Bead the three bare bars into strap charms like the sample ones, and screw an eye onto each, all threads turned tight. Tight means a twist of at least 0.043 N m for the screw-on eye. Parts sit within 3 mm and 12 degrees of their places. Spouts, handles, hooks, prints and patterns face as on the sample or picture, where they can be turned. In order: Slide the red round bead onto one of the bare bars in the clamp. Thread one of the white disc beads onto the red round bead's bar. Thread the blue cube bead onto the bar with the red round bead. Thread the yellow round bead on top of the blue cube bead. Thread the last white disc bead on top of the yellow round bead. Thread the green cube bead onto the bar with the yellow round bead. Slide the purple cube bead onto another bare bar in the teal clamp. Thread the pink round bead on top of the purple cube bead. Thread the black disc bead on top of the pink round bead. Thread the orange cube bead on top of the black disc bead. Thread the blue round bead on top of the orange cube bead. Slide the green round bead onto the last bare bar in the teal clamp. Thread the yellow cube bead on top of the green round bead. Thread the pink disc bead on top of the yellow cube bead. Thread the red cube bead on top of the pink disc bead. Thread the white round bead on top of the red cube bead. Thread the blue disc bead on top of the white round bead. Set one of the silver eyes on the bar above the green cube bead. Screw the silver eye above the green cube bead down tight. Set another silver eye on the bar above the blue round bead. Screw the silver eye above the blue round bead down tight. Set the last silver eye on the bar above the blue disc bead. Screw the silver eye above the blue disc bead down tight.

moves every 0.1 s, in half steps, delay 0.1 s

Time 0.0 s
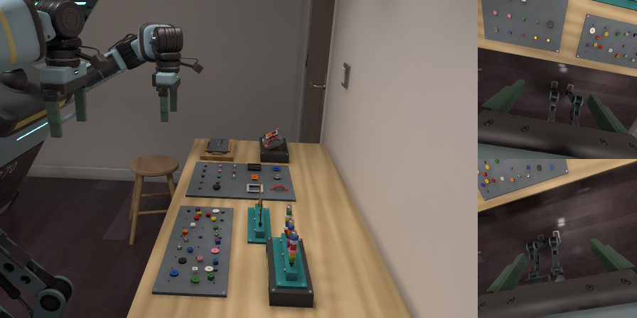C521 R415569472500600500493500400110e371532410 L453587566500600501492501400110e414548630

hold
B501498500
B505494500
B511488500
B516482500
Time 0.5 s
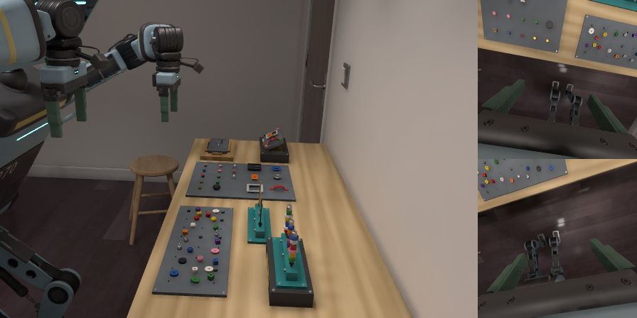C521 R416568470500600500493500400110e371532409 L454587564500600500492501400110e415548629

B521477500
B524473500
B527470500
B529467500
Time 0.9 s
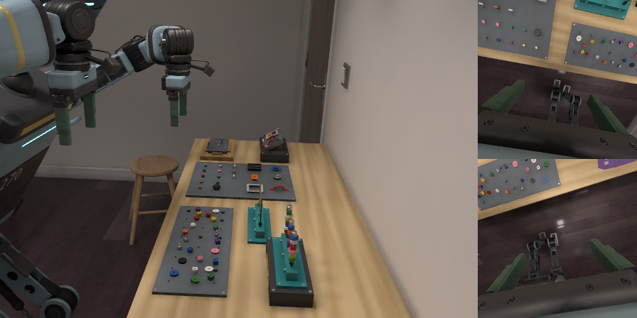C521 R425569459500600500493500400110e379532399 L463587553500600501492501400110e423548619

B531465500
B532465500
B531466500
B529467500
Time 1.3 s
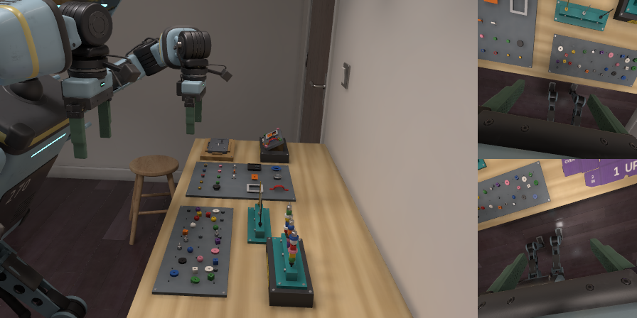C521 R439569440500600501493501400110e395532379 L477587534500600501492501400110e438548599

B527469500
B524473500
B520477500
B516482500
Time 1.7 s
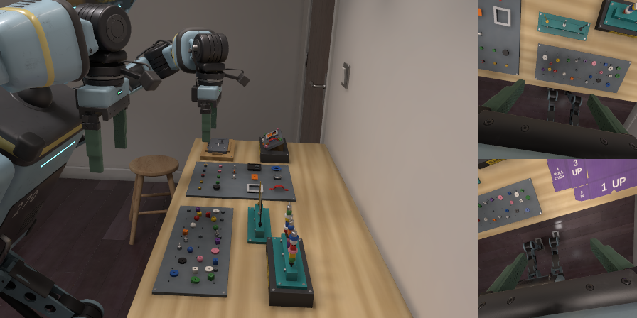C521 R448569428500600501493501400110e403532369 L486587522500600501492501400110e446548588

B511488500
B506494500
hold
hold
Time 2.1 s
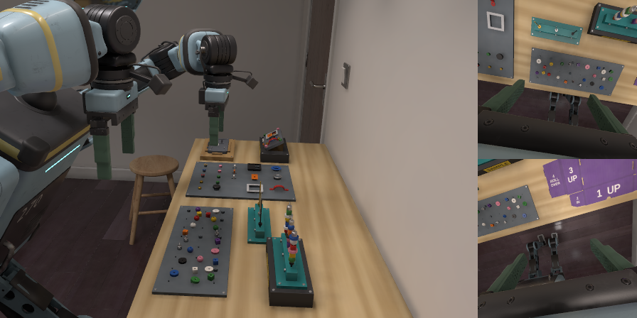C521 R452569423500600501493501400110e408532362 L490587517500600501492501400110e451548582

hold
hold
hold
hold
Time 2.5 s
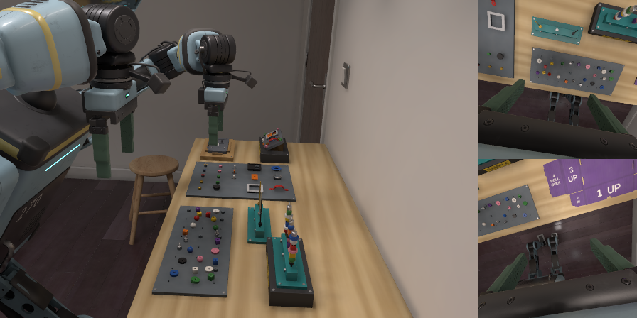C521 R452569424500600500493500400110e407532363 L490587518500600501492501400110e451548582

hold
E502501
E519509
E548524
E578539
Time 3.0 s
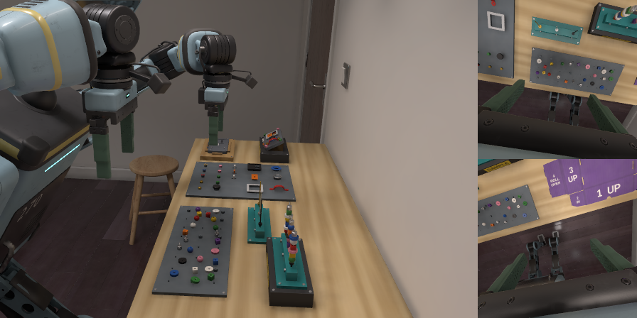C521 R452569424500600500493500400110e408532362 L490587518500600501492501400110e451548582

E596548
E594547
E571535
hold
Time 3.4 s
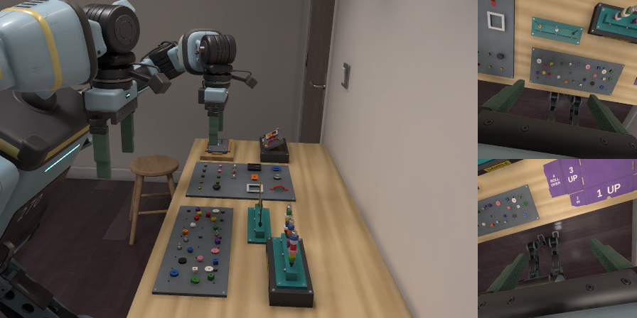C521 R452569424500600500493500400110e408532362 L490587518500600501492501400110e451548582

hold
hold
hold
hold
hold
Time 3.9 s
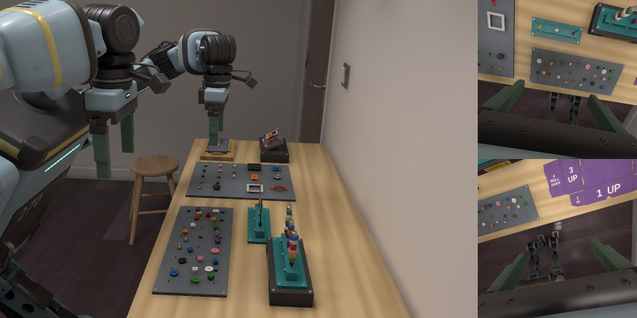C521 R452569424500600500493500400110e408532362 L490587518500600501492501400110e451548582

hold
R499500483 L497524503500492500460
R497500465 L492552504500482500460
R496500456 L487580506500474500460
R495500452 L485598507500468500460e499532527
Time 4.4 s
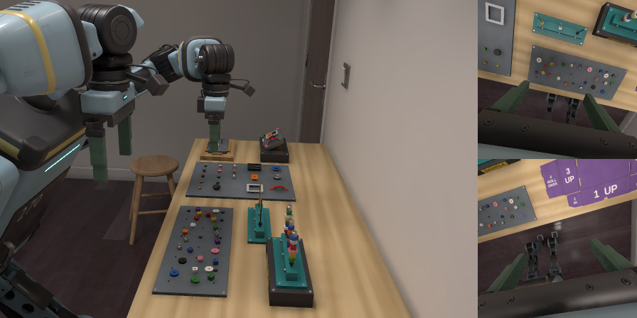C521 R451569419500600501493501400110e406533360 L489594518500600501501501400087e451551584

R496500450 L484608509497464501460e499536527
R496500450 L484602509497466501460e500538523
R497502454 L487580508500472500460
R496500461 L492554506500482500460
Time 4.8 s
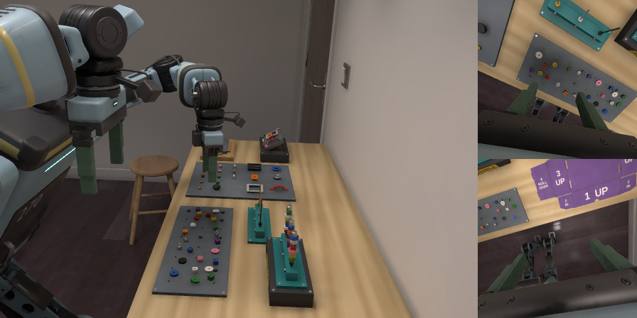C521 R450569408500600501493501400110e402539354 L485617520500600500526500404060e451558589

R498500476 L496526501500492500469
Re492496499 L498508499
R500500500
hold
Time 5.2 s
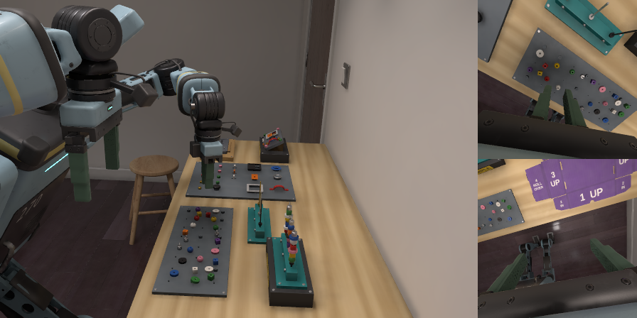C521 R450569404500600501493501400110e399541352 L484622521500600500532500405022e452561590

hold
hold
L497508503500492500500
L492518506500484500500
L487528508500476500500
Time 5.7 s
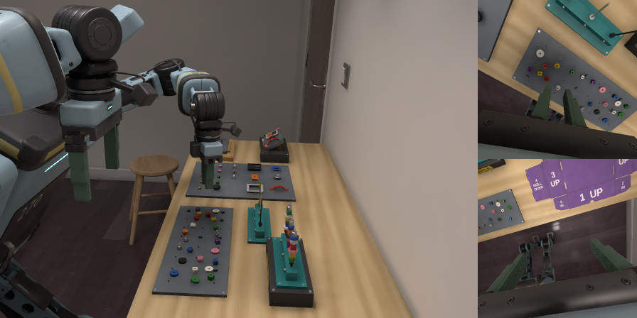C521 R450569404500600500493500400110e399540352 L484623521500600500534500406022e451562591

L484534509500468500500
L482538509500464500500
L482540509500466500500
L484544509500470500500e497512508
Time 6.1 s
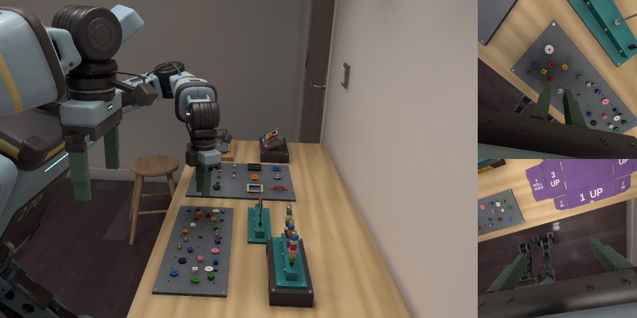C521 R450569404500600500493500400110e399540352 L481630523500600500554500416022e451564593

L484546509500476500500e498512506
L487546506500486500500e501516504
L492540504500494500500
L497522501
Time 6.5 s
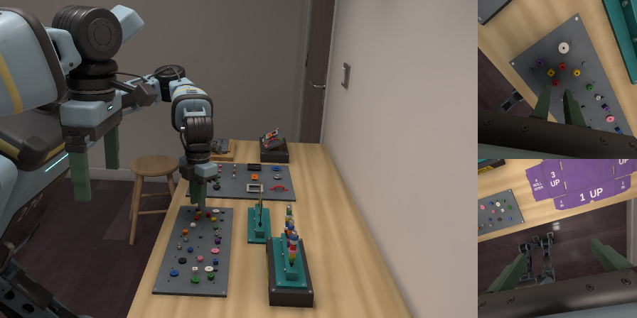C521 R450569404500600500493500400110e399540352 L477640524500600500568500427022e450568595

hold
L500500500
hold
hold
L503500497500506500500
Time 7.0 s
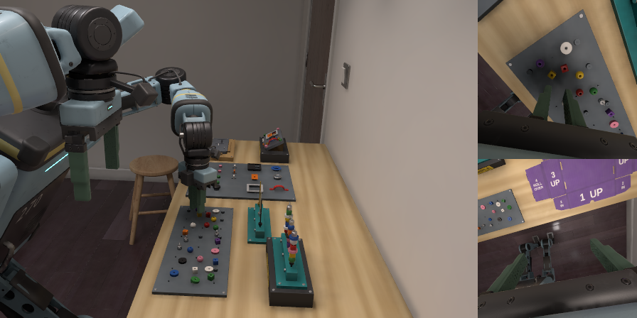C521 R450569404500600500493500400110e399540352 L477642525500600500569500427022e451569595

L507500492500514500500
L511500487500524500500
L513500486500530500500
L516500484500532500500
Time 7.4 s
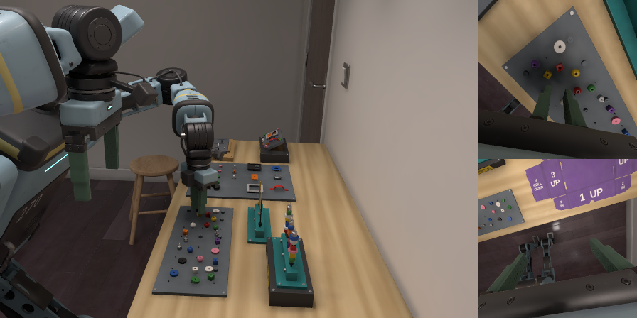C521 R450569404500600500493500400110e399540352 L478643523500600500561500421022e452569593

L515500482501532498500
L515500482501534498500
L515500482500534500500e510492482
L515500482500532500500e511492480
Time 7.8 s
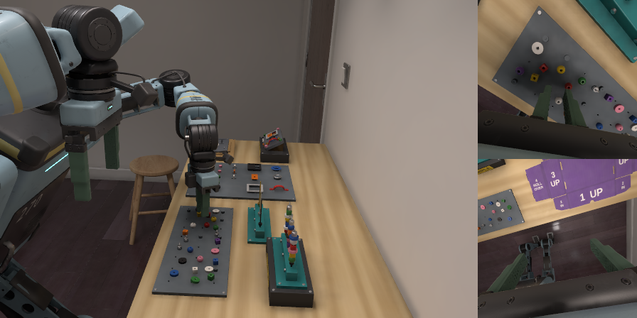C521 R450569404500600500493500400110e399540352 L481643519501600501539500408022e455570590

L514498484500530500500
L512498489500524500500
L506502494500516500500
L503500497
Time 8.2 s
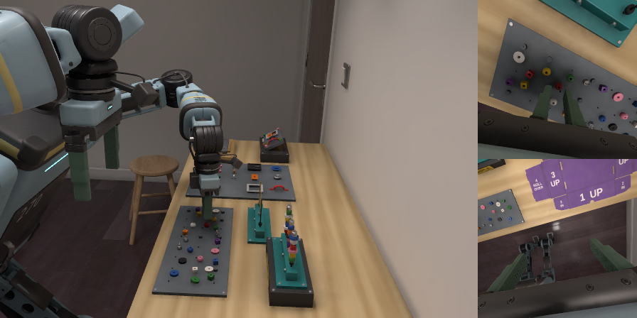C521 R450569404500600500493500400110e399540352 L484642516500600501518500402022e457569586

hold
hold
hold
L500520500
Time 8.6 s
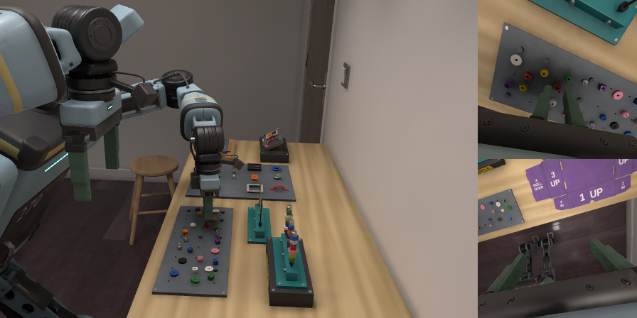C521 R450569404500600500493500400110e399540352 L485642516501600500515500401022e457570585

L501538498
L500536500
L500524500
L500512500
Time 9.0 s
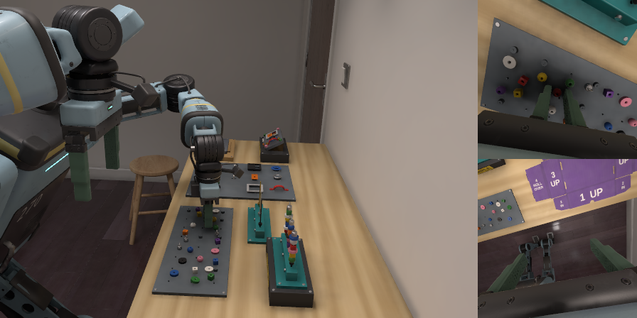C521 R450569404500600500493500400110e399540352 L485649516500600500515500401022e458573585

hold
hold
L500500500500500500478
hold
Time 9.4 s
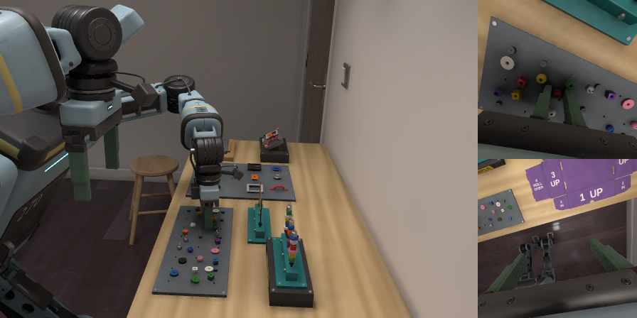C521 R450569404500600500493500400110e399540352 L485650516501600500515500401021e458573585

hold
hold
L500496500
L502476501
L509454505500502500500
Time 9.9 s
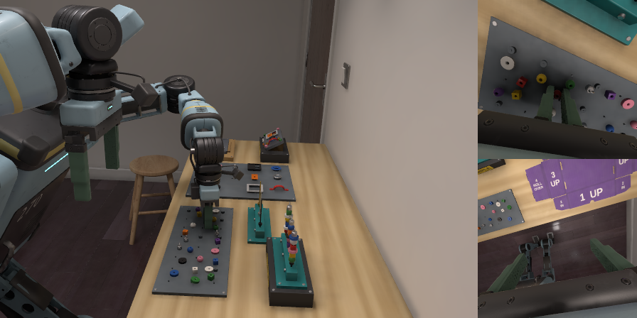C521 R450569404500600500493500400110e399540352 L485650515501600500515500401014e458573585

L533440522500506500500
L559436537502510501500e488472511
L573436546502512501500e492476504
L575438547500514500500e496482501
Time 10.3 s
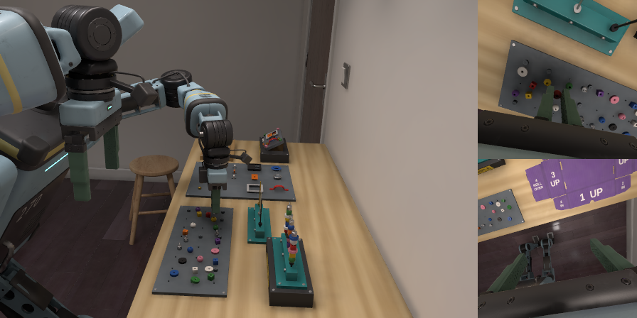C521 R450569404500600500493500400110e399540352 L492638520501600501511501401014e456568587

L577438547500514500500e497482497
L577440547501512498500
L570454543501510498500
L563472538500506500500
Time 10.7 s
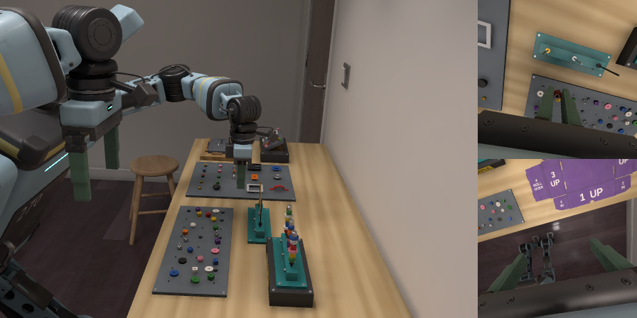C521 R450569404500600500493500400110e399540352 L509624530500600501501501400014e456565586

L553490531500504500500
L540500524
L523502514
hold
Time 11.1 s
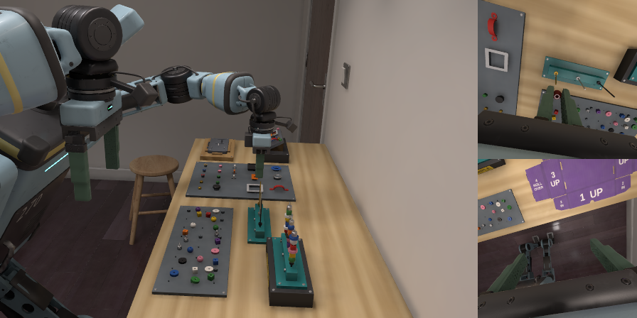C521 R450569404500600500493500400110e399540352 L520621538500600501498501400014e458566582

hold
hold
L500512500
L502524501
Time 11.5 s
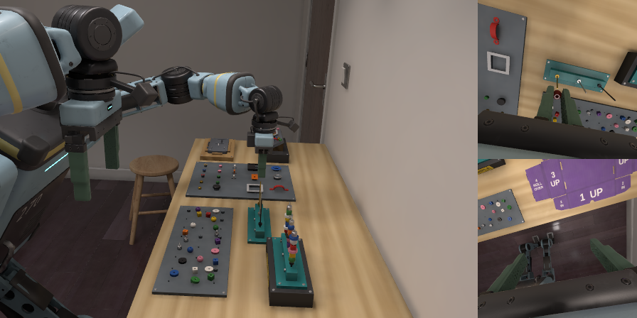C521 R450569404500600500493500400110e399540352 L521621538500600501498501400014e458566582

L502526501
L500520500
hold
hold
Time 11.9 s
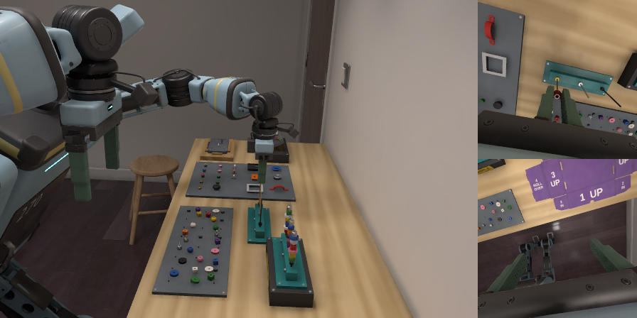C521 R450569404500600500493500400110e399540352 L521626538500600501498501400014e458568582

L500500500
hold
L500504500
L500518500
L500534500
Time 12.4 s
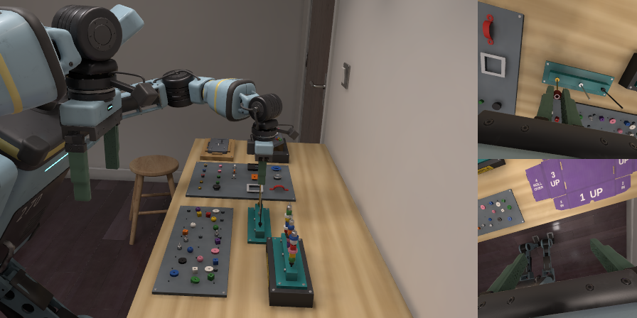C521 R450569404500600500493500400110e399540352 L521627538500600501498501400014e458568582

L500548500
L500552500
L500544500e503514499
L500534500e503506497
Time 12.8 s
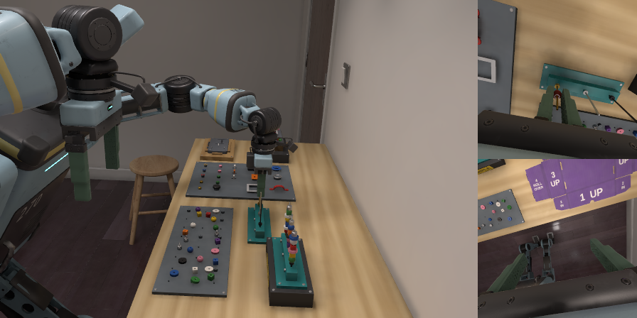C521 R450569404500600500493500400110e399540352 L521637538500600501498501400014e459573583

L500522500e503506499
L500514500500500500510
L500508500500500500508
hold
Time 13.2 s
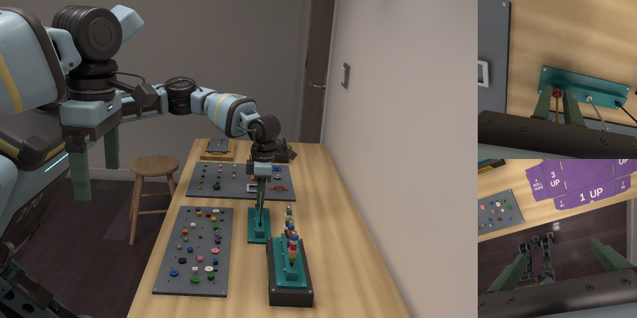C521 R450569404500600500493500400110e399540352 L521641538500600501498501400024e459574582

hold
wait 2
L485486501
L466474501500500500505
L437482500500496500500
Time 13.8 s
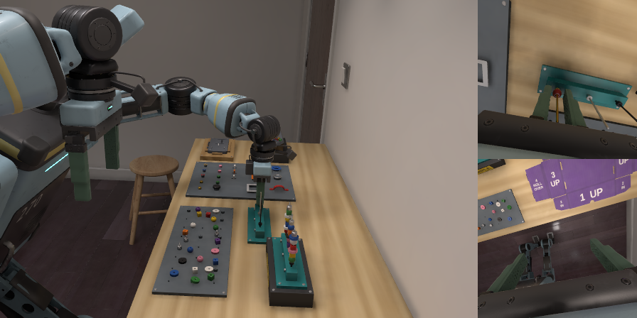C521 R450569404500600500493500400110e399540352 L520641538500600501497501400022e459574583

L408500498502494501500
L397514499500492500500
L399524499500490500500e462498550
L418522498499492502500
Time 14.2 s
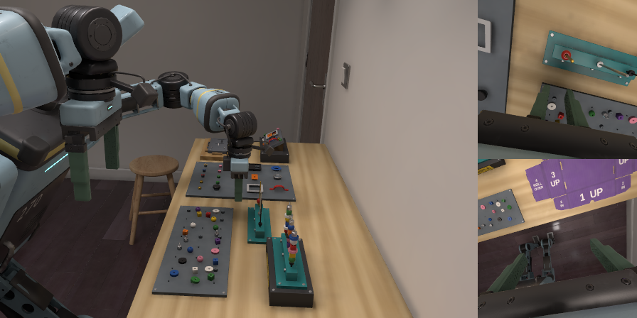C521 R450569404500600500493500400110e399540352 L502639538501600501501501400027e452572594

L444514496499494502500
L473508499
hold
L500500500
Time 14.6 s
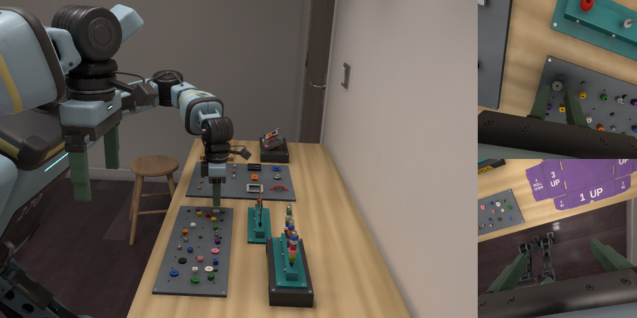C521 R450569404500600500493500400110e399540352 L490643537501600501506501400027e447572600

hold
L500502500
L500514500
L500526500
L501530498
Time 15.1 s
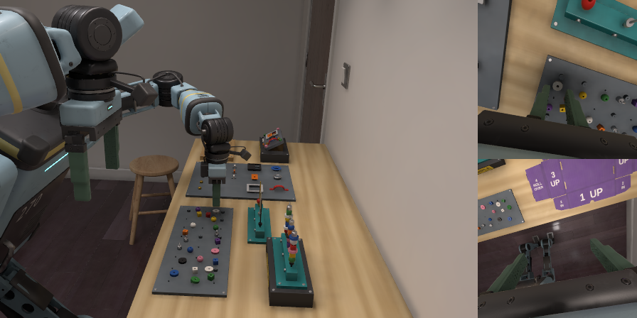C521 R450569404500600500493500400110e399540352 L489645537500600501506501400027e448574600

L500526500
L500518500
L500512500
hold
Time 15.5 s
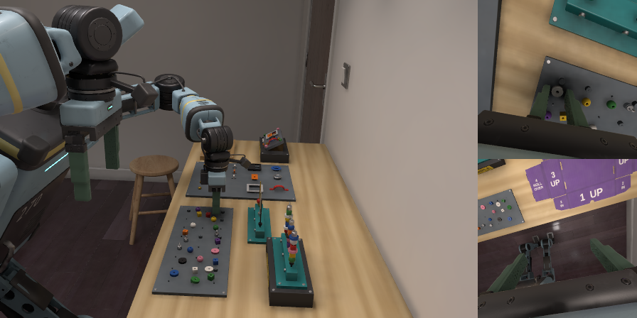C521 R450569404500600500493500400110e399540352 L489649537500600501506501400027e448575599

hold
hold
L500500500500500500473
hold
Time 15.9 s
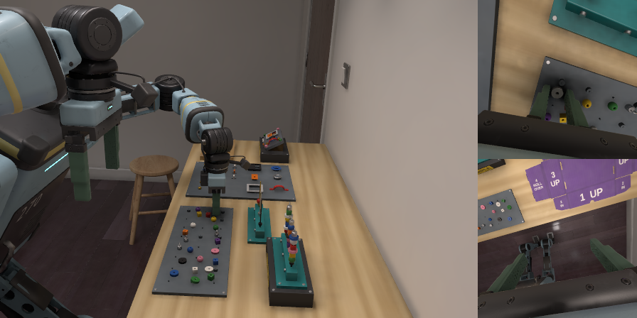C521 R450569404500600500493500400110e399540352 L489650537500600501506501400027e448576599

hold
hold
L502490501
L502472501
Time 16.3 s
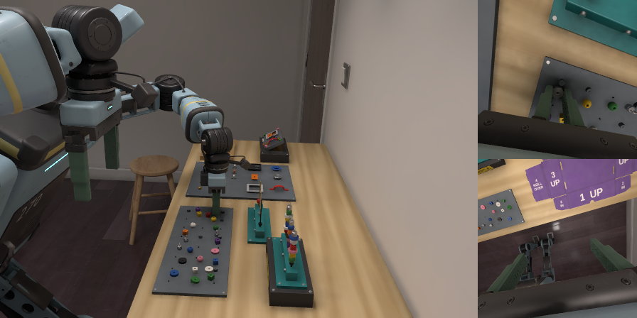C521 R450569404500600500493500400110e399540352 L489649537500600501506501400019e448575599

L515452501
L536436500500504500500e507472486
L552430501500506500500e512466477
L563430500500508500500
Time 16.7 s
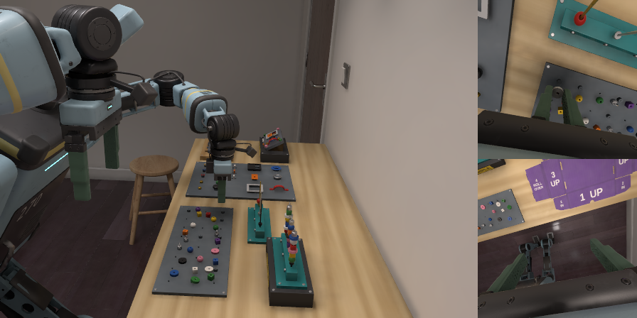C521 R450568404500600500493500400110e399540352 L495638538500600501504501400019e448572598

L565434501500508500500
L565434501500506500500
L565448501501506498500
L561466500
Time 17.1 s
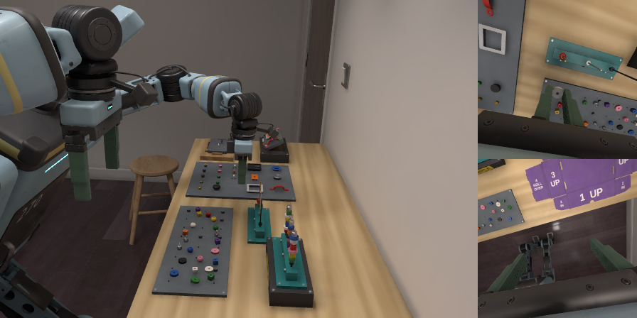C521 R450569404500600500493500400110e399540352 L509624538500600501499501400019e452566591

L554484502
L544496502
L529502501
L513502500
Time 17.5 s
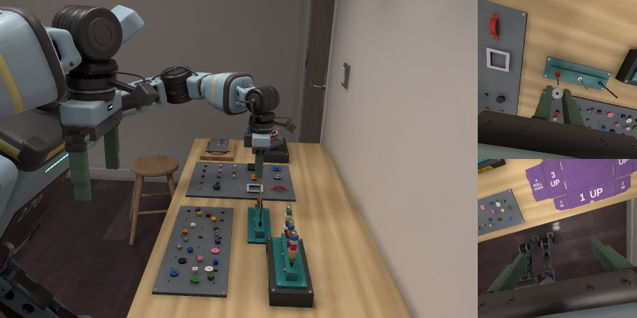C521 R450569404500600500493500400110e399540352 L520621538500600501498501400019e457566584

L503502499500502500500
hold
hold
L500512500
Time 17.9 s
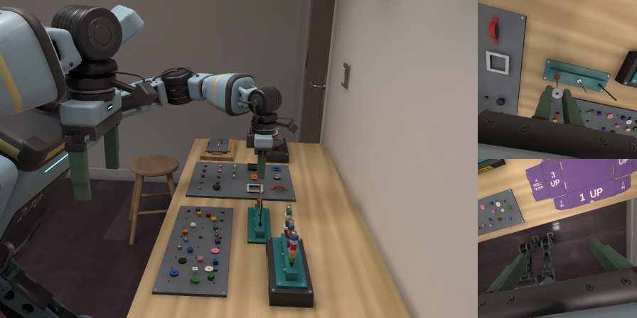C521 R450569404500600500493500400110e399540352 L521621538500600501497501400019e458566582

L500522500
L499524502e502504501
L501518503
L500510500
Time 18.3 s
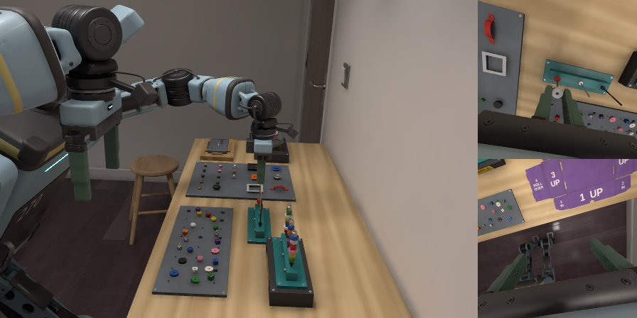C521 R450568404500600500493500400110e399540352 L521625538500600501497501400019e458567583

hold
hold
hold
L500522500
L500542500
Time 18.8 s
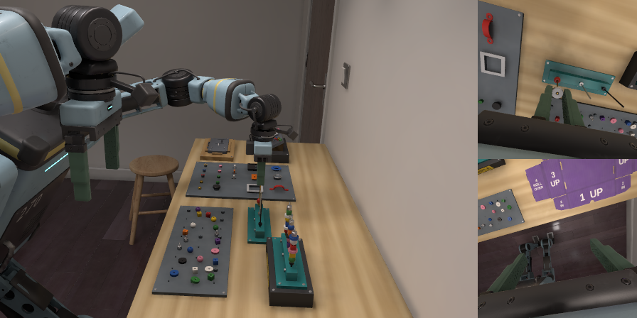C521 R450569404500600500493500400110e399540352 L521627538500600501497501400019e458569583

L502550501
L500544500
L500534500
L500520500500500500510
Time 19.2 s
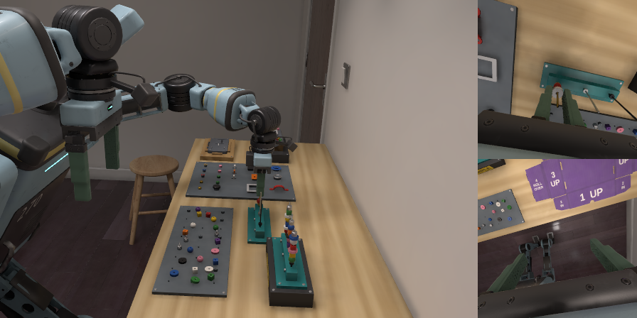C521 R450569404500600500493500400110e399540352 L521636538500600501497501400019e459572583

L500508500500500500508
hold
hold
hold
hold
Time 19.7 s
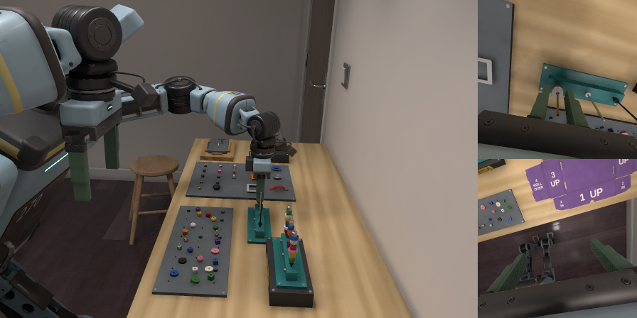C521 R450569404500600500493500400110e399540352 L521639538500600501497501400027e459574583

L487486500
L472476497500498500492
L457478483500494500500
L450490462500492500500e494480504
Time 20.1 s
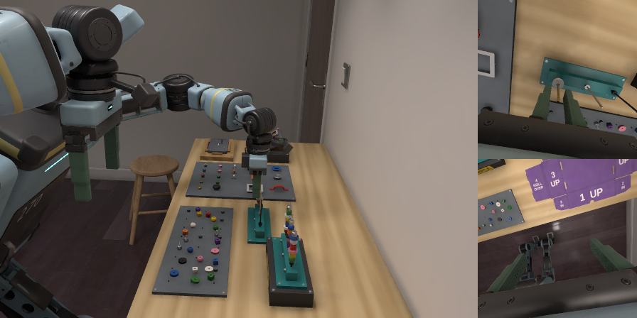C521 R450569404500600500493500400110e399540352 L517635537500600501498501400019e458572585

L455500434500486500500
L463510411499480502500
L467514400499478502500
L467514398500478500500
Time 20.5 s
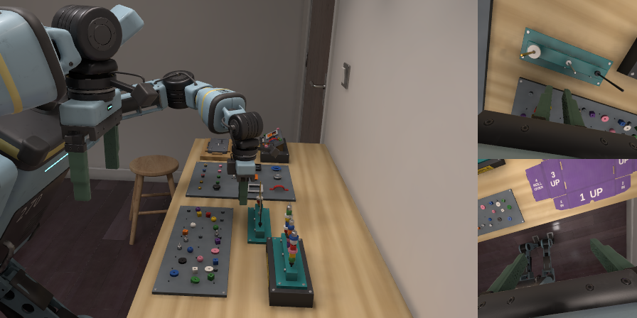C521 R450569404500600500493500400110e399540352 L507636522500600501510501401019e459569582

L467514400500478500500
L467514400500478500500e524498430
L467514400500478500500e522496423
L468512400500478500500e518500424
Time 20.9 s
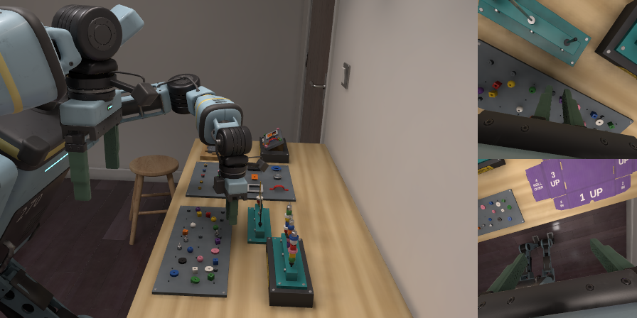C521 R450568404500600500493500400110e399540352 L500639499500600501527501404019e464569568

L468514400498480499500e514502420
L468514407498480499500
L476508426500484500500
L483506450500490500500
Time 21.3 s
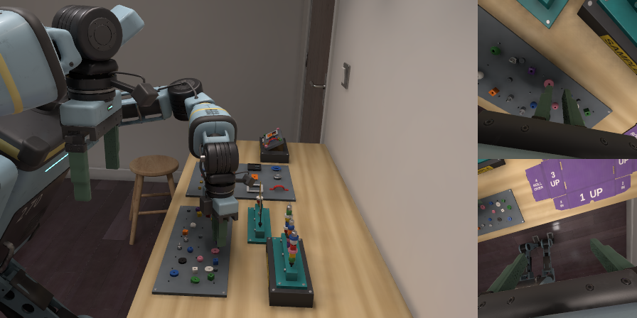C521 R450569404500600500493500400110e399540352 L493642479500600501541501409019e468569551

L491504476498494499500
hold
hold
hold
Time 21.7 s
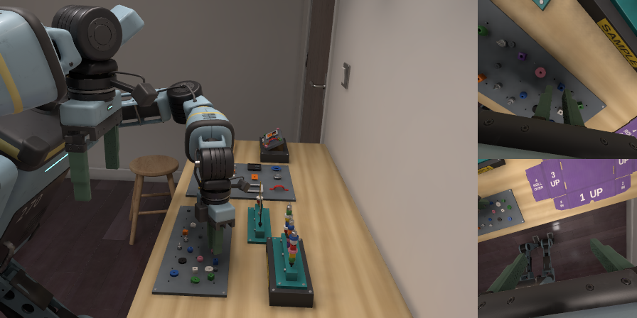C521 R450569404500600500493500400110e399540352 L492642474501600501545500411019e468570545

L500510500500496500500
L500520500500492500500
L500526500500492500500
L500526500500494500500
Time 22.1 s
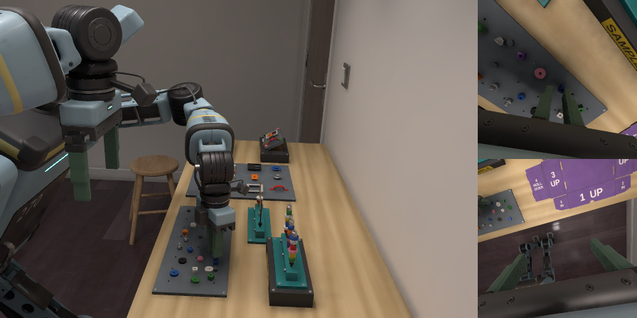C521 R450569404500600500493500400110e399540352 L492645474501600501548500412019e468571545

L500520500
L500514500
hold
hold
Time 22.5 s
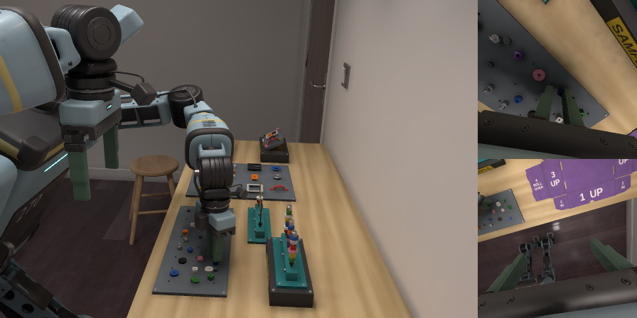C521 R450568404500600500493500400110e399540352 L492648474501600500550500413018e468573545

hold
L500498500
L500484500
L500472500
L500472500
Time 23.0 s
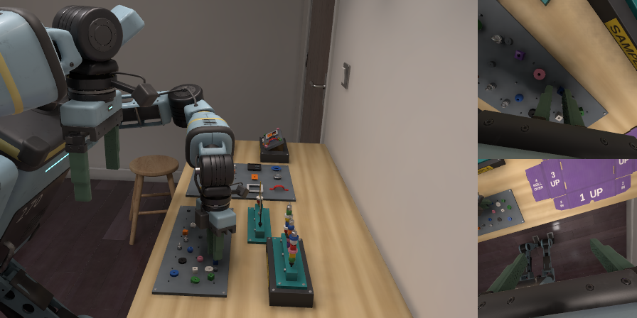C521 R450569404500600500493500400110e399540352 L492646474500600501550500413019e468572545

L500482500
hold
hold
hold
L503500499500506500500
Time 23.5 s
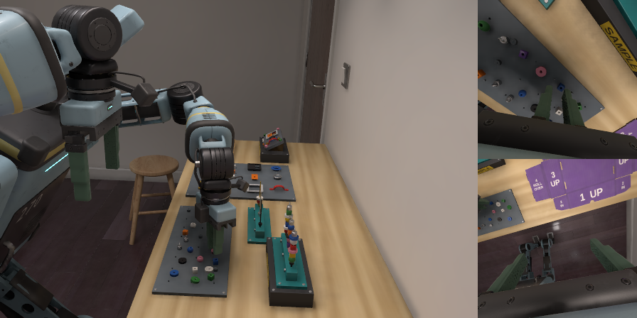C521 R450569404500600500493500400110e399540352 L492642474501600501550500413019e468571545

L503500497500514500500
L503500497500524500500
L504500495500532500500
L506498496500534500500
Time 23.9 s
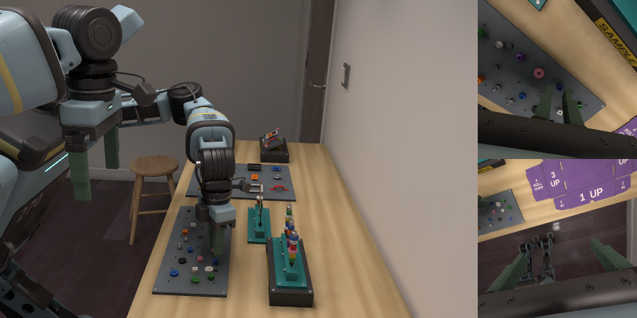C521 R450569404500600500493500400110e399540352 L492642473501600501541500409019e468571545

L506498496500532500500e501500492
L504500495500524500500
L501500496500516500500
hold
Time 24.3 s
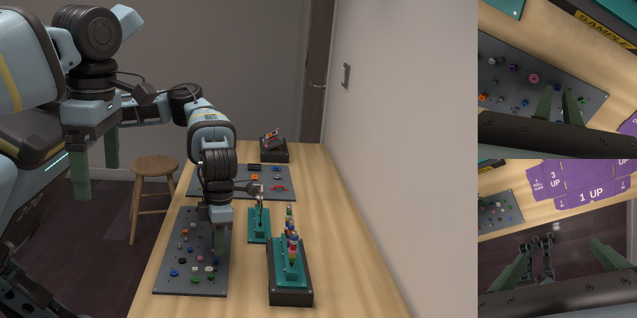C521 R450568404500600500493500400110e399540352 L493642472500600501519500402019e468572543

L502500501500502500500
hold
L500500500
L500502500500500500497
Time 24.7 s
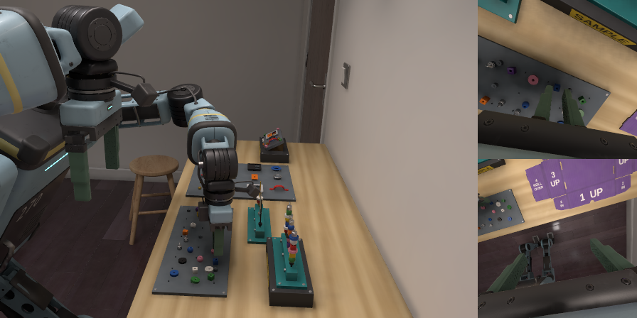C521 R450569404500600500493500400110e399540352 L493642472500600501515501401019e468572543

L501518498500502500500
L501534498500506500500
L500534500
L500524500
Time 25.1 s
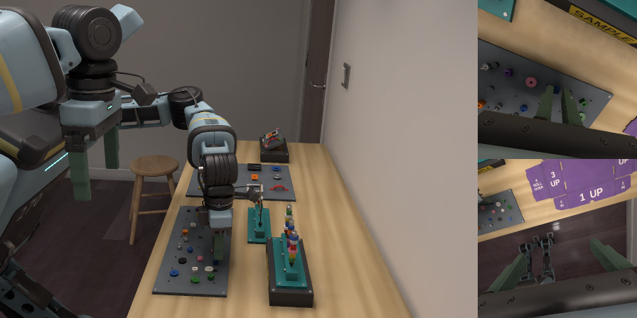C521 R450569404500600500493500400110e399540352 L493646472500600501513501401016e469574543

hold
hold
L500500500
hold
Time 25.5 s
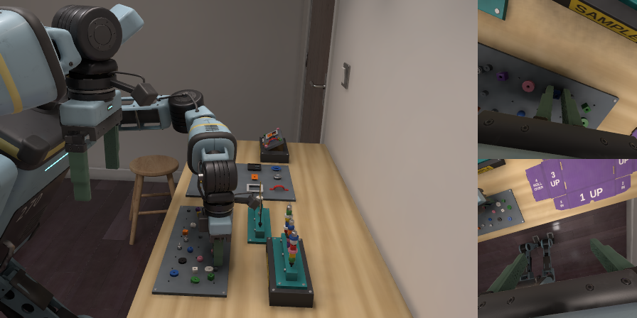C521 R450569404500600500493500400110e399540352 L493649472500600501513501401016e469576543

L500500500500500500484
hold
hold
hold
L500496500
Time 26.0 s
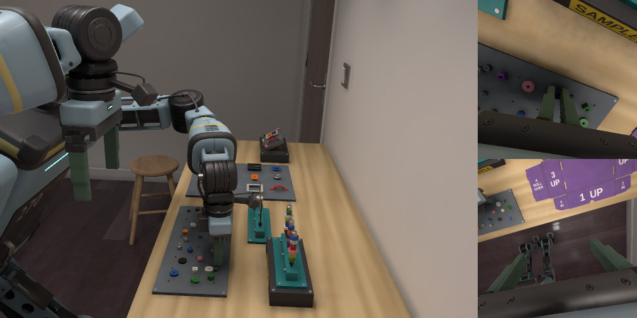C521 R450569404500600500493500400110e399540352 L493649472500600501513501401011e469576543

L501480503
L503462510
L514456532500502500500
L524458559500504500500
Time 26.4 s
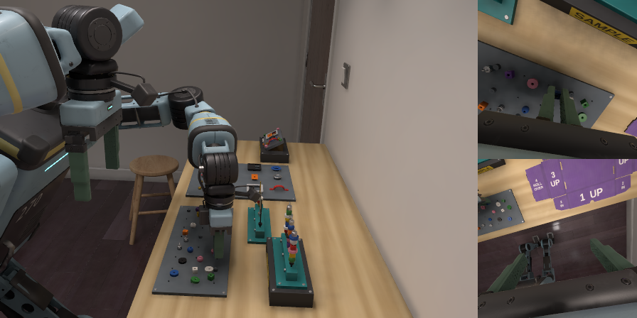C521 R450569404500600500493500400110e399540352 L494644474501600501512500401011e468574544

L531462576499506502500e492476561
L537464584501506503500
L538464587502506501500
L539462585501508498500
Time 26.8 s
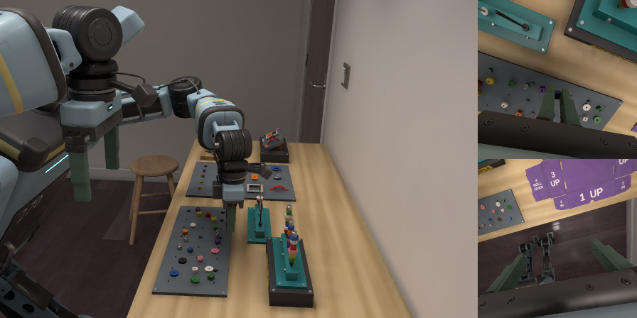C521 R450569404500600500493500400110e399541352 L501635490500600501508501400011e467569556

L536466586500508500500
L538466587500506500500
L538466587500506500500e482484547
L538466587502506501500
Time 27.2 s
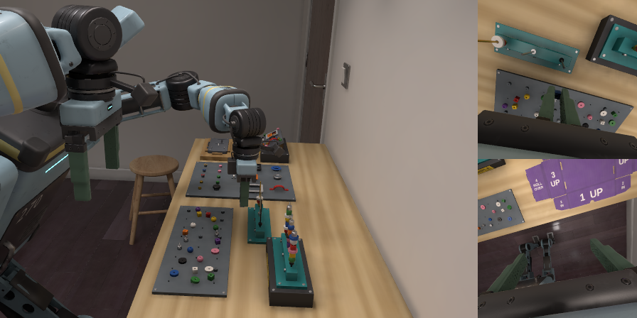C521 R450569404500600500493500400110e399541352 L510627510500600500503500400011e463567569

L537466584502506501500
L536470580500506500500
L532478572
L526490562501502498500
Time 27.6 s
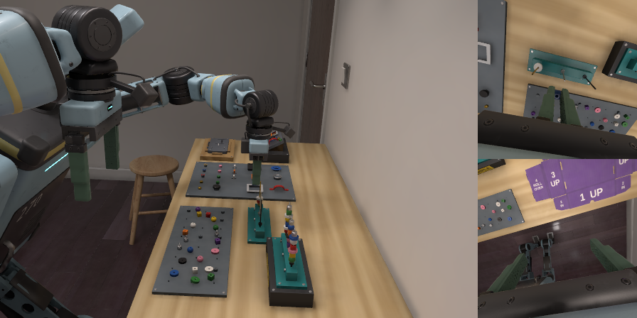C521 R450569404500600500493500400110e399540352 L518620528500600501498501400011e460565577

L521498549
L517502537
L510504520
L504502508502500501500
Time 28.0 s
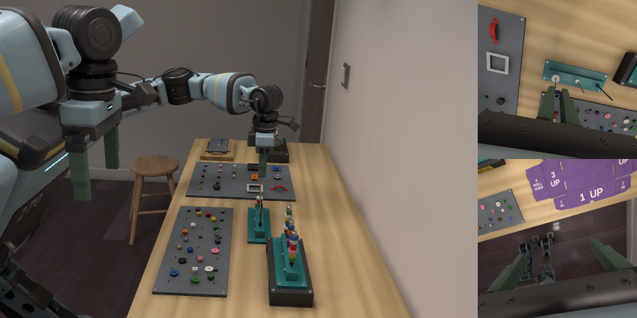C521 R450569404500600500493500400110e399540352 L522620538500600501498501400011e458566581

L500500500
hold
L501502498
L500512500
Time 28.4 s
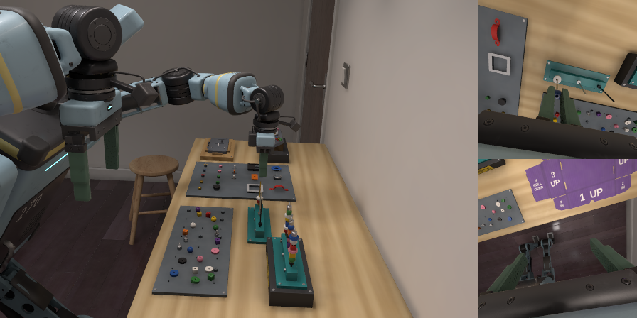C521 R450569404500600500493500400110e399540352 L522620538500600502498502400011e459566581

L500522500
L500522500
L498518499
L498512499
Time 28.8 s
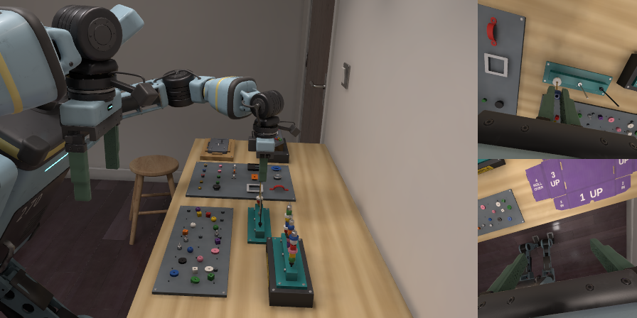C521 R450569404500600500493500400110e399540352 L522624538500600502498502400011e459568581

L500504500
hold
hold
L500518500
L500538500
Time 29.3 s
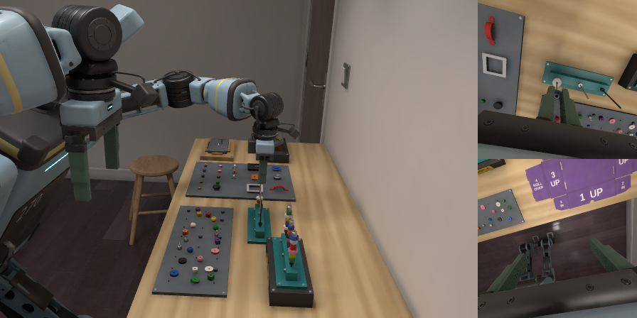C521 R450569404500600500493500400110e399540352 L522625538500600502498502400011e459569582

L500544500e502512501
L500538500
L500526500
L500518500500500500510
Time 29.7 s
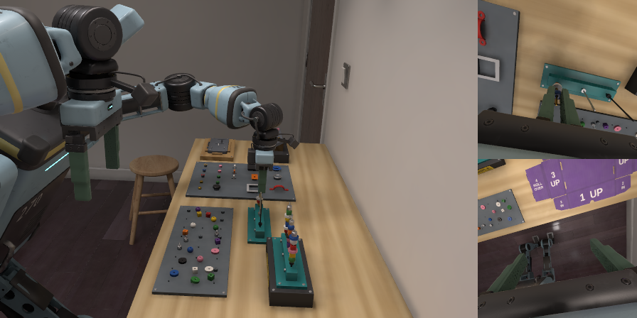C521 R450569404500600500493500400110e399540352 L522633538500600502498502400011e459571582

L500510500500500500508
hold
L500500500
hold
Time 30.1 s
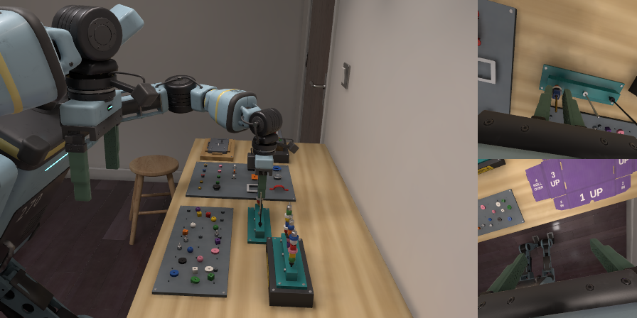C521 R450569404500600500493500400110e399540352 L522636538500600502498502400019e460573582

hold
L489488501
L473476499500500500503
L448482491498502499500
L426498481500504500500
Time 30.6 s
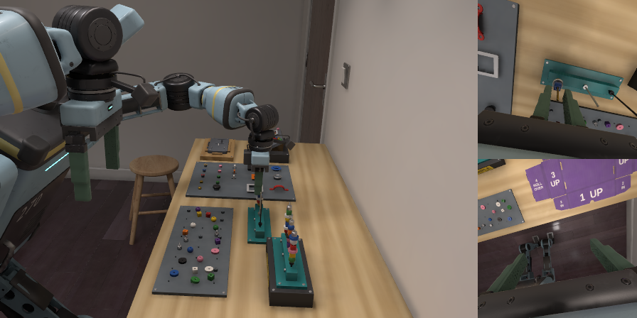C521 R450569404500600500493500400110e399540352 L518633538500600501497501400022e458571584

L417518470500506500500
L419532458499508502500e490504516
L421538454499508502500e495504509
L424534457500506500500e499504502
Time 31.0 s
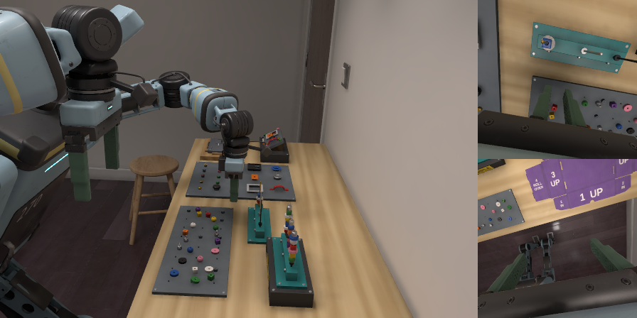C521 R450569404500600500493500400110e399540352 L498639529500600501492501400022e454571591

L441526467500506500500
L461520478
L480510489
hold
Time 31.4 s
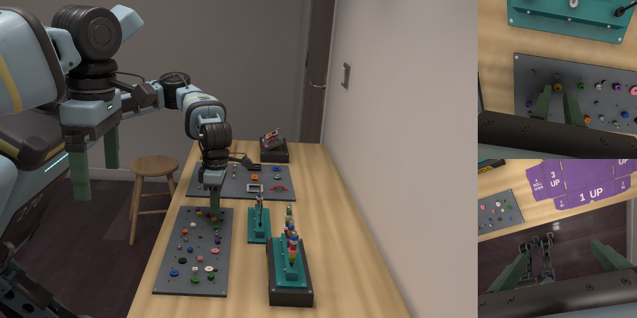C521 R450569404500600500493500400110e399540352 L489642524501600501489501401022e454572591

hold
hold
L500520500
L500538500
L502536501
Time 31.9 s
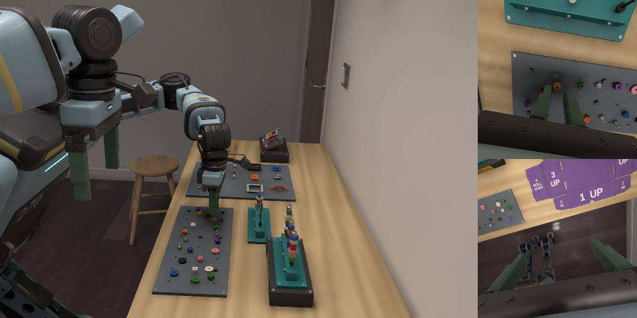C521 R450569404500600500493500400110e399540352 L488646524500600501489501401022e455574590

L502522501
L500510500
hold
hold
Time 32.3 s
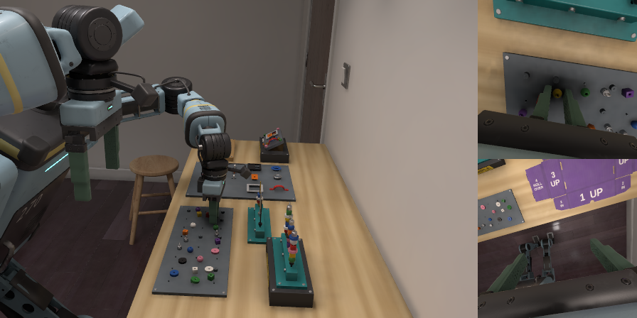C521 R450569404500600500493500400110e399540352 L489650524500600501489501401022e455576590

L500500500500500500478
hold
hold
hold
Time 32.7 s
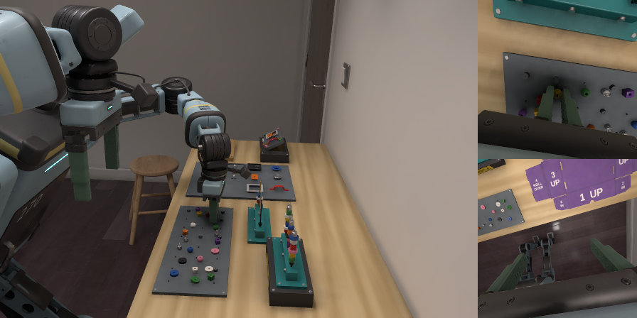C521 R450569404500600500493500400110e399540352 L489650524500600501489501401014e455576590

L500498500
L502480501
L508458503
L528442512500498500500e496472499
L549434523500496500500e494468500
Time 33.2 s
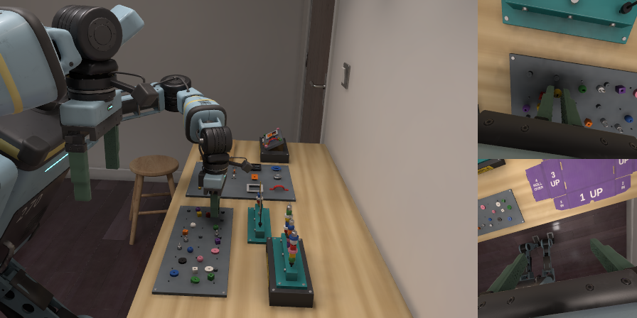C521 R450569404500600500493500400110e399540352 L490644524500600501489501401014e455574591

L562432528500494500500
L566436529500492500500
L571432528500492500500
L568440530500494500500
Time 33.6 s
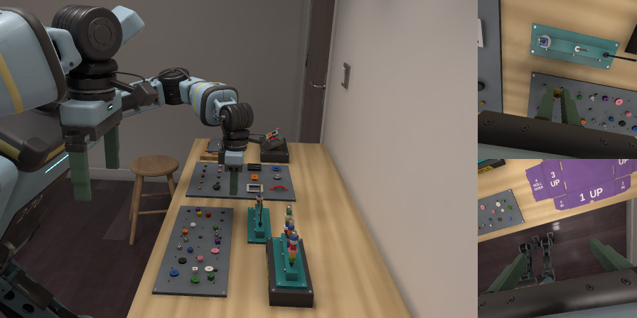C521 R450568404500600500493500400110e399541352 L504629530500600501494501400014e454568589

L562456528500496500500
L559474526
L549490523503498499500
L537500517
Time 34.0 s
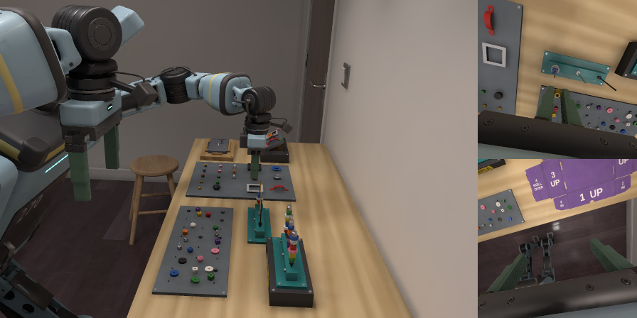C521 R450569404500600500493500400110e399541352 L517621536499600501497501400014e457566584

L520504509
hold
hold
hold
L500510500e500498500
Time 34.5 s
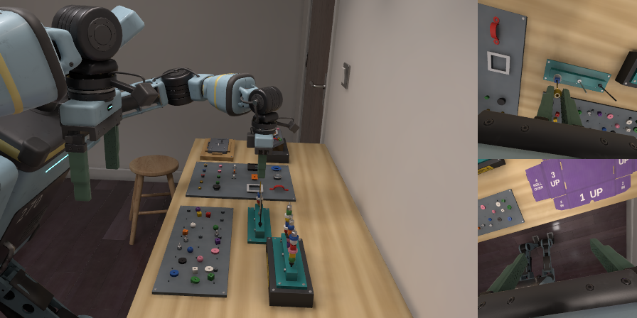C521 R450569404500600500493500400110e399541352 L521621538500600502497502400014e458567582

L500522500e499502502
L500524500
L500520500498500499500
L500510500
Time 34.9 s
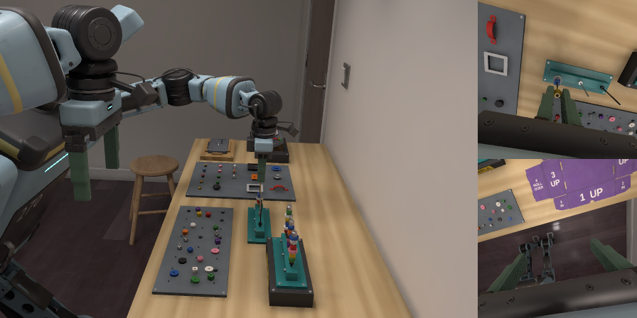C521 R450569404500600500493500400110e399540352 L521625538500600502497502400014e458567582

hold
hold
L500516500
L500530500
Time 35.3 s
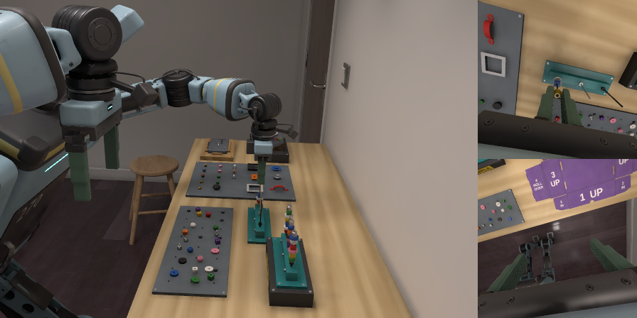C521 R450569404500600500493500400110e399540352 L521626538500600501497501400014e458568583

L500532500
L500524500
L498518499
L500512500500500500510
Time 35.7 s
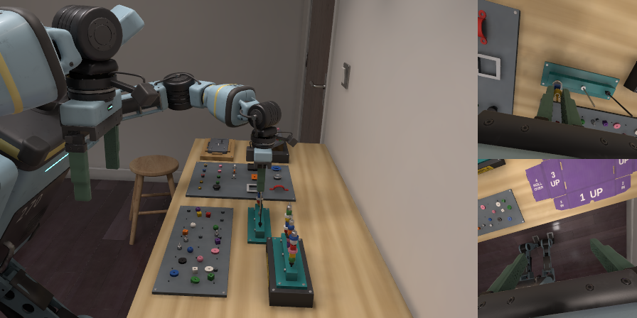C521 R450569404500600500493500400110e399540352 L521632538500600501497501400014e459571583

L500506500500500500508
hold
L500500500
hold
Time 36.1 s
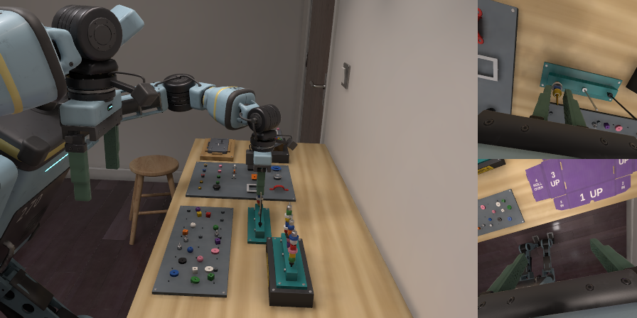C521 R450569404500600500493500400110e399540352 L521634538500600501497501400022e459572583

hold
L487488500
L472476497500500500505
L457476483500502500500
L451490464
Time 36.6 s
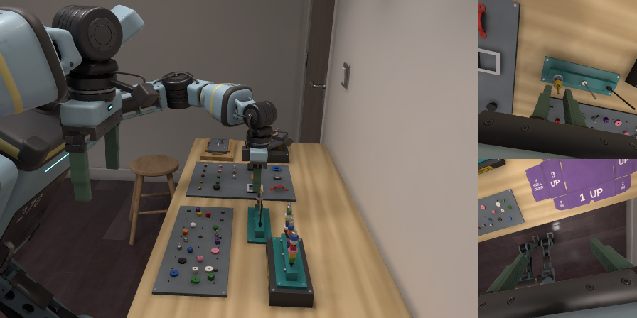C521 R450569404500600500493500400110e399540352 L517630537500600501497501400027e457570585

L456504436500506500500e507492486
L464514414500510500500e519492462
L466520402501510503500
L466520402499510502500
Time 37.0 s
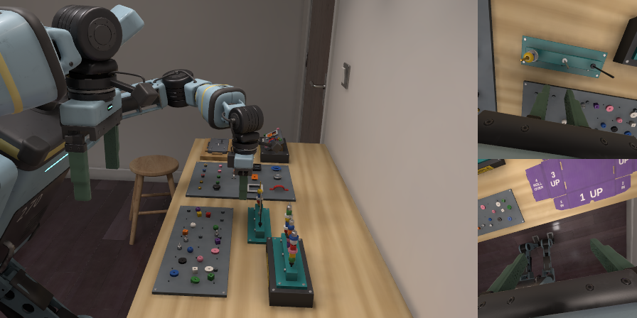C521 R450569404500600500493500400110e399540352 L507632519500600501491501400027e460568579

L468518402500510500500
L468518402500510500500
L468520402500510500500e521502431
L468520402498510499500e518500430
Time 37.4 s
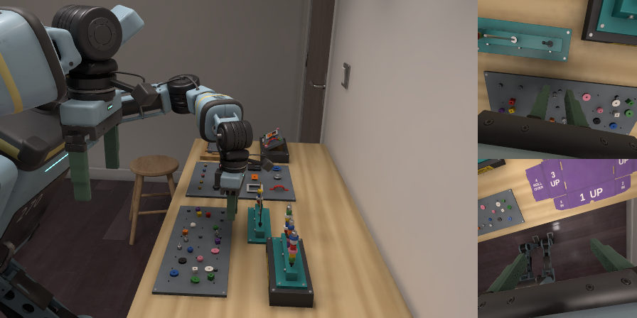C521 R450569404500600500493500400110e399540352 L500636498500600501483501401027e465570565

L468518402498510499500
L467520404500510500500
L469518405500510500500
L470518409500510500500
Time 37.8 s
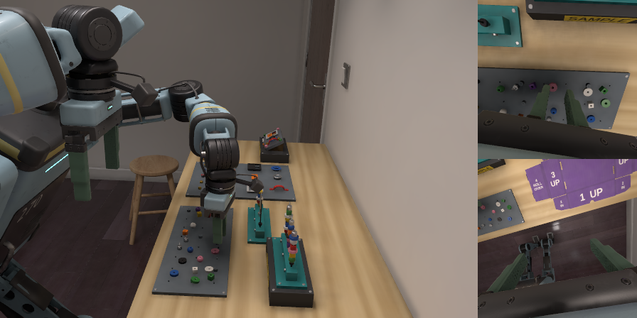C521 R450569404500600500493500400110e399540352 L493640479500600501476501403027e468571552

L476512428498508499500
L483508452
L493504477500502500500
L498502493
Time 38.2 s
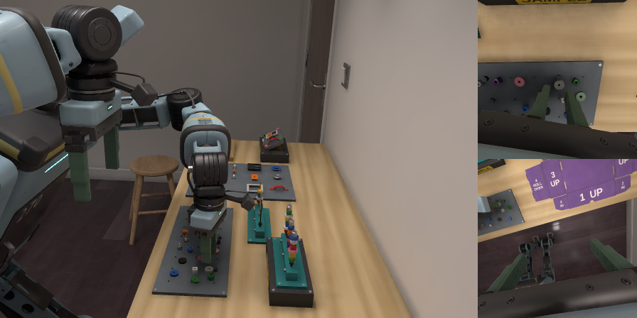C521 R450569404500600500493500400110e399540352 L488643465501600501472501404027e468574539

hold
hold
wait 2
L500514500
L500526500
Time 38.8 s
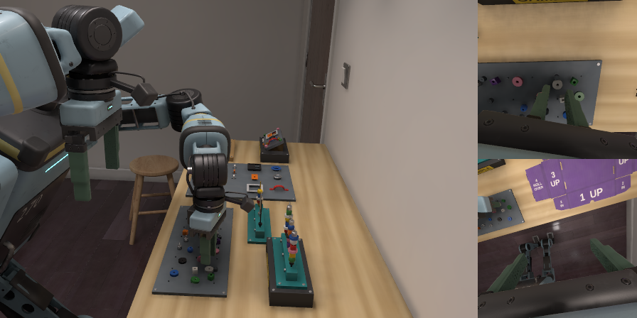C521 R450569404500600500493500400110e399540352 L489643465501600501472501404027e468574538

L500530500
L500526500
L500518500
L500512500
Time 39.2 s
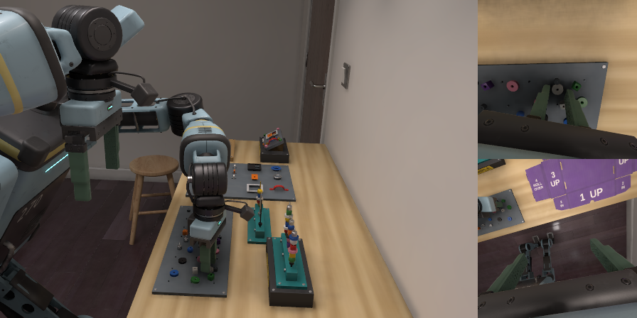C521 R450569404500600500493500400110e399540352 L488649465500600501472501404027e469578537

hold
hold
L500500500
hold
L500500500500500500473
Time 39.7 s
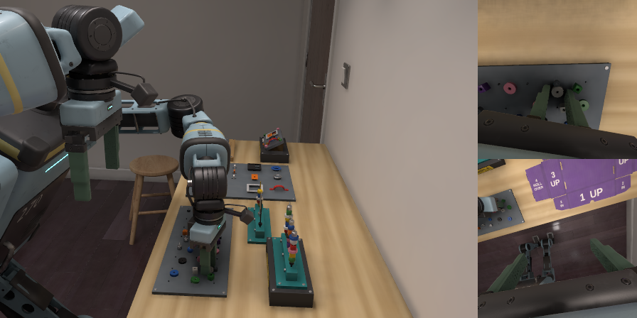C521 R450569404500600500493500400110e399540352 L488650465501600501472501404027e469578537

hold
hold
hold
L500496500
L501478503e498482506
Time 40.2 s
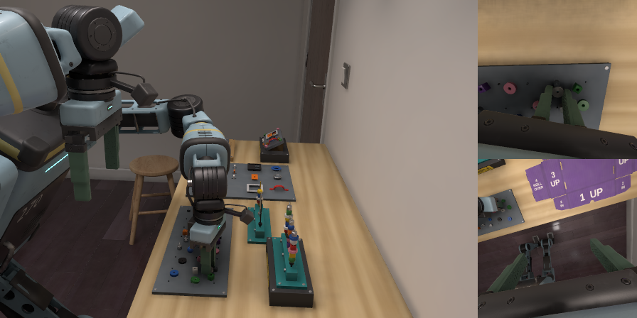C521 R450569404500600500493500400110e399540352 L488650465501600501472501404019e469578537

L504458512e497470514
L516454539500496500500e498468535
L530460567500492500500
L539466585499490502500
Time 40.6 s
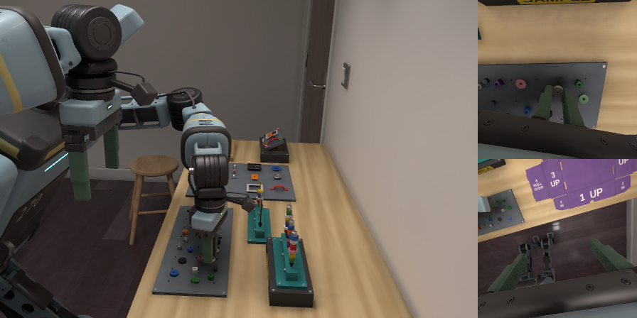C521 R450568404500600500493500400110e399540352 L490643469501600501473501404019e468573541

L540464592499490502500
L540464594500488500500
L542466595500488500500
L542468595502490501500
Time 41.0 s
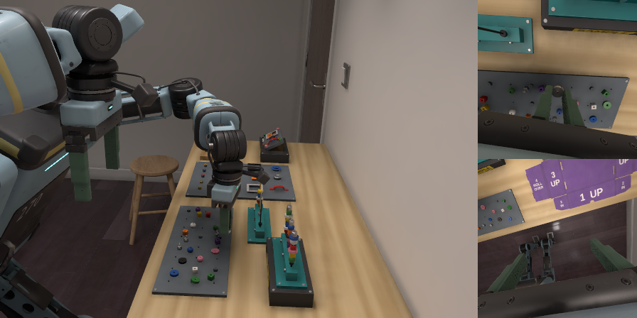C521 R450569404500600500493500400110e399540352 L499635488500600500481500402019e467569558

L542466595502490501500e480482559
L542464595500488500500
L542466595500488500500
L540466592500490500500
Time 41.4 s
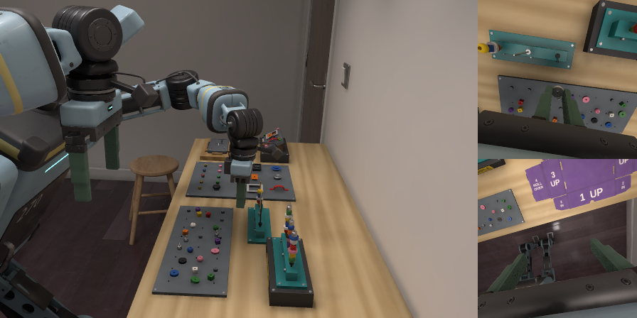C521 R450569404500600500493500400110e399540352 L508628509500600501489501401019e463567571

L539470589500490500500
L536478580503492499500
L529488569503496499500
L524496555500498500500e492500516
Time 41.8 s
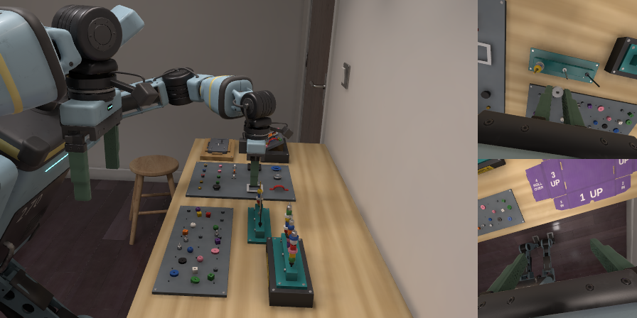C521 R450569404500600500493500400110e399540352 L516621529500600501496501400019e459566580

L519502543e494498511
L511504523
hold
L500500500
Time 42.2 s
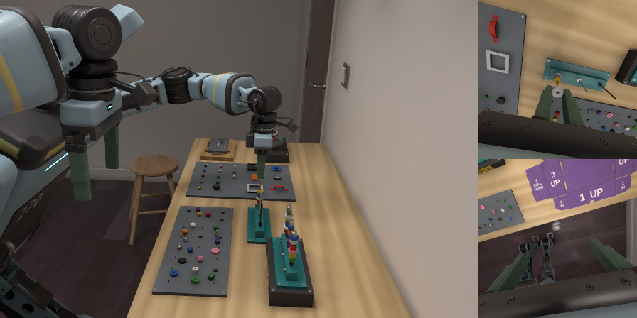C521 R450569404500600500493500400110e399540352 L520621538500600501497501400019e458566583

L500500500
L500502500
L500512500
L500522500
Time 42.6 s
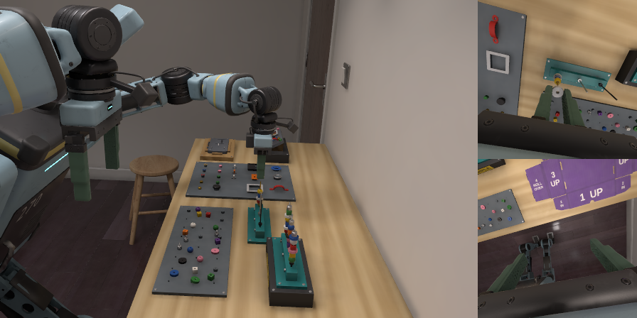C521 R450569404500600500493500400110e399540352 L520622538500600501497501400019e458566583

L500524500
L500518500
L500510500
hold
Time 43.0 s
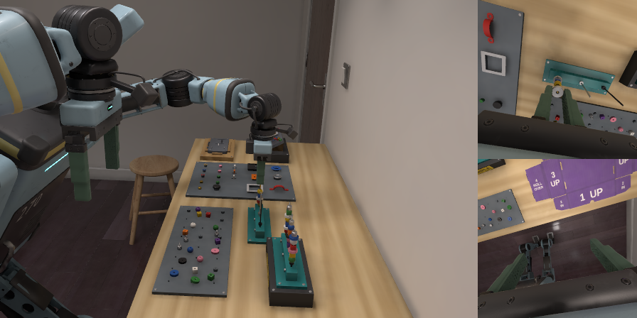C521 R450569404500600500493500400110e399540352 L520626538500600501497501400019e458568583

hold
hold
L500512500
L500522500
L500522500
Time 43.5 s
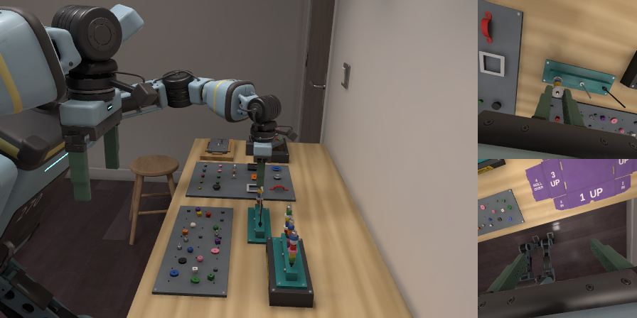C521 R450569404500600500493500400110e399540352 L520628538500600501497501400019e458569583

L500516500500500500510
L500508500500500500508
L500502500
hold
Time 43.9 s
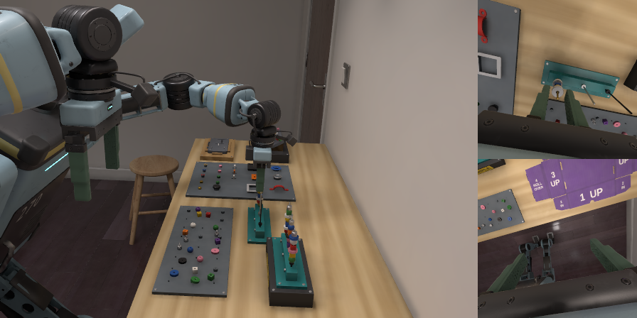C521 R450569404500600500493500400110e399540352 L520631538500600501497501400027e458571583

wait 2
L487488500
L473476497500500500492
L460476486500502500500
L452488467500506500500
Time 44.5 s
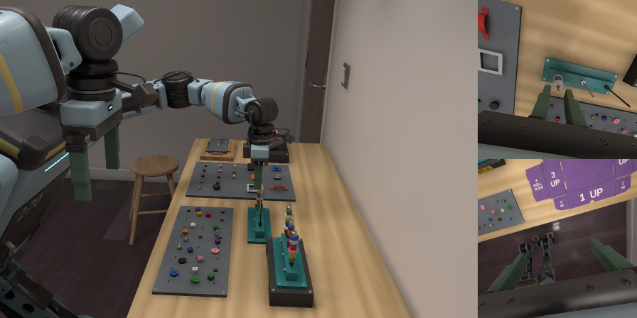C521 R450569404500600500493500400110e399540352 L518628538500600501497501400019e457569585

L458502437500512500500
L470512414502518501500e520494460
L474516402502520501500e528496444
L475514401500520500500e526500443
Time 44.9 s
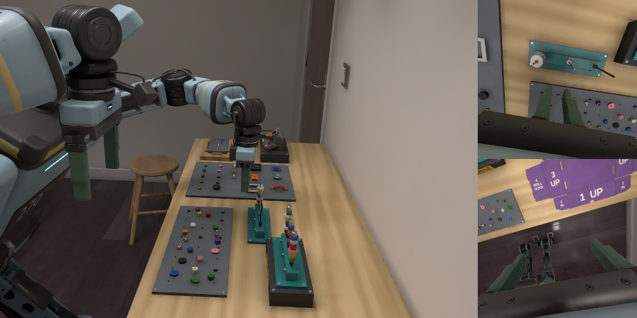C521 R450569404500600500493500400110e399540352 L509628525500600501488501401019e458568583

L472514402498518499500e524500441
L472514402500518500500e524504434
L474516402499520502500e521504431
L474516402499520502500
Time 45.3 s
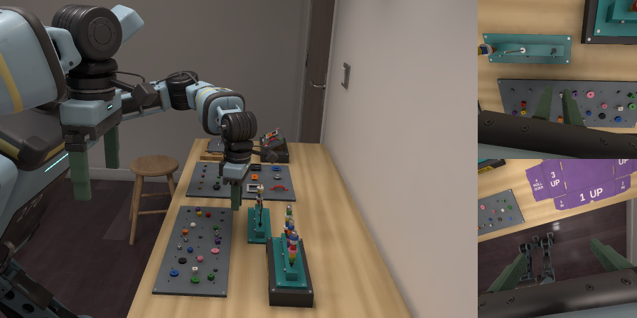C521 R450568404500600500493500400110e399540352 L503631504501600502474502403019e464568569

L474516402500520500500
L474514402498520499500
L474516402498518499500
L474516402500518500500
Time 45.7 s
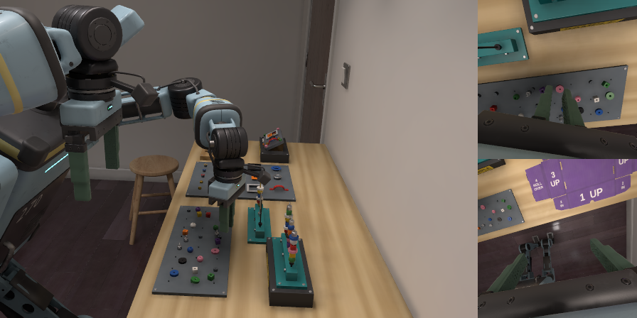C521 R450569404500600500493500400110e399540352 L497635479500600501458501409019e468571547

L475520405500518500500
L477524414499516497500e495510420
L483528439499510497500
L491528465500506500500
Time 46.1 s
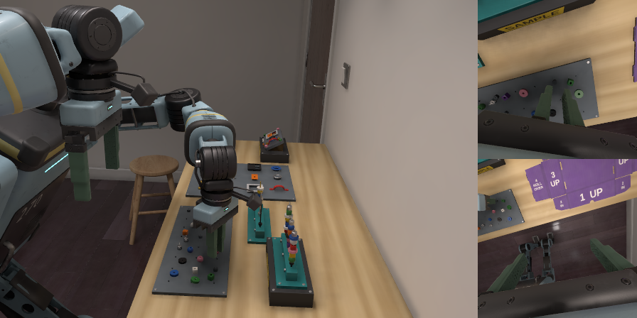C521 R450569404500600500493500400110e399540352 L492639461500600501448501415019e468573533

L496520486
hold
hold
hold
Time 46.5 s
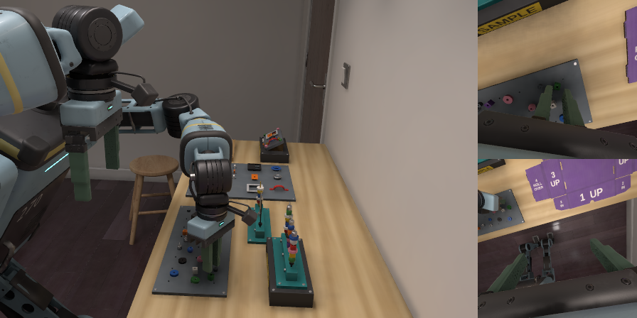C521 R450569404500600500493500400110e399540352 L491643457500600501446501416019e467575529

hold
L500518500
L500536500498498499500
L500536500
L502524501500500500500
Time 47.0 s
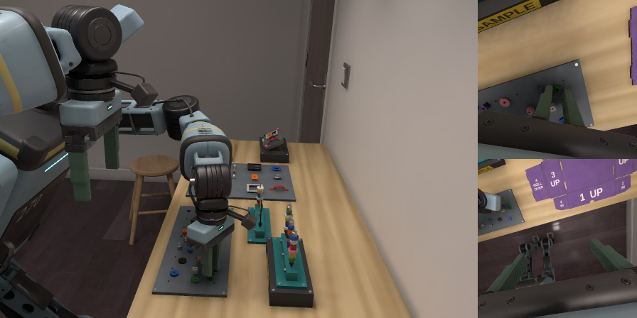C521 R450569404500600500493500400110e399540352 L490647457500600501446501416019e467577529

L500512500
hold
hold
L500500500500500500481
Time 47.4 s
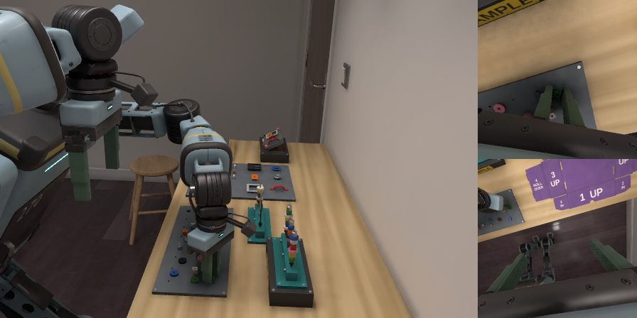C521 R450569404500600500493500400110e399540352 L491650457500600501446501416019e467579529

hold
hold
hold
L499488502
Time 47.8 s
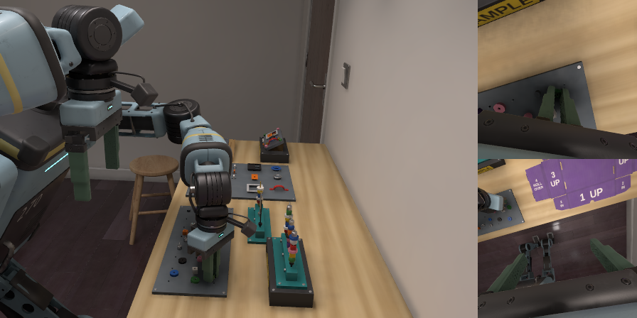C521 R450569404500600500493500400110e399540352 L491650457500600501446501416011e467579529

L501468504
L509456522500494500500
L519460549500488500500
L527464575500484500500
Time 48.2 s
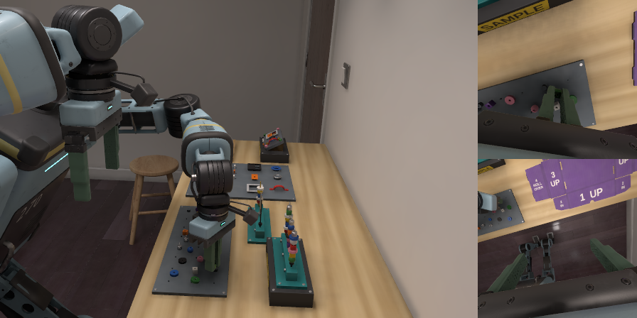C521 R450569404500600500493500400110e399540352 L493642462501600501450501413011e468575534

L534468588500482500500
L534470592500482500500
L534470592502480501500e494480574
L534470592502480501500e489476570
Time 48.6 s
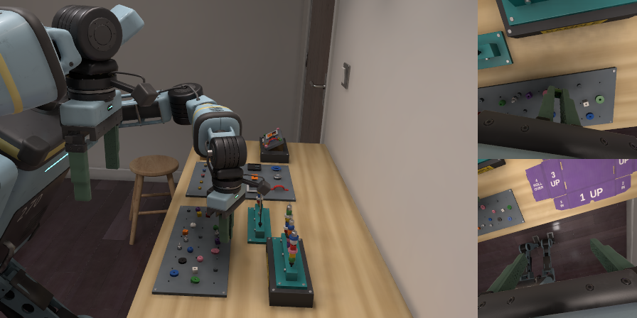C521 R450569404500600500493500400110e399540352 L500635482501600501463501407011e468571551

L536470593500480500500
L535472594499480502500
L535468594500482500500
L534472594502482501500
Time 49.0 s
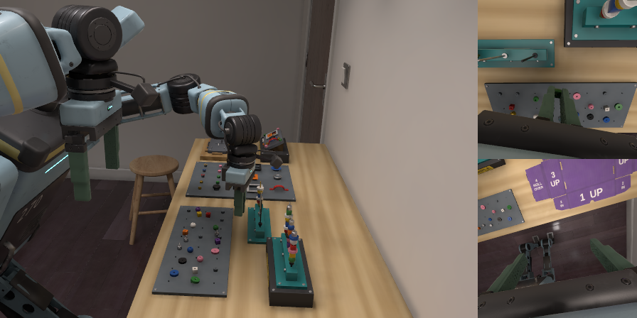C521 R450568404500600500493500400110e399541352 L507629500500600500475500403011e465568563

L534470592502480501500
L535472590500480500500e479488548
L535474590500482500500e482488540
L533478583500484500500
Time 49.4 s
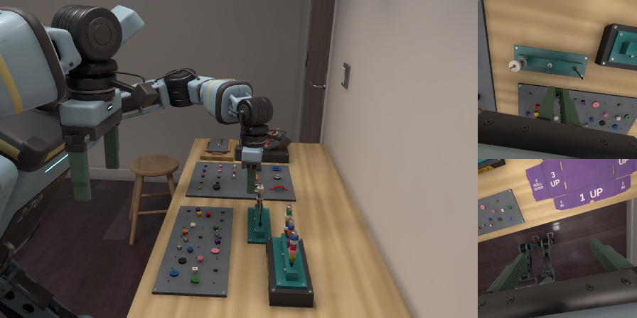C521 R450568404500600500493500400110e399540352 L515622523500600501491501400011e460565577

L528486573500488500500
L522494558
L518502546
L511504531503498499500
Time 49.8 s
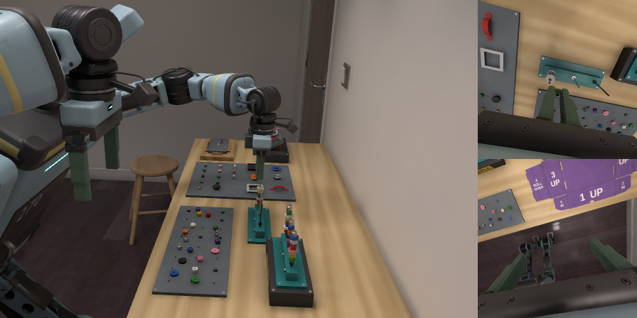C521 R450569404500600500493500400110e399540352 L520621535500600501497500400011e459566581

L506502515
L501500503500500500500
hold
hold
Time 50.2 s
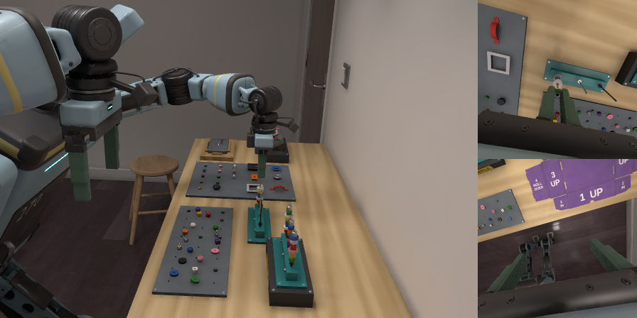C521 R450569404500600500493500400110e399540352 L521621538500600501498501400011e458567582

L501510498
L501520498
L500522500
L500518500
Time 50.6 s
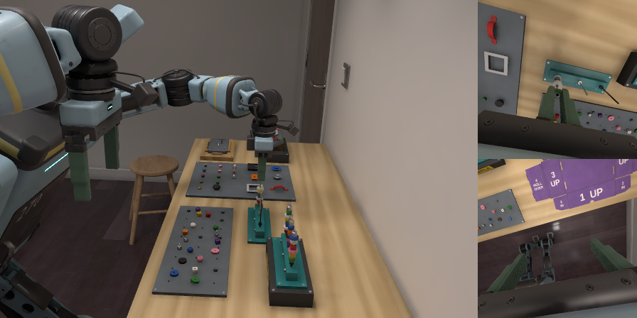C521 R450569404500600500493500400110e399540352 L521624538500600501498501400011e458568582

L500516500
L500518500
L500516500
L500514500
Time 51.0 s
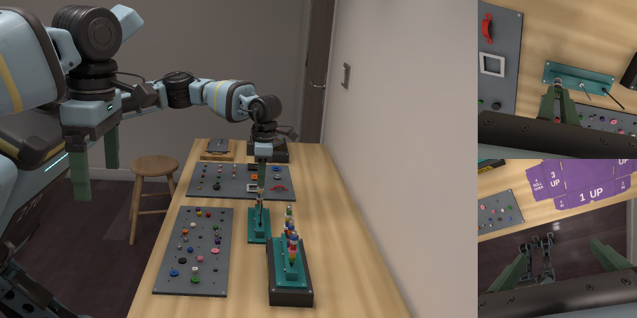C521 R450569404500600500493500400110e399540352 L521627538500600501498501400011e458569583

L500510500
hold
hold
L500500500500500500510
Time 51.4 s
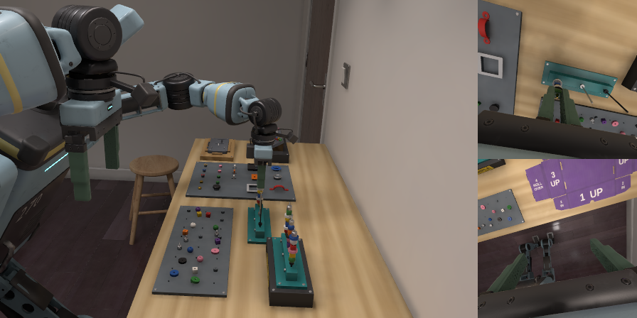C521 R450569404500600500493500400110e399540352 L521629538500600501498501400011e459570583

L500500500500500500508
hold
hold
L498498499
L487486500
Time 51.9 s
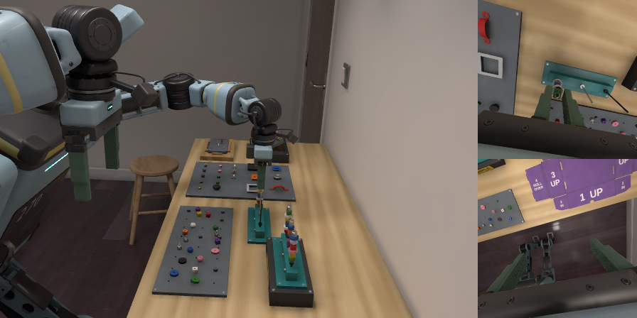C521 R450569404500600500493500400110e399540352 L521629538500600501498501400019e459570583

L475476498
L458480488500496500500e485478518
L446492471500492500500
L447508444500486500500
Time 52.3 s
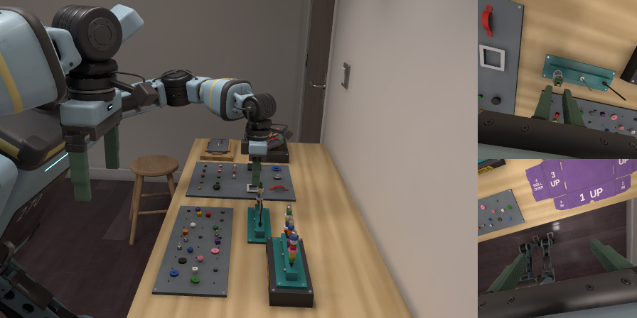C521 R450569404500600500493500400110e399540352 L516626537500600501499501400019e456568586

L455522421500482500500
L460528412499480502500
L460526412499478502500
L458526412500478500500e521496452
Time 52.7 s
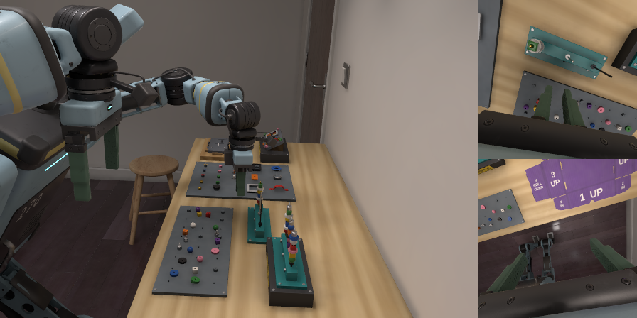C521 R450569404500600500493500400110e399540352 L505629522500600501511501401019e458567582

L458528412500478500500
L459530414500480500500
L463532424498484499500
L474536447498490499500
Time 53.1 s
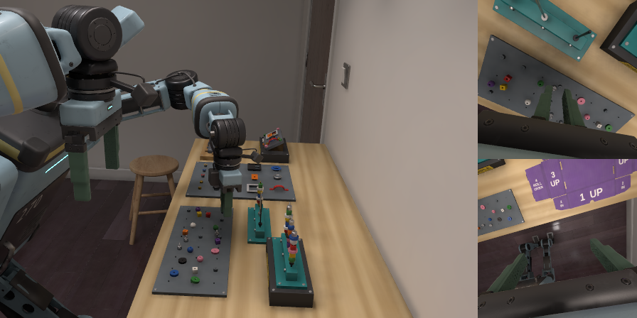C521 R450569404500600500493500400110e399541352 L496635502500600501527501404019e463567570

L484532471
L493520489500498500500
hold
hold
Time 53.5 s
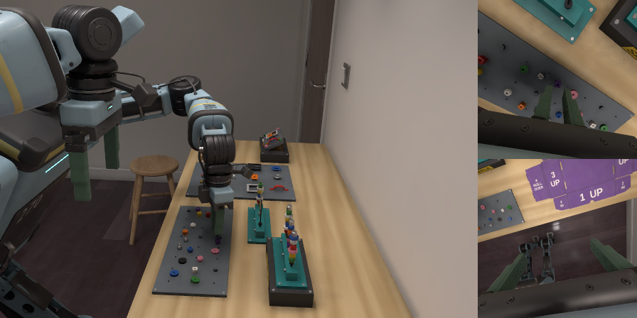C521 R450569404500600500493500400110e399541352 L492642494501600501532501405019e465570565

hold
hold
L500518500
L500536500
L500534500
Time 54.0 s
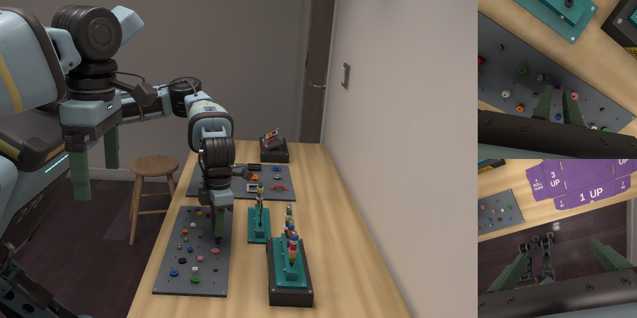C521 R450569404500600500493500400110e399541352 L492644495501600501532501405019e466571565

L500522500
L500512500
L500504500
hold
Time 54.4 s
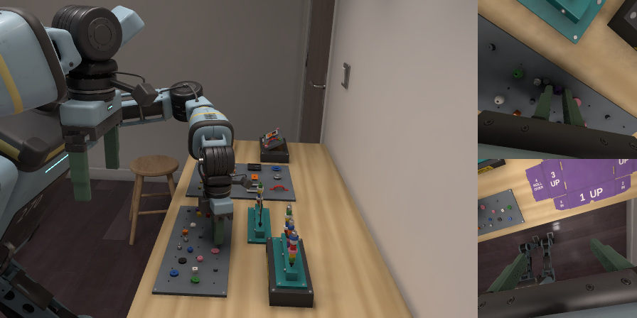C521 R450569404500600500493500400110e399541352 L492648494501600501532501405019e466574564

hold
L500500500499500502481
hold
L500500500500500500500
hold
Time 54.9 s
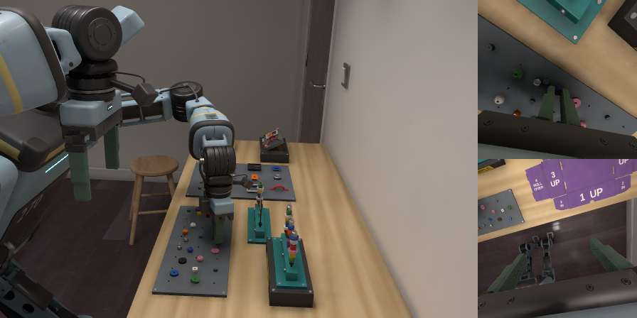C521 R450569404500600500493500400110e399541352 L492648494500600501532501405011e466574564

L500496500
L501478503e497484501
L506456506500502500500e494472506
L525444525500512500500e489470520
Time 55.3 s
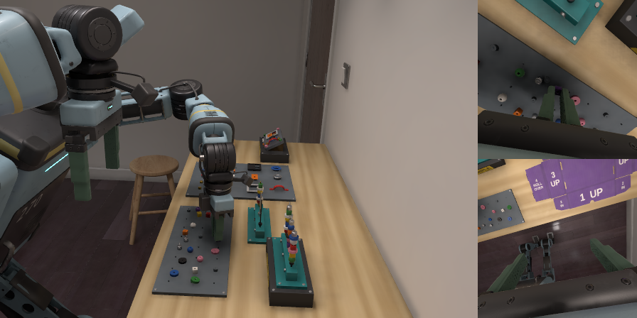C521 R450568404500600500493500400110e399540352 L492645495500600501532501405011e466573565

L544440545500520500500
L555436557500524500500
L560440560500526500500
L560442561500528500500
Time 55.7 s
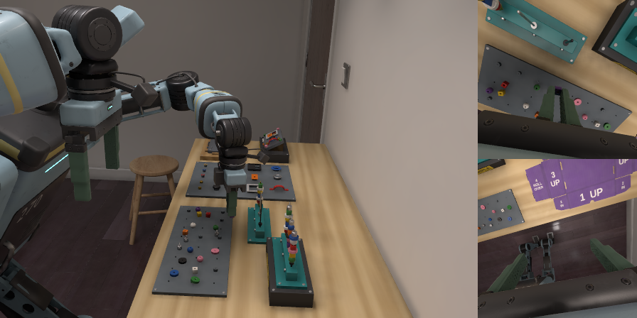C521 R450569404500600500493500400110e399540352 L502632505500600501517501401011e463567570

L558444560503526499500
L555458557503520499500
L549476548500514500500
L540492539500508500500
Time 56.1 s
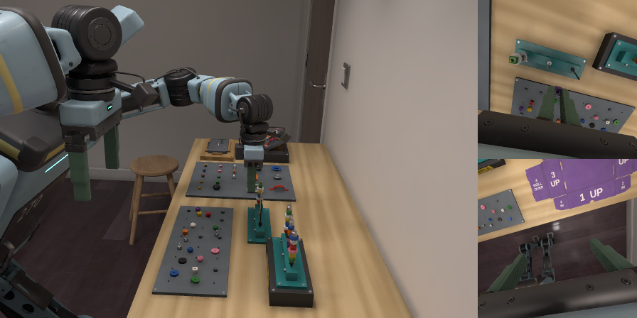C521 R450569404500600500493500400110e399540352 L515621518500600501500501400011e462565573

L531500532
L518502517
hold
L500500500
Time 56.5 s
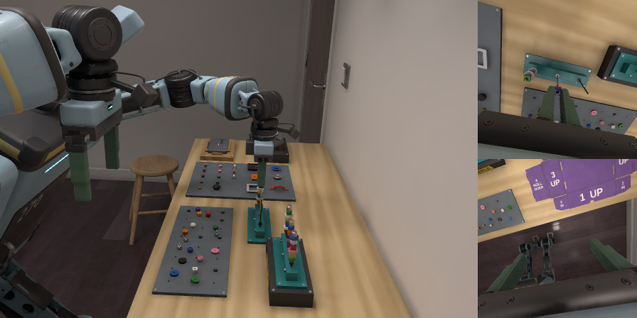C521 R450569404500600500493500400110e399540352 L520621523500600501498501400011e462566573

hold
L500502500
L500512500
L500522500e499502502
L500524500
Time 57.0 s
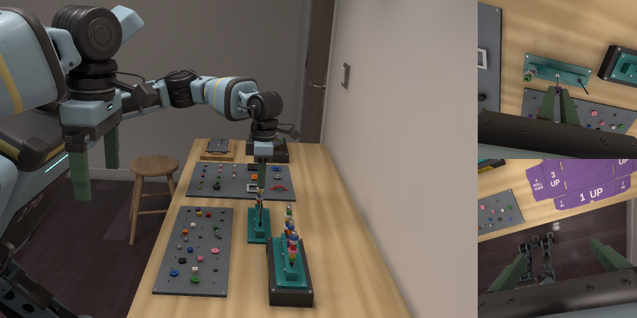C521 R450569404500600500493500400110e399540352 L520622523500600501498501400011e462567574

L500518500
L500512500
hold
hold
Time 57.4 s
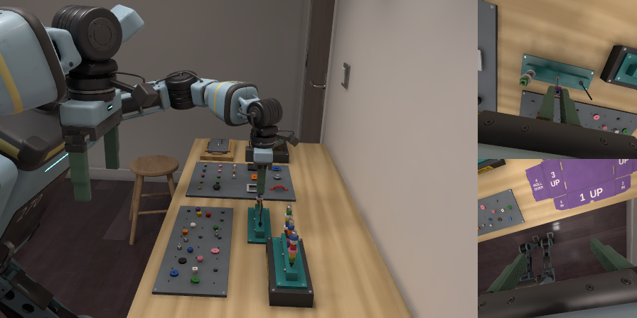C521 R450569404500600500493500400110e399540352 L520626523500600501498501400011e462568574

hold
L500516500
L500534500
L500546500
L500548500
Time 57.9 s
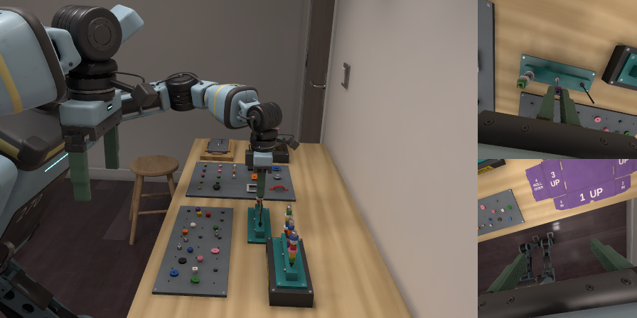C521 R450569404500600500493500400110e399540352 L520630523500600501498501400011e462569574

L500540500
L500530500
L500518500
L500512500500500500510
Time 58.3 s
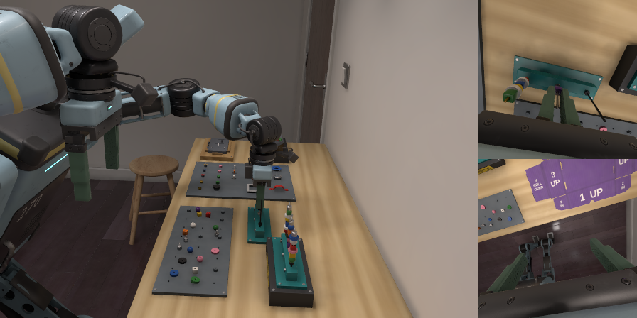C521 R450569404500600500493500400110e399540352 L520639523500600501498501400011e463574574

L500506500500500500508
hold
hold
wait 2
L487486500
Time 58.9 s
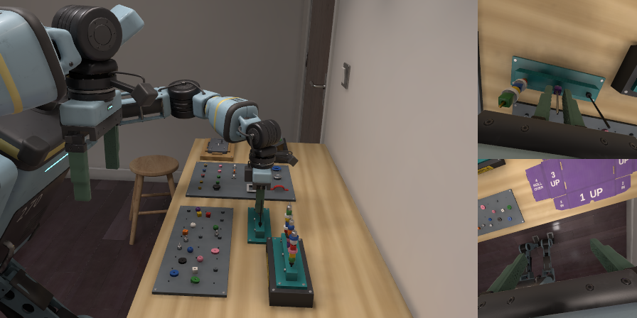C521 R450569404500600500493500400110e399540352 L520640523500600501498501400019e463575574

L471476499500502500503
L451478481500504500500
L438490460500508500500
L439502437500514500500e502484488
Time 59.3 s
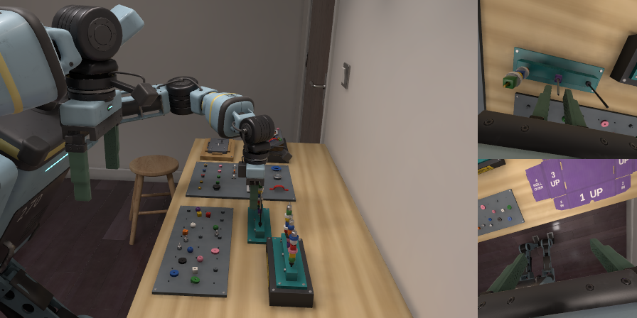C521 R450569404500600500493500400110e399540352 L514636521501600501496501400022e462572577

L444512417499516502500
L447514408499518502500
L445516407500520500500
L447514408500518500500
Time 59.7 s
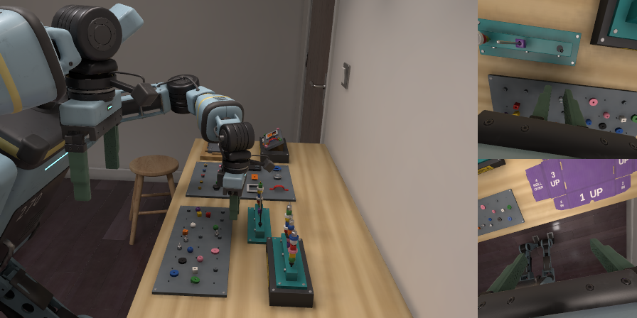C521 R450569404500600500493500400110e399540352 L501638505500600501484501401022e464571571

L447514408500518500500
L446514410500518500500e512502432
L449514415499518502500e508500433
L461510434499514502500
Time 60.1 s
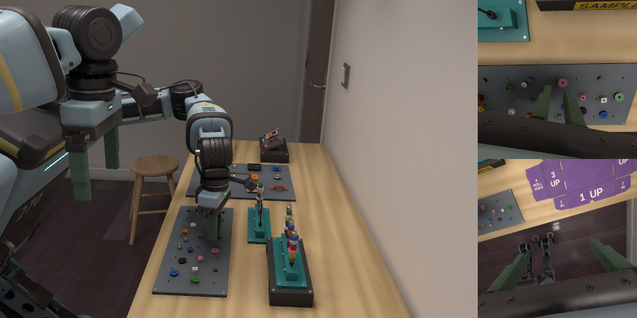C521 R450569404500600500493500400110e399540352 L489641485501600501471501404022e467572557

L473506455500510500500
L487502477
hold
hold
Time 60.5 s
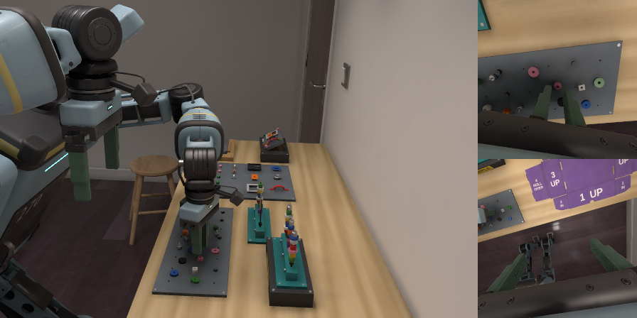C521 R450569404500600500493500400110e399540352 L483643474501600501463501407022e468572548

hold
L500514500
L500526500
L500530500
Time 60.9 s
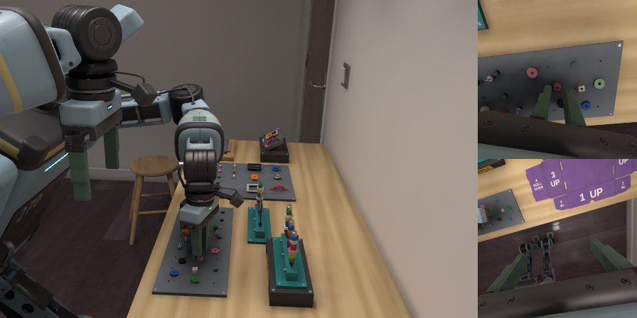C521 R450569404500600500493500400110e399540352 L483645474500600501463501407022e468573547

L502524501
L500518500
L500514500
hold
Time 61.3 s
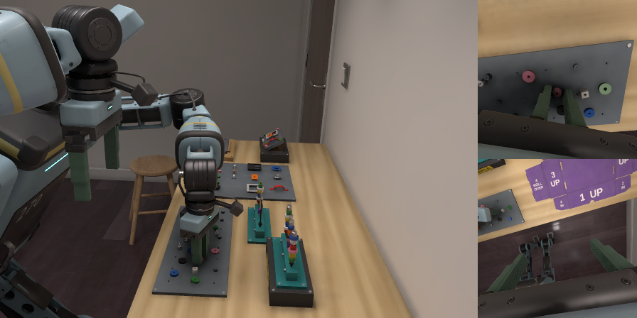C521 R450569404500600500493500400110e399540352 L483649474500600501463501407022e469576547

hold
hold
L500500500500500500478
hold
hold
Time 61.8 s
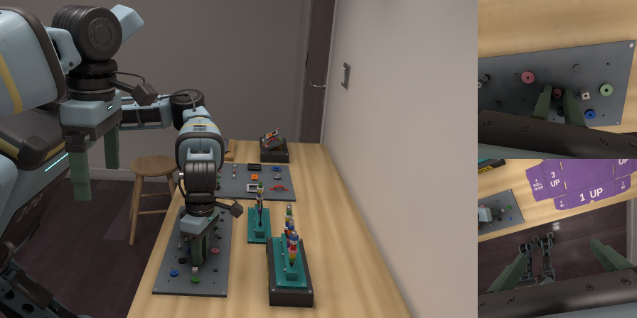C521 R450569404500600500493500400110e399540352 L483650474501600501463501407015e469576547

hold
L501488503
L503468503
L513456517500496500500
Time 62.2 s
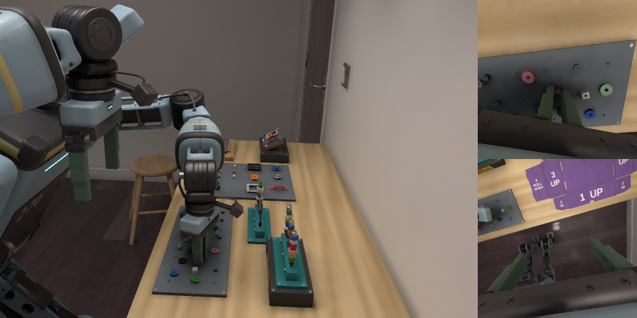C521 R450569404500600500493500400110e399540352 L483649474501600501463501407014e469576547

L529456539500490500500
L545456560500486500500
L554458571500484500500
L557462574500482500500e488482553
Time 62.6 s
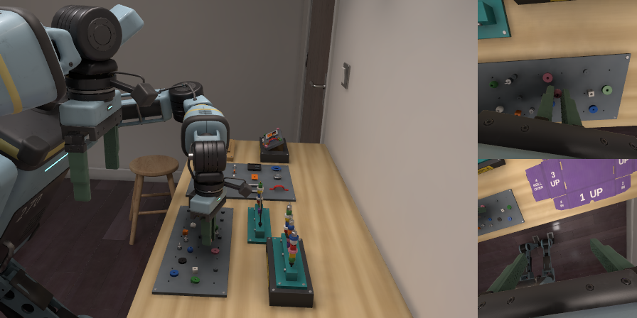C521 R450569404500600500493500400110e399540352 L489639482501600501469501405014e468571554

L557462574500482500500e485478550
L557462574500482500500
L556462576502482501500
L555460574502484501500
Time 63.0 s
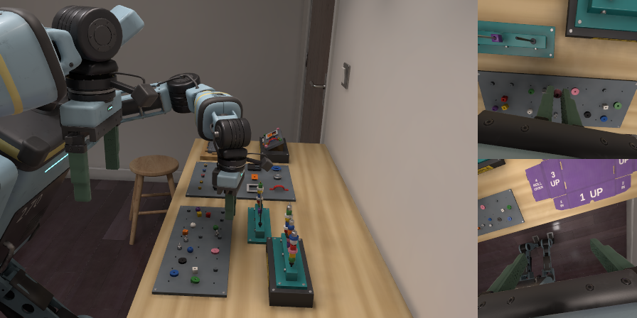C521 R450569404500600500493500400110e399541352 L502631498500600501483501402014e465568565

L556464572500484500500
L551472566500486500500
L545482560500490500500
L538492549500494500500
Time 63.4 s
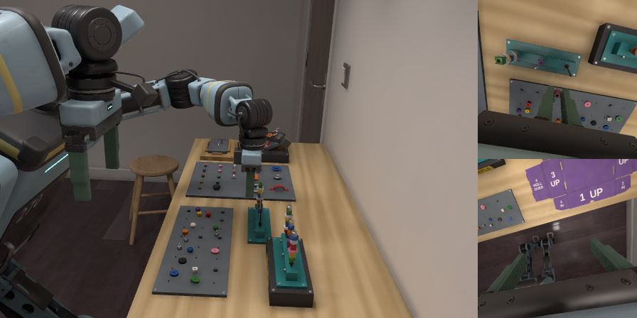C521 R450569404500600500493500400110e399540352 L514623514500600501495501400014e463566571

L531502540
L519504525
L509502511
hold
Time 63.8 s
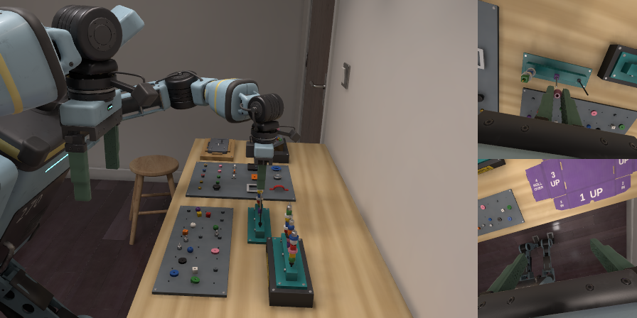C521 R450569404500600500493500400110e399540352 L520623523499600501497501400014e462567573

hold
hold
hold
L501512498
L501522498
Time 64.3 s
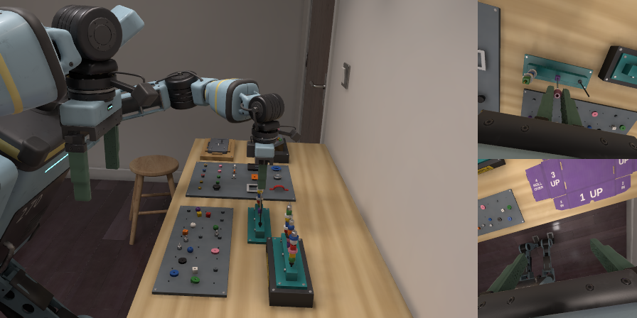C521 R450569404500600500493500400110e399540352 L521623523500600501497501400014e462568573

L500524500e500500500
L500518500e499502502
L498510499e499504504
hold
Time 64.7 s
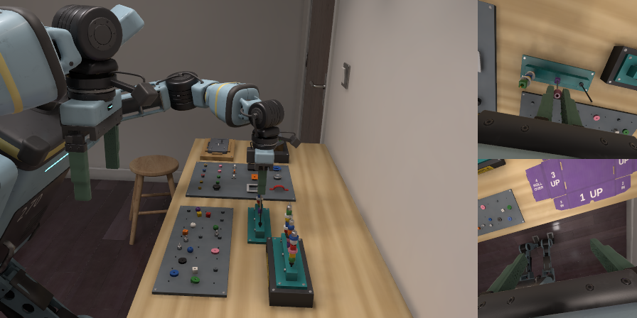C521 R450568404500600500493500400110e399540352 L521627523500600501497501400014e463569573

L500500500
hold
L500502500
L500520500
L500538500
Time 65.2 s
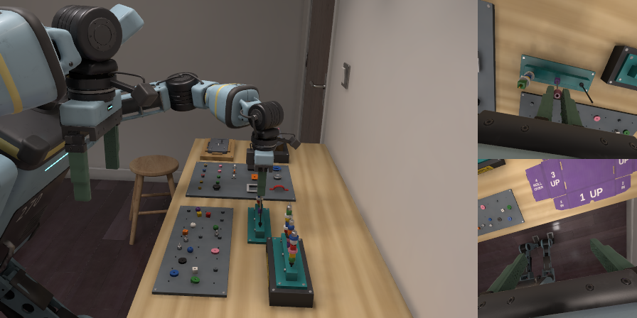C521 R450569404500600500493500400110e399540352 L521628523500600501497501400014e463569573

L500544500
L500538500
L500528500
L500518500501500498510
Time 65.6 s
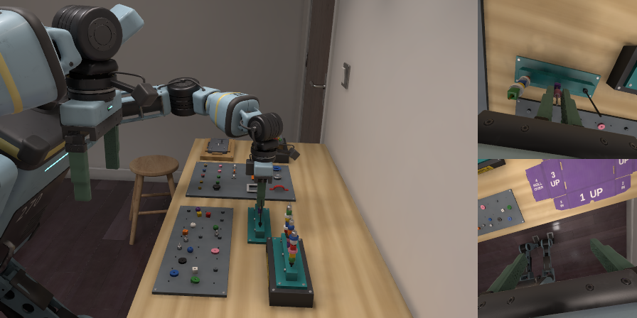C521 R450569404500600500493500400110e399540352 L520636523499600501497501400014e463573573

L500510500501500498508
hold
hold
hold
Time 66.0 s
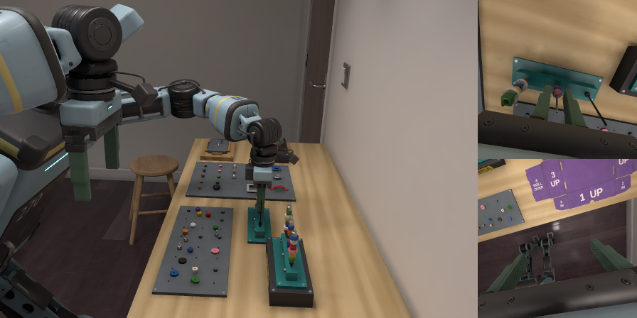C521 R450569404500600500493500400110e399540352 L520639523500600501497501400022e463574574

hold
L489486501
L473474499500500500505
L452478486
L436490470
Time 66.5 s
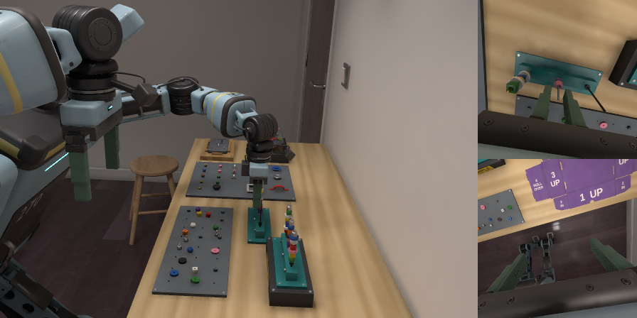C521 R450569404500600500493500400110e399540352 L515635522501600501497501400027e462572577

L433500448e499486497
L435510429e508490477
L436514421e514498465
L439514420e513496462
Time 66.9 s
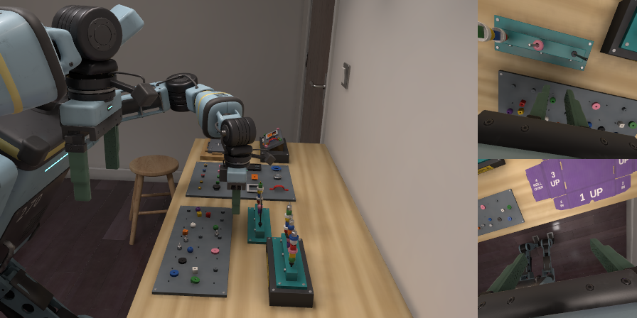C521 R450569404500600500493500400110e399540352 L502636510501600501497501400027e462570576

L438514422
L438516422
L439514420
L438514422
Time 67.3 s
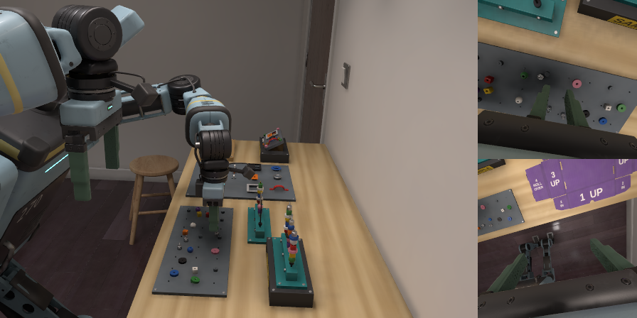C521 R450569404500600500493500400110e399540352 L487640490501600501497501400027e466570563

L439514424
L444514428
L455510445e505498449
L471506462
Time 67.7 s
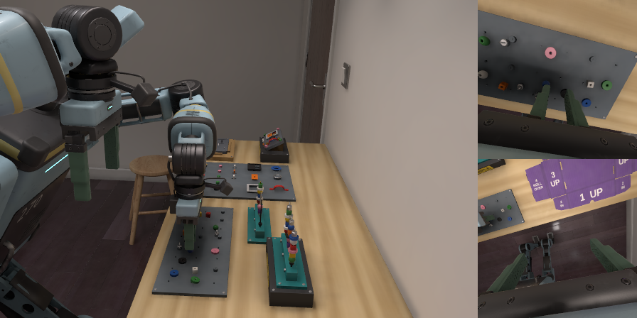C521 R450569404500600500493500400110e399540352 L476642476501600501497501400027e468571553

L485504482
hold
L500500500
hold
L500502500
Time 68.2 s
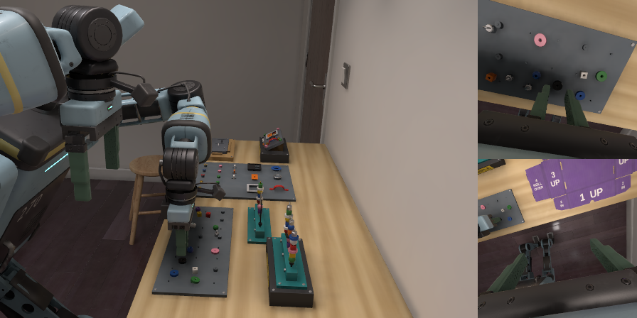C521 R450569404500600500493500400110e399540352 L473643473501600501497501400027e468570548

L500512500
L500524500
L500528500
L500526500
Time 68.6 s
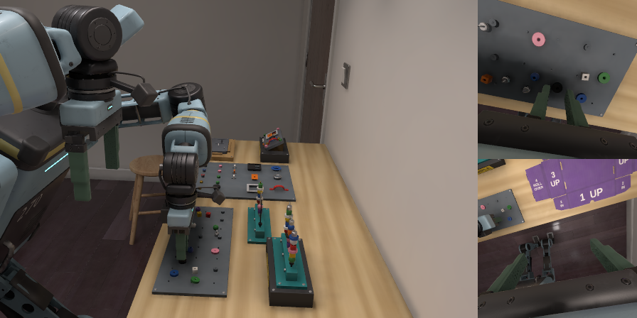C521 R450569404500600500493500400110e399540352 L473646473501600500497501400027e468572547

L500520500
L500512500
L500506500
hold
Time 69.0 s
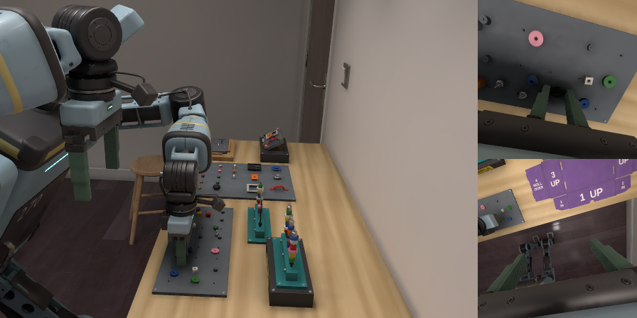C521 R450569404500600500493500400110e399540352 L473650473501600501497501400027e469574547

hold
hold
L500500500500500500473
hold
hold
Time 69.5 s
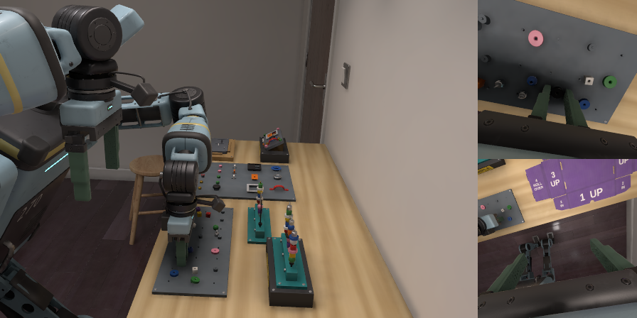C521 R450569404500600500493500400110e399540352 L473650473501600501497501400019e469574547

hold
L502488501
L505466504
L519452519
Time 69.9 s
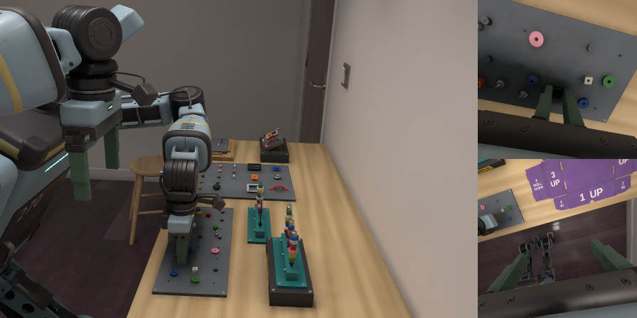C521 R450569404500600500493500400110e399540352 L473648473501600501497501400019e469574547

L540454543
L559458562e491480558
L568460572e488482559
L572464575e487488557
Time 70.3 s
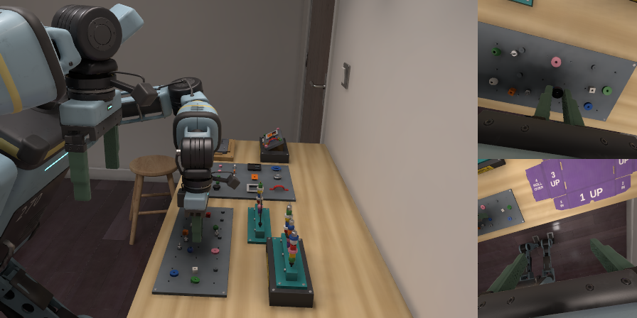C521 R450568404500600500493500400110e399540352 L483638483501600500497500400019e467569556

L572466575e487492551
L572460573e488490542
L572462575e488490536
L570464574e487490532
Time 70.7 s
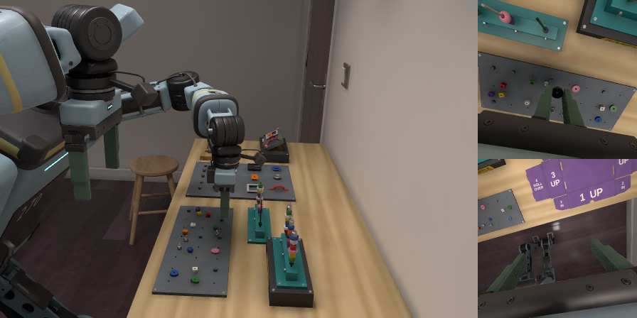C521 R450568404500600500493500400110e399540352 L499630500500600501497501400019e464567567

L570464574
L565468569
L558480560
L549492548
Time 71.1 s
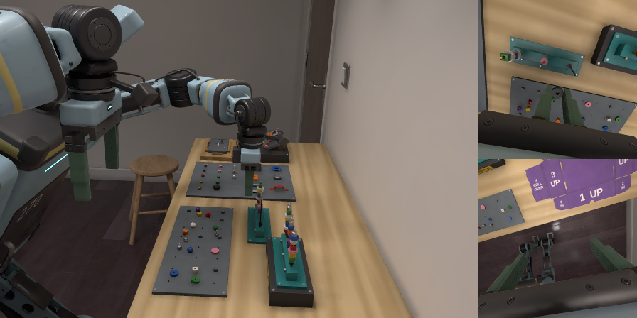C521 R450569404500600500493500400110e399540352 L515623517500600501497501400019e462566573

L538500538
L525504525
L511502512
hold
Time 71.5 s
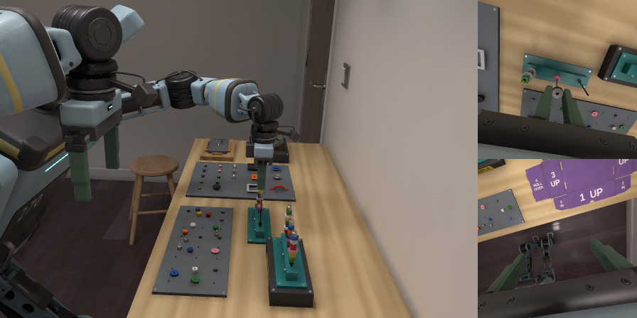C521 R450569404500600500493500400110e399540352 L520623523500600501497501400019e462567573

hold
L500512500
L500524500
L500524500
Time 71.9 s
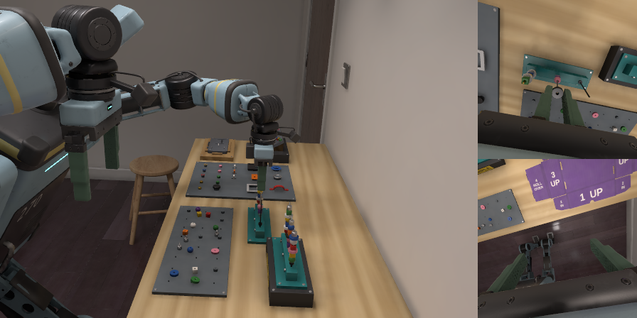C521 R450569404500600500493500400110e399540352 L520624523500600501497501400019e462568573

L500518500
L500512500
hold
hold
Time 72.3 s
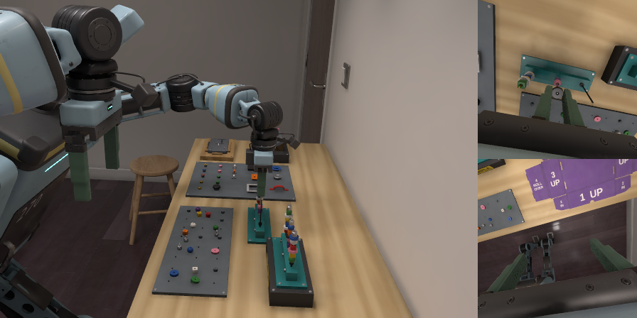C521 R450569404500600500493500400110e399540352 L520628523500600501497501400019e463570574

hold
L500514500
L500528500
L500532500
L500524500
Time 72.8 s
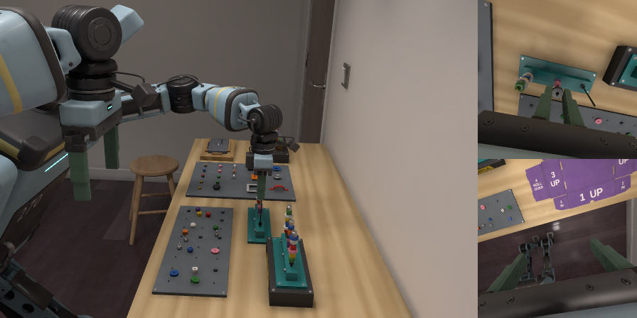C521 R450569404500600500493500400110e399540352 L520631523500600501497501400019e463571574

L500518500
L500512500500500500510
L500506500500500500508
hold
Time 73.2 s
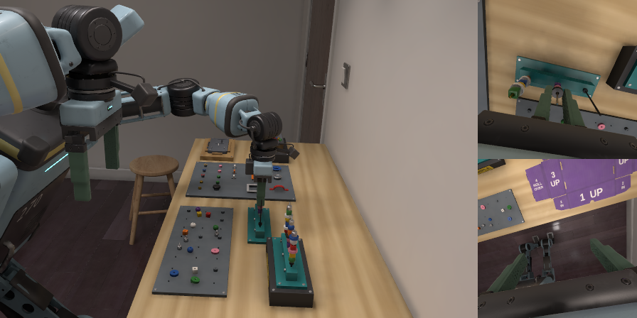C521 R450569404500600500493500400110e399540352 L520635523500600501497501400026e463573574

hold
hold
hold
L485488499
L469476498500500500492e487476521
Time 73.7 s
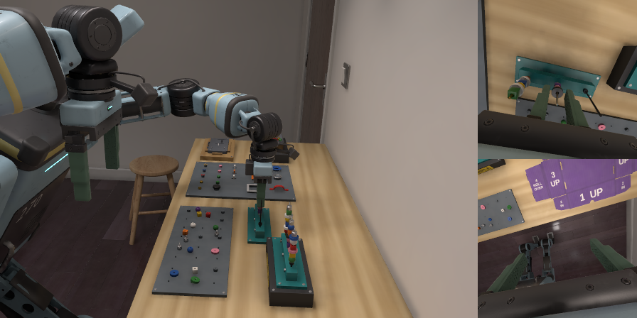C521 R450569404500600500493500400110e399540352 L520635523500600501497501400027e463573574

L440482490500504500500
L414496479500508500500
L405512470499514502500
L405522461499516502500
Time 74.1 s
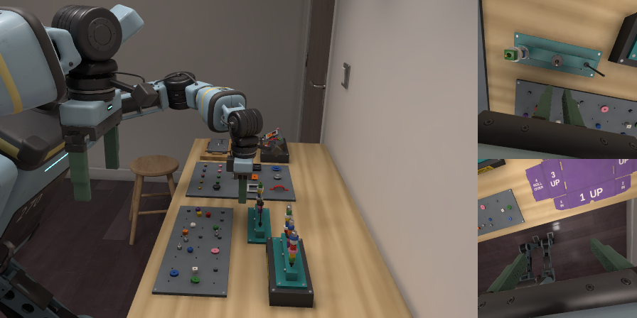C521 R450569404500600500493500400110e399540352 L506632520501600501493501400019e460570580

L405528457500518500500
L405528457500518500500e500500500
L407526458499518502500e504496489
L412524461499518502500
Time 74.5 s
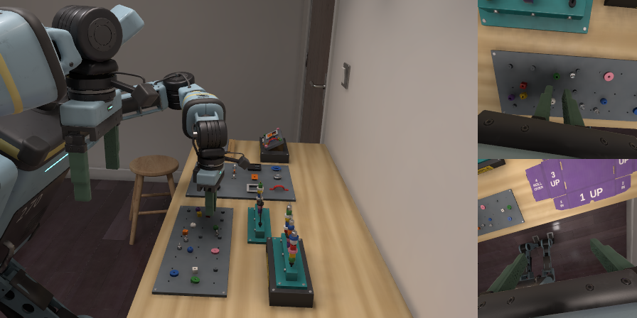C521 R450569404500600500493500400110e399540352 L485638511501600501479501402019e459570582

L430518470499514502500
L453512478499508502500
L477508488
L493502496500502500500
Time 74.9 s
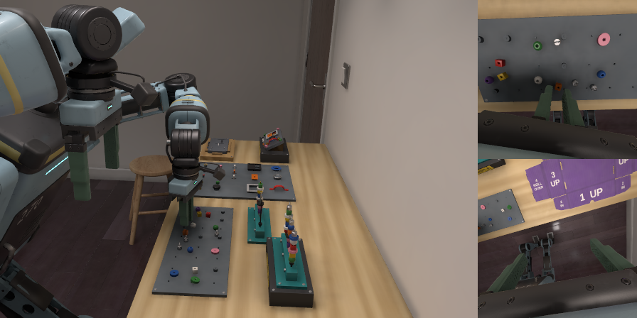C521 R450568404500600500493500400110e399541352 L471642505500600500471501404019e460571579

L500500500
hold
hold
hold
Re499492497 L500520500
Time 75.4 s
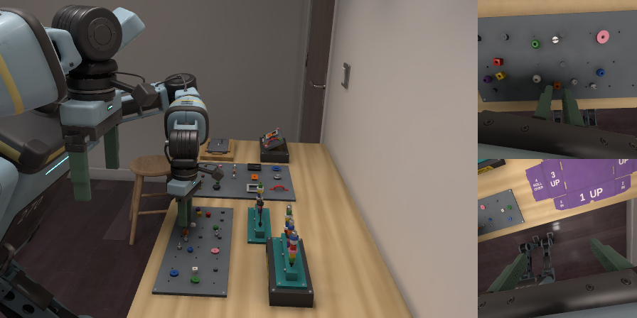C521 R450569404500600500493500400110e399541352 L471642504501600500470501405019e460571579

L500536500
L500536500
L500526500
hold
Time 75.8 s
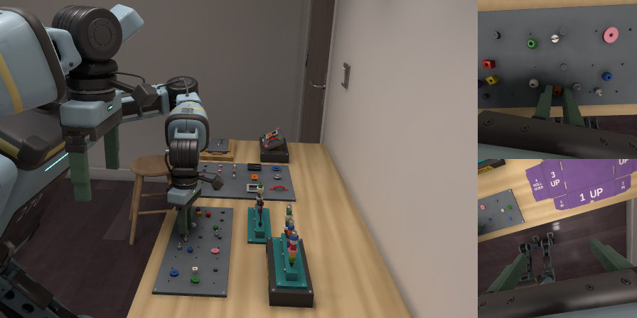C521 R450569404500600500493500400110e399540352 L471648504500600500470501405019e461573578

L500502500
hold
hold
L499500502500500500481
hold
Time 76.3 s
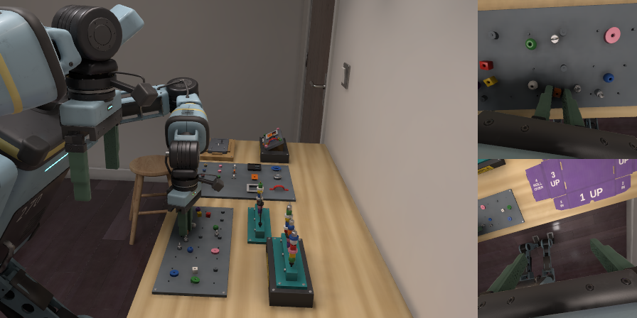C521 R450569404500600500493500400110e399540352 L471649504500600500470501405016e461574578

L500500500
hold
L502488501
L504466501500498500500
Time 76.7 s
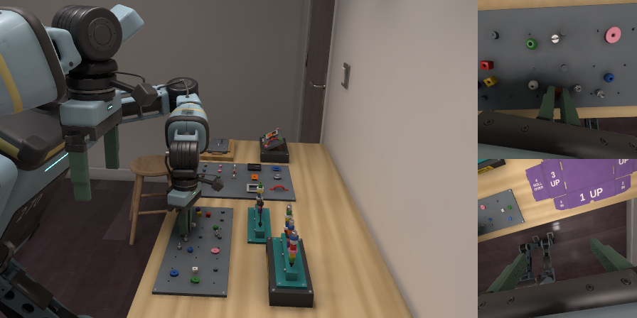C521 R450569404500600500493500400110e399540352 L471649504501600500470501405011e461574578

L521452507500496500500
L551448517500490500500
L575450528500486500500
L585452531500484500500e490478509
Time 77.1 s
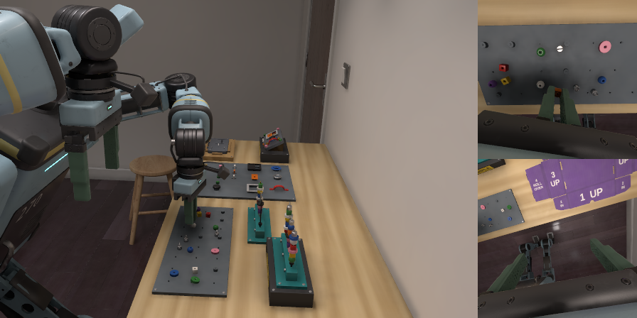C521 R450569404500600500493500400110e399540352 L476640506500600501474501403011e460570580

L586454533500484500500
L588452532500484500500
L590454533501484498500
L588456532501484498500
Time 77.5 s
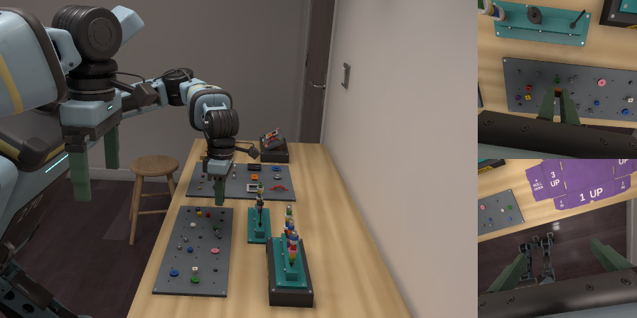C521 R450569404500600500493500400110e399541352 L498628515500600500488500401011e459566580

L583462530501486498500
L573476527503490499500e508494475
L561490521500494500500e512496472
L549500517500498500500
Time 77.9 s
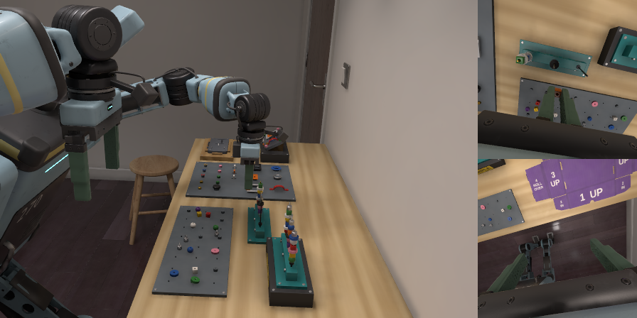C521 R450568404500600500493500400110e399540352 L513622520500600501496501400011e461565576

L532504513
L513502506
L502500501
hold
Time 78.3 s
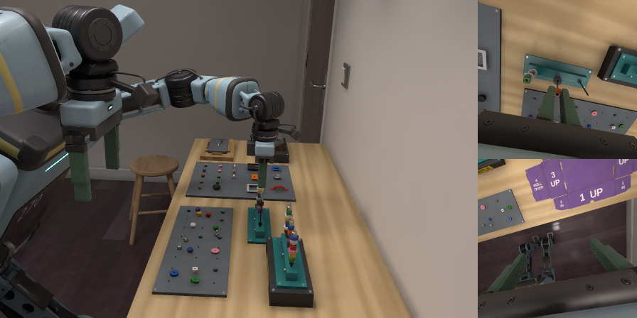C521 R450569404500600500493500400110e399540352 L521622523500600501497501400011e462566573

hold
L501512498
L501522498
L500524500
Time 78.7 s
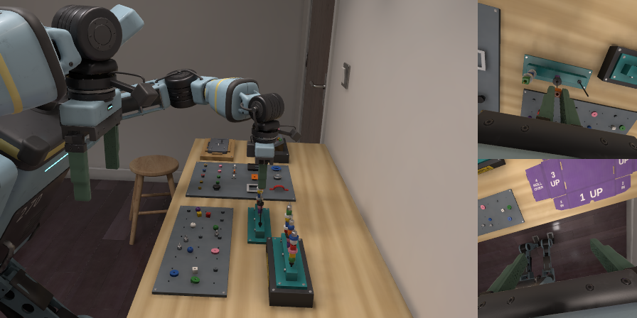C521 R450569404500600500493500400110e399540352 L521623523500600501497501400011e462566573

L499520502
hold
L500504500
hold
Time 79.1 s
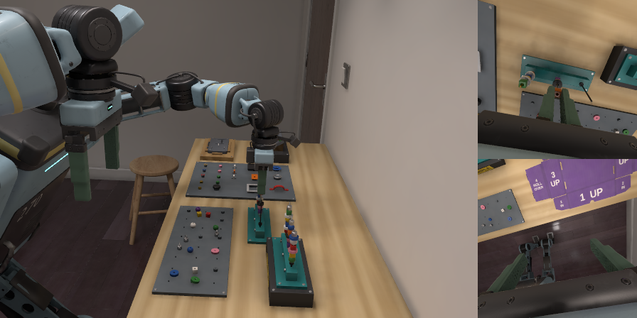C521 R450569404500600500493500400110e399540352 L521627523500600501497501400011e462568573

hold
L500516500
L500532500
L500532500
L500520500500500500510
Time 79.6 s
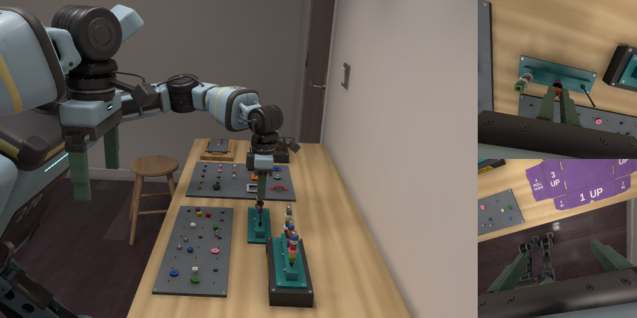C521 R450569404500600500493500400110e399540352 L521631523500600501497501400011e463570573

L500510500500500500508
hold
hold
hold
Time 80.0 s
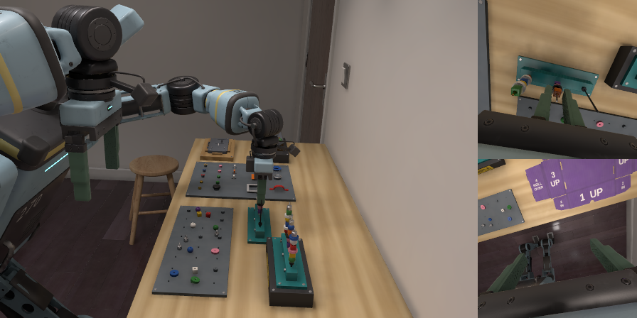C521 R450569404500600500493500400110e399540352 L521633523500600501497501400019e463572573

hold
L487486500
L471476499500500500503
L450480485
L433494469
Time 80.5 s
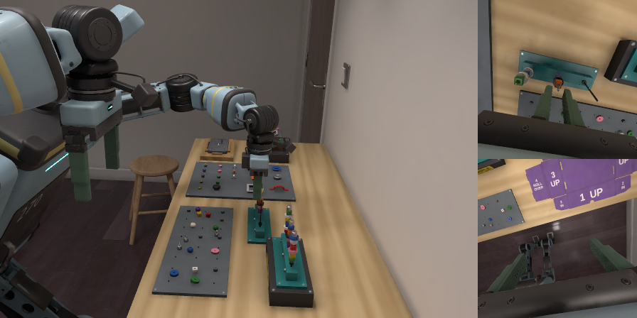C521 R450569404500600500493500400110e399540352 L516630523500600501497501400022e462570575

L429510448e497490501
L432522434e505494485
L432528426e512500472
L432530426e514502467
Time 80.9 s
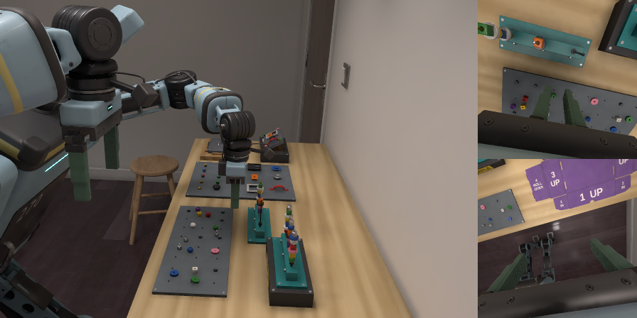C521 R450569404500600500493500400110e399540352 L501632510500600501497501400022e461568576

L432528426
L432528428
L432526426
L437526432
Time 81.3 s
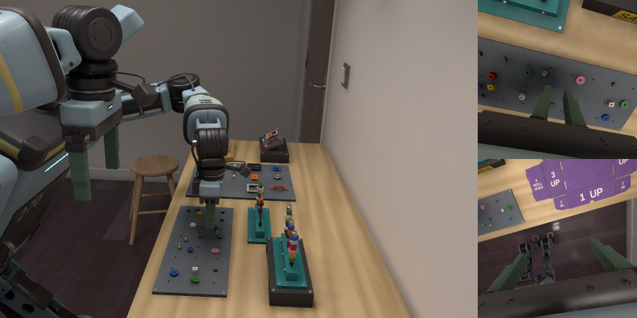C521 R450569404500600500493500400110e399540352 L484639492500600501497501400022e465569565

L450520447
L468514464
L485506482
hold
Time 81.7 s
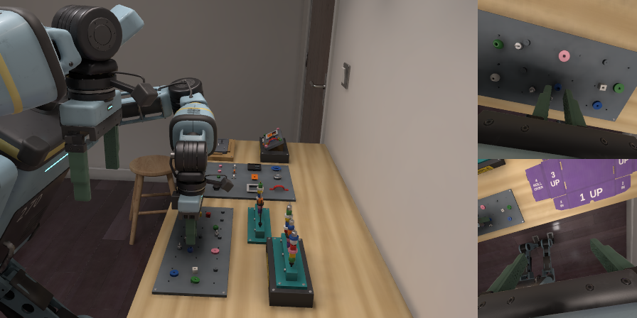C521 R450569404500600500493500400110e399540352 L477643484500600501497501400022e467570559

hold
hold
L500514500
L500528500
L500530500e504510495
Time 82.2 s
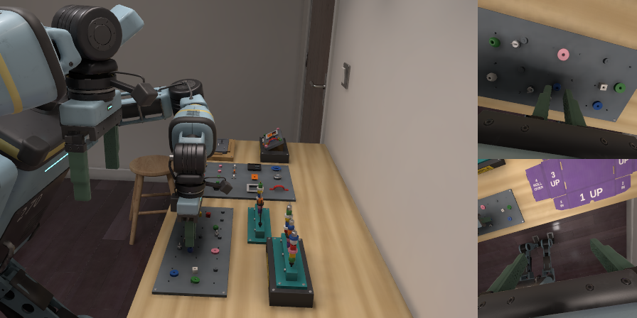C521 R450569404500600500493500400110e399540352 L476645484500600501497501400022e467571558

L500524500e502502494
L500518500e501508496
L500512500e501506496
Le501504498
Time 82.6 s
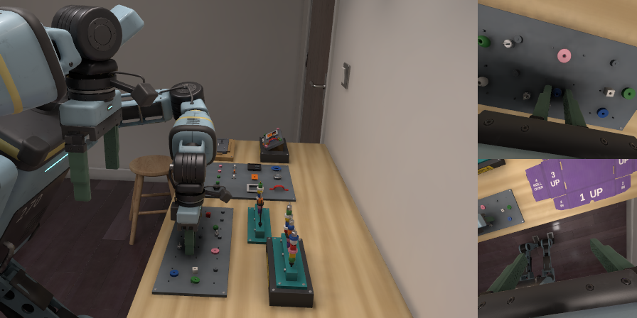C521 R450568404500600500493500400110e399540352 L476650484500600501497501400022e468573557

hold
hold
L500500500
L500500500500500500478
hold
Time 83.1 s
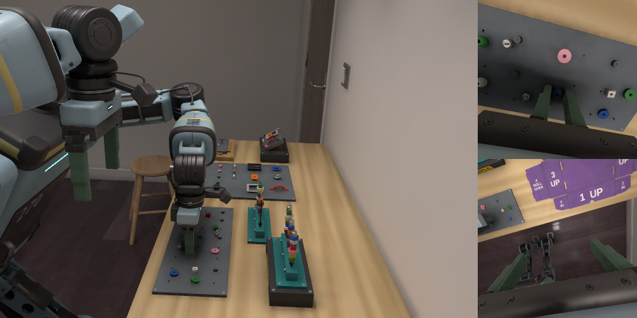C521 R450569404500600500493500400110e399540352 L476650484500600500497500400022e468574557

hold
hold
L500496500
L502480501
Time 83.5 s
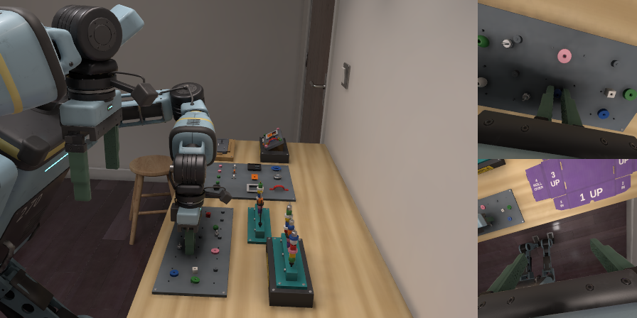C521 R450569404500600500493500400110e399540352 L476650484500600501497501400014e468574557

L506462506
L524454523
L545454541
L560458552
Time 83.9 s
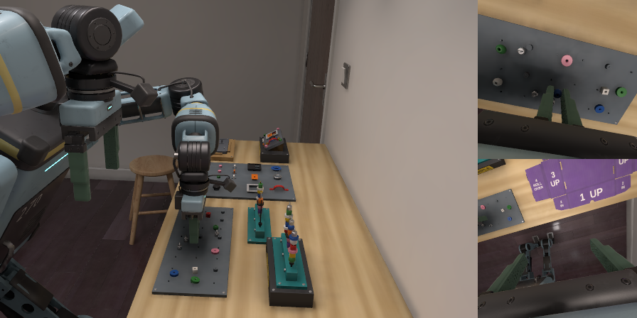C521 R450569404500600500493500400110e399540352 L482640488500600500497500400014e466570562

L565462558
L569460559
L569460559e488486530
L568462561e487482525
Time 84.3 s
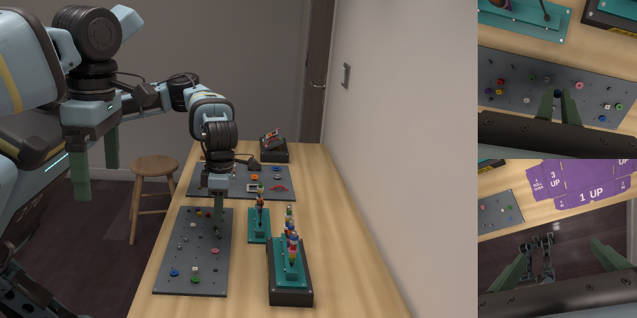C521 R450569404500600500493500400110e399540352 L495633500500600501497501400014e464568569

L568462561
L565462558
L563466555
L557476549
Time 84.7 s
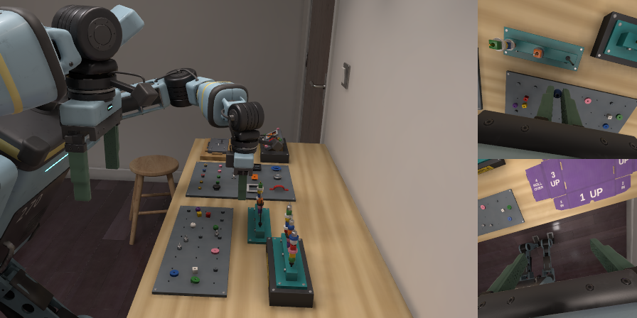C521 R450569404500600500493500400110e399540352 L509625513500600501497501400014e462566573

L550488545
L541498535
L529502527
L516502514
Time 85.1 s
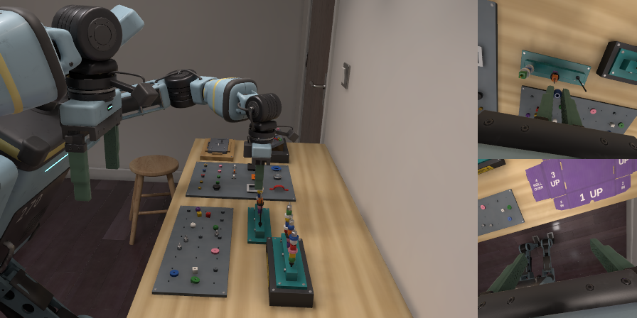C521 R450569404500600500493500400110e399540352 L519622522499600501497501400014e462566573

hold
hold
hold
L500512500
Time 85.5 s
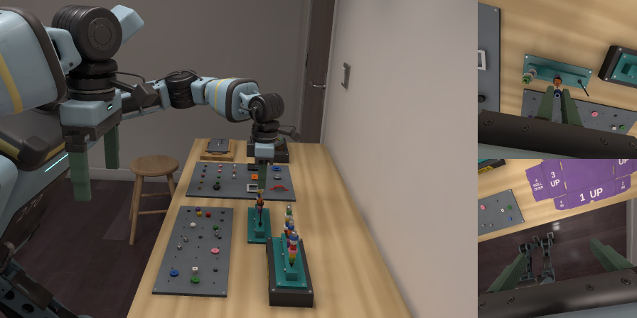C521 R450569404500600500493500400110e399540352 L521622523500600501497501400014e462567573

L500524500
L500526500
L500518500
L498510499
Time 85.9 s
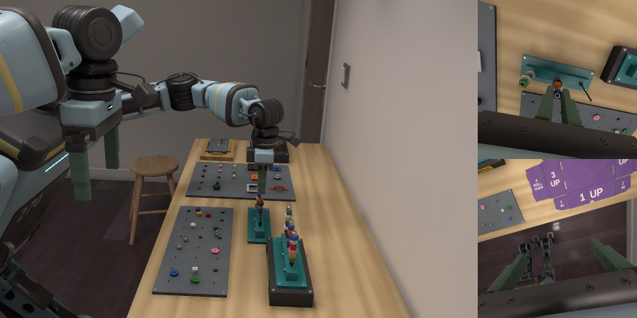C521 R450569404500600500493500400110e399540352 L521627523500600501497501400014e463569573

hold
L500500500
hold
L500502500
L500508500
L500514500
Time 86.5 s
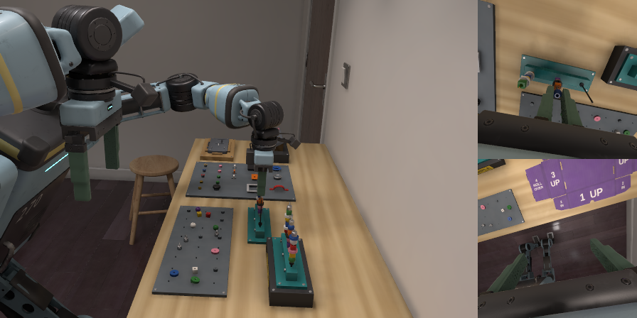C521 R450569404500600500493500400110e399540352 L520628523500600501497501400014e463569573

L500514500
L500512500500500500510
L500506500500500500508
hold
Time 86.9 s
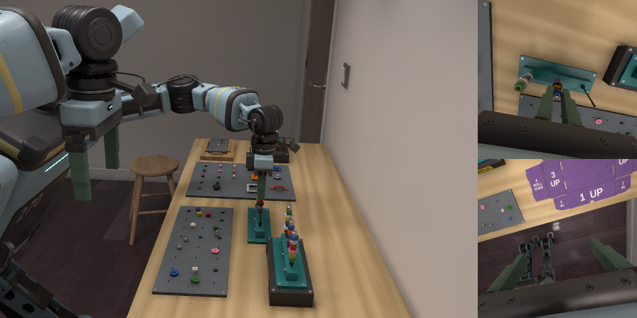C521 R450569404500600500493500400110e399540352 L520631523500600501497501400021e463571573

hold
hold
hold
L489488501
L473478499
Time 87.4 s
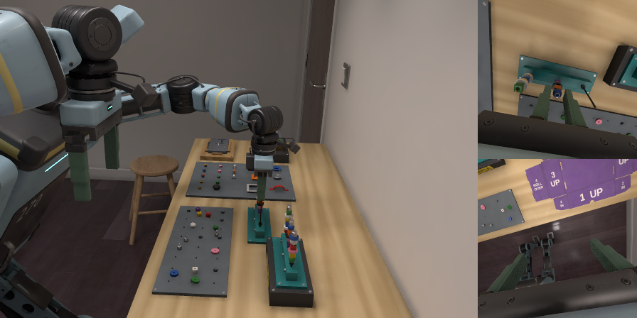C521 R450569404500600500493500400110e399540352 L520630523500600501497501400022e463570574

L449484493e484480528
L429500486e483484532
L420522475e487494527
L423540465e495508515
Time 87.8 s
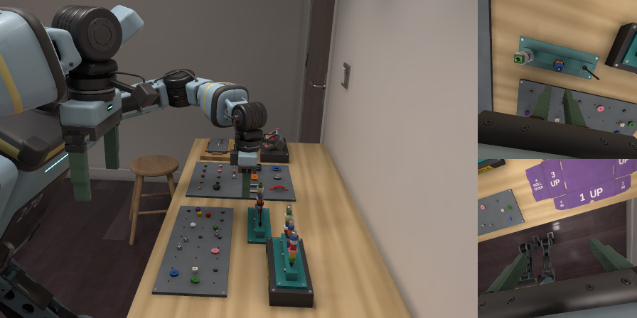C521 R450569404500600500493500400110e399540352 L508629521500600501497501400022e460567579

L428550463e500514506
L433554467
L453544476
L474534489
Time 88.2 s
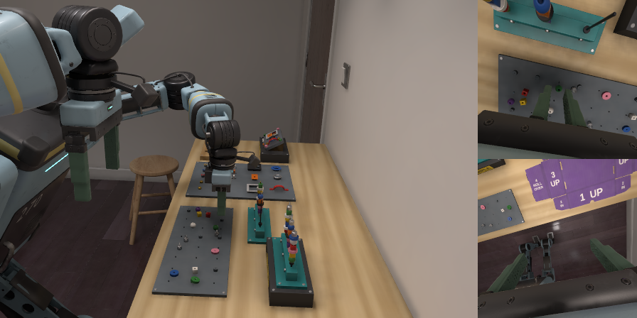C521 R450569404500600500493500400110e399540352 L492640513500600501497501400022e460571581

L489520496
hold
hold
hold
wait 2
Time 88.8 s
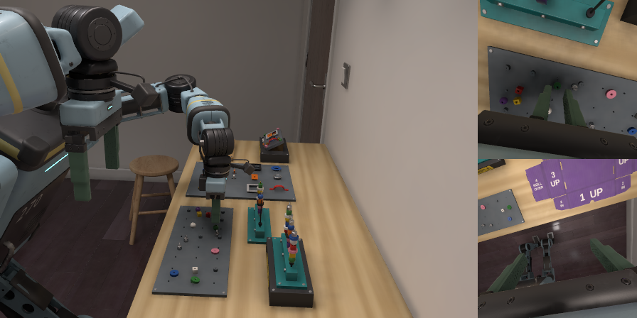C521 R450569404500600500493500400110e399540352 L491643512500600501497501400022e460572581

hold
L500512500
L500526500
L500530500
L500526500
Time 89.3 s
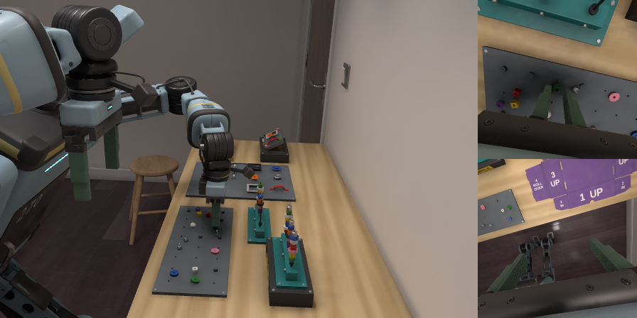C521 R450569404500600500493500400110e399540352 L490646512500600501497501400022e460573581

L500518500
L500512500
hold
L500502500
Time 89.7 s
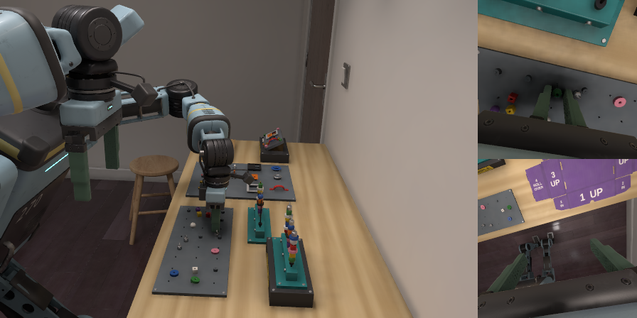C521 R450569404500600500493500400110e399540352 L490650512500600501497501400022e461576580

hold
hold
L500500500500500500478
hold
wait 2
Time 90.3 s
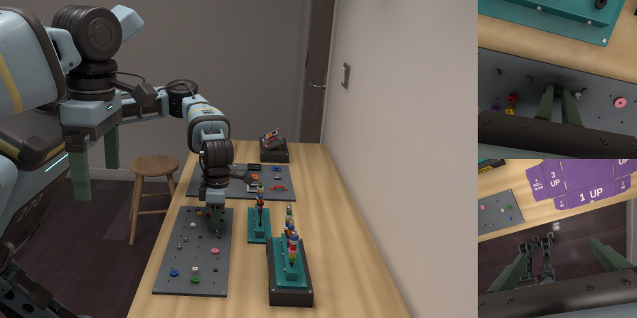C521 R450569404500600500493500400110e399540352 L490650512500600501497501400014e461576580

L502486501
L504462499
L522440497
L547424493e504460476
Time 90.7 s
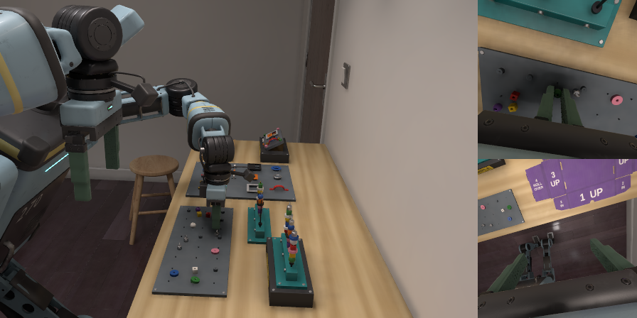C521 R450569404500600500493500400110e399540352 L492644512500600501497501400014e460573580

L565416488e508460465
L574416487
L573428489
L571446490
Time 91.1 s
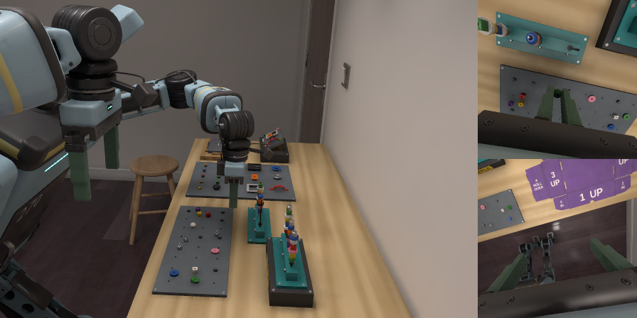C521 R450569404500600500493500400110e399540352 L504629510500600501497501400014e462567574

L564468492
L556488492
L538500494
L518502498
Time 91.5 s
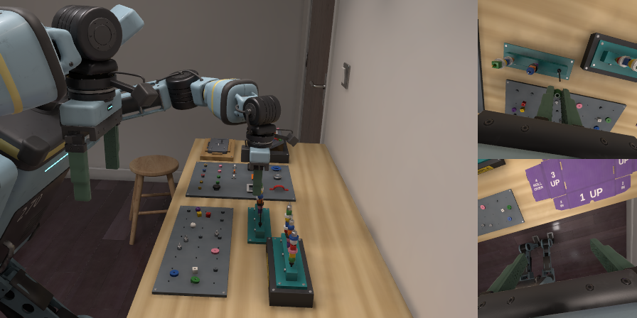C521 R450569404500600500493500400110e399540352 L518621508499600501497501400014e465566563

L504500501
hold
hold
L500512500
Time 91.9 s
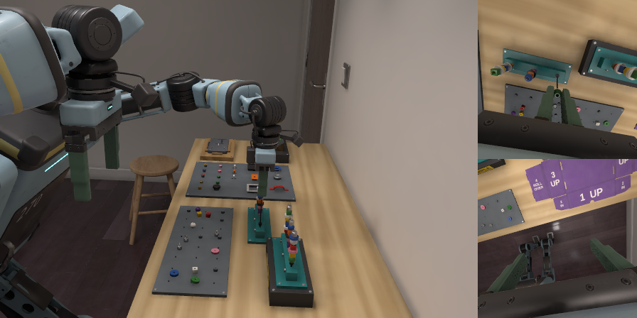C521 R450569404500600500493500400110e399540352 L520621508500600501497501400014e465566562

L500522500
L500524500
L500520500
hold
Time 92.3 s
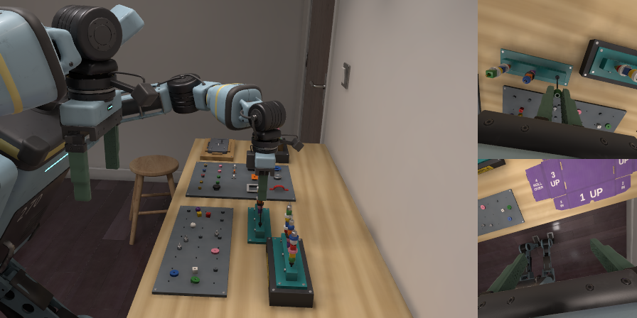C521 R450569404500600500493500400110e399540352 L520625508500600501497501400014e466568562

hold
L500500500
hold
L500504500
L500518500
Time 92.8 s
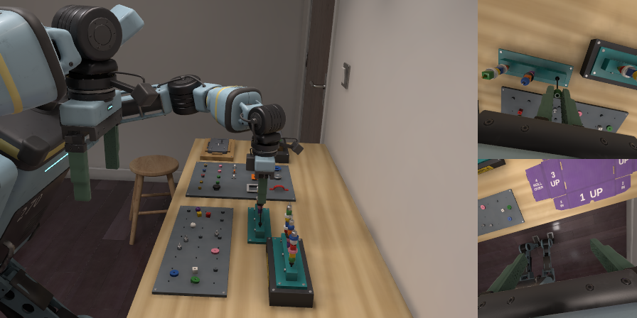C521 R450569404500600500493500400110e399540352 L520626508500600501497501400014e466569562

L500534500
L500548500
L500552500e504516499
L500544500
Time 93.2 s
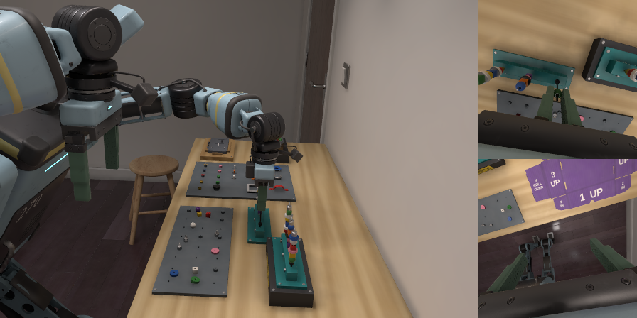C521 R450569404500600500493500400110e399540352 L520633508500600501497501400014e466572562

L501532498
L500524500
L500514500500500500510
L500506500500500500508
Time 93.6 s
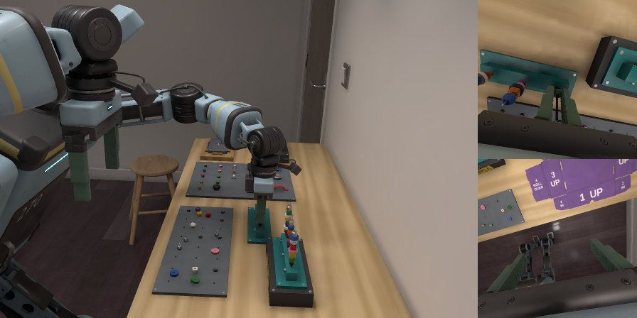C521 R450569404500600500493500400110e399540352 L520641508500600501497501400014e467575562

L500502500
hold
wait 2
L489488501
L473476504500498500494
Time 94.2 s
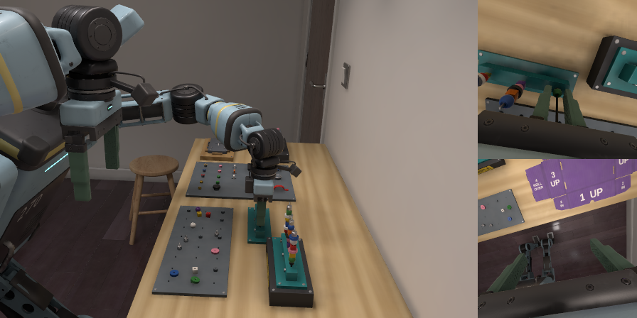C521 R450569404500600500493500400110e399540352 L520641508500600501497501400022e467575563

L447478512500494500500
L426488524500490500500
L417502539500484500500
L417510550500478500500
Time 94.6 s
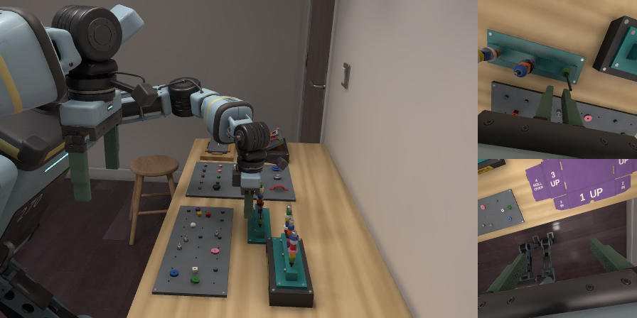C521 R450569404500600500493500400110e399540352 L510638511500600501501501400016e464572571

L418516554500476500500
L418516554499476502500e458496574
L421516553499476502500e456494567
L424514550499476502500
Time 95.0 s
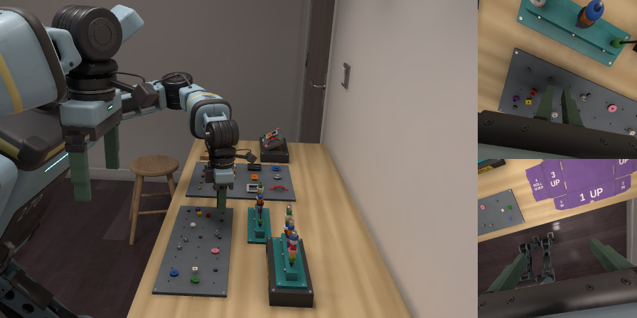C521 R450569404500600500493500400110e399540352 L492640522501600501518501402016e455571589

L440510539500482500500
L462506525502488501500
L483504511
L497502503
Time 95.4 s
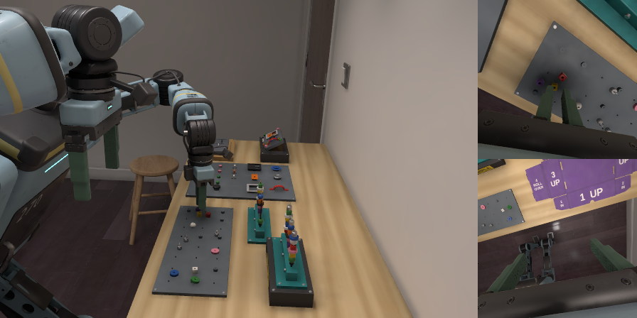C521 R450568404500600500493500400110e399540352 L478642530501600501532500405016e448571599

hold
L500500500
L500502500
L500520500
L500536500
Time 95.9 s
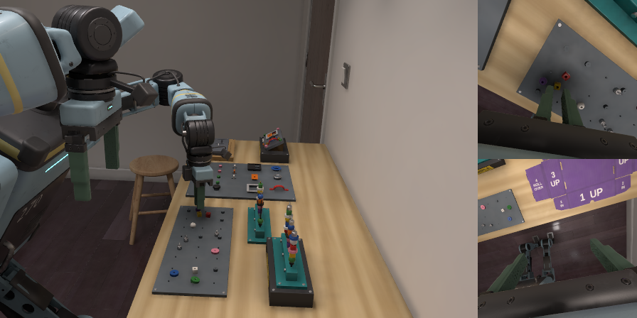C521 R450569404500600500493500400110e399540352 L478643531500600501532501405016e447572599

L500534500
L500522500
L500512500
hold
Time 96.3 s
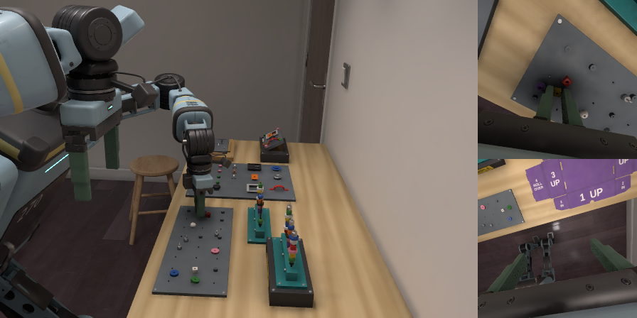C521 R450569404500600500493500400110e399540352 L478650531500600501532501405016e448575599

hold
hold
L500500500500500500484
hold
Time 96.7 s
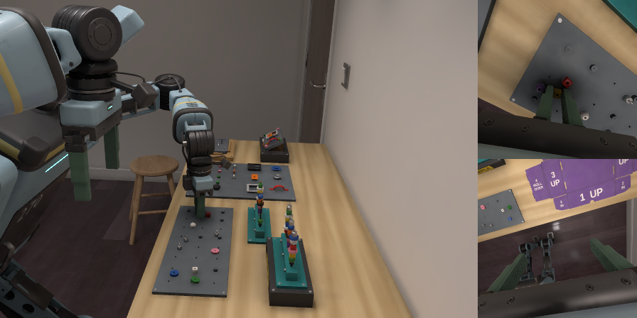C521 R450569404500600500493500400110e399540352 L478650531500600501532501405015e448575599

hold
hold
L500488500
L503468499
L518454491500506500500
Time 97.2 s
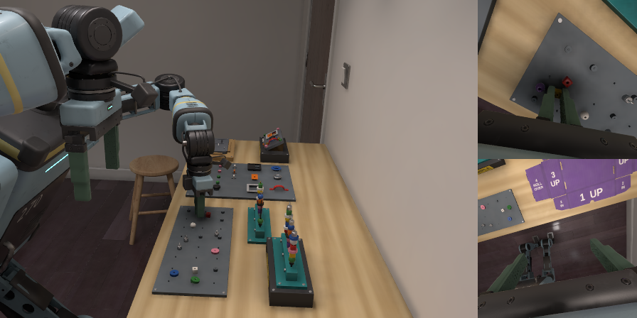C521 R450569404500600500493500400110e399540352 L478648531500600501532501405011e448574599

L541448478500512500500e519474470
L560446466500518500500e527468458
L571446459500520500500
L576448458500522500500
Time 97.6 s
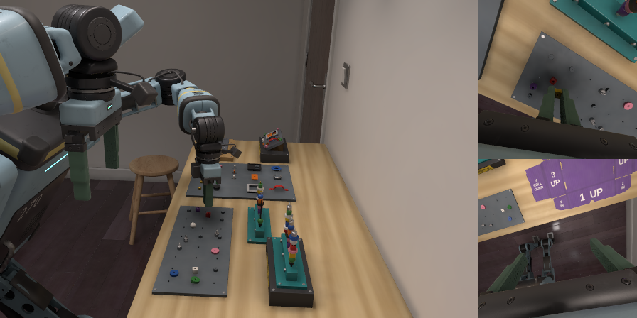C521 R450568404500600500493500400110e399540352 L486638527500600501524501403011e451569594

L576450458500522500500
L576450458500522500500
L575452460501522498500
L570462463499518497500
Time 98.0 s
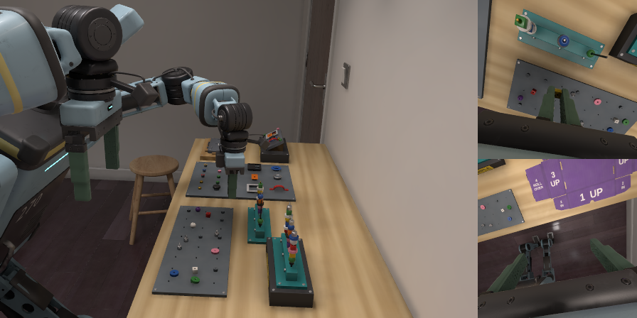C521 R450569404500600500493500400110e399540352 L503627517499600501508501400011e459566580

L562476466499512497500e522492436
L554488472501506498500
L544496477
L529502484500502500500
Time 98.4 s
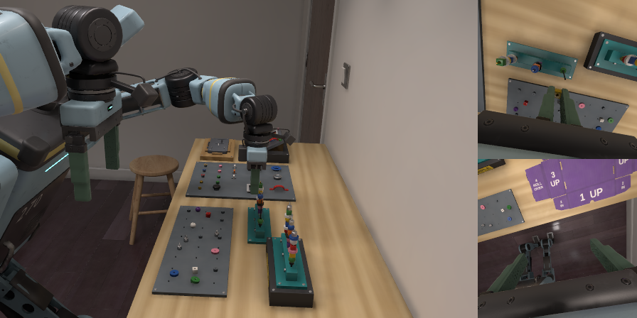C521 R450569404500600500493500400110e399540352 L517621510500600501498501400011e464565566

hold
hold
hold
hold
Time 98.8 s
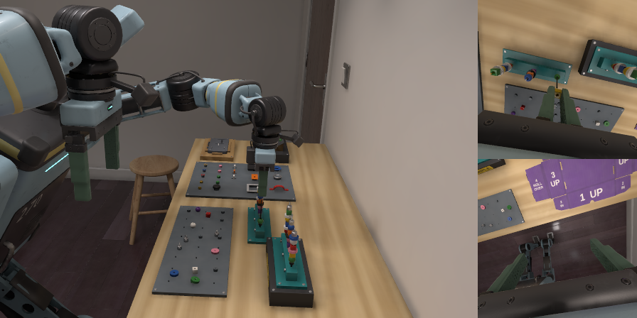C521 R450569404500600500493500400110e399540352 L520621508500600501497501400011e465566562

L502512501
L502524501
L500526500
L500518500
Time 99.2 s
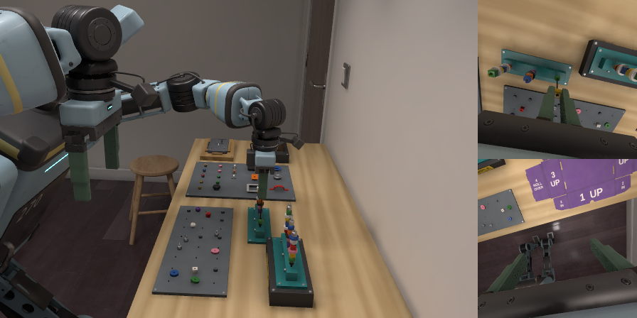C521 R450569404500600500493500400110e399540352 L520624508500600501497501400011e465567562

L500510500
hold
hold
hold
L500522500
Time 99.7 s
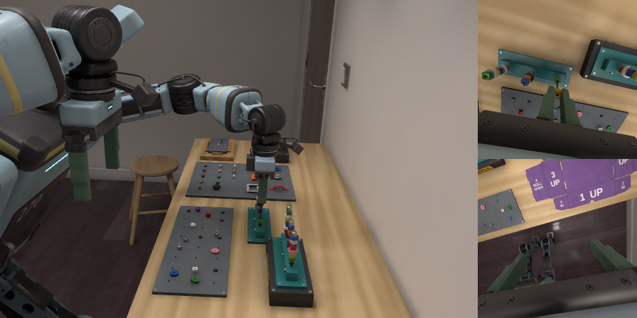C521 R450569404500600500493500400110e399540352 L520626508500600501497501400011e466568562

L500542500
L500550500
L500544500
L500532500
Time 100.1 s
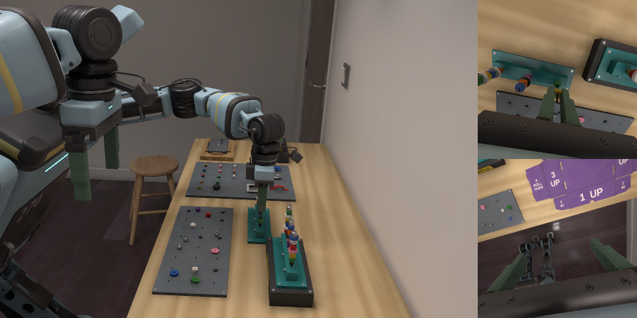C521 R450569404500600500493500400110e399540352 L520633508500600501497501400011e466572562

L500520500500500500510
L500508500500500500508
L500502500
hold
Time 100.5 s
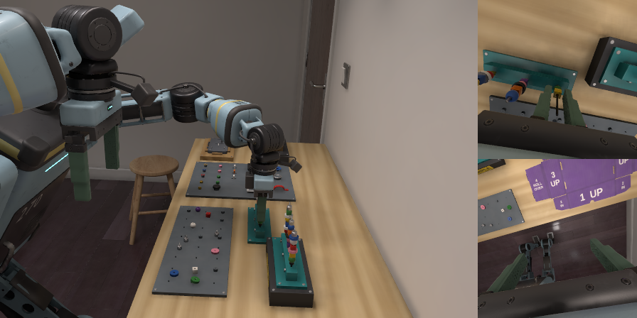C521 R450569404500600500493500400110e399540352 L520638508500600501497501400019e467574562

hold
hold
L485486501
L467474497500498500508
L449482483500490500500e492476516
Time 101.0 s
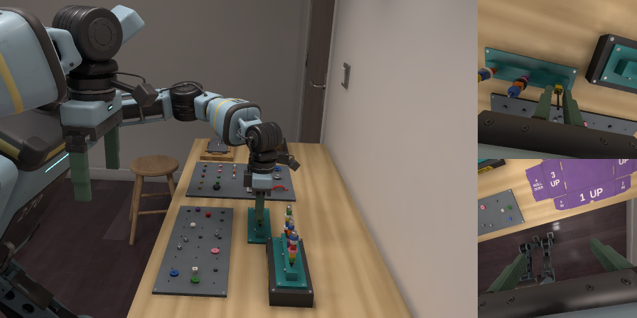C521 R450569404500600500493500400110e399540352 L518636508500600501497501400020e466574563

L436498465500482500500e495482509
L431514447500472500500e501490490
L434526433500464500500
L436530427500462500500
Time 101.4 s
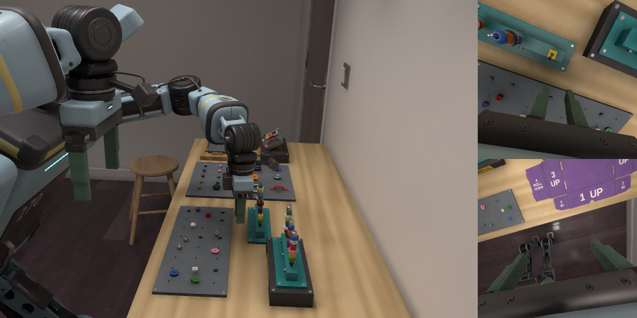C521 R450569404500600500493500400110e399540352 L504637499501600501514501401027e465570565

L442526429500464500500
L453522446499472502500
L468516464497480501500
L483508482
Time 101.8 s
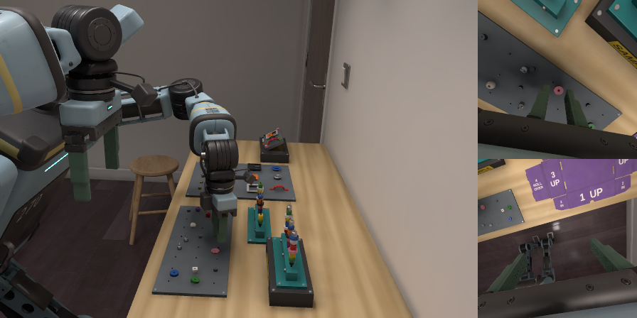C521 R450569404500600500493500400110e399540352 L493642486500600501537501407027e467571557

L496502494500496500500
hold
hold
L500512500
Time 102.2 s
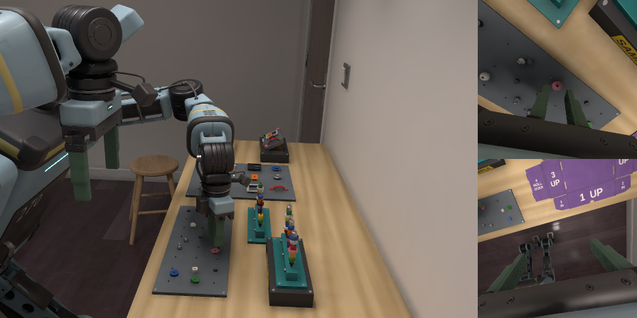C521 R450569404500600500493500400110e399540352 L492643484500600501540501408027e467571555

L500526500
L500530500
L500526500
L500518500
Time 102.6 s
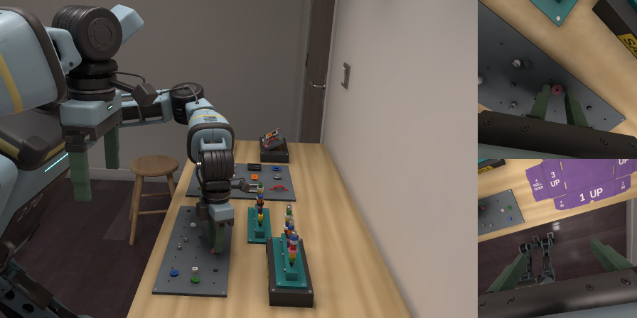C521 R450569404500600500493500400110e399540352 L491649484500600501540501408027e468574555

L502512501
hold
L500502500
hold
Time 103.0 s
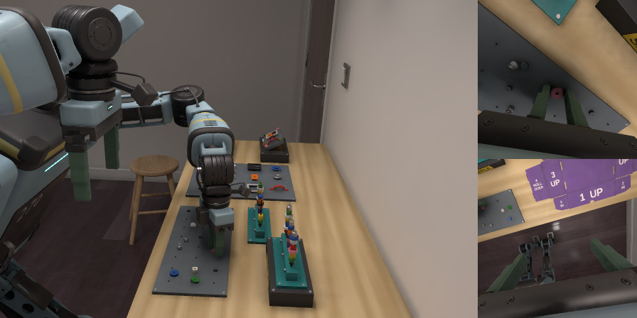C521 R450569404500600500493500400110e399540352 L492650484500600501540501408027e468575555

hold
L500500500500500500473
hold
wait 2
L500488500
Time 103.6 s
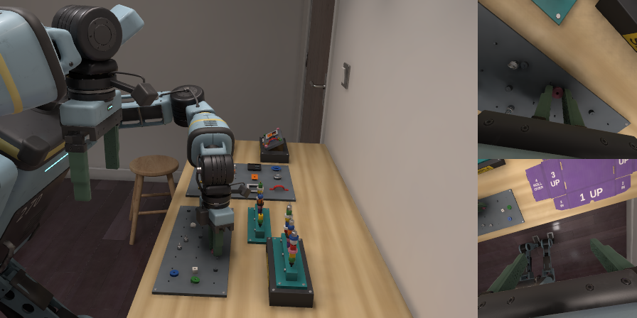C521 R450569404500600500493500400110e399540352 L492650484500600501540501408019e468575555

L501468503500502500500e497476501
L514448513500510500500
L536436529500520500500
L553434543500528500500
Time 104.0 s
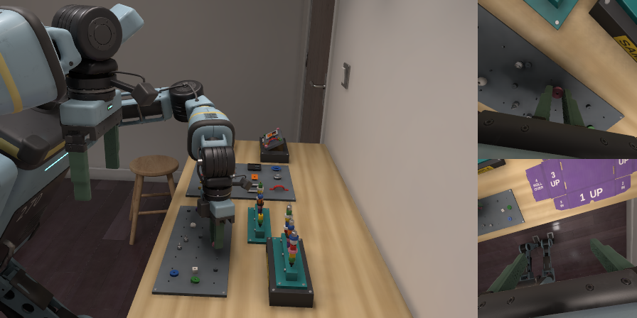C521 R450568404500600500493500400110e399540352 L493644485501600501537501407019e467571556

L559436550500532500500
L559436550500534500500
L559436550502534501500
L558448547502528501500
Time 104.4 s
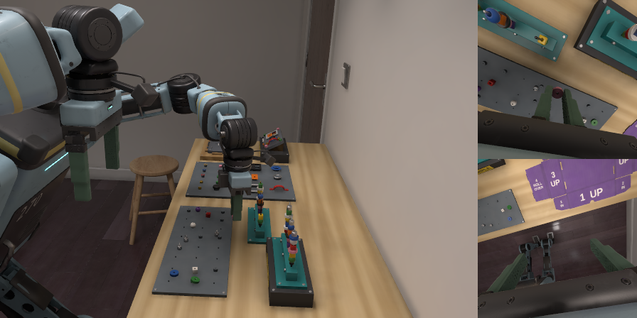C521 R450569404500600500493500400110e399540352 L505629495500600500515500401019e466567561

L555464544500520500500
L548482540500512500500
L540496533501506498500
L525502521
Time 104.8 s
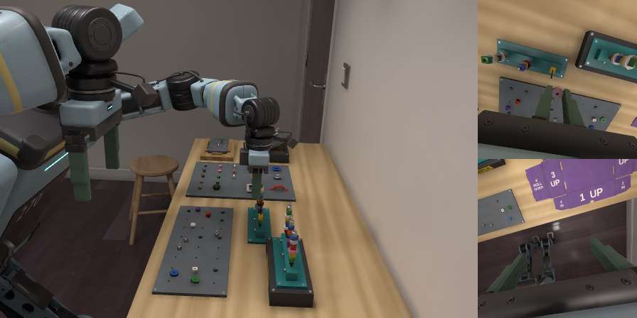C521 R450569404500600500493500400110e399540352 L517621505499600501499501400019e465566562

L509502510
hold
hold
L501512498
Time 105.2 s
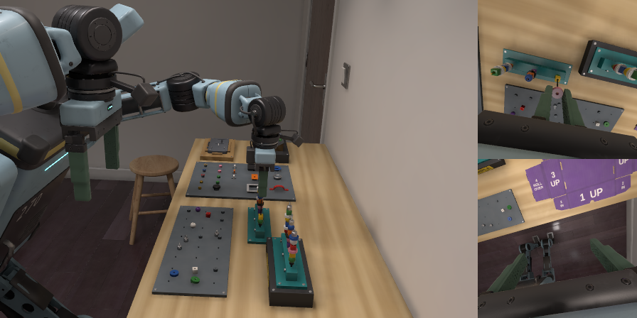C521 R450569404500600500493500400110e399540352 L520621508500600501498501400019e465566562

L501524498
L500526500
L500518500
L500510500
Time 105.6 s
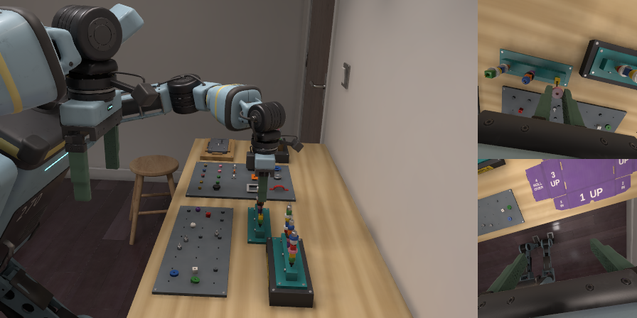C521 R450569404500600500493500400110e399540352 L520626508500600501498501400019e466569562

hold
hold
hold
L500516500
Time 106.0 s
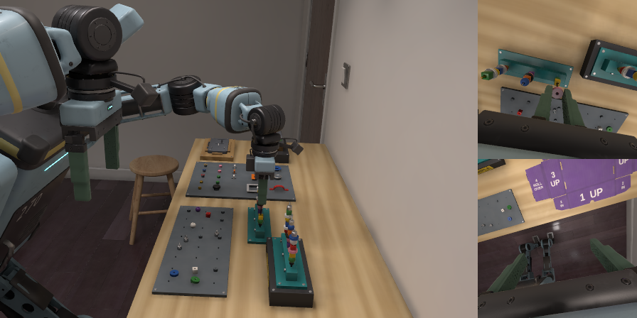C521 R450569404500600500493500400110e399540352 L520626508500600501498501400019e466569562

L500534500e502512501
L500538500e503510499
L500530500
L500522500
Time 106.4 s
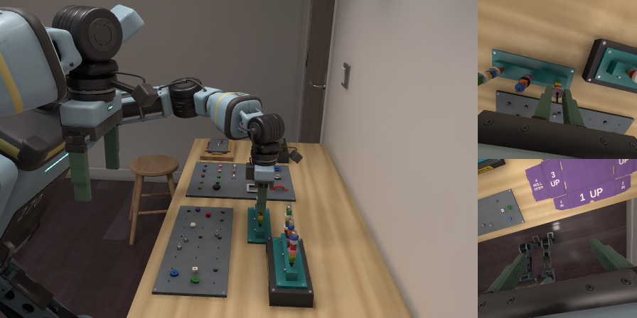C521 R450569404500600500493500400110e399540352 L520633508500600501498501400019e466571562

L500516500500500500510
L500506500500500500508
L500502500
hold
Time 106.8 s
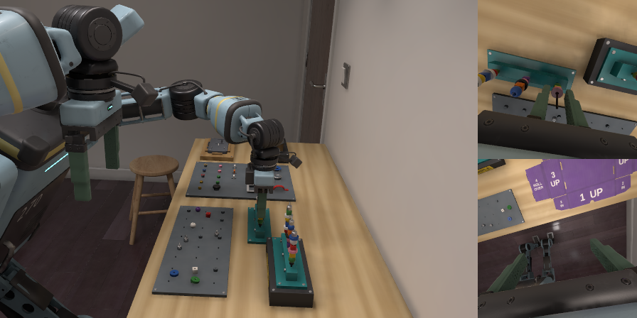C521 R450569404500600500493500400110e399540352 L520636508500600501498501400027e466572562

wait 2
L485486499
L467476504500502500492
L441484518500506500500
L420502536499508502500
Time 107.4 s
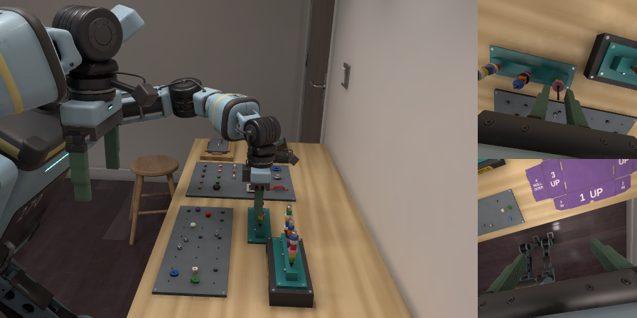C521 R450569404500600500493500400110e399540352 L517633508501600501497501400024e465571565

L414518553499512502500
L417530565500516500500
L416536566500518500500e456508584
L419534563499518502500e456510574
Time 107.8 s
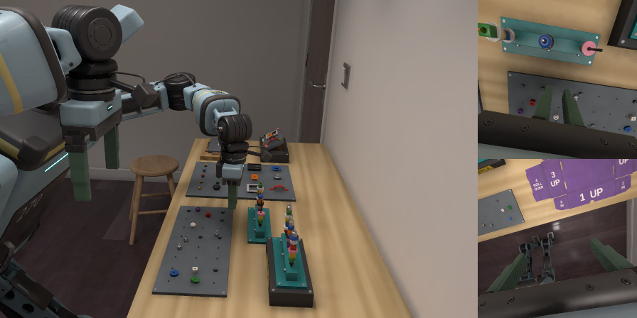C521 R450569404500600500493500400110e399540352 L499636519501600501488501401019e458571583

L436526550501514503500e461508559
L457520534501508503500
L480508516500504500500
hold
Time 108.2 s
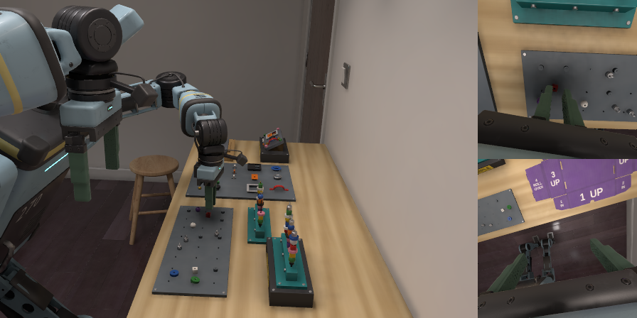C521 R450569404500600500493500400110e399540352 L485642530500600501478501403019e450573597

hold
hold
L500518500
L500536500
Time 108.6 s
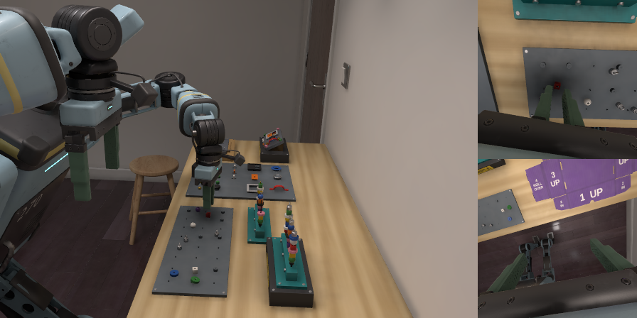C521 R450569404500600500493500400110e399540352 L484642530501600501477501403019e449573597

L500534500
L500522500
L500512500
hold
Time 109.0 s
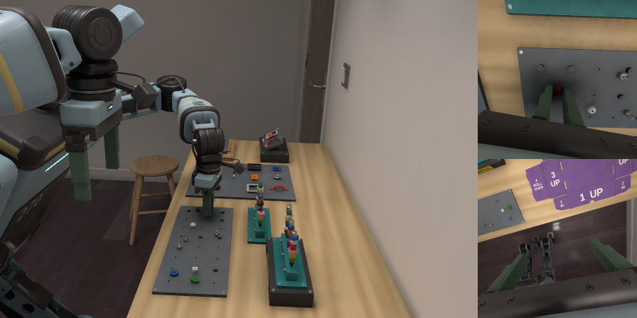C521 R450569404500600500493500400110e399540352 L484649530500600501477501403019e450576597

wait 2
L500498500500500500481
hold
L500500500
hold
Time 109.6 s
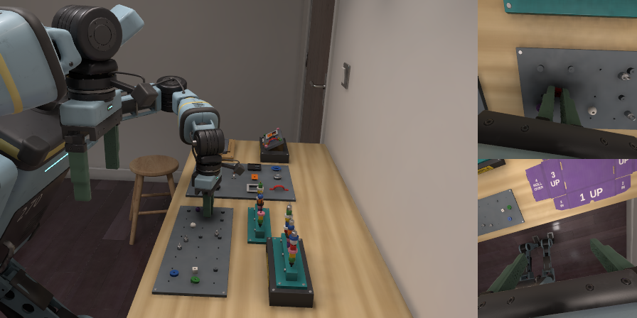C521 R450569404500600500493500400110e399540352 L484649530500600501477501403011e450576597

L503488499
L505466498
L521446488500496500500
L546438471500490500500e524470462
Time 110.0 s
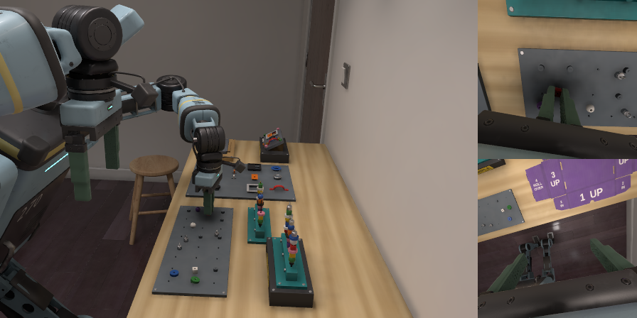C521 R450569404500600500493500400110e399540352 L485645530501600501477501403011e450575597

L565436459502486501500e535466442
L573438453500486500500e535466434
L576440452500486500500
L576436452501484498500
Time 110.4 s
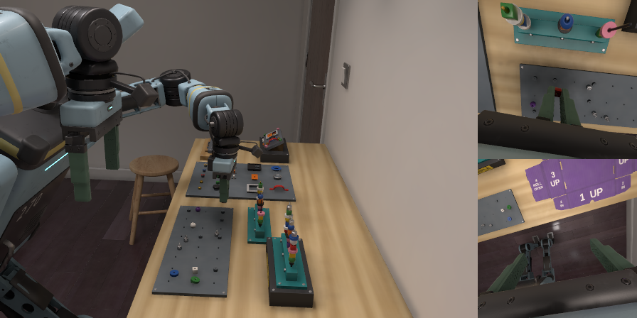C521 R450569404500600500493500400110e399540352 L500630521500600501487501401011e458567582

L571448454501486498500
L567464459499490497500
L557482464498494499500
L546496471
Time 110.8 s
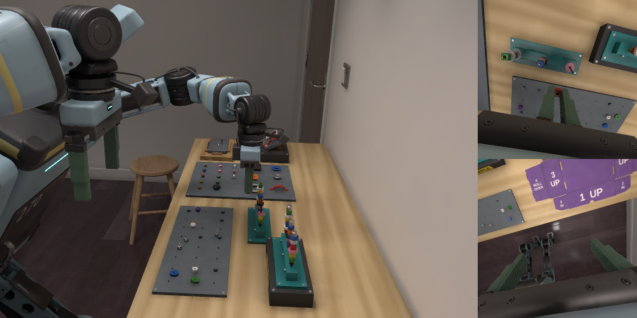C521 R450569404500600500493500400110e399540352 L513621512500600501496501400011e463564570

L532502481
hold
hold
hold
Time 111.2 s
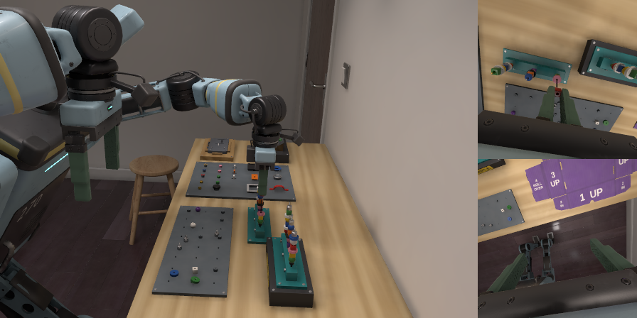C521 R450569404500600500493500400110e399540352 L520620508500600501497501400011e465566562

L500500500
L501502498
L500512500
L500522500
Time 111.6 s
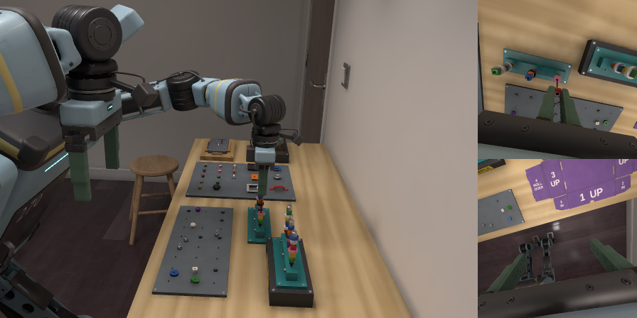C521 R450569404500600500493500400110e399540352 L520620508500600501497501400011e465566562

L502524501
L500518500
L500510500
L500504500
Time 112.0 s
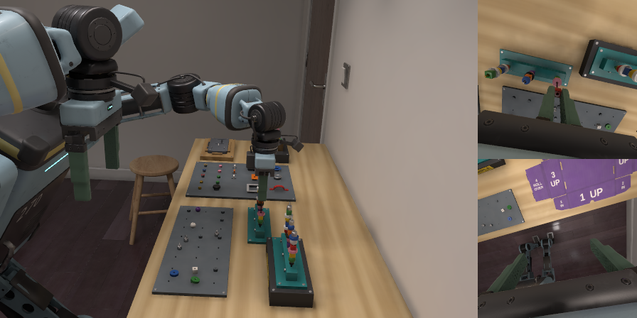C521 R450569404500600500493500400110e399540352 L520625508500600501497501400011e466568562

hold
hold
L500516500
L500530500
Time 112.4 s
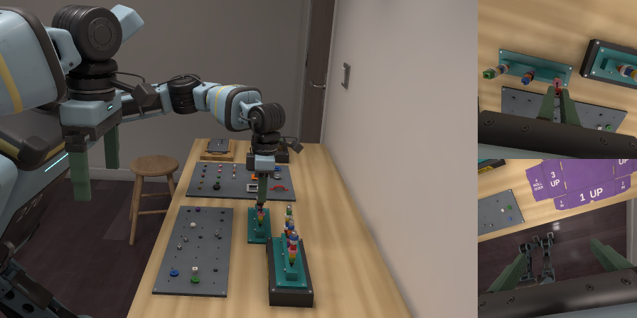C521 R450569404500600500493500400110e399540352 L520626508500600501497501400011e466568562

L500532500
L500524500
L500518500
L500512500500500500510
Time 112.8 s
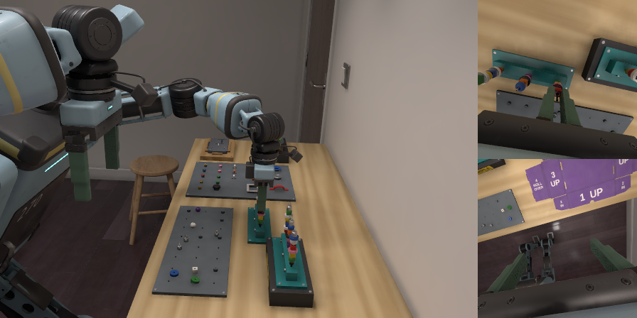C521 R450569404500600500493500400110e399540352 L520632508500600501497501400011e466571563

L500506500500500500508
hold
hold
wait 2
L489488501
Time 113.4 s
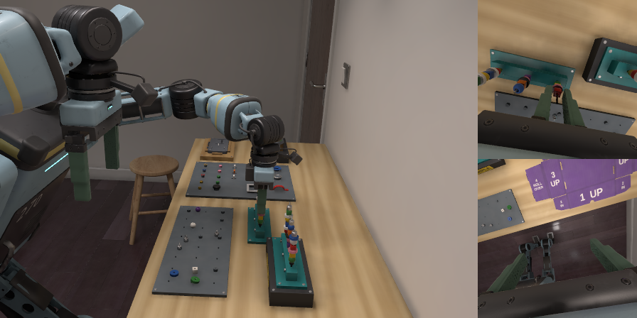C521 R450569404500600500493500400110e399540352 L520633508500600501497501400019e466572563

L474478502500500500503e492476516
L448482503
L424496506
L414514511
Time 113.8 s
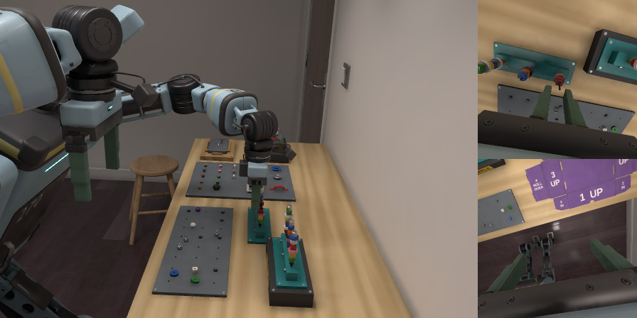C521 R450569404500600500493500400110e399540352 L514630508500600501497501400022e465568567

L411528514
L410536516
L411536514e481504542
L413534513e485504533
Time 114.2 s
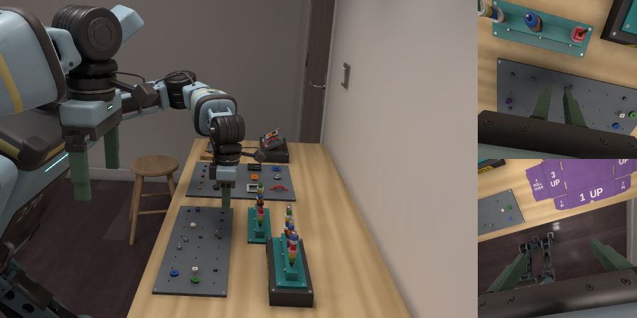C521 R450569404500600500493500400110e399540352 L495635511501600501497501400022e460569579

L420532513e485508531
L437526510e488504521
L458518507e494508513
L480506504e496502505
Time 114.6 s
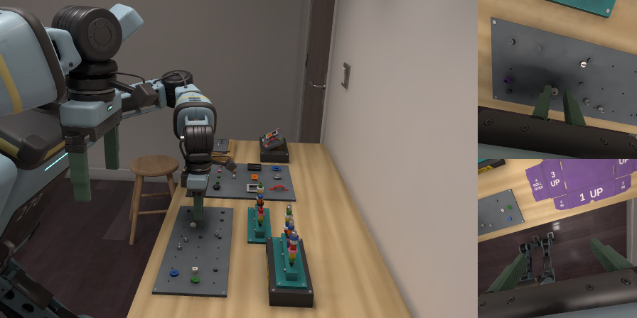C521 R450569404500600500493500400110e399540352 L477642514501600500497500400022e456570586

Le499502504
hold
hold
L500516500502500501500
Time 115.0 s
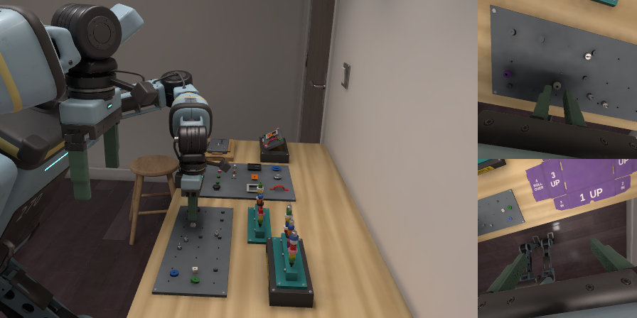C521 R450568404500600500493500400110e399540352 L475642514500600500497500400022e456570587

L500526500
L500530500
L500524500
L500518500
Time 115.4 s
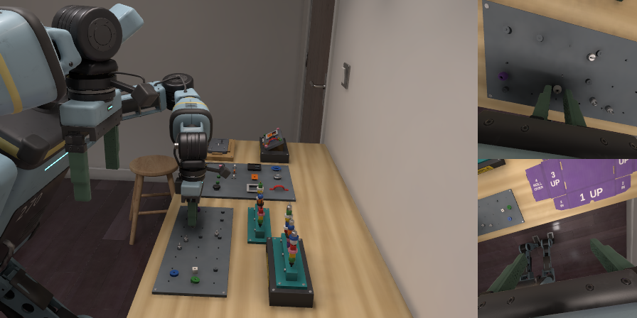C521 R450569404500600500493500400110e399540352 L475647514500600501497501400022e457572586

L500512500
hold
hold
hold
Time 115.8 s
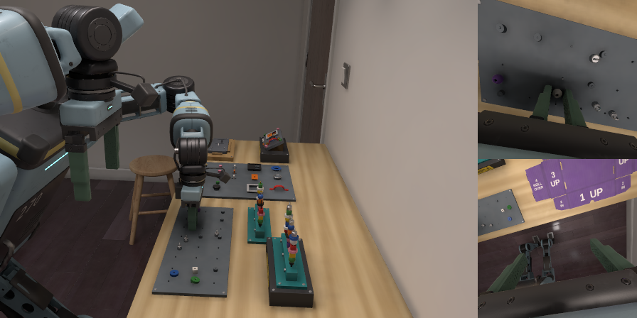C521 R450569404500600500493500400110e399540352 L475650514500600501497501400022e458574586

L500500500500500500478
hold
hold
hold
L502490501
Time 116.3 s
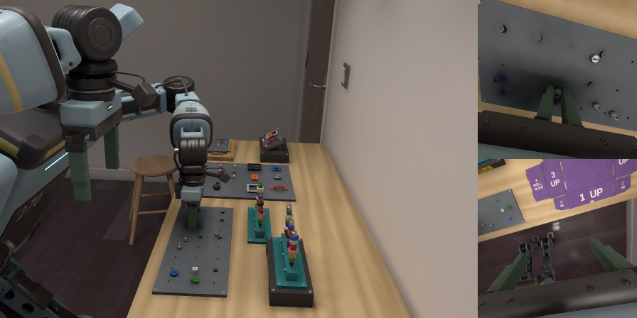C521 R450569404500600500493500400110e399540352 L475650514500600501497501400014e458574586

L503470499
L518454498
L542446493e503474486
L565446490e506470477
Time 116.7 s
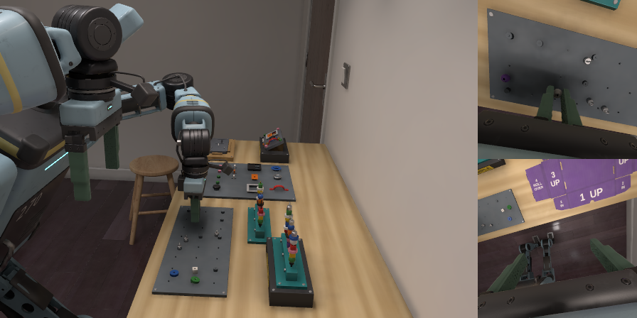C521 R450569404500600500493500400110e399540352 L480641514500600501497501400014e457570585

L576446488
L580448489
L582446488
L580450489
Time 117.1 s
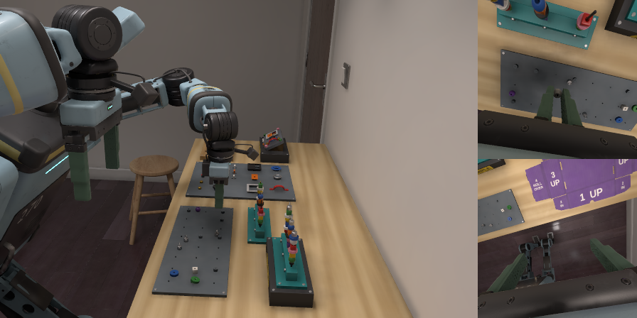C521 R450568404500600500493500400110e399541352 L497629511500600501497501400014e460566578

L580452489
L575462490
L568476492e515492450
L558490492
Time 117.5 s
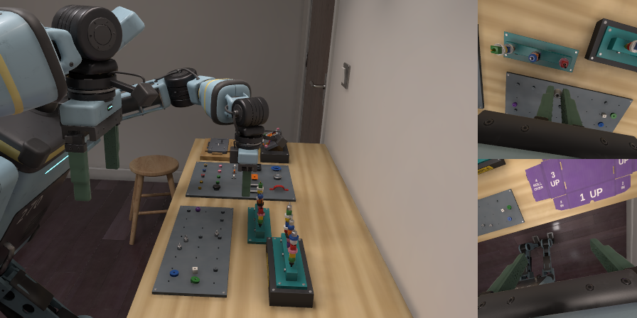C521 R450569404500600500493500400110e399541352 L513621509499600501497501400014e464564567

L544500494
L528506497
L513502498
L504500499
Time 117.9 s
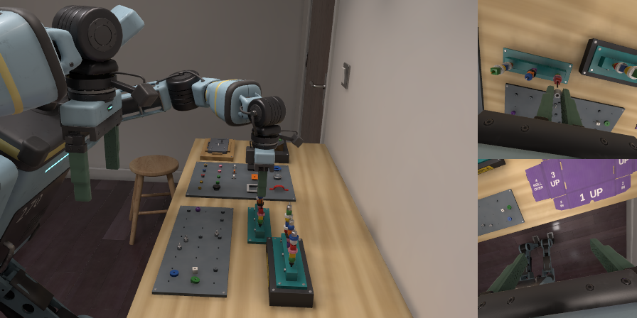C521 R450569404500600500493500400110e399540352 L520621508500600501497501400014e465566561

hold
hold
L500512500
L500522500
L499524502
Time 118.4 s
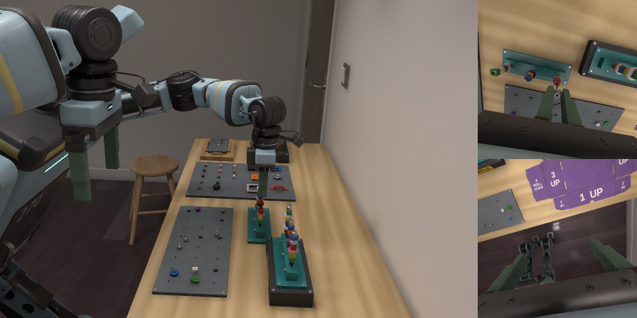C521 R450569404500600500493500400110e399540352 L520622508500600501497501400014e465566561

L499518502
L498510499
hold
L500500500
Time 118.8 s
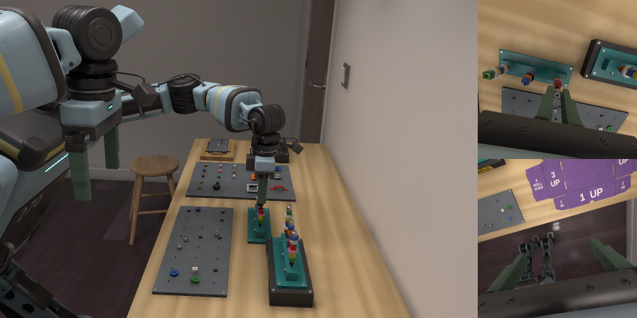C521 R450569404500600500493500400110e399540352 L520626508500600502497502400014e466568562

hold
L500502500
L500514500
L500524500
L500522500
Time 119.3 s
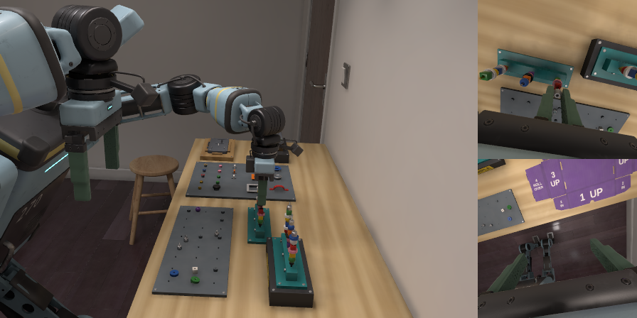C521 R450569404500600500493500400110e399540352 L520628508500600501497501400014e466568562

L500514500500500500510
L500508500500500500508
hold
hold
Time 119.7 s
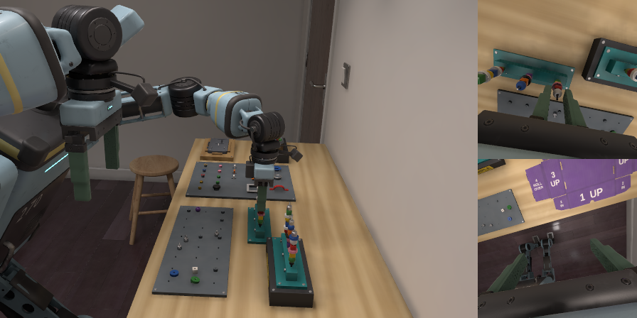C521 R450569404500600500493500400110e399540352 L520631508500600501497501400022e466570562

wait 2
L487486500
L473474499500500500505
L453478488500506500500
L437490474500514500500
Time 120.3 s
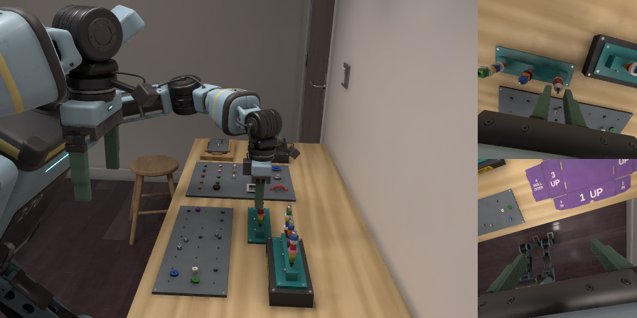C521 R450569404500600500493500400110e399540352 L517628508500600501497501400027e465569564

L435504455500524500500e499488497
L442512442500532500500
L444518434499536502500
L442518434499536502500
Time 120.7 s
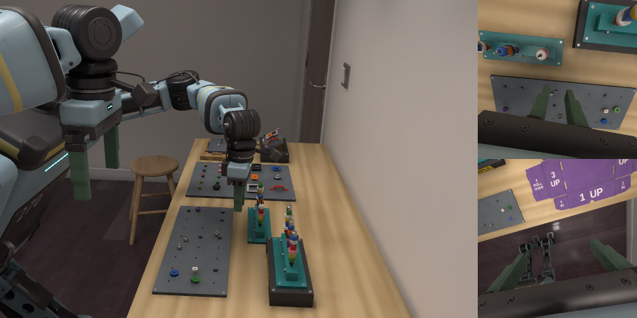C521 R450568404500600500493500400110e399540352 L504628499501600501480501402027e465566565

L442518434500536500500
L442516434500536500500
L442518434500536500500
L442518436500534500500e505502453
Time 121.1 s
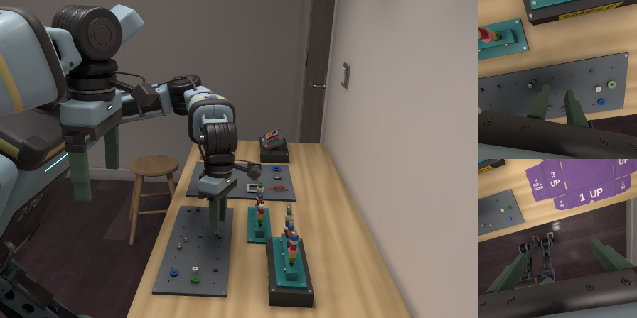C521 R450569404500600500493500400110e399540352 L490632482501600501451501413027e467568554

L442518436499534502500e504498446
L444516434499534502500e503504442
L445520437500534500500
L448526442500530500500
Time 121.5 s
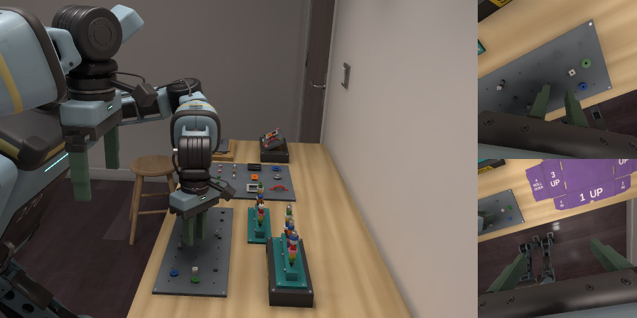C521 R450569404500600500493500400110e399540352 L477636468500600501430501429027e468569542

L461530459500520500500
L477530475
L491520490
hold
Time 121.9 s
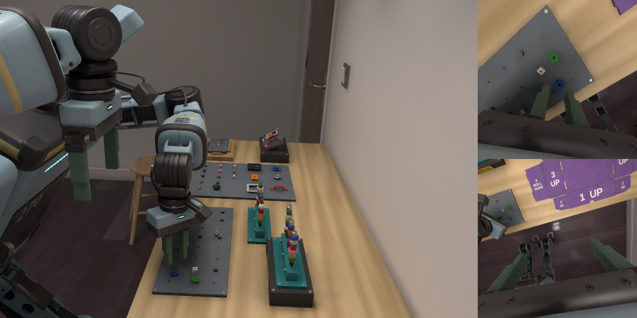C521 R450569404500600500493500400110e399540352 L470642460501600501422501438027e468572536

L500500500
hold
L500502500
L502514501
L502524501
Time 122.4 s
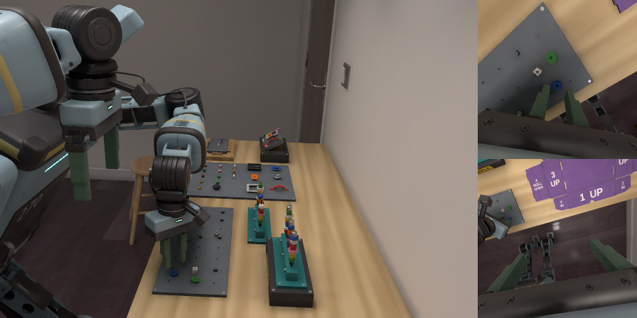C521 R450569404500600500493500400110e399540352 L470643460501600501422501438027e468573535

L500528500
L498526499
L500520500
L500512500
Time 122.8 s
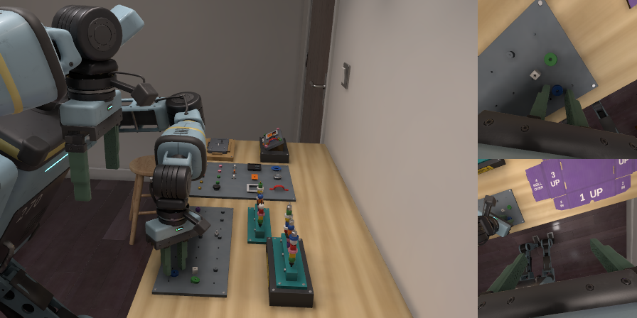C521 R450569404500600500493500400110e399540352 L470648460500600501422501437027e468576535

hold
hold
L500500500
hold
L500500500500502500473
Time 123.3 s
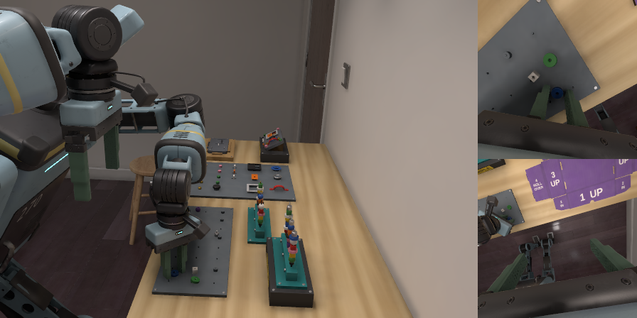C521 R450569404500600500493500400110e399540352 L470650460501600501422501438027e468577535

hold
hold
hold
L500496500
L502478501500498500500
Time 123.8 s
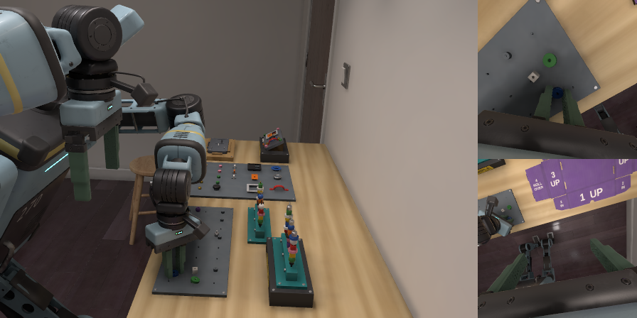C521 R450569404500600500493500400110e399540352 L470650460501600501421501438019e468577535

L508460507500494500500
L525454525500486500500
L545460543499476502500
L558464554500468500500
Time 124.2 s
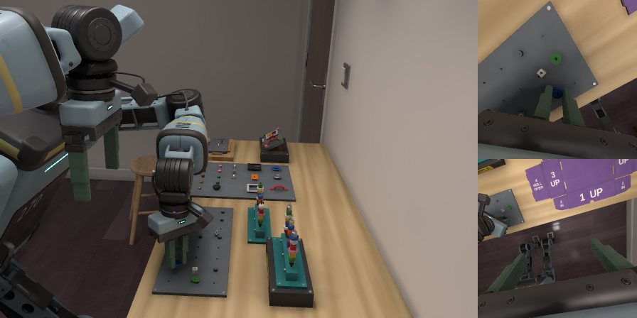C521 R450569404500600500493500400110e399540352 L473642464500600501426501432019e468572541

L562466559500464500500e496474549
L564466560500464500500e494474549
L564466560500464500500e495486545
L564464560500464500500e494488542
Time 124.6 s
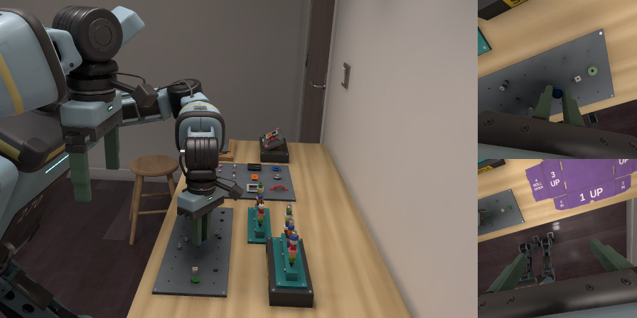C521 R450569404500600500493500400110e399541352 L485635475500600501444501417019e468569549

L565468562500464500500e494488536
L565466562500464500500
L564466560501464498500
L564466560503464499500
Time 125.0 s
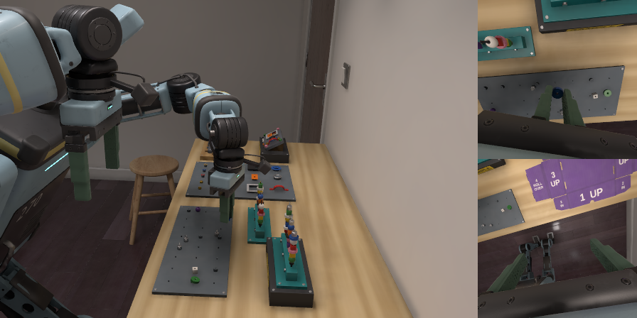C521 R450569404500600500493500400110e399540352 L500628489500600500469500405019e466566557

L563468557502468501500
L558478554500474500500
L551488549500482500500
L541498539500490500500
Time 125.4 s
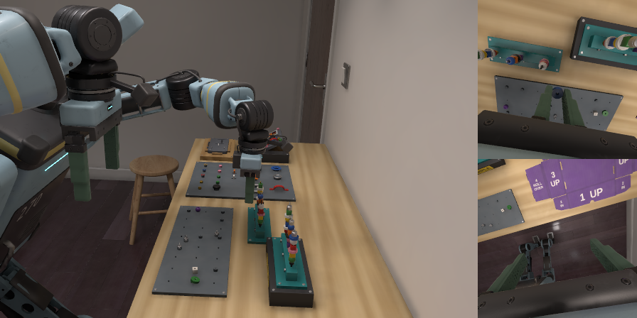C521 R450569404500600500493500400110e399540352 L513621501499600501493501400019e465565561

L532504530
L518504517501500498500
L506500506
hold
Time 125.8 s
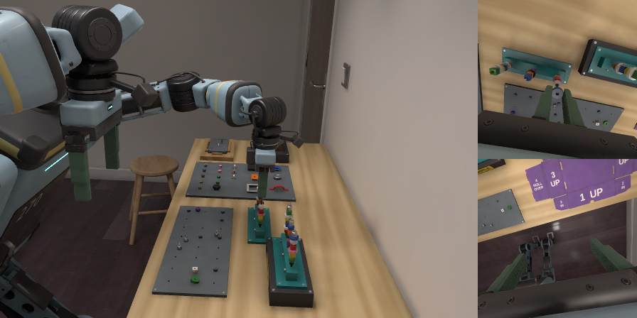C521 R450569404500600500493500400110e399540352 L520622508499600501498501400019e465566562

hold
L501510498
L501522498
L498524499
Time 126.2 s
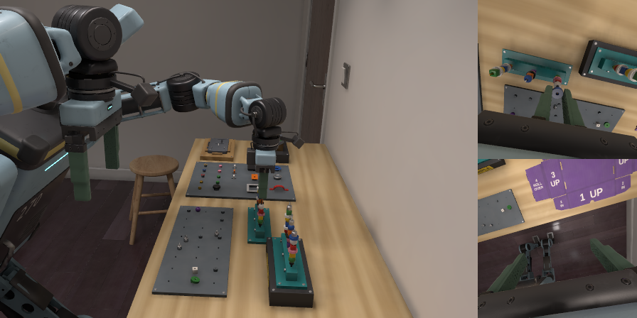C521 R450569404500600500493500400110e399540352 L520623508500600501497501400019e465566562

L500518500
L500516500
L500516500
L500510500
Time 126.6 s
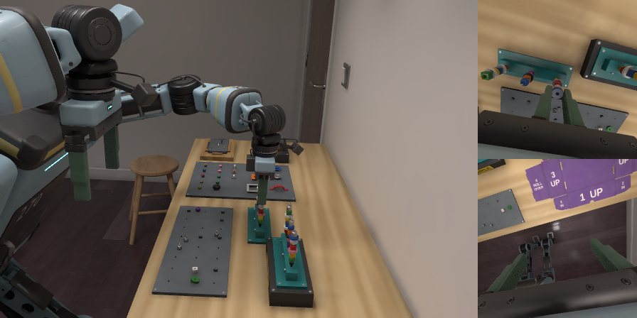C521 R450569404500600500493500400110e399540352 L520627508500600501497501400019e466569562

hold
hold
L500500500500500500510
L500500500500500500508
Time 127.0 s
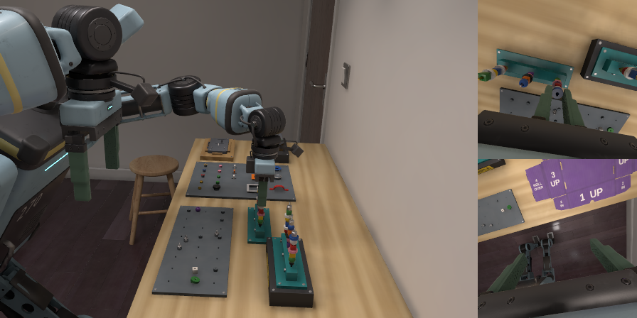C521 R450569404500600500493500400110e399540352 L520628508500600501497501400019e466569562

hold
hold
L498498499
L485486499
L472476501500500500492
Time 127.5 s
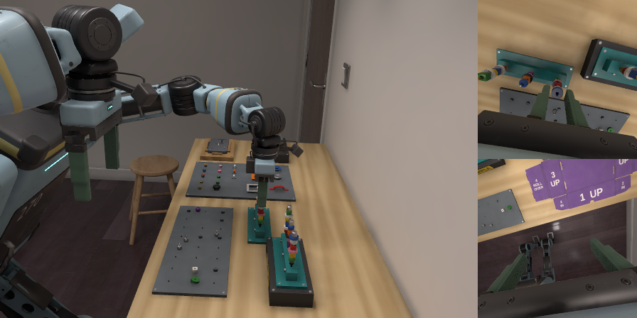C521 R450569404500600500493500400110e399540352 L520628508500600501497501400027e466569562

L460476499500494500500e488474523
L453486497500486500500
L458498492500476500500
L468506487500468500500
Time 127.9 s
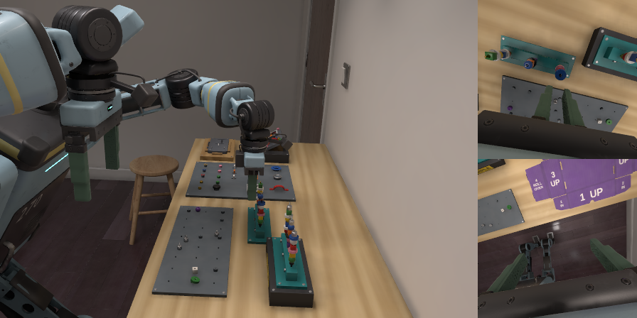C521 R450569404500600500493500400110e399540352 L512624508500600501502501400019e464565567

L472512484499466502500
L470512483499464502500
L469512485500462500500
L469512485500462500500
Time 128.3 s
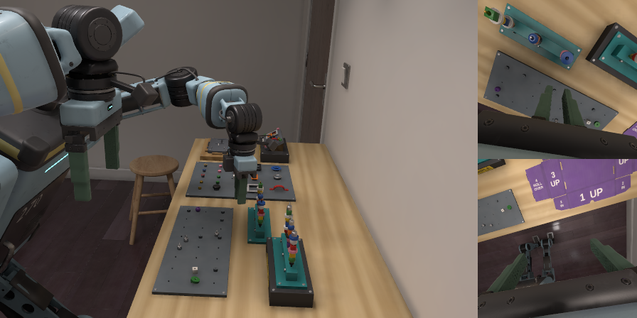C521 R450569404500600500493500400110e399540352 L504626504500600501531501405019e463564569

L469512485500462500500
L471510486500464500500
L471510486500464500500
L470510483500462500500e500492494
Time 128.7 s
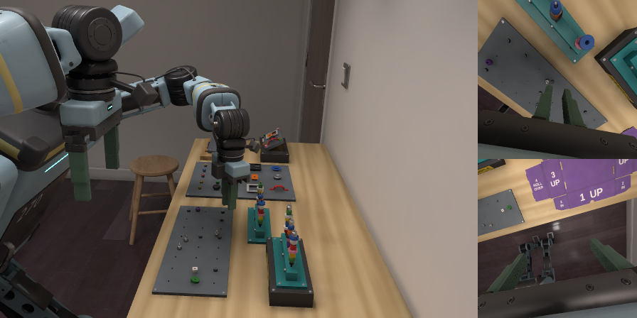C521 R450569404500600500493500400110e399540352 L498628501500600501554501416019e463563569

L470510483500462500500e498486493
L469512485500464500500
L469512485499464502500
L471510486499462502500
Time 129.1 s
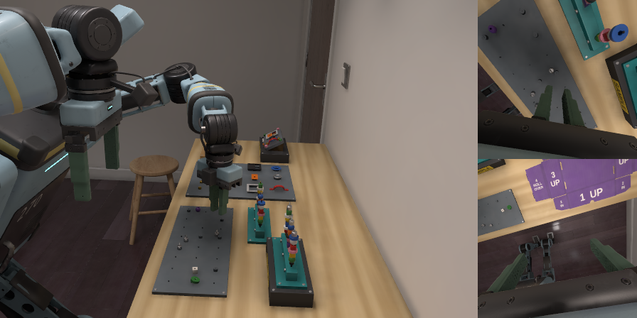C521 R450569404500600500493500400110e399540352 L492630498500600501575500434019e463561567

L472512484500462500500
L470512483500462500500
L469510485500462500500
L469510485500464500500
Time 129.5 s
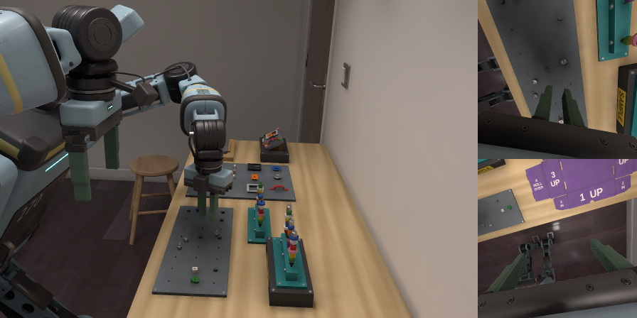C521 R450569404500600500493500400110e399540352 L485633494500600501591501458019e463561566

L469510485500464500500
L471510486500462500500e500490487
L472512484500462500500e499486485
L470512483500464500500
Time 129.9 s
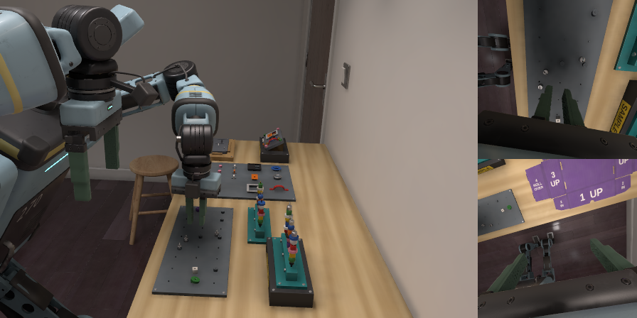C521 R450569404500600500493500400110e399540352 L479635491500600501599500485019e463559563

L471514486500466500500
L472518488500472500500
L476528490500482500500
L480532491500492500500
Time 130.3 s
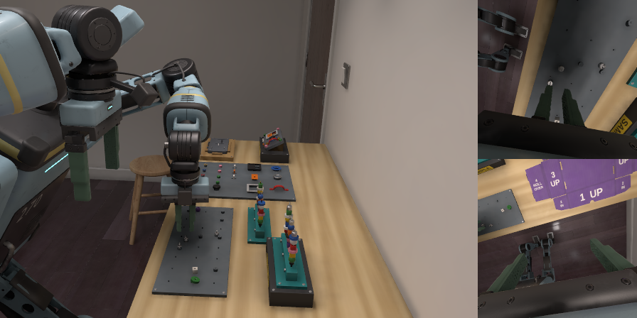C521 R450569404500600500493500400110e399540352 L472638488500600501599500510019e463558560

L489520494498496499500
hold
L500500500500500500500
hold
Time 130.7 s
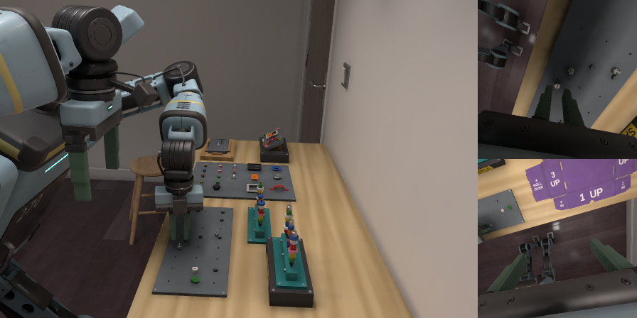C521 R450569404500600500493500400110e399540352 L469642487500600500599500515019e464559558

L498504499
L500514500
L500526500
L500528500
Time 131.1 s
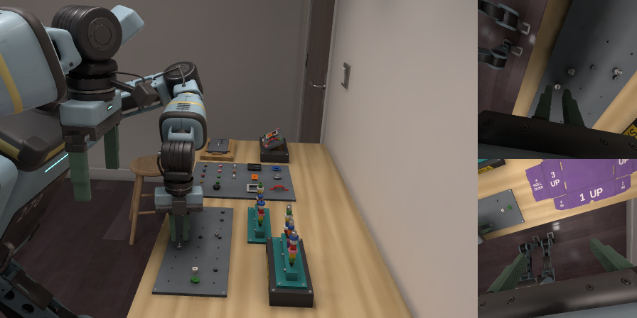C521 R450569404500600500493500400110e399540352 L469644487500600500599500515019e464560558

L500524500
L500518500
L500512500
L500506500
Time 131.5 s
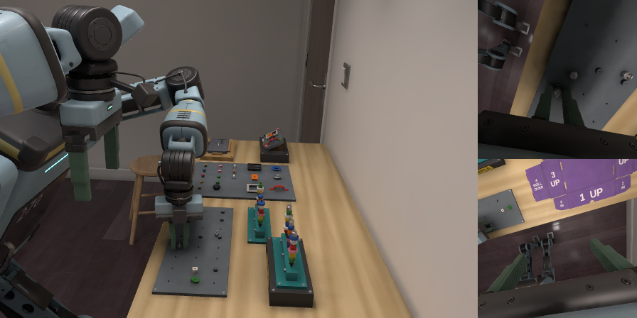C521 R450569404500600500493500400110e399540352 L469649487500600500599500515019e465563557

hold
hold
L500500500500500500481
hold
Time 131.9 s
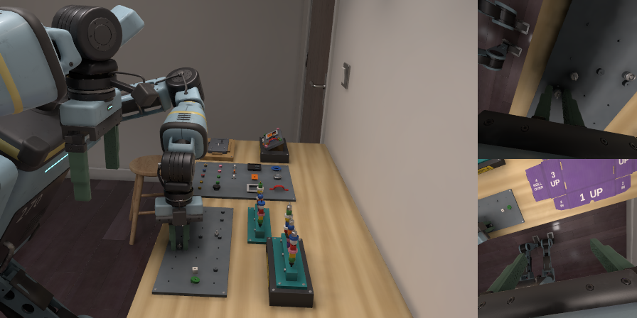C521 R450569404500600500493500400110e399540352 L469650487500600500599500515019e466564557

hold
hold
L502496501
L501480503
L506462506
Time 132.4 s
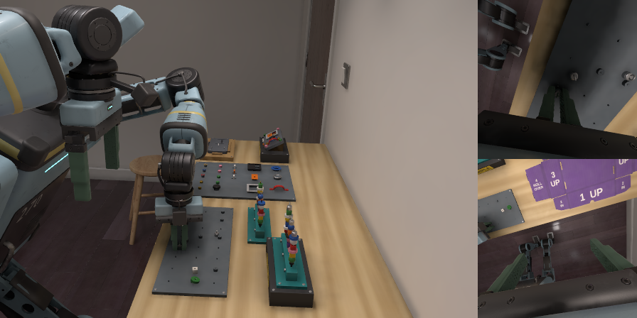C521 R450569404500600500493500400110e399540352 L469650487500600500599500515011e465564557

L525456525500502500500
L546458545500504500500e485480545
L560462559500504500500
L567464565502504501500
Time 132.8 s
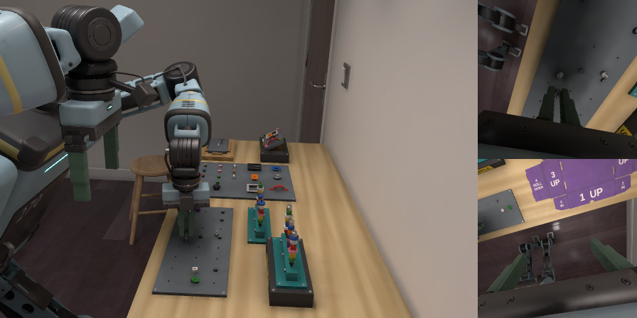C521 R450569404500600500493500400110e399540352 L475641492500600500599500513011e463560564

L568466568502504501500
L568464568500506500500
L568464568
L567464565500504500500e487496527
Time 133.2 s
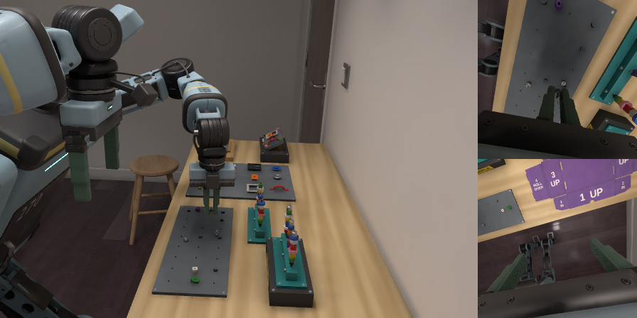C521 R450569404500600500493500400110e399540352 L491632509500600501600500509011e458559577

L567466565501506498500e488496521
L568466568501506498500e490496518
L567466565500504500500e494500513
L565470562500504500500
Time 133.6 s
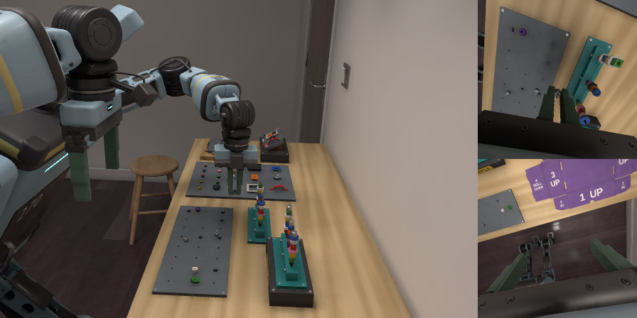C521 R450569404500600500493500400110e399540352 L504626521500600501600500506011e456559581

L557480555
L549490548503502499500
L538498538
L528502529
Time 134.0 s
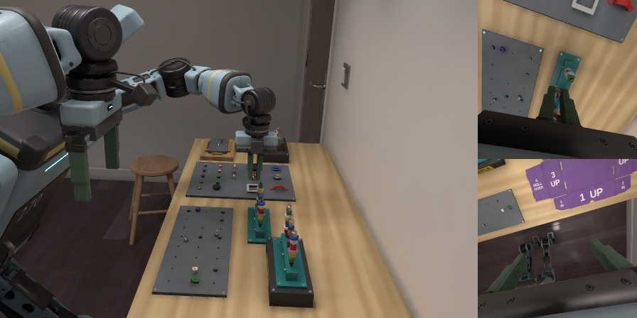C521 R450569404500600500493500400110e399540352 L518621535500600501600500504011e457561581

L518502517
hold
hold
hold
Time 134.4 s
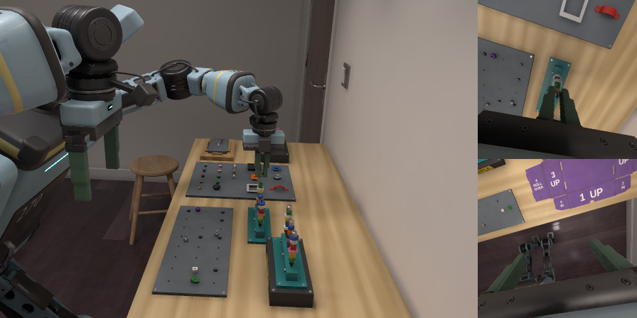C521 R450569404500600500493500400110e399540352 L521621538500600502600500504011e457561581

L501510498
L501520498
L500522500
L499516502
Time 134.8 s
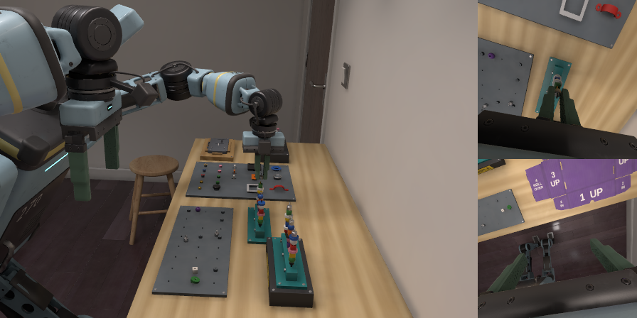C521 R450569404500600500493500400110e399540352 L521623538500600502600500504011e458562581

hold
hold
hold
hold
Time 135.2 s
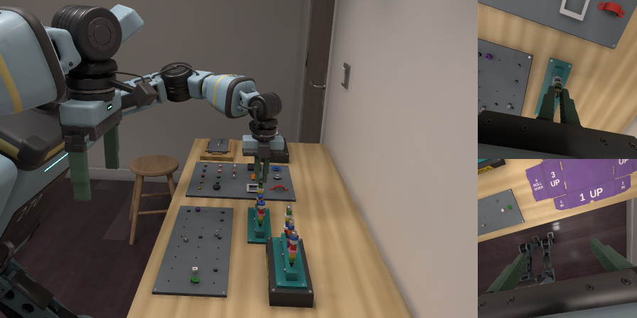C521 R450569404500600500493500400110e399540352 L521625538500600502600500504011e458563581

L501500498500538500500
L500500500500578500500e499502502
L500500500500592500500
L500500500500592500500
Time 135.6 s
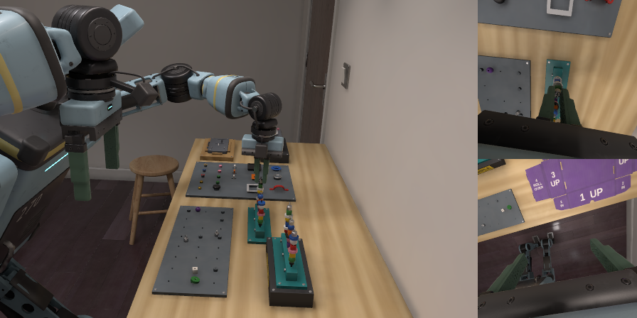C521 R450569404500600500493500400110e399540352 L521625538500600501597500475011e458564581

L500500500499592502500
L500500500499592502500
L500500500500592500500e503502499
L500500500500592500500
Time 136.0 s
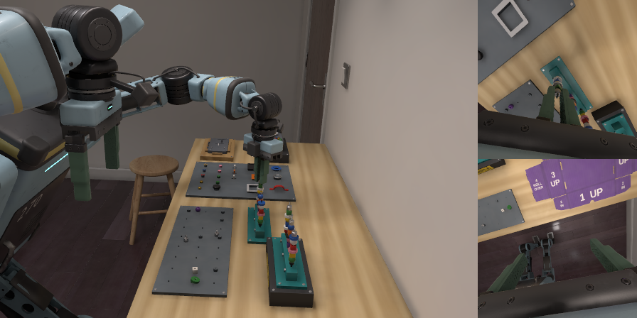C521 R450569404500600500493500400110e399540352 L521625538500600501558501419011e458566582

L500500500500592500500
L500500500500592500500
L501500498500592500500
L501500498500584500510e500502500
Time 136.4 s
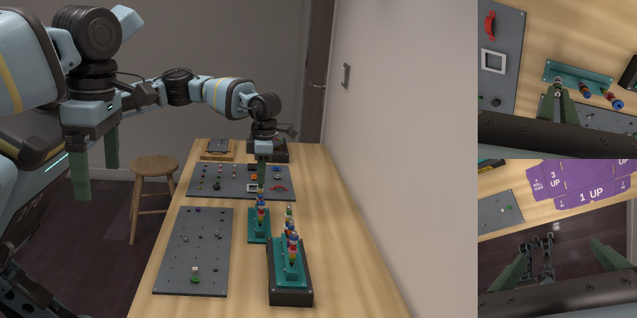C521 R450569404500600500493500400110e399540352 L521625538500600501492501400011e458568583

L501500498500552500508
hold
L500500500500504500500
L499500502500494500500
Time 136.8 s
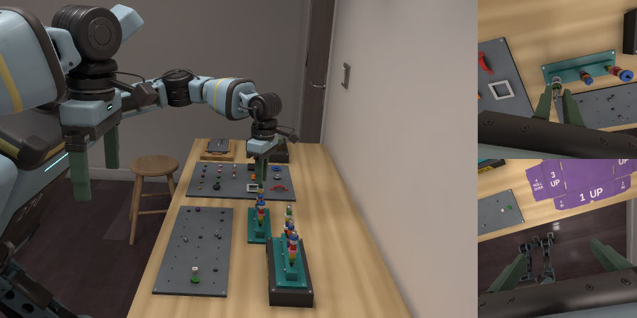C521 R450569404500600500493500400110e399540352 L521625538500600501454501411019e458568582

L499500502500454500500
L500500500500410500500
L500500500500392500500e501492496
L500500500500390500500
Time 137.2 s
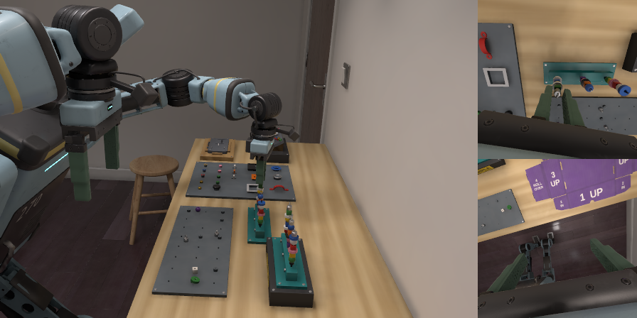C521 R450569404500600500493500400110e399540352 L521625538500600501496501400019e458567582

L500500500500390500500
L500500500500390500500e500484494
L500500500500390500500
L501498498500390500500
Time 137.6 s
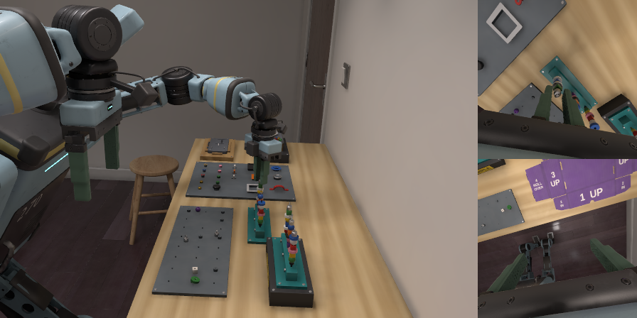C521 R450569404500600500493500400110e399540352 L521626538500600501564501423019e458565582

L500500500500390500500
L500500500500390500500
L500500500500390500500
L500500500501390498500e498482495
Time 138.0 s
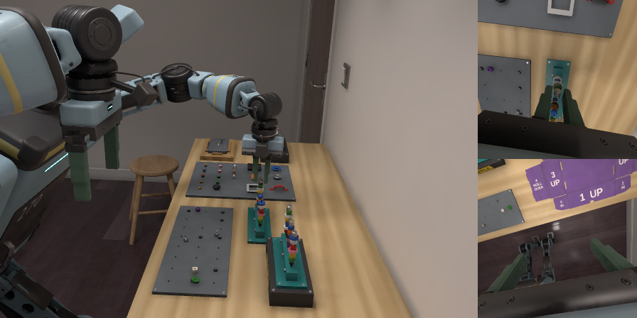C521 R450569404500600500493500400110e399540352 L521625538499600501600501495019e458564581

L500500500501390498500
L500498500500390500500
L500500500500388500500
L502500501500388500500
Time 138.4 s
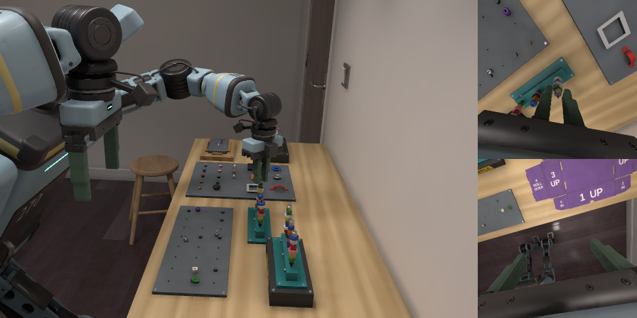C521 R450569404500600500493500400110e399540352 L521625538500600501571499571019e457561580

L500500500498390499500e498484493
L500500500500390500500
L500500500500390500500
L501500498500390500500
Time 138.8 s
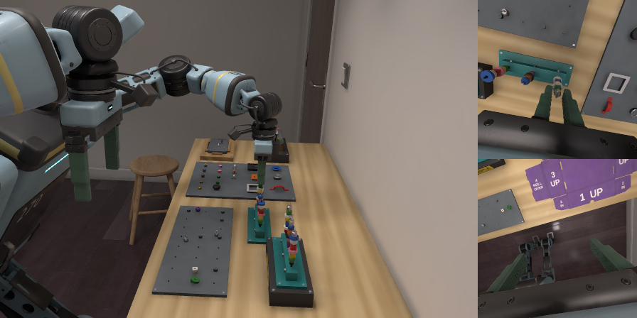C521 R450569404500600500493500400110e399540352 L521625538500600501484499599019e457557579

L500500500500390500500
L500498500500390500500e497480490
L500500500500390500500
L500500500500390500500
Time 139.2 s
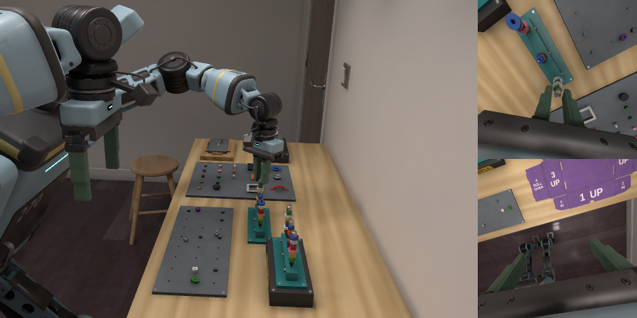C521 R450568404500600500493500400110e399540352 L521625538499600501422499563019e457555577

L500502500500390500500
L500500500500390500500
L500498500500390500500e497480484
L500500500500398500500
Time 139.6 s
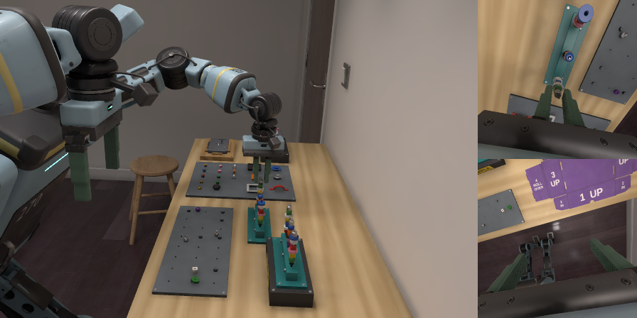C521 R450569404500600500493500400110e399540352 L521626538500600501401500485019e456552575

L501500498500436500500
L500500500500476500500
hold
L500500500500502500481
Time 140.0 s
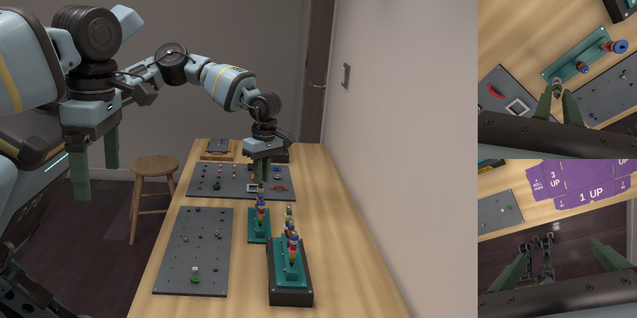C521 R450569404500600500493500400110e399540352 L521625538500600501421500439019e456549573

hold
hold
hold
hold
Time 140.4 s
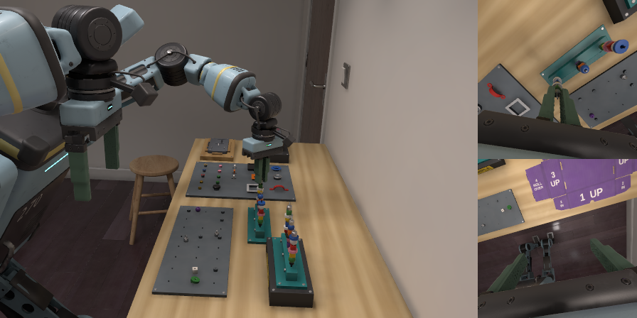C521 R450569404500600500493500400110e399540352 L521625538500600501420500440011e456549573

hold
L500500500500546500500e506528521
L500500500500590500500e508554539
L500500500500606500500
L500500500500608500500
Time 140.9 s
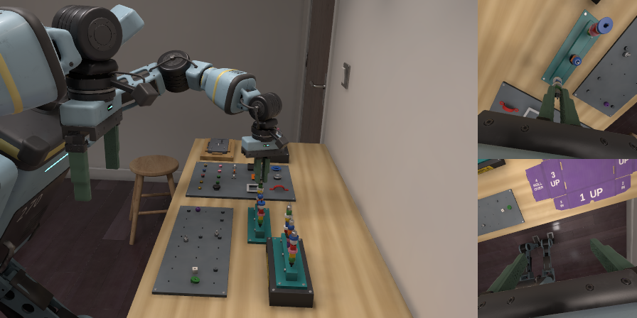C521 R450569404500600500493500400110e399540352 L521625538500600501401500489011e457556578

L500500500500608500500
L502500501500608500500
L502500501500608500500
L502500501500608500500
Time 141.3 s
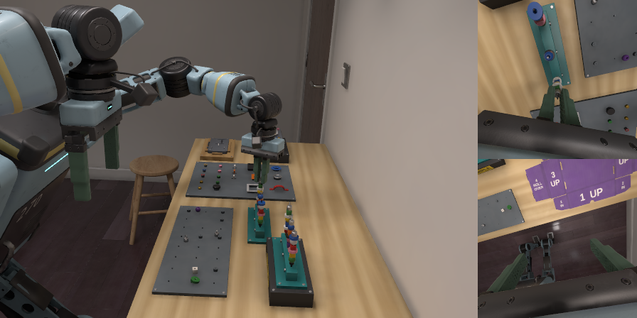C521 R450569404500600500493500400110e399540352 L521625538499600501418499557011e457559579

L502500501500608500500
L502500501500608500500
L503500499500608500500e499504502
L503500499500608500500
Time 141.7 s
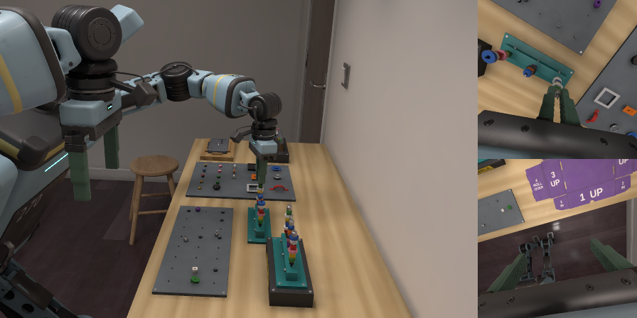C521 R450568404500600500493500400110e399540352 L521625538499600501495499600011e458563581

L503500499500608500500
L503500499498608499500
L503500499498608499500
L503500497500608500500
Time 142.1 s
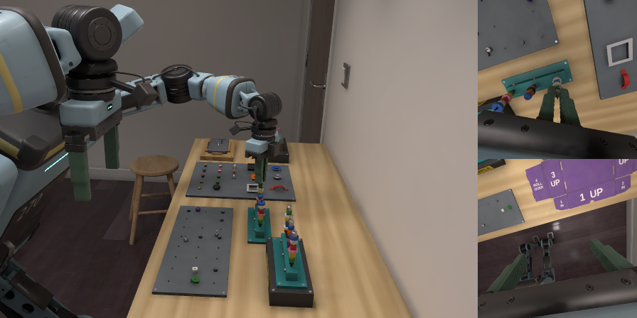C521 R450569404500600500493500400110e399540352 L521625538499600501562499579011e458565582

L503500497500608500500e501502498
L501500496498608499500
L501500496498608499500
L501500496500610500500
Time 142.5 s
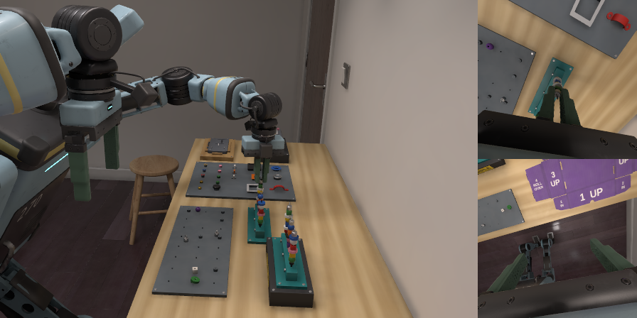C521 R450569404500600500493500400110e399540352 L521625538500600501600500509011e458566582

L501500496500610500500
L501500496498608499500e499502502
L499500496497608501500
L499500497500608500500
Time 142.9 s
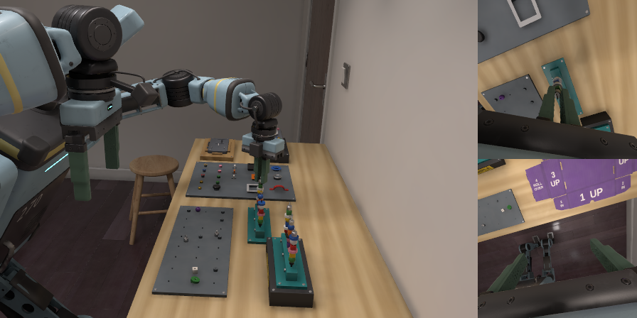C521 R450569404500600500493500400110e399540352 L521625538500600501567501426011e458568583

L499500497500608500500
L499500497499608502500
L499500497499608502500e501500498
L499500497500602500510
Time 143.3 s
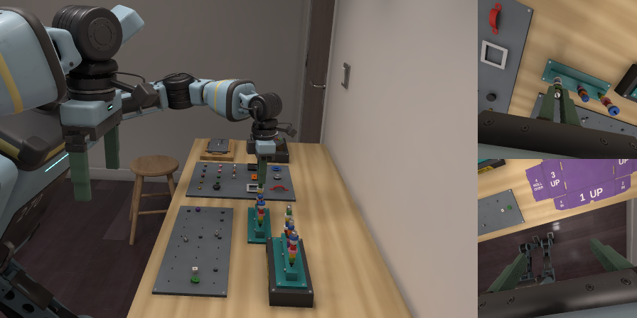C521 R450569404500600500493500400110e399540352 L521625538500600501502501400011e459570583

L498500499500564500508
hold
hold
L500500500500492500500
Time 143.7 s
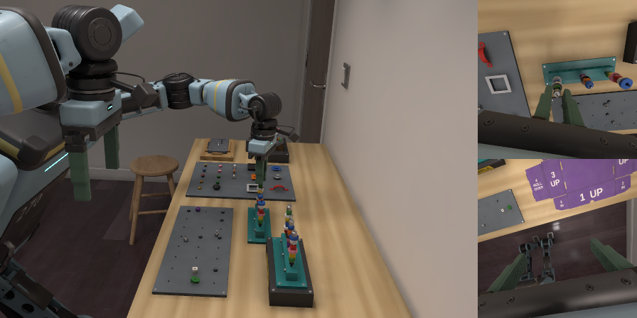C521 R450569404500600500493500400110e399540352 L521625538500600501464501407019e459570583

L500500500500454500500
L500500500500412500500
L500500500500394500500
L500500500500390500500
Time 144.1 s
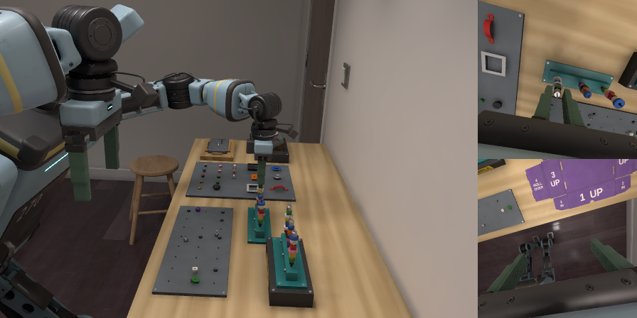C521 R450569404500600500493500400110e399540352 L521626538500600501508501400019e458570583

L500500500500390500500e502488494
L500500500500390500500
L500500500500388500500
L500500500500388500500
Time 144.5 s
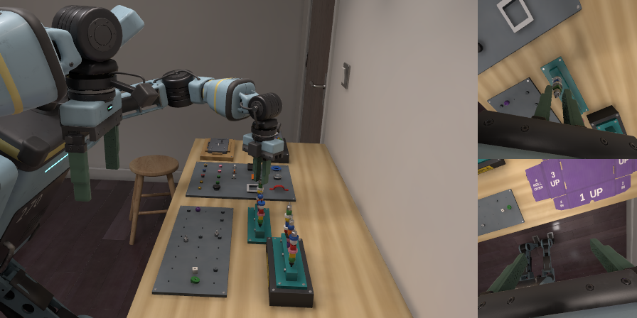C521 R450569404500600500493500400110e399540352 L521625538500600501579501439019e458568582

L500500500500390500500
L500500500500390500500e496486499
L500500500500390500500
L500500500501390498500
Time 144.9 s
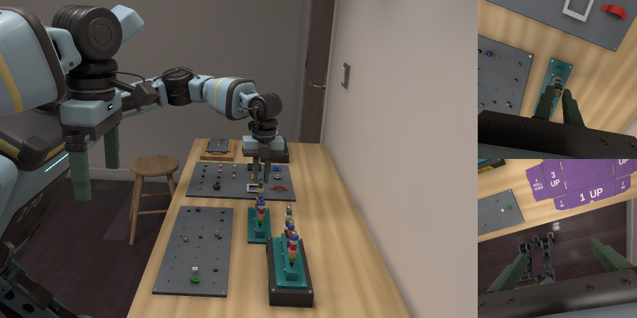C521 R450568404500600500493500400110e399540352 L521626538500600501598500518019e458567582

L500502500500390500500
L500500500500390500500
L500498500500390500500e499488496
L500500500500390500500
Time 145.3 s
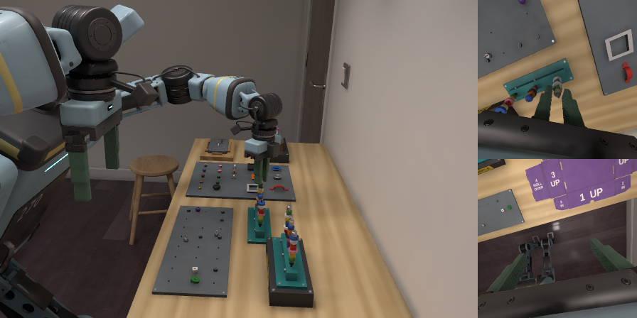C521 R450569404500600500493500400110e399540352 L521626538499600501553499585019e458565582

L500500500501390498500
L500500500500390500500
L500498500500390500500e498484495
L500500500500390500500
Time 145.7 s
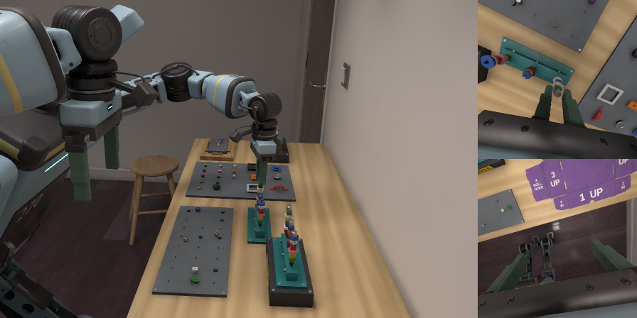C521 R450568404500600500493500400110e399540352 L521626538500600501463499593019e458562581

L498500499500390500500
L500502500500390500500
L502500501501390498500
L500500500500388500500e496482492
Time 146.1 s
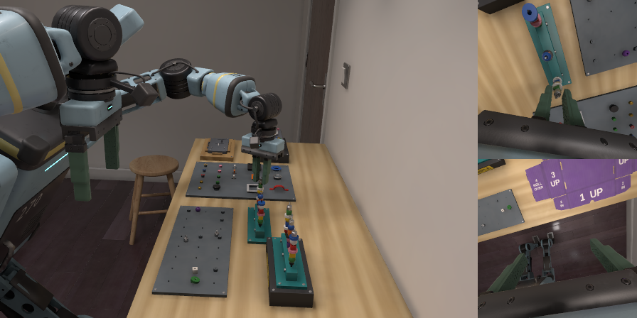C521 R450569404500600500493500400110e399540352 L521626538500600501410499544019e457561580

L498500499500388500500
L500498500500390500500
L500500500500390500500
L500500500500398500500
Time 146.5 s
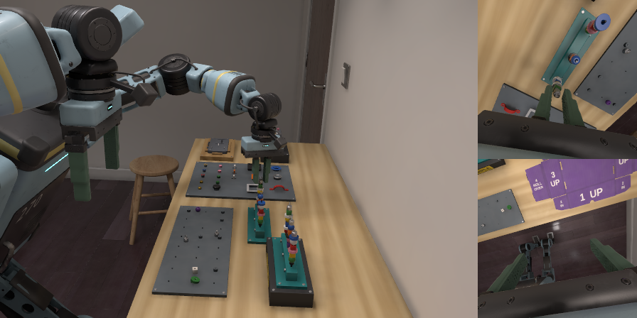C521 R450569404500600500493500400110e399540352 L521626538500600501412500453019e457557578

L500500500500436500500
hold
hold
L500500500500500500481
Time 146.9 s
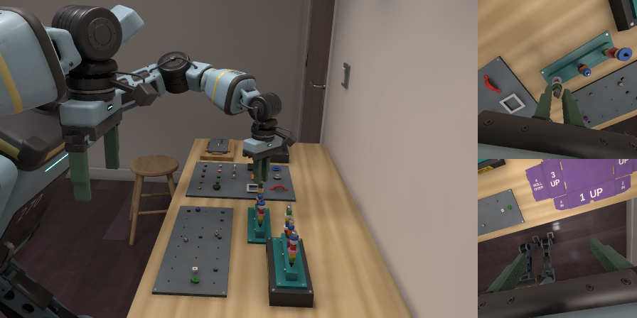C521 R450569404500600500493500400110e399540352 L521626538500600501428501430019e457556578

hold
hold
hold
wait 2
L500500500500544500500
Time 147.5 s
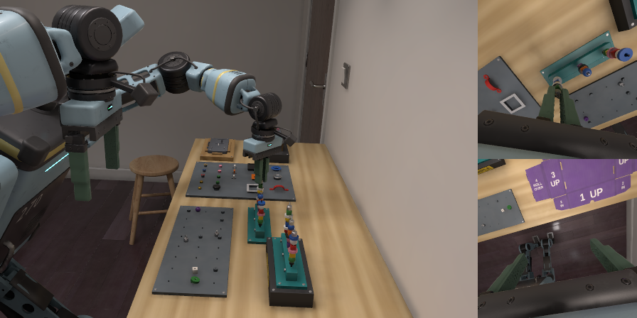C521 R450569404500600500493500400110e399540352 L521626538500600501428501430011e457556578

L500500500500588500500
L500500500500604500500e500508506
L500500500500604500500
L500500500500604500500
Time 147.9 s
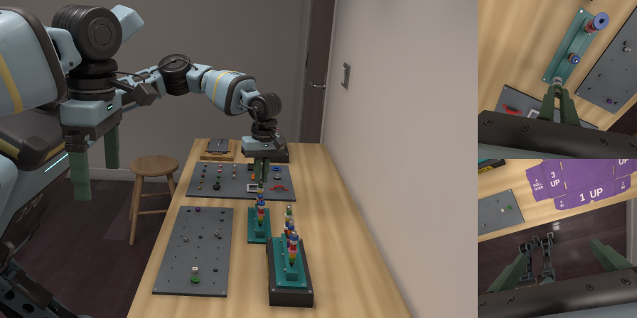C521 R450568404500600500493500400110e399540352 L521626538500600501401500485011e457558579

L500500500500604500500
L500500500500604500500
L500500500500604500500
L500500500500604500500e501506503
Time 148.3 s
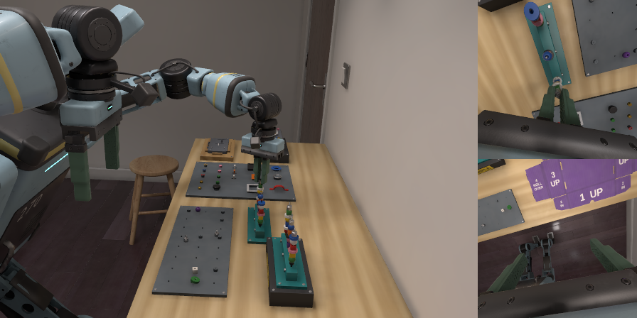C521 R450569404500600500493500400110e399540352 L521626538500600501420499560011e457561580

L500500500500604500500
L500500500500604500500
L500500500500604500500
L500500500500604500500
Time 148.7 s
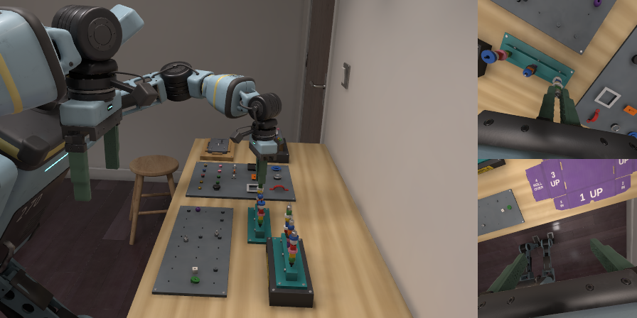C521 R450569404500600500493500400110e399540352 L521626538500600501495499600011e458564581

L500500500500604500500e501508503
L500500500500604500500
L500500500500604500500
L500500500500604500500e503502499
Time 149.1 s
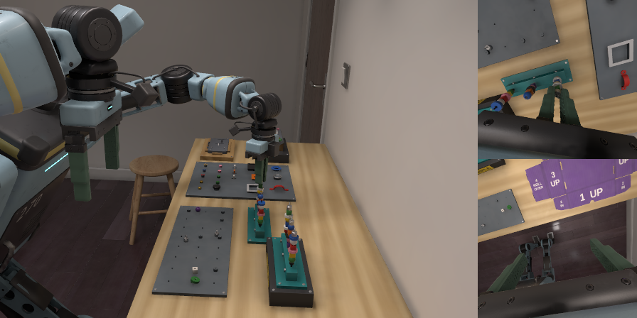C521 R450569404500600500493500400110e399540352 L521626538500600501560499580011e458565582

L500500500500604500500
L501500498500604500500
L501500498500606500500
L500500500500606500500
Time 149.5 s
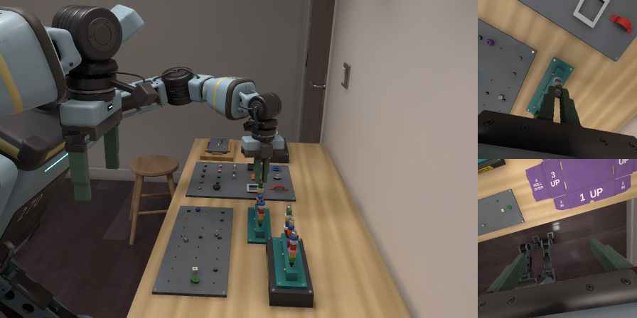C521 R450569404500600500493500400110e399540352 L521626538500600501599500514011e458567582

L498500499500604500500
L498500499500604500500e499502502
L498500499500604500500
L498500499500604500500
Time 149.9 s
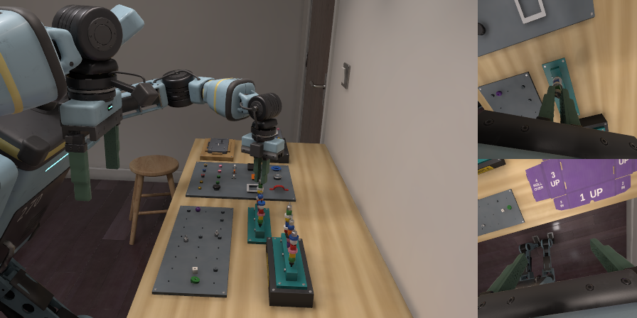C521 R450569404500600500493500400110e399540352 L521626538500600501579501439011e458568583

L498500499500604500500
L498500499502604501500
L498500499502604501500e501500498
L498500499499604502500
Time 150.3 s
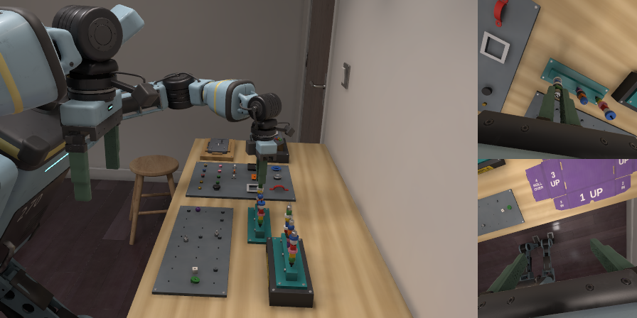C521 R450569404500600500493500400110e399540352 L521626538500600501513501401011e458570583

L498500499499598502510
L498500499500560500508
L498500499500522500500
hold
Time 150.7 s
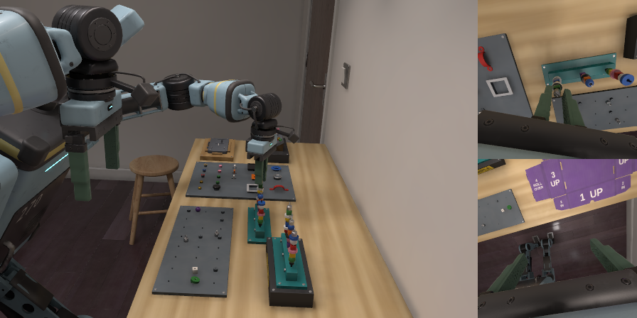C521 R450569404500600500493500400110e399540352 L521626538500600501458501409019e459571583

L500500500500492500500
L500500500500452500500
L502500501500410500500e499488497
L502500501500392500500
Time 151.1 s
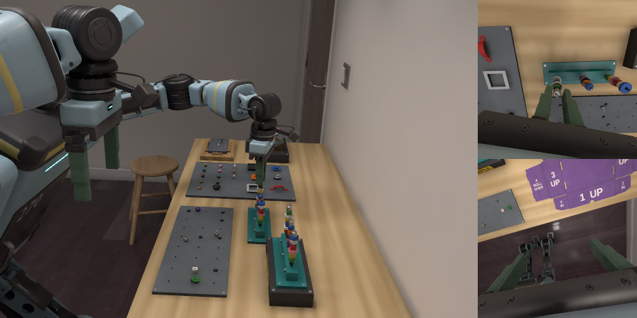C521 R450569404500600500493500400110e399540352 L521626538500600501491501400019e458570583

L500500500500390500500
L498502499500390500500
L500500500500390500500
L500500500500390500500
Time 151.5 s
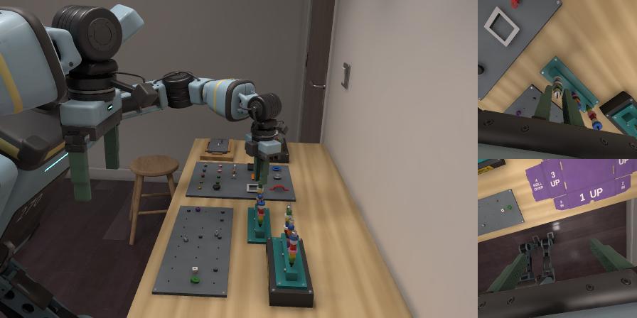C521 R450569404500600500493500400110e399540352 L521626538500600501559501420019e458569583

L500500500500390500500e499490497
L500500500500390500500
L500498500500390500500
L500500500500390500500
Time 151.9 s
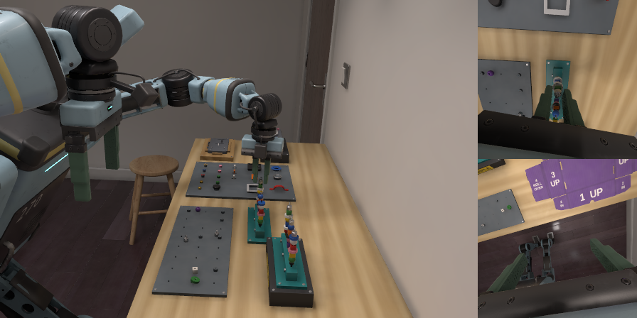C521 R450569404500600500493500400110e399540352 L521626538500600501599501490019e458568582

L500500500500390500500e499490497
L500500500500390500500
L500498500501390498500
L500502500501390498500e499488497
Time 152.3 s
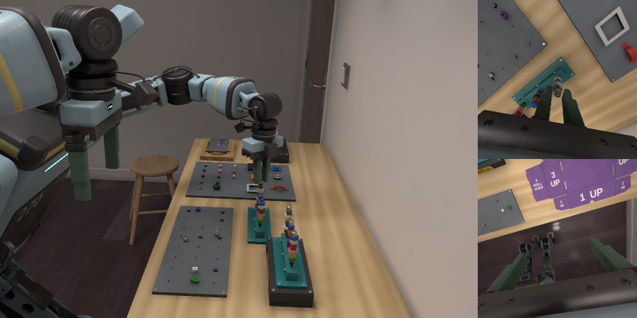C521 R450569404500600500493500400110e399540352 L521626538499600501574500567019e458566582

L500500500500390500500
L500498500500388500500
L500500500500390500500
L500500500500390500500e498486495
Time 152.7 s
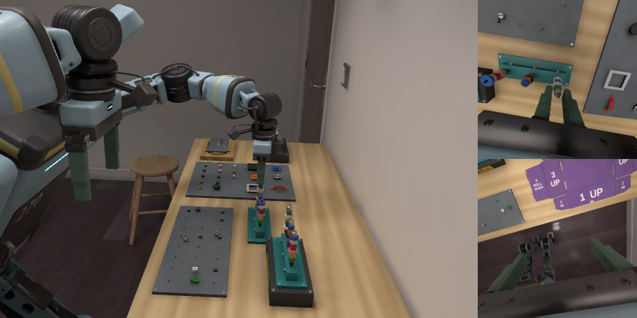C521 R450569404500600500493500400110e399540352 L521626538500600501500499600019e458564581

L500500500500390500500
L500498500501390498500
L500500500500390500500
L500500500500390500500
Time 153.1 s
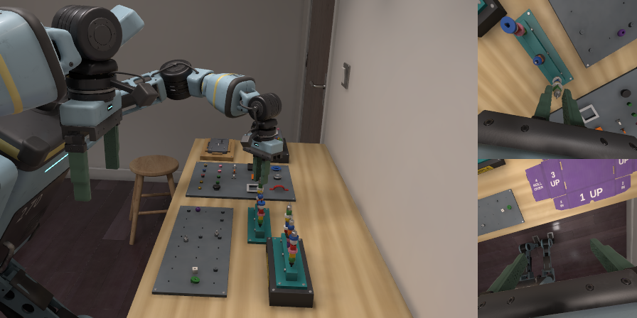C521 R450569404500600500493500400110e399540352 L521626538500600501426499567019e457561581

L502500501500390500500e498484493
L501500498500390500500
L500500500500388500500
L500502500500390500500
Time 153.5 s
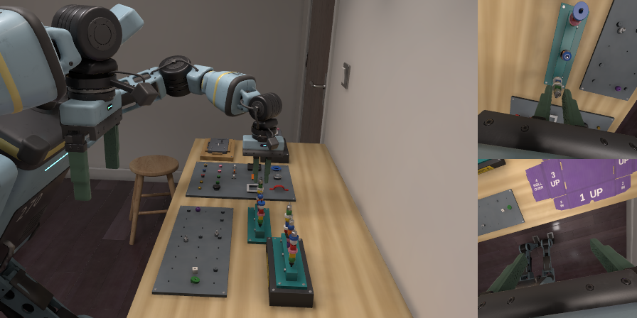C521 R450569404500600500493500400110e399540352 L521626538500600501400500491019e457559579

L500500500500398500500
L500500500500436500500
L500498500500476500500
hold
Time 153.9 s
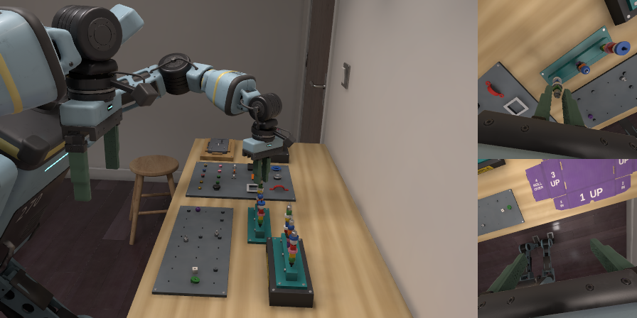C521 R450569404500600500493500400110e399540352 L521626538499600501423500436019e457557578

L500500500500502500481
hold
hold
hold
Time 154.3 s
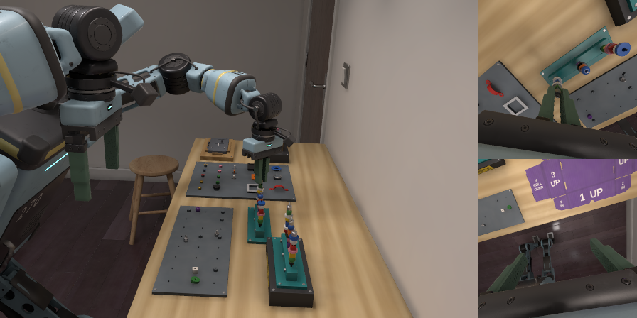C521 R450569404500600500493500400110e399540352 L521626538499600501423500436011e457557578

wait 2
L500500500500546500500e499502502
L500500500500592500500
L500502500500608500500
L500502500500610500500
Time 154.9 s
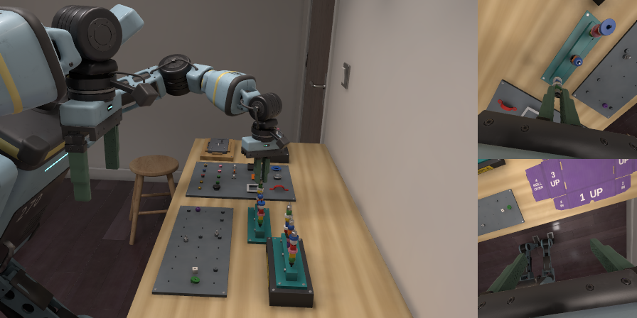C521 R450569404500600500493500400110e399540352 L521626538499600501403500475011e457558579

L500502500500610500500e501510504
L500502500500610500500
L500502500500610500500
L500502500500610500500
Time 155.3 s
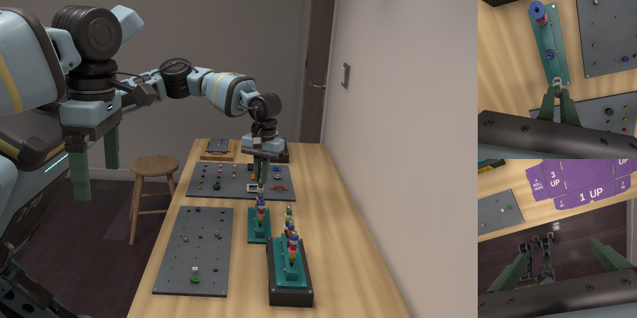C521 R450569404500600500493500400110e399540352 L521626538500600501423499563011e457561580

L500502500500610500500e501508504
L500502500500610500500
L500502500500610500500
L501502498500612500500
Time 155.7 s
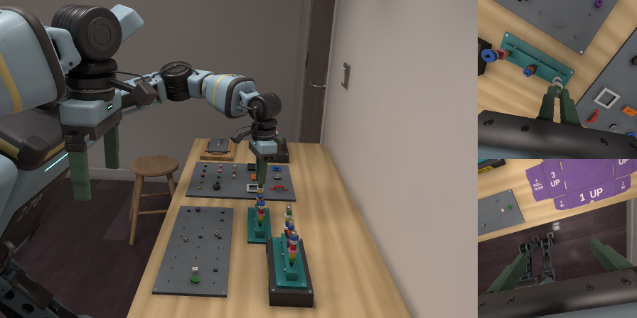C521 R450569404500600500493500400110e399540352 L521626538500600501484499599011e458563581

L501502498500612500500e502506501
L501502498500610500500
L501502498500610500500
L501502498499610502500
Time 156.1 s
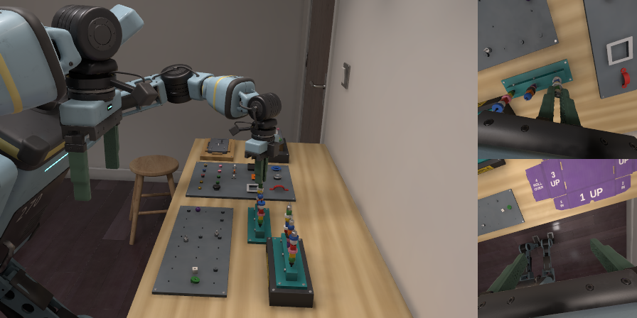C521 R450569404500600500493500400110e399540352 L521626538500600502563499578011e458565582

L501502498499610502500
L501502498500610500500e503504499
L501502498500610500500
L501502498500610500500
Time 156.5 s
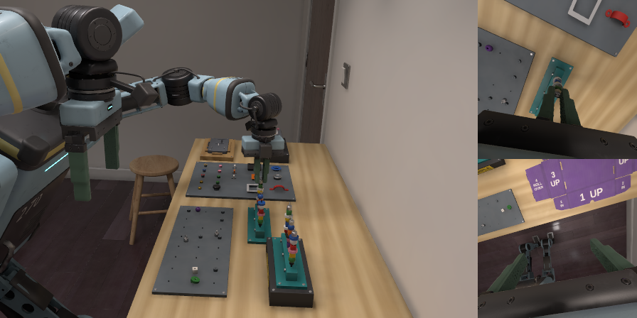C521 R450569404500600500493500400110e399540352 L521626538500600501600500495011e458567582

L501502498500612500500
L499502497500612500500
L499502497500610500500e499504502
L499502497500610500500
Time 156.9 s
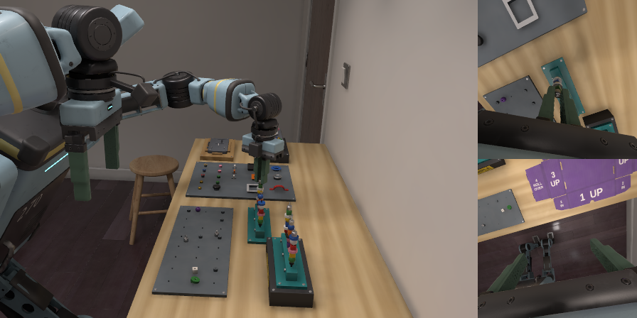C521 R450569404500600500493500400110e399540352 L521626538500600501563501423011e458569583

L499502497502610501500
L499502497501610503500
L498502499499610502500e503504499
L498502499500604500510
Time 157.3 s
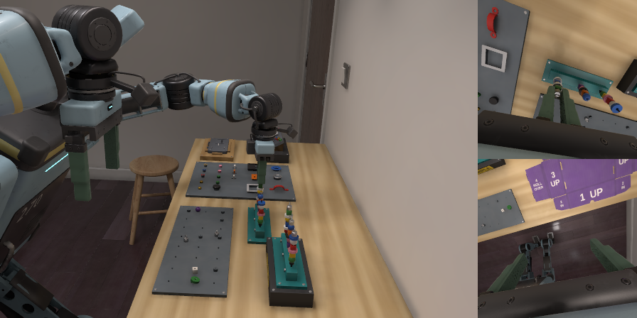C521 R450569404500600500493500400110e399540352 L521626538500600501496501400011e459571583

L498502499500566500508
hold
hold
L500498500500492500500
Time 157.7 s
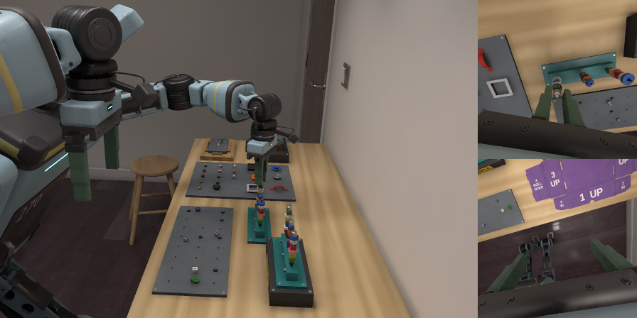C521 R450569404500600500493500400110e399540352 L521626538500600501458501409019e459571583

L500498500500454500500
L500500500500412500500
L500500500500392500500e498492499
L500500500500390500500
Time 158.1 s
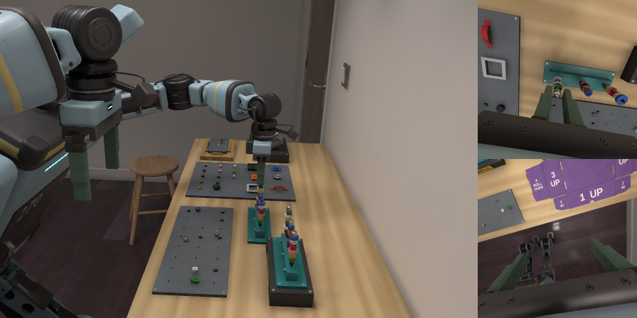C521 R450569404500600500493500400110e399540352 L521626538500600501501501400019e459571583

L500500500500390500500
L500500500500390500500e499488497
L500500500500390500500
L501500498500390500500
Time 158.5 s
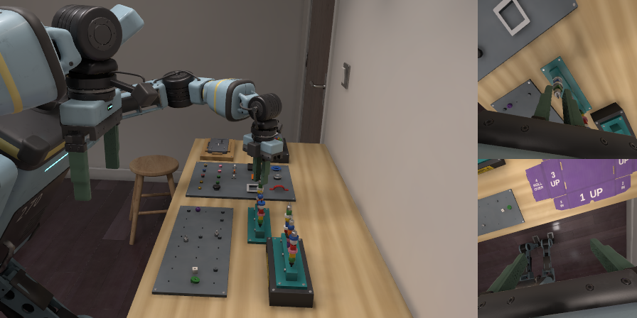C521 R450568404500600500493500400110e399540352 L521626538500600501575501433019e458569583

L500502500500390500500
L500500500500390500500
L500500500500390500500e496488499
L500500500501390498500
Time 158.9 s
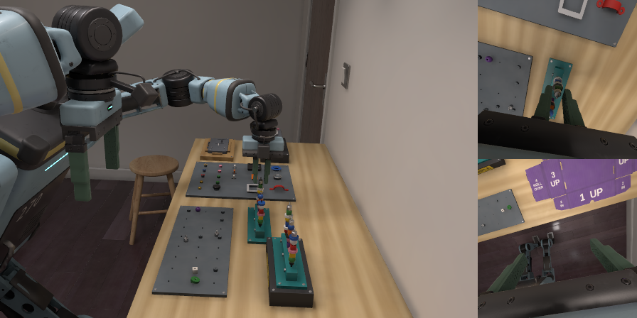C521 R450569404500600500493500400110e399540352 L521626538499600501599501510019e458568582

L500498500501388498500
L500498500500388500500
L502500501500390500500
L500500500500390500500e496488499
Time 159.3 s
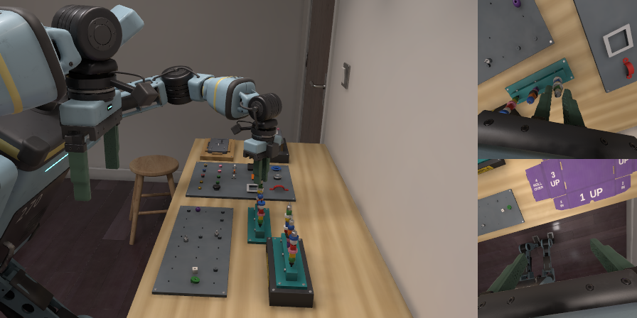C521 R450569404500600500493500400110e399540352 L521626538500600501550499587019e458566582

L500500500500390500500
L500500500500390500500
L500502500500390500500
L500500500501390498500e498482495
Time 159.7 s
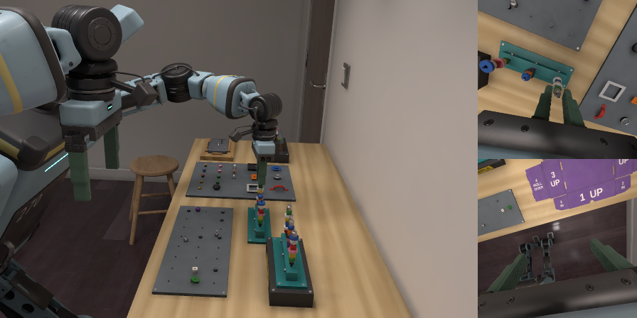C521 R450569404500600500493500400110e399540352 L521626538499600501479499598019e458564581

L500500500501390498500
L500498500500390500500
L500500500500390500500
L500500500500390500500
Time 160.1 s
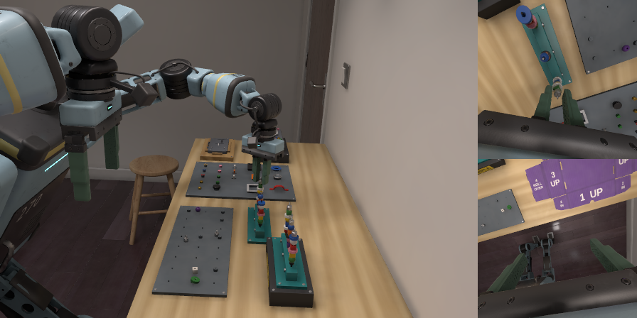C521 R450569404500600500493500400110e399540352 L521626538500600502409499541019e457560580

L500500500500390500500
L500500500500390500500e499484491
L500500500498390499500
L500500500500396500500
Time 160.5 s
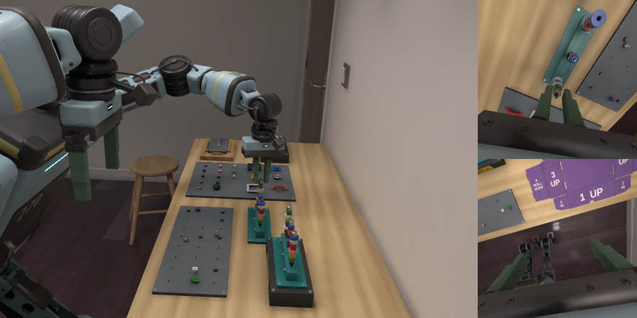C521 R450569404500600500493500400110e399540352 L521626538500600501405500470019e457558579

L500500500500436500500
L501498498500478500500
hold
L500500500500500500481
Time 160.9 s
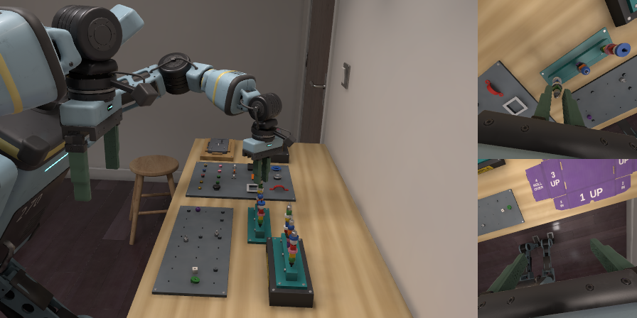C521 R450569404500600500493500400110e399540352 L521626538500600501424500435019e457557578

hold
hold
hold
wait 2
L500500500500544500500
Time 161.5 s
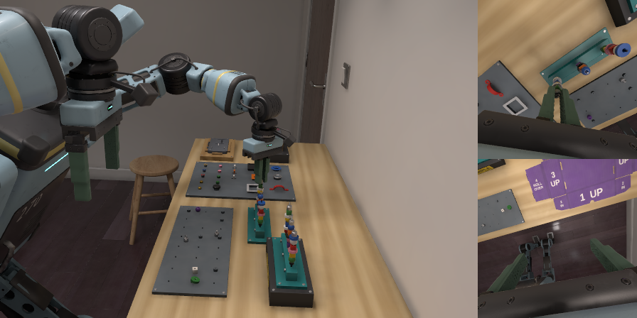C521 R450569404500600500493500400110e399540352 L521626538500600501424501435011e457557578

L500500500500588500500
L500500500500602500500
L500500500500602500500e501508504
L500500500500602500500
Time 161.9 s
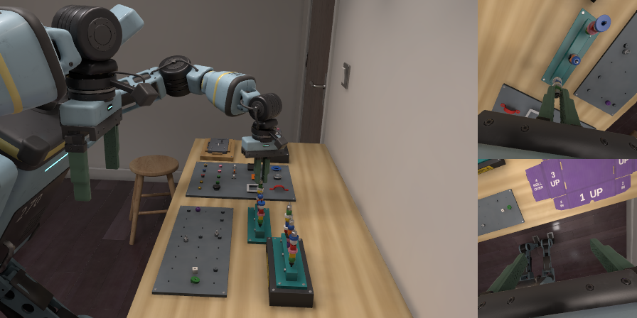C521 R450569404500600500493500400110e399540352 L521626538500600501402500482011e457559579

L500500500500602500500
L500500500500604500500
L502500501500604500500
L502500501500602500500e499506504
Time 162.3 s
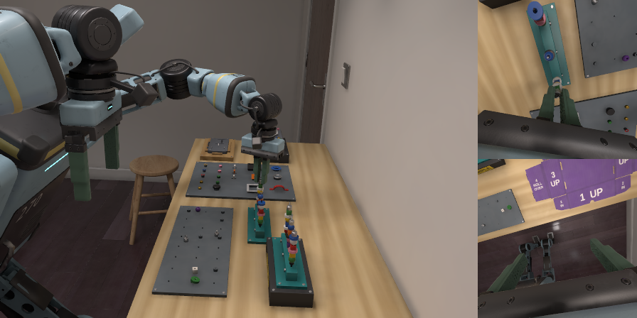C521 R450569404500600500493500400110e399540352 L521626538499600501423499564011e458562581

L502502501500602500500
L502502501500604500500
L502502501500604500500
L503502499498602499500
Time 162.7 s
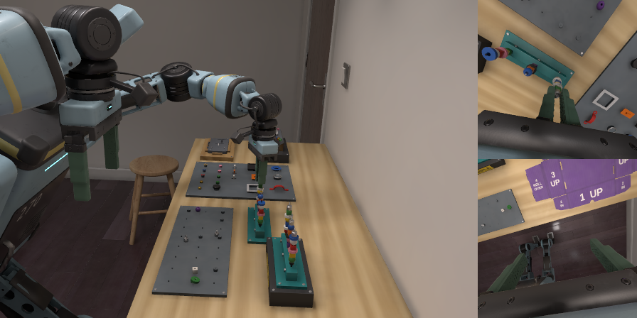C521 R450569404500600500493500400110e399540352 L521626538499600501481498598011e458564581

L503502499500602500500e499506502
L503500499500604500500
L503500499500604500500
L501502498498602499500
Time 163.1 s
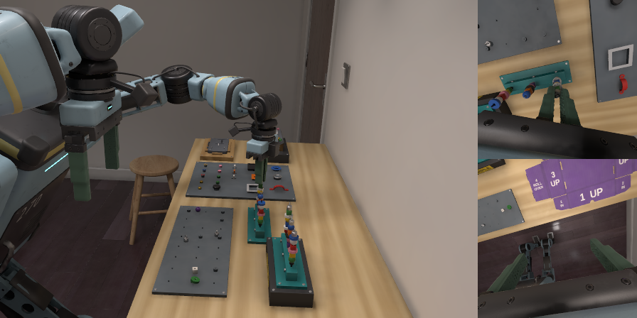C521 R450569404500600500493500400110e399540352 L521626538499600502555499583011e458565582

L501502498498602499500e499504504
L501502498500604500500
L501502496500604500500
L501502496499604502500
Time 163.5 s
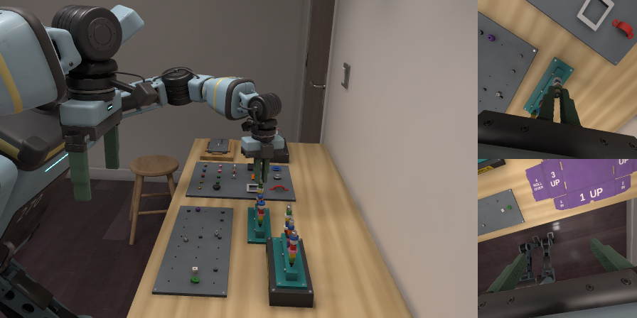C521 R450569404500600500493500400110e399540352 L521626538500600502599500511011e458568583

L499502497500604500500
L499502497500602500500e499502502
L499502497499602502500
L499502497499604502500
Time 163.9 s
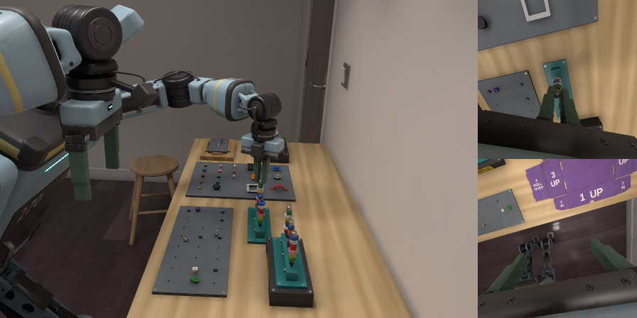C521 R450568404500600500493500400110e399540352 L521626538500600501584500446011e458569583

L499502497500604500500
L499502497500604500500
L499502497501604503500e498502499
L498502499501602503500
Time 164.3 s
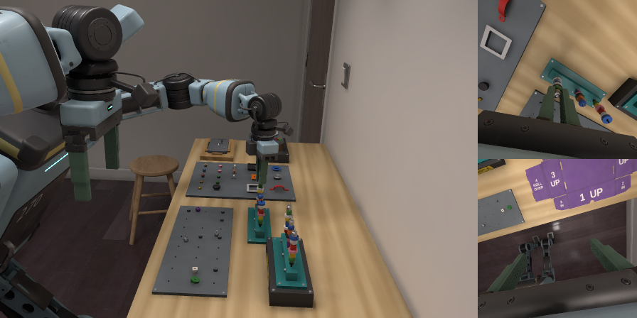C521 R450569404500600500493500400110e399540352 L521626538500600501521501402011e459571583

L498502499500596500510
L498502499500560500508
hold
hold
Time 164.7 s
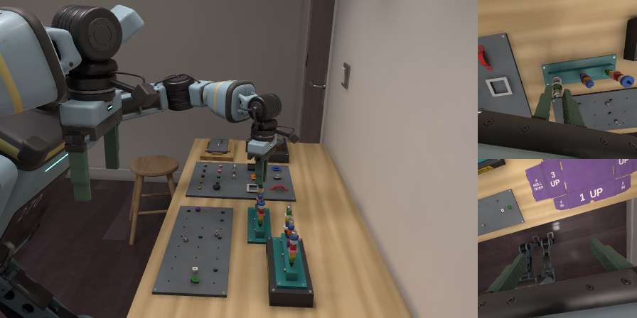C521 R450569404500600500493500400110e399540352 L521626538500600501458501409019e459571583

L500500500500494500500
L500500500500464500500
L500500500500428500500
L500500500500412500500e498492499
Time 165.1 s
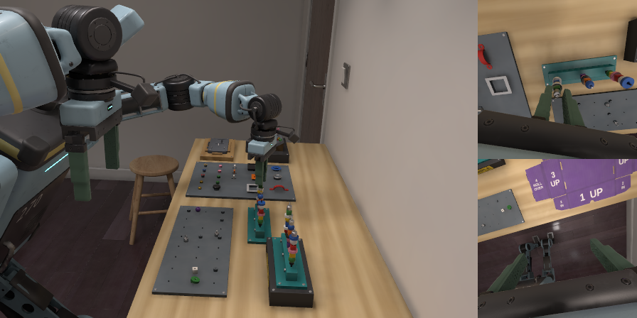C521 R450569404500600500493500400110e399540352 L521626538500600501475501403019e459571583

L500498500500410500500
L500498500500412500500
L500500500500418500500
L500500500500448500500
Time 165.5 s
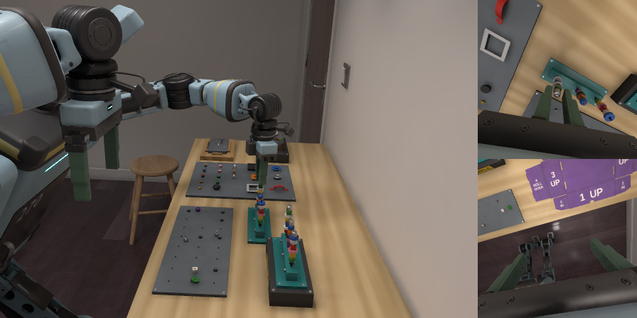C521 R450569404500600500493500400110e399540352 L521626538500600501541501409019e459570583

hold
hold
L500500500500500500481
hold
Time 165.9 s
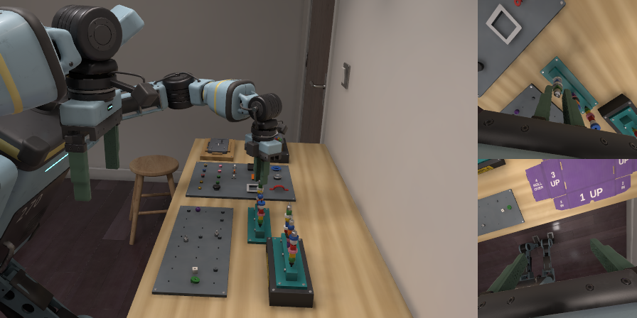C521 R450569404500600500493500400110e399540352 L521626538500600501554501416019e459570583

hold
hold
hold
hold
L500502500500546500500e501494498
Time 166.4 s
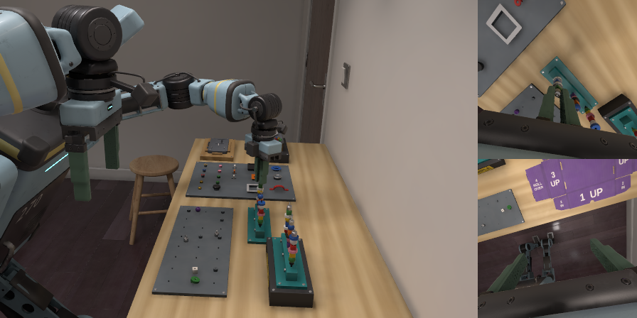C521 R450569404500600500493500400110e399540352 L521626538500600501554501416011e459570583

L500502500500590500500
L500502500500606500500
L500502500500600500500
L500502500500564500500
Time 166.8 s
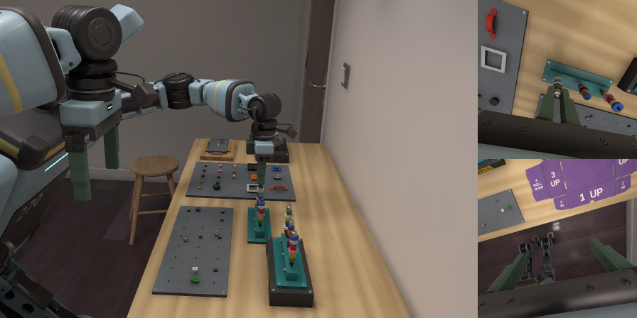C521 R450569404500600500493500400110e399540352 L521626538500600501495501400011e459570583

hold
L500500500500504500500
hold
hold
L501500498500500500510
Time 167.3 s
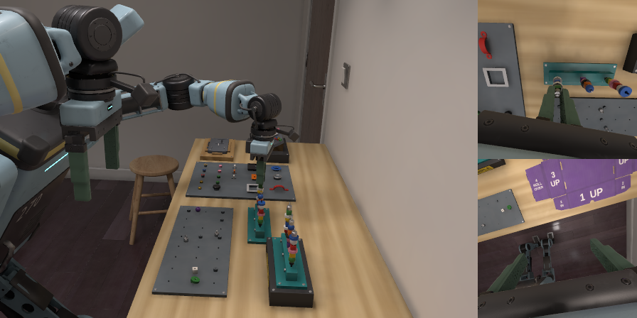C521 R450569404500600500493500400110e399540352 L521626538500600501476501403011e459571583

L501500498500500500508
hold
hold
L499498502
L499480502
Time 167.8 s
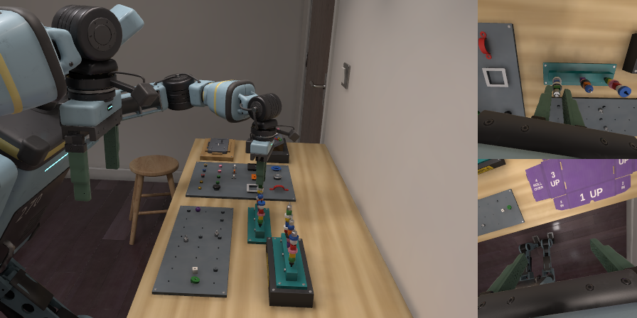C521 R450569404500600500493500400110e399540352 L521626538500600501476501403019e459571583

L500460500
L496462494
L487476489500498500500
L467488472499496502500
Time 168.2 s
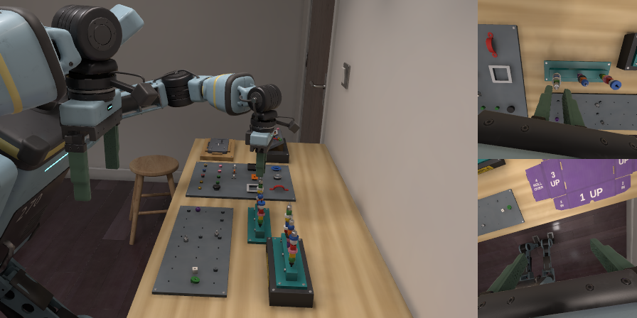C521 R450569404500600500493500400110e399540352 L520619537500600501476501403019e458569583

L448496455500494500500e494486506
L431500441500490500500e494484504
L423500434500490500500
L420500431500490500500
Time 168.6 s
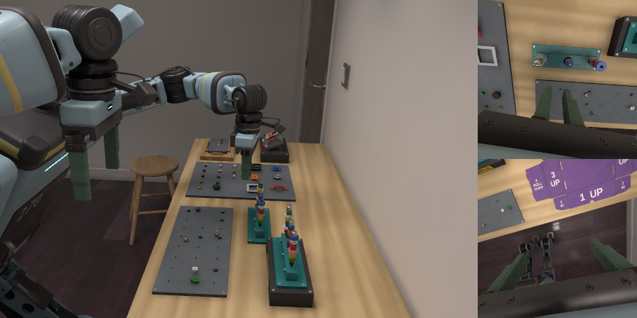C521 R450568404500600500493500400110e399540352 L508618527500600501482501402019e457566584

L420502432499490502500
L421502433499490502500
L422500431500490500500e506480477
L420502431500488500500
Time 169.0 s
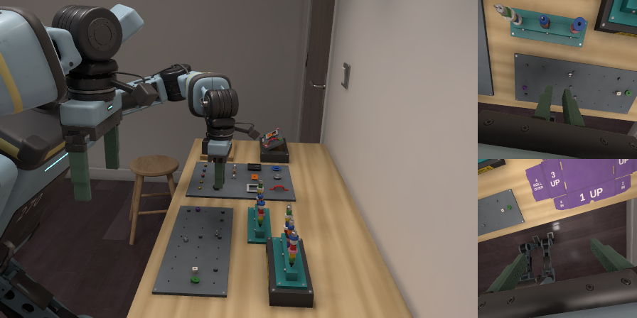C521 R450569404500600500493500400110e399540352 L491618512501600501490501401019e458564582

L423508434499490502500
L442534448499492502500
L461564466
L479586482
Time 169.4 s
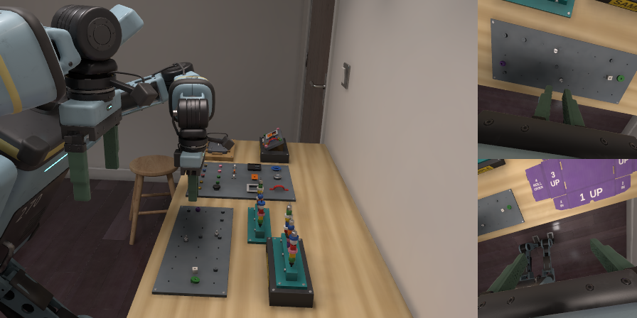C521 R450569404500600500493500400110e399540352 L476623499501600501496501400019e460562574

L490592492498498499500e513542492
L492576493e510532489
L490550492
L493524496
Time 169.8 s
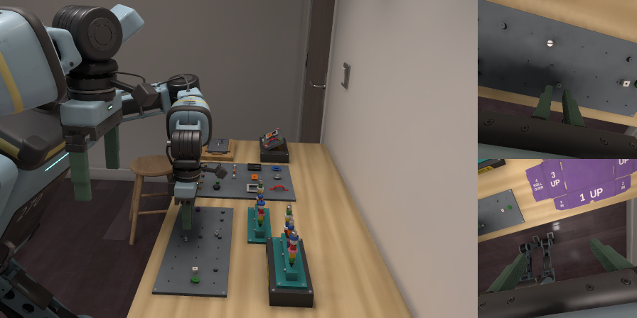C521 R450569404500600500493500400110e399540352 L473641496501600501497501400019e463570572

hold
L500500500
hold
L500502500
L500514500
L500526500
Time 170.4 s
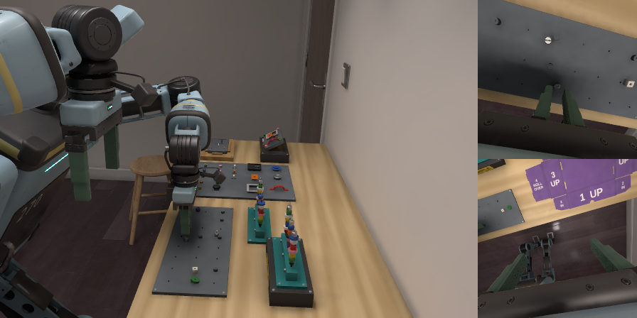C521 R450569404500600500493500400110e399540352 L472643496501600500497500400019e464571571

L500528500
L500524500
L500518500
L501512498
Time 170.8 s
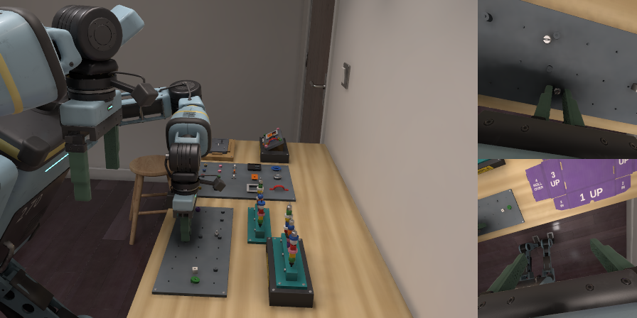C521 R450569404500600500493500400110e399540352 L472648496501600500497500400019e465575570

L500506500
hold
hold
L500500500
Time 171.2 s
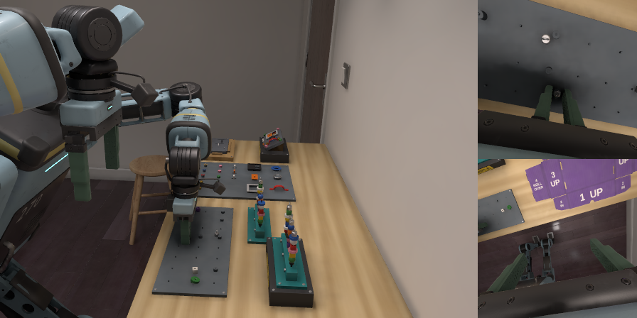C521 R450569404500600500493500400110e399540352 L472650496501600500497500400019e465576570

L500500500500500500481
hold
hold
hold
L500496500
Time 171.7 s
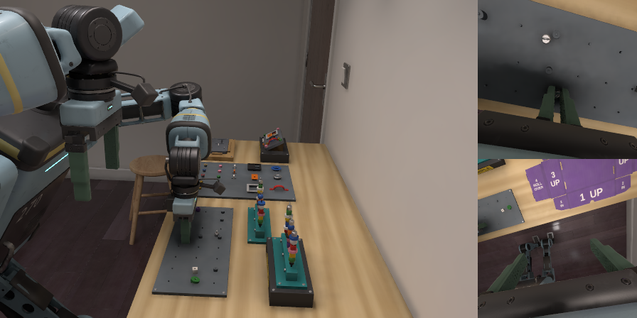C521 R450569404500600500493500400110e399540352 L472650496501600500497500400011e465576570

L502478501
L502462501500496500500
L508464503500488500500
L513476506502480501500
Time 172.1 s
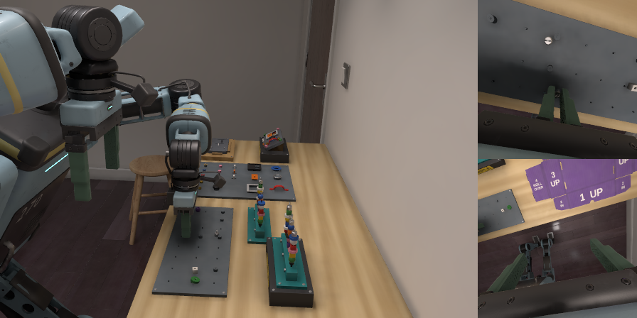C521 R450569404500600500493500400110e399540352 L473645496501600500500500400011e464573571

L520484511500470500500e495486509
L523486512500464500500e494486511
L523488512500464500500e495488509
L521490513500464500500
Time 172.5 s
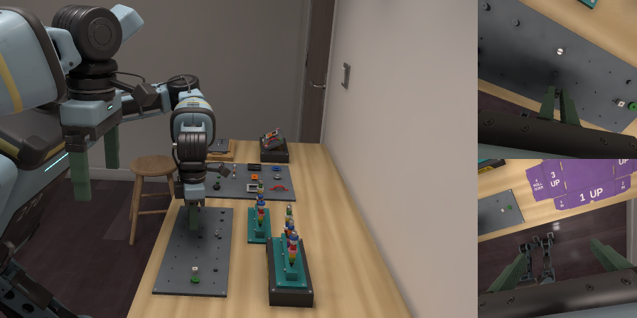C521 R450569404500600500493500400110e399540352 L478641499500600501526501403011e463570573

L523486512500462500500
L523488512500462500500
L523488512500464500500
L523488514500464500500
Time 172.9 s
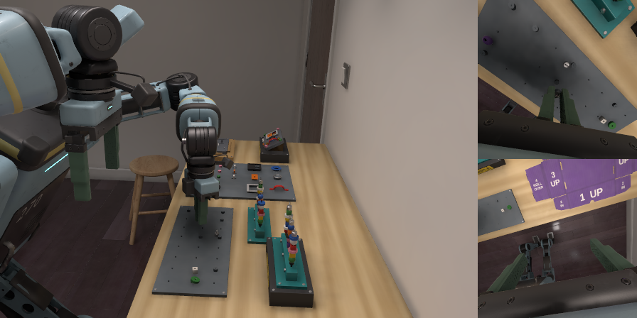C521 R450569404500600500493500400110e399540352 L482638501500600501549500413011e462569574

L523488514500464500500
L523488512500464500500
L523488512501462498500
L523488512501462498500
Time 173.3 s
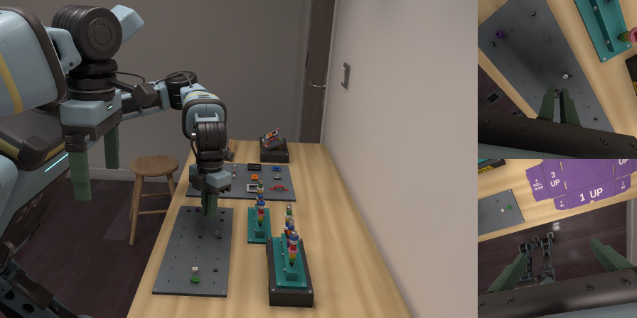C521 R450569404500600500493500400110e399540352 L487636504500600501572500430011e462568575

L521488512500464500500e497490501
L523488512500464500500e498490499
L523488512500464500500e497492501
L523488514500464500500e497494503
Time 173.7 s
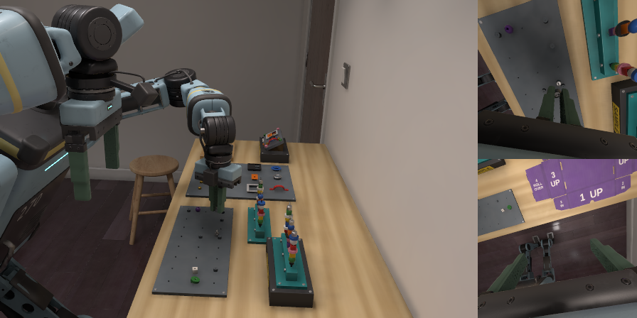C521 R450569404500600500493500400110e399540352 L492633507500600501588500453011e461566576

L523486514500462500500e496494505
L521488512500462500500e497492501
L523488512500464500500
L523488512501464498500
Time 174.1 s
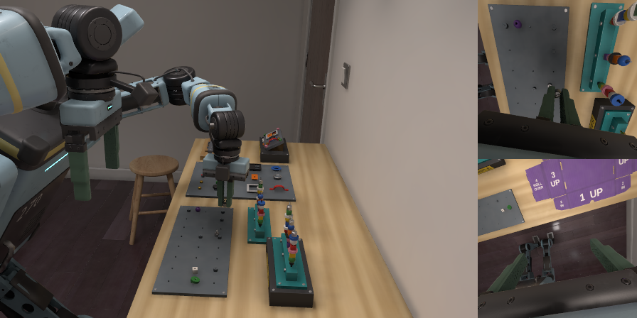C521 R450568404500600500493500400110e399540352 L497630510500600501598500480011e460565576

L523488512501464498500
L523488512500464500500
L521488512500462500500
L521488513500462500500
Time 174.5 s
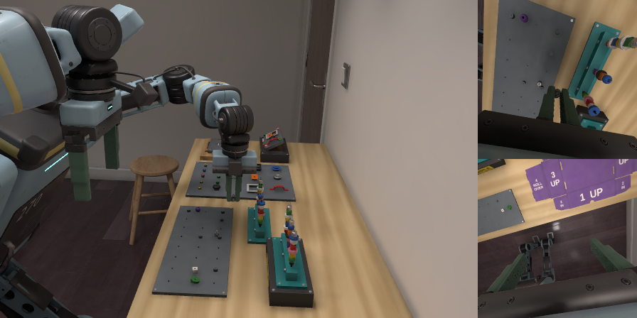C521 R450569404500600500493500400110e399540352 L502628513500600501600500508011e460564576

L523488514500464500500
L523488512500464500500
L523488512500464500500
L523488512500464500500e498486493
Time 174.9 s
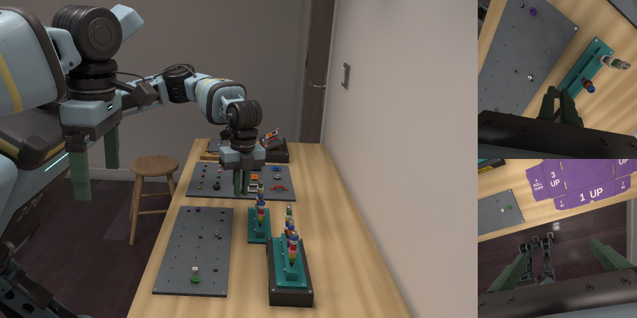C521 R450569404500600500493500400110e399540352 L507625515500600501593500536011e460563576

L523486512500464500500e498488495
L523486512501464498500e500492494
L530492517501468498500
L537498521500476500500
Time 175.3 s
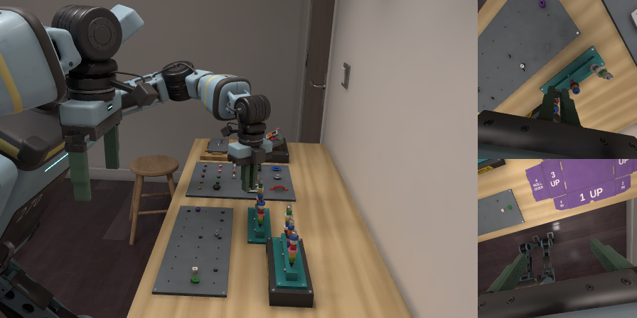C521 R450569404500600500493500400110e399540352 L512622518500600501580499560011e460561574

L539502522500486500500
L535504520
L521504512
L507502504500500500500
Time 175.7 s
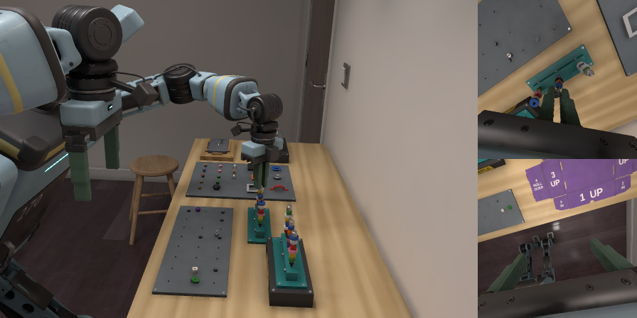C521 R450569404500600500493500400110e399540352 L521623523500600501574499567011e462563572

hold
hold
L501508498
L501518498
L500520500
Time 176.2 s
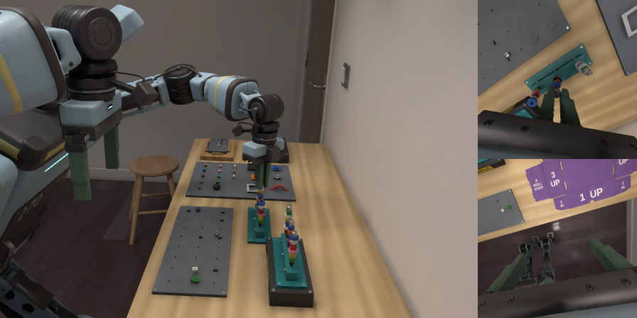C521 R450569404500600500493500400110e399540352 L521624523500600501574499567011e462563572

L499516502
hold
hold
hold
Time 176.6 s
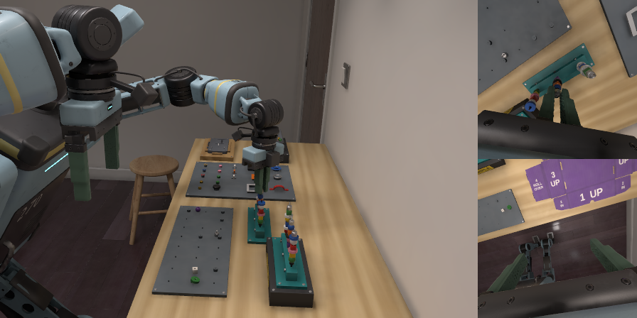C521 R450569404500600500493500400110e399540352 L521626523500600501574499567011e462565572

hold
L503502499
L502502501
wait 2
L500502500
L498502499
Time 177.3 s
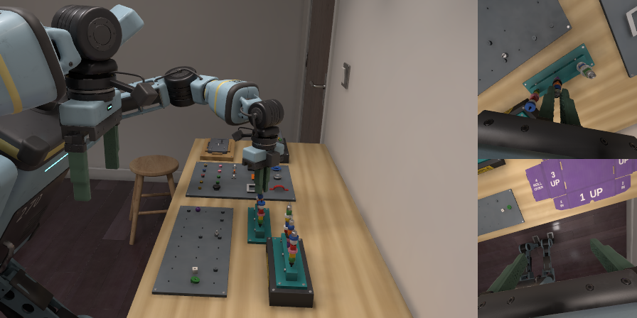C521 R450569404500600500493500400110e399540352 L521627523500600501574499567011e462565572

hold
L499500497
L499498496
L501498496
hold
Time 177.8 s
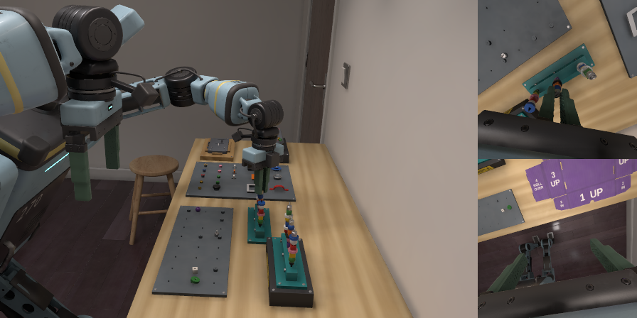C521 R450569404500600500493500400110e399540352 L520627523500600502574499567011e462565572

L503498497
L503498499
hold
L501500498
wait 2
L501500498498546499500
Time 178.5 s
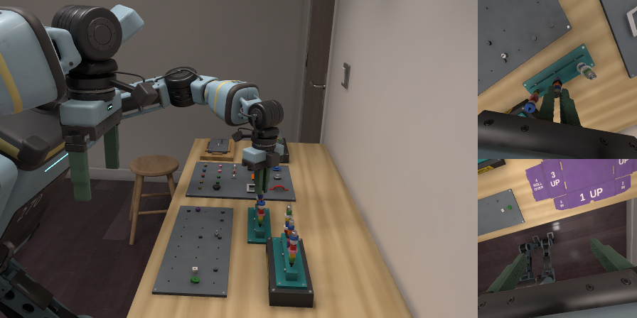C521 R450569404500600500493500400110e399540352 L520627523500600501574499567011e462565572

L501500498500592500500
L501500498500608500500e502508501
L501500498500608500500
L501500498498608499500
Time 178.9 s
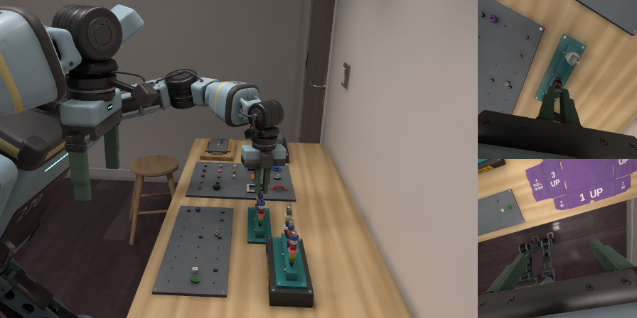C521 R450568404500600500493500400110e399540352 L521627523500600501600500509011e462567573

L501500498500608500500e499504502
L501500498500610500500
L501500498500610500500
L501500498500608500500
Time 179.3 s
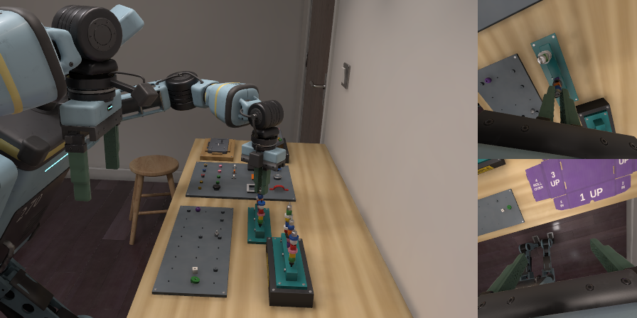C521 R450569404500600500493500400110e399540352 L521627523500600501574501433011e463568573

L501500498500608500500
L501500498498610499500e499502504
L501500498497610501500
L501500498500608500500
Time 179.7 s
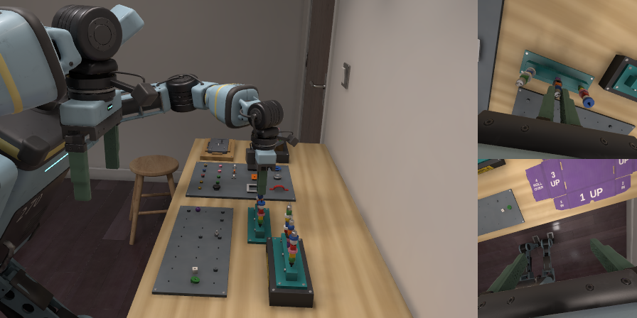C521 R450569404500600500493500400110e399540352 L521627523500600501501501400011e463570573

L501500498500600500510
L500500500500564500508
L500500500
hold
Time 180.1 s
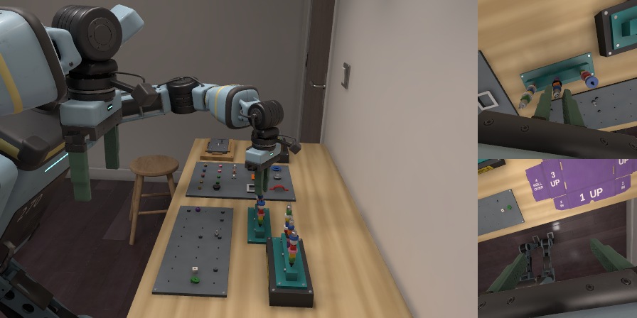C521 R450569404500600500493500400110e399540352 L521627523500600501445501416019e463571574

L500500500500492500500
L500500500500454500500
L500500500500412500500e498492499
L500500500500394500500
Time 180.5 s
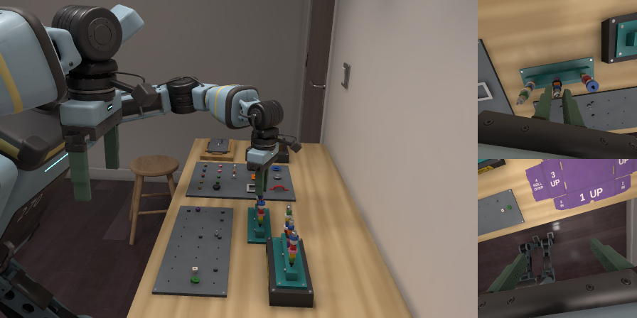C521 R450569404500600500493500400110e399540352 L521627523500600501467501406019e463571574

L500500500498390499500
L500500500500388500500
L500500500500390500500e499486496
L500500500500390500500
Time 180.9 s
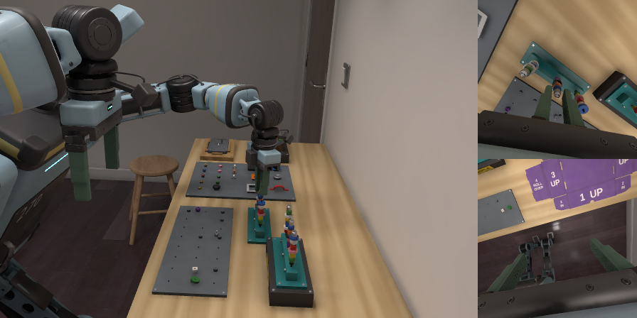C521 R450569404500600500493500400110e399540352 L521627523500600501547501412019e463570573

L500498500500390500500
L500500500500390500500
L500500500500390500500
L500500500500390500500
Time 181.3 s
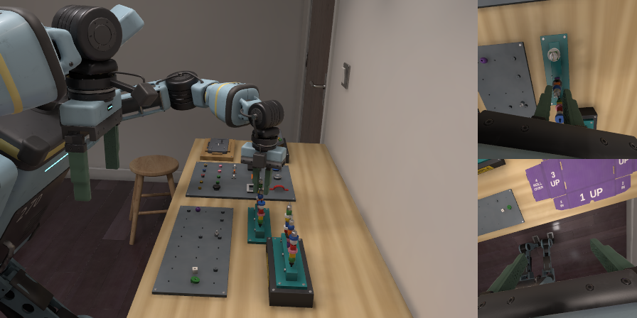C521 R450569404500600500493500400110e399540352 L521627523500600501597501476019e463568573

L500500500501390498500e496484499
L500500500501390498500
L500498500500388500500
L500500500498388499500
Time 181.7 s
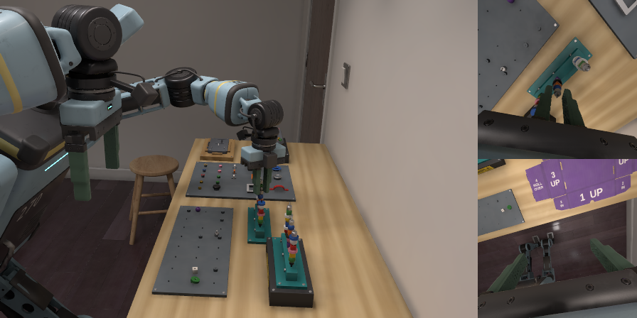C521 R450569404500600500493500400110e399540352 L520627523500600501583499555019e462565572

L500500500500390500500
L500500500500390500500e498486495
L500500500500390500500
L500500500500390500500
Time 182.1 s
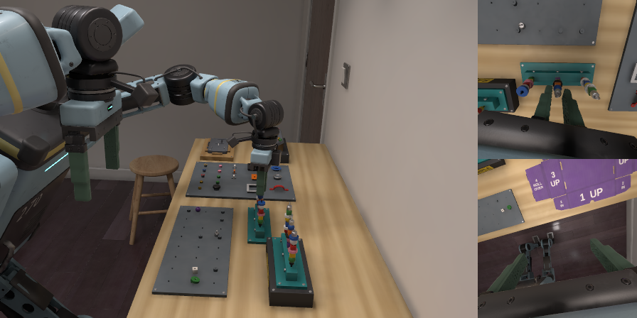C521 R450569404500600500493500400110e399540352 L521627523500600501514499599019e462563572

L500500500500390500500
L500500500500390500500e498484493
L501498498500390500500
L501498498500390500500
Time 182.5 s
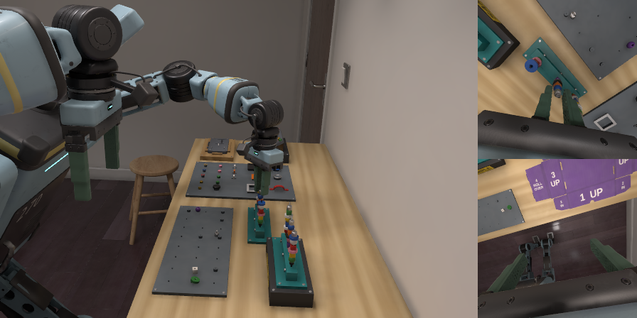C521 R450568404500600500493500400110e399540352 L521627523500600501436499577019e461561571

L500502500500390500500
L499500502500390500500
L500500500500390500500e495480490
L500500500500390500500
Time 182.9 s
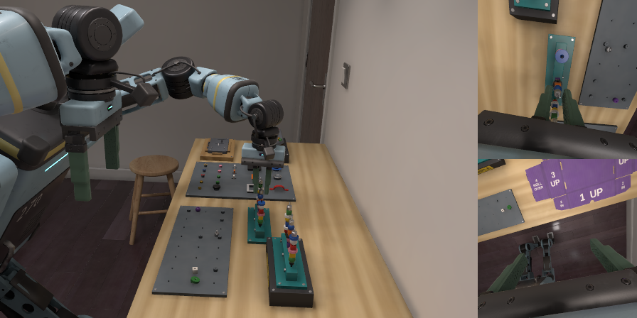C521 R450569404500600500493500400110e399540352 L521627523500600501400500494019e461557569

L500498500500396500500
L500500500500436500500
L500500500500478500500
hold
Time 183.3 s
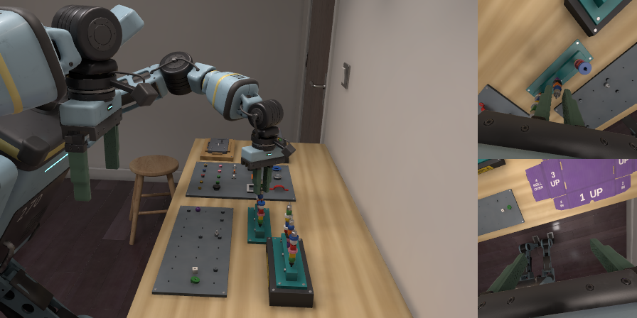C521 R450569404500600500493500400110e399540352 L521627523500600501415501448019e460555568

L500500500500500500481
hold
hold
hold
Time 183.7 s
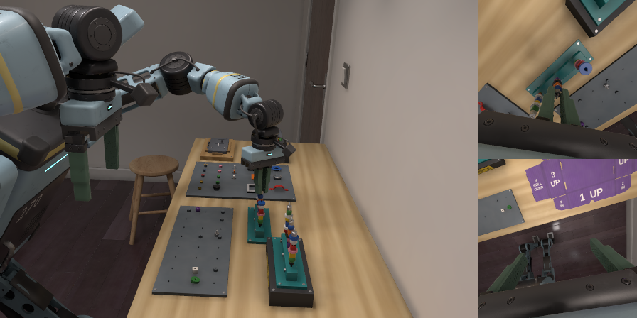C521 R450569404500600500493500400110e399540352 L521627523500600501415501447011e460555568

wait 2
L500500500500546500500
L500500500500592500500
L500500500500608500500
L500500500500608500500
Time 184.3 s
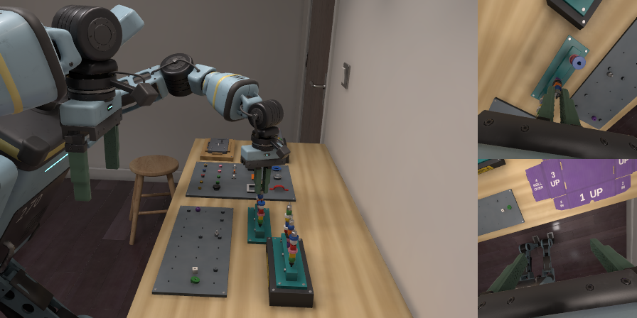C521 R450569404500600500493500400110e399540352 L521627523500600501402500479011e460556569

L500500500500608500500e502510505
L502500501500608500500
L502500501500610500500
L502500501500610500500
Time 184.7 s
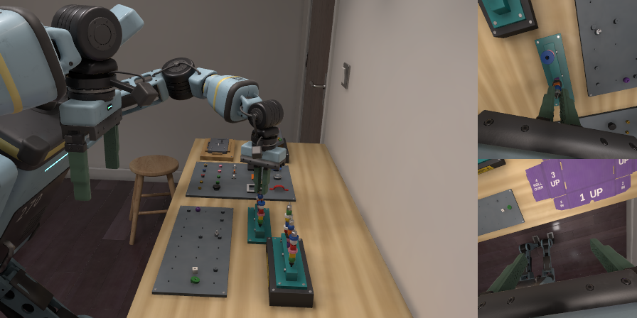C521 R450568404500600500493500400110e399540352 L520627523499600501418499557011e461559570

L502500501500610500500
L503500499501608498500e501508503
L503500499501608498500
L503500499500610500500
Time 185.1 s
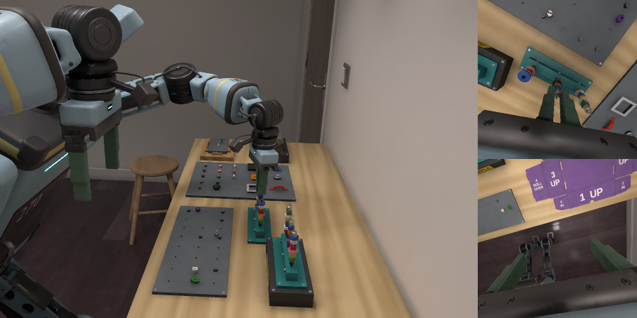C521 R450569404500600500493500400110e399540352 L520627523499600501486499599011e462562571

L503500499500610500500
L503500499498608499500e501508504
L503500499498608499500
L503500497500610500500
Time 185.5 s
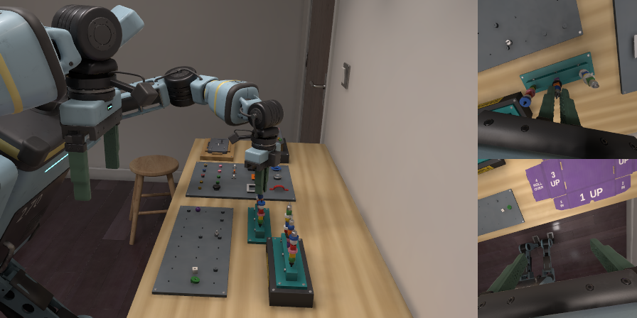C521 R450568404500600500493500400110e399540352 L520627523500600501563499577011e462565572

L501500496500610500500
L501500496498610499500e502504501
L501500496498610499500
L501500496500610500500
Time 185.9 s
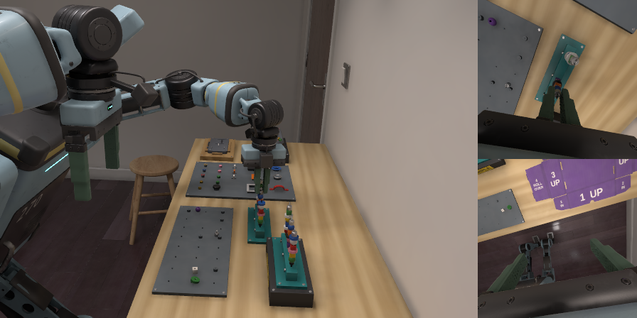C521 R450569404500600500493500400110e399540352 L521627523500600501600500506011e462567573

L501500496500608500500
L499500496499608502500
L499500497499610502500e499506502
L499500497500610500500
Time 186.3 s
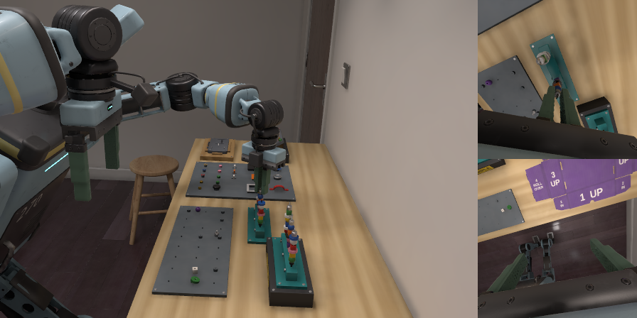C521 R450569404500600500493500400110e399540352 L521627523500600502572501431011e463569573

L499500497500610500500
L499500497499610502500
L499500497499610502500e500504500
L499500497500602500510
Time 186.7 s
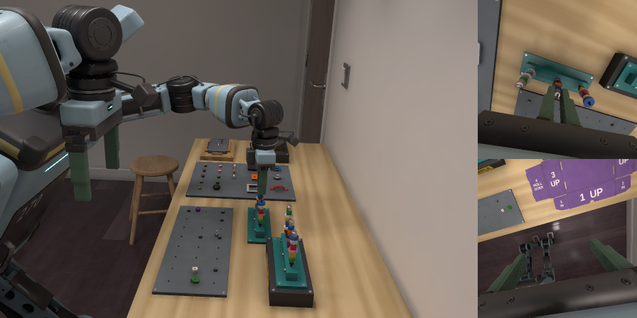C521 R450569404500600500493500400110e399540352 L521627523500600501497501400011e463571574

L498500499500562500508
L500500500500522500500
hold
L500502500500492500500
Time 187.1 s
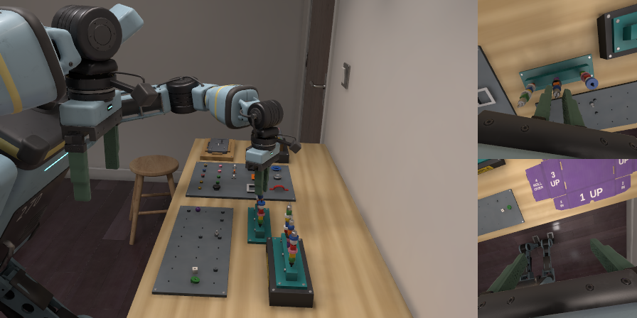C521 R450569404500600500493500400110e399540352 L521627523500600501450501413019e463571574

L500500500502452501500
L500500500500412500500
L500500500500394500500e499488497
L499500502500390500500
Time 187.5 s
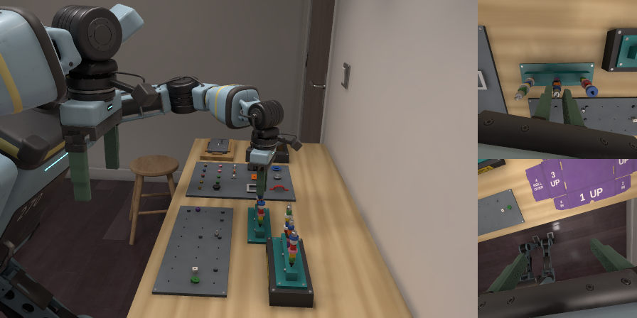C521 R450569404500600500493500400110e399540352 L521627523500600501483501402019e463571574

L500498500500388500500
L500500500500390500500
L500500500500390500500
L500500500500390500500e496486499
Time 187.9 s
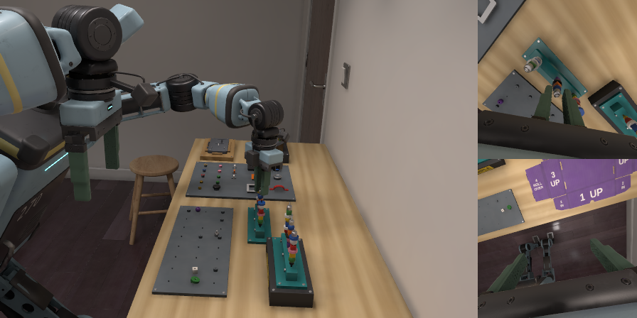C521 R450569404500600500493500400110e399540352 L521627523500600501569501428019e463569573

L500500500500390500500
L500500500500390500500
L500500500500390500500
L500500500501390498500
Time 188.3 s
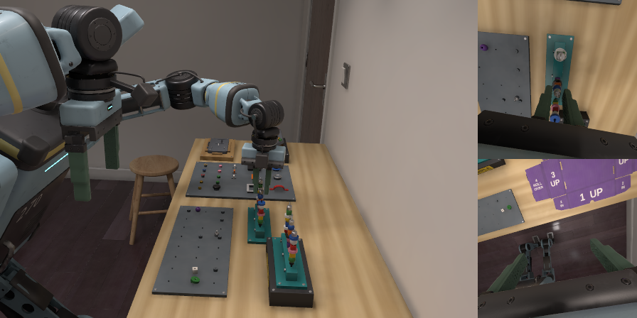C521 R450569404500600500493500400110e399540352 L521627523499600501600501492019e462567573

L500500500501390498500
L500500500500390500500e497486497
L500500500498388499500
L500500500500388500500
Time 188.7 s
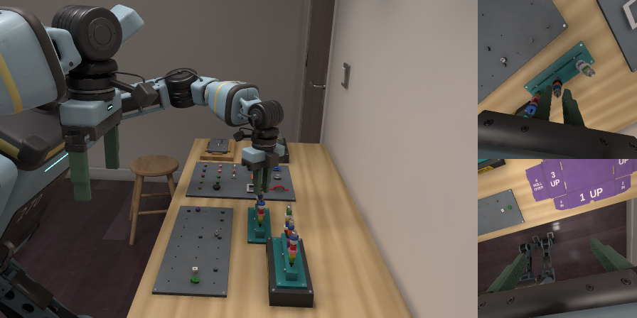C521 R450569404500600500493500400110e399540352 L521627523500600501565499576019e462564572

L500500500500390500500
L500498500500390500500
L500500500500390500500e498486495
L500500500500390500500
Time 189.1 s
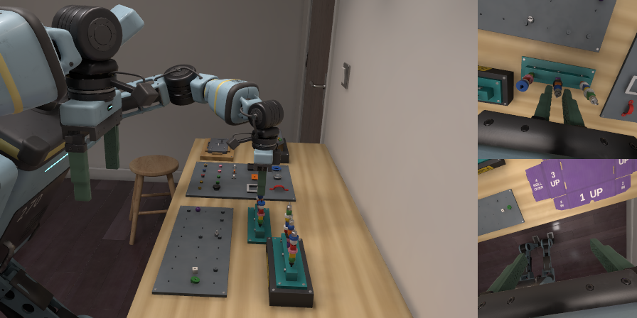C521 R450569404500600500493500400110e399540352 L521627523500600501498499600019e462563572

L500500500500390500500
L498500499500390500500
L500500500500390500500e496482492
L500500500500390500500
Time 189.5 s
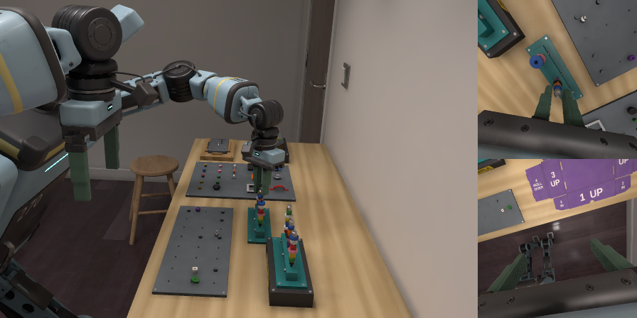C521 R450569404500600500493500400110e399540352 L520627523500600501424499565019e461561571

L500500500500390500500
L500500500500390500500
L500500500500390500500
L500500500500396500500
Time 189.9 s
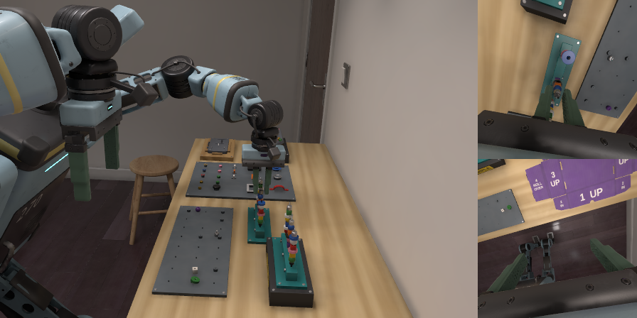C521 R450569404500600500493500400110e399540352 L520627523500600501401500488019e461557569

L500500500500436500500
L500500500500478500500
L500500500
L500500500500500500481
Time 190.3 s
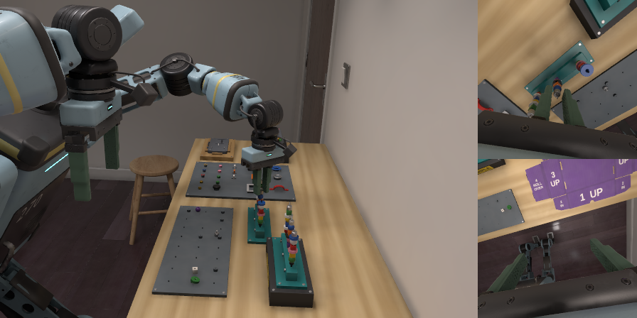C521 R450569404500600500493500400110e399540352 L520627523500600501419501442019e460555568

hold
hold
hold
hold
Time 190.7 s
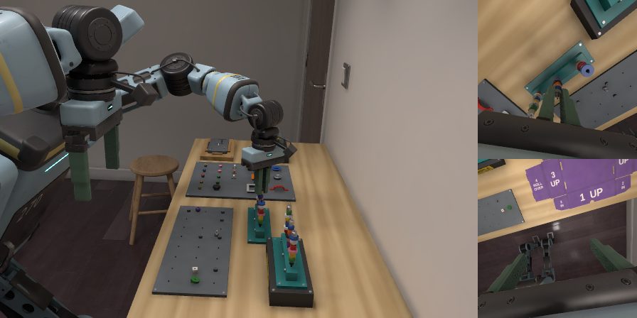C521 R450569404500600500493500400110e399540352 L521627523500600501419501442011e460555568

hold
L500500500500544500500e500500500
L500500500500588500500
L500500500500602500500
L500500500500602500500
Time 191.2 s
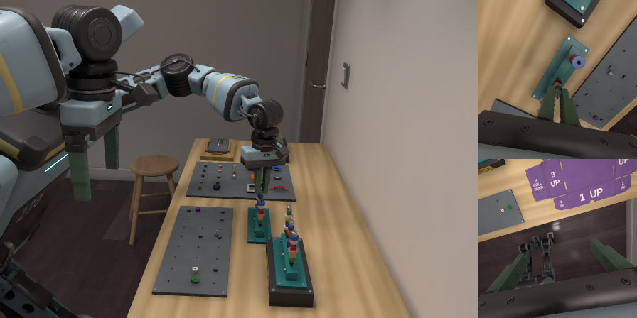C521 R450569404500600500493500400110e399540352 L520627523500600501402500480011e460556568

L500500500500602500500
L500500500500602500500
L500500500500602500500
L500500500500604500500e501506503
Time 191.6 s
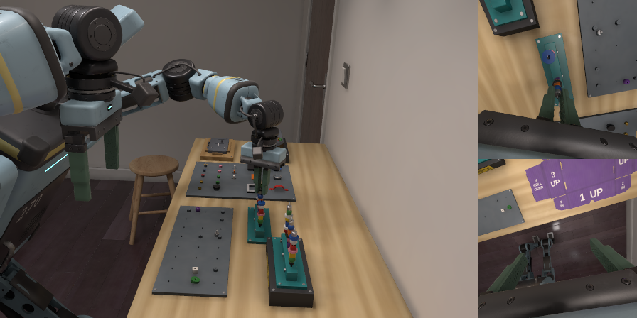C521 R450569404500600500493500400110e399540352 L520627523500600501416499554011e461560570

L500500500500604500500
L500500500500602500500
L500500500500602500500
L500500500500604500500
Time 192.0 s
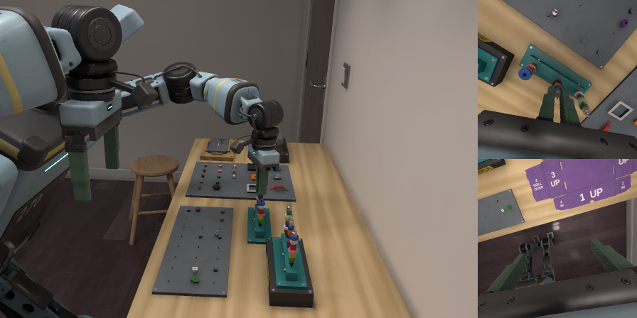C521 R450569404500600500493500400110e399540352 L520627523500600501479499598011e461562571

L500500500500604500500
L501500498500604500500e502508501
L501500498500602500500
L501500498500602500500
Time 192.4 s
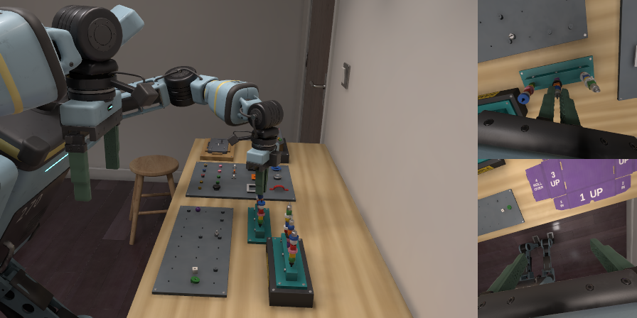C521 R450569404500600500493500400110e399540352 L520627523500600501562499579011e462565572

L501500498500604500500
L501500498500604500500e502506501
L501500498500602500500
L501500498500602500500
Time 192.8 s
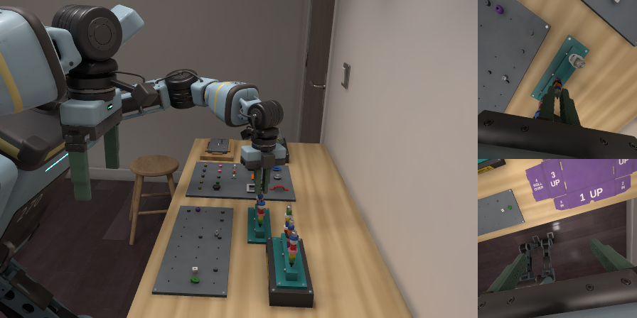C521 R450568404500600500493500400110e399540352 L520627523500600501598500522011e462567573

L501500498500604500500
L499500497500604500500e499502502
L499500497500604500500
L499500497499604502500
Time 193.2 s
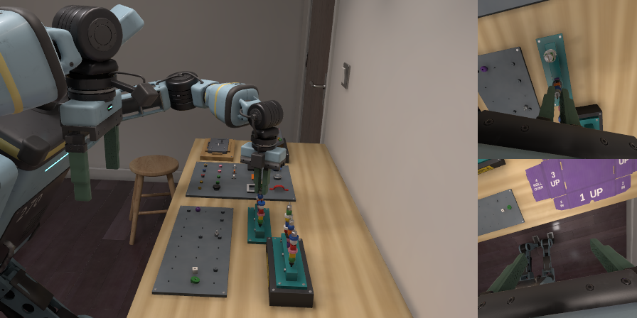C521 R450569404500600500493500400110e399540352 L521627523500600501585500447011e462568573

L499500497499602502500
L499500497500602500500
L498500499500604500500e499502502
L498500499499604502500
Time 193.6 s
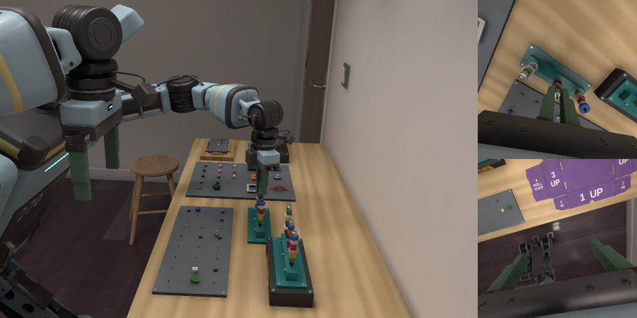C521 R450569404500600500493500400110e399540352 L521627523500600501523501403011e463570574

L498500499500602500500
L498500499500596500510
L498500499500560500508
hold
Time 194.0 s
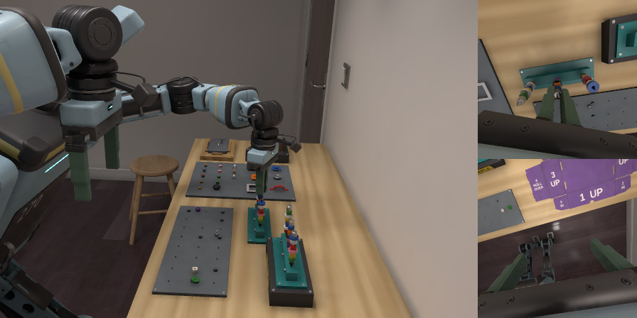C521 R450569404500600500493500400110e399540352 L520627523500600501451501413019e463572574

L500500500502502501500
L502500501502492501500
L502500501500454500500
L500500500500412500500e498492499
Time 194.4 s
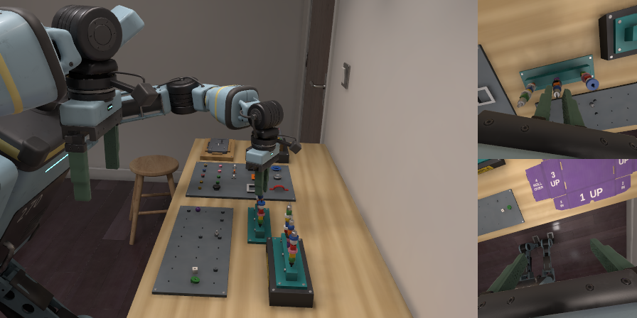C521 R450569404500600500493500400110e399540352 L521627523500600501463501407019e463572574

L499500502500394500500
L500500500498390499500
L500502500498390499500e497490501
L500500500500390500500
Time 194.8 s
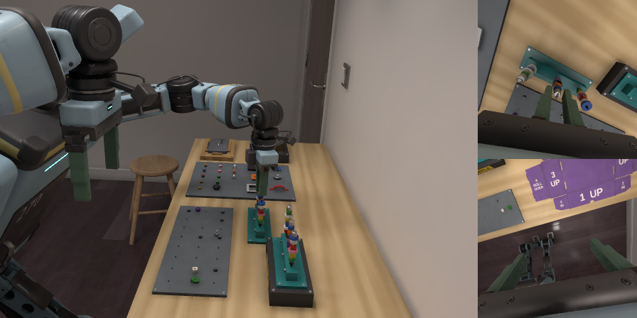C521 R450569404500600500493500400110e399540352 L521627523500600501543501410019e463570574

L500498500500390500500
L498500499500390500500
L500500500500390500500
L501500498500390500500e497488497
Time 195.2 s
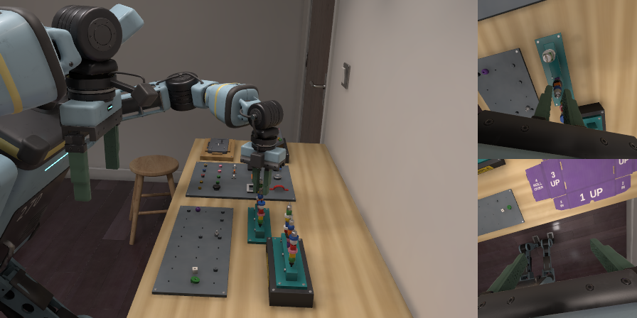C521 R450569404500600500493500400110e399540352 L520627523500600501592501461019e462569573

L500500500500388500500
L500498500500388500500
L500498500500390500500
L500500500500390500500
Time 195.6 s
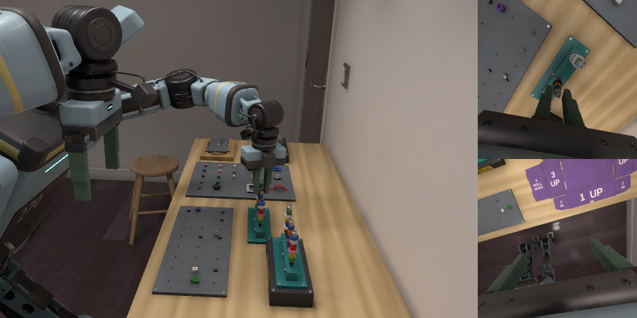C521 R450569404500600500493500400110e399541352 L520627523500600501590500543019e462567573

L500500500501390498500e499488497
L500500500501390498500
L500500500500390500500e498484495
L500502500500390500500
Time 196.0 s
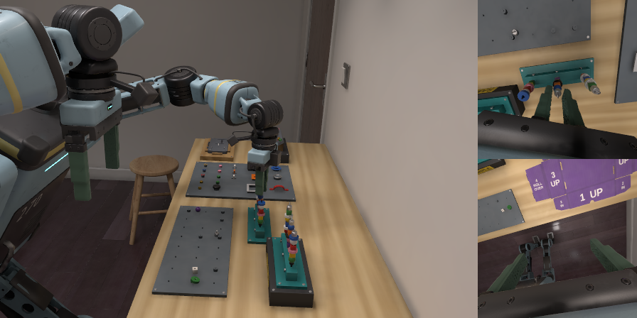C521 R450569404500600500493500400110e399540352 L520627523500600501529499596019e462564572

L500498500500390500500
L500500500498390499500
L500500500500390500500
L500500500500390500500e499484491
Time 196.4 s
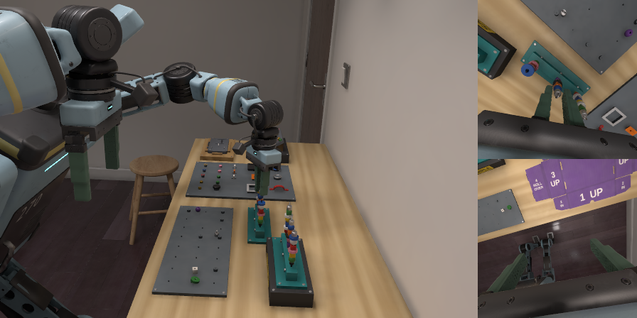C521 R450569404500600500493500400110e399540352 L520627523500600501440499580019e461562571

L501500498500390500500
L500500500500390500500
L500500500500390500500
L500500500500390500500
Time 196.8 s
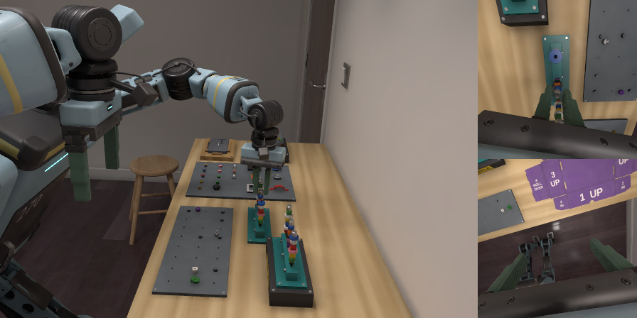C521 R450569404500600500493500400110e399540352 L520627523500600501402500520019e461559570

L500500500500390500500e495480490
L500500500500396500500
L500498500500436500500
L500500500500478500500
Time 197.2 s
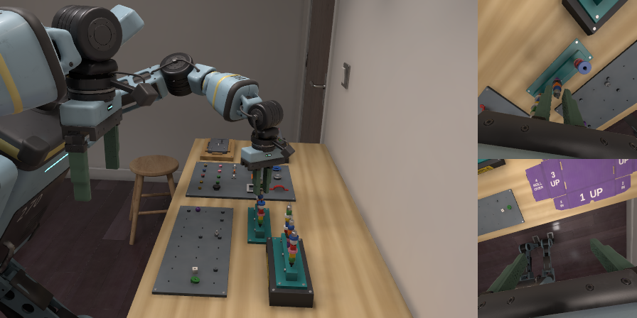C521 R450569404500600500493500400110e399540352 L520627523500600501416500446019e460555568

hold
L500500500500500500481
hold
hold
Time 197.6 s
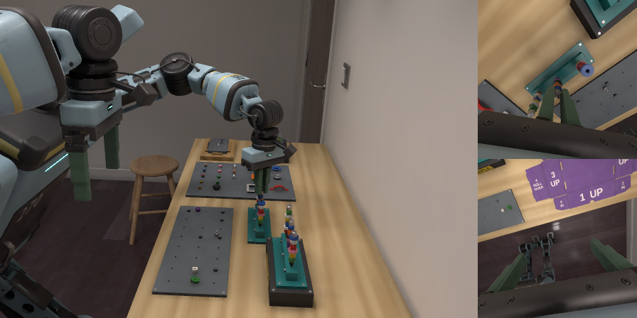C521 R450569404500600500493500400110e399540352 L521627523500600501418501442011e460555568

hold
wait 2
L500500500500546500500
L500500500500594500500
L500500500500610500500
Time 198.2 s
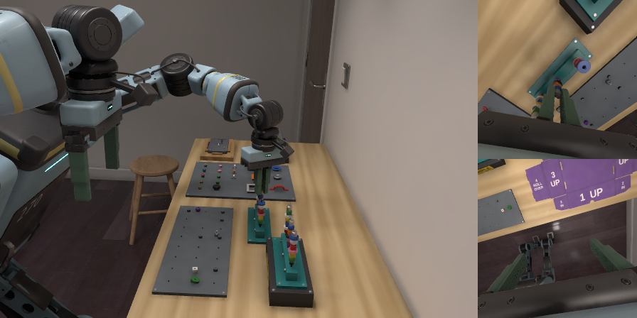C521 R450569404500600500493500400110e399540352 L521627523500600501407500464011e460556568

L500500500500610500500
L500500500500610500500
L500500500500610500500e500508506
L500500500500610500500
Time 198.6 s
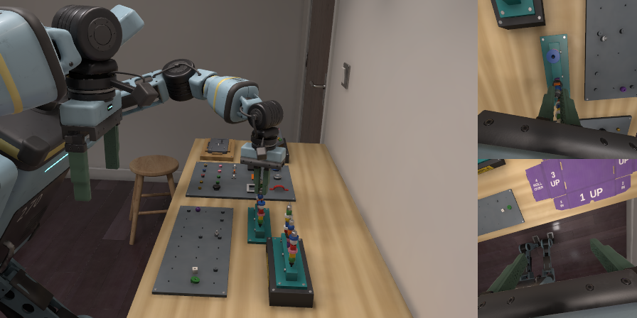C521 R450569404500600500493500400110e399540352 L520627523500600501411500545011e461560570

L500500500500610500500
L500500500500610500500
L500500500500610500500
L500500500500610500500e501508503
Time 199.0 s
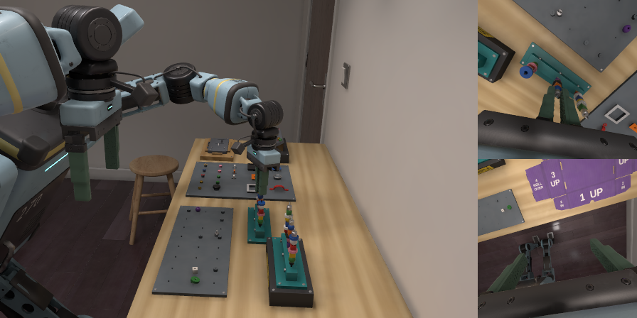C521 R450569404500600500493500400110e399540352 L520627523500600501483499599011e462563572

L501500498500610500500
L501500498500610500500
L501500498500610500500
L501500498500610500500
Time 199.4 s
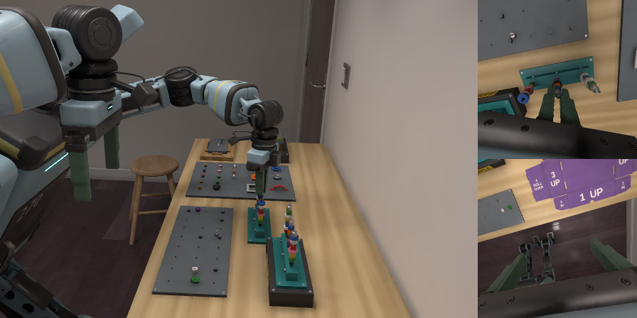C521 R450569404500600500493500400110e399540352 L520627523500600501553499585011e462565572

L501500498500610500500e502508501
L501500498500610500500
L501500498500612500500
L501500498500610500500e499504502
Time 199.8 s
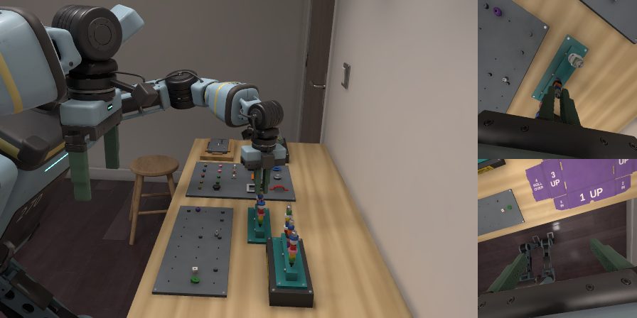C521 R450569404500600500493500400110e399540352 L520627523500600501598500518011e462567573

L499500497500610500500
L499500497500610500500
L499500497499610502500
L499500497499612502500
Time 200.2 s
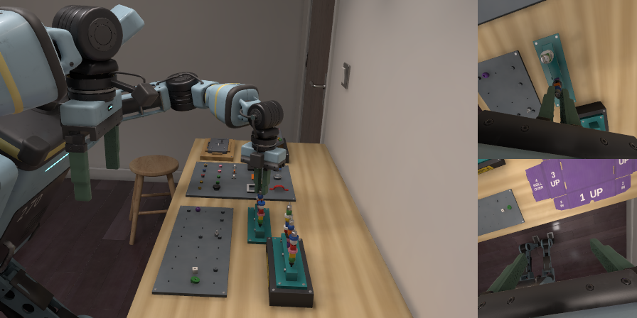C521 R450569404500600500493500400110e399540352 L521627523500600501579501439011e463569573

L499500497500612500500e499504502
L499500497500610500500
L498500499499610502500
L498500499499610502500
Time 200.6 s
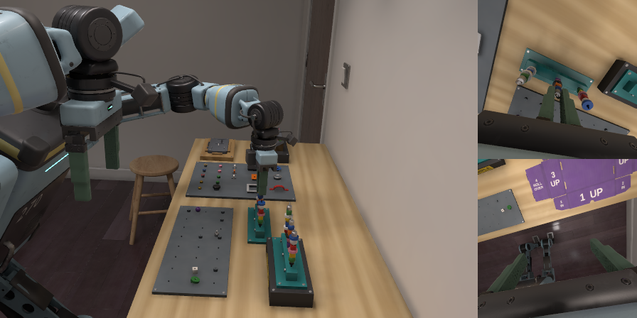C521 R450569404500600500493500400110e399540352 L521627523500600501508501400011e463570574

L498500499500602500510e499502502
L498500499500564500508
hold
L500502500500504500500
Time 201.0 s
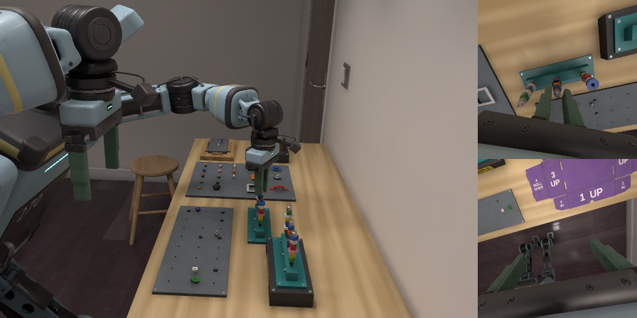C521 R450569404500600500493500400110e399540352 L520627523500600501451501413019e463571574

L500500500500492500500
L500500500500452500500
L500500500500412500500
L500500500500394500500
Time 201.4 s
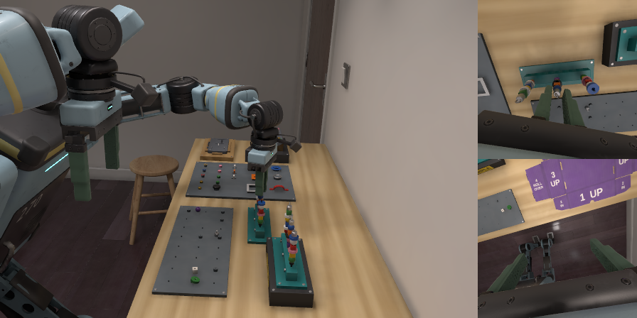C521 R450569404500600500493500400110e399540352 L520627523500600501473501404019e463571574

L500500500500390500500e498492499
L500500500500390500500
L500500500500390500500
L500500500500390500500e499490497
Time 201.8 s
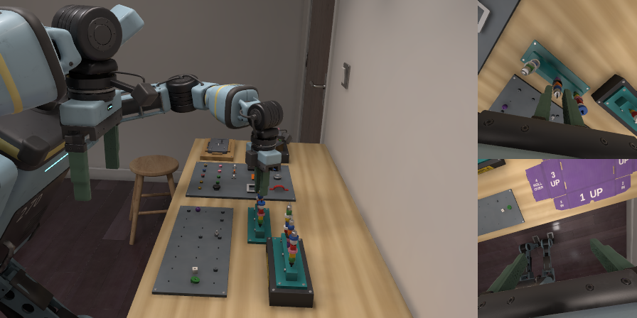C521 R450569404500600500493500400110e399540352 L520627523500600501561501421019e463570573

L500498500500390500500
L500498500498390499500
L500500500498390499500
L500502500500390500500e499488496
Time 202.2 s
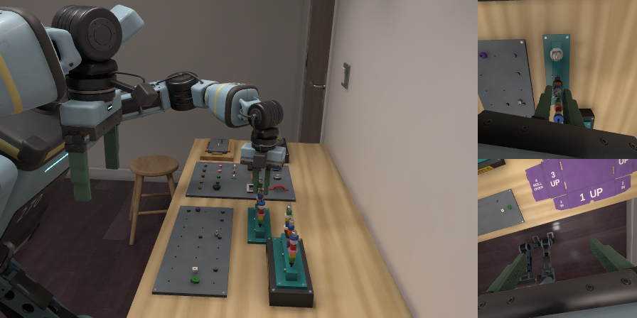C521 R450569404500600500493500400110e399540352 L520627523500600501598500482019e462568573

L500500500500390500500
L501498498500390500500
L500500500500390500500
L500500500500390500500
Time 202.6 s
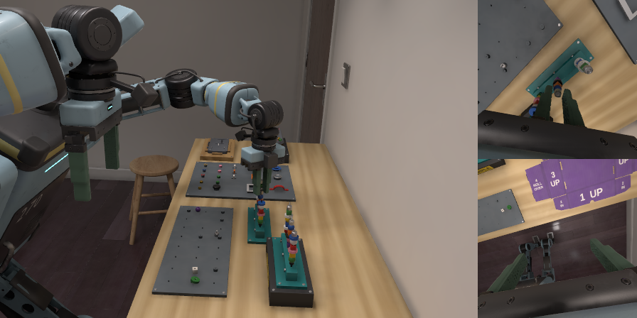C521 R450569404500600500493500400110e399540352 L520627523500600501580500561019e462566573

L500500500500390500500e498484495
L500500500500390500500
L500500500500388500500
L500500500500388500500
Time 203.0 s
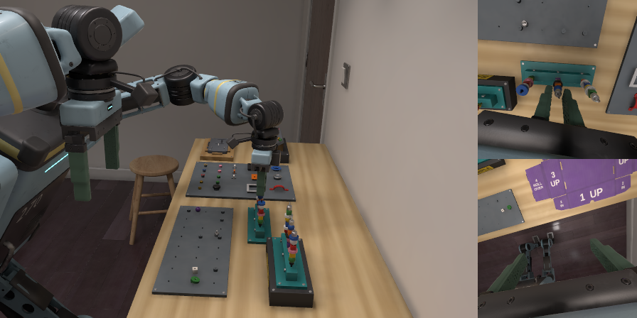C521 R450569404500600500493500400110e399540352 L520627523500600501508499600019e462564572

L500500500500390500500
L500500500500390500500
L500500500500390500500e498484493
L500500500500390500500
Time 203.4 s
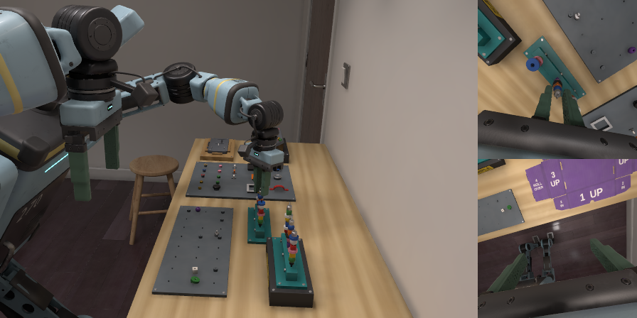C521 R450569404500600500493500400110e399540352 L520627523500600501424499565019e461561571

L500500500500390500500
L500500500500390500500
L500498500500390500500e498480489
L500500500500390500500
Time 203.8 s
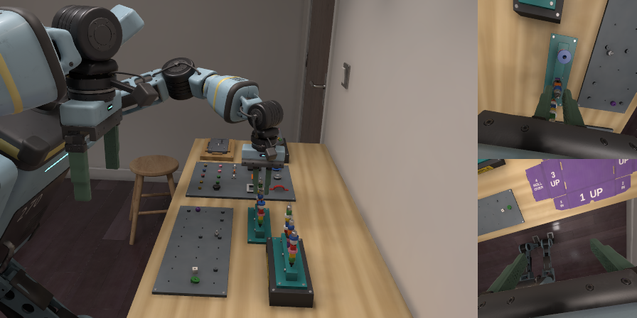C521 R450569404500600500493500400110e399540352 L520627523500600501400500498019e461559570

L500500500500398500500
L500500500500436500500
hold
L500500500500496500500
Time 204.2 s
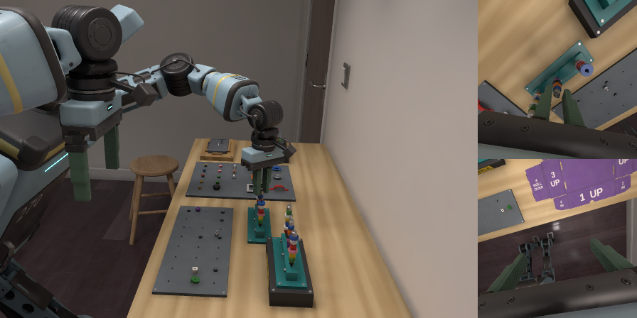C521 R450569404500600500493500400110e399540352 L520627523500600501418501442019e460555568

L500500500500500500481
hold
hold
hold
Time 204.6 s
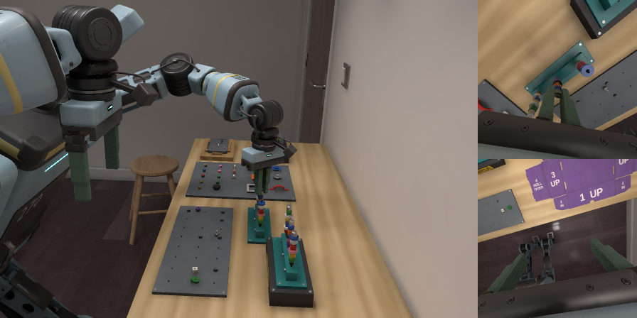C521 R450569404500600500493500400110e399540352 L521627523500600501418501442011e460555568

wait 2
L500500500500546500500
L500500500500592500500
L500500500500608500500
L500500500500608500500
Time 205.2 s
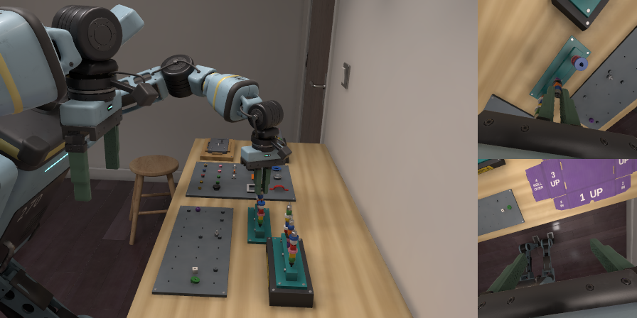C521 R450569404500600500493500400110e399540352 L520627523500600501404500473011e461557569

L500500500500610500500
L500500500500610500500e501508504
L500500500500608500500
L500500500500608500500
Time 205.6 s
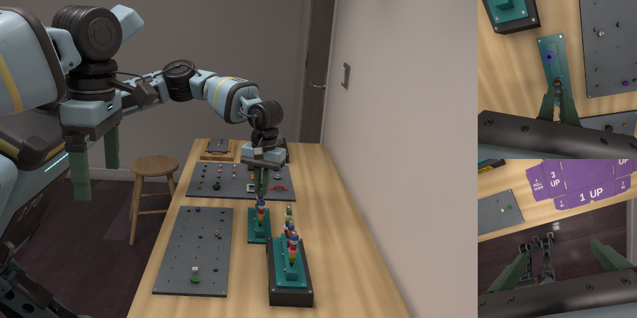C521 R450569404500600500493500400110e399540352 L520627523500600501415499553011e461560571

L500500500500610500500
L500500500500610500500
L500500500500610500500e501506503
L501500498500610500500
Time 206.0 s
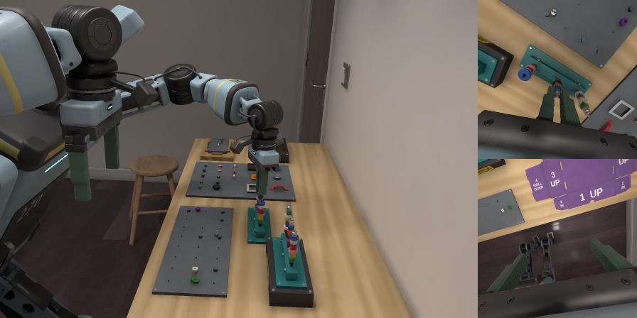C521 R450569404500600500493500400110e399540352 L520627523500600501481499598011e462563572

L501500498500610500500
L501500498500608500500
L501500498500608500500
L501500498500610500500
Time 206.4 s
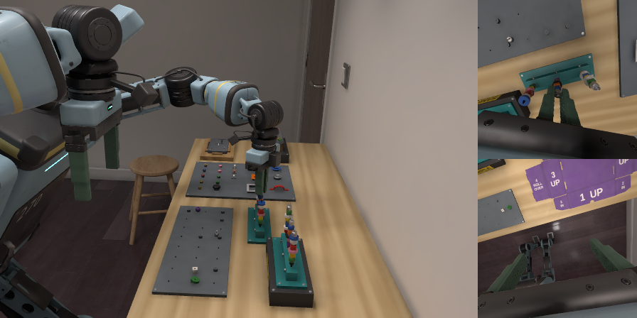C521 R450569404500600500493500400110e399540352 L520627523500600501559499581011e462566573

L501500498500610500500e503504499
L501500498500610500500
L501500498500610500500
L501500498500610500500
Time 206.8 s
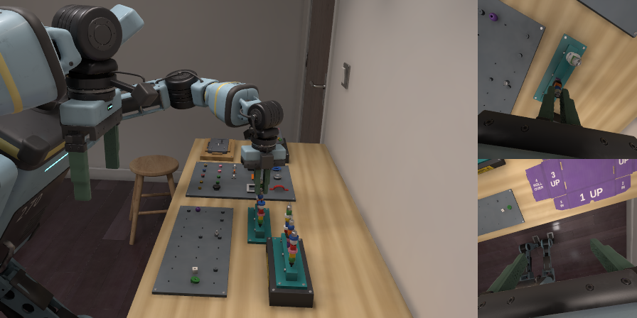C521 R450569404500600500493500400110e399540352 L520627523500600501599500511011e462567573

L499500497500610500500
L499500497500610500500e499504502
L499500497500610500500
L499500497500610500500
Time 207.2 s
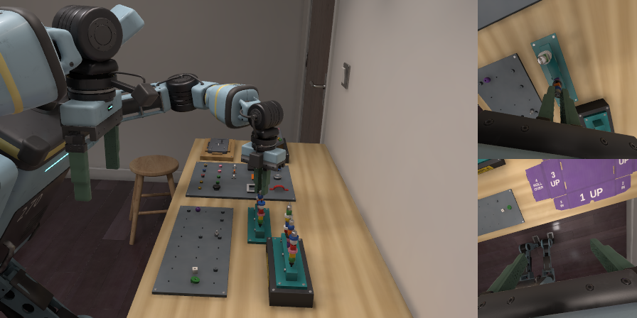C521 R450569404500600500493500400110e399540352 L521627523500600501575501434011e463569574

L499500497499610502500
L498500499499610502500e500502500
L498500499500610500500
L498500499500602500500
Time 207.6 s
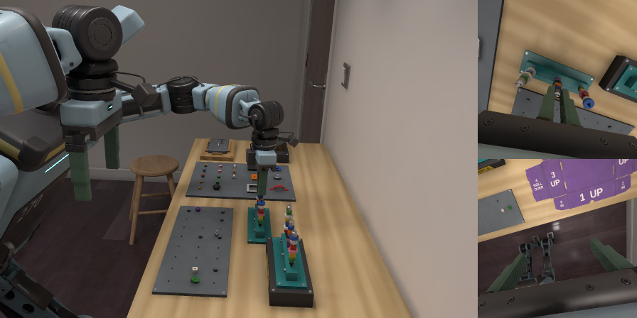C521 R450569404500600500493500400110e399540352 L521627523500600501502501400011e463571574

L500500500500564500500
hold
hold
hold
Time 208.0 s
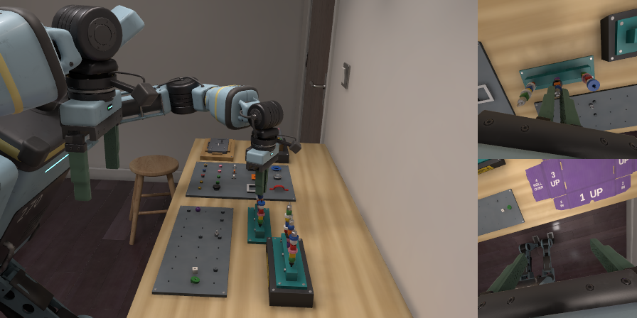C521 R450569404500600500493500400110e399540352 L520627523500600501455501411011e463572574

L501500498500500500510
L501500498500500500508
hold
hold
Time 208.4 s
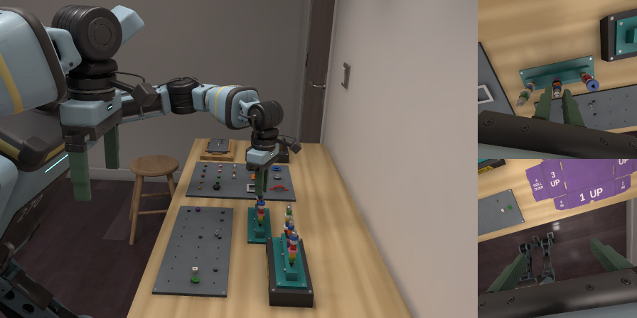C521 R450569404500600500493500400110e399540352 L520627523500600501455501411019e463572574

L499488502
L499468502
L498460499500502500500
L494470494500504500500
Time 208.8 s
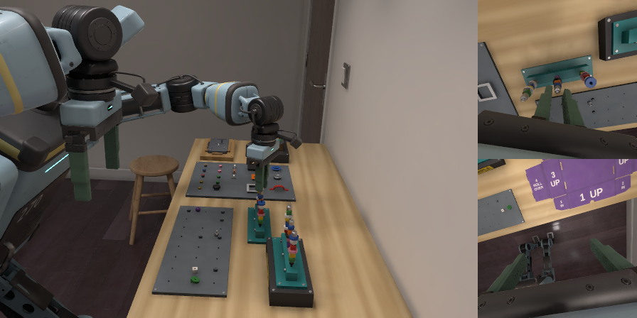C521 R450569404500600500493500400110e399540352 L520623523500600501455501411019e463570574

L480482485500512500500
L460494474500522500500
L445500464500530500500
L436500459500534500500e496488507
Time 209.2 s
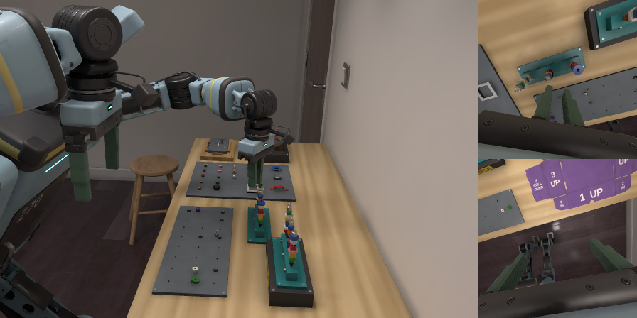C521 R450569404500600500493500400110e399540352 L513620518500600501441501419019e462568575

L433500456500536500500
L433500456500538500500
L438516460499534502500
L450538466499528502500
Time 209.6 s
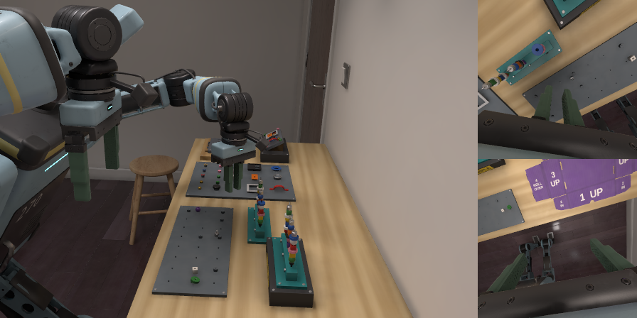C521 R450569404500600500493500400110e399540352 L500620509501600501423501436019e461567576

L466564476499518502500
L481588487500508500500
L489588494500502500500
L489568494e506528494
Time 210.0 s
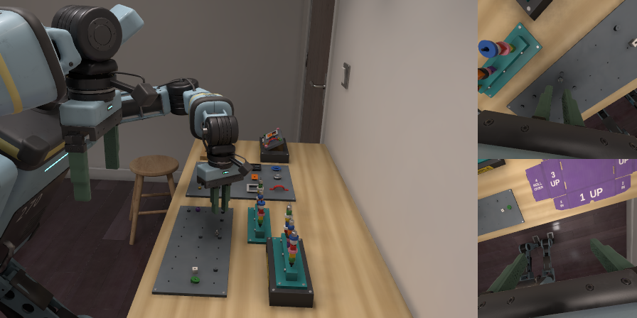C521 R450569404500600500493500400110e399540352 L493636505501600501417501445019e463573575

L492538493e504512493
L497514497
hold
hold
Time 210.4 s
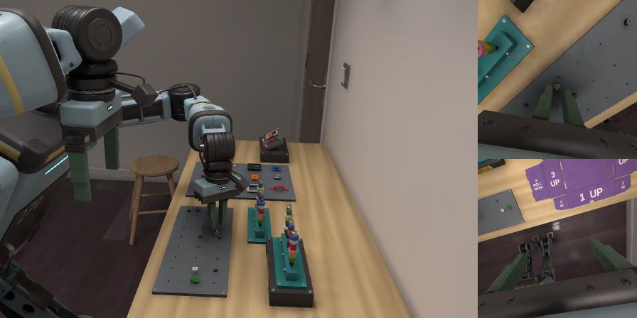C521 R450568404500600500493500400110e399541352 L492643504500600501417501445019e463577575

hold
L500514500
L500526500
L500530500
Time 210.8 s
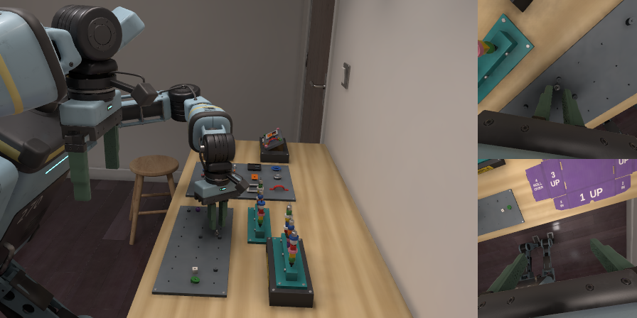C521 R450569404500600500493500400110e399541352 L492645504500600501417501445019e463577575

L500526500
L499520502
L500512500
hold
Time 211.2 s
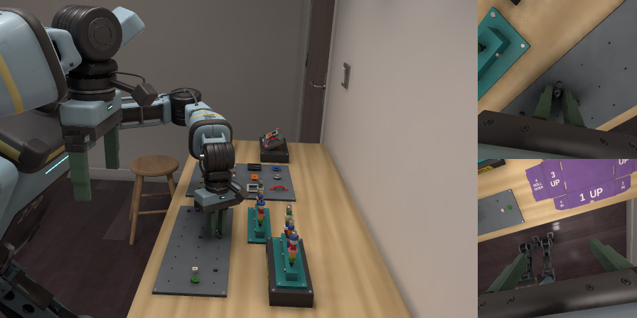C521 R450569404500600500493500400110e399541352 L492650504500600501417501445019e464581574

L500502500
hold
hold
L500498500500500500481
hold
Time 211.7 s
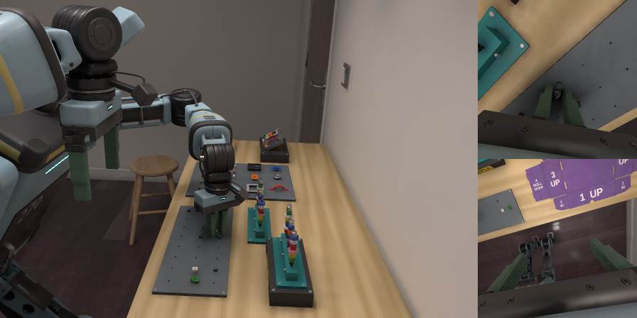C521 R450569404500600500493500400110e399541352 L492650504500600501417501445019e464581574

hold
hold
L500498500
L500480500
L500462500500498500500
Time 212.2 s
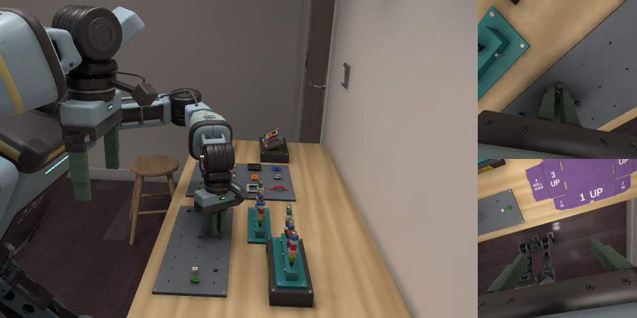C521 R450569404500600500493500400110e399541352 L492650504500600501417501445011e464581574

L502464501500488500500
L504478501500478500500
L508486501500470500500
L510488501500466500500
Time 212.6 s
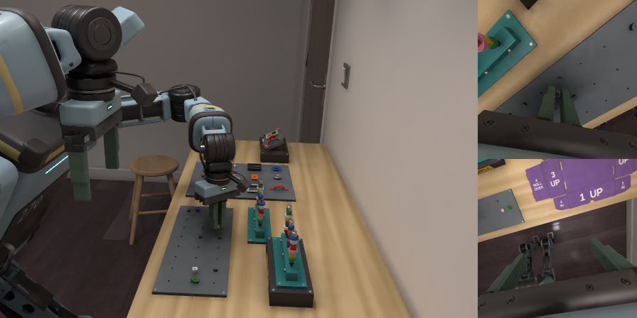C521 R450569404500600500493500400110e399541352 L492643504501600501422501438011e463578575

L510490501500464500500
L508490501500464500500e501486496
L508490501500464500500
L508490501500462500500
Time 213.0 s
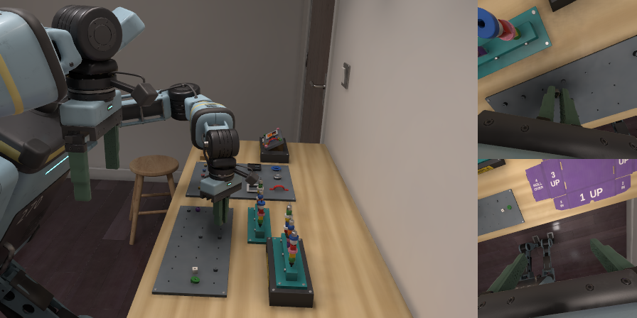C521 R450569404500600500493500400110e399542352 L494641504501600501444501417011e463575574

L508488501500462500500
L508490501500464500500
L510490501500464500500
L510492501500464500500
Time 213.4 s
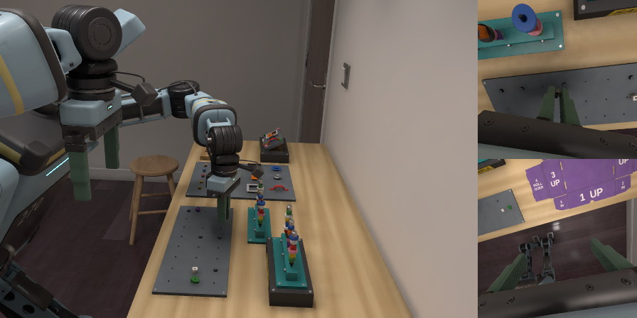C521 R450569404500600500493500400110e399542353 L496638504500600501466501406011e463574574

L508492501500464500500
L508490501500464500500
L508490501500462500500
L508490501500462500500
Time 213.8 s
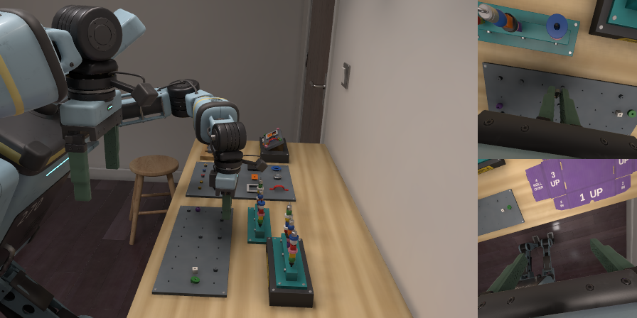C521 R450569404500600500493500400110e399542352 L498636505500600501497501400011e464573573

L508490503500464500500
L509490503500464500500e498488499
L510490501500464500500e500486494
L508490501500464500500
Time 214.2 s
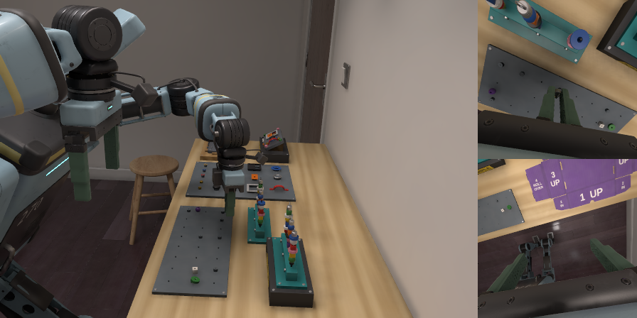C521 R450568404500600500493500400110e399541352 L500634505500600501522501403011e463572572

L508492501500464500500
L510488501501464498500
L508490501500464500500
L508490503500462500500
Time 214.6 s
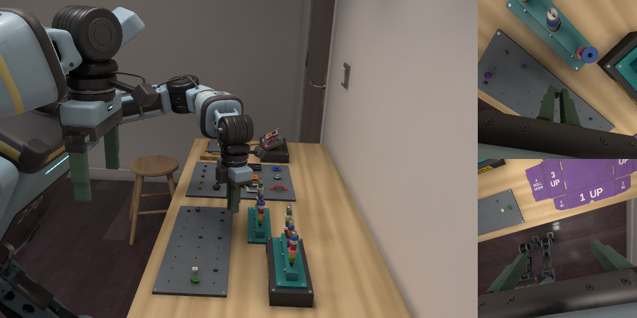C521 R450569404500600500493500400110e399541352 L502632505500600501551501414011e463570571

L508490501500462500500
L510490501500464500500
L510490501500464500500
L508490501500464500500
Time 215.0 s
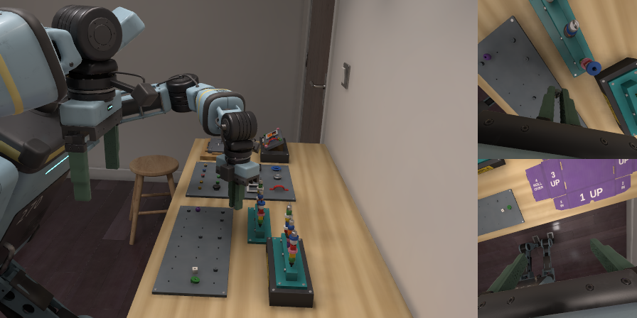C521 R450569404500600500493500400110e399541352 L504630506500600501574501432011e463569570

L508490501501464498500
L508490501501464498500
L508490501498464499500e497484497
L508490501498464499500e497484497
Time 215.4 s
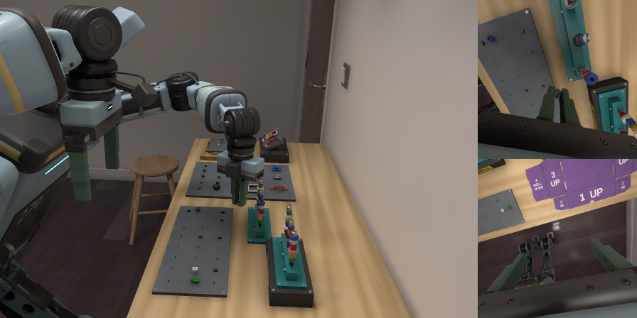C521 R450569404500600500493500400110e399541352 L506628506501600502588500452011e463568570

L509490503500462500500e499492496
L509490503500462500500
L508490501500464500500
L508490501500464500500
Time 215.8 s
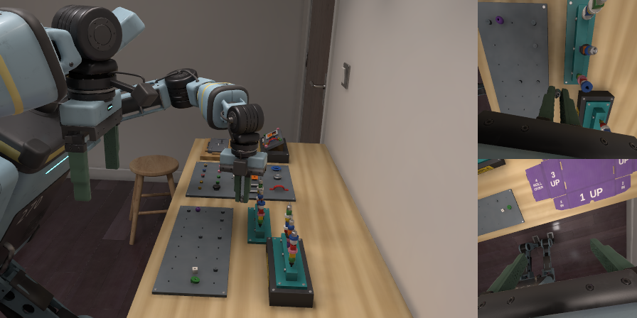C521 R450569404500600500493500400110e399541352 L508625506501600501598500483011e463565569

L508490501500464500500
L508490501500464500500
L508490501500464500500
L510490501500464500500
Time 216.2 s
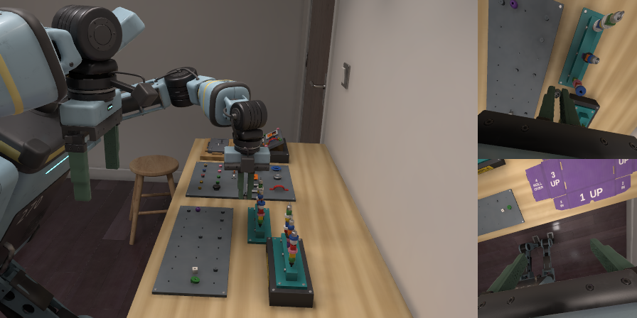C521 R450569404500600500493500400110e399541352 L510623506500600501600500507011e463564568

L510490501500462500500
L510490501500464500500
L518494504500470500500
L530498506500476500500
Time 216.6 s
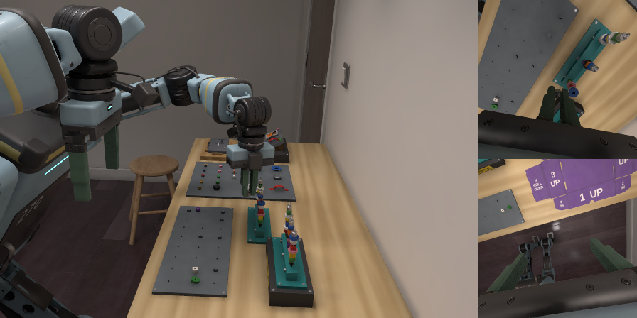C521 R450569404500600500493500400110e399541352 L512621507500600501594500534011e463563566

L539504505500486500500
L539506505
L524504504
L508500501
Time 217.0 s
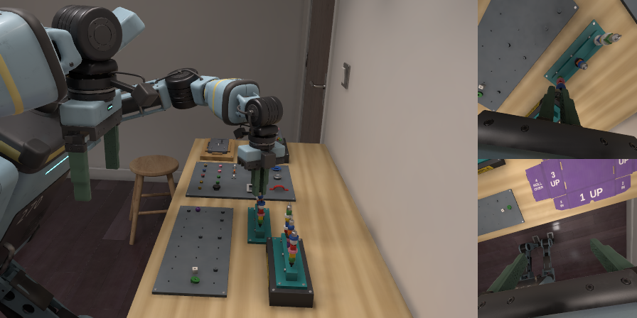C521 R450569404500600500493500400110e399541352 L519621508500600501589500545011e465565562

hold
hold
L500510500
L500520500
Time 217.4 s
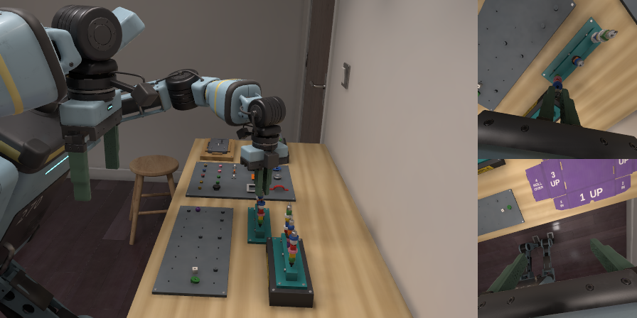C521 R450569404500600500493500400110e399541352 L520621508500600501589499545011e465565561

L500522500
L500514500
L500508500500498500500
hold
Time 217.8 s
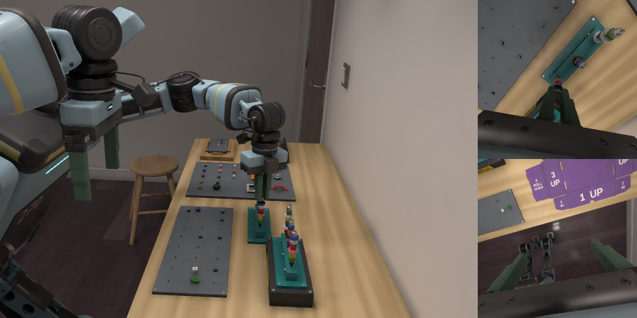C521 R450569404500600500493500400110e399541352 L520625508500600501589499545011e465566562

hold
L500500500500544500500e500498500
L500500500500586500500
L500502500500600500500
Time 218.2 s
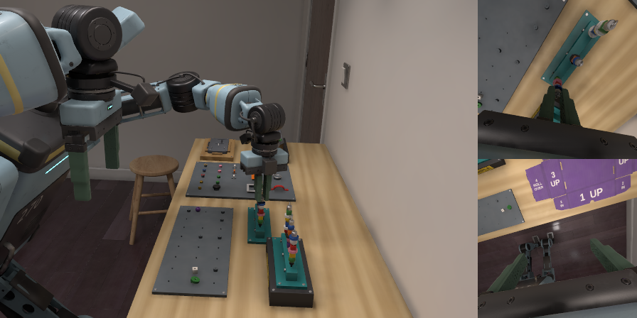C521 R450568404500600500493500400110e399541352 L520625508500600501599500515011e465567562

L500502500500602500500
L500502500500602500500
L500502500500602500500e503504499
L500502500502602501500
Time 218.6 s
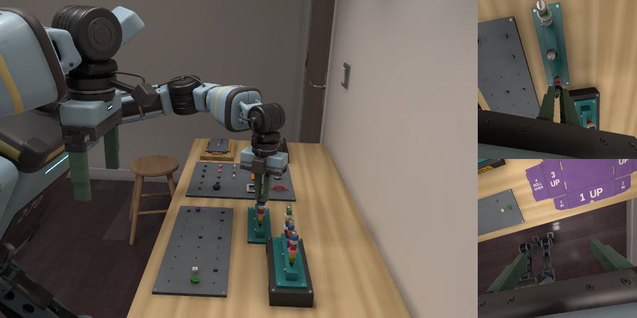C521 R450569404500600500493500400110e399541352 L520625508500600501587500450011e466569563

L500502500502602501500
L501502498500602500500
L501502498500602500500
L501502498500602500500
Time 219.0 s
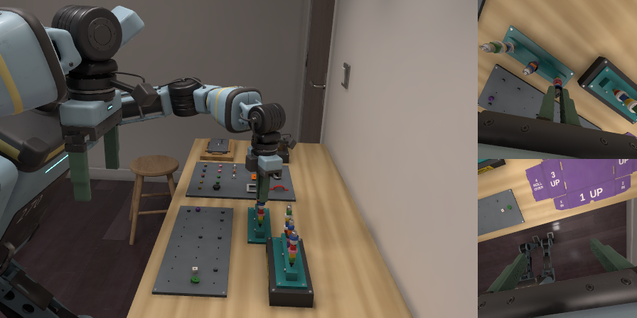C521 R450569404500600500493500400110e399541352 L520625508500600501528501404011e466570562

L500502500500602500500e499502502
L501502498500602500500
L501502498500594500510
L501502498500558500508
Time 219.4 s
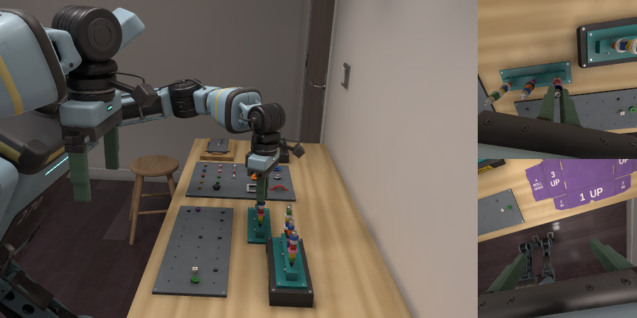C521 R450569404500600500493500400110e399541352 L520625508500600501453501412011e466571563

L500500500500520500500
L500498500500504500500
L500500500500492500500
L500500500500454500500
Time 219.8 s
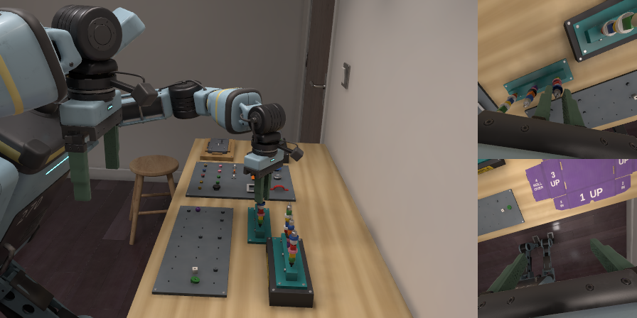C521 R450569404500600500493500400110e399541352 L520626508500600501439501421019e466572563

L500500500500412500500
L500500500500392500500e498490499
L500500500500390500500
L500498500500390500500
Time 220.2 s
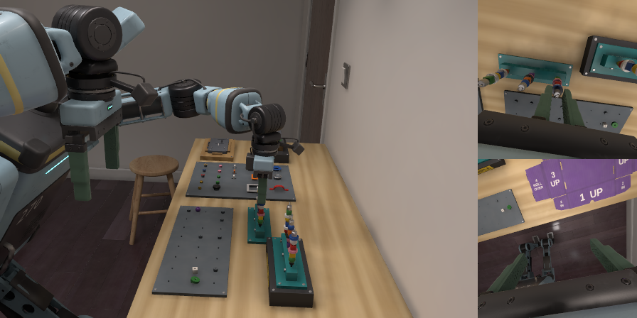C521 R450568404500600500493500400110e399541352 L520626508500600501500501400019e466571562

L500500500500390500500
L500500500500390500500e499488497
L500500500500390500500
L500498500501390498500
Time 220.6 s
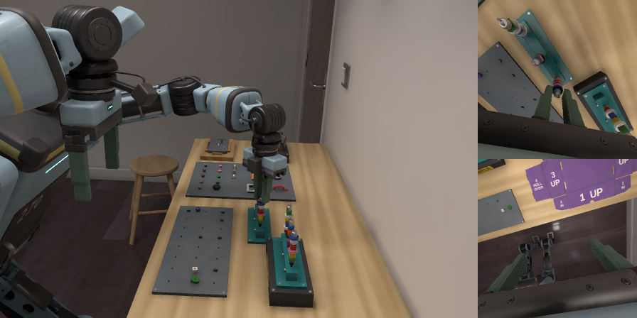C521 R450568404500600500493500400110e399541352 L520626508500600501574501432019e466569562

L500500500500390500500
L500500500498390499500
L500500500500390500500e496488499
L500500500500390500500
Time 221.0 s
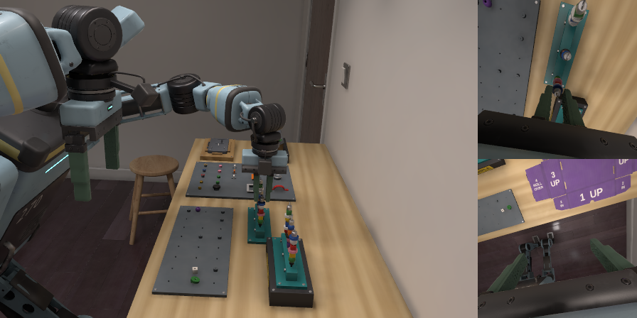C521 R450569404500600500493500400110e399541352 L520626508500600501600500509019e466568562

L500498500500388500500
L500498500500390500500
L500500500500390500500
L500500500500390500500e497486497
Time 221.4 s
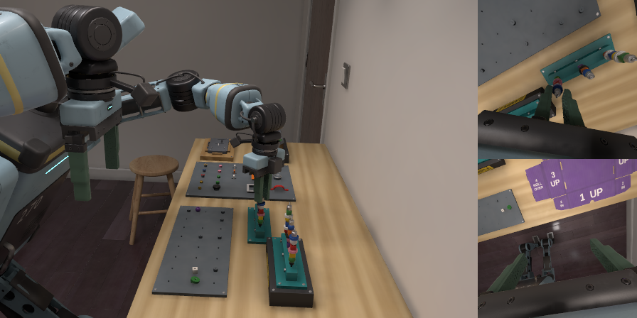C521 R450569404500600500493500400110e399541352 L520625508500600501560499580019e465566561

L500500500500390500500
L500500500500390500500
L500500500500390500500
L500500500500390500500e496482492
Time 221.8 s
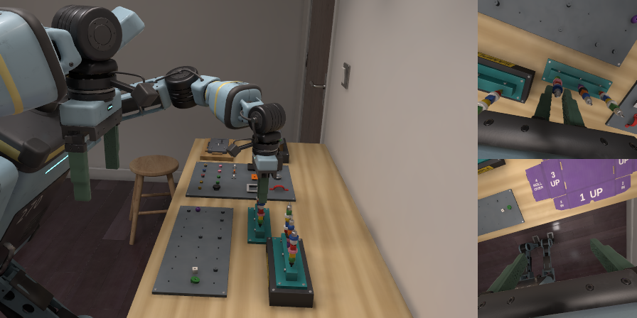C521 R450569404500600500493500400110e399541352 L520625508500600501481499598019e465563561

L500500500500390500500
L501498498500390500500
L500500500500388500500
L500500500500388500500
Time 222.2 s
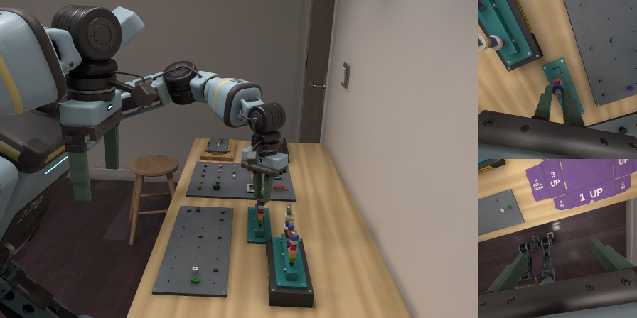C521 R450569404500600500493500400110e399541352 L520625508500600501409500542019e464559559

L500500500500390500500
L500500500500390500500
L500500500500398500500e496482488
L500500500500436500500
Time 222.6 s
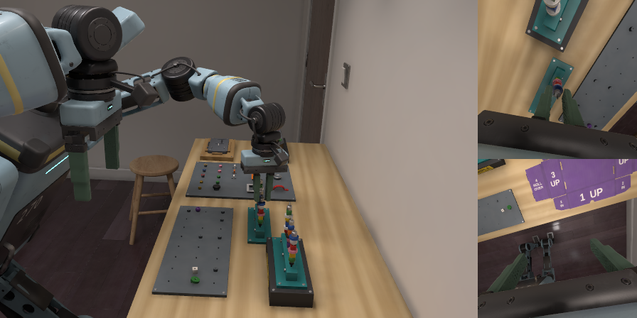C521 R450569404500600500493500400110e399541352 L520625508500600501404500472019e463557558

hold
hold
L500500500500500500481
hold
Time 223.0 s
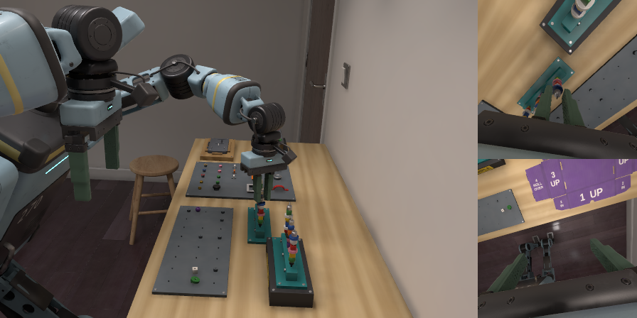C521 R450569404500600500493500400110e399541352 L520625508500600501411501454012e463555557

hold
hold
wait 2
L500500500500546500500
L500500500500592500500
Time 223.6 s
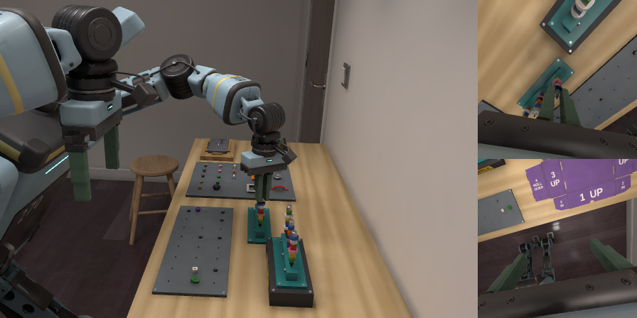C521 R450569404500600500493500400110e399541352 L520625508500600501409501458011e463555557

L500500500500608500500
L500500500500608500500
L502500501500608500500
L502500501500608500500e503510503
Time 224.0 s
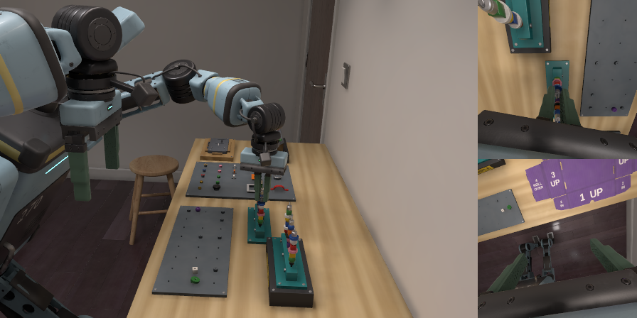C521 R450569404500600500493500400110e399541352 L520625508500600501407500537011e464559559

L502500501500608500500
L502500501501608498500
L502500501501610498500
L502500501500610500500
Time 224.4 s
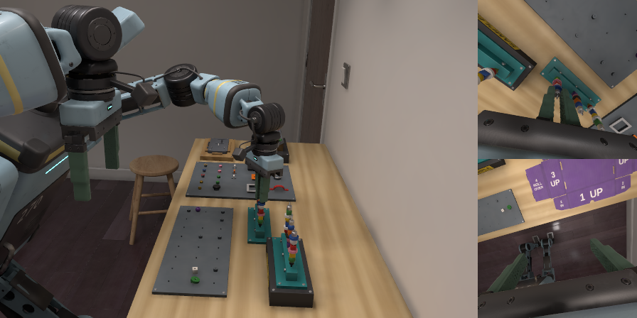C521 R450569404500600500493500400110e399541352 L520625508500600501464499593011e464561560

L503500499500608500500
L503500499500608500500e503506499
L503500499500608500500
L503500499500608500500
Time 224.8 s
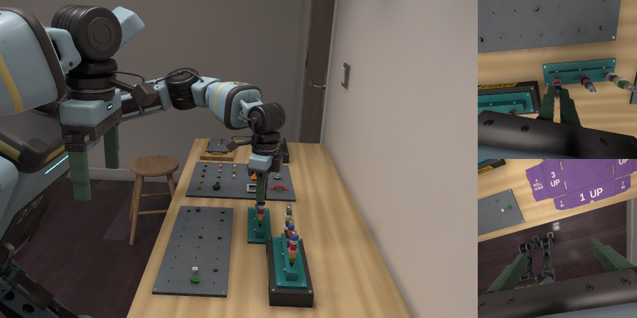C521 R450568404500600500493500400110e399541352 L520625508499600501553499585011e465565561

L503500499498610499500
L503500497498610499500
L501500496500608500500
L501500496500608500500e500504500
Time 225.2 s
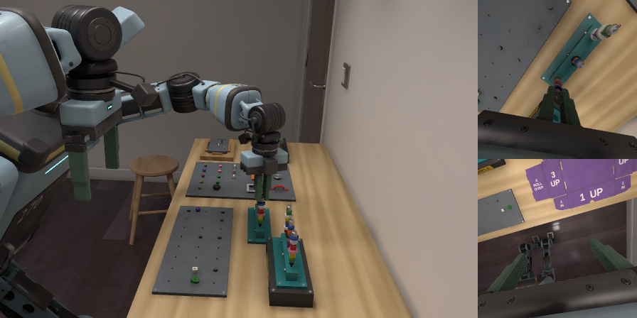C521 R450569404500600500493500400110e399541352 L520625508500600502596500529011e465567562

L501500496498610499500
L501500496498610499500
L499500497500608500500
L499500497500608500500
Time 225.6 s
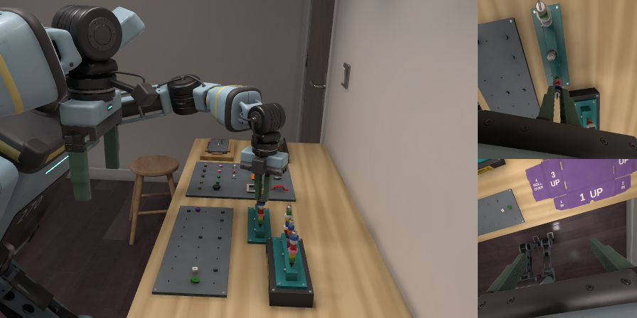C521 R450569404500600500493500400110e399541352 L520625508500600501586500450011e466569562

L499500497499610502500e500502500
L499500497499610502500
L499500497500610500500
L499500497500608500500
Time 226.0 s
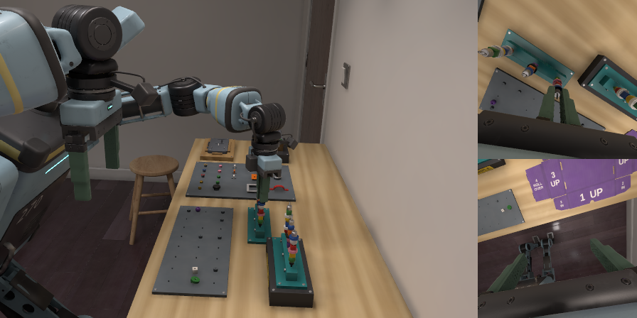C521 R450569404500600500493500400110e399541352 L520625508500600501522501402011e466570563

L498500499501608503500
L498500499501602503510
L498500499500564500508
hold
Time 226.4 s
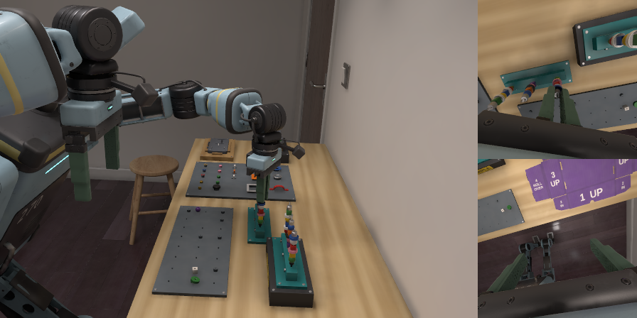C521 R450569404500600500493500400110e399541352 L520625508500600501449501414011e466572562

hold
hold
hold
L500500500500500500500
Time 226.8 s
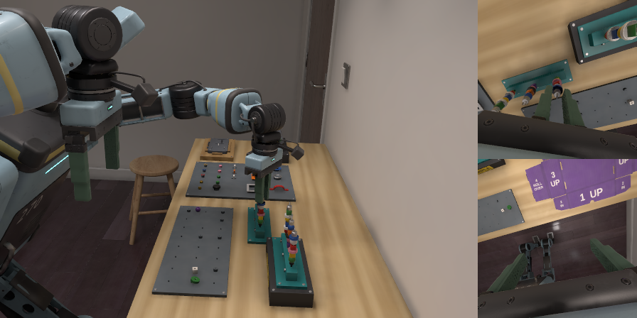C521 R450569404500600500493500400110e399541352 L520625508500600501445501416019e466572563

hold
L500500500500492500500
L500500500500454500500e498492499
L500500500500412500500
L500500500500394500500
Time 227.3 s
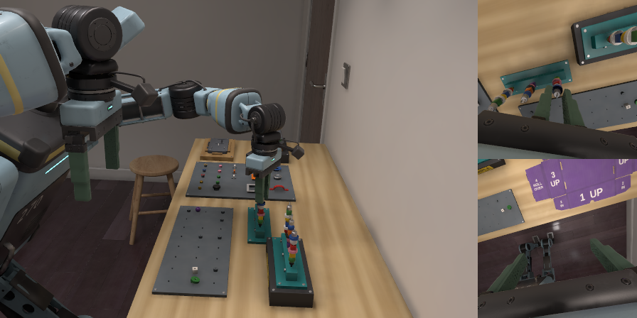C521 R450569404500600500493500400110e399541352 L520626508500600501458501409019e466572563

L500500500500390500500
L500500500500390500500
L500500500500390500500e499488497
L499500502500390500500
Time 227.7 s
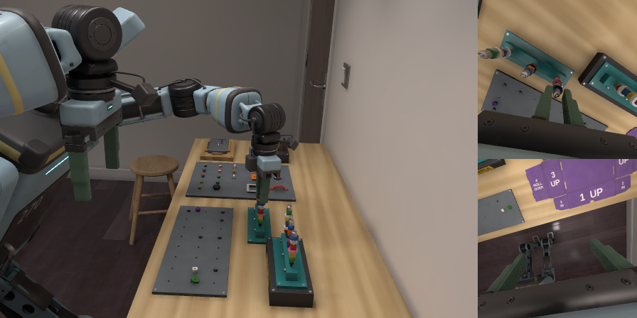C521 R450569404500600500493500400110e399541352 L520625508500600501538501407019e466571562

L500500500500390500500
L500502500500390500500
L500500500500388500500
L500500500500390500500e496488499
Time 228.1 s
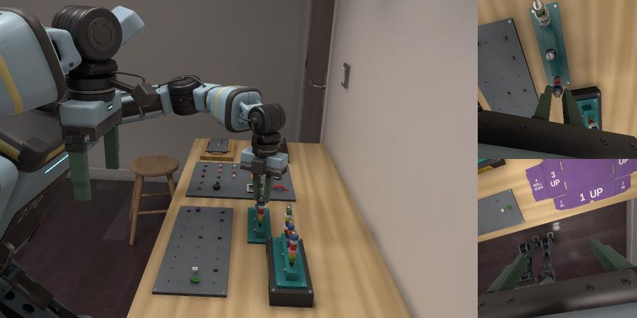C521 R450569404500600500493500400110e399541352 L520626508500600501594501466019e466569562

L500500500500390500500
L500498500501390498500
L500498500501390498500
L500500500500390500500e497486497
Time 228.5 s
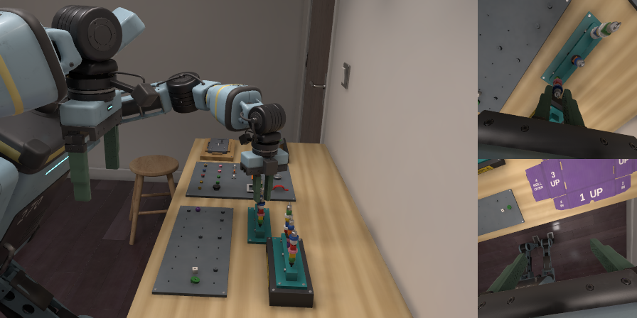C521 R450569404500600500493500400110e399541352 L520626508500600501588499547019e465567562

L500500500498390499500
L500500500498390499500
L499502502500388500500
L500500500500390500500
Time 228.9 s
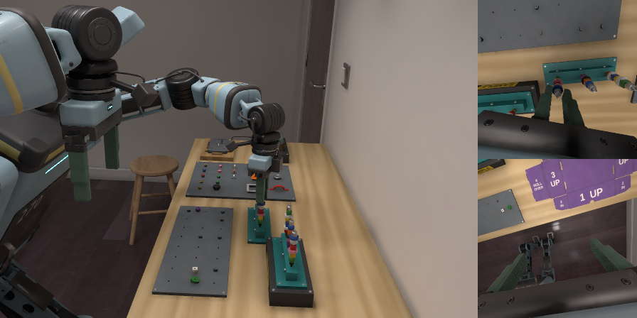C521 R450569404500600500493500400110e399541352 L520626508500600501525499597019e465564561

L501500498500390500500e496484492
L501500498500390500500
L500498500500390500500
L499500502500390500500
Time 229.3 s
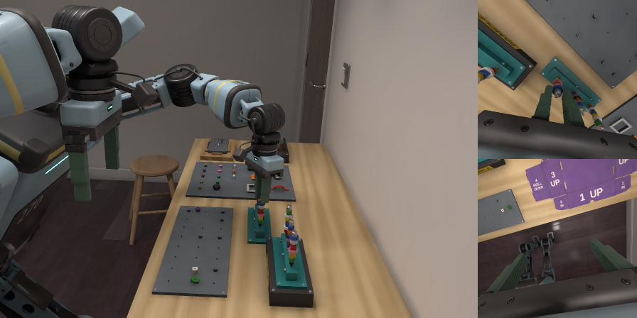C521 R450569404500600500493500400110e399541352 L520626508500600501445499583019e464561560

L500500500500390500500
L500500500500390500500e495482490
L500500500500388500500
L500500500500390500500
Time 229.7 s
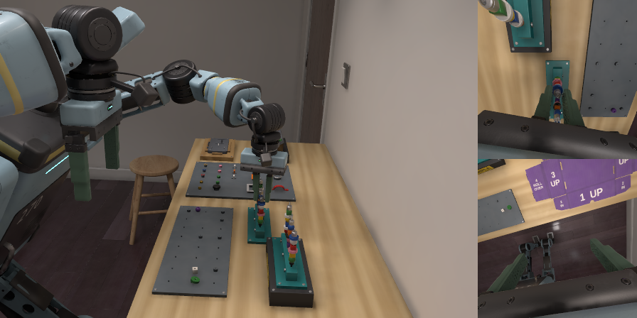C521 R450569404500600500493500400110e399541352 L520626508500600501401500515019e463558559

L500498500500398500500
L500500500500436500500
L500500500500478500500
hold
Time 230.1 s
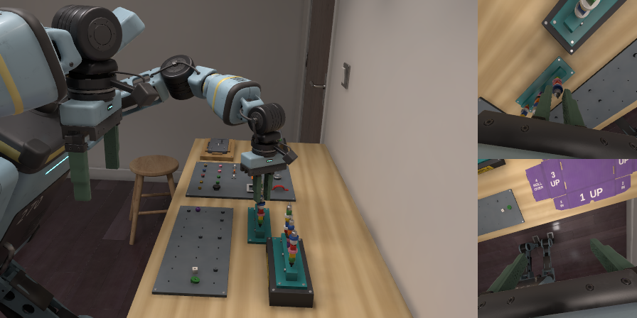C521 R450569404500600500493500400110e399541352 L520626508500600501414501449019e463555557

L500500500500500500481
hold
hold
hold
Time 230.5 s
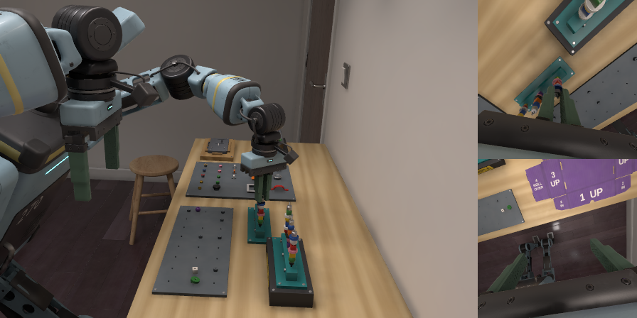C521 R450569404500600500493500400110e399541352 L520626508500600501415501447011e463555557

hold
hold
L500500500500546500500
L500500500500594500500
L500500500500610500500
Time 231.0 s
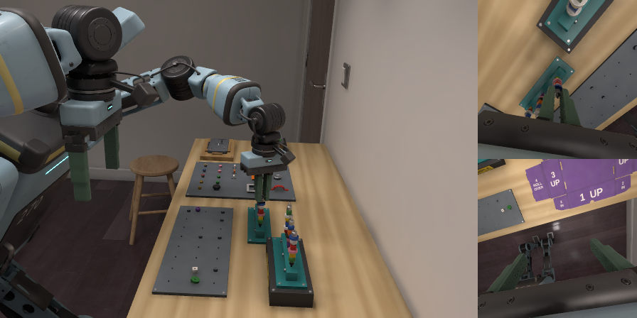C521 R450569404500600500493500400110e399541352 L520626508500600501402500479011e463557558

L500500500500610500500e504512508
L500500500500610500500
L500500500500610500500
L500500500500610500500
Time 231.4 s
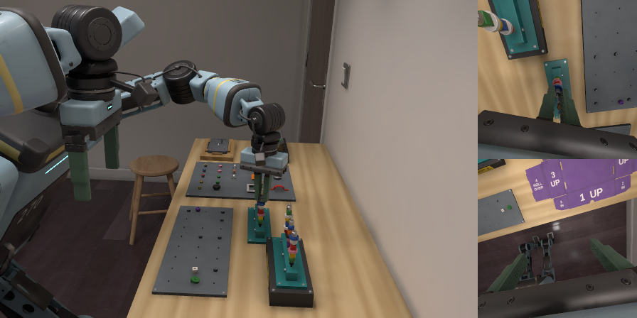C521 R450569404500600500493500400110e399541352 L520626508500600501413499550011e464559559

L500500500500610500500
L500500500500610500500e503510503
L500500500500610500500
L500500500500610500500
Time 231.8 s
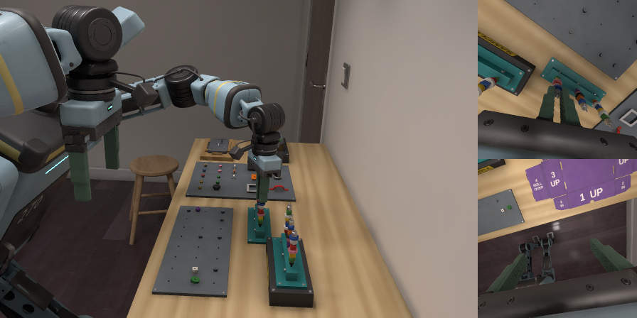C521 R450569404500600500493500400110e399541352 L520626508500600501478499598011e464562561

L500500500500610500500
L500500500500610500500
L500500500500612500500e502506501
L500500500500612500500
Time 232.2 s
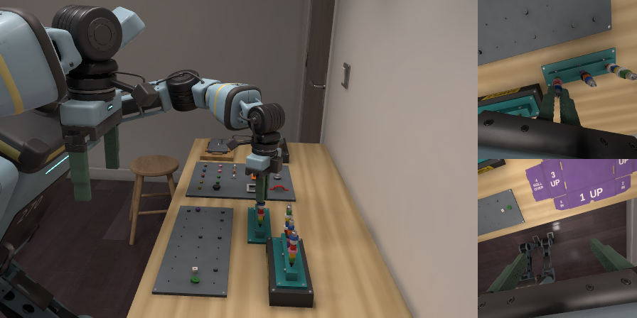C521 R450569404500600500493500400110e399541352 L520626508500600501558499582011e465566562

L500500500500610500500
L500500500500610500500
L500500500500610500500
L500500500500610500500e503504499
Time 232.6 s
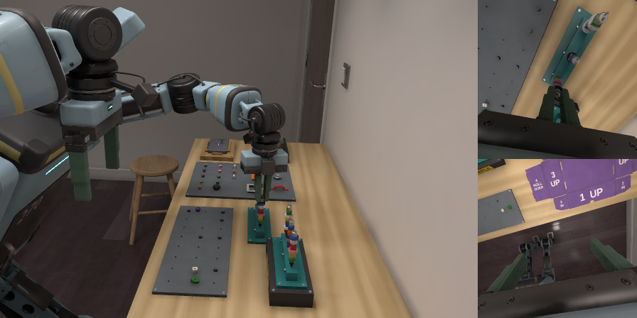C521 R450569404500600500493500400110e399541352 L520626508500600501599500512011e465568562

L500500500500610500500
L500500500500610500500
L498502499500610500500
L498502499501612498500
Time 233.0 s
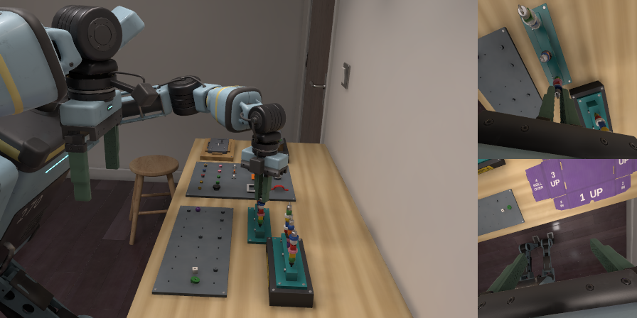C521 R450569404500600500493500400110e399541352 L520626508500600501575501434011e466569562

L498500499500612500500
L498500499500610500500e503502497
L498500499500610500500
L498502499500610500500
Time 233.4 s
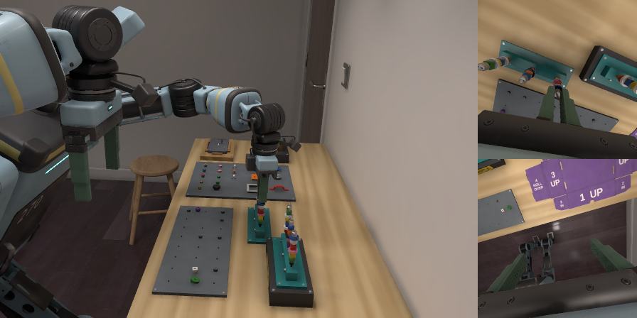C521 R450569404500600500493500400110e399541352 L520626508500600501502501400011e466571563

L498502499502602501510
L498502499502564501508
L500500500500524500500
hold
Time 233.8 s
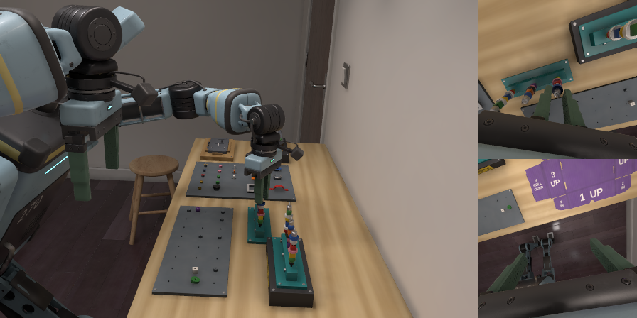C521 R450569404500600500493500400110e399541352 L520626508500600501445501416019e466572563

L500500500500492500500
L500500500500452500500
L500500500500412500500e499490497
L500498500500394500500
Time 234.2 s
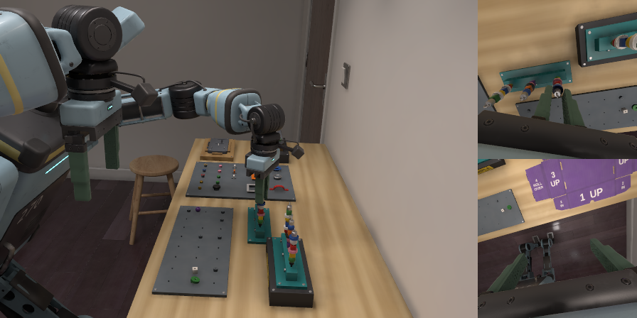C521 R450569404500600500493500400110e399541352 L520626508500600501466501406019e466572563

L500498500500390500500
L500500500498388499500
L500502500498390499500
L500500500500390500500e499490497
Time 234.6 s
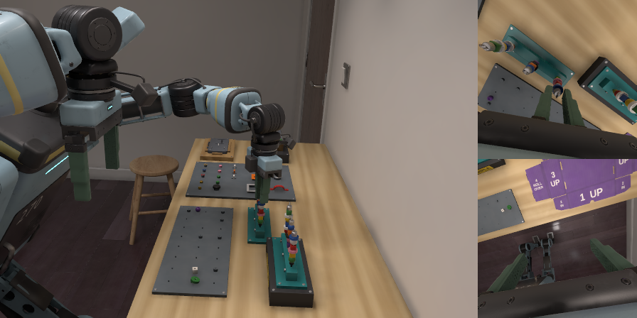C521 R450569404500600500493500400110e399541352 L520626508500600501547501412019e466571563

L500500500500390500500
L501498498500390500500
L500502500500390500500
L500500500500390500500e497484497
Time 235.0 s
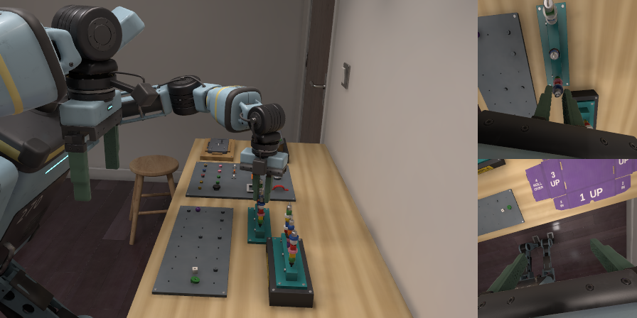C521 R450569404500600500493500400110e399541352 L520626508500600501599500485019e466569562

L499500502500390500500
L502498501500388500500
L500500500500388500500
L500500500501390498500
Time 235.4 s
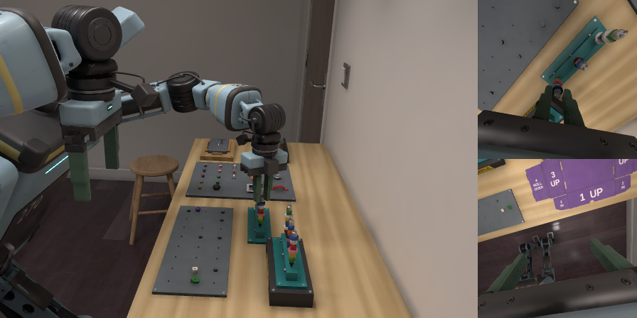C521 R450569404500600500493500400110e399541352 L520626508500600501583500556019e465566562

L500500500501390498500
L500500500498390499500
L500500500498390499500e497484497
L500500500500390500500
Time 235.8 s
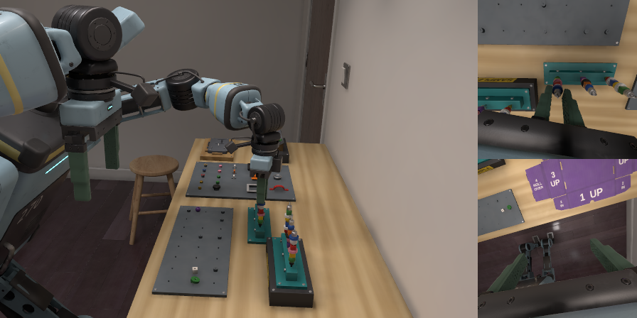C521 R450569404500600500493500400110e399541352 L520626508500600501515499599019e465565562

L501498498500390500500
L500500500500390500500
L500500500500390500500
L500500500500390500500
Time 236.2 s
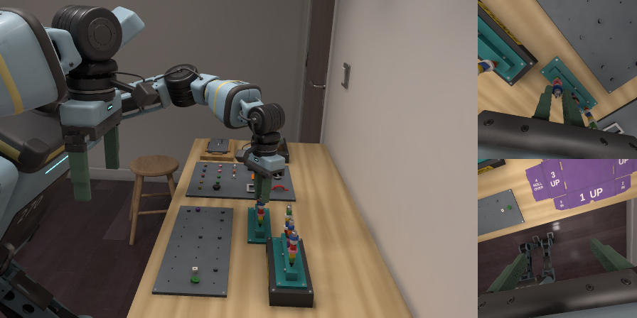C521 R450569404500600500493500400110e399541352 L520626508500600501429499570019e464561560

L500500500500390500500e494482492
L500500500500390500500
L500500500500390500500
L500500500500390500500
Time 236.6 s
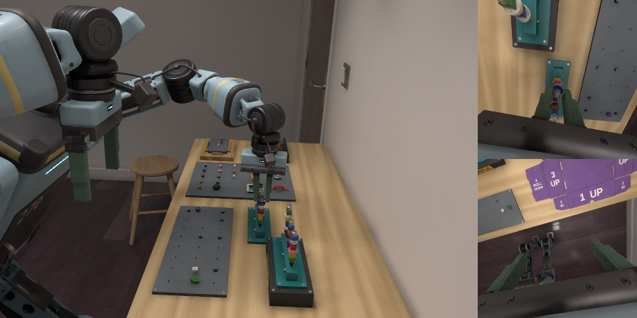C521 R450569404500600500493500400110e399541352 L520626508500600501400500505019e463558559

L500500500498398499500
L500500500498436499500
L500500500500476500500
hold
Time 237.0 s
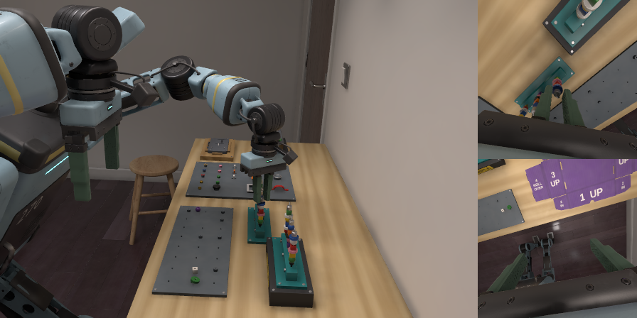C521 R450569404500600500493500400110e399541352 L520626508500600501415501448019e463556558

L500500500500500500481
hold
hold
hold
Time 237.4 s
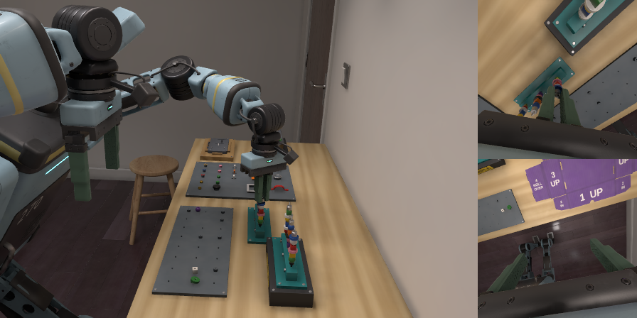C521 R450569404500600500493500400110e399541352 L520626508500600501415501447011e463556558

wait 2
L500500500500544500500
L500500500500588500500
L500500500500602500500e502508505
L500500500500602500500
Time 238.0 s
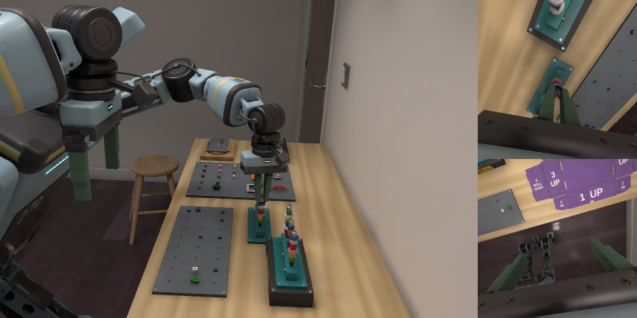C521 R450569404500600500493500400110e399541352 L520626508500600501401500487011e463558558

L500500500500604500500
L500500500500604500500
L500500500500602500500
L500500500500602500500
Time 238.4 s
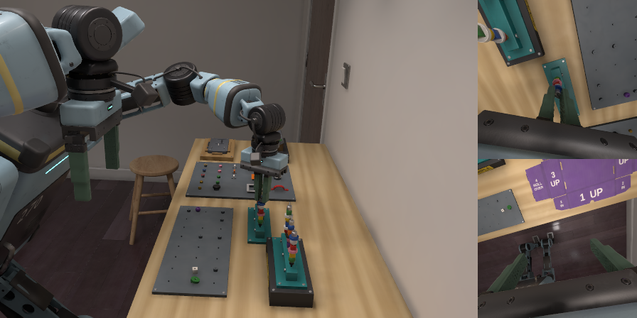C521 R450569404500600500493500400110e399541352 L520626508500600501420499560011e464560560

L500500500500604500500
L500500500500604500500e501506503
L500500500500602500500
L500500500501602498500
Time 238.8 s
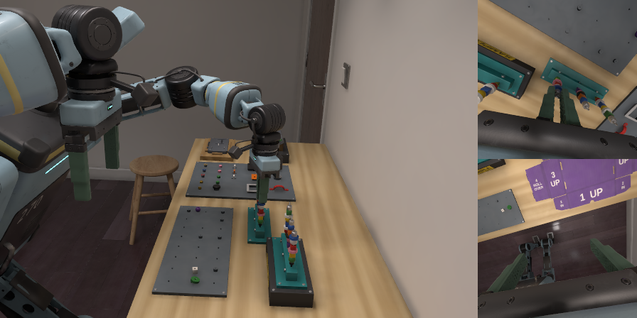C521 R450568404500600500493500400110e399541352 L520626508500600501486499599011e465563561

L500500500500604500500
L500500500500604500500
L500500500500604500500
L500500500500602500500
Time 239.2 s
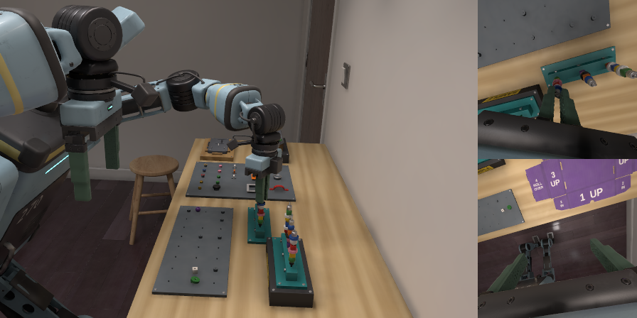C521 R450569404500600500493500400110e399541352 L520626508500600501567499574011e465566562

L500500500500602500500e502506501
L501500498500604500500
L501500498500604500500
L500500500500602500500
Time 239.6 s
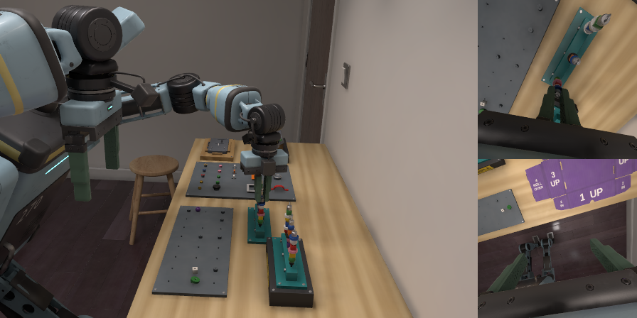C521 R450569404500600500493500400110e399541352 L520626508500600501599500515011e465568562

L500500500500602500500e502506501
L498500499500604500500
L498500499500604500500
L498500499499604502500
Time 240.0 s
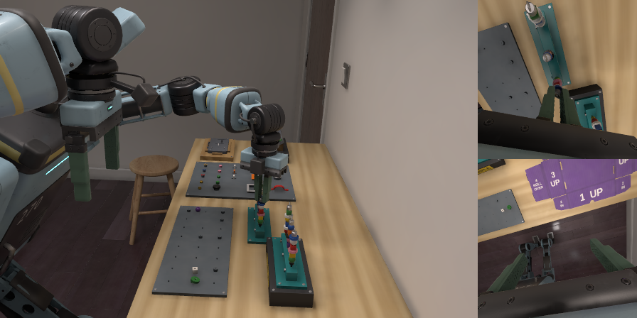C521 R450569404500600500493500400110e399541352 L520626508501600501581500441011e466569563

L498500499499602502500e500502500
L498500499500602500500
L498500499502604501500
L498500499502604501500
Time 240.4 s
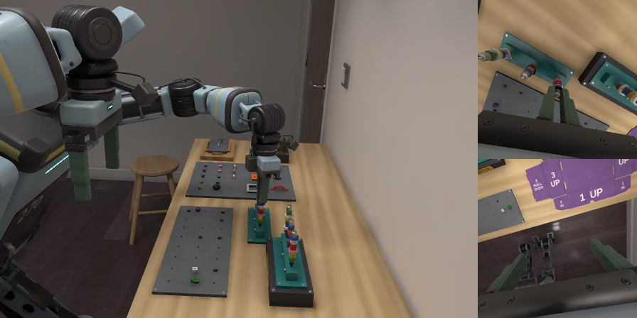C521 R450569404500600500493500400110e399541352 L520626508500600501516501401011e466571563

L498500499500602500500
L498500499500596500510
L498500499502560501508
L500500500500522500500
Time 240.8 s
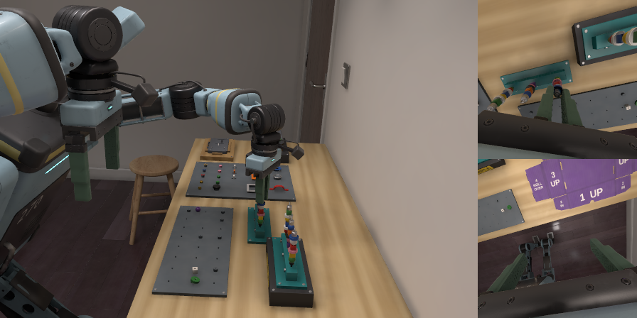C521 R450569404500600500493500400110e399541352 L520626508500600501447501415019e466573563

hold
L499500502500492500500
L500500500500452500500e498492499
L500500500500412500500
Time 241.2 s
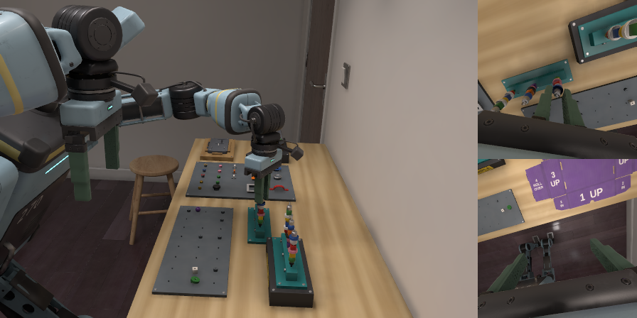C521 R450569404500600500493500400110e399541352 L520626508500600501449501414019e466573563

L500500500500394500500
L500500500500390500500
L500500500500388500500e499488496
L500500500500388500500
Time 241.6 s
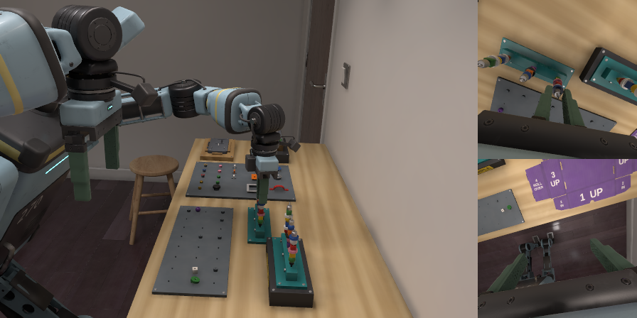C521 R450569404500600500493500400110e399541352 L520626508500600501526501404019e466571563

L500500500500390500500
L500498500498390499500
L500500500498390499500
L500500500500390500500
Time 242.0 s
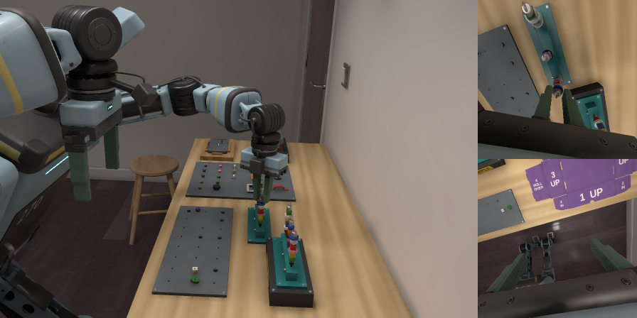C521 R450569404500600500493500400110e399541352 L520626508500600501589500455019e466570562

L500500500500390500500e499488496
L500500500500390500500
L500500500500390500500
L500500500500390500500
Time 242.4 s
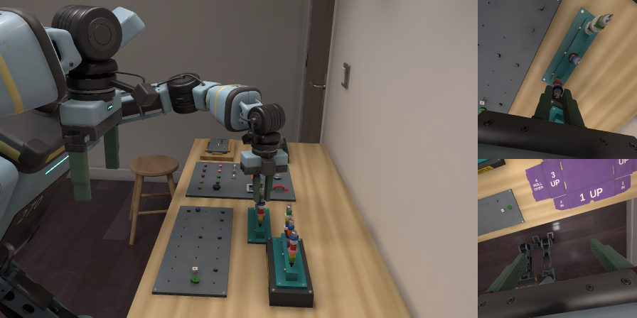C521 R450569404500600500493500400110e399541352 L520626508500600501593500536019e465568562

L500500500500390500500e497486497
L500500500500390500500
L500498500500390500500
L500500500500390500500
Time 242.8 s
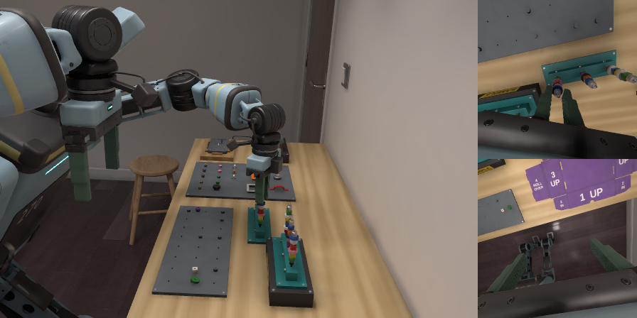C521 R450569404500600500493500400110e399541352 L520626508500600501536499593019e465565561

L500500500500388500500
L500500500500390500500e496482494
L500500500500390500500
L500500500500390500500
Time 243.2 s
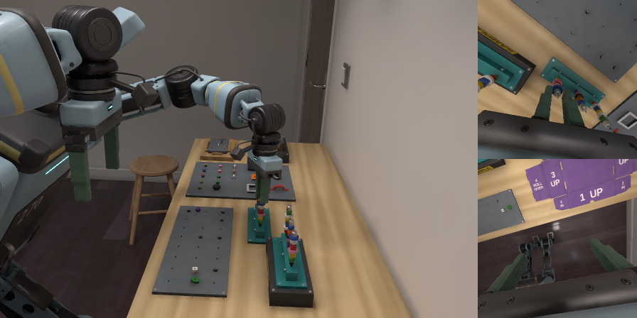C521 R450569404500600500493500400110e399541352 L520626508500600501455499589019e464563561

L500500500500390500500
L500500500500390500500
L500500500500390500500
L501498498500390500500
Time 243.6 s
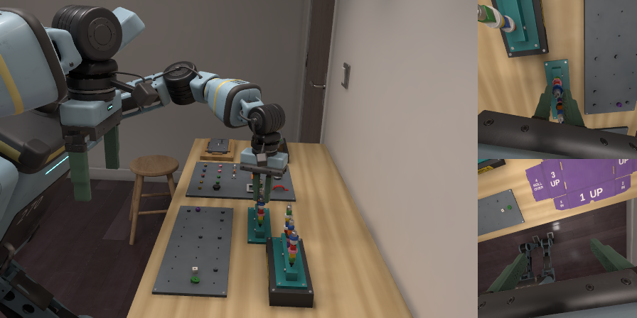C521 R450569404500600500493500400110e399541352 L520626508500600501404500527019e464560560

L500500500500390500500
L500500500500396500500e496480488
L500500500500436500500
L500500500500478500500
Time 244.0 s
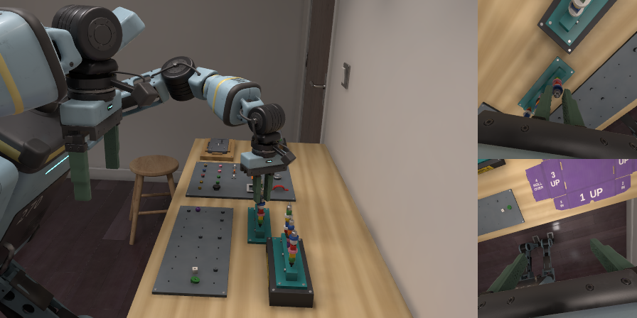C521 R450568404500600500493500400110e399541352 L520626508500600501414501450019e463556557

hold
L500500500500500500481
hold
hold
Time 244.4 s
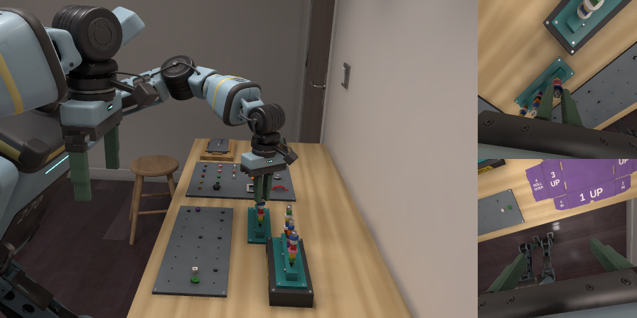C521 R450569404500600500493500400110e399541352 L520626508500600501414501448012e463556557

hold
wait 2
L500498500500546500500
L500498500500594500500
L500498500500608500500
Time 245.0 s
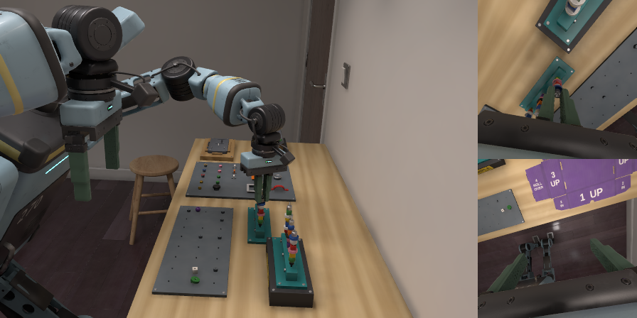C521 R450569404500600500493500400110e399541352 L520626508500600501405500470011e463557558

L500500500500610500500
L500500500500610500500
L500500500500610500500
L500500500500610500500e501506503
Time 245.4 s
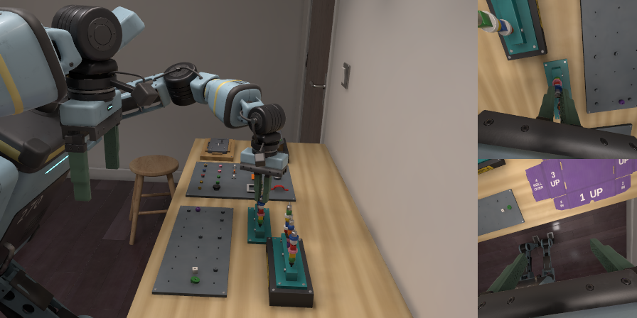C521 R450569404500600500493500400110e399541352 L520626508500600501419499559011e464561560

L500500500500610500500
L500500500501610498500
L500500500500610500500
L500500500500610500500
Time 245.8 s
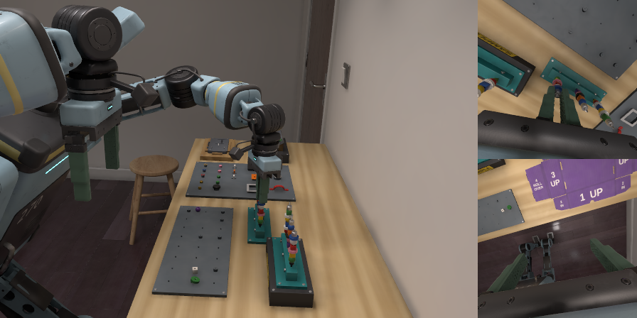C521 R450569404500600500493500400110e399541352 L520626508500600501479499598011e465563561

L500500500500610500500
L500500500500610500500
L500500500500610500500e501508503
L500500500500610500500
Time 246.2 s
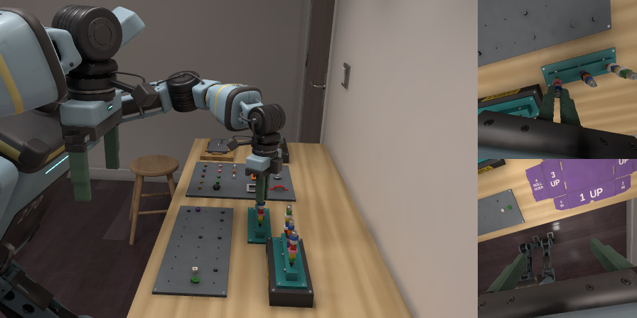C521 R450569404500600500493500400110e399541352 L520626508500600501558499581011e465566562

L500500500500610500500
L500500500500610500500
L500500500500610500500e502506501
L500500500500610500500
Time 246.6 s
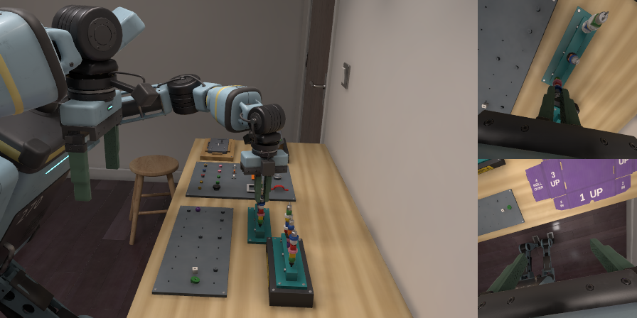C521 R450569404500600500493500400110e399541352 L520626508500600502599500511011e466568562

L500500500500610500500
L500500500499610502500
L498500499499610502500e499502502
L498500499500612500500
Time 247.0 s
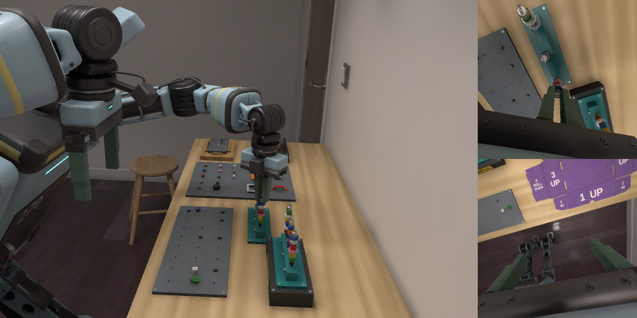C521 R450569404500600500493500400110e399541352 L520626508500600501568501427011e466570563

L498500499500612500500
L498500499499610502500
L498500499501610503500
L498500499502610501500
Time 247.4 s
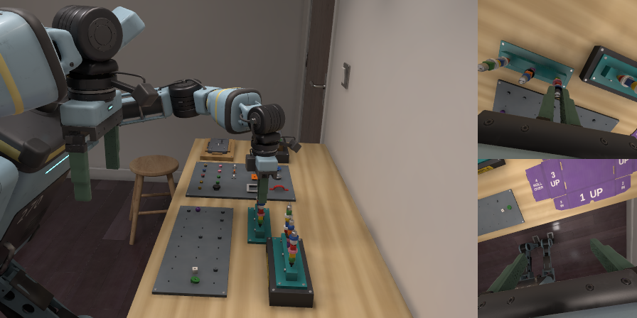C521 R450569404500600500493500400110e399541352 L520626508500600501501501400011e466571563

L498500499500602500510
L500500500500564500508
L500500500500524500500
hold
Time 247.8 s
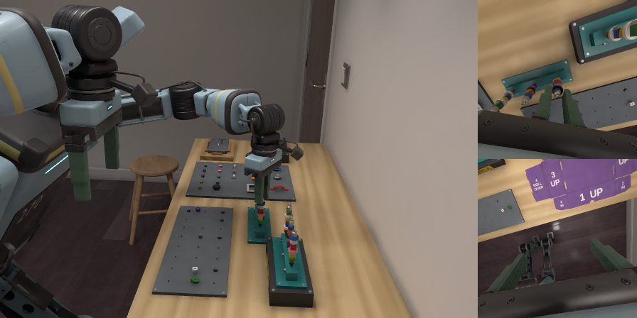C521 R450569404500600500493500400110e399541352 L520626508500600501445501416019e466573563

L500500500500496500500
L500500500500474500500e499490497
L500500500500452500500
L500500500500440500500
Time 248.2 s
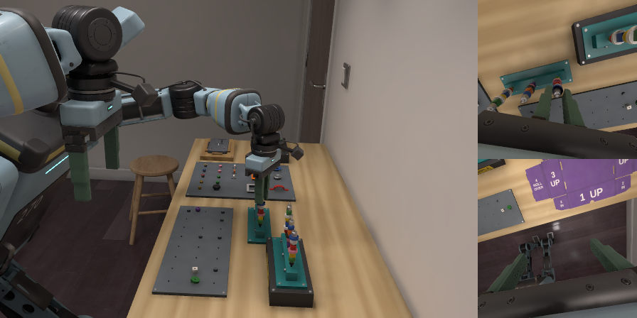C521 R450569404500600500493500400110e399541352 L520626508500600501456501410019e466572563

L500500500500442500500
L500500500500466500500
hold
L500500500500498500500
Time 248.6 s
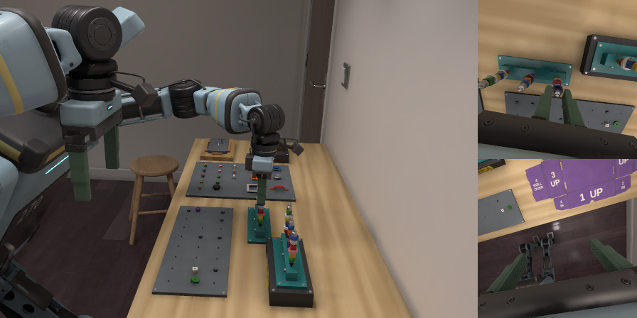C521 R450569404500600500493500400110e399541352 L520626508500600501487501401019e466572563

L500500500500500500481
hold
hold
hold
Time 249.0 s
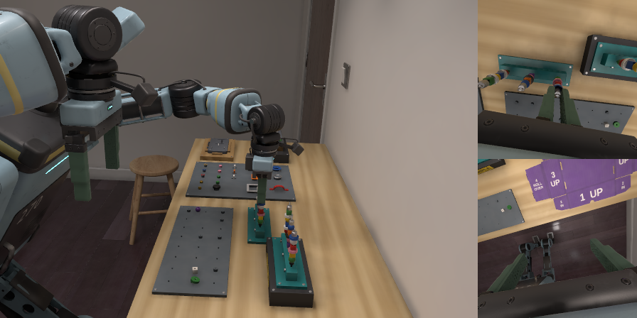C521 R450569404500600500493500400110e399541352 L520626508500600501487501401011e466572563

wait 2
L500500500500530500500
L500500500500560500500
L500500500500572500500
L500500500500568500500
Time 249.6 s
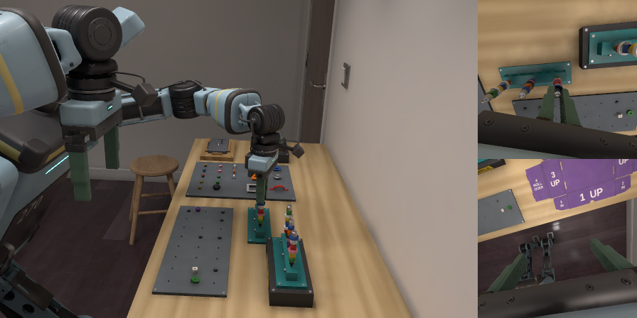C521 R450569404500600500493500400110e399541352 L520626508500600501453501412011e466573563

L501500498500544500500
hold
hold
hold
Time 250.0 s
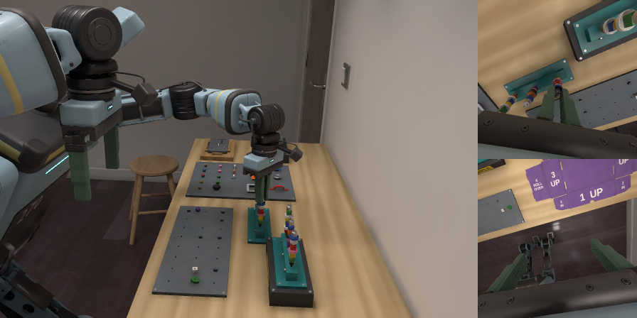C521 R450569404500600500493500400110e399541352 L520626508500600501437501422011e466573563

L500500500500500500510
L500500500500500500508
hold
L500500500
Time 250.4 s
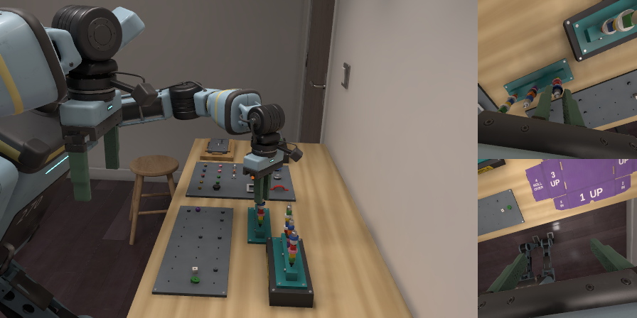C521 R450569404500600500493500400110e399541352 L520626508500600501437501422019e466573563

L500486500
L500464500
L487442500500500500540
L466430501500500500540e489458515
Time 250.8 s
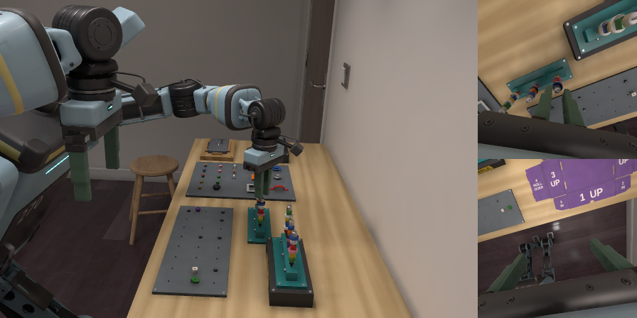C521 R450569404500600500493500400110e399541352 L519619508500600501437501422027e466570563

L444428502500500500533e481454530
L423436503
L423450503
L442464503
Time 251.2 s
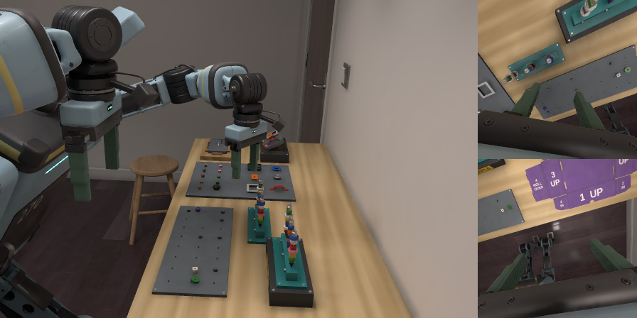C521 R450569404500600500493500400110e399541352 L507606508501600501437501422060e462563569

L466480501
L487492500
hold
hold
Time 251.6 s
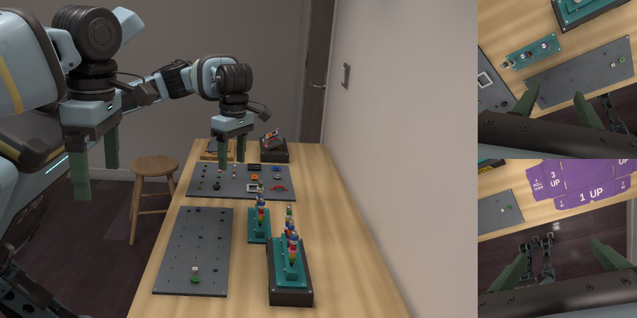C521 R450569404500600500493500400110e399541352 L500602509501600501438501422060e460560573

hold
hold
hold
hold
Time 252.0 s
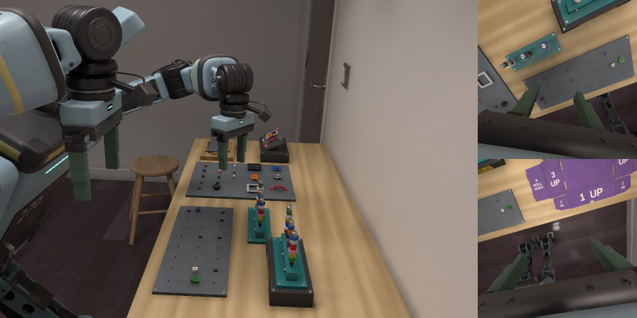C521 R450569404500600500493500400110e399541352 L500602509500600501438501422060e460560573

hold
hold
hold
hold
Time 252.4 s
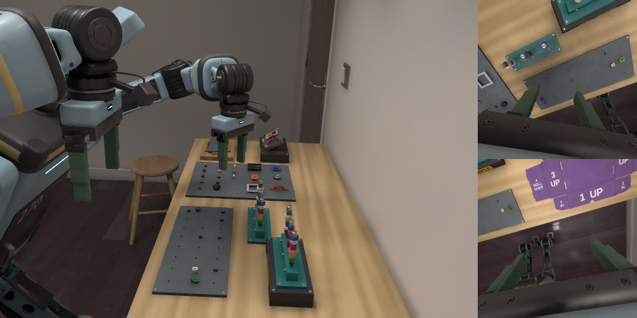C521 R450569404500600500493500400110e399541352 L500602509500600501438501422060e460560573

done
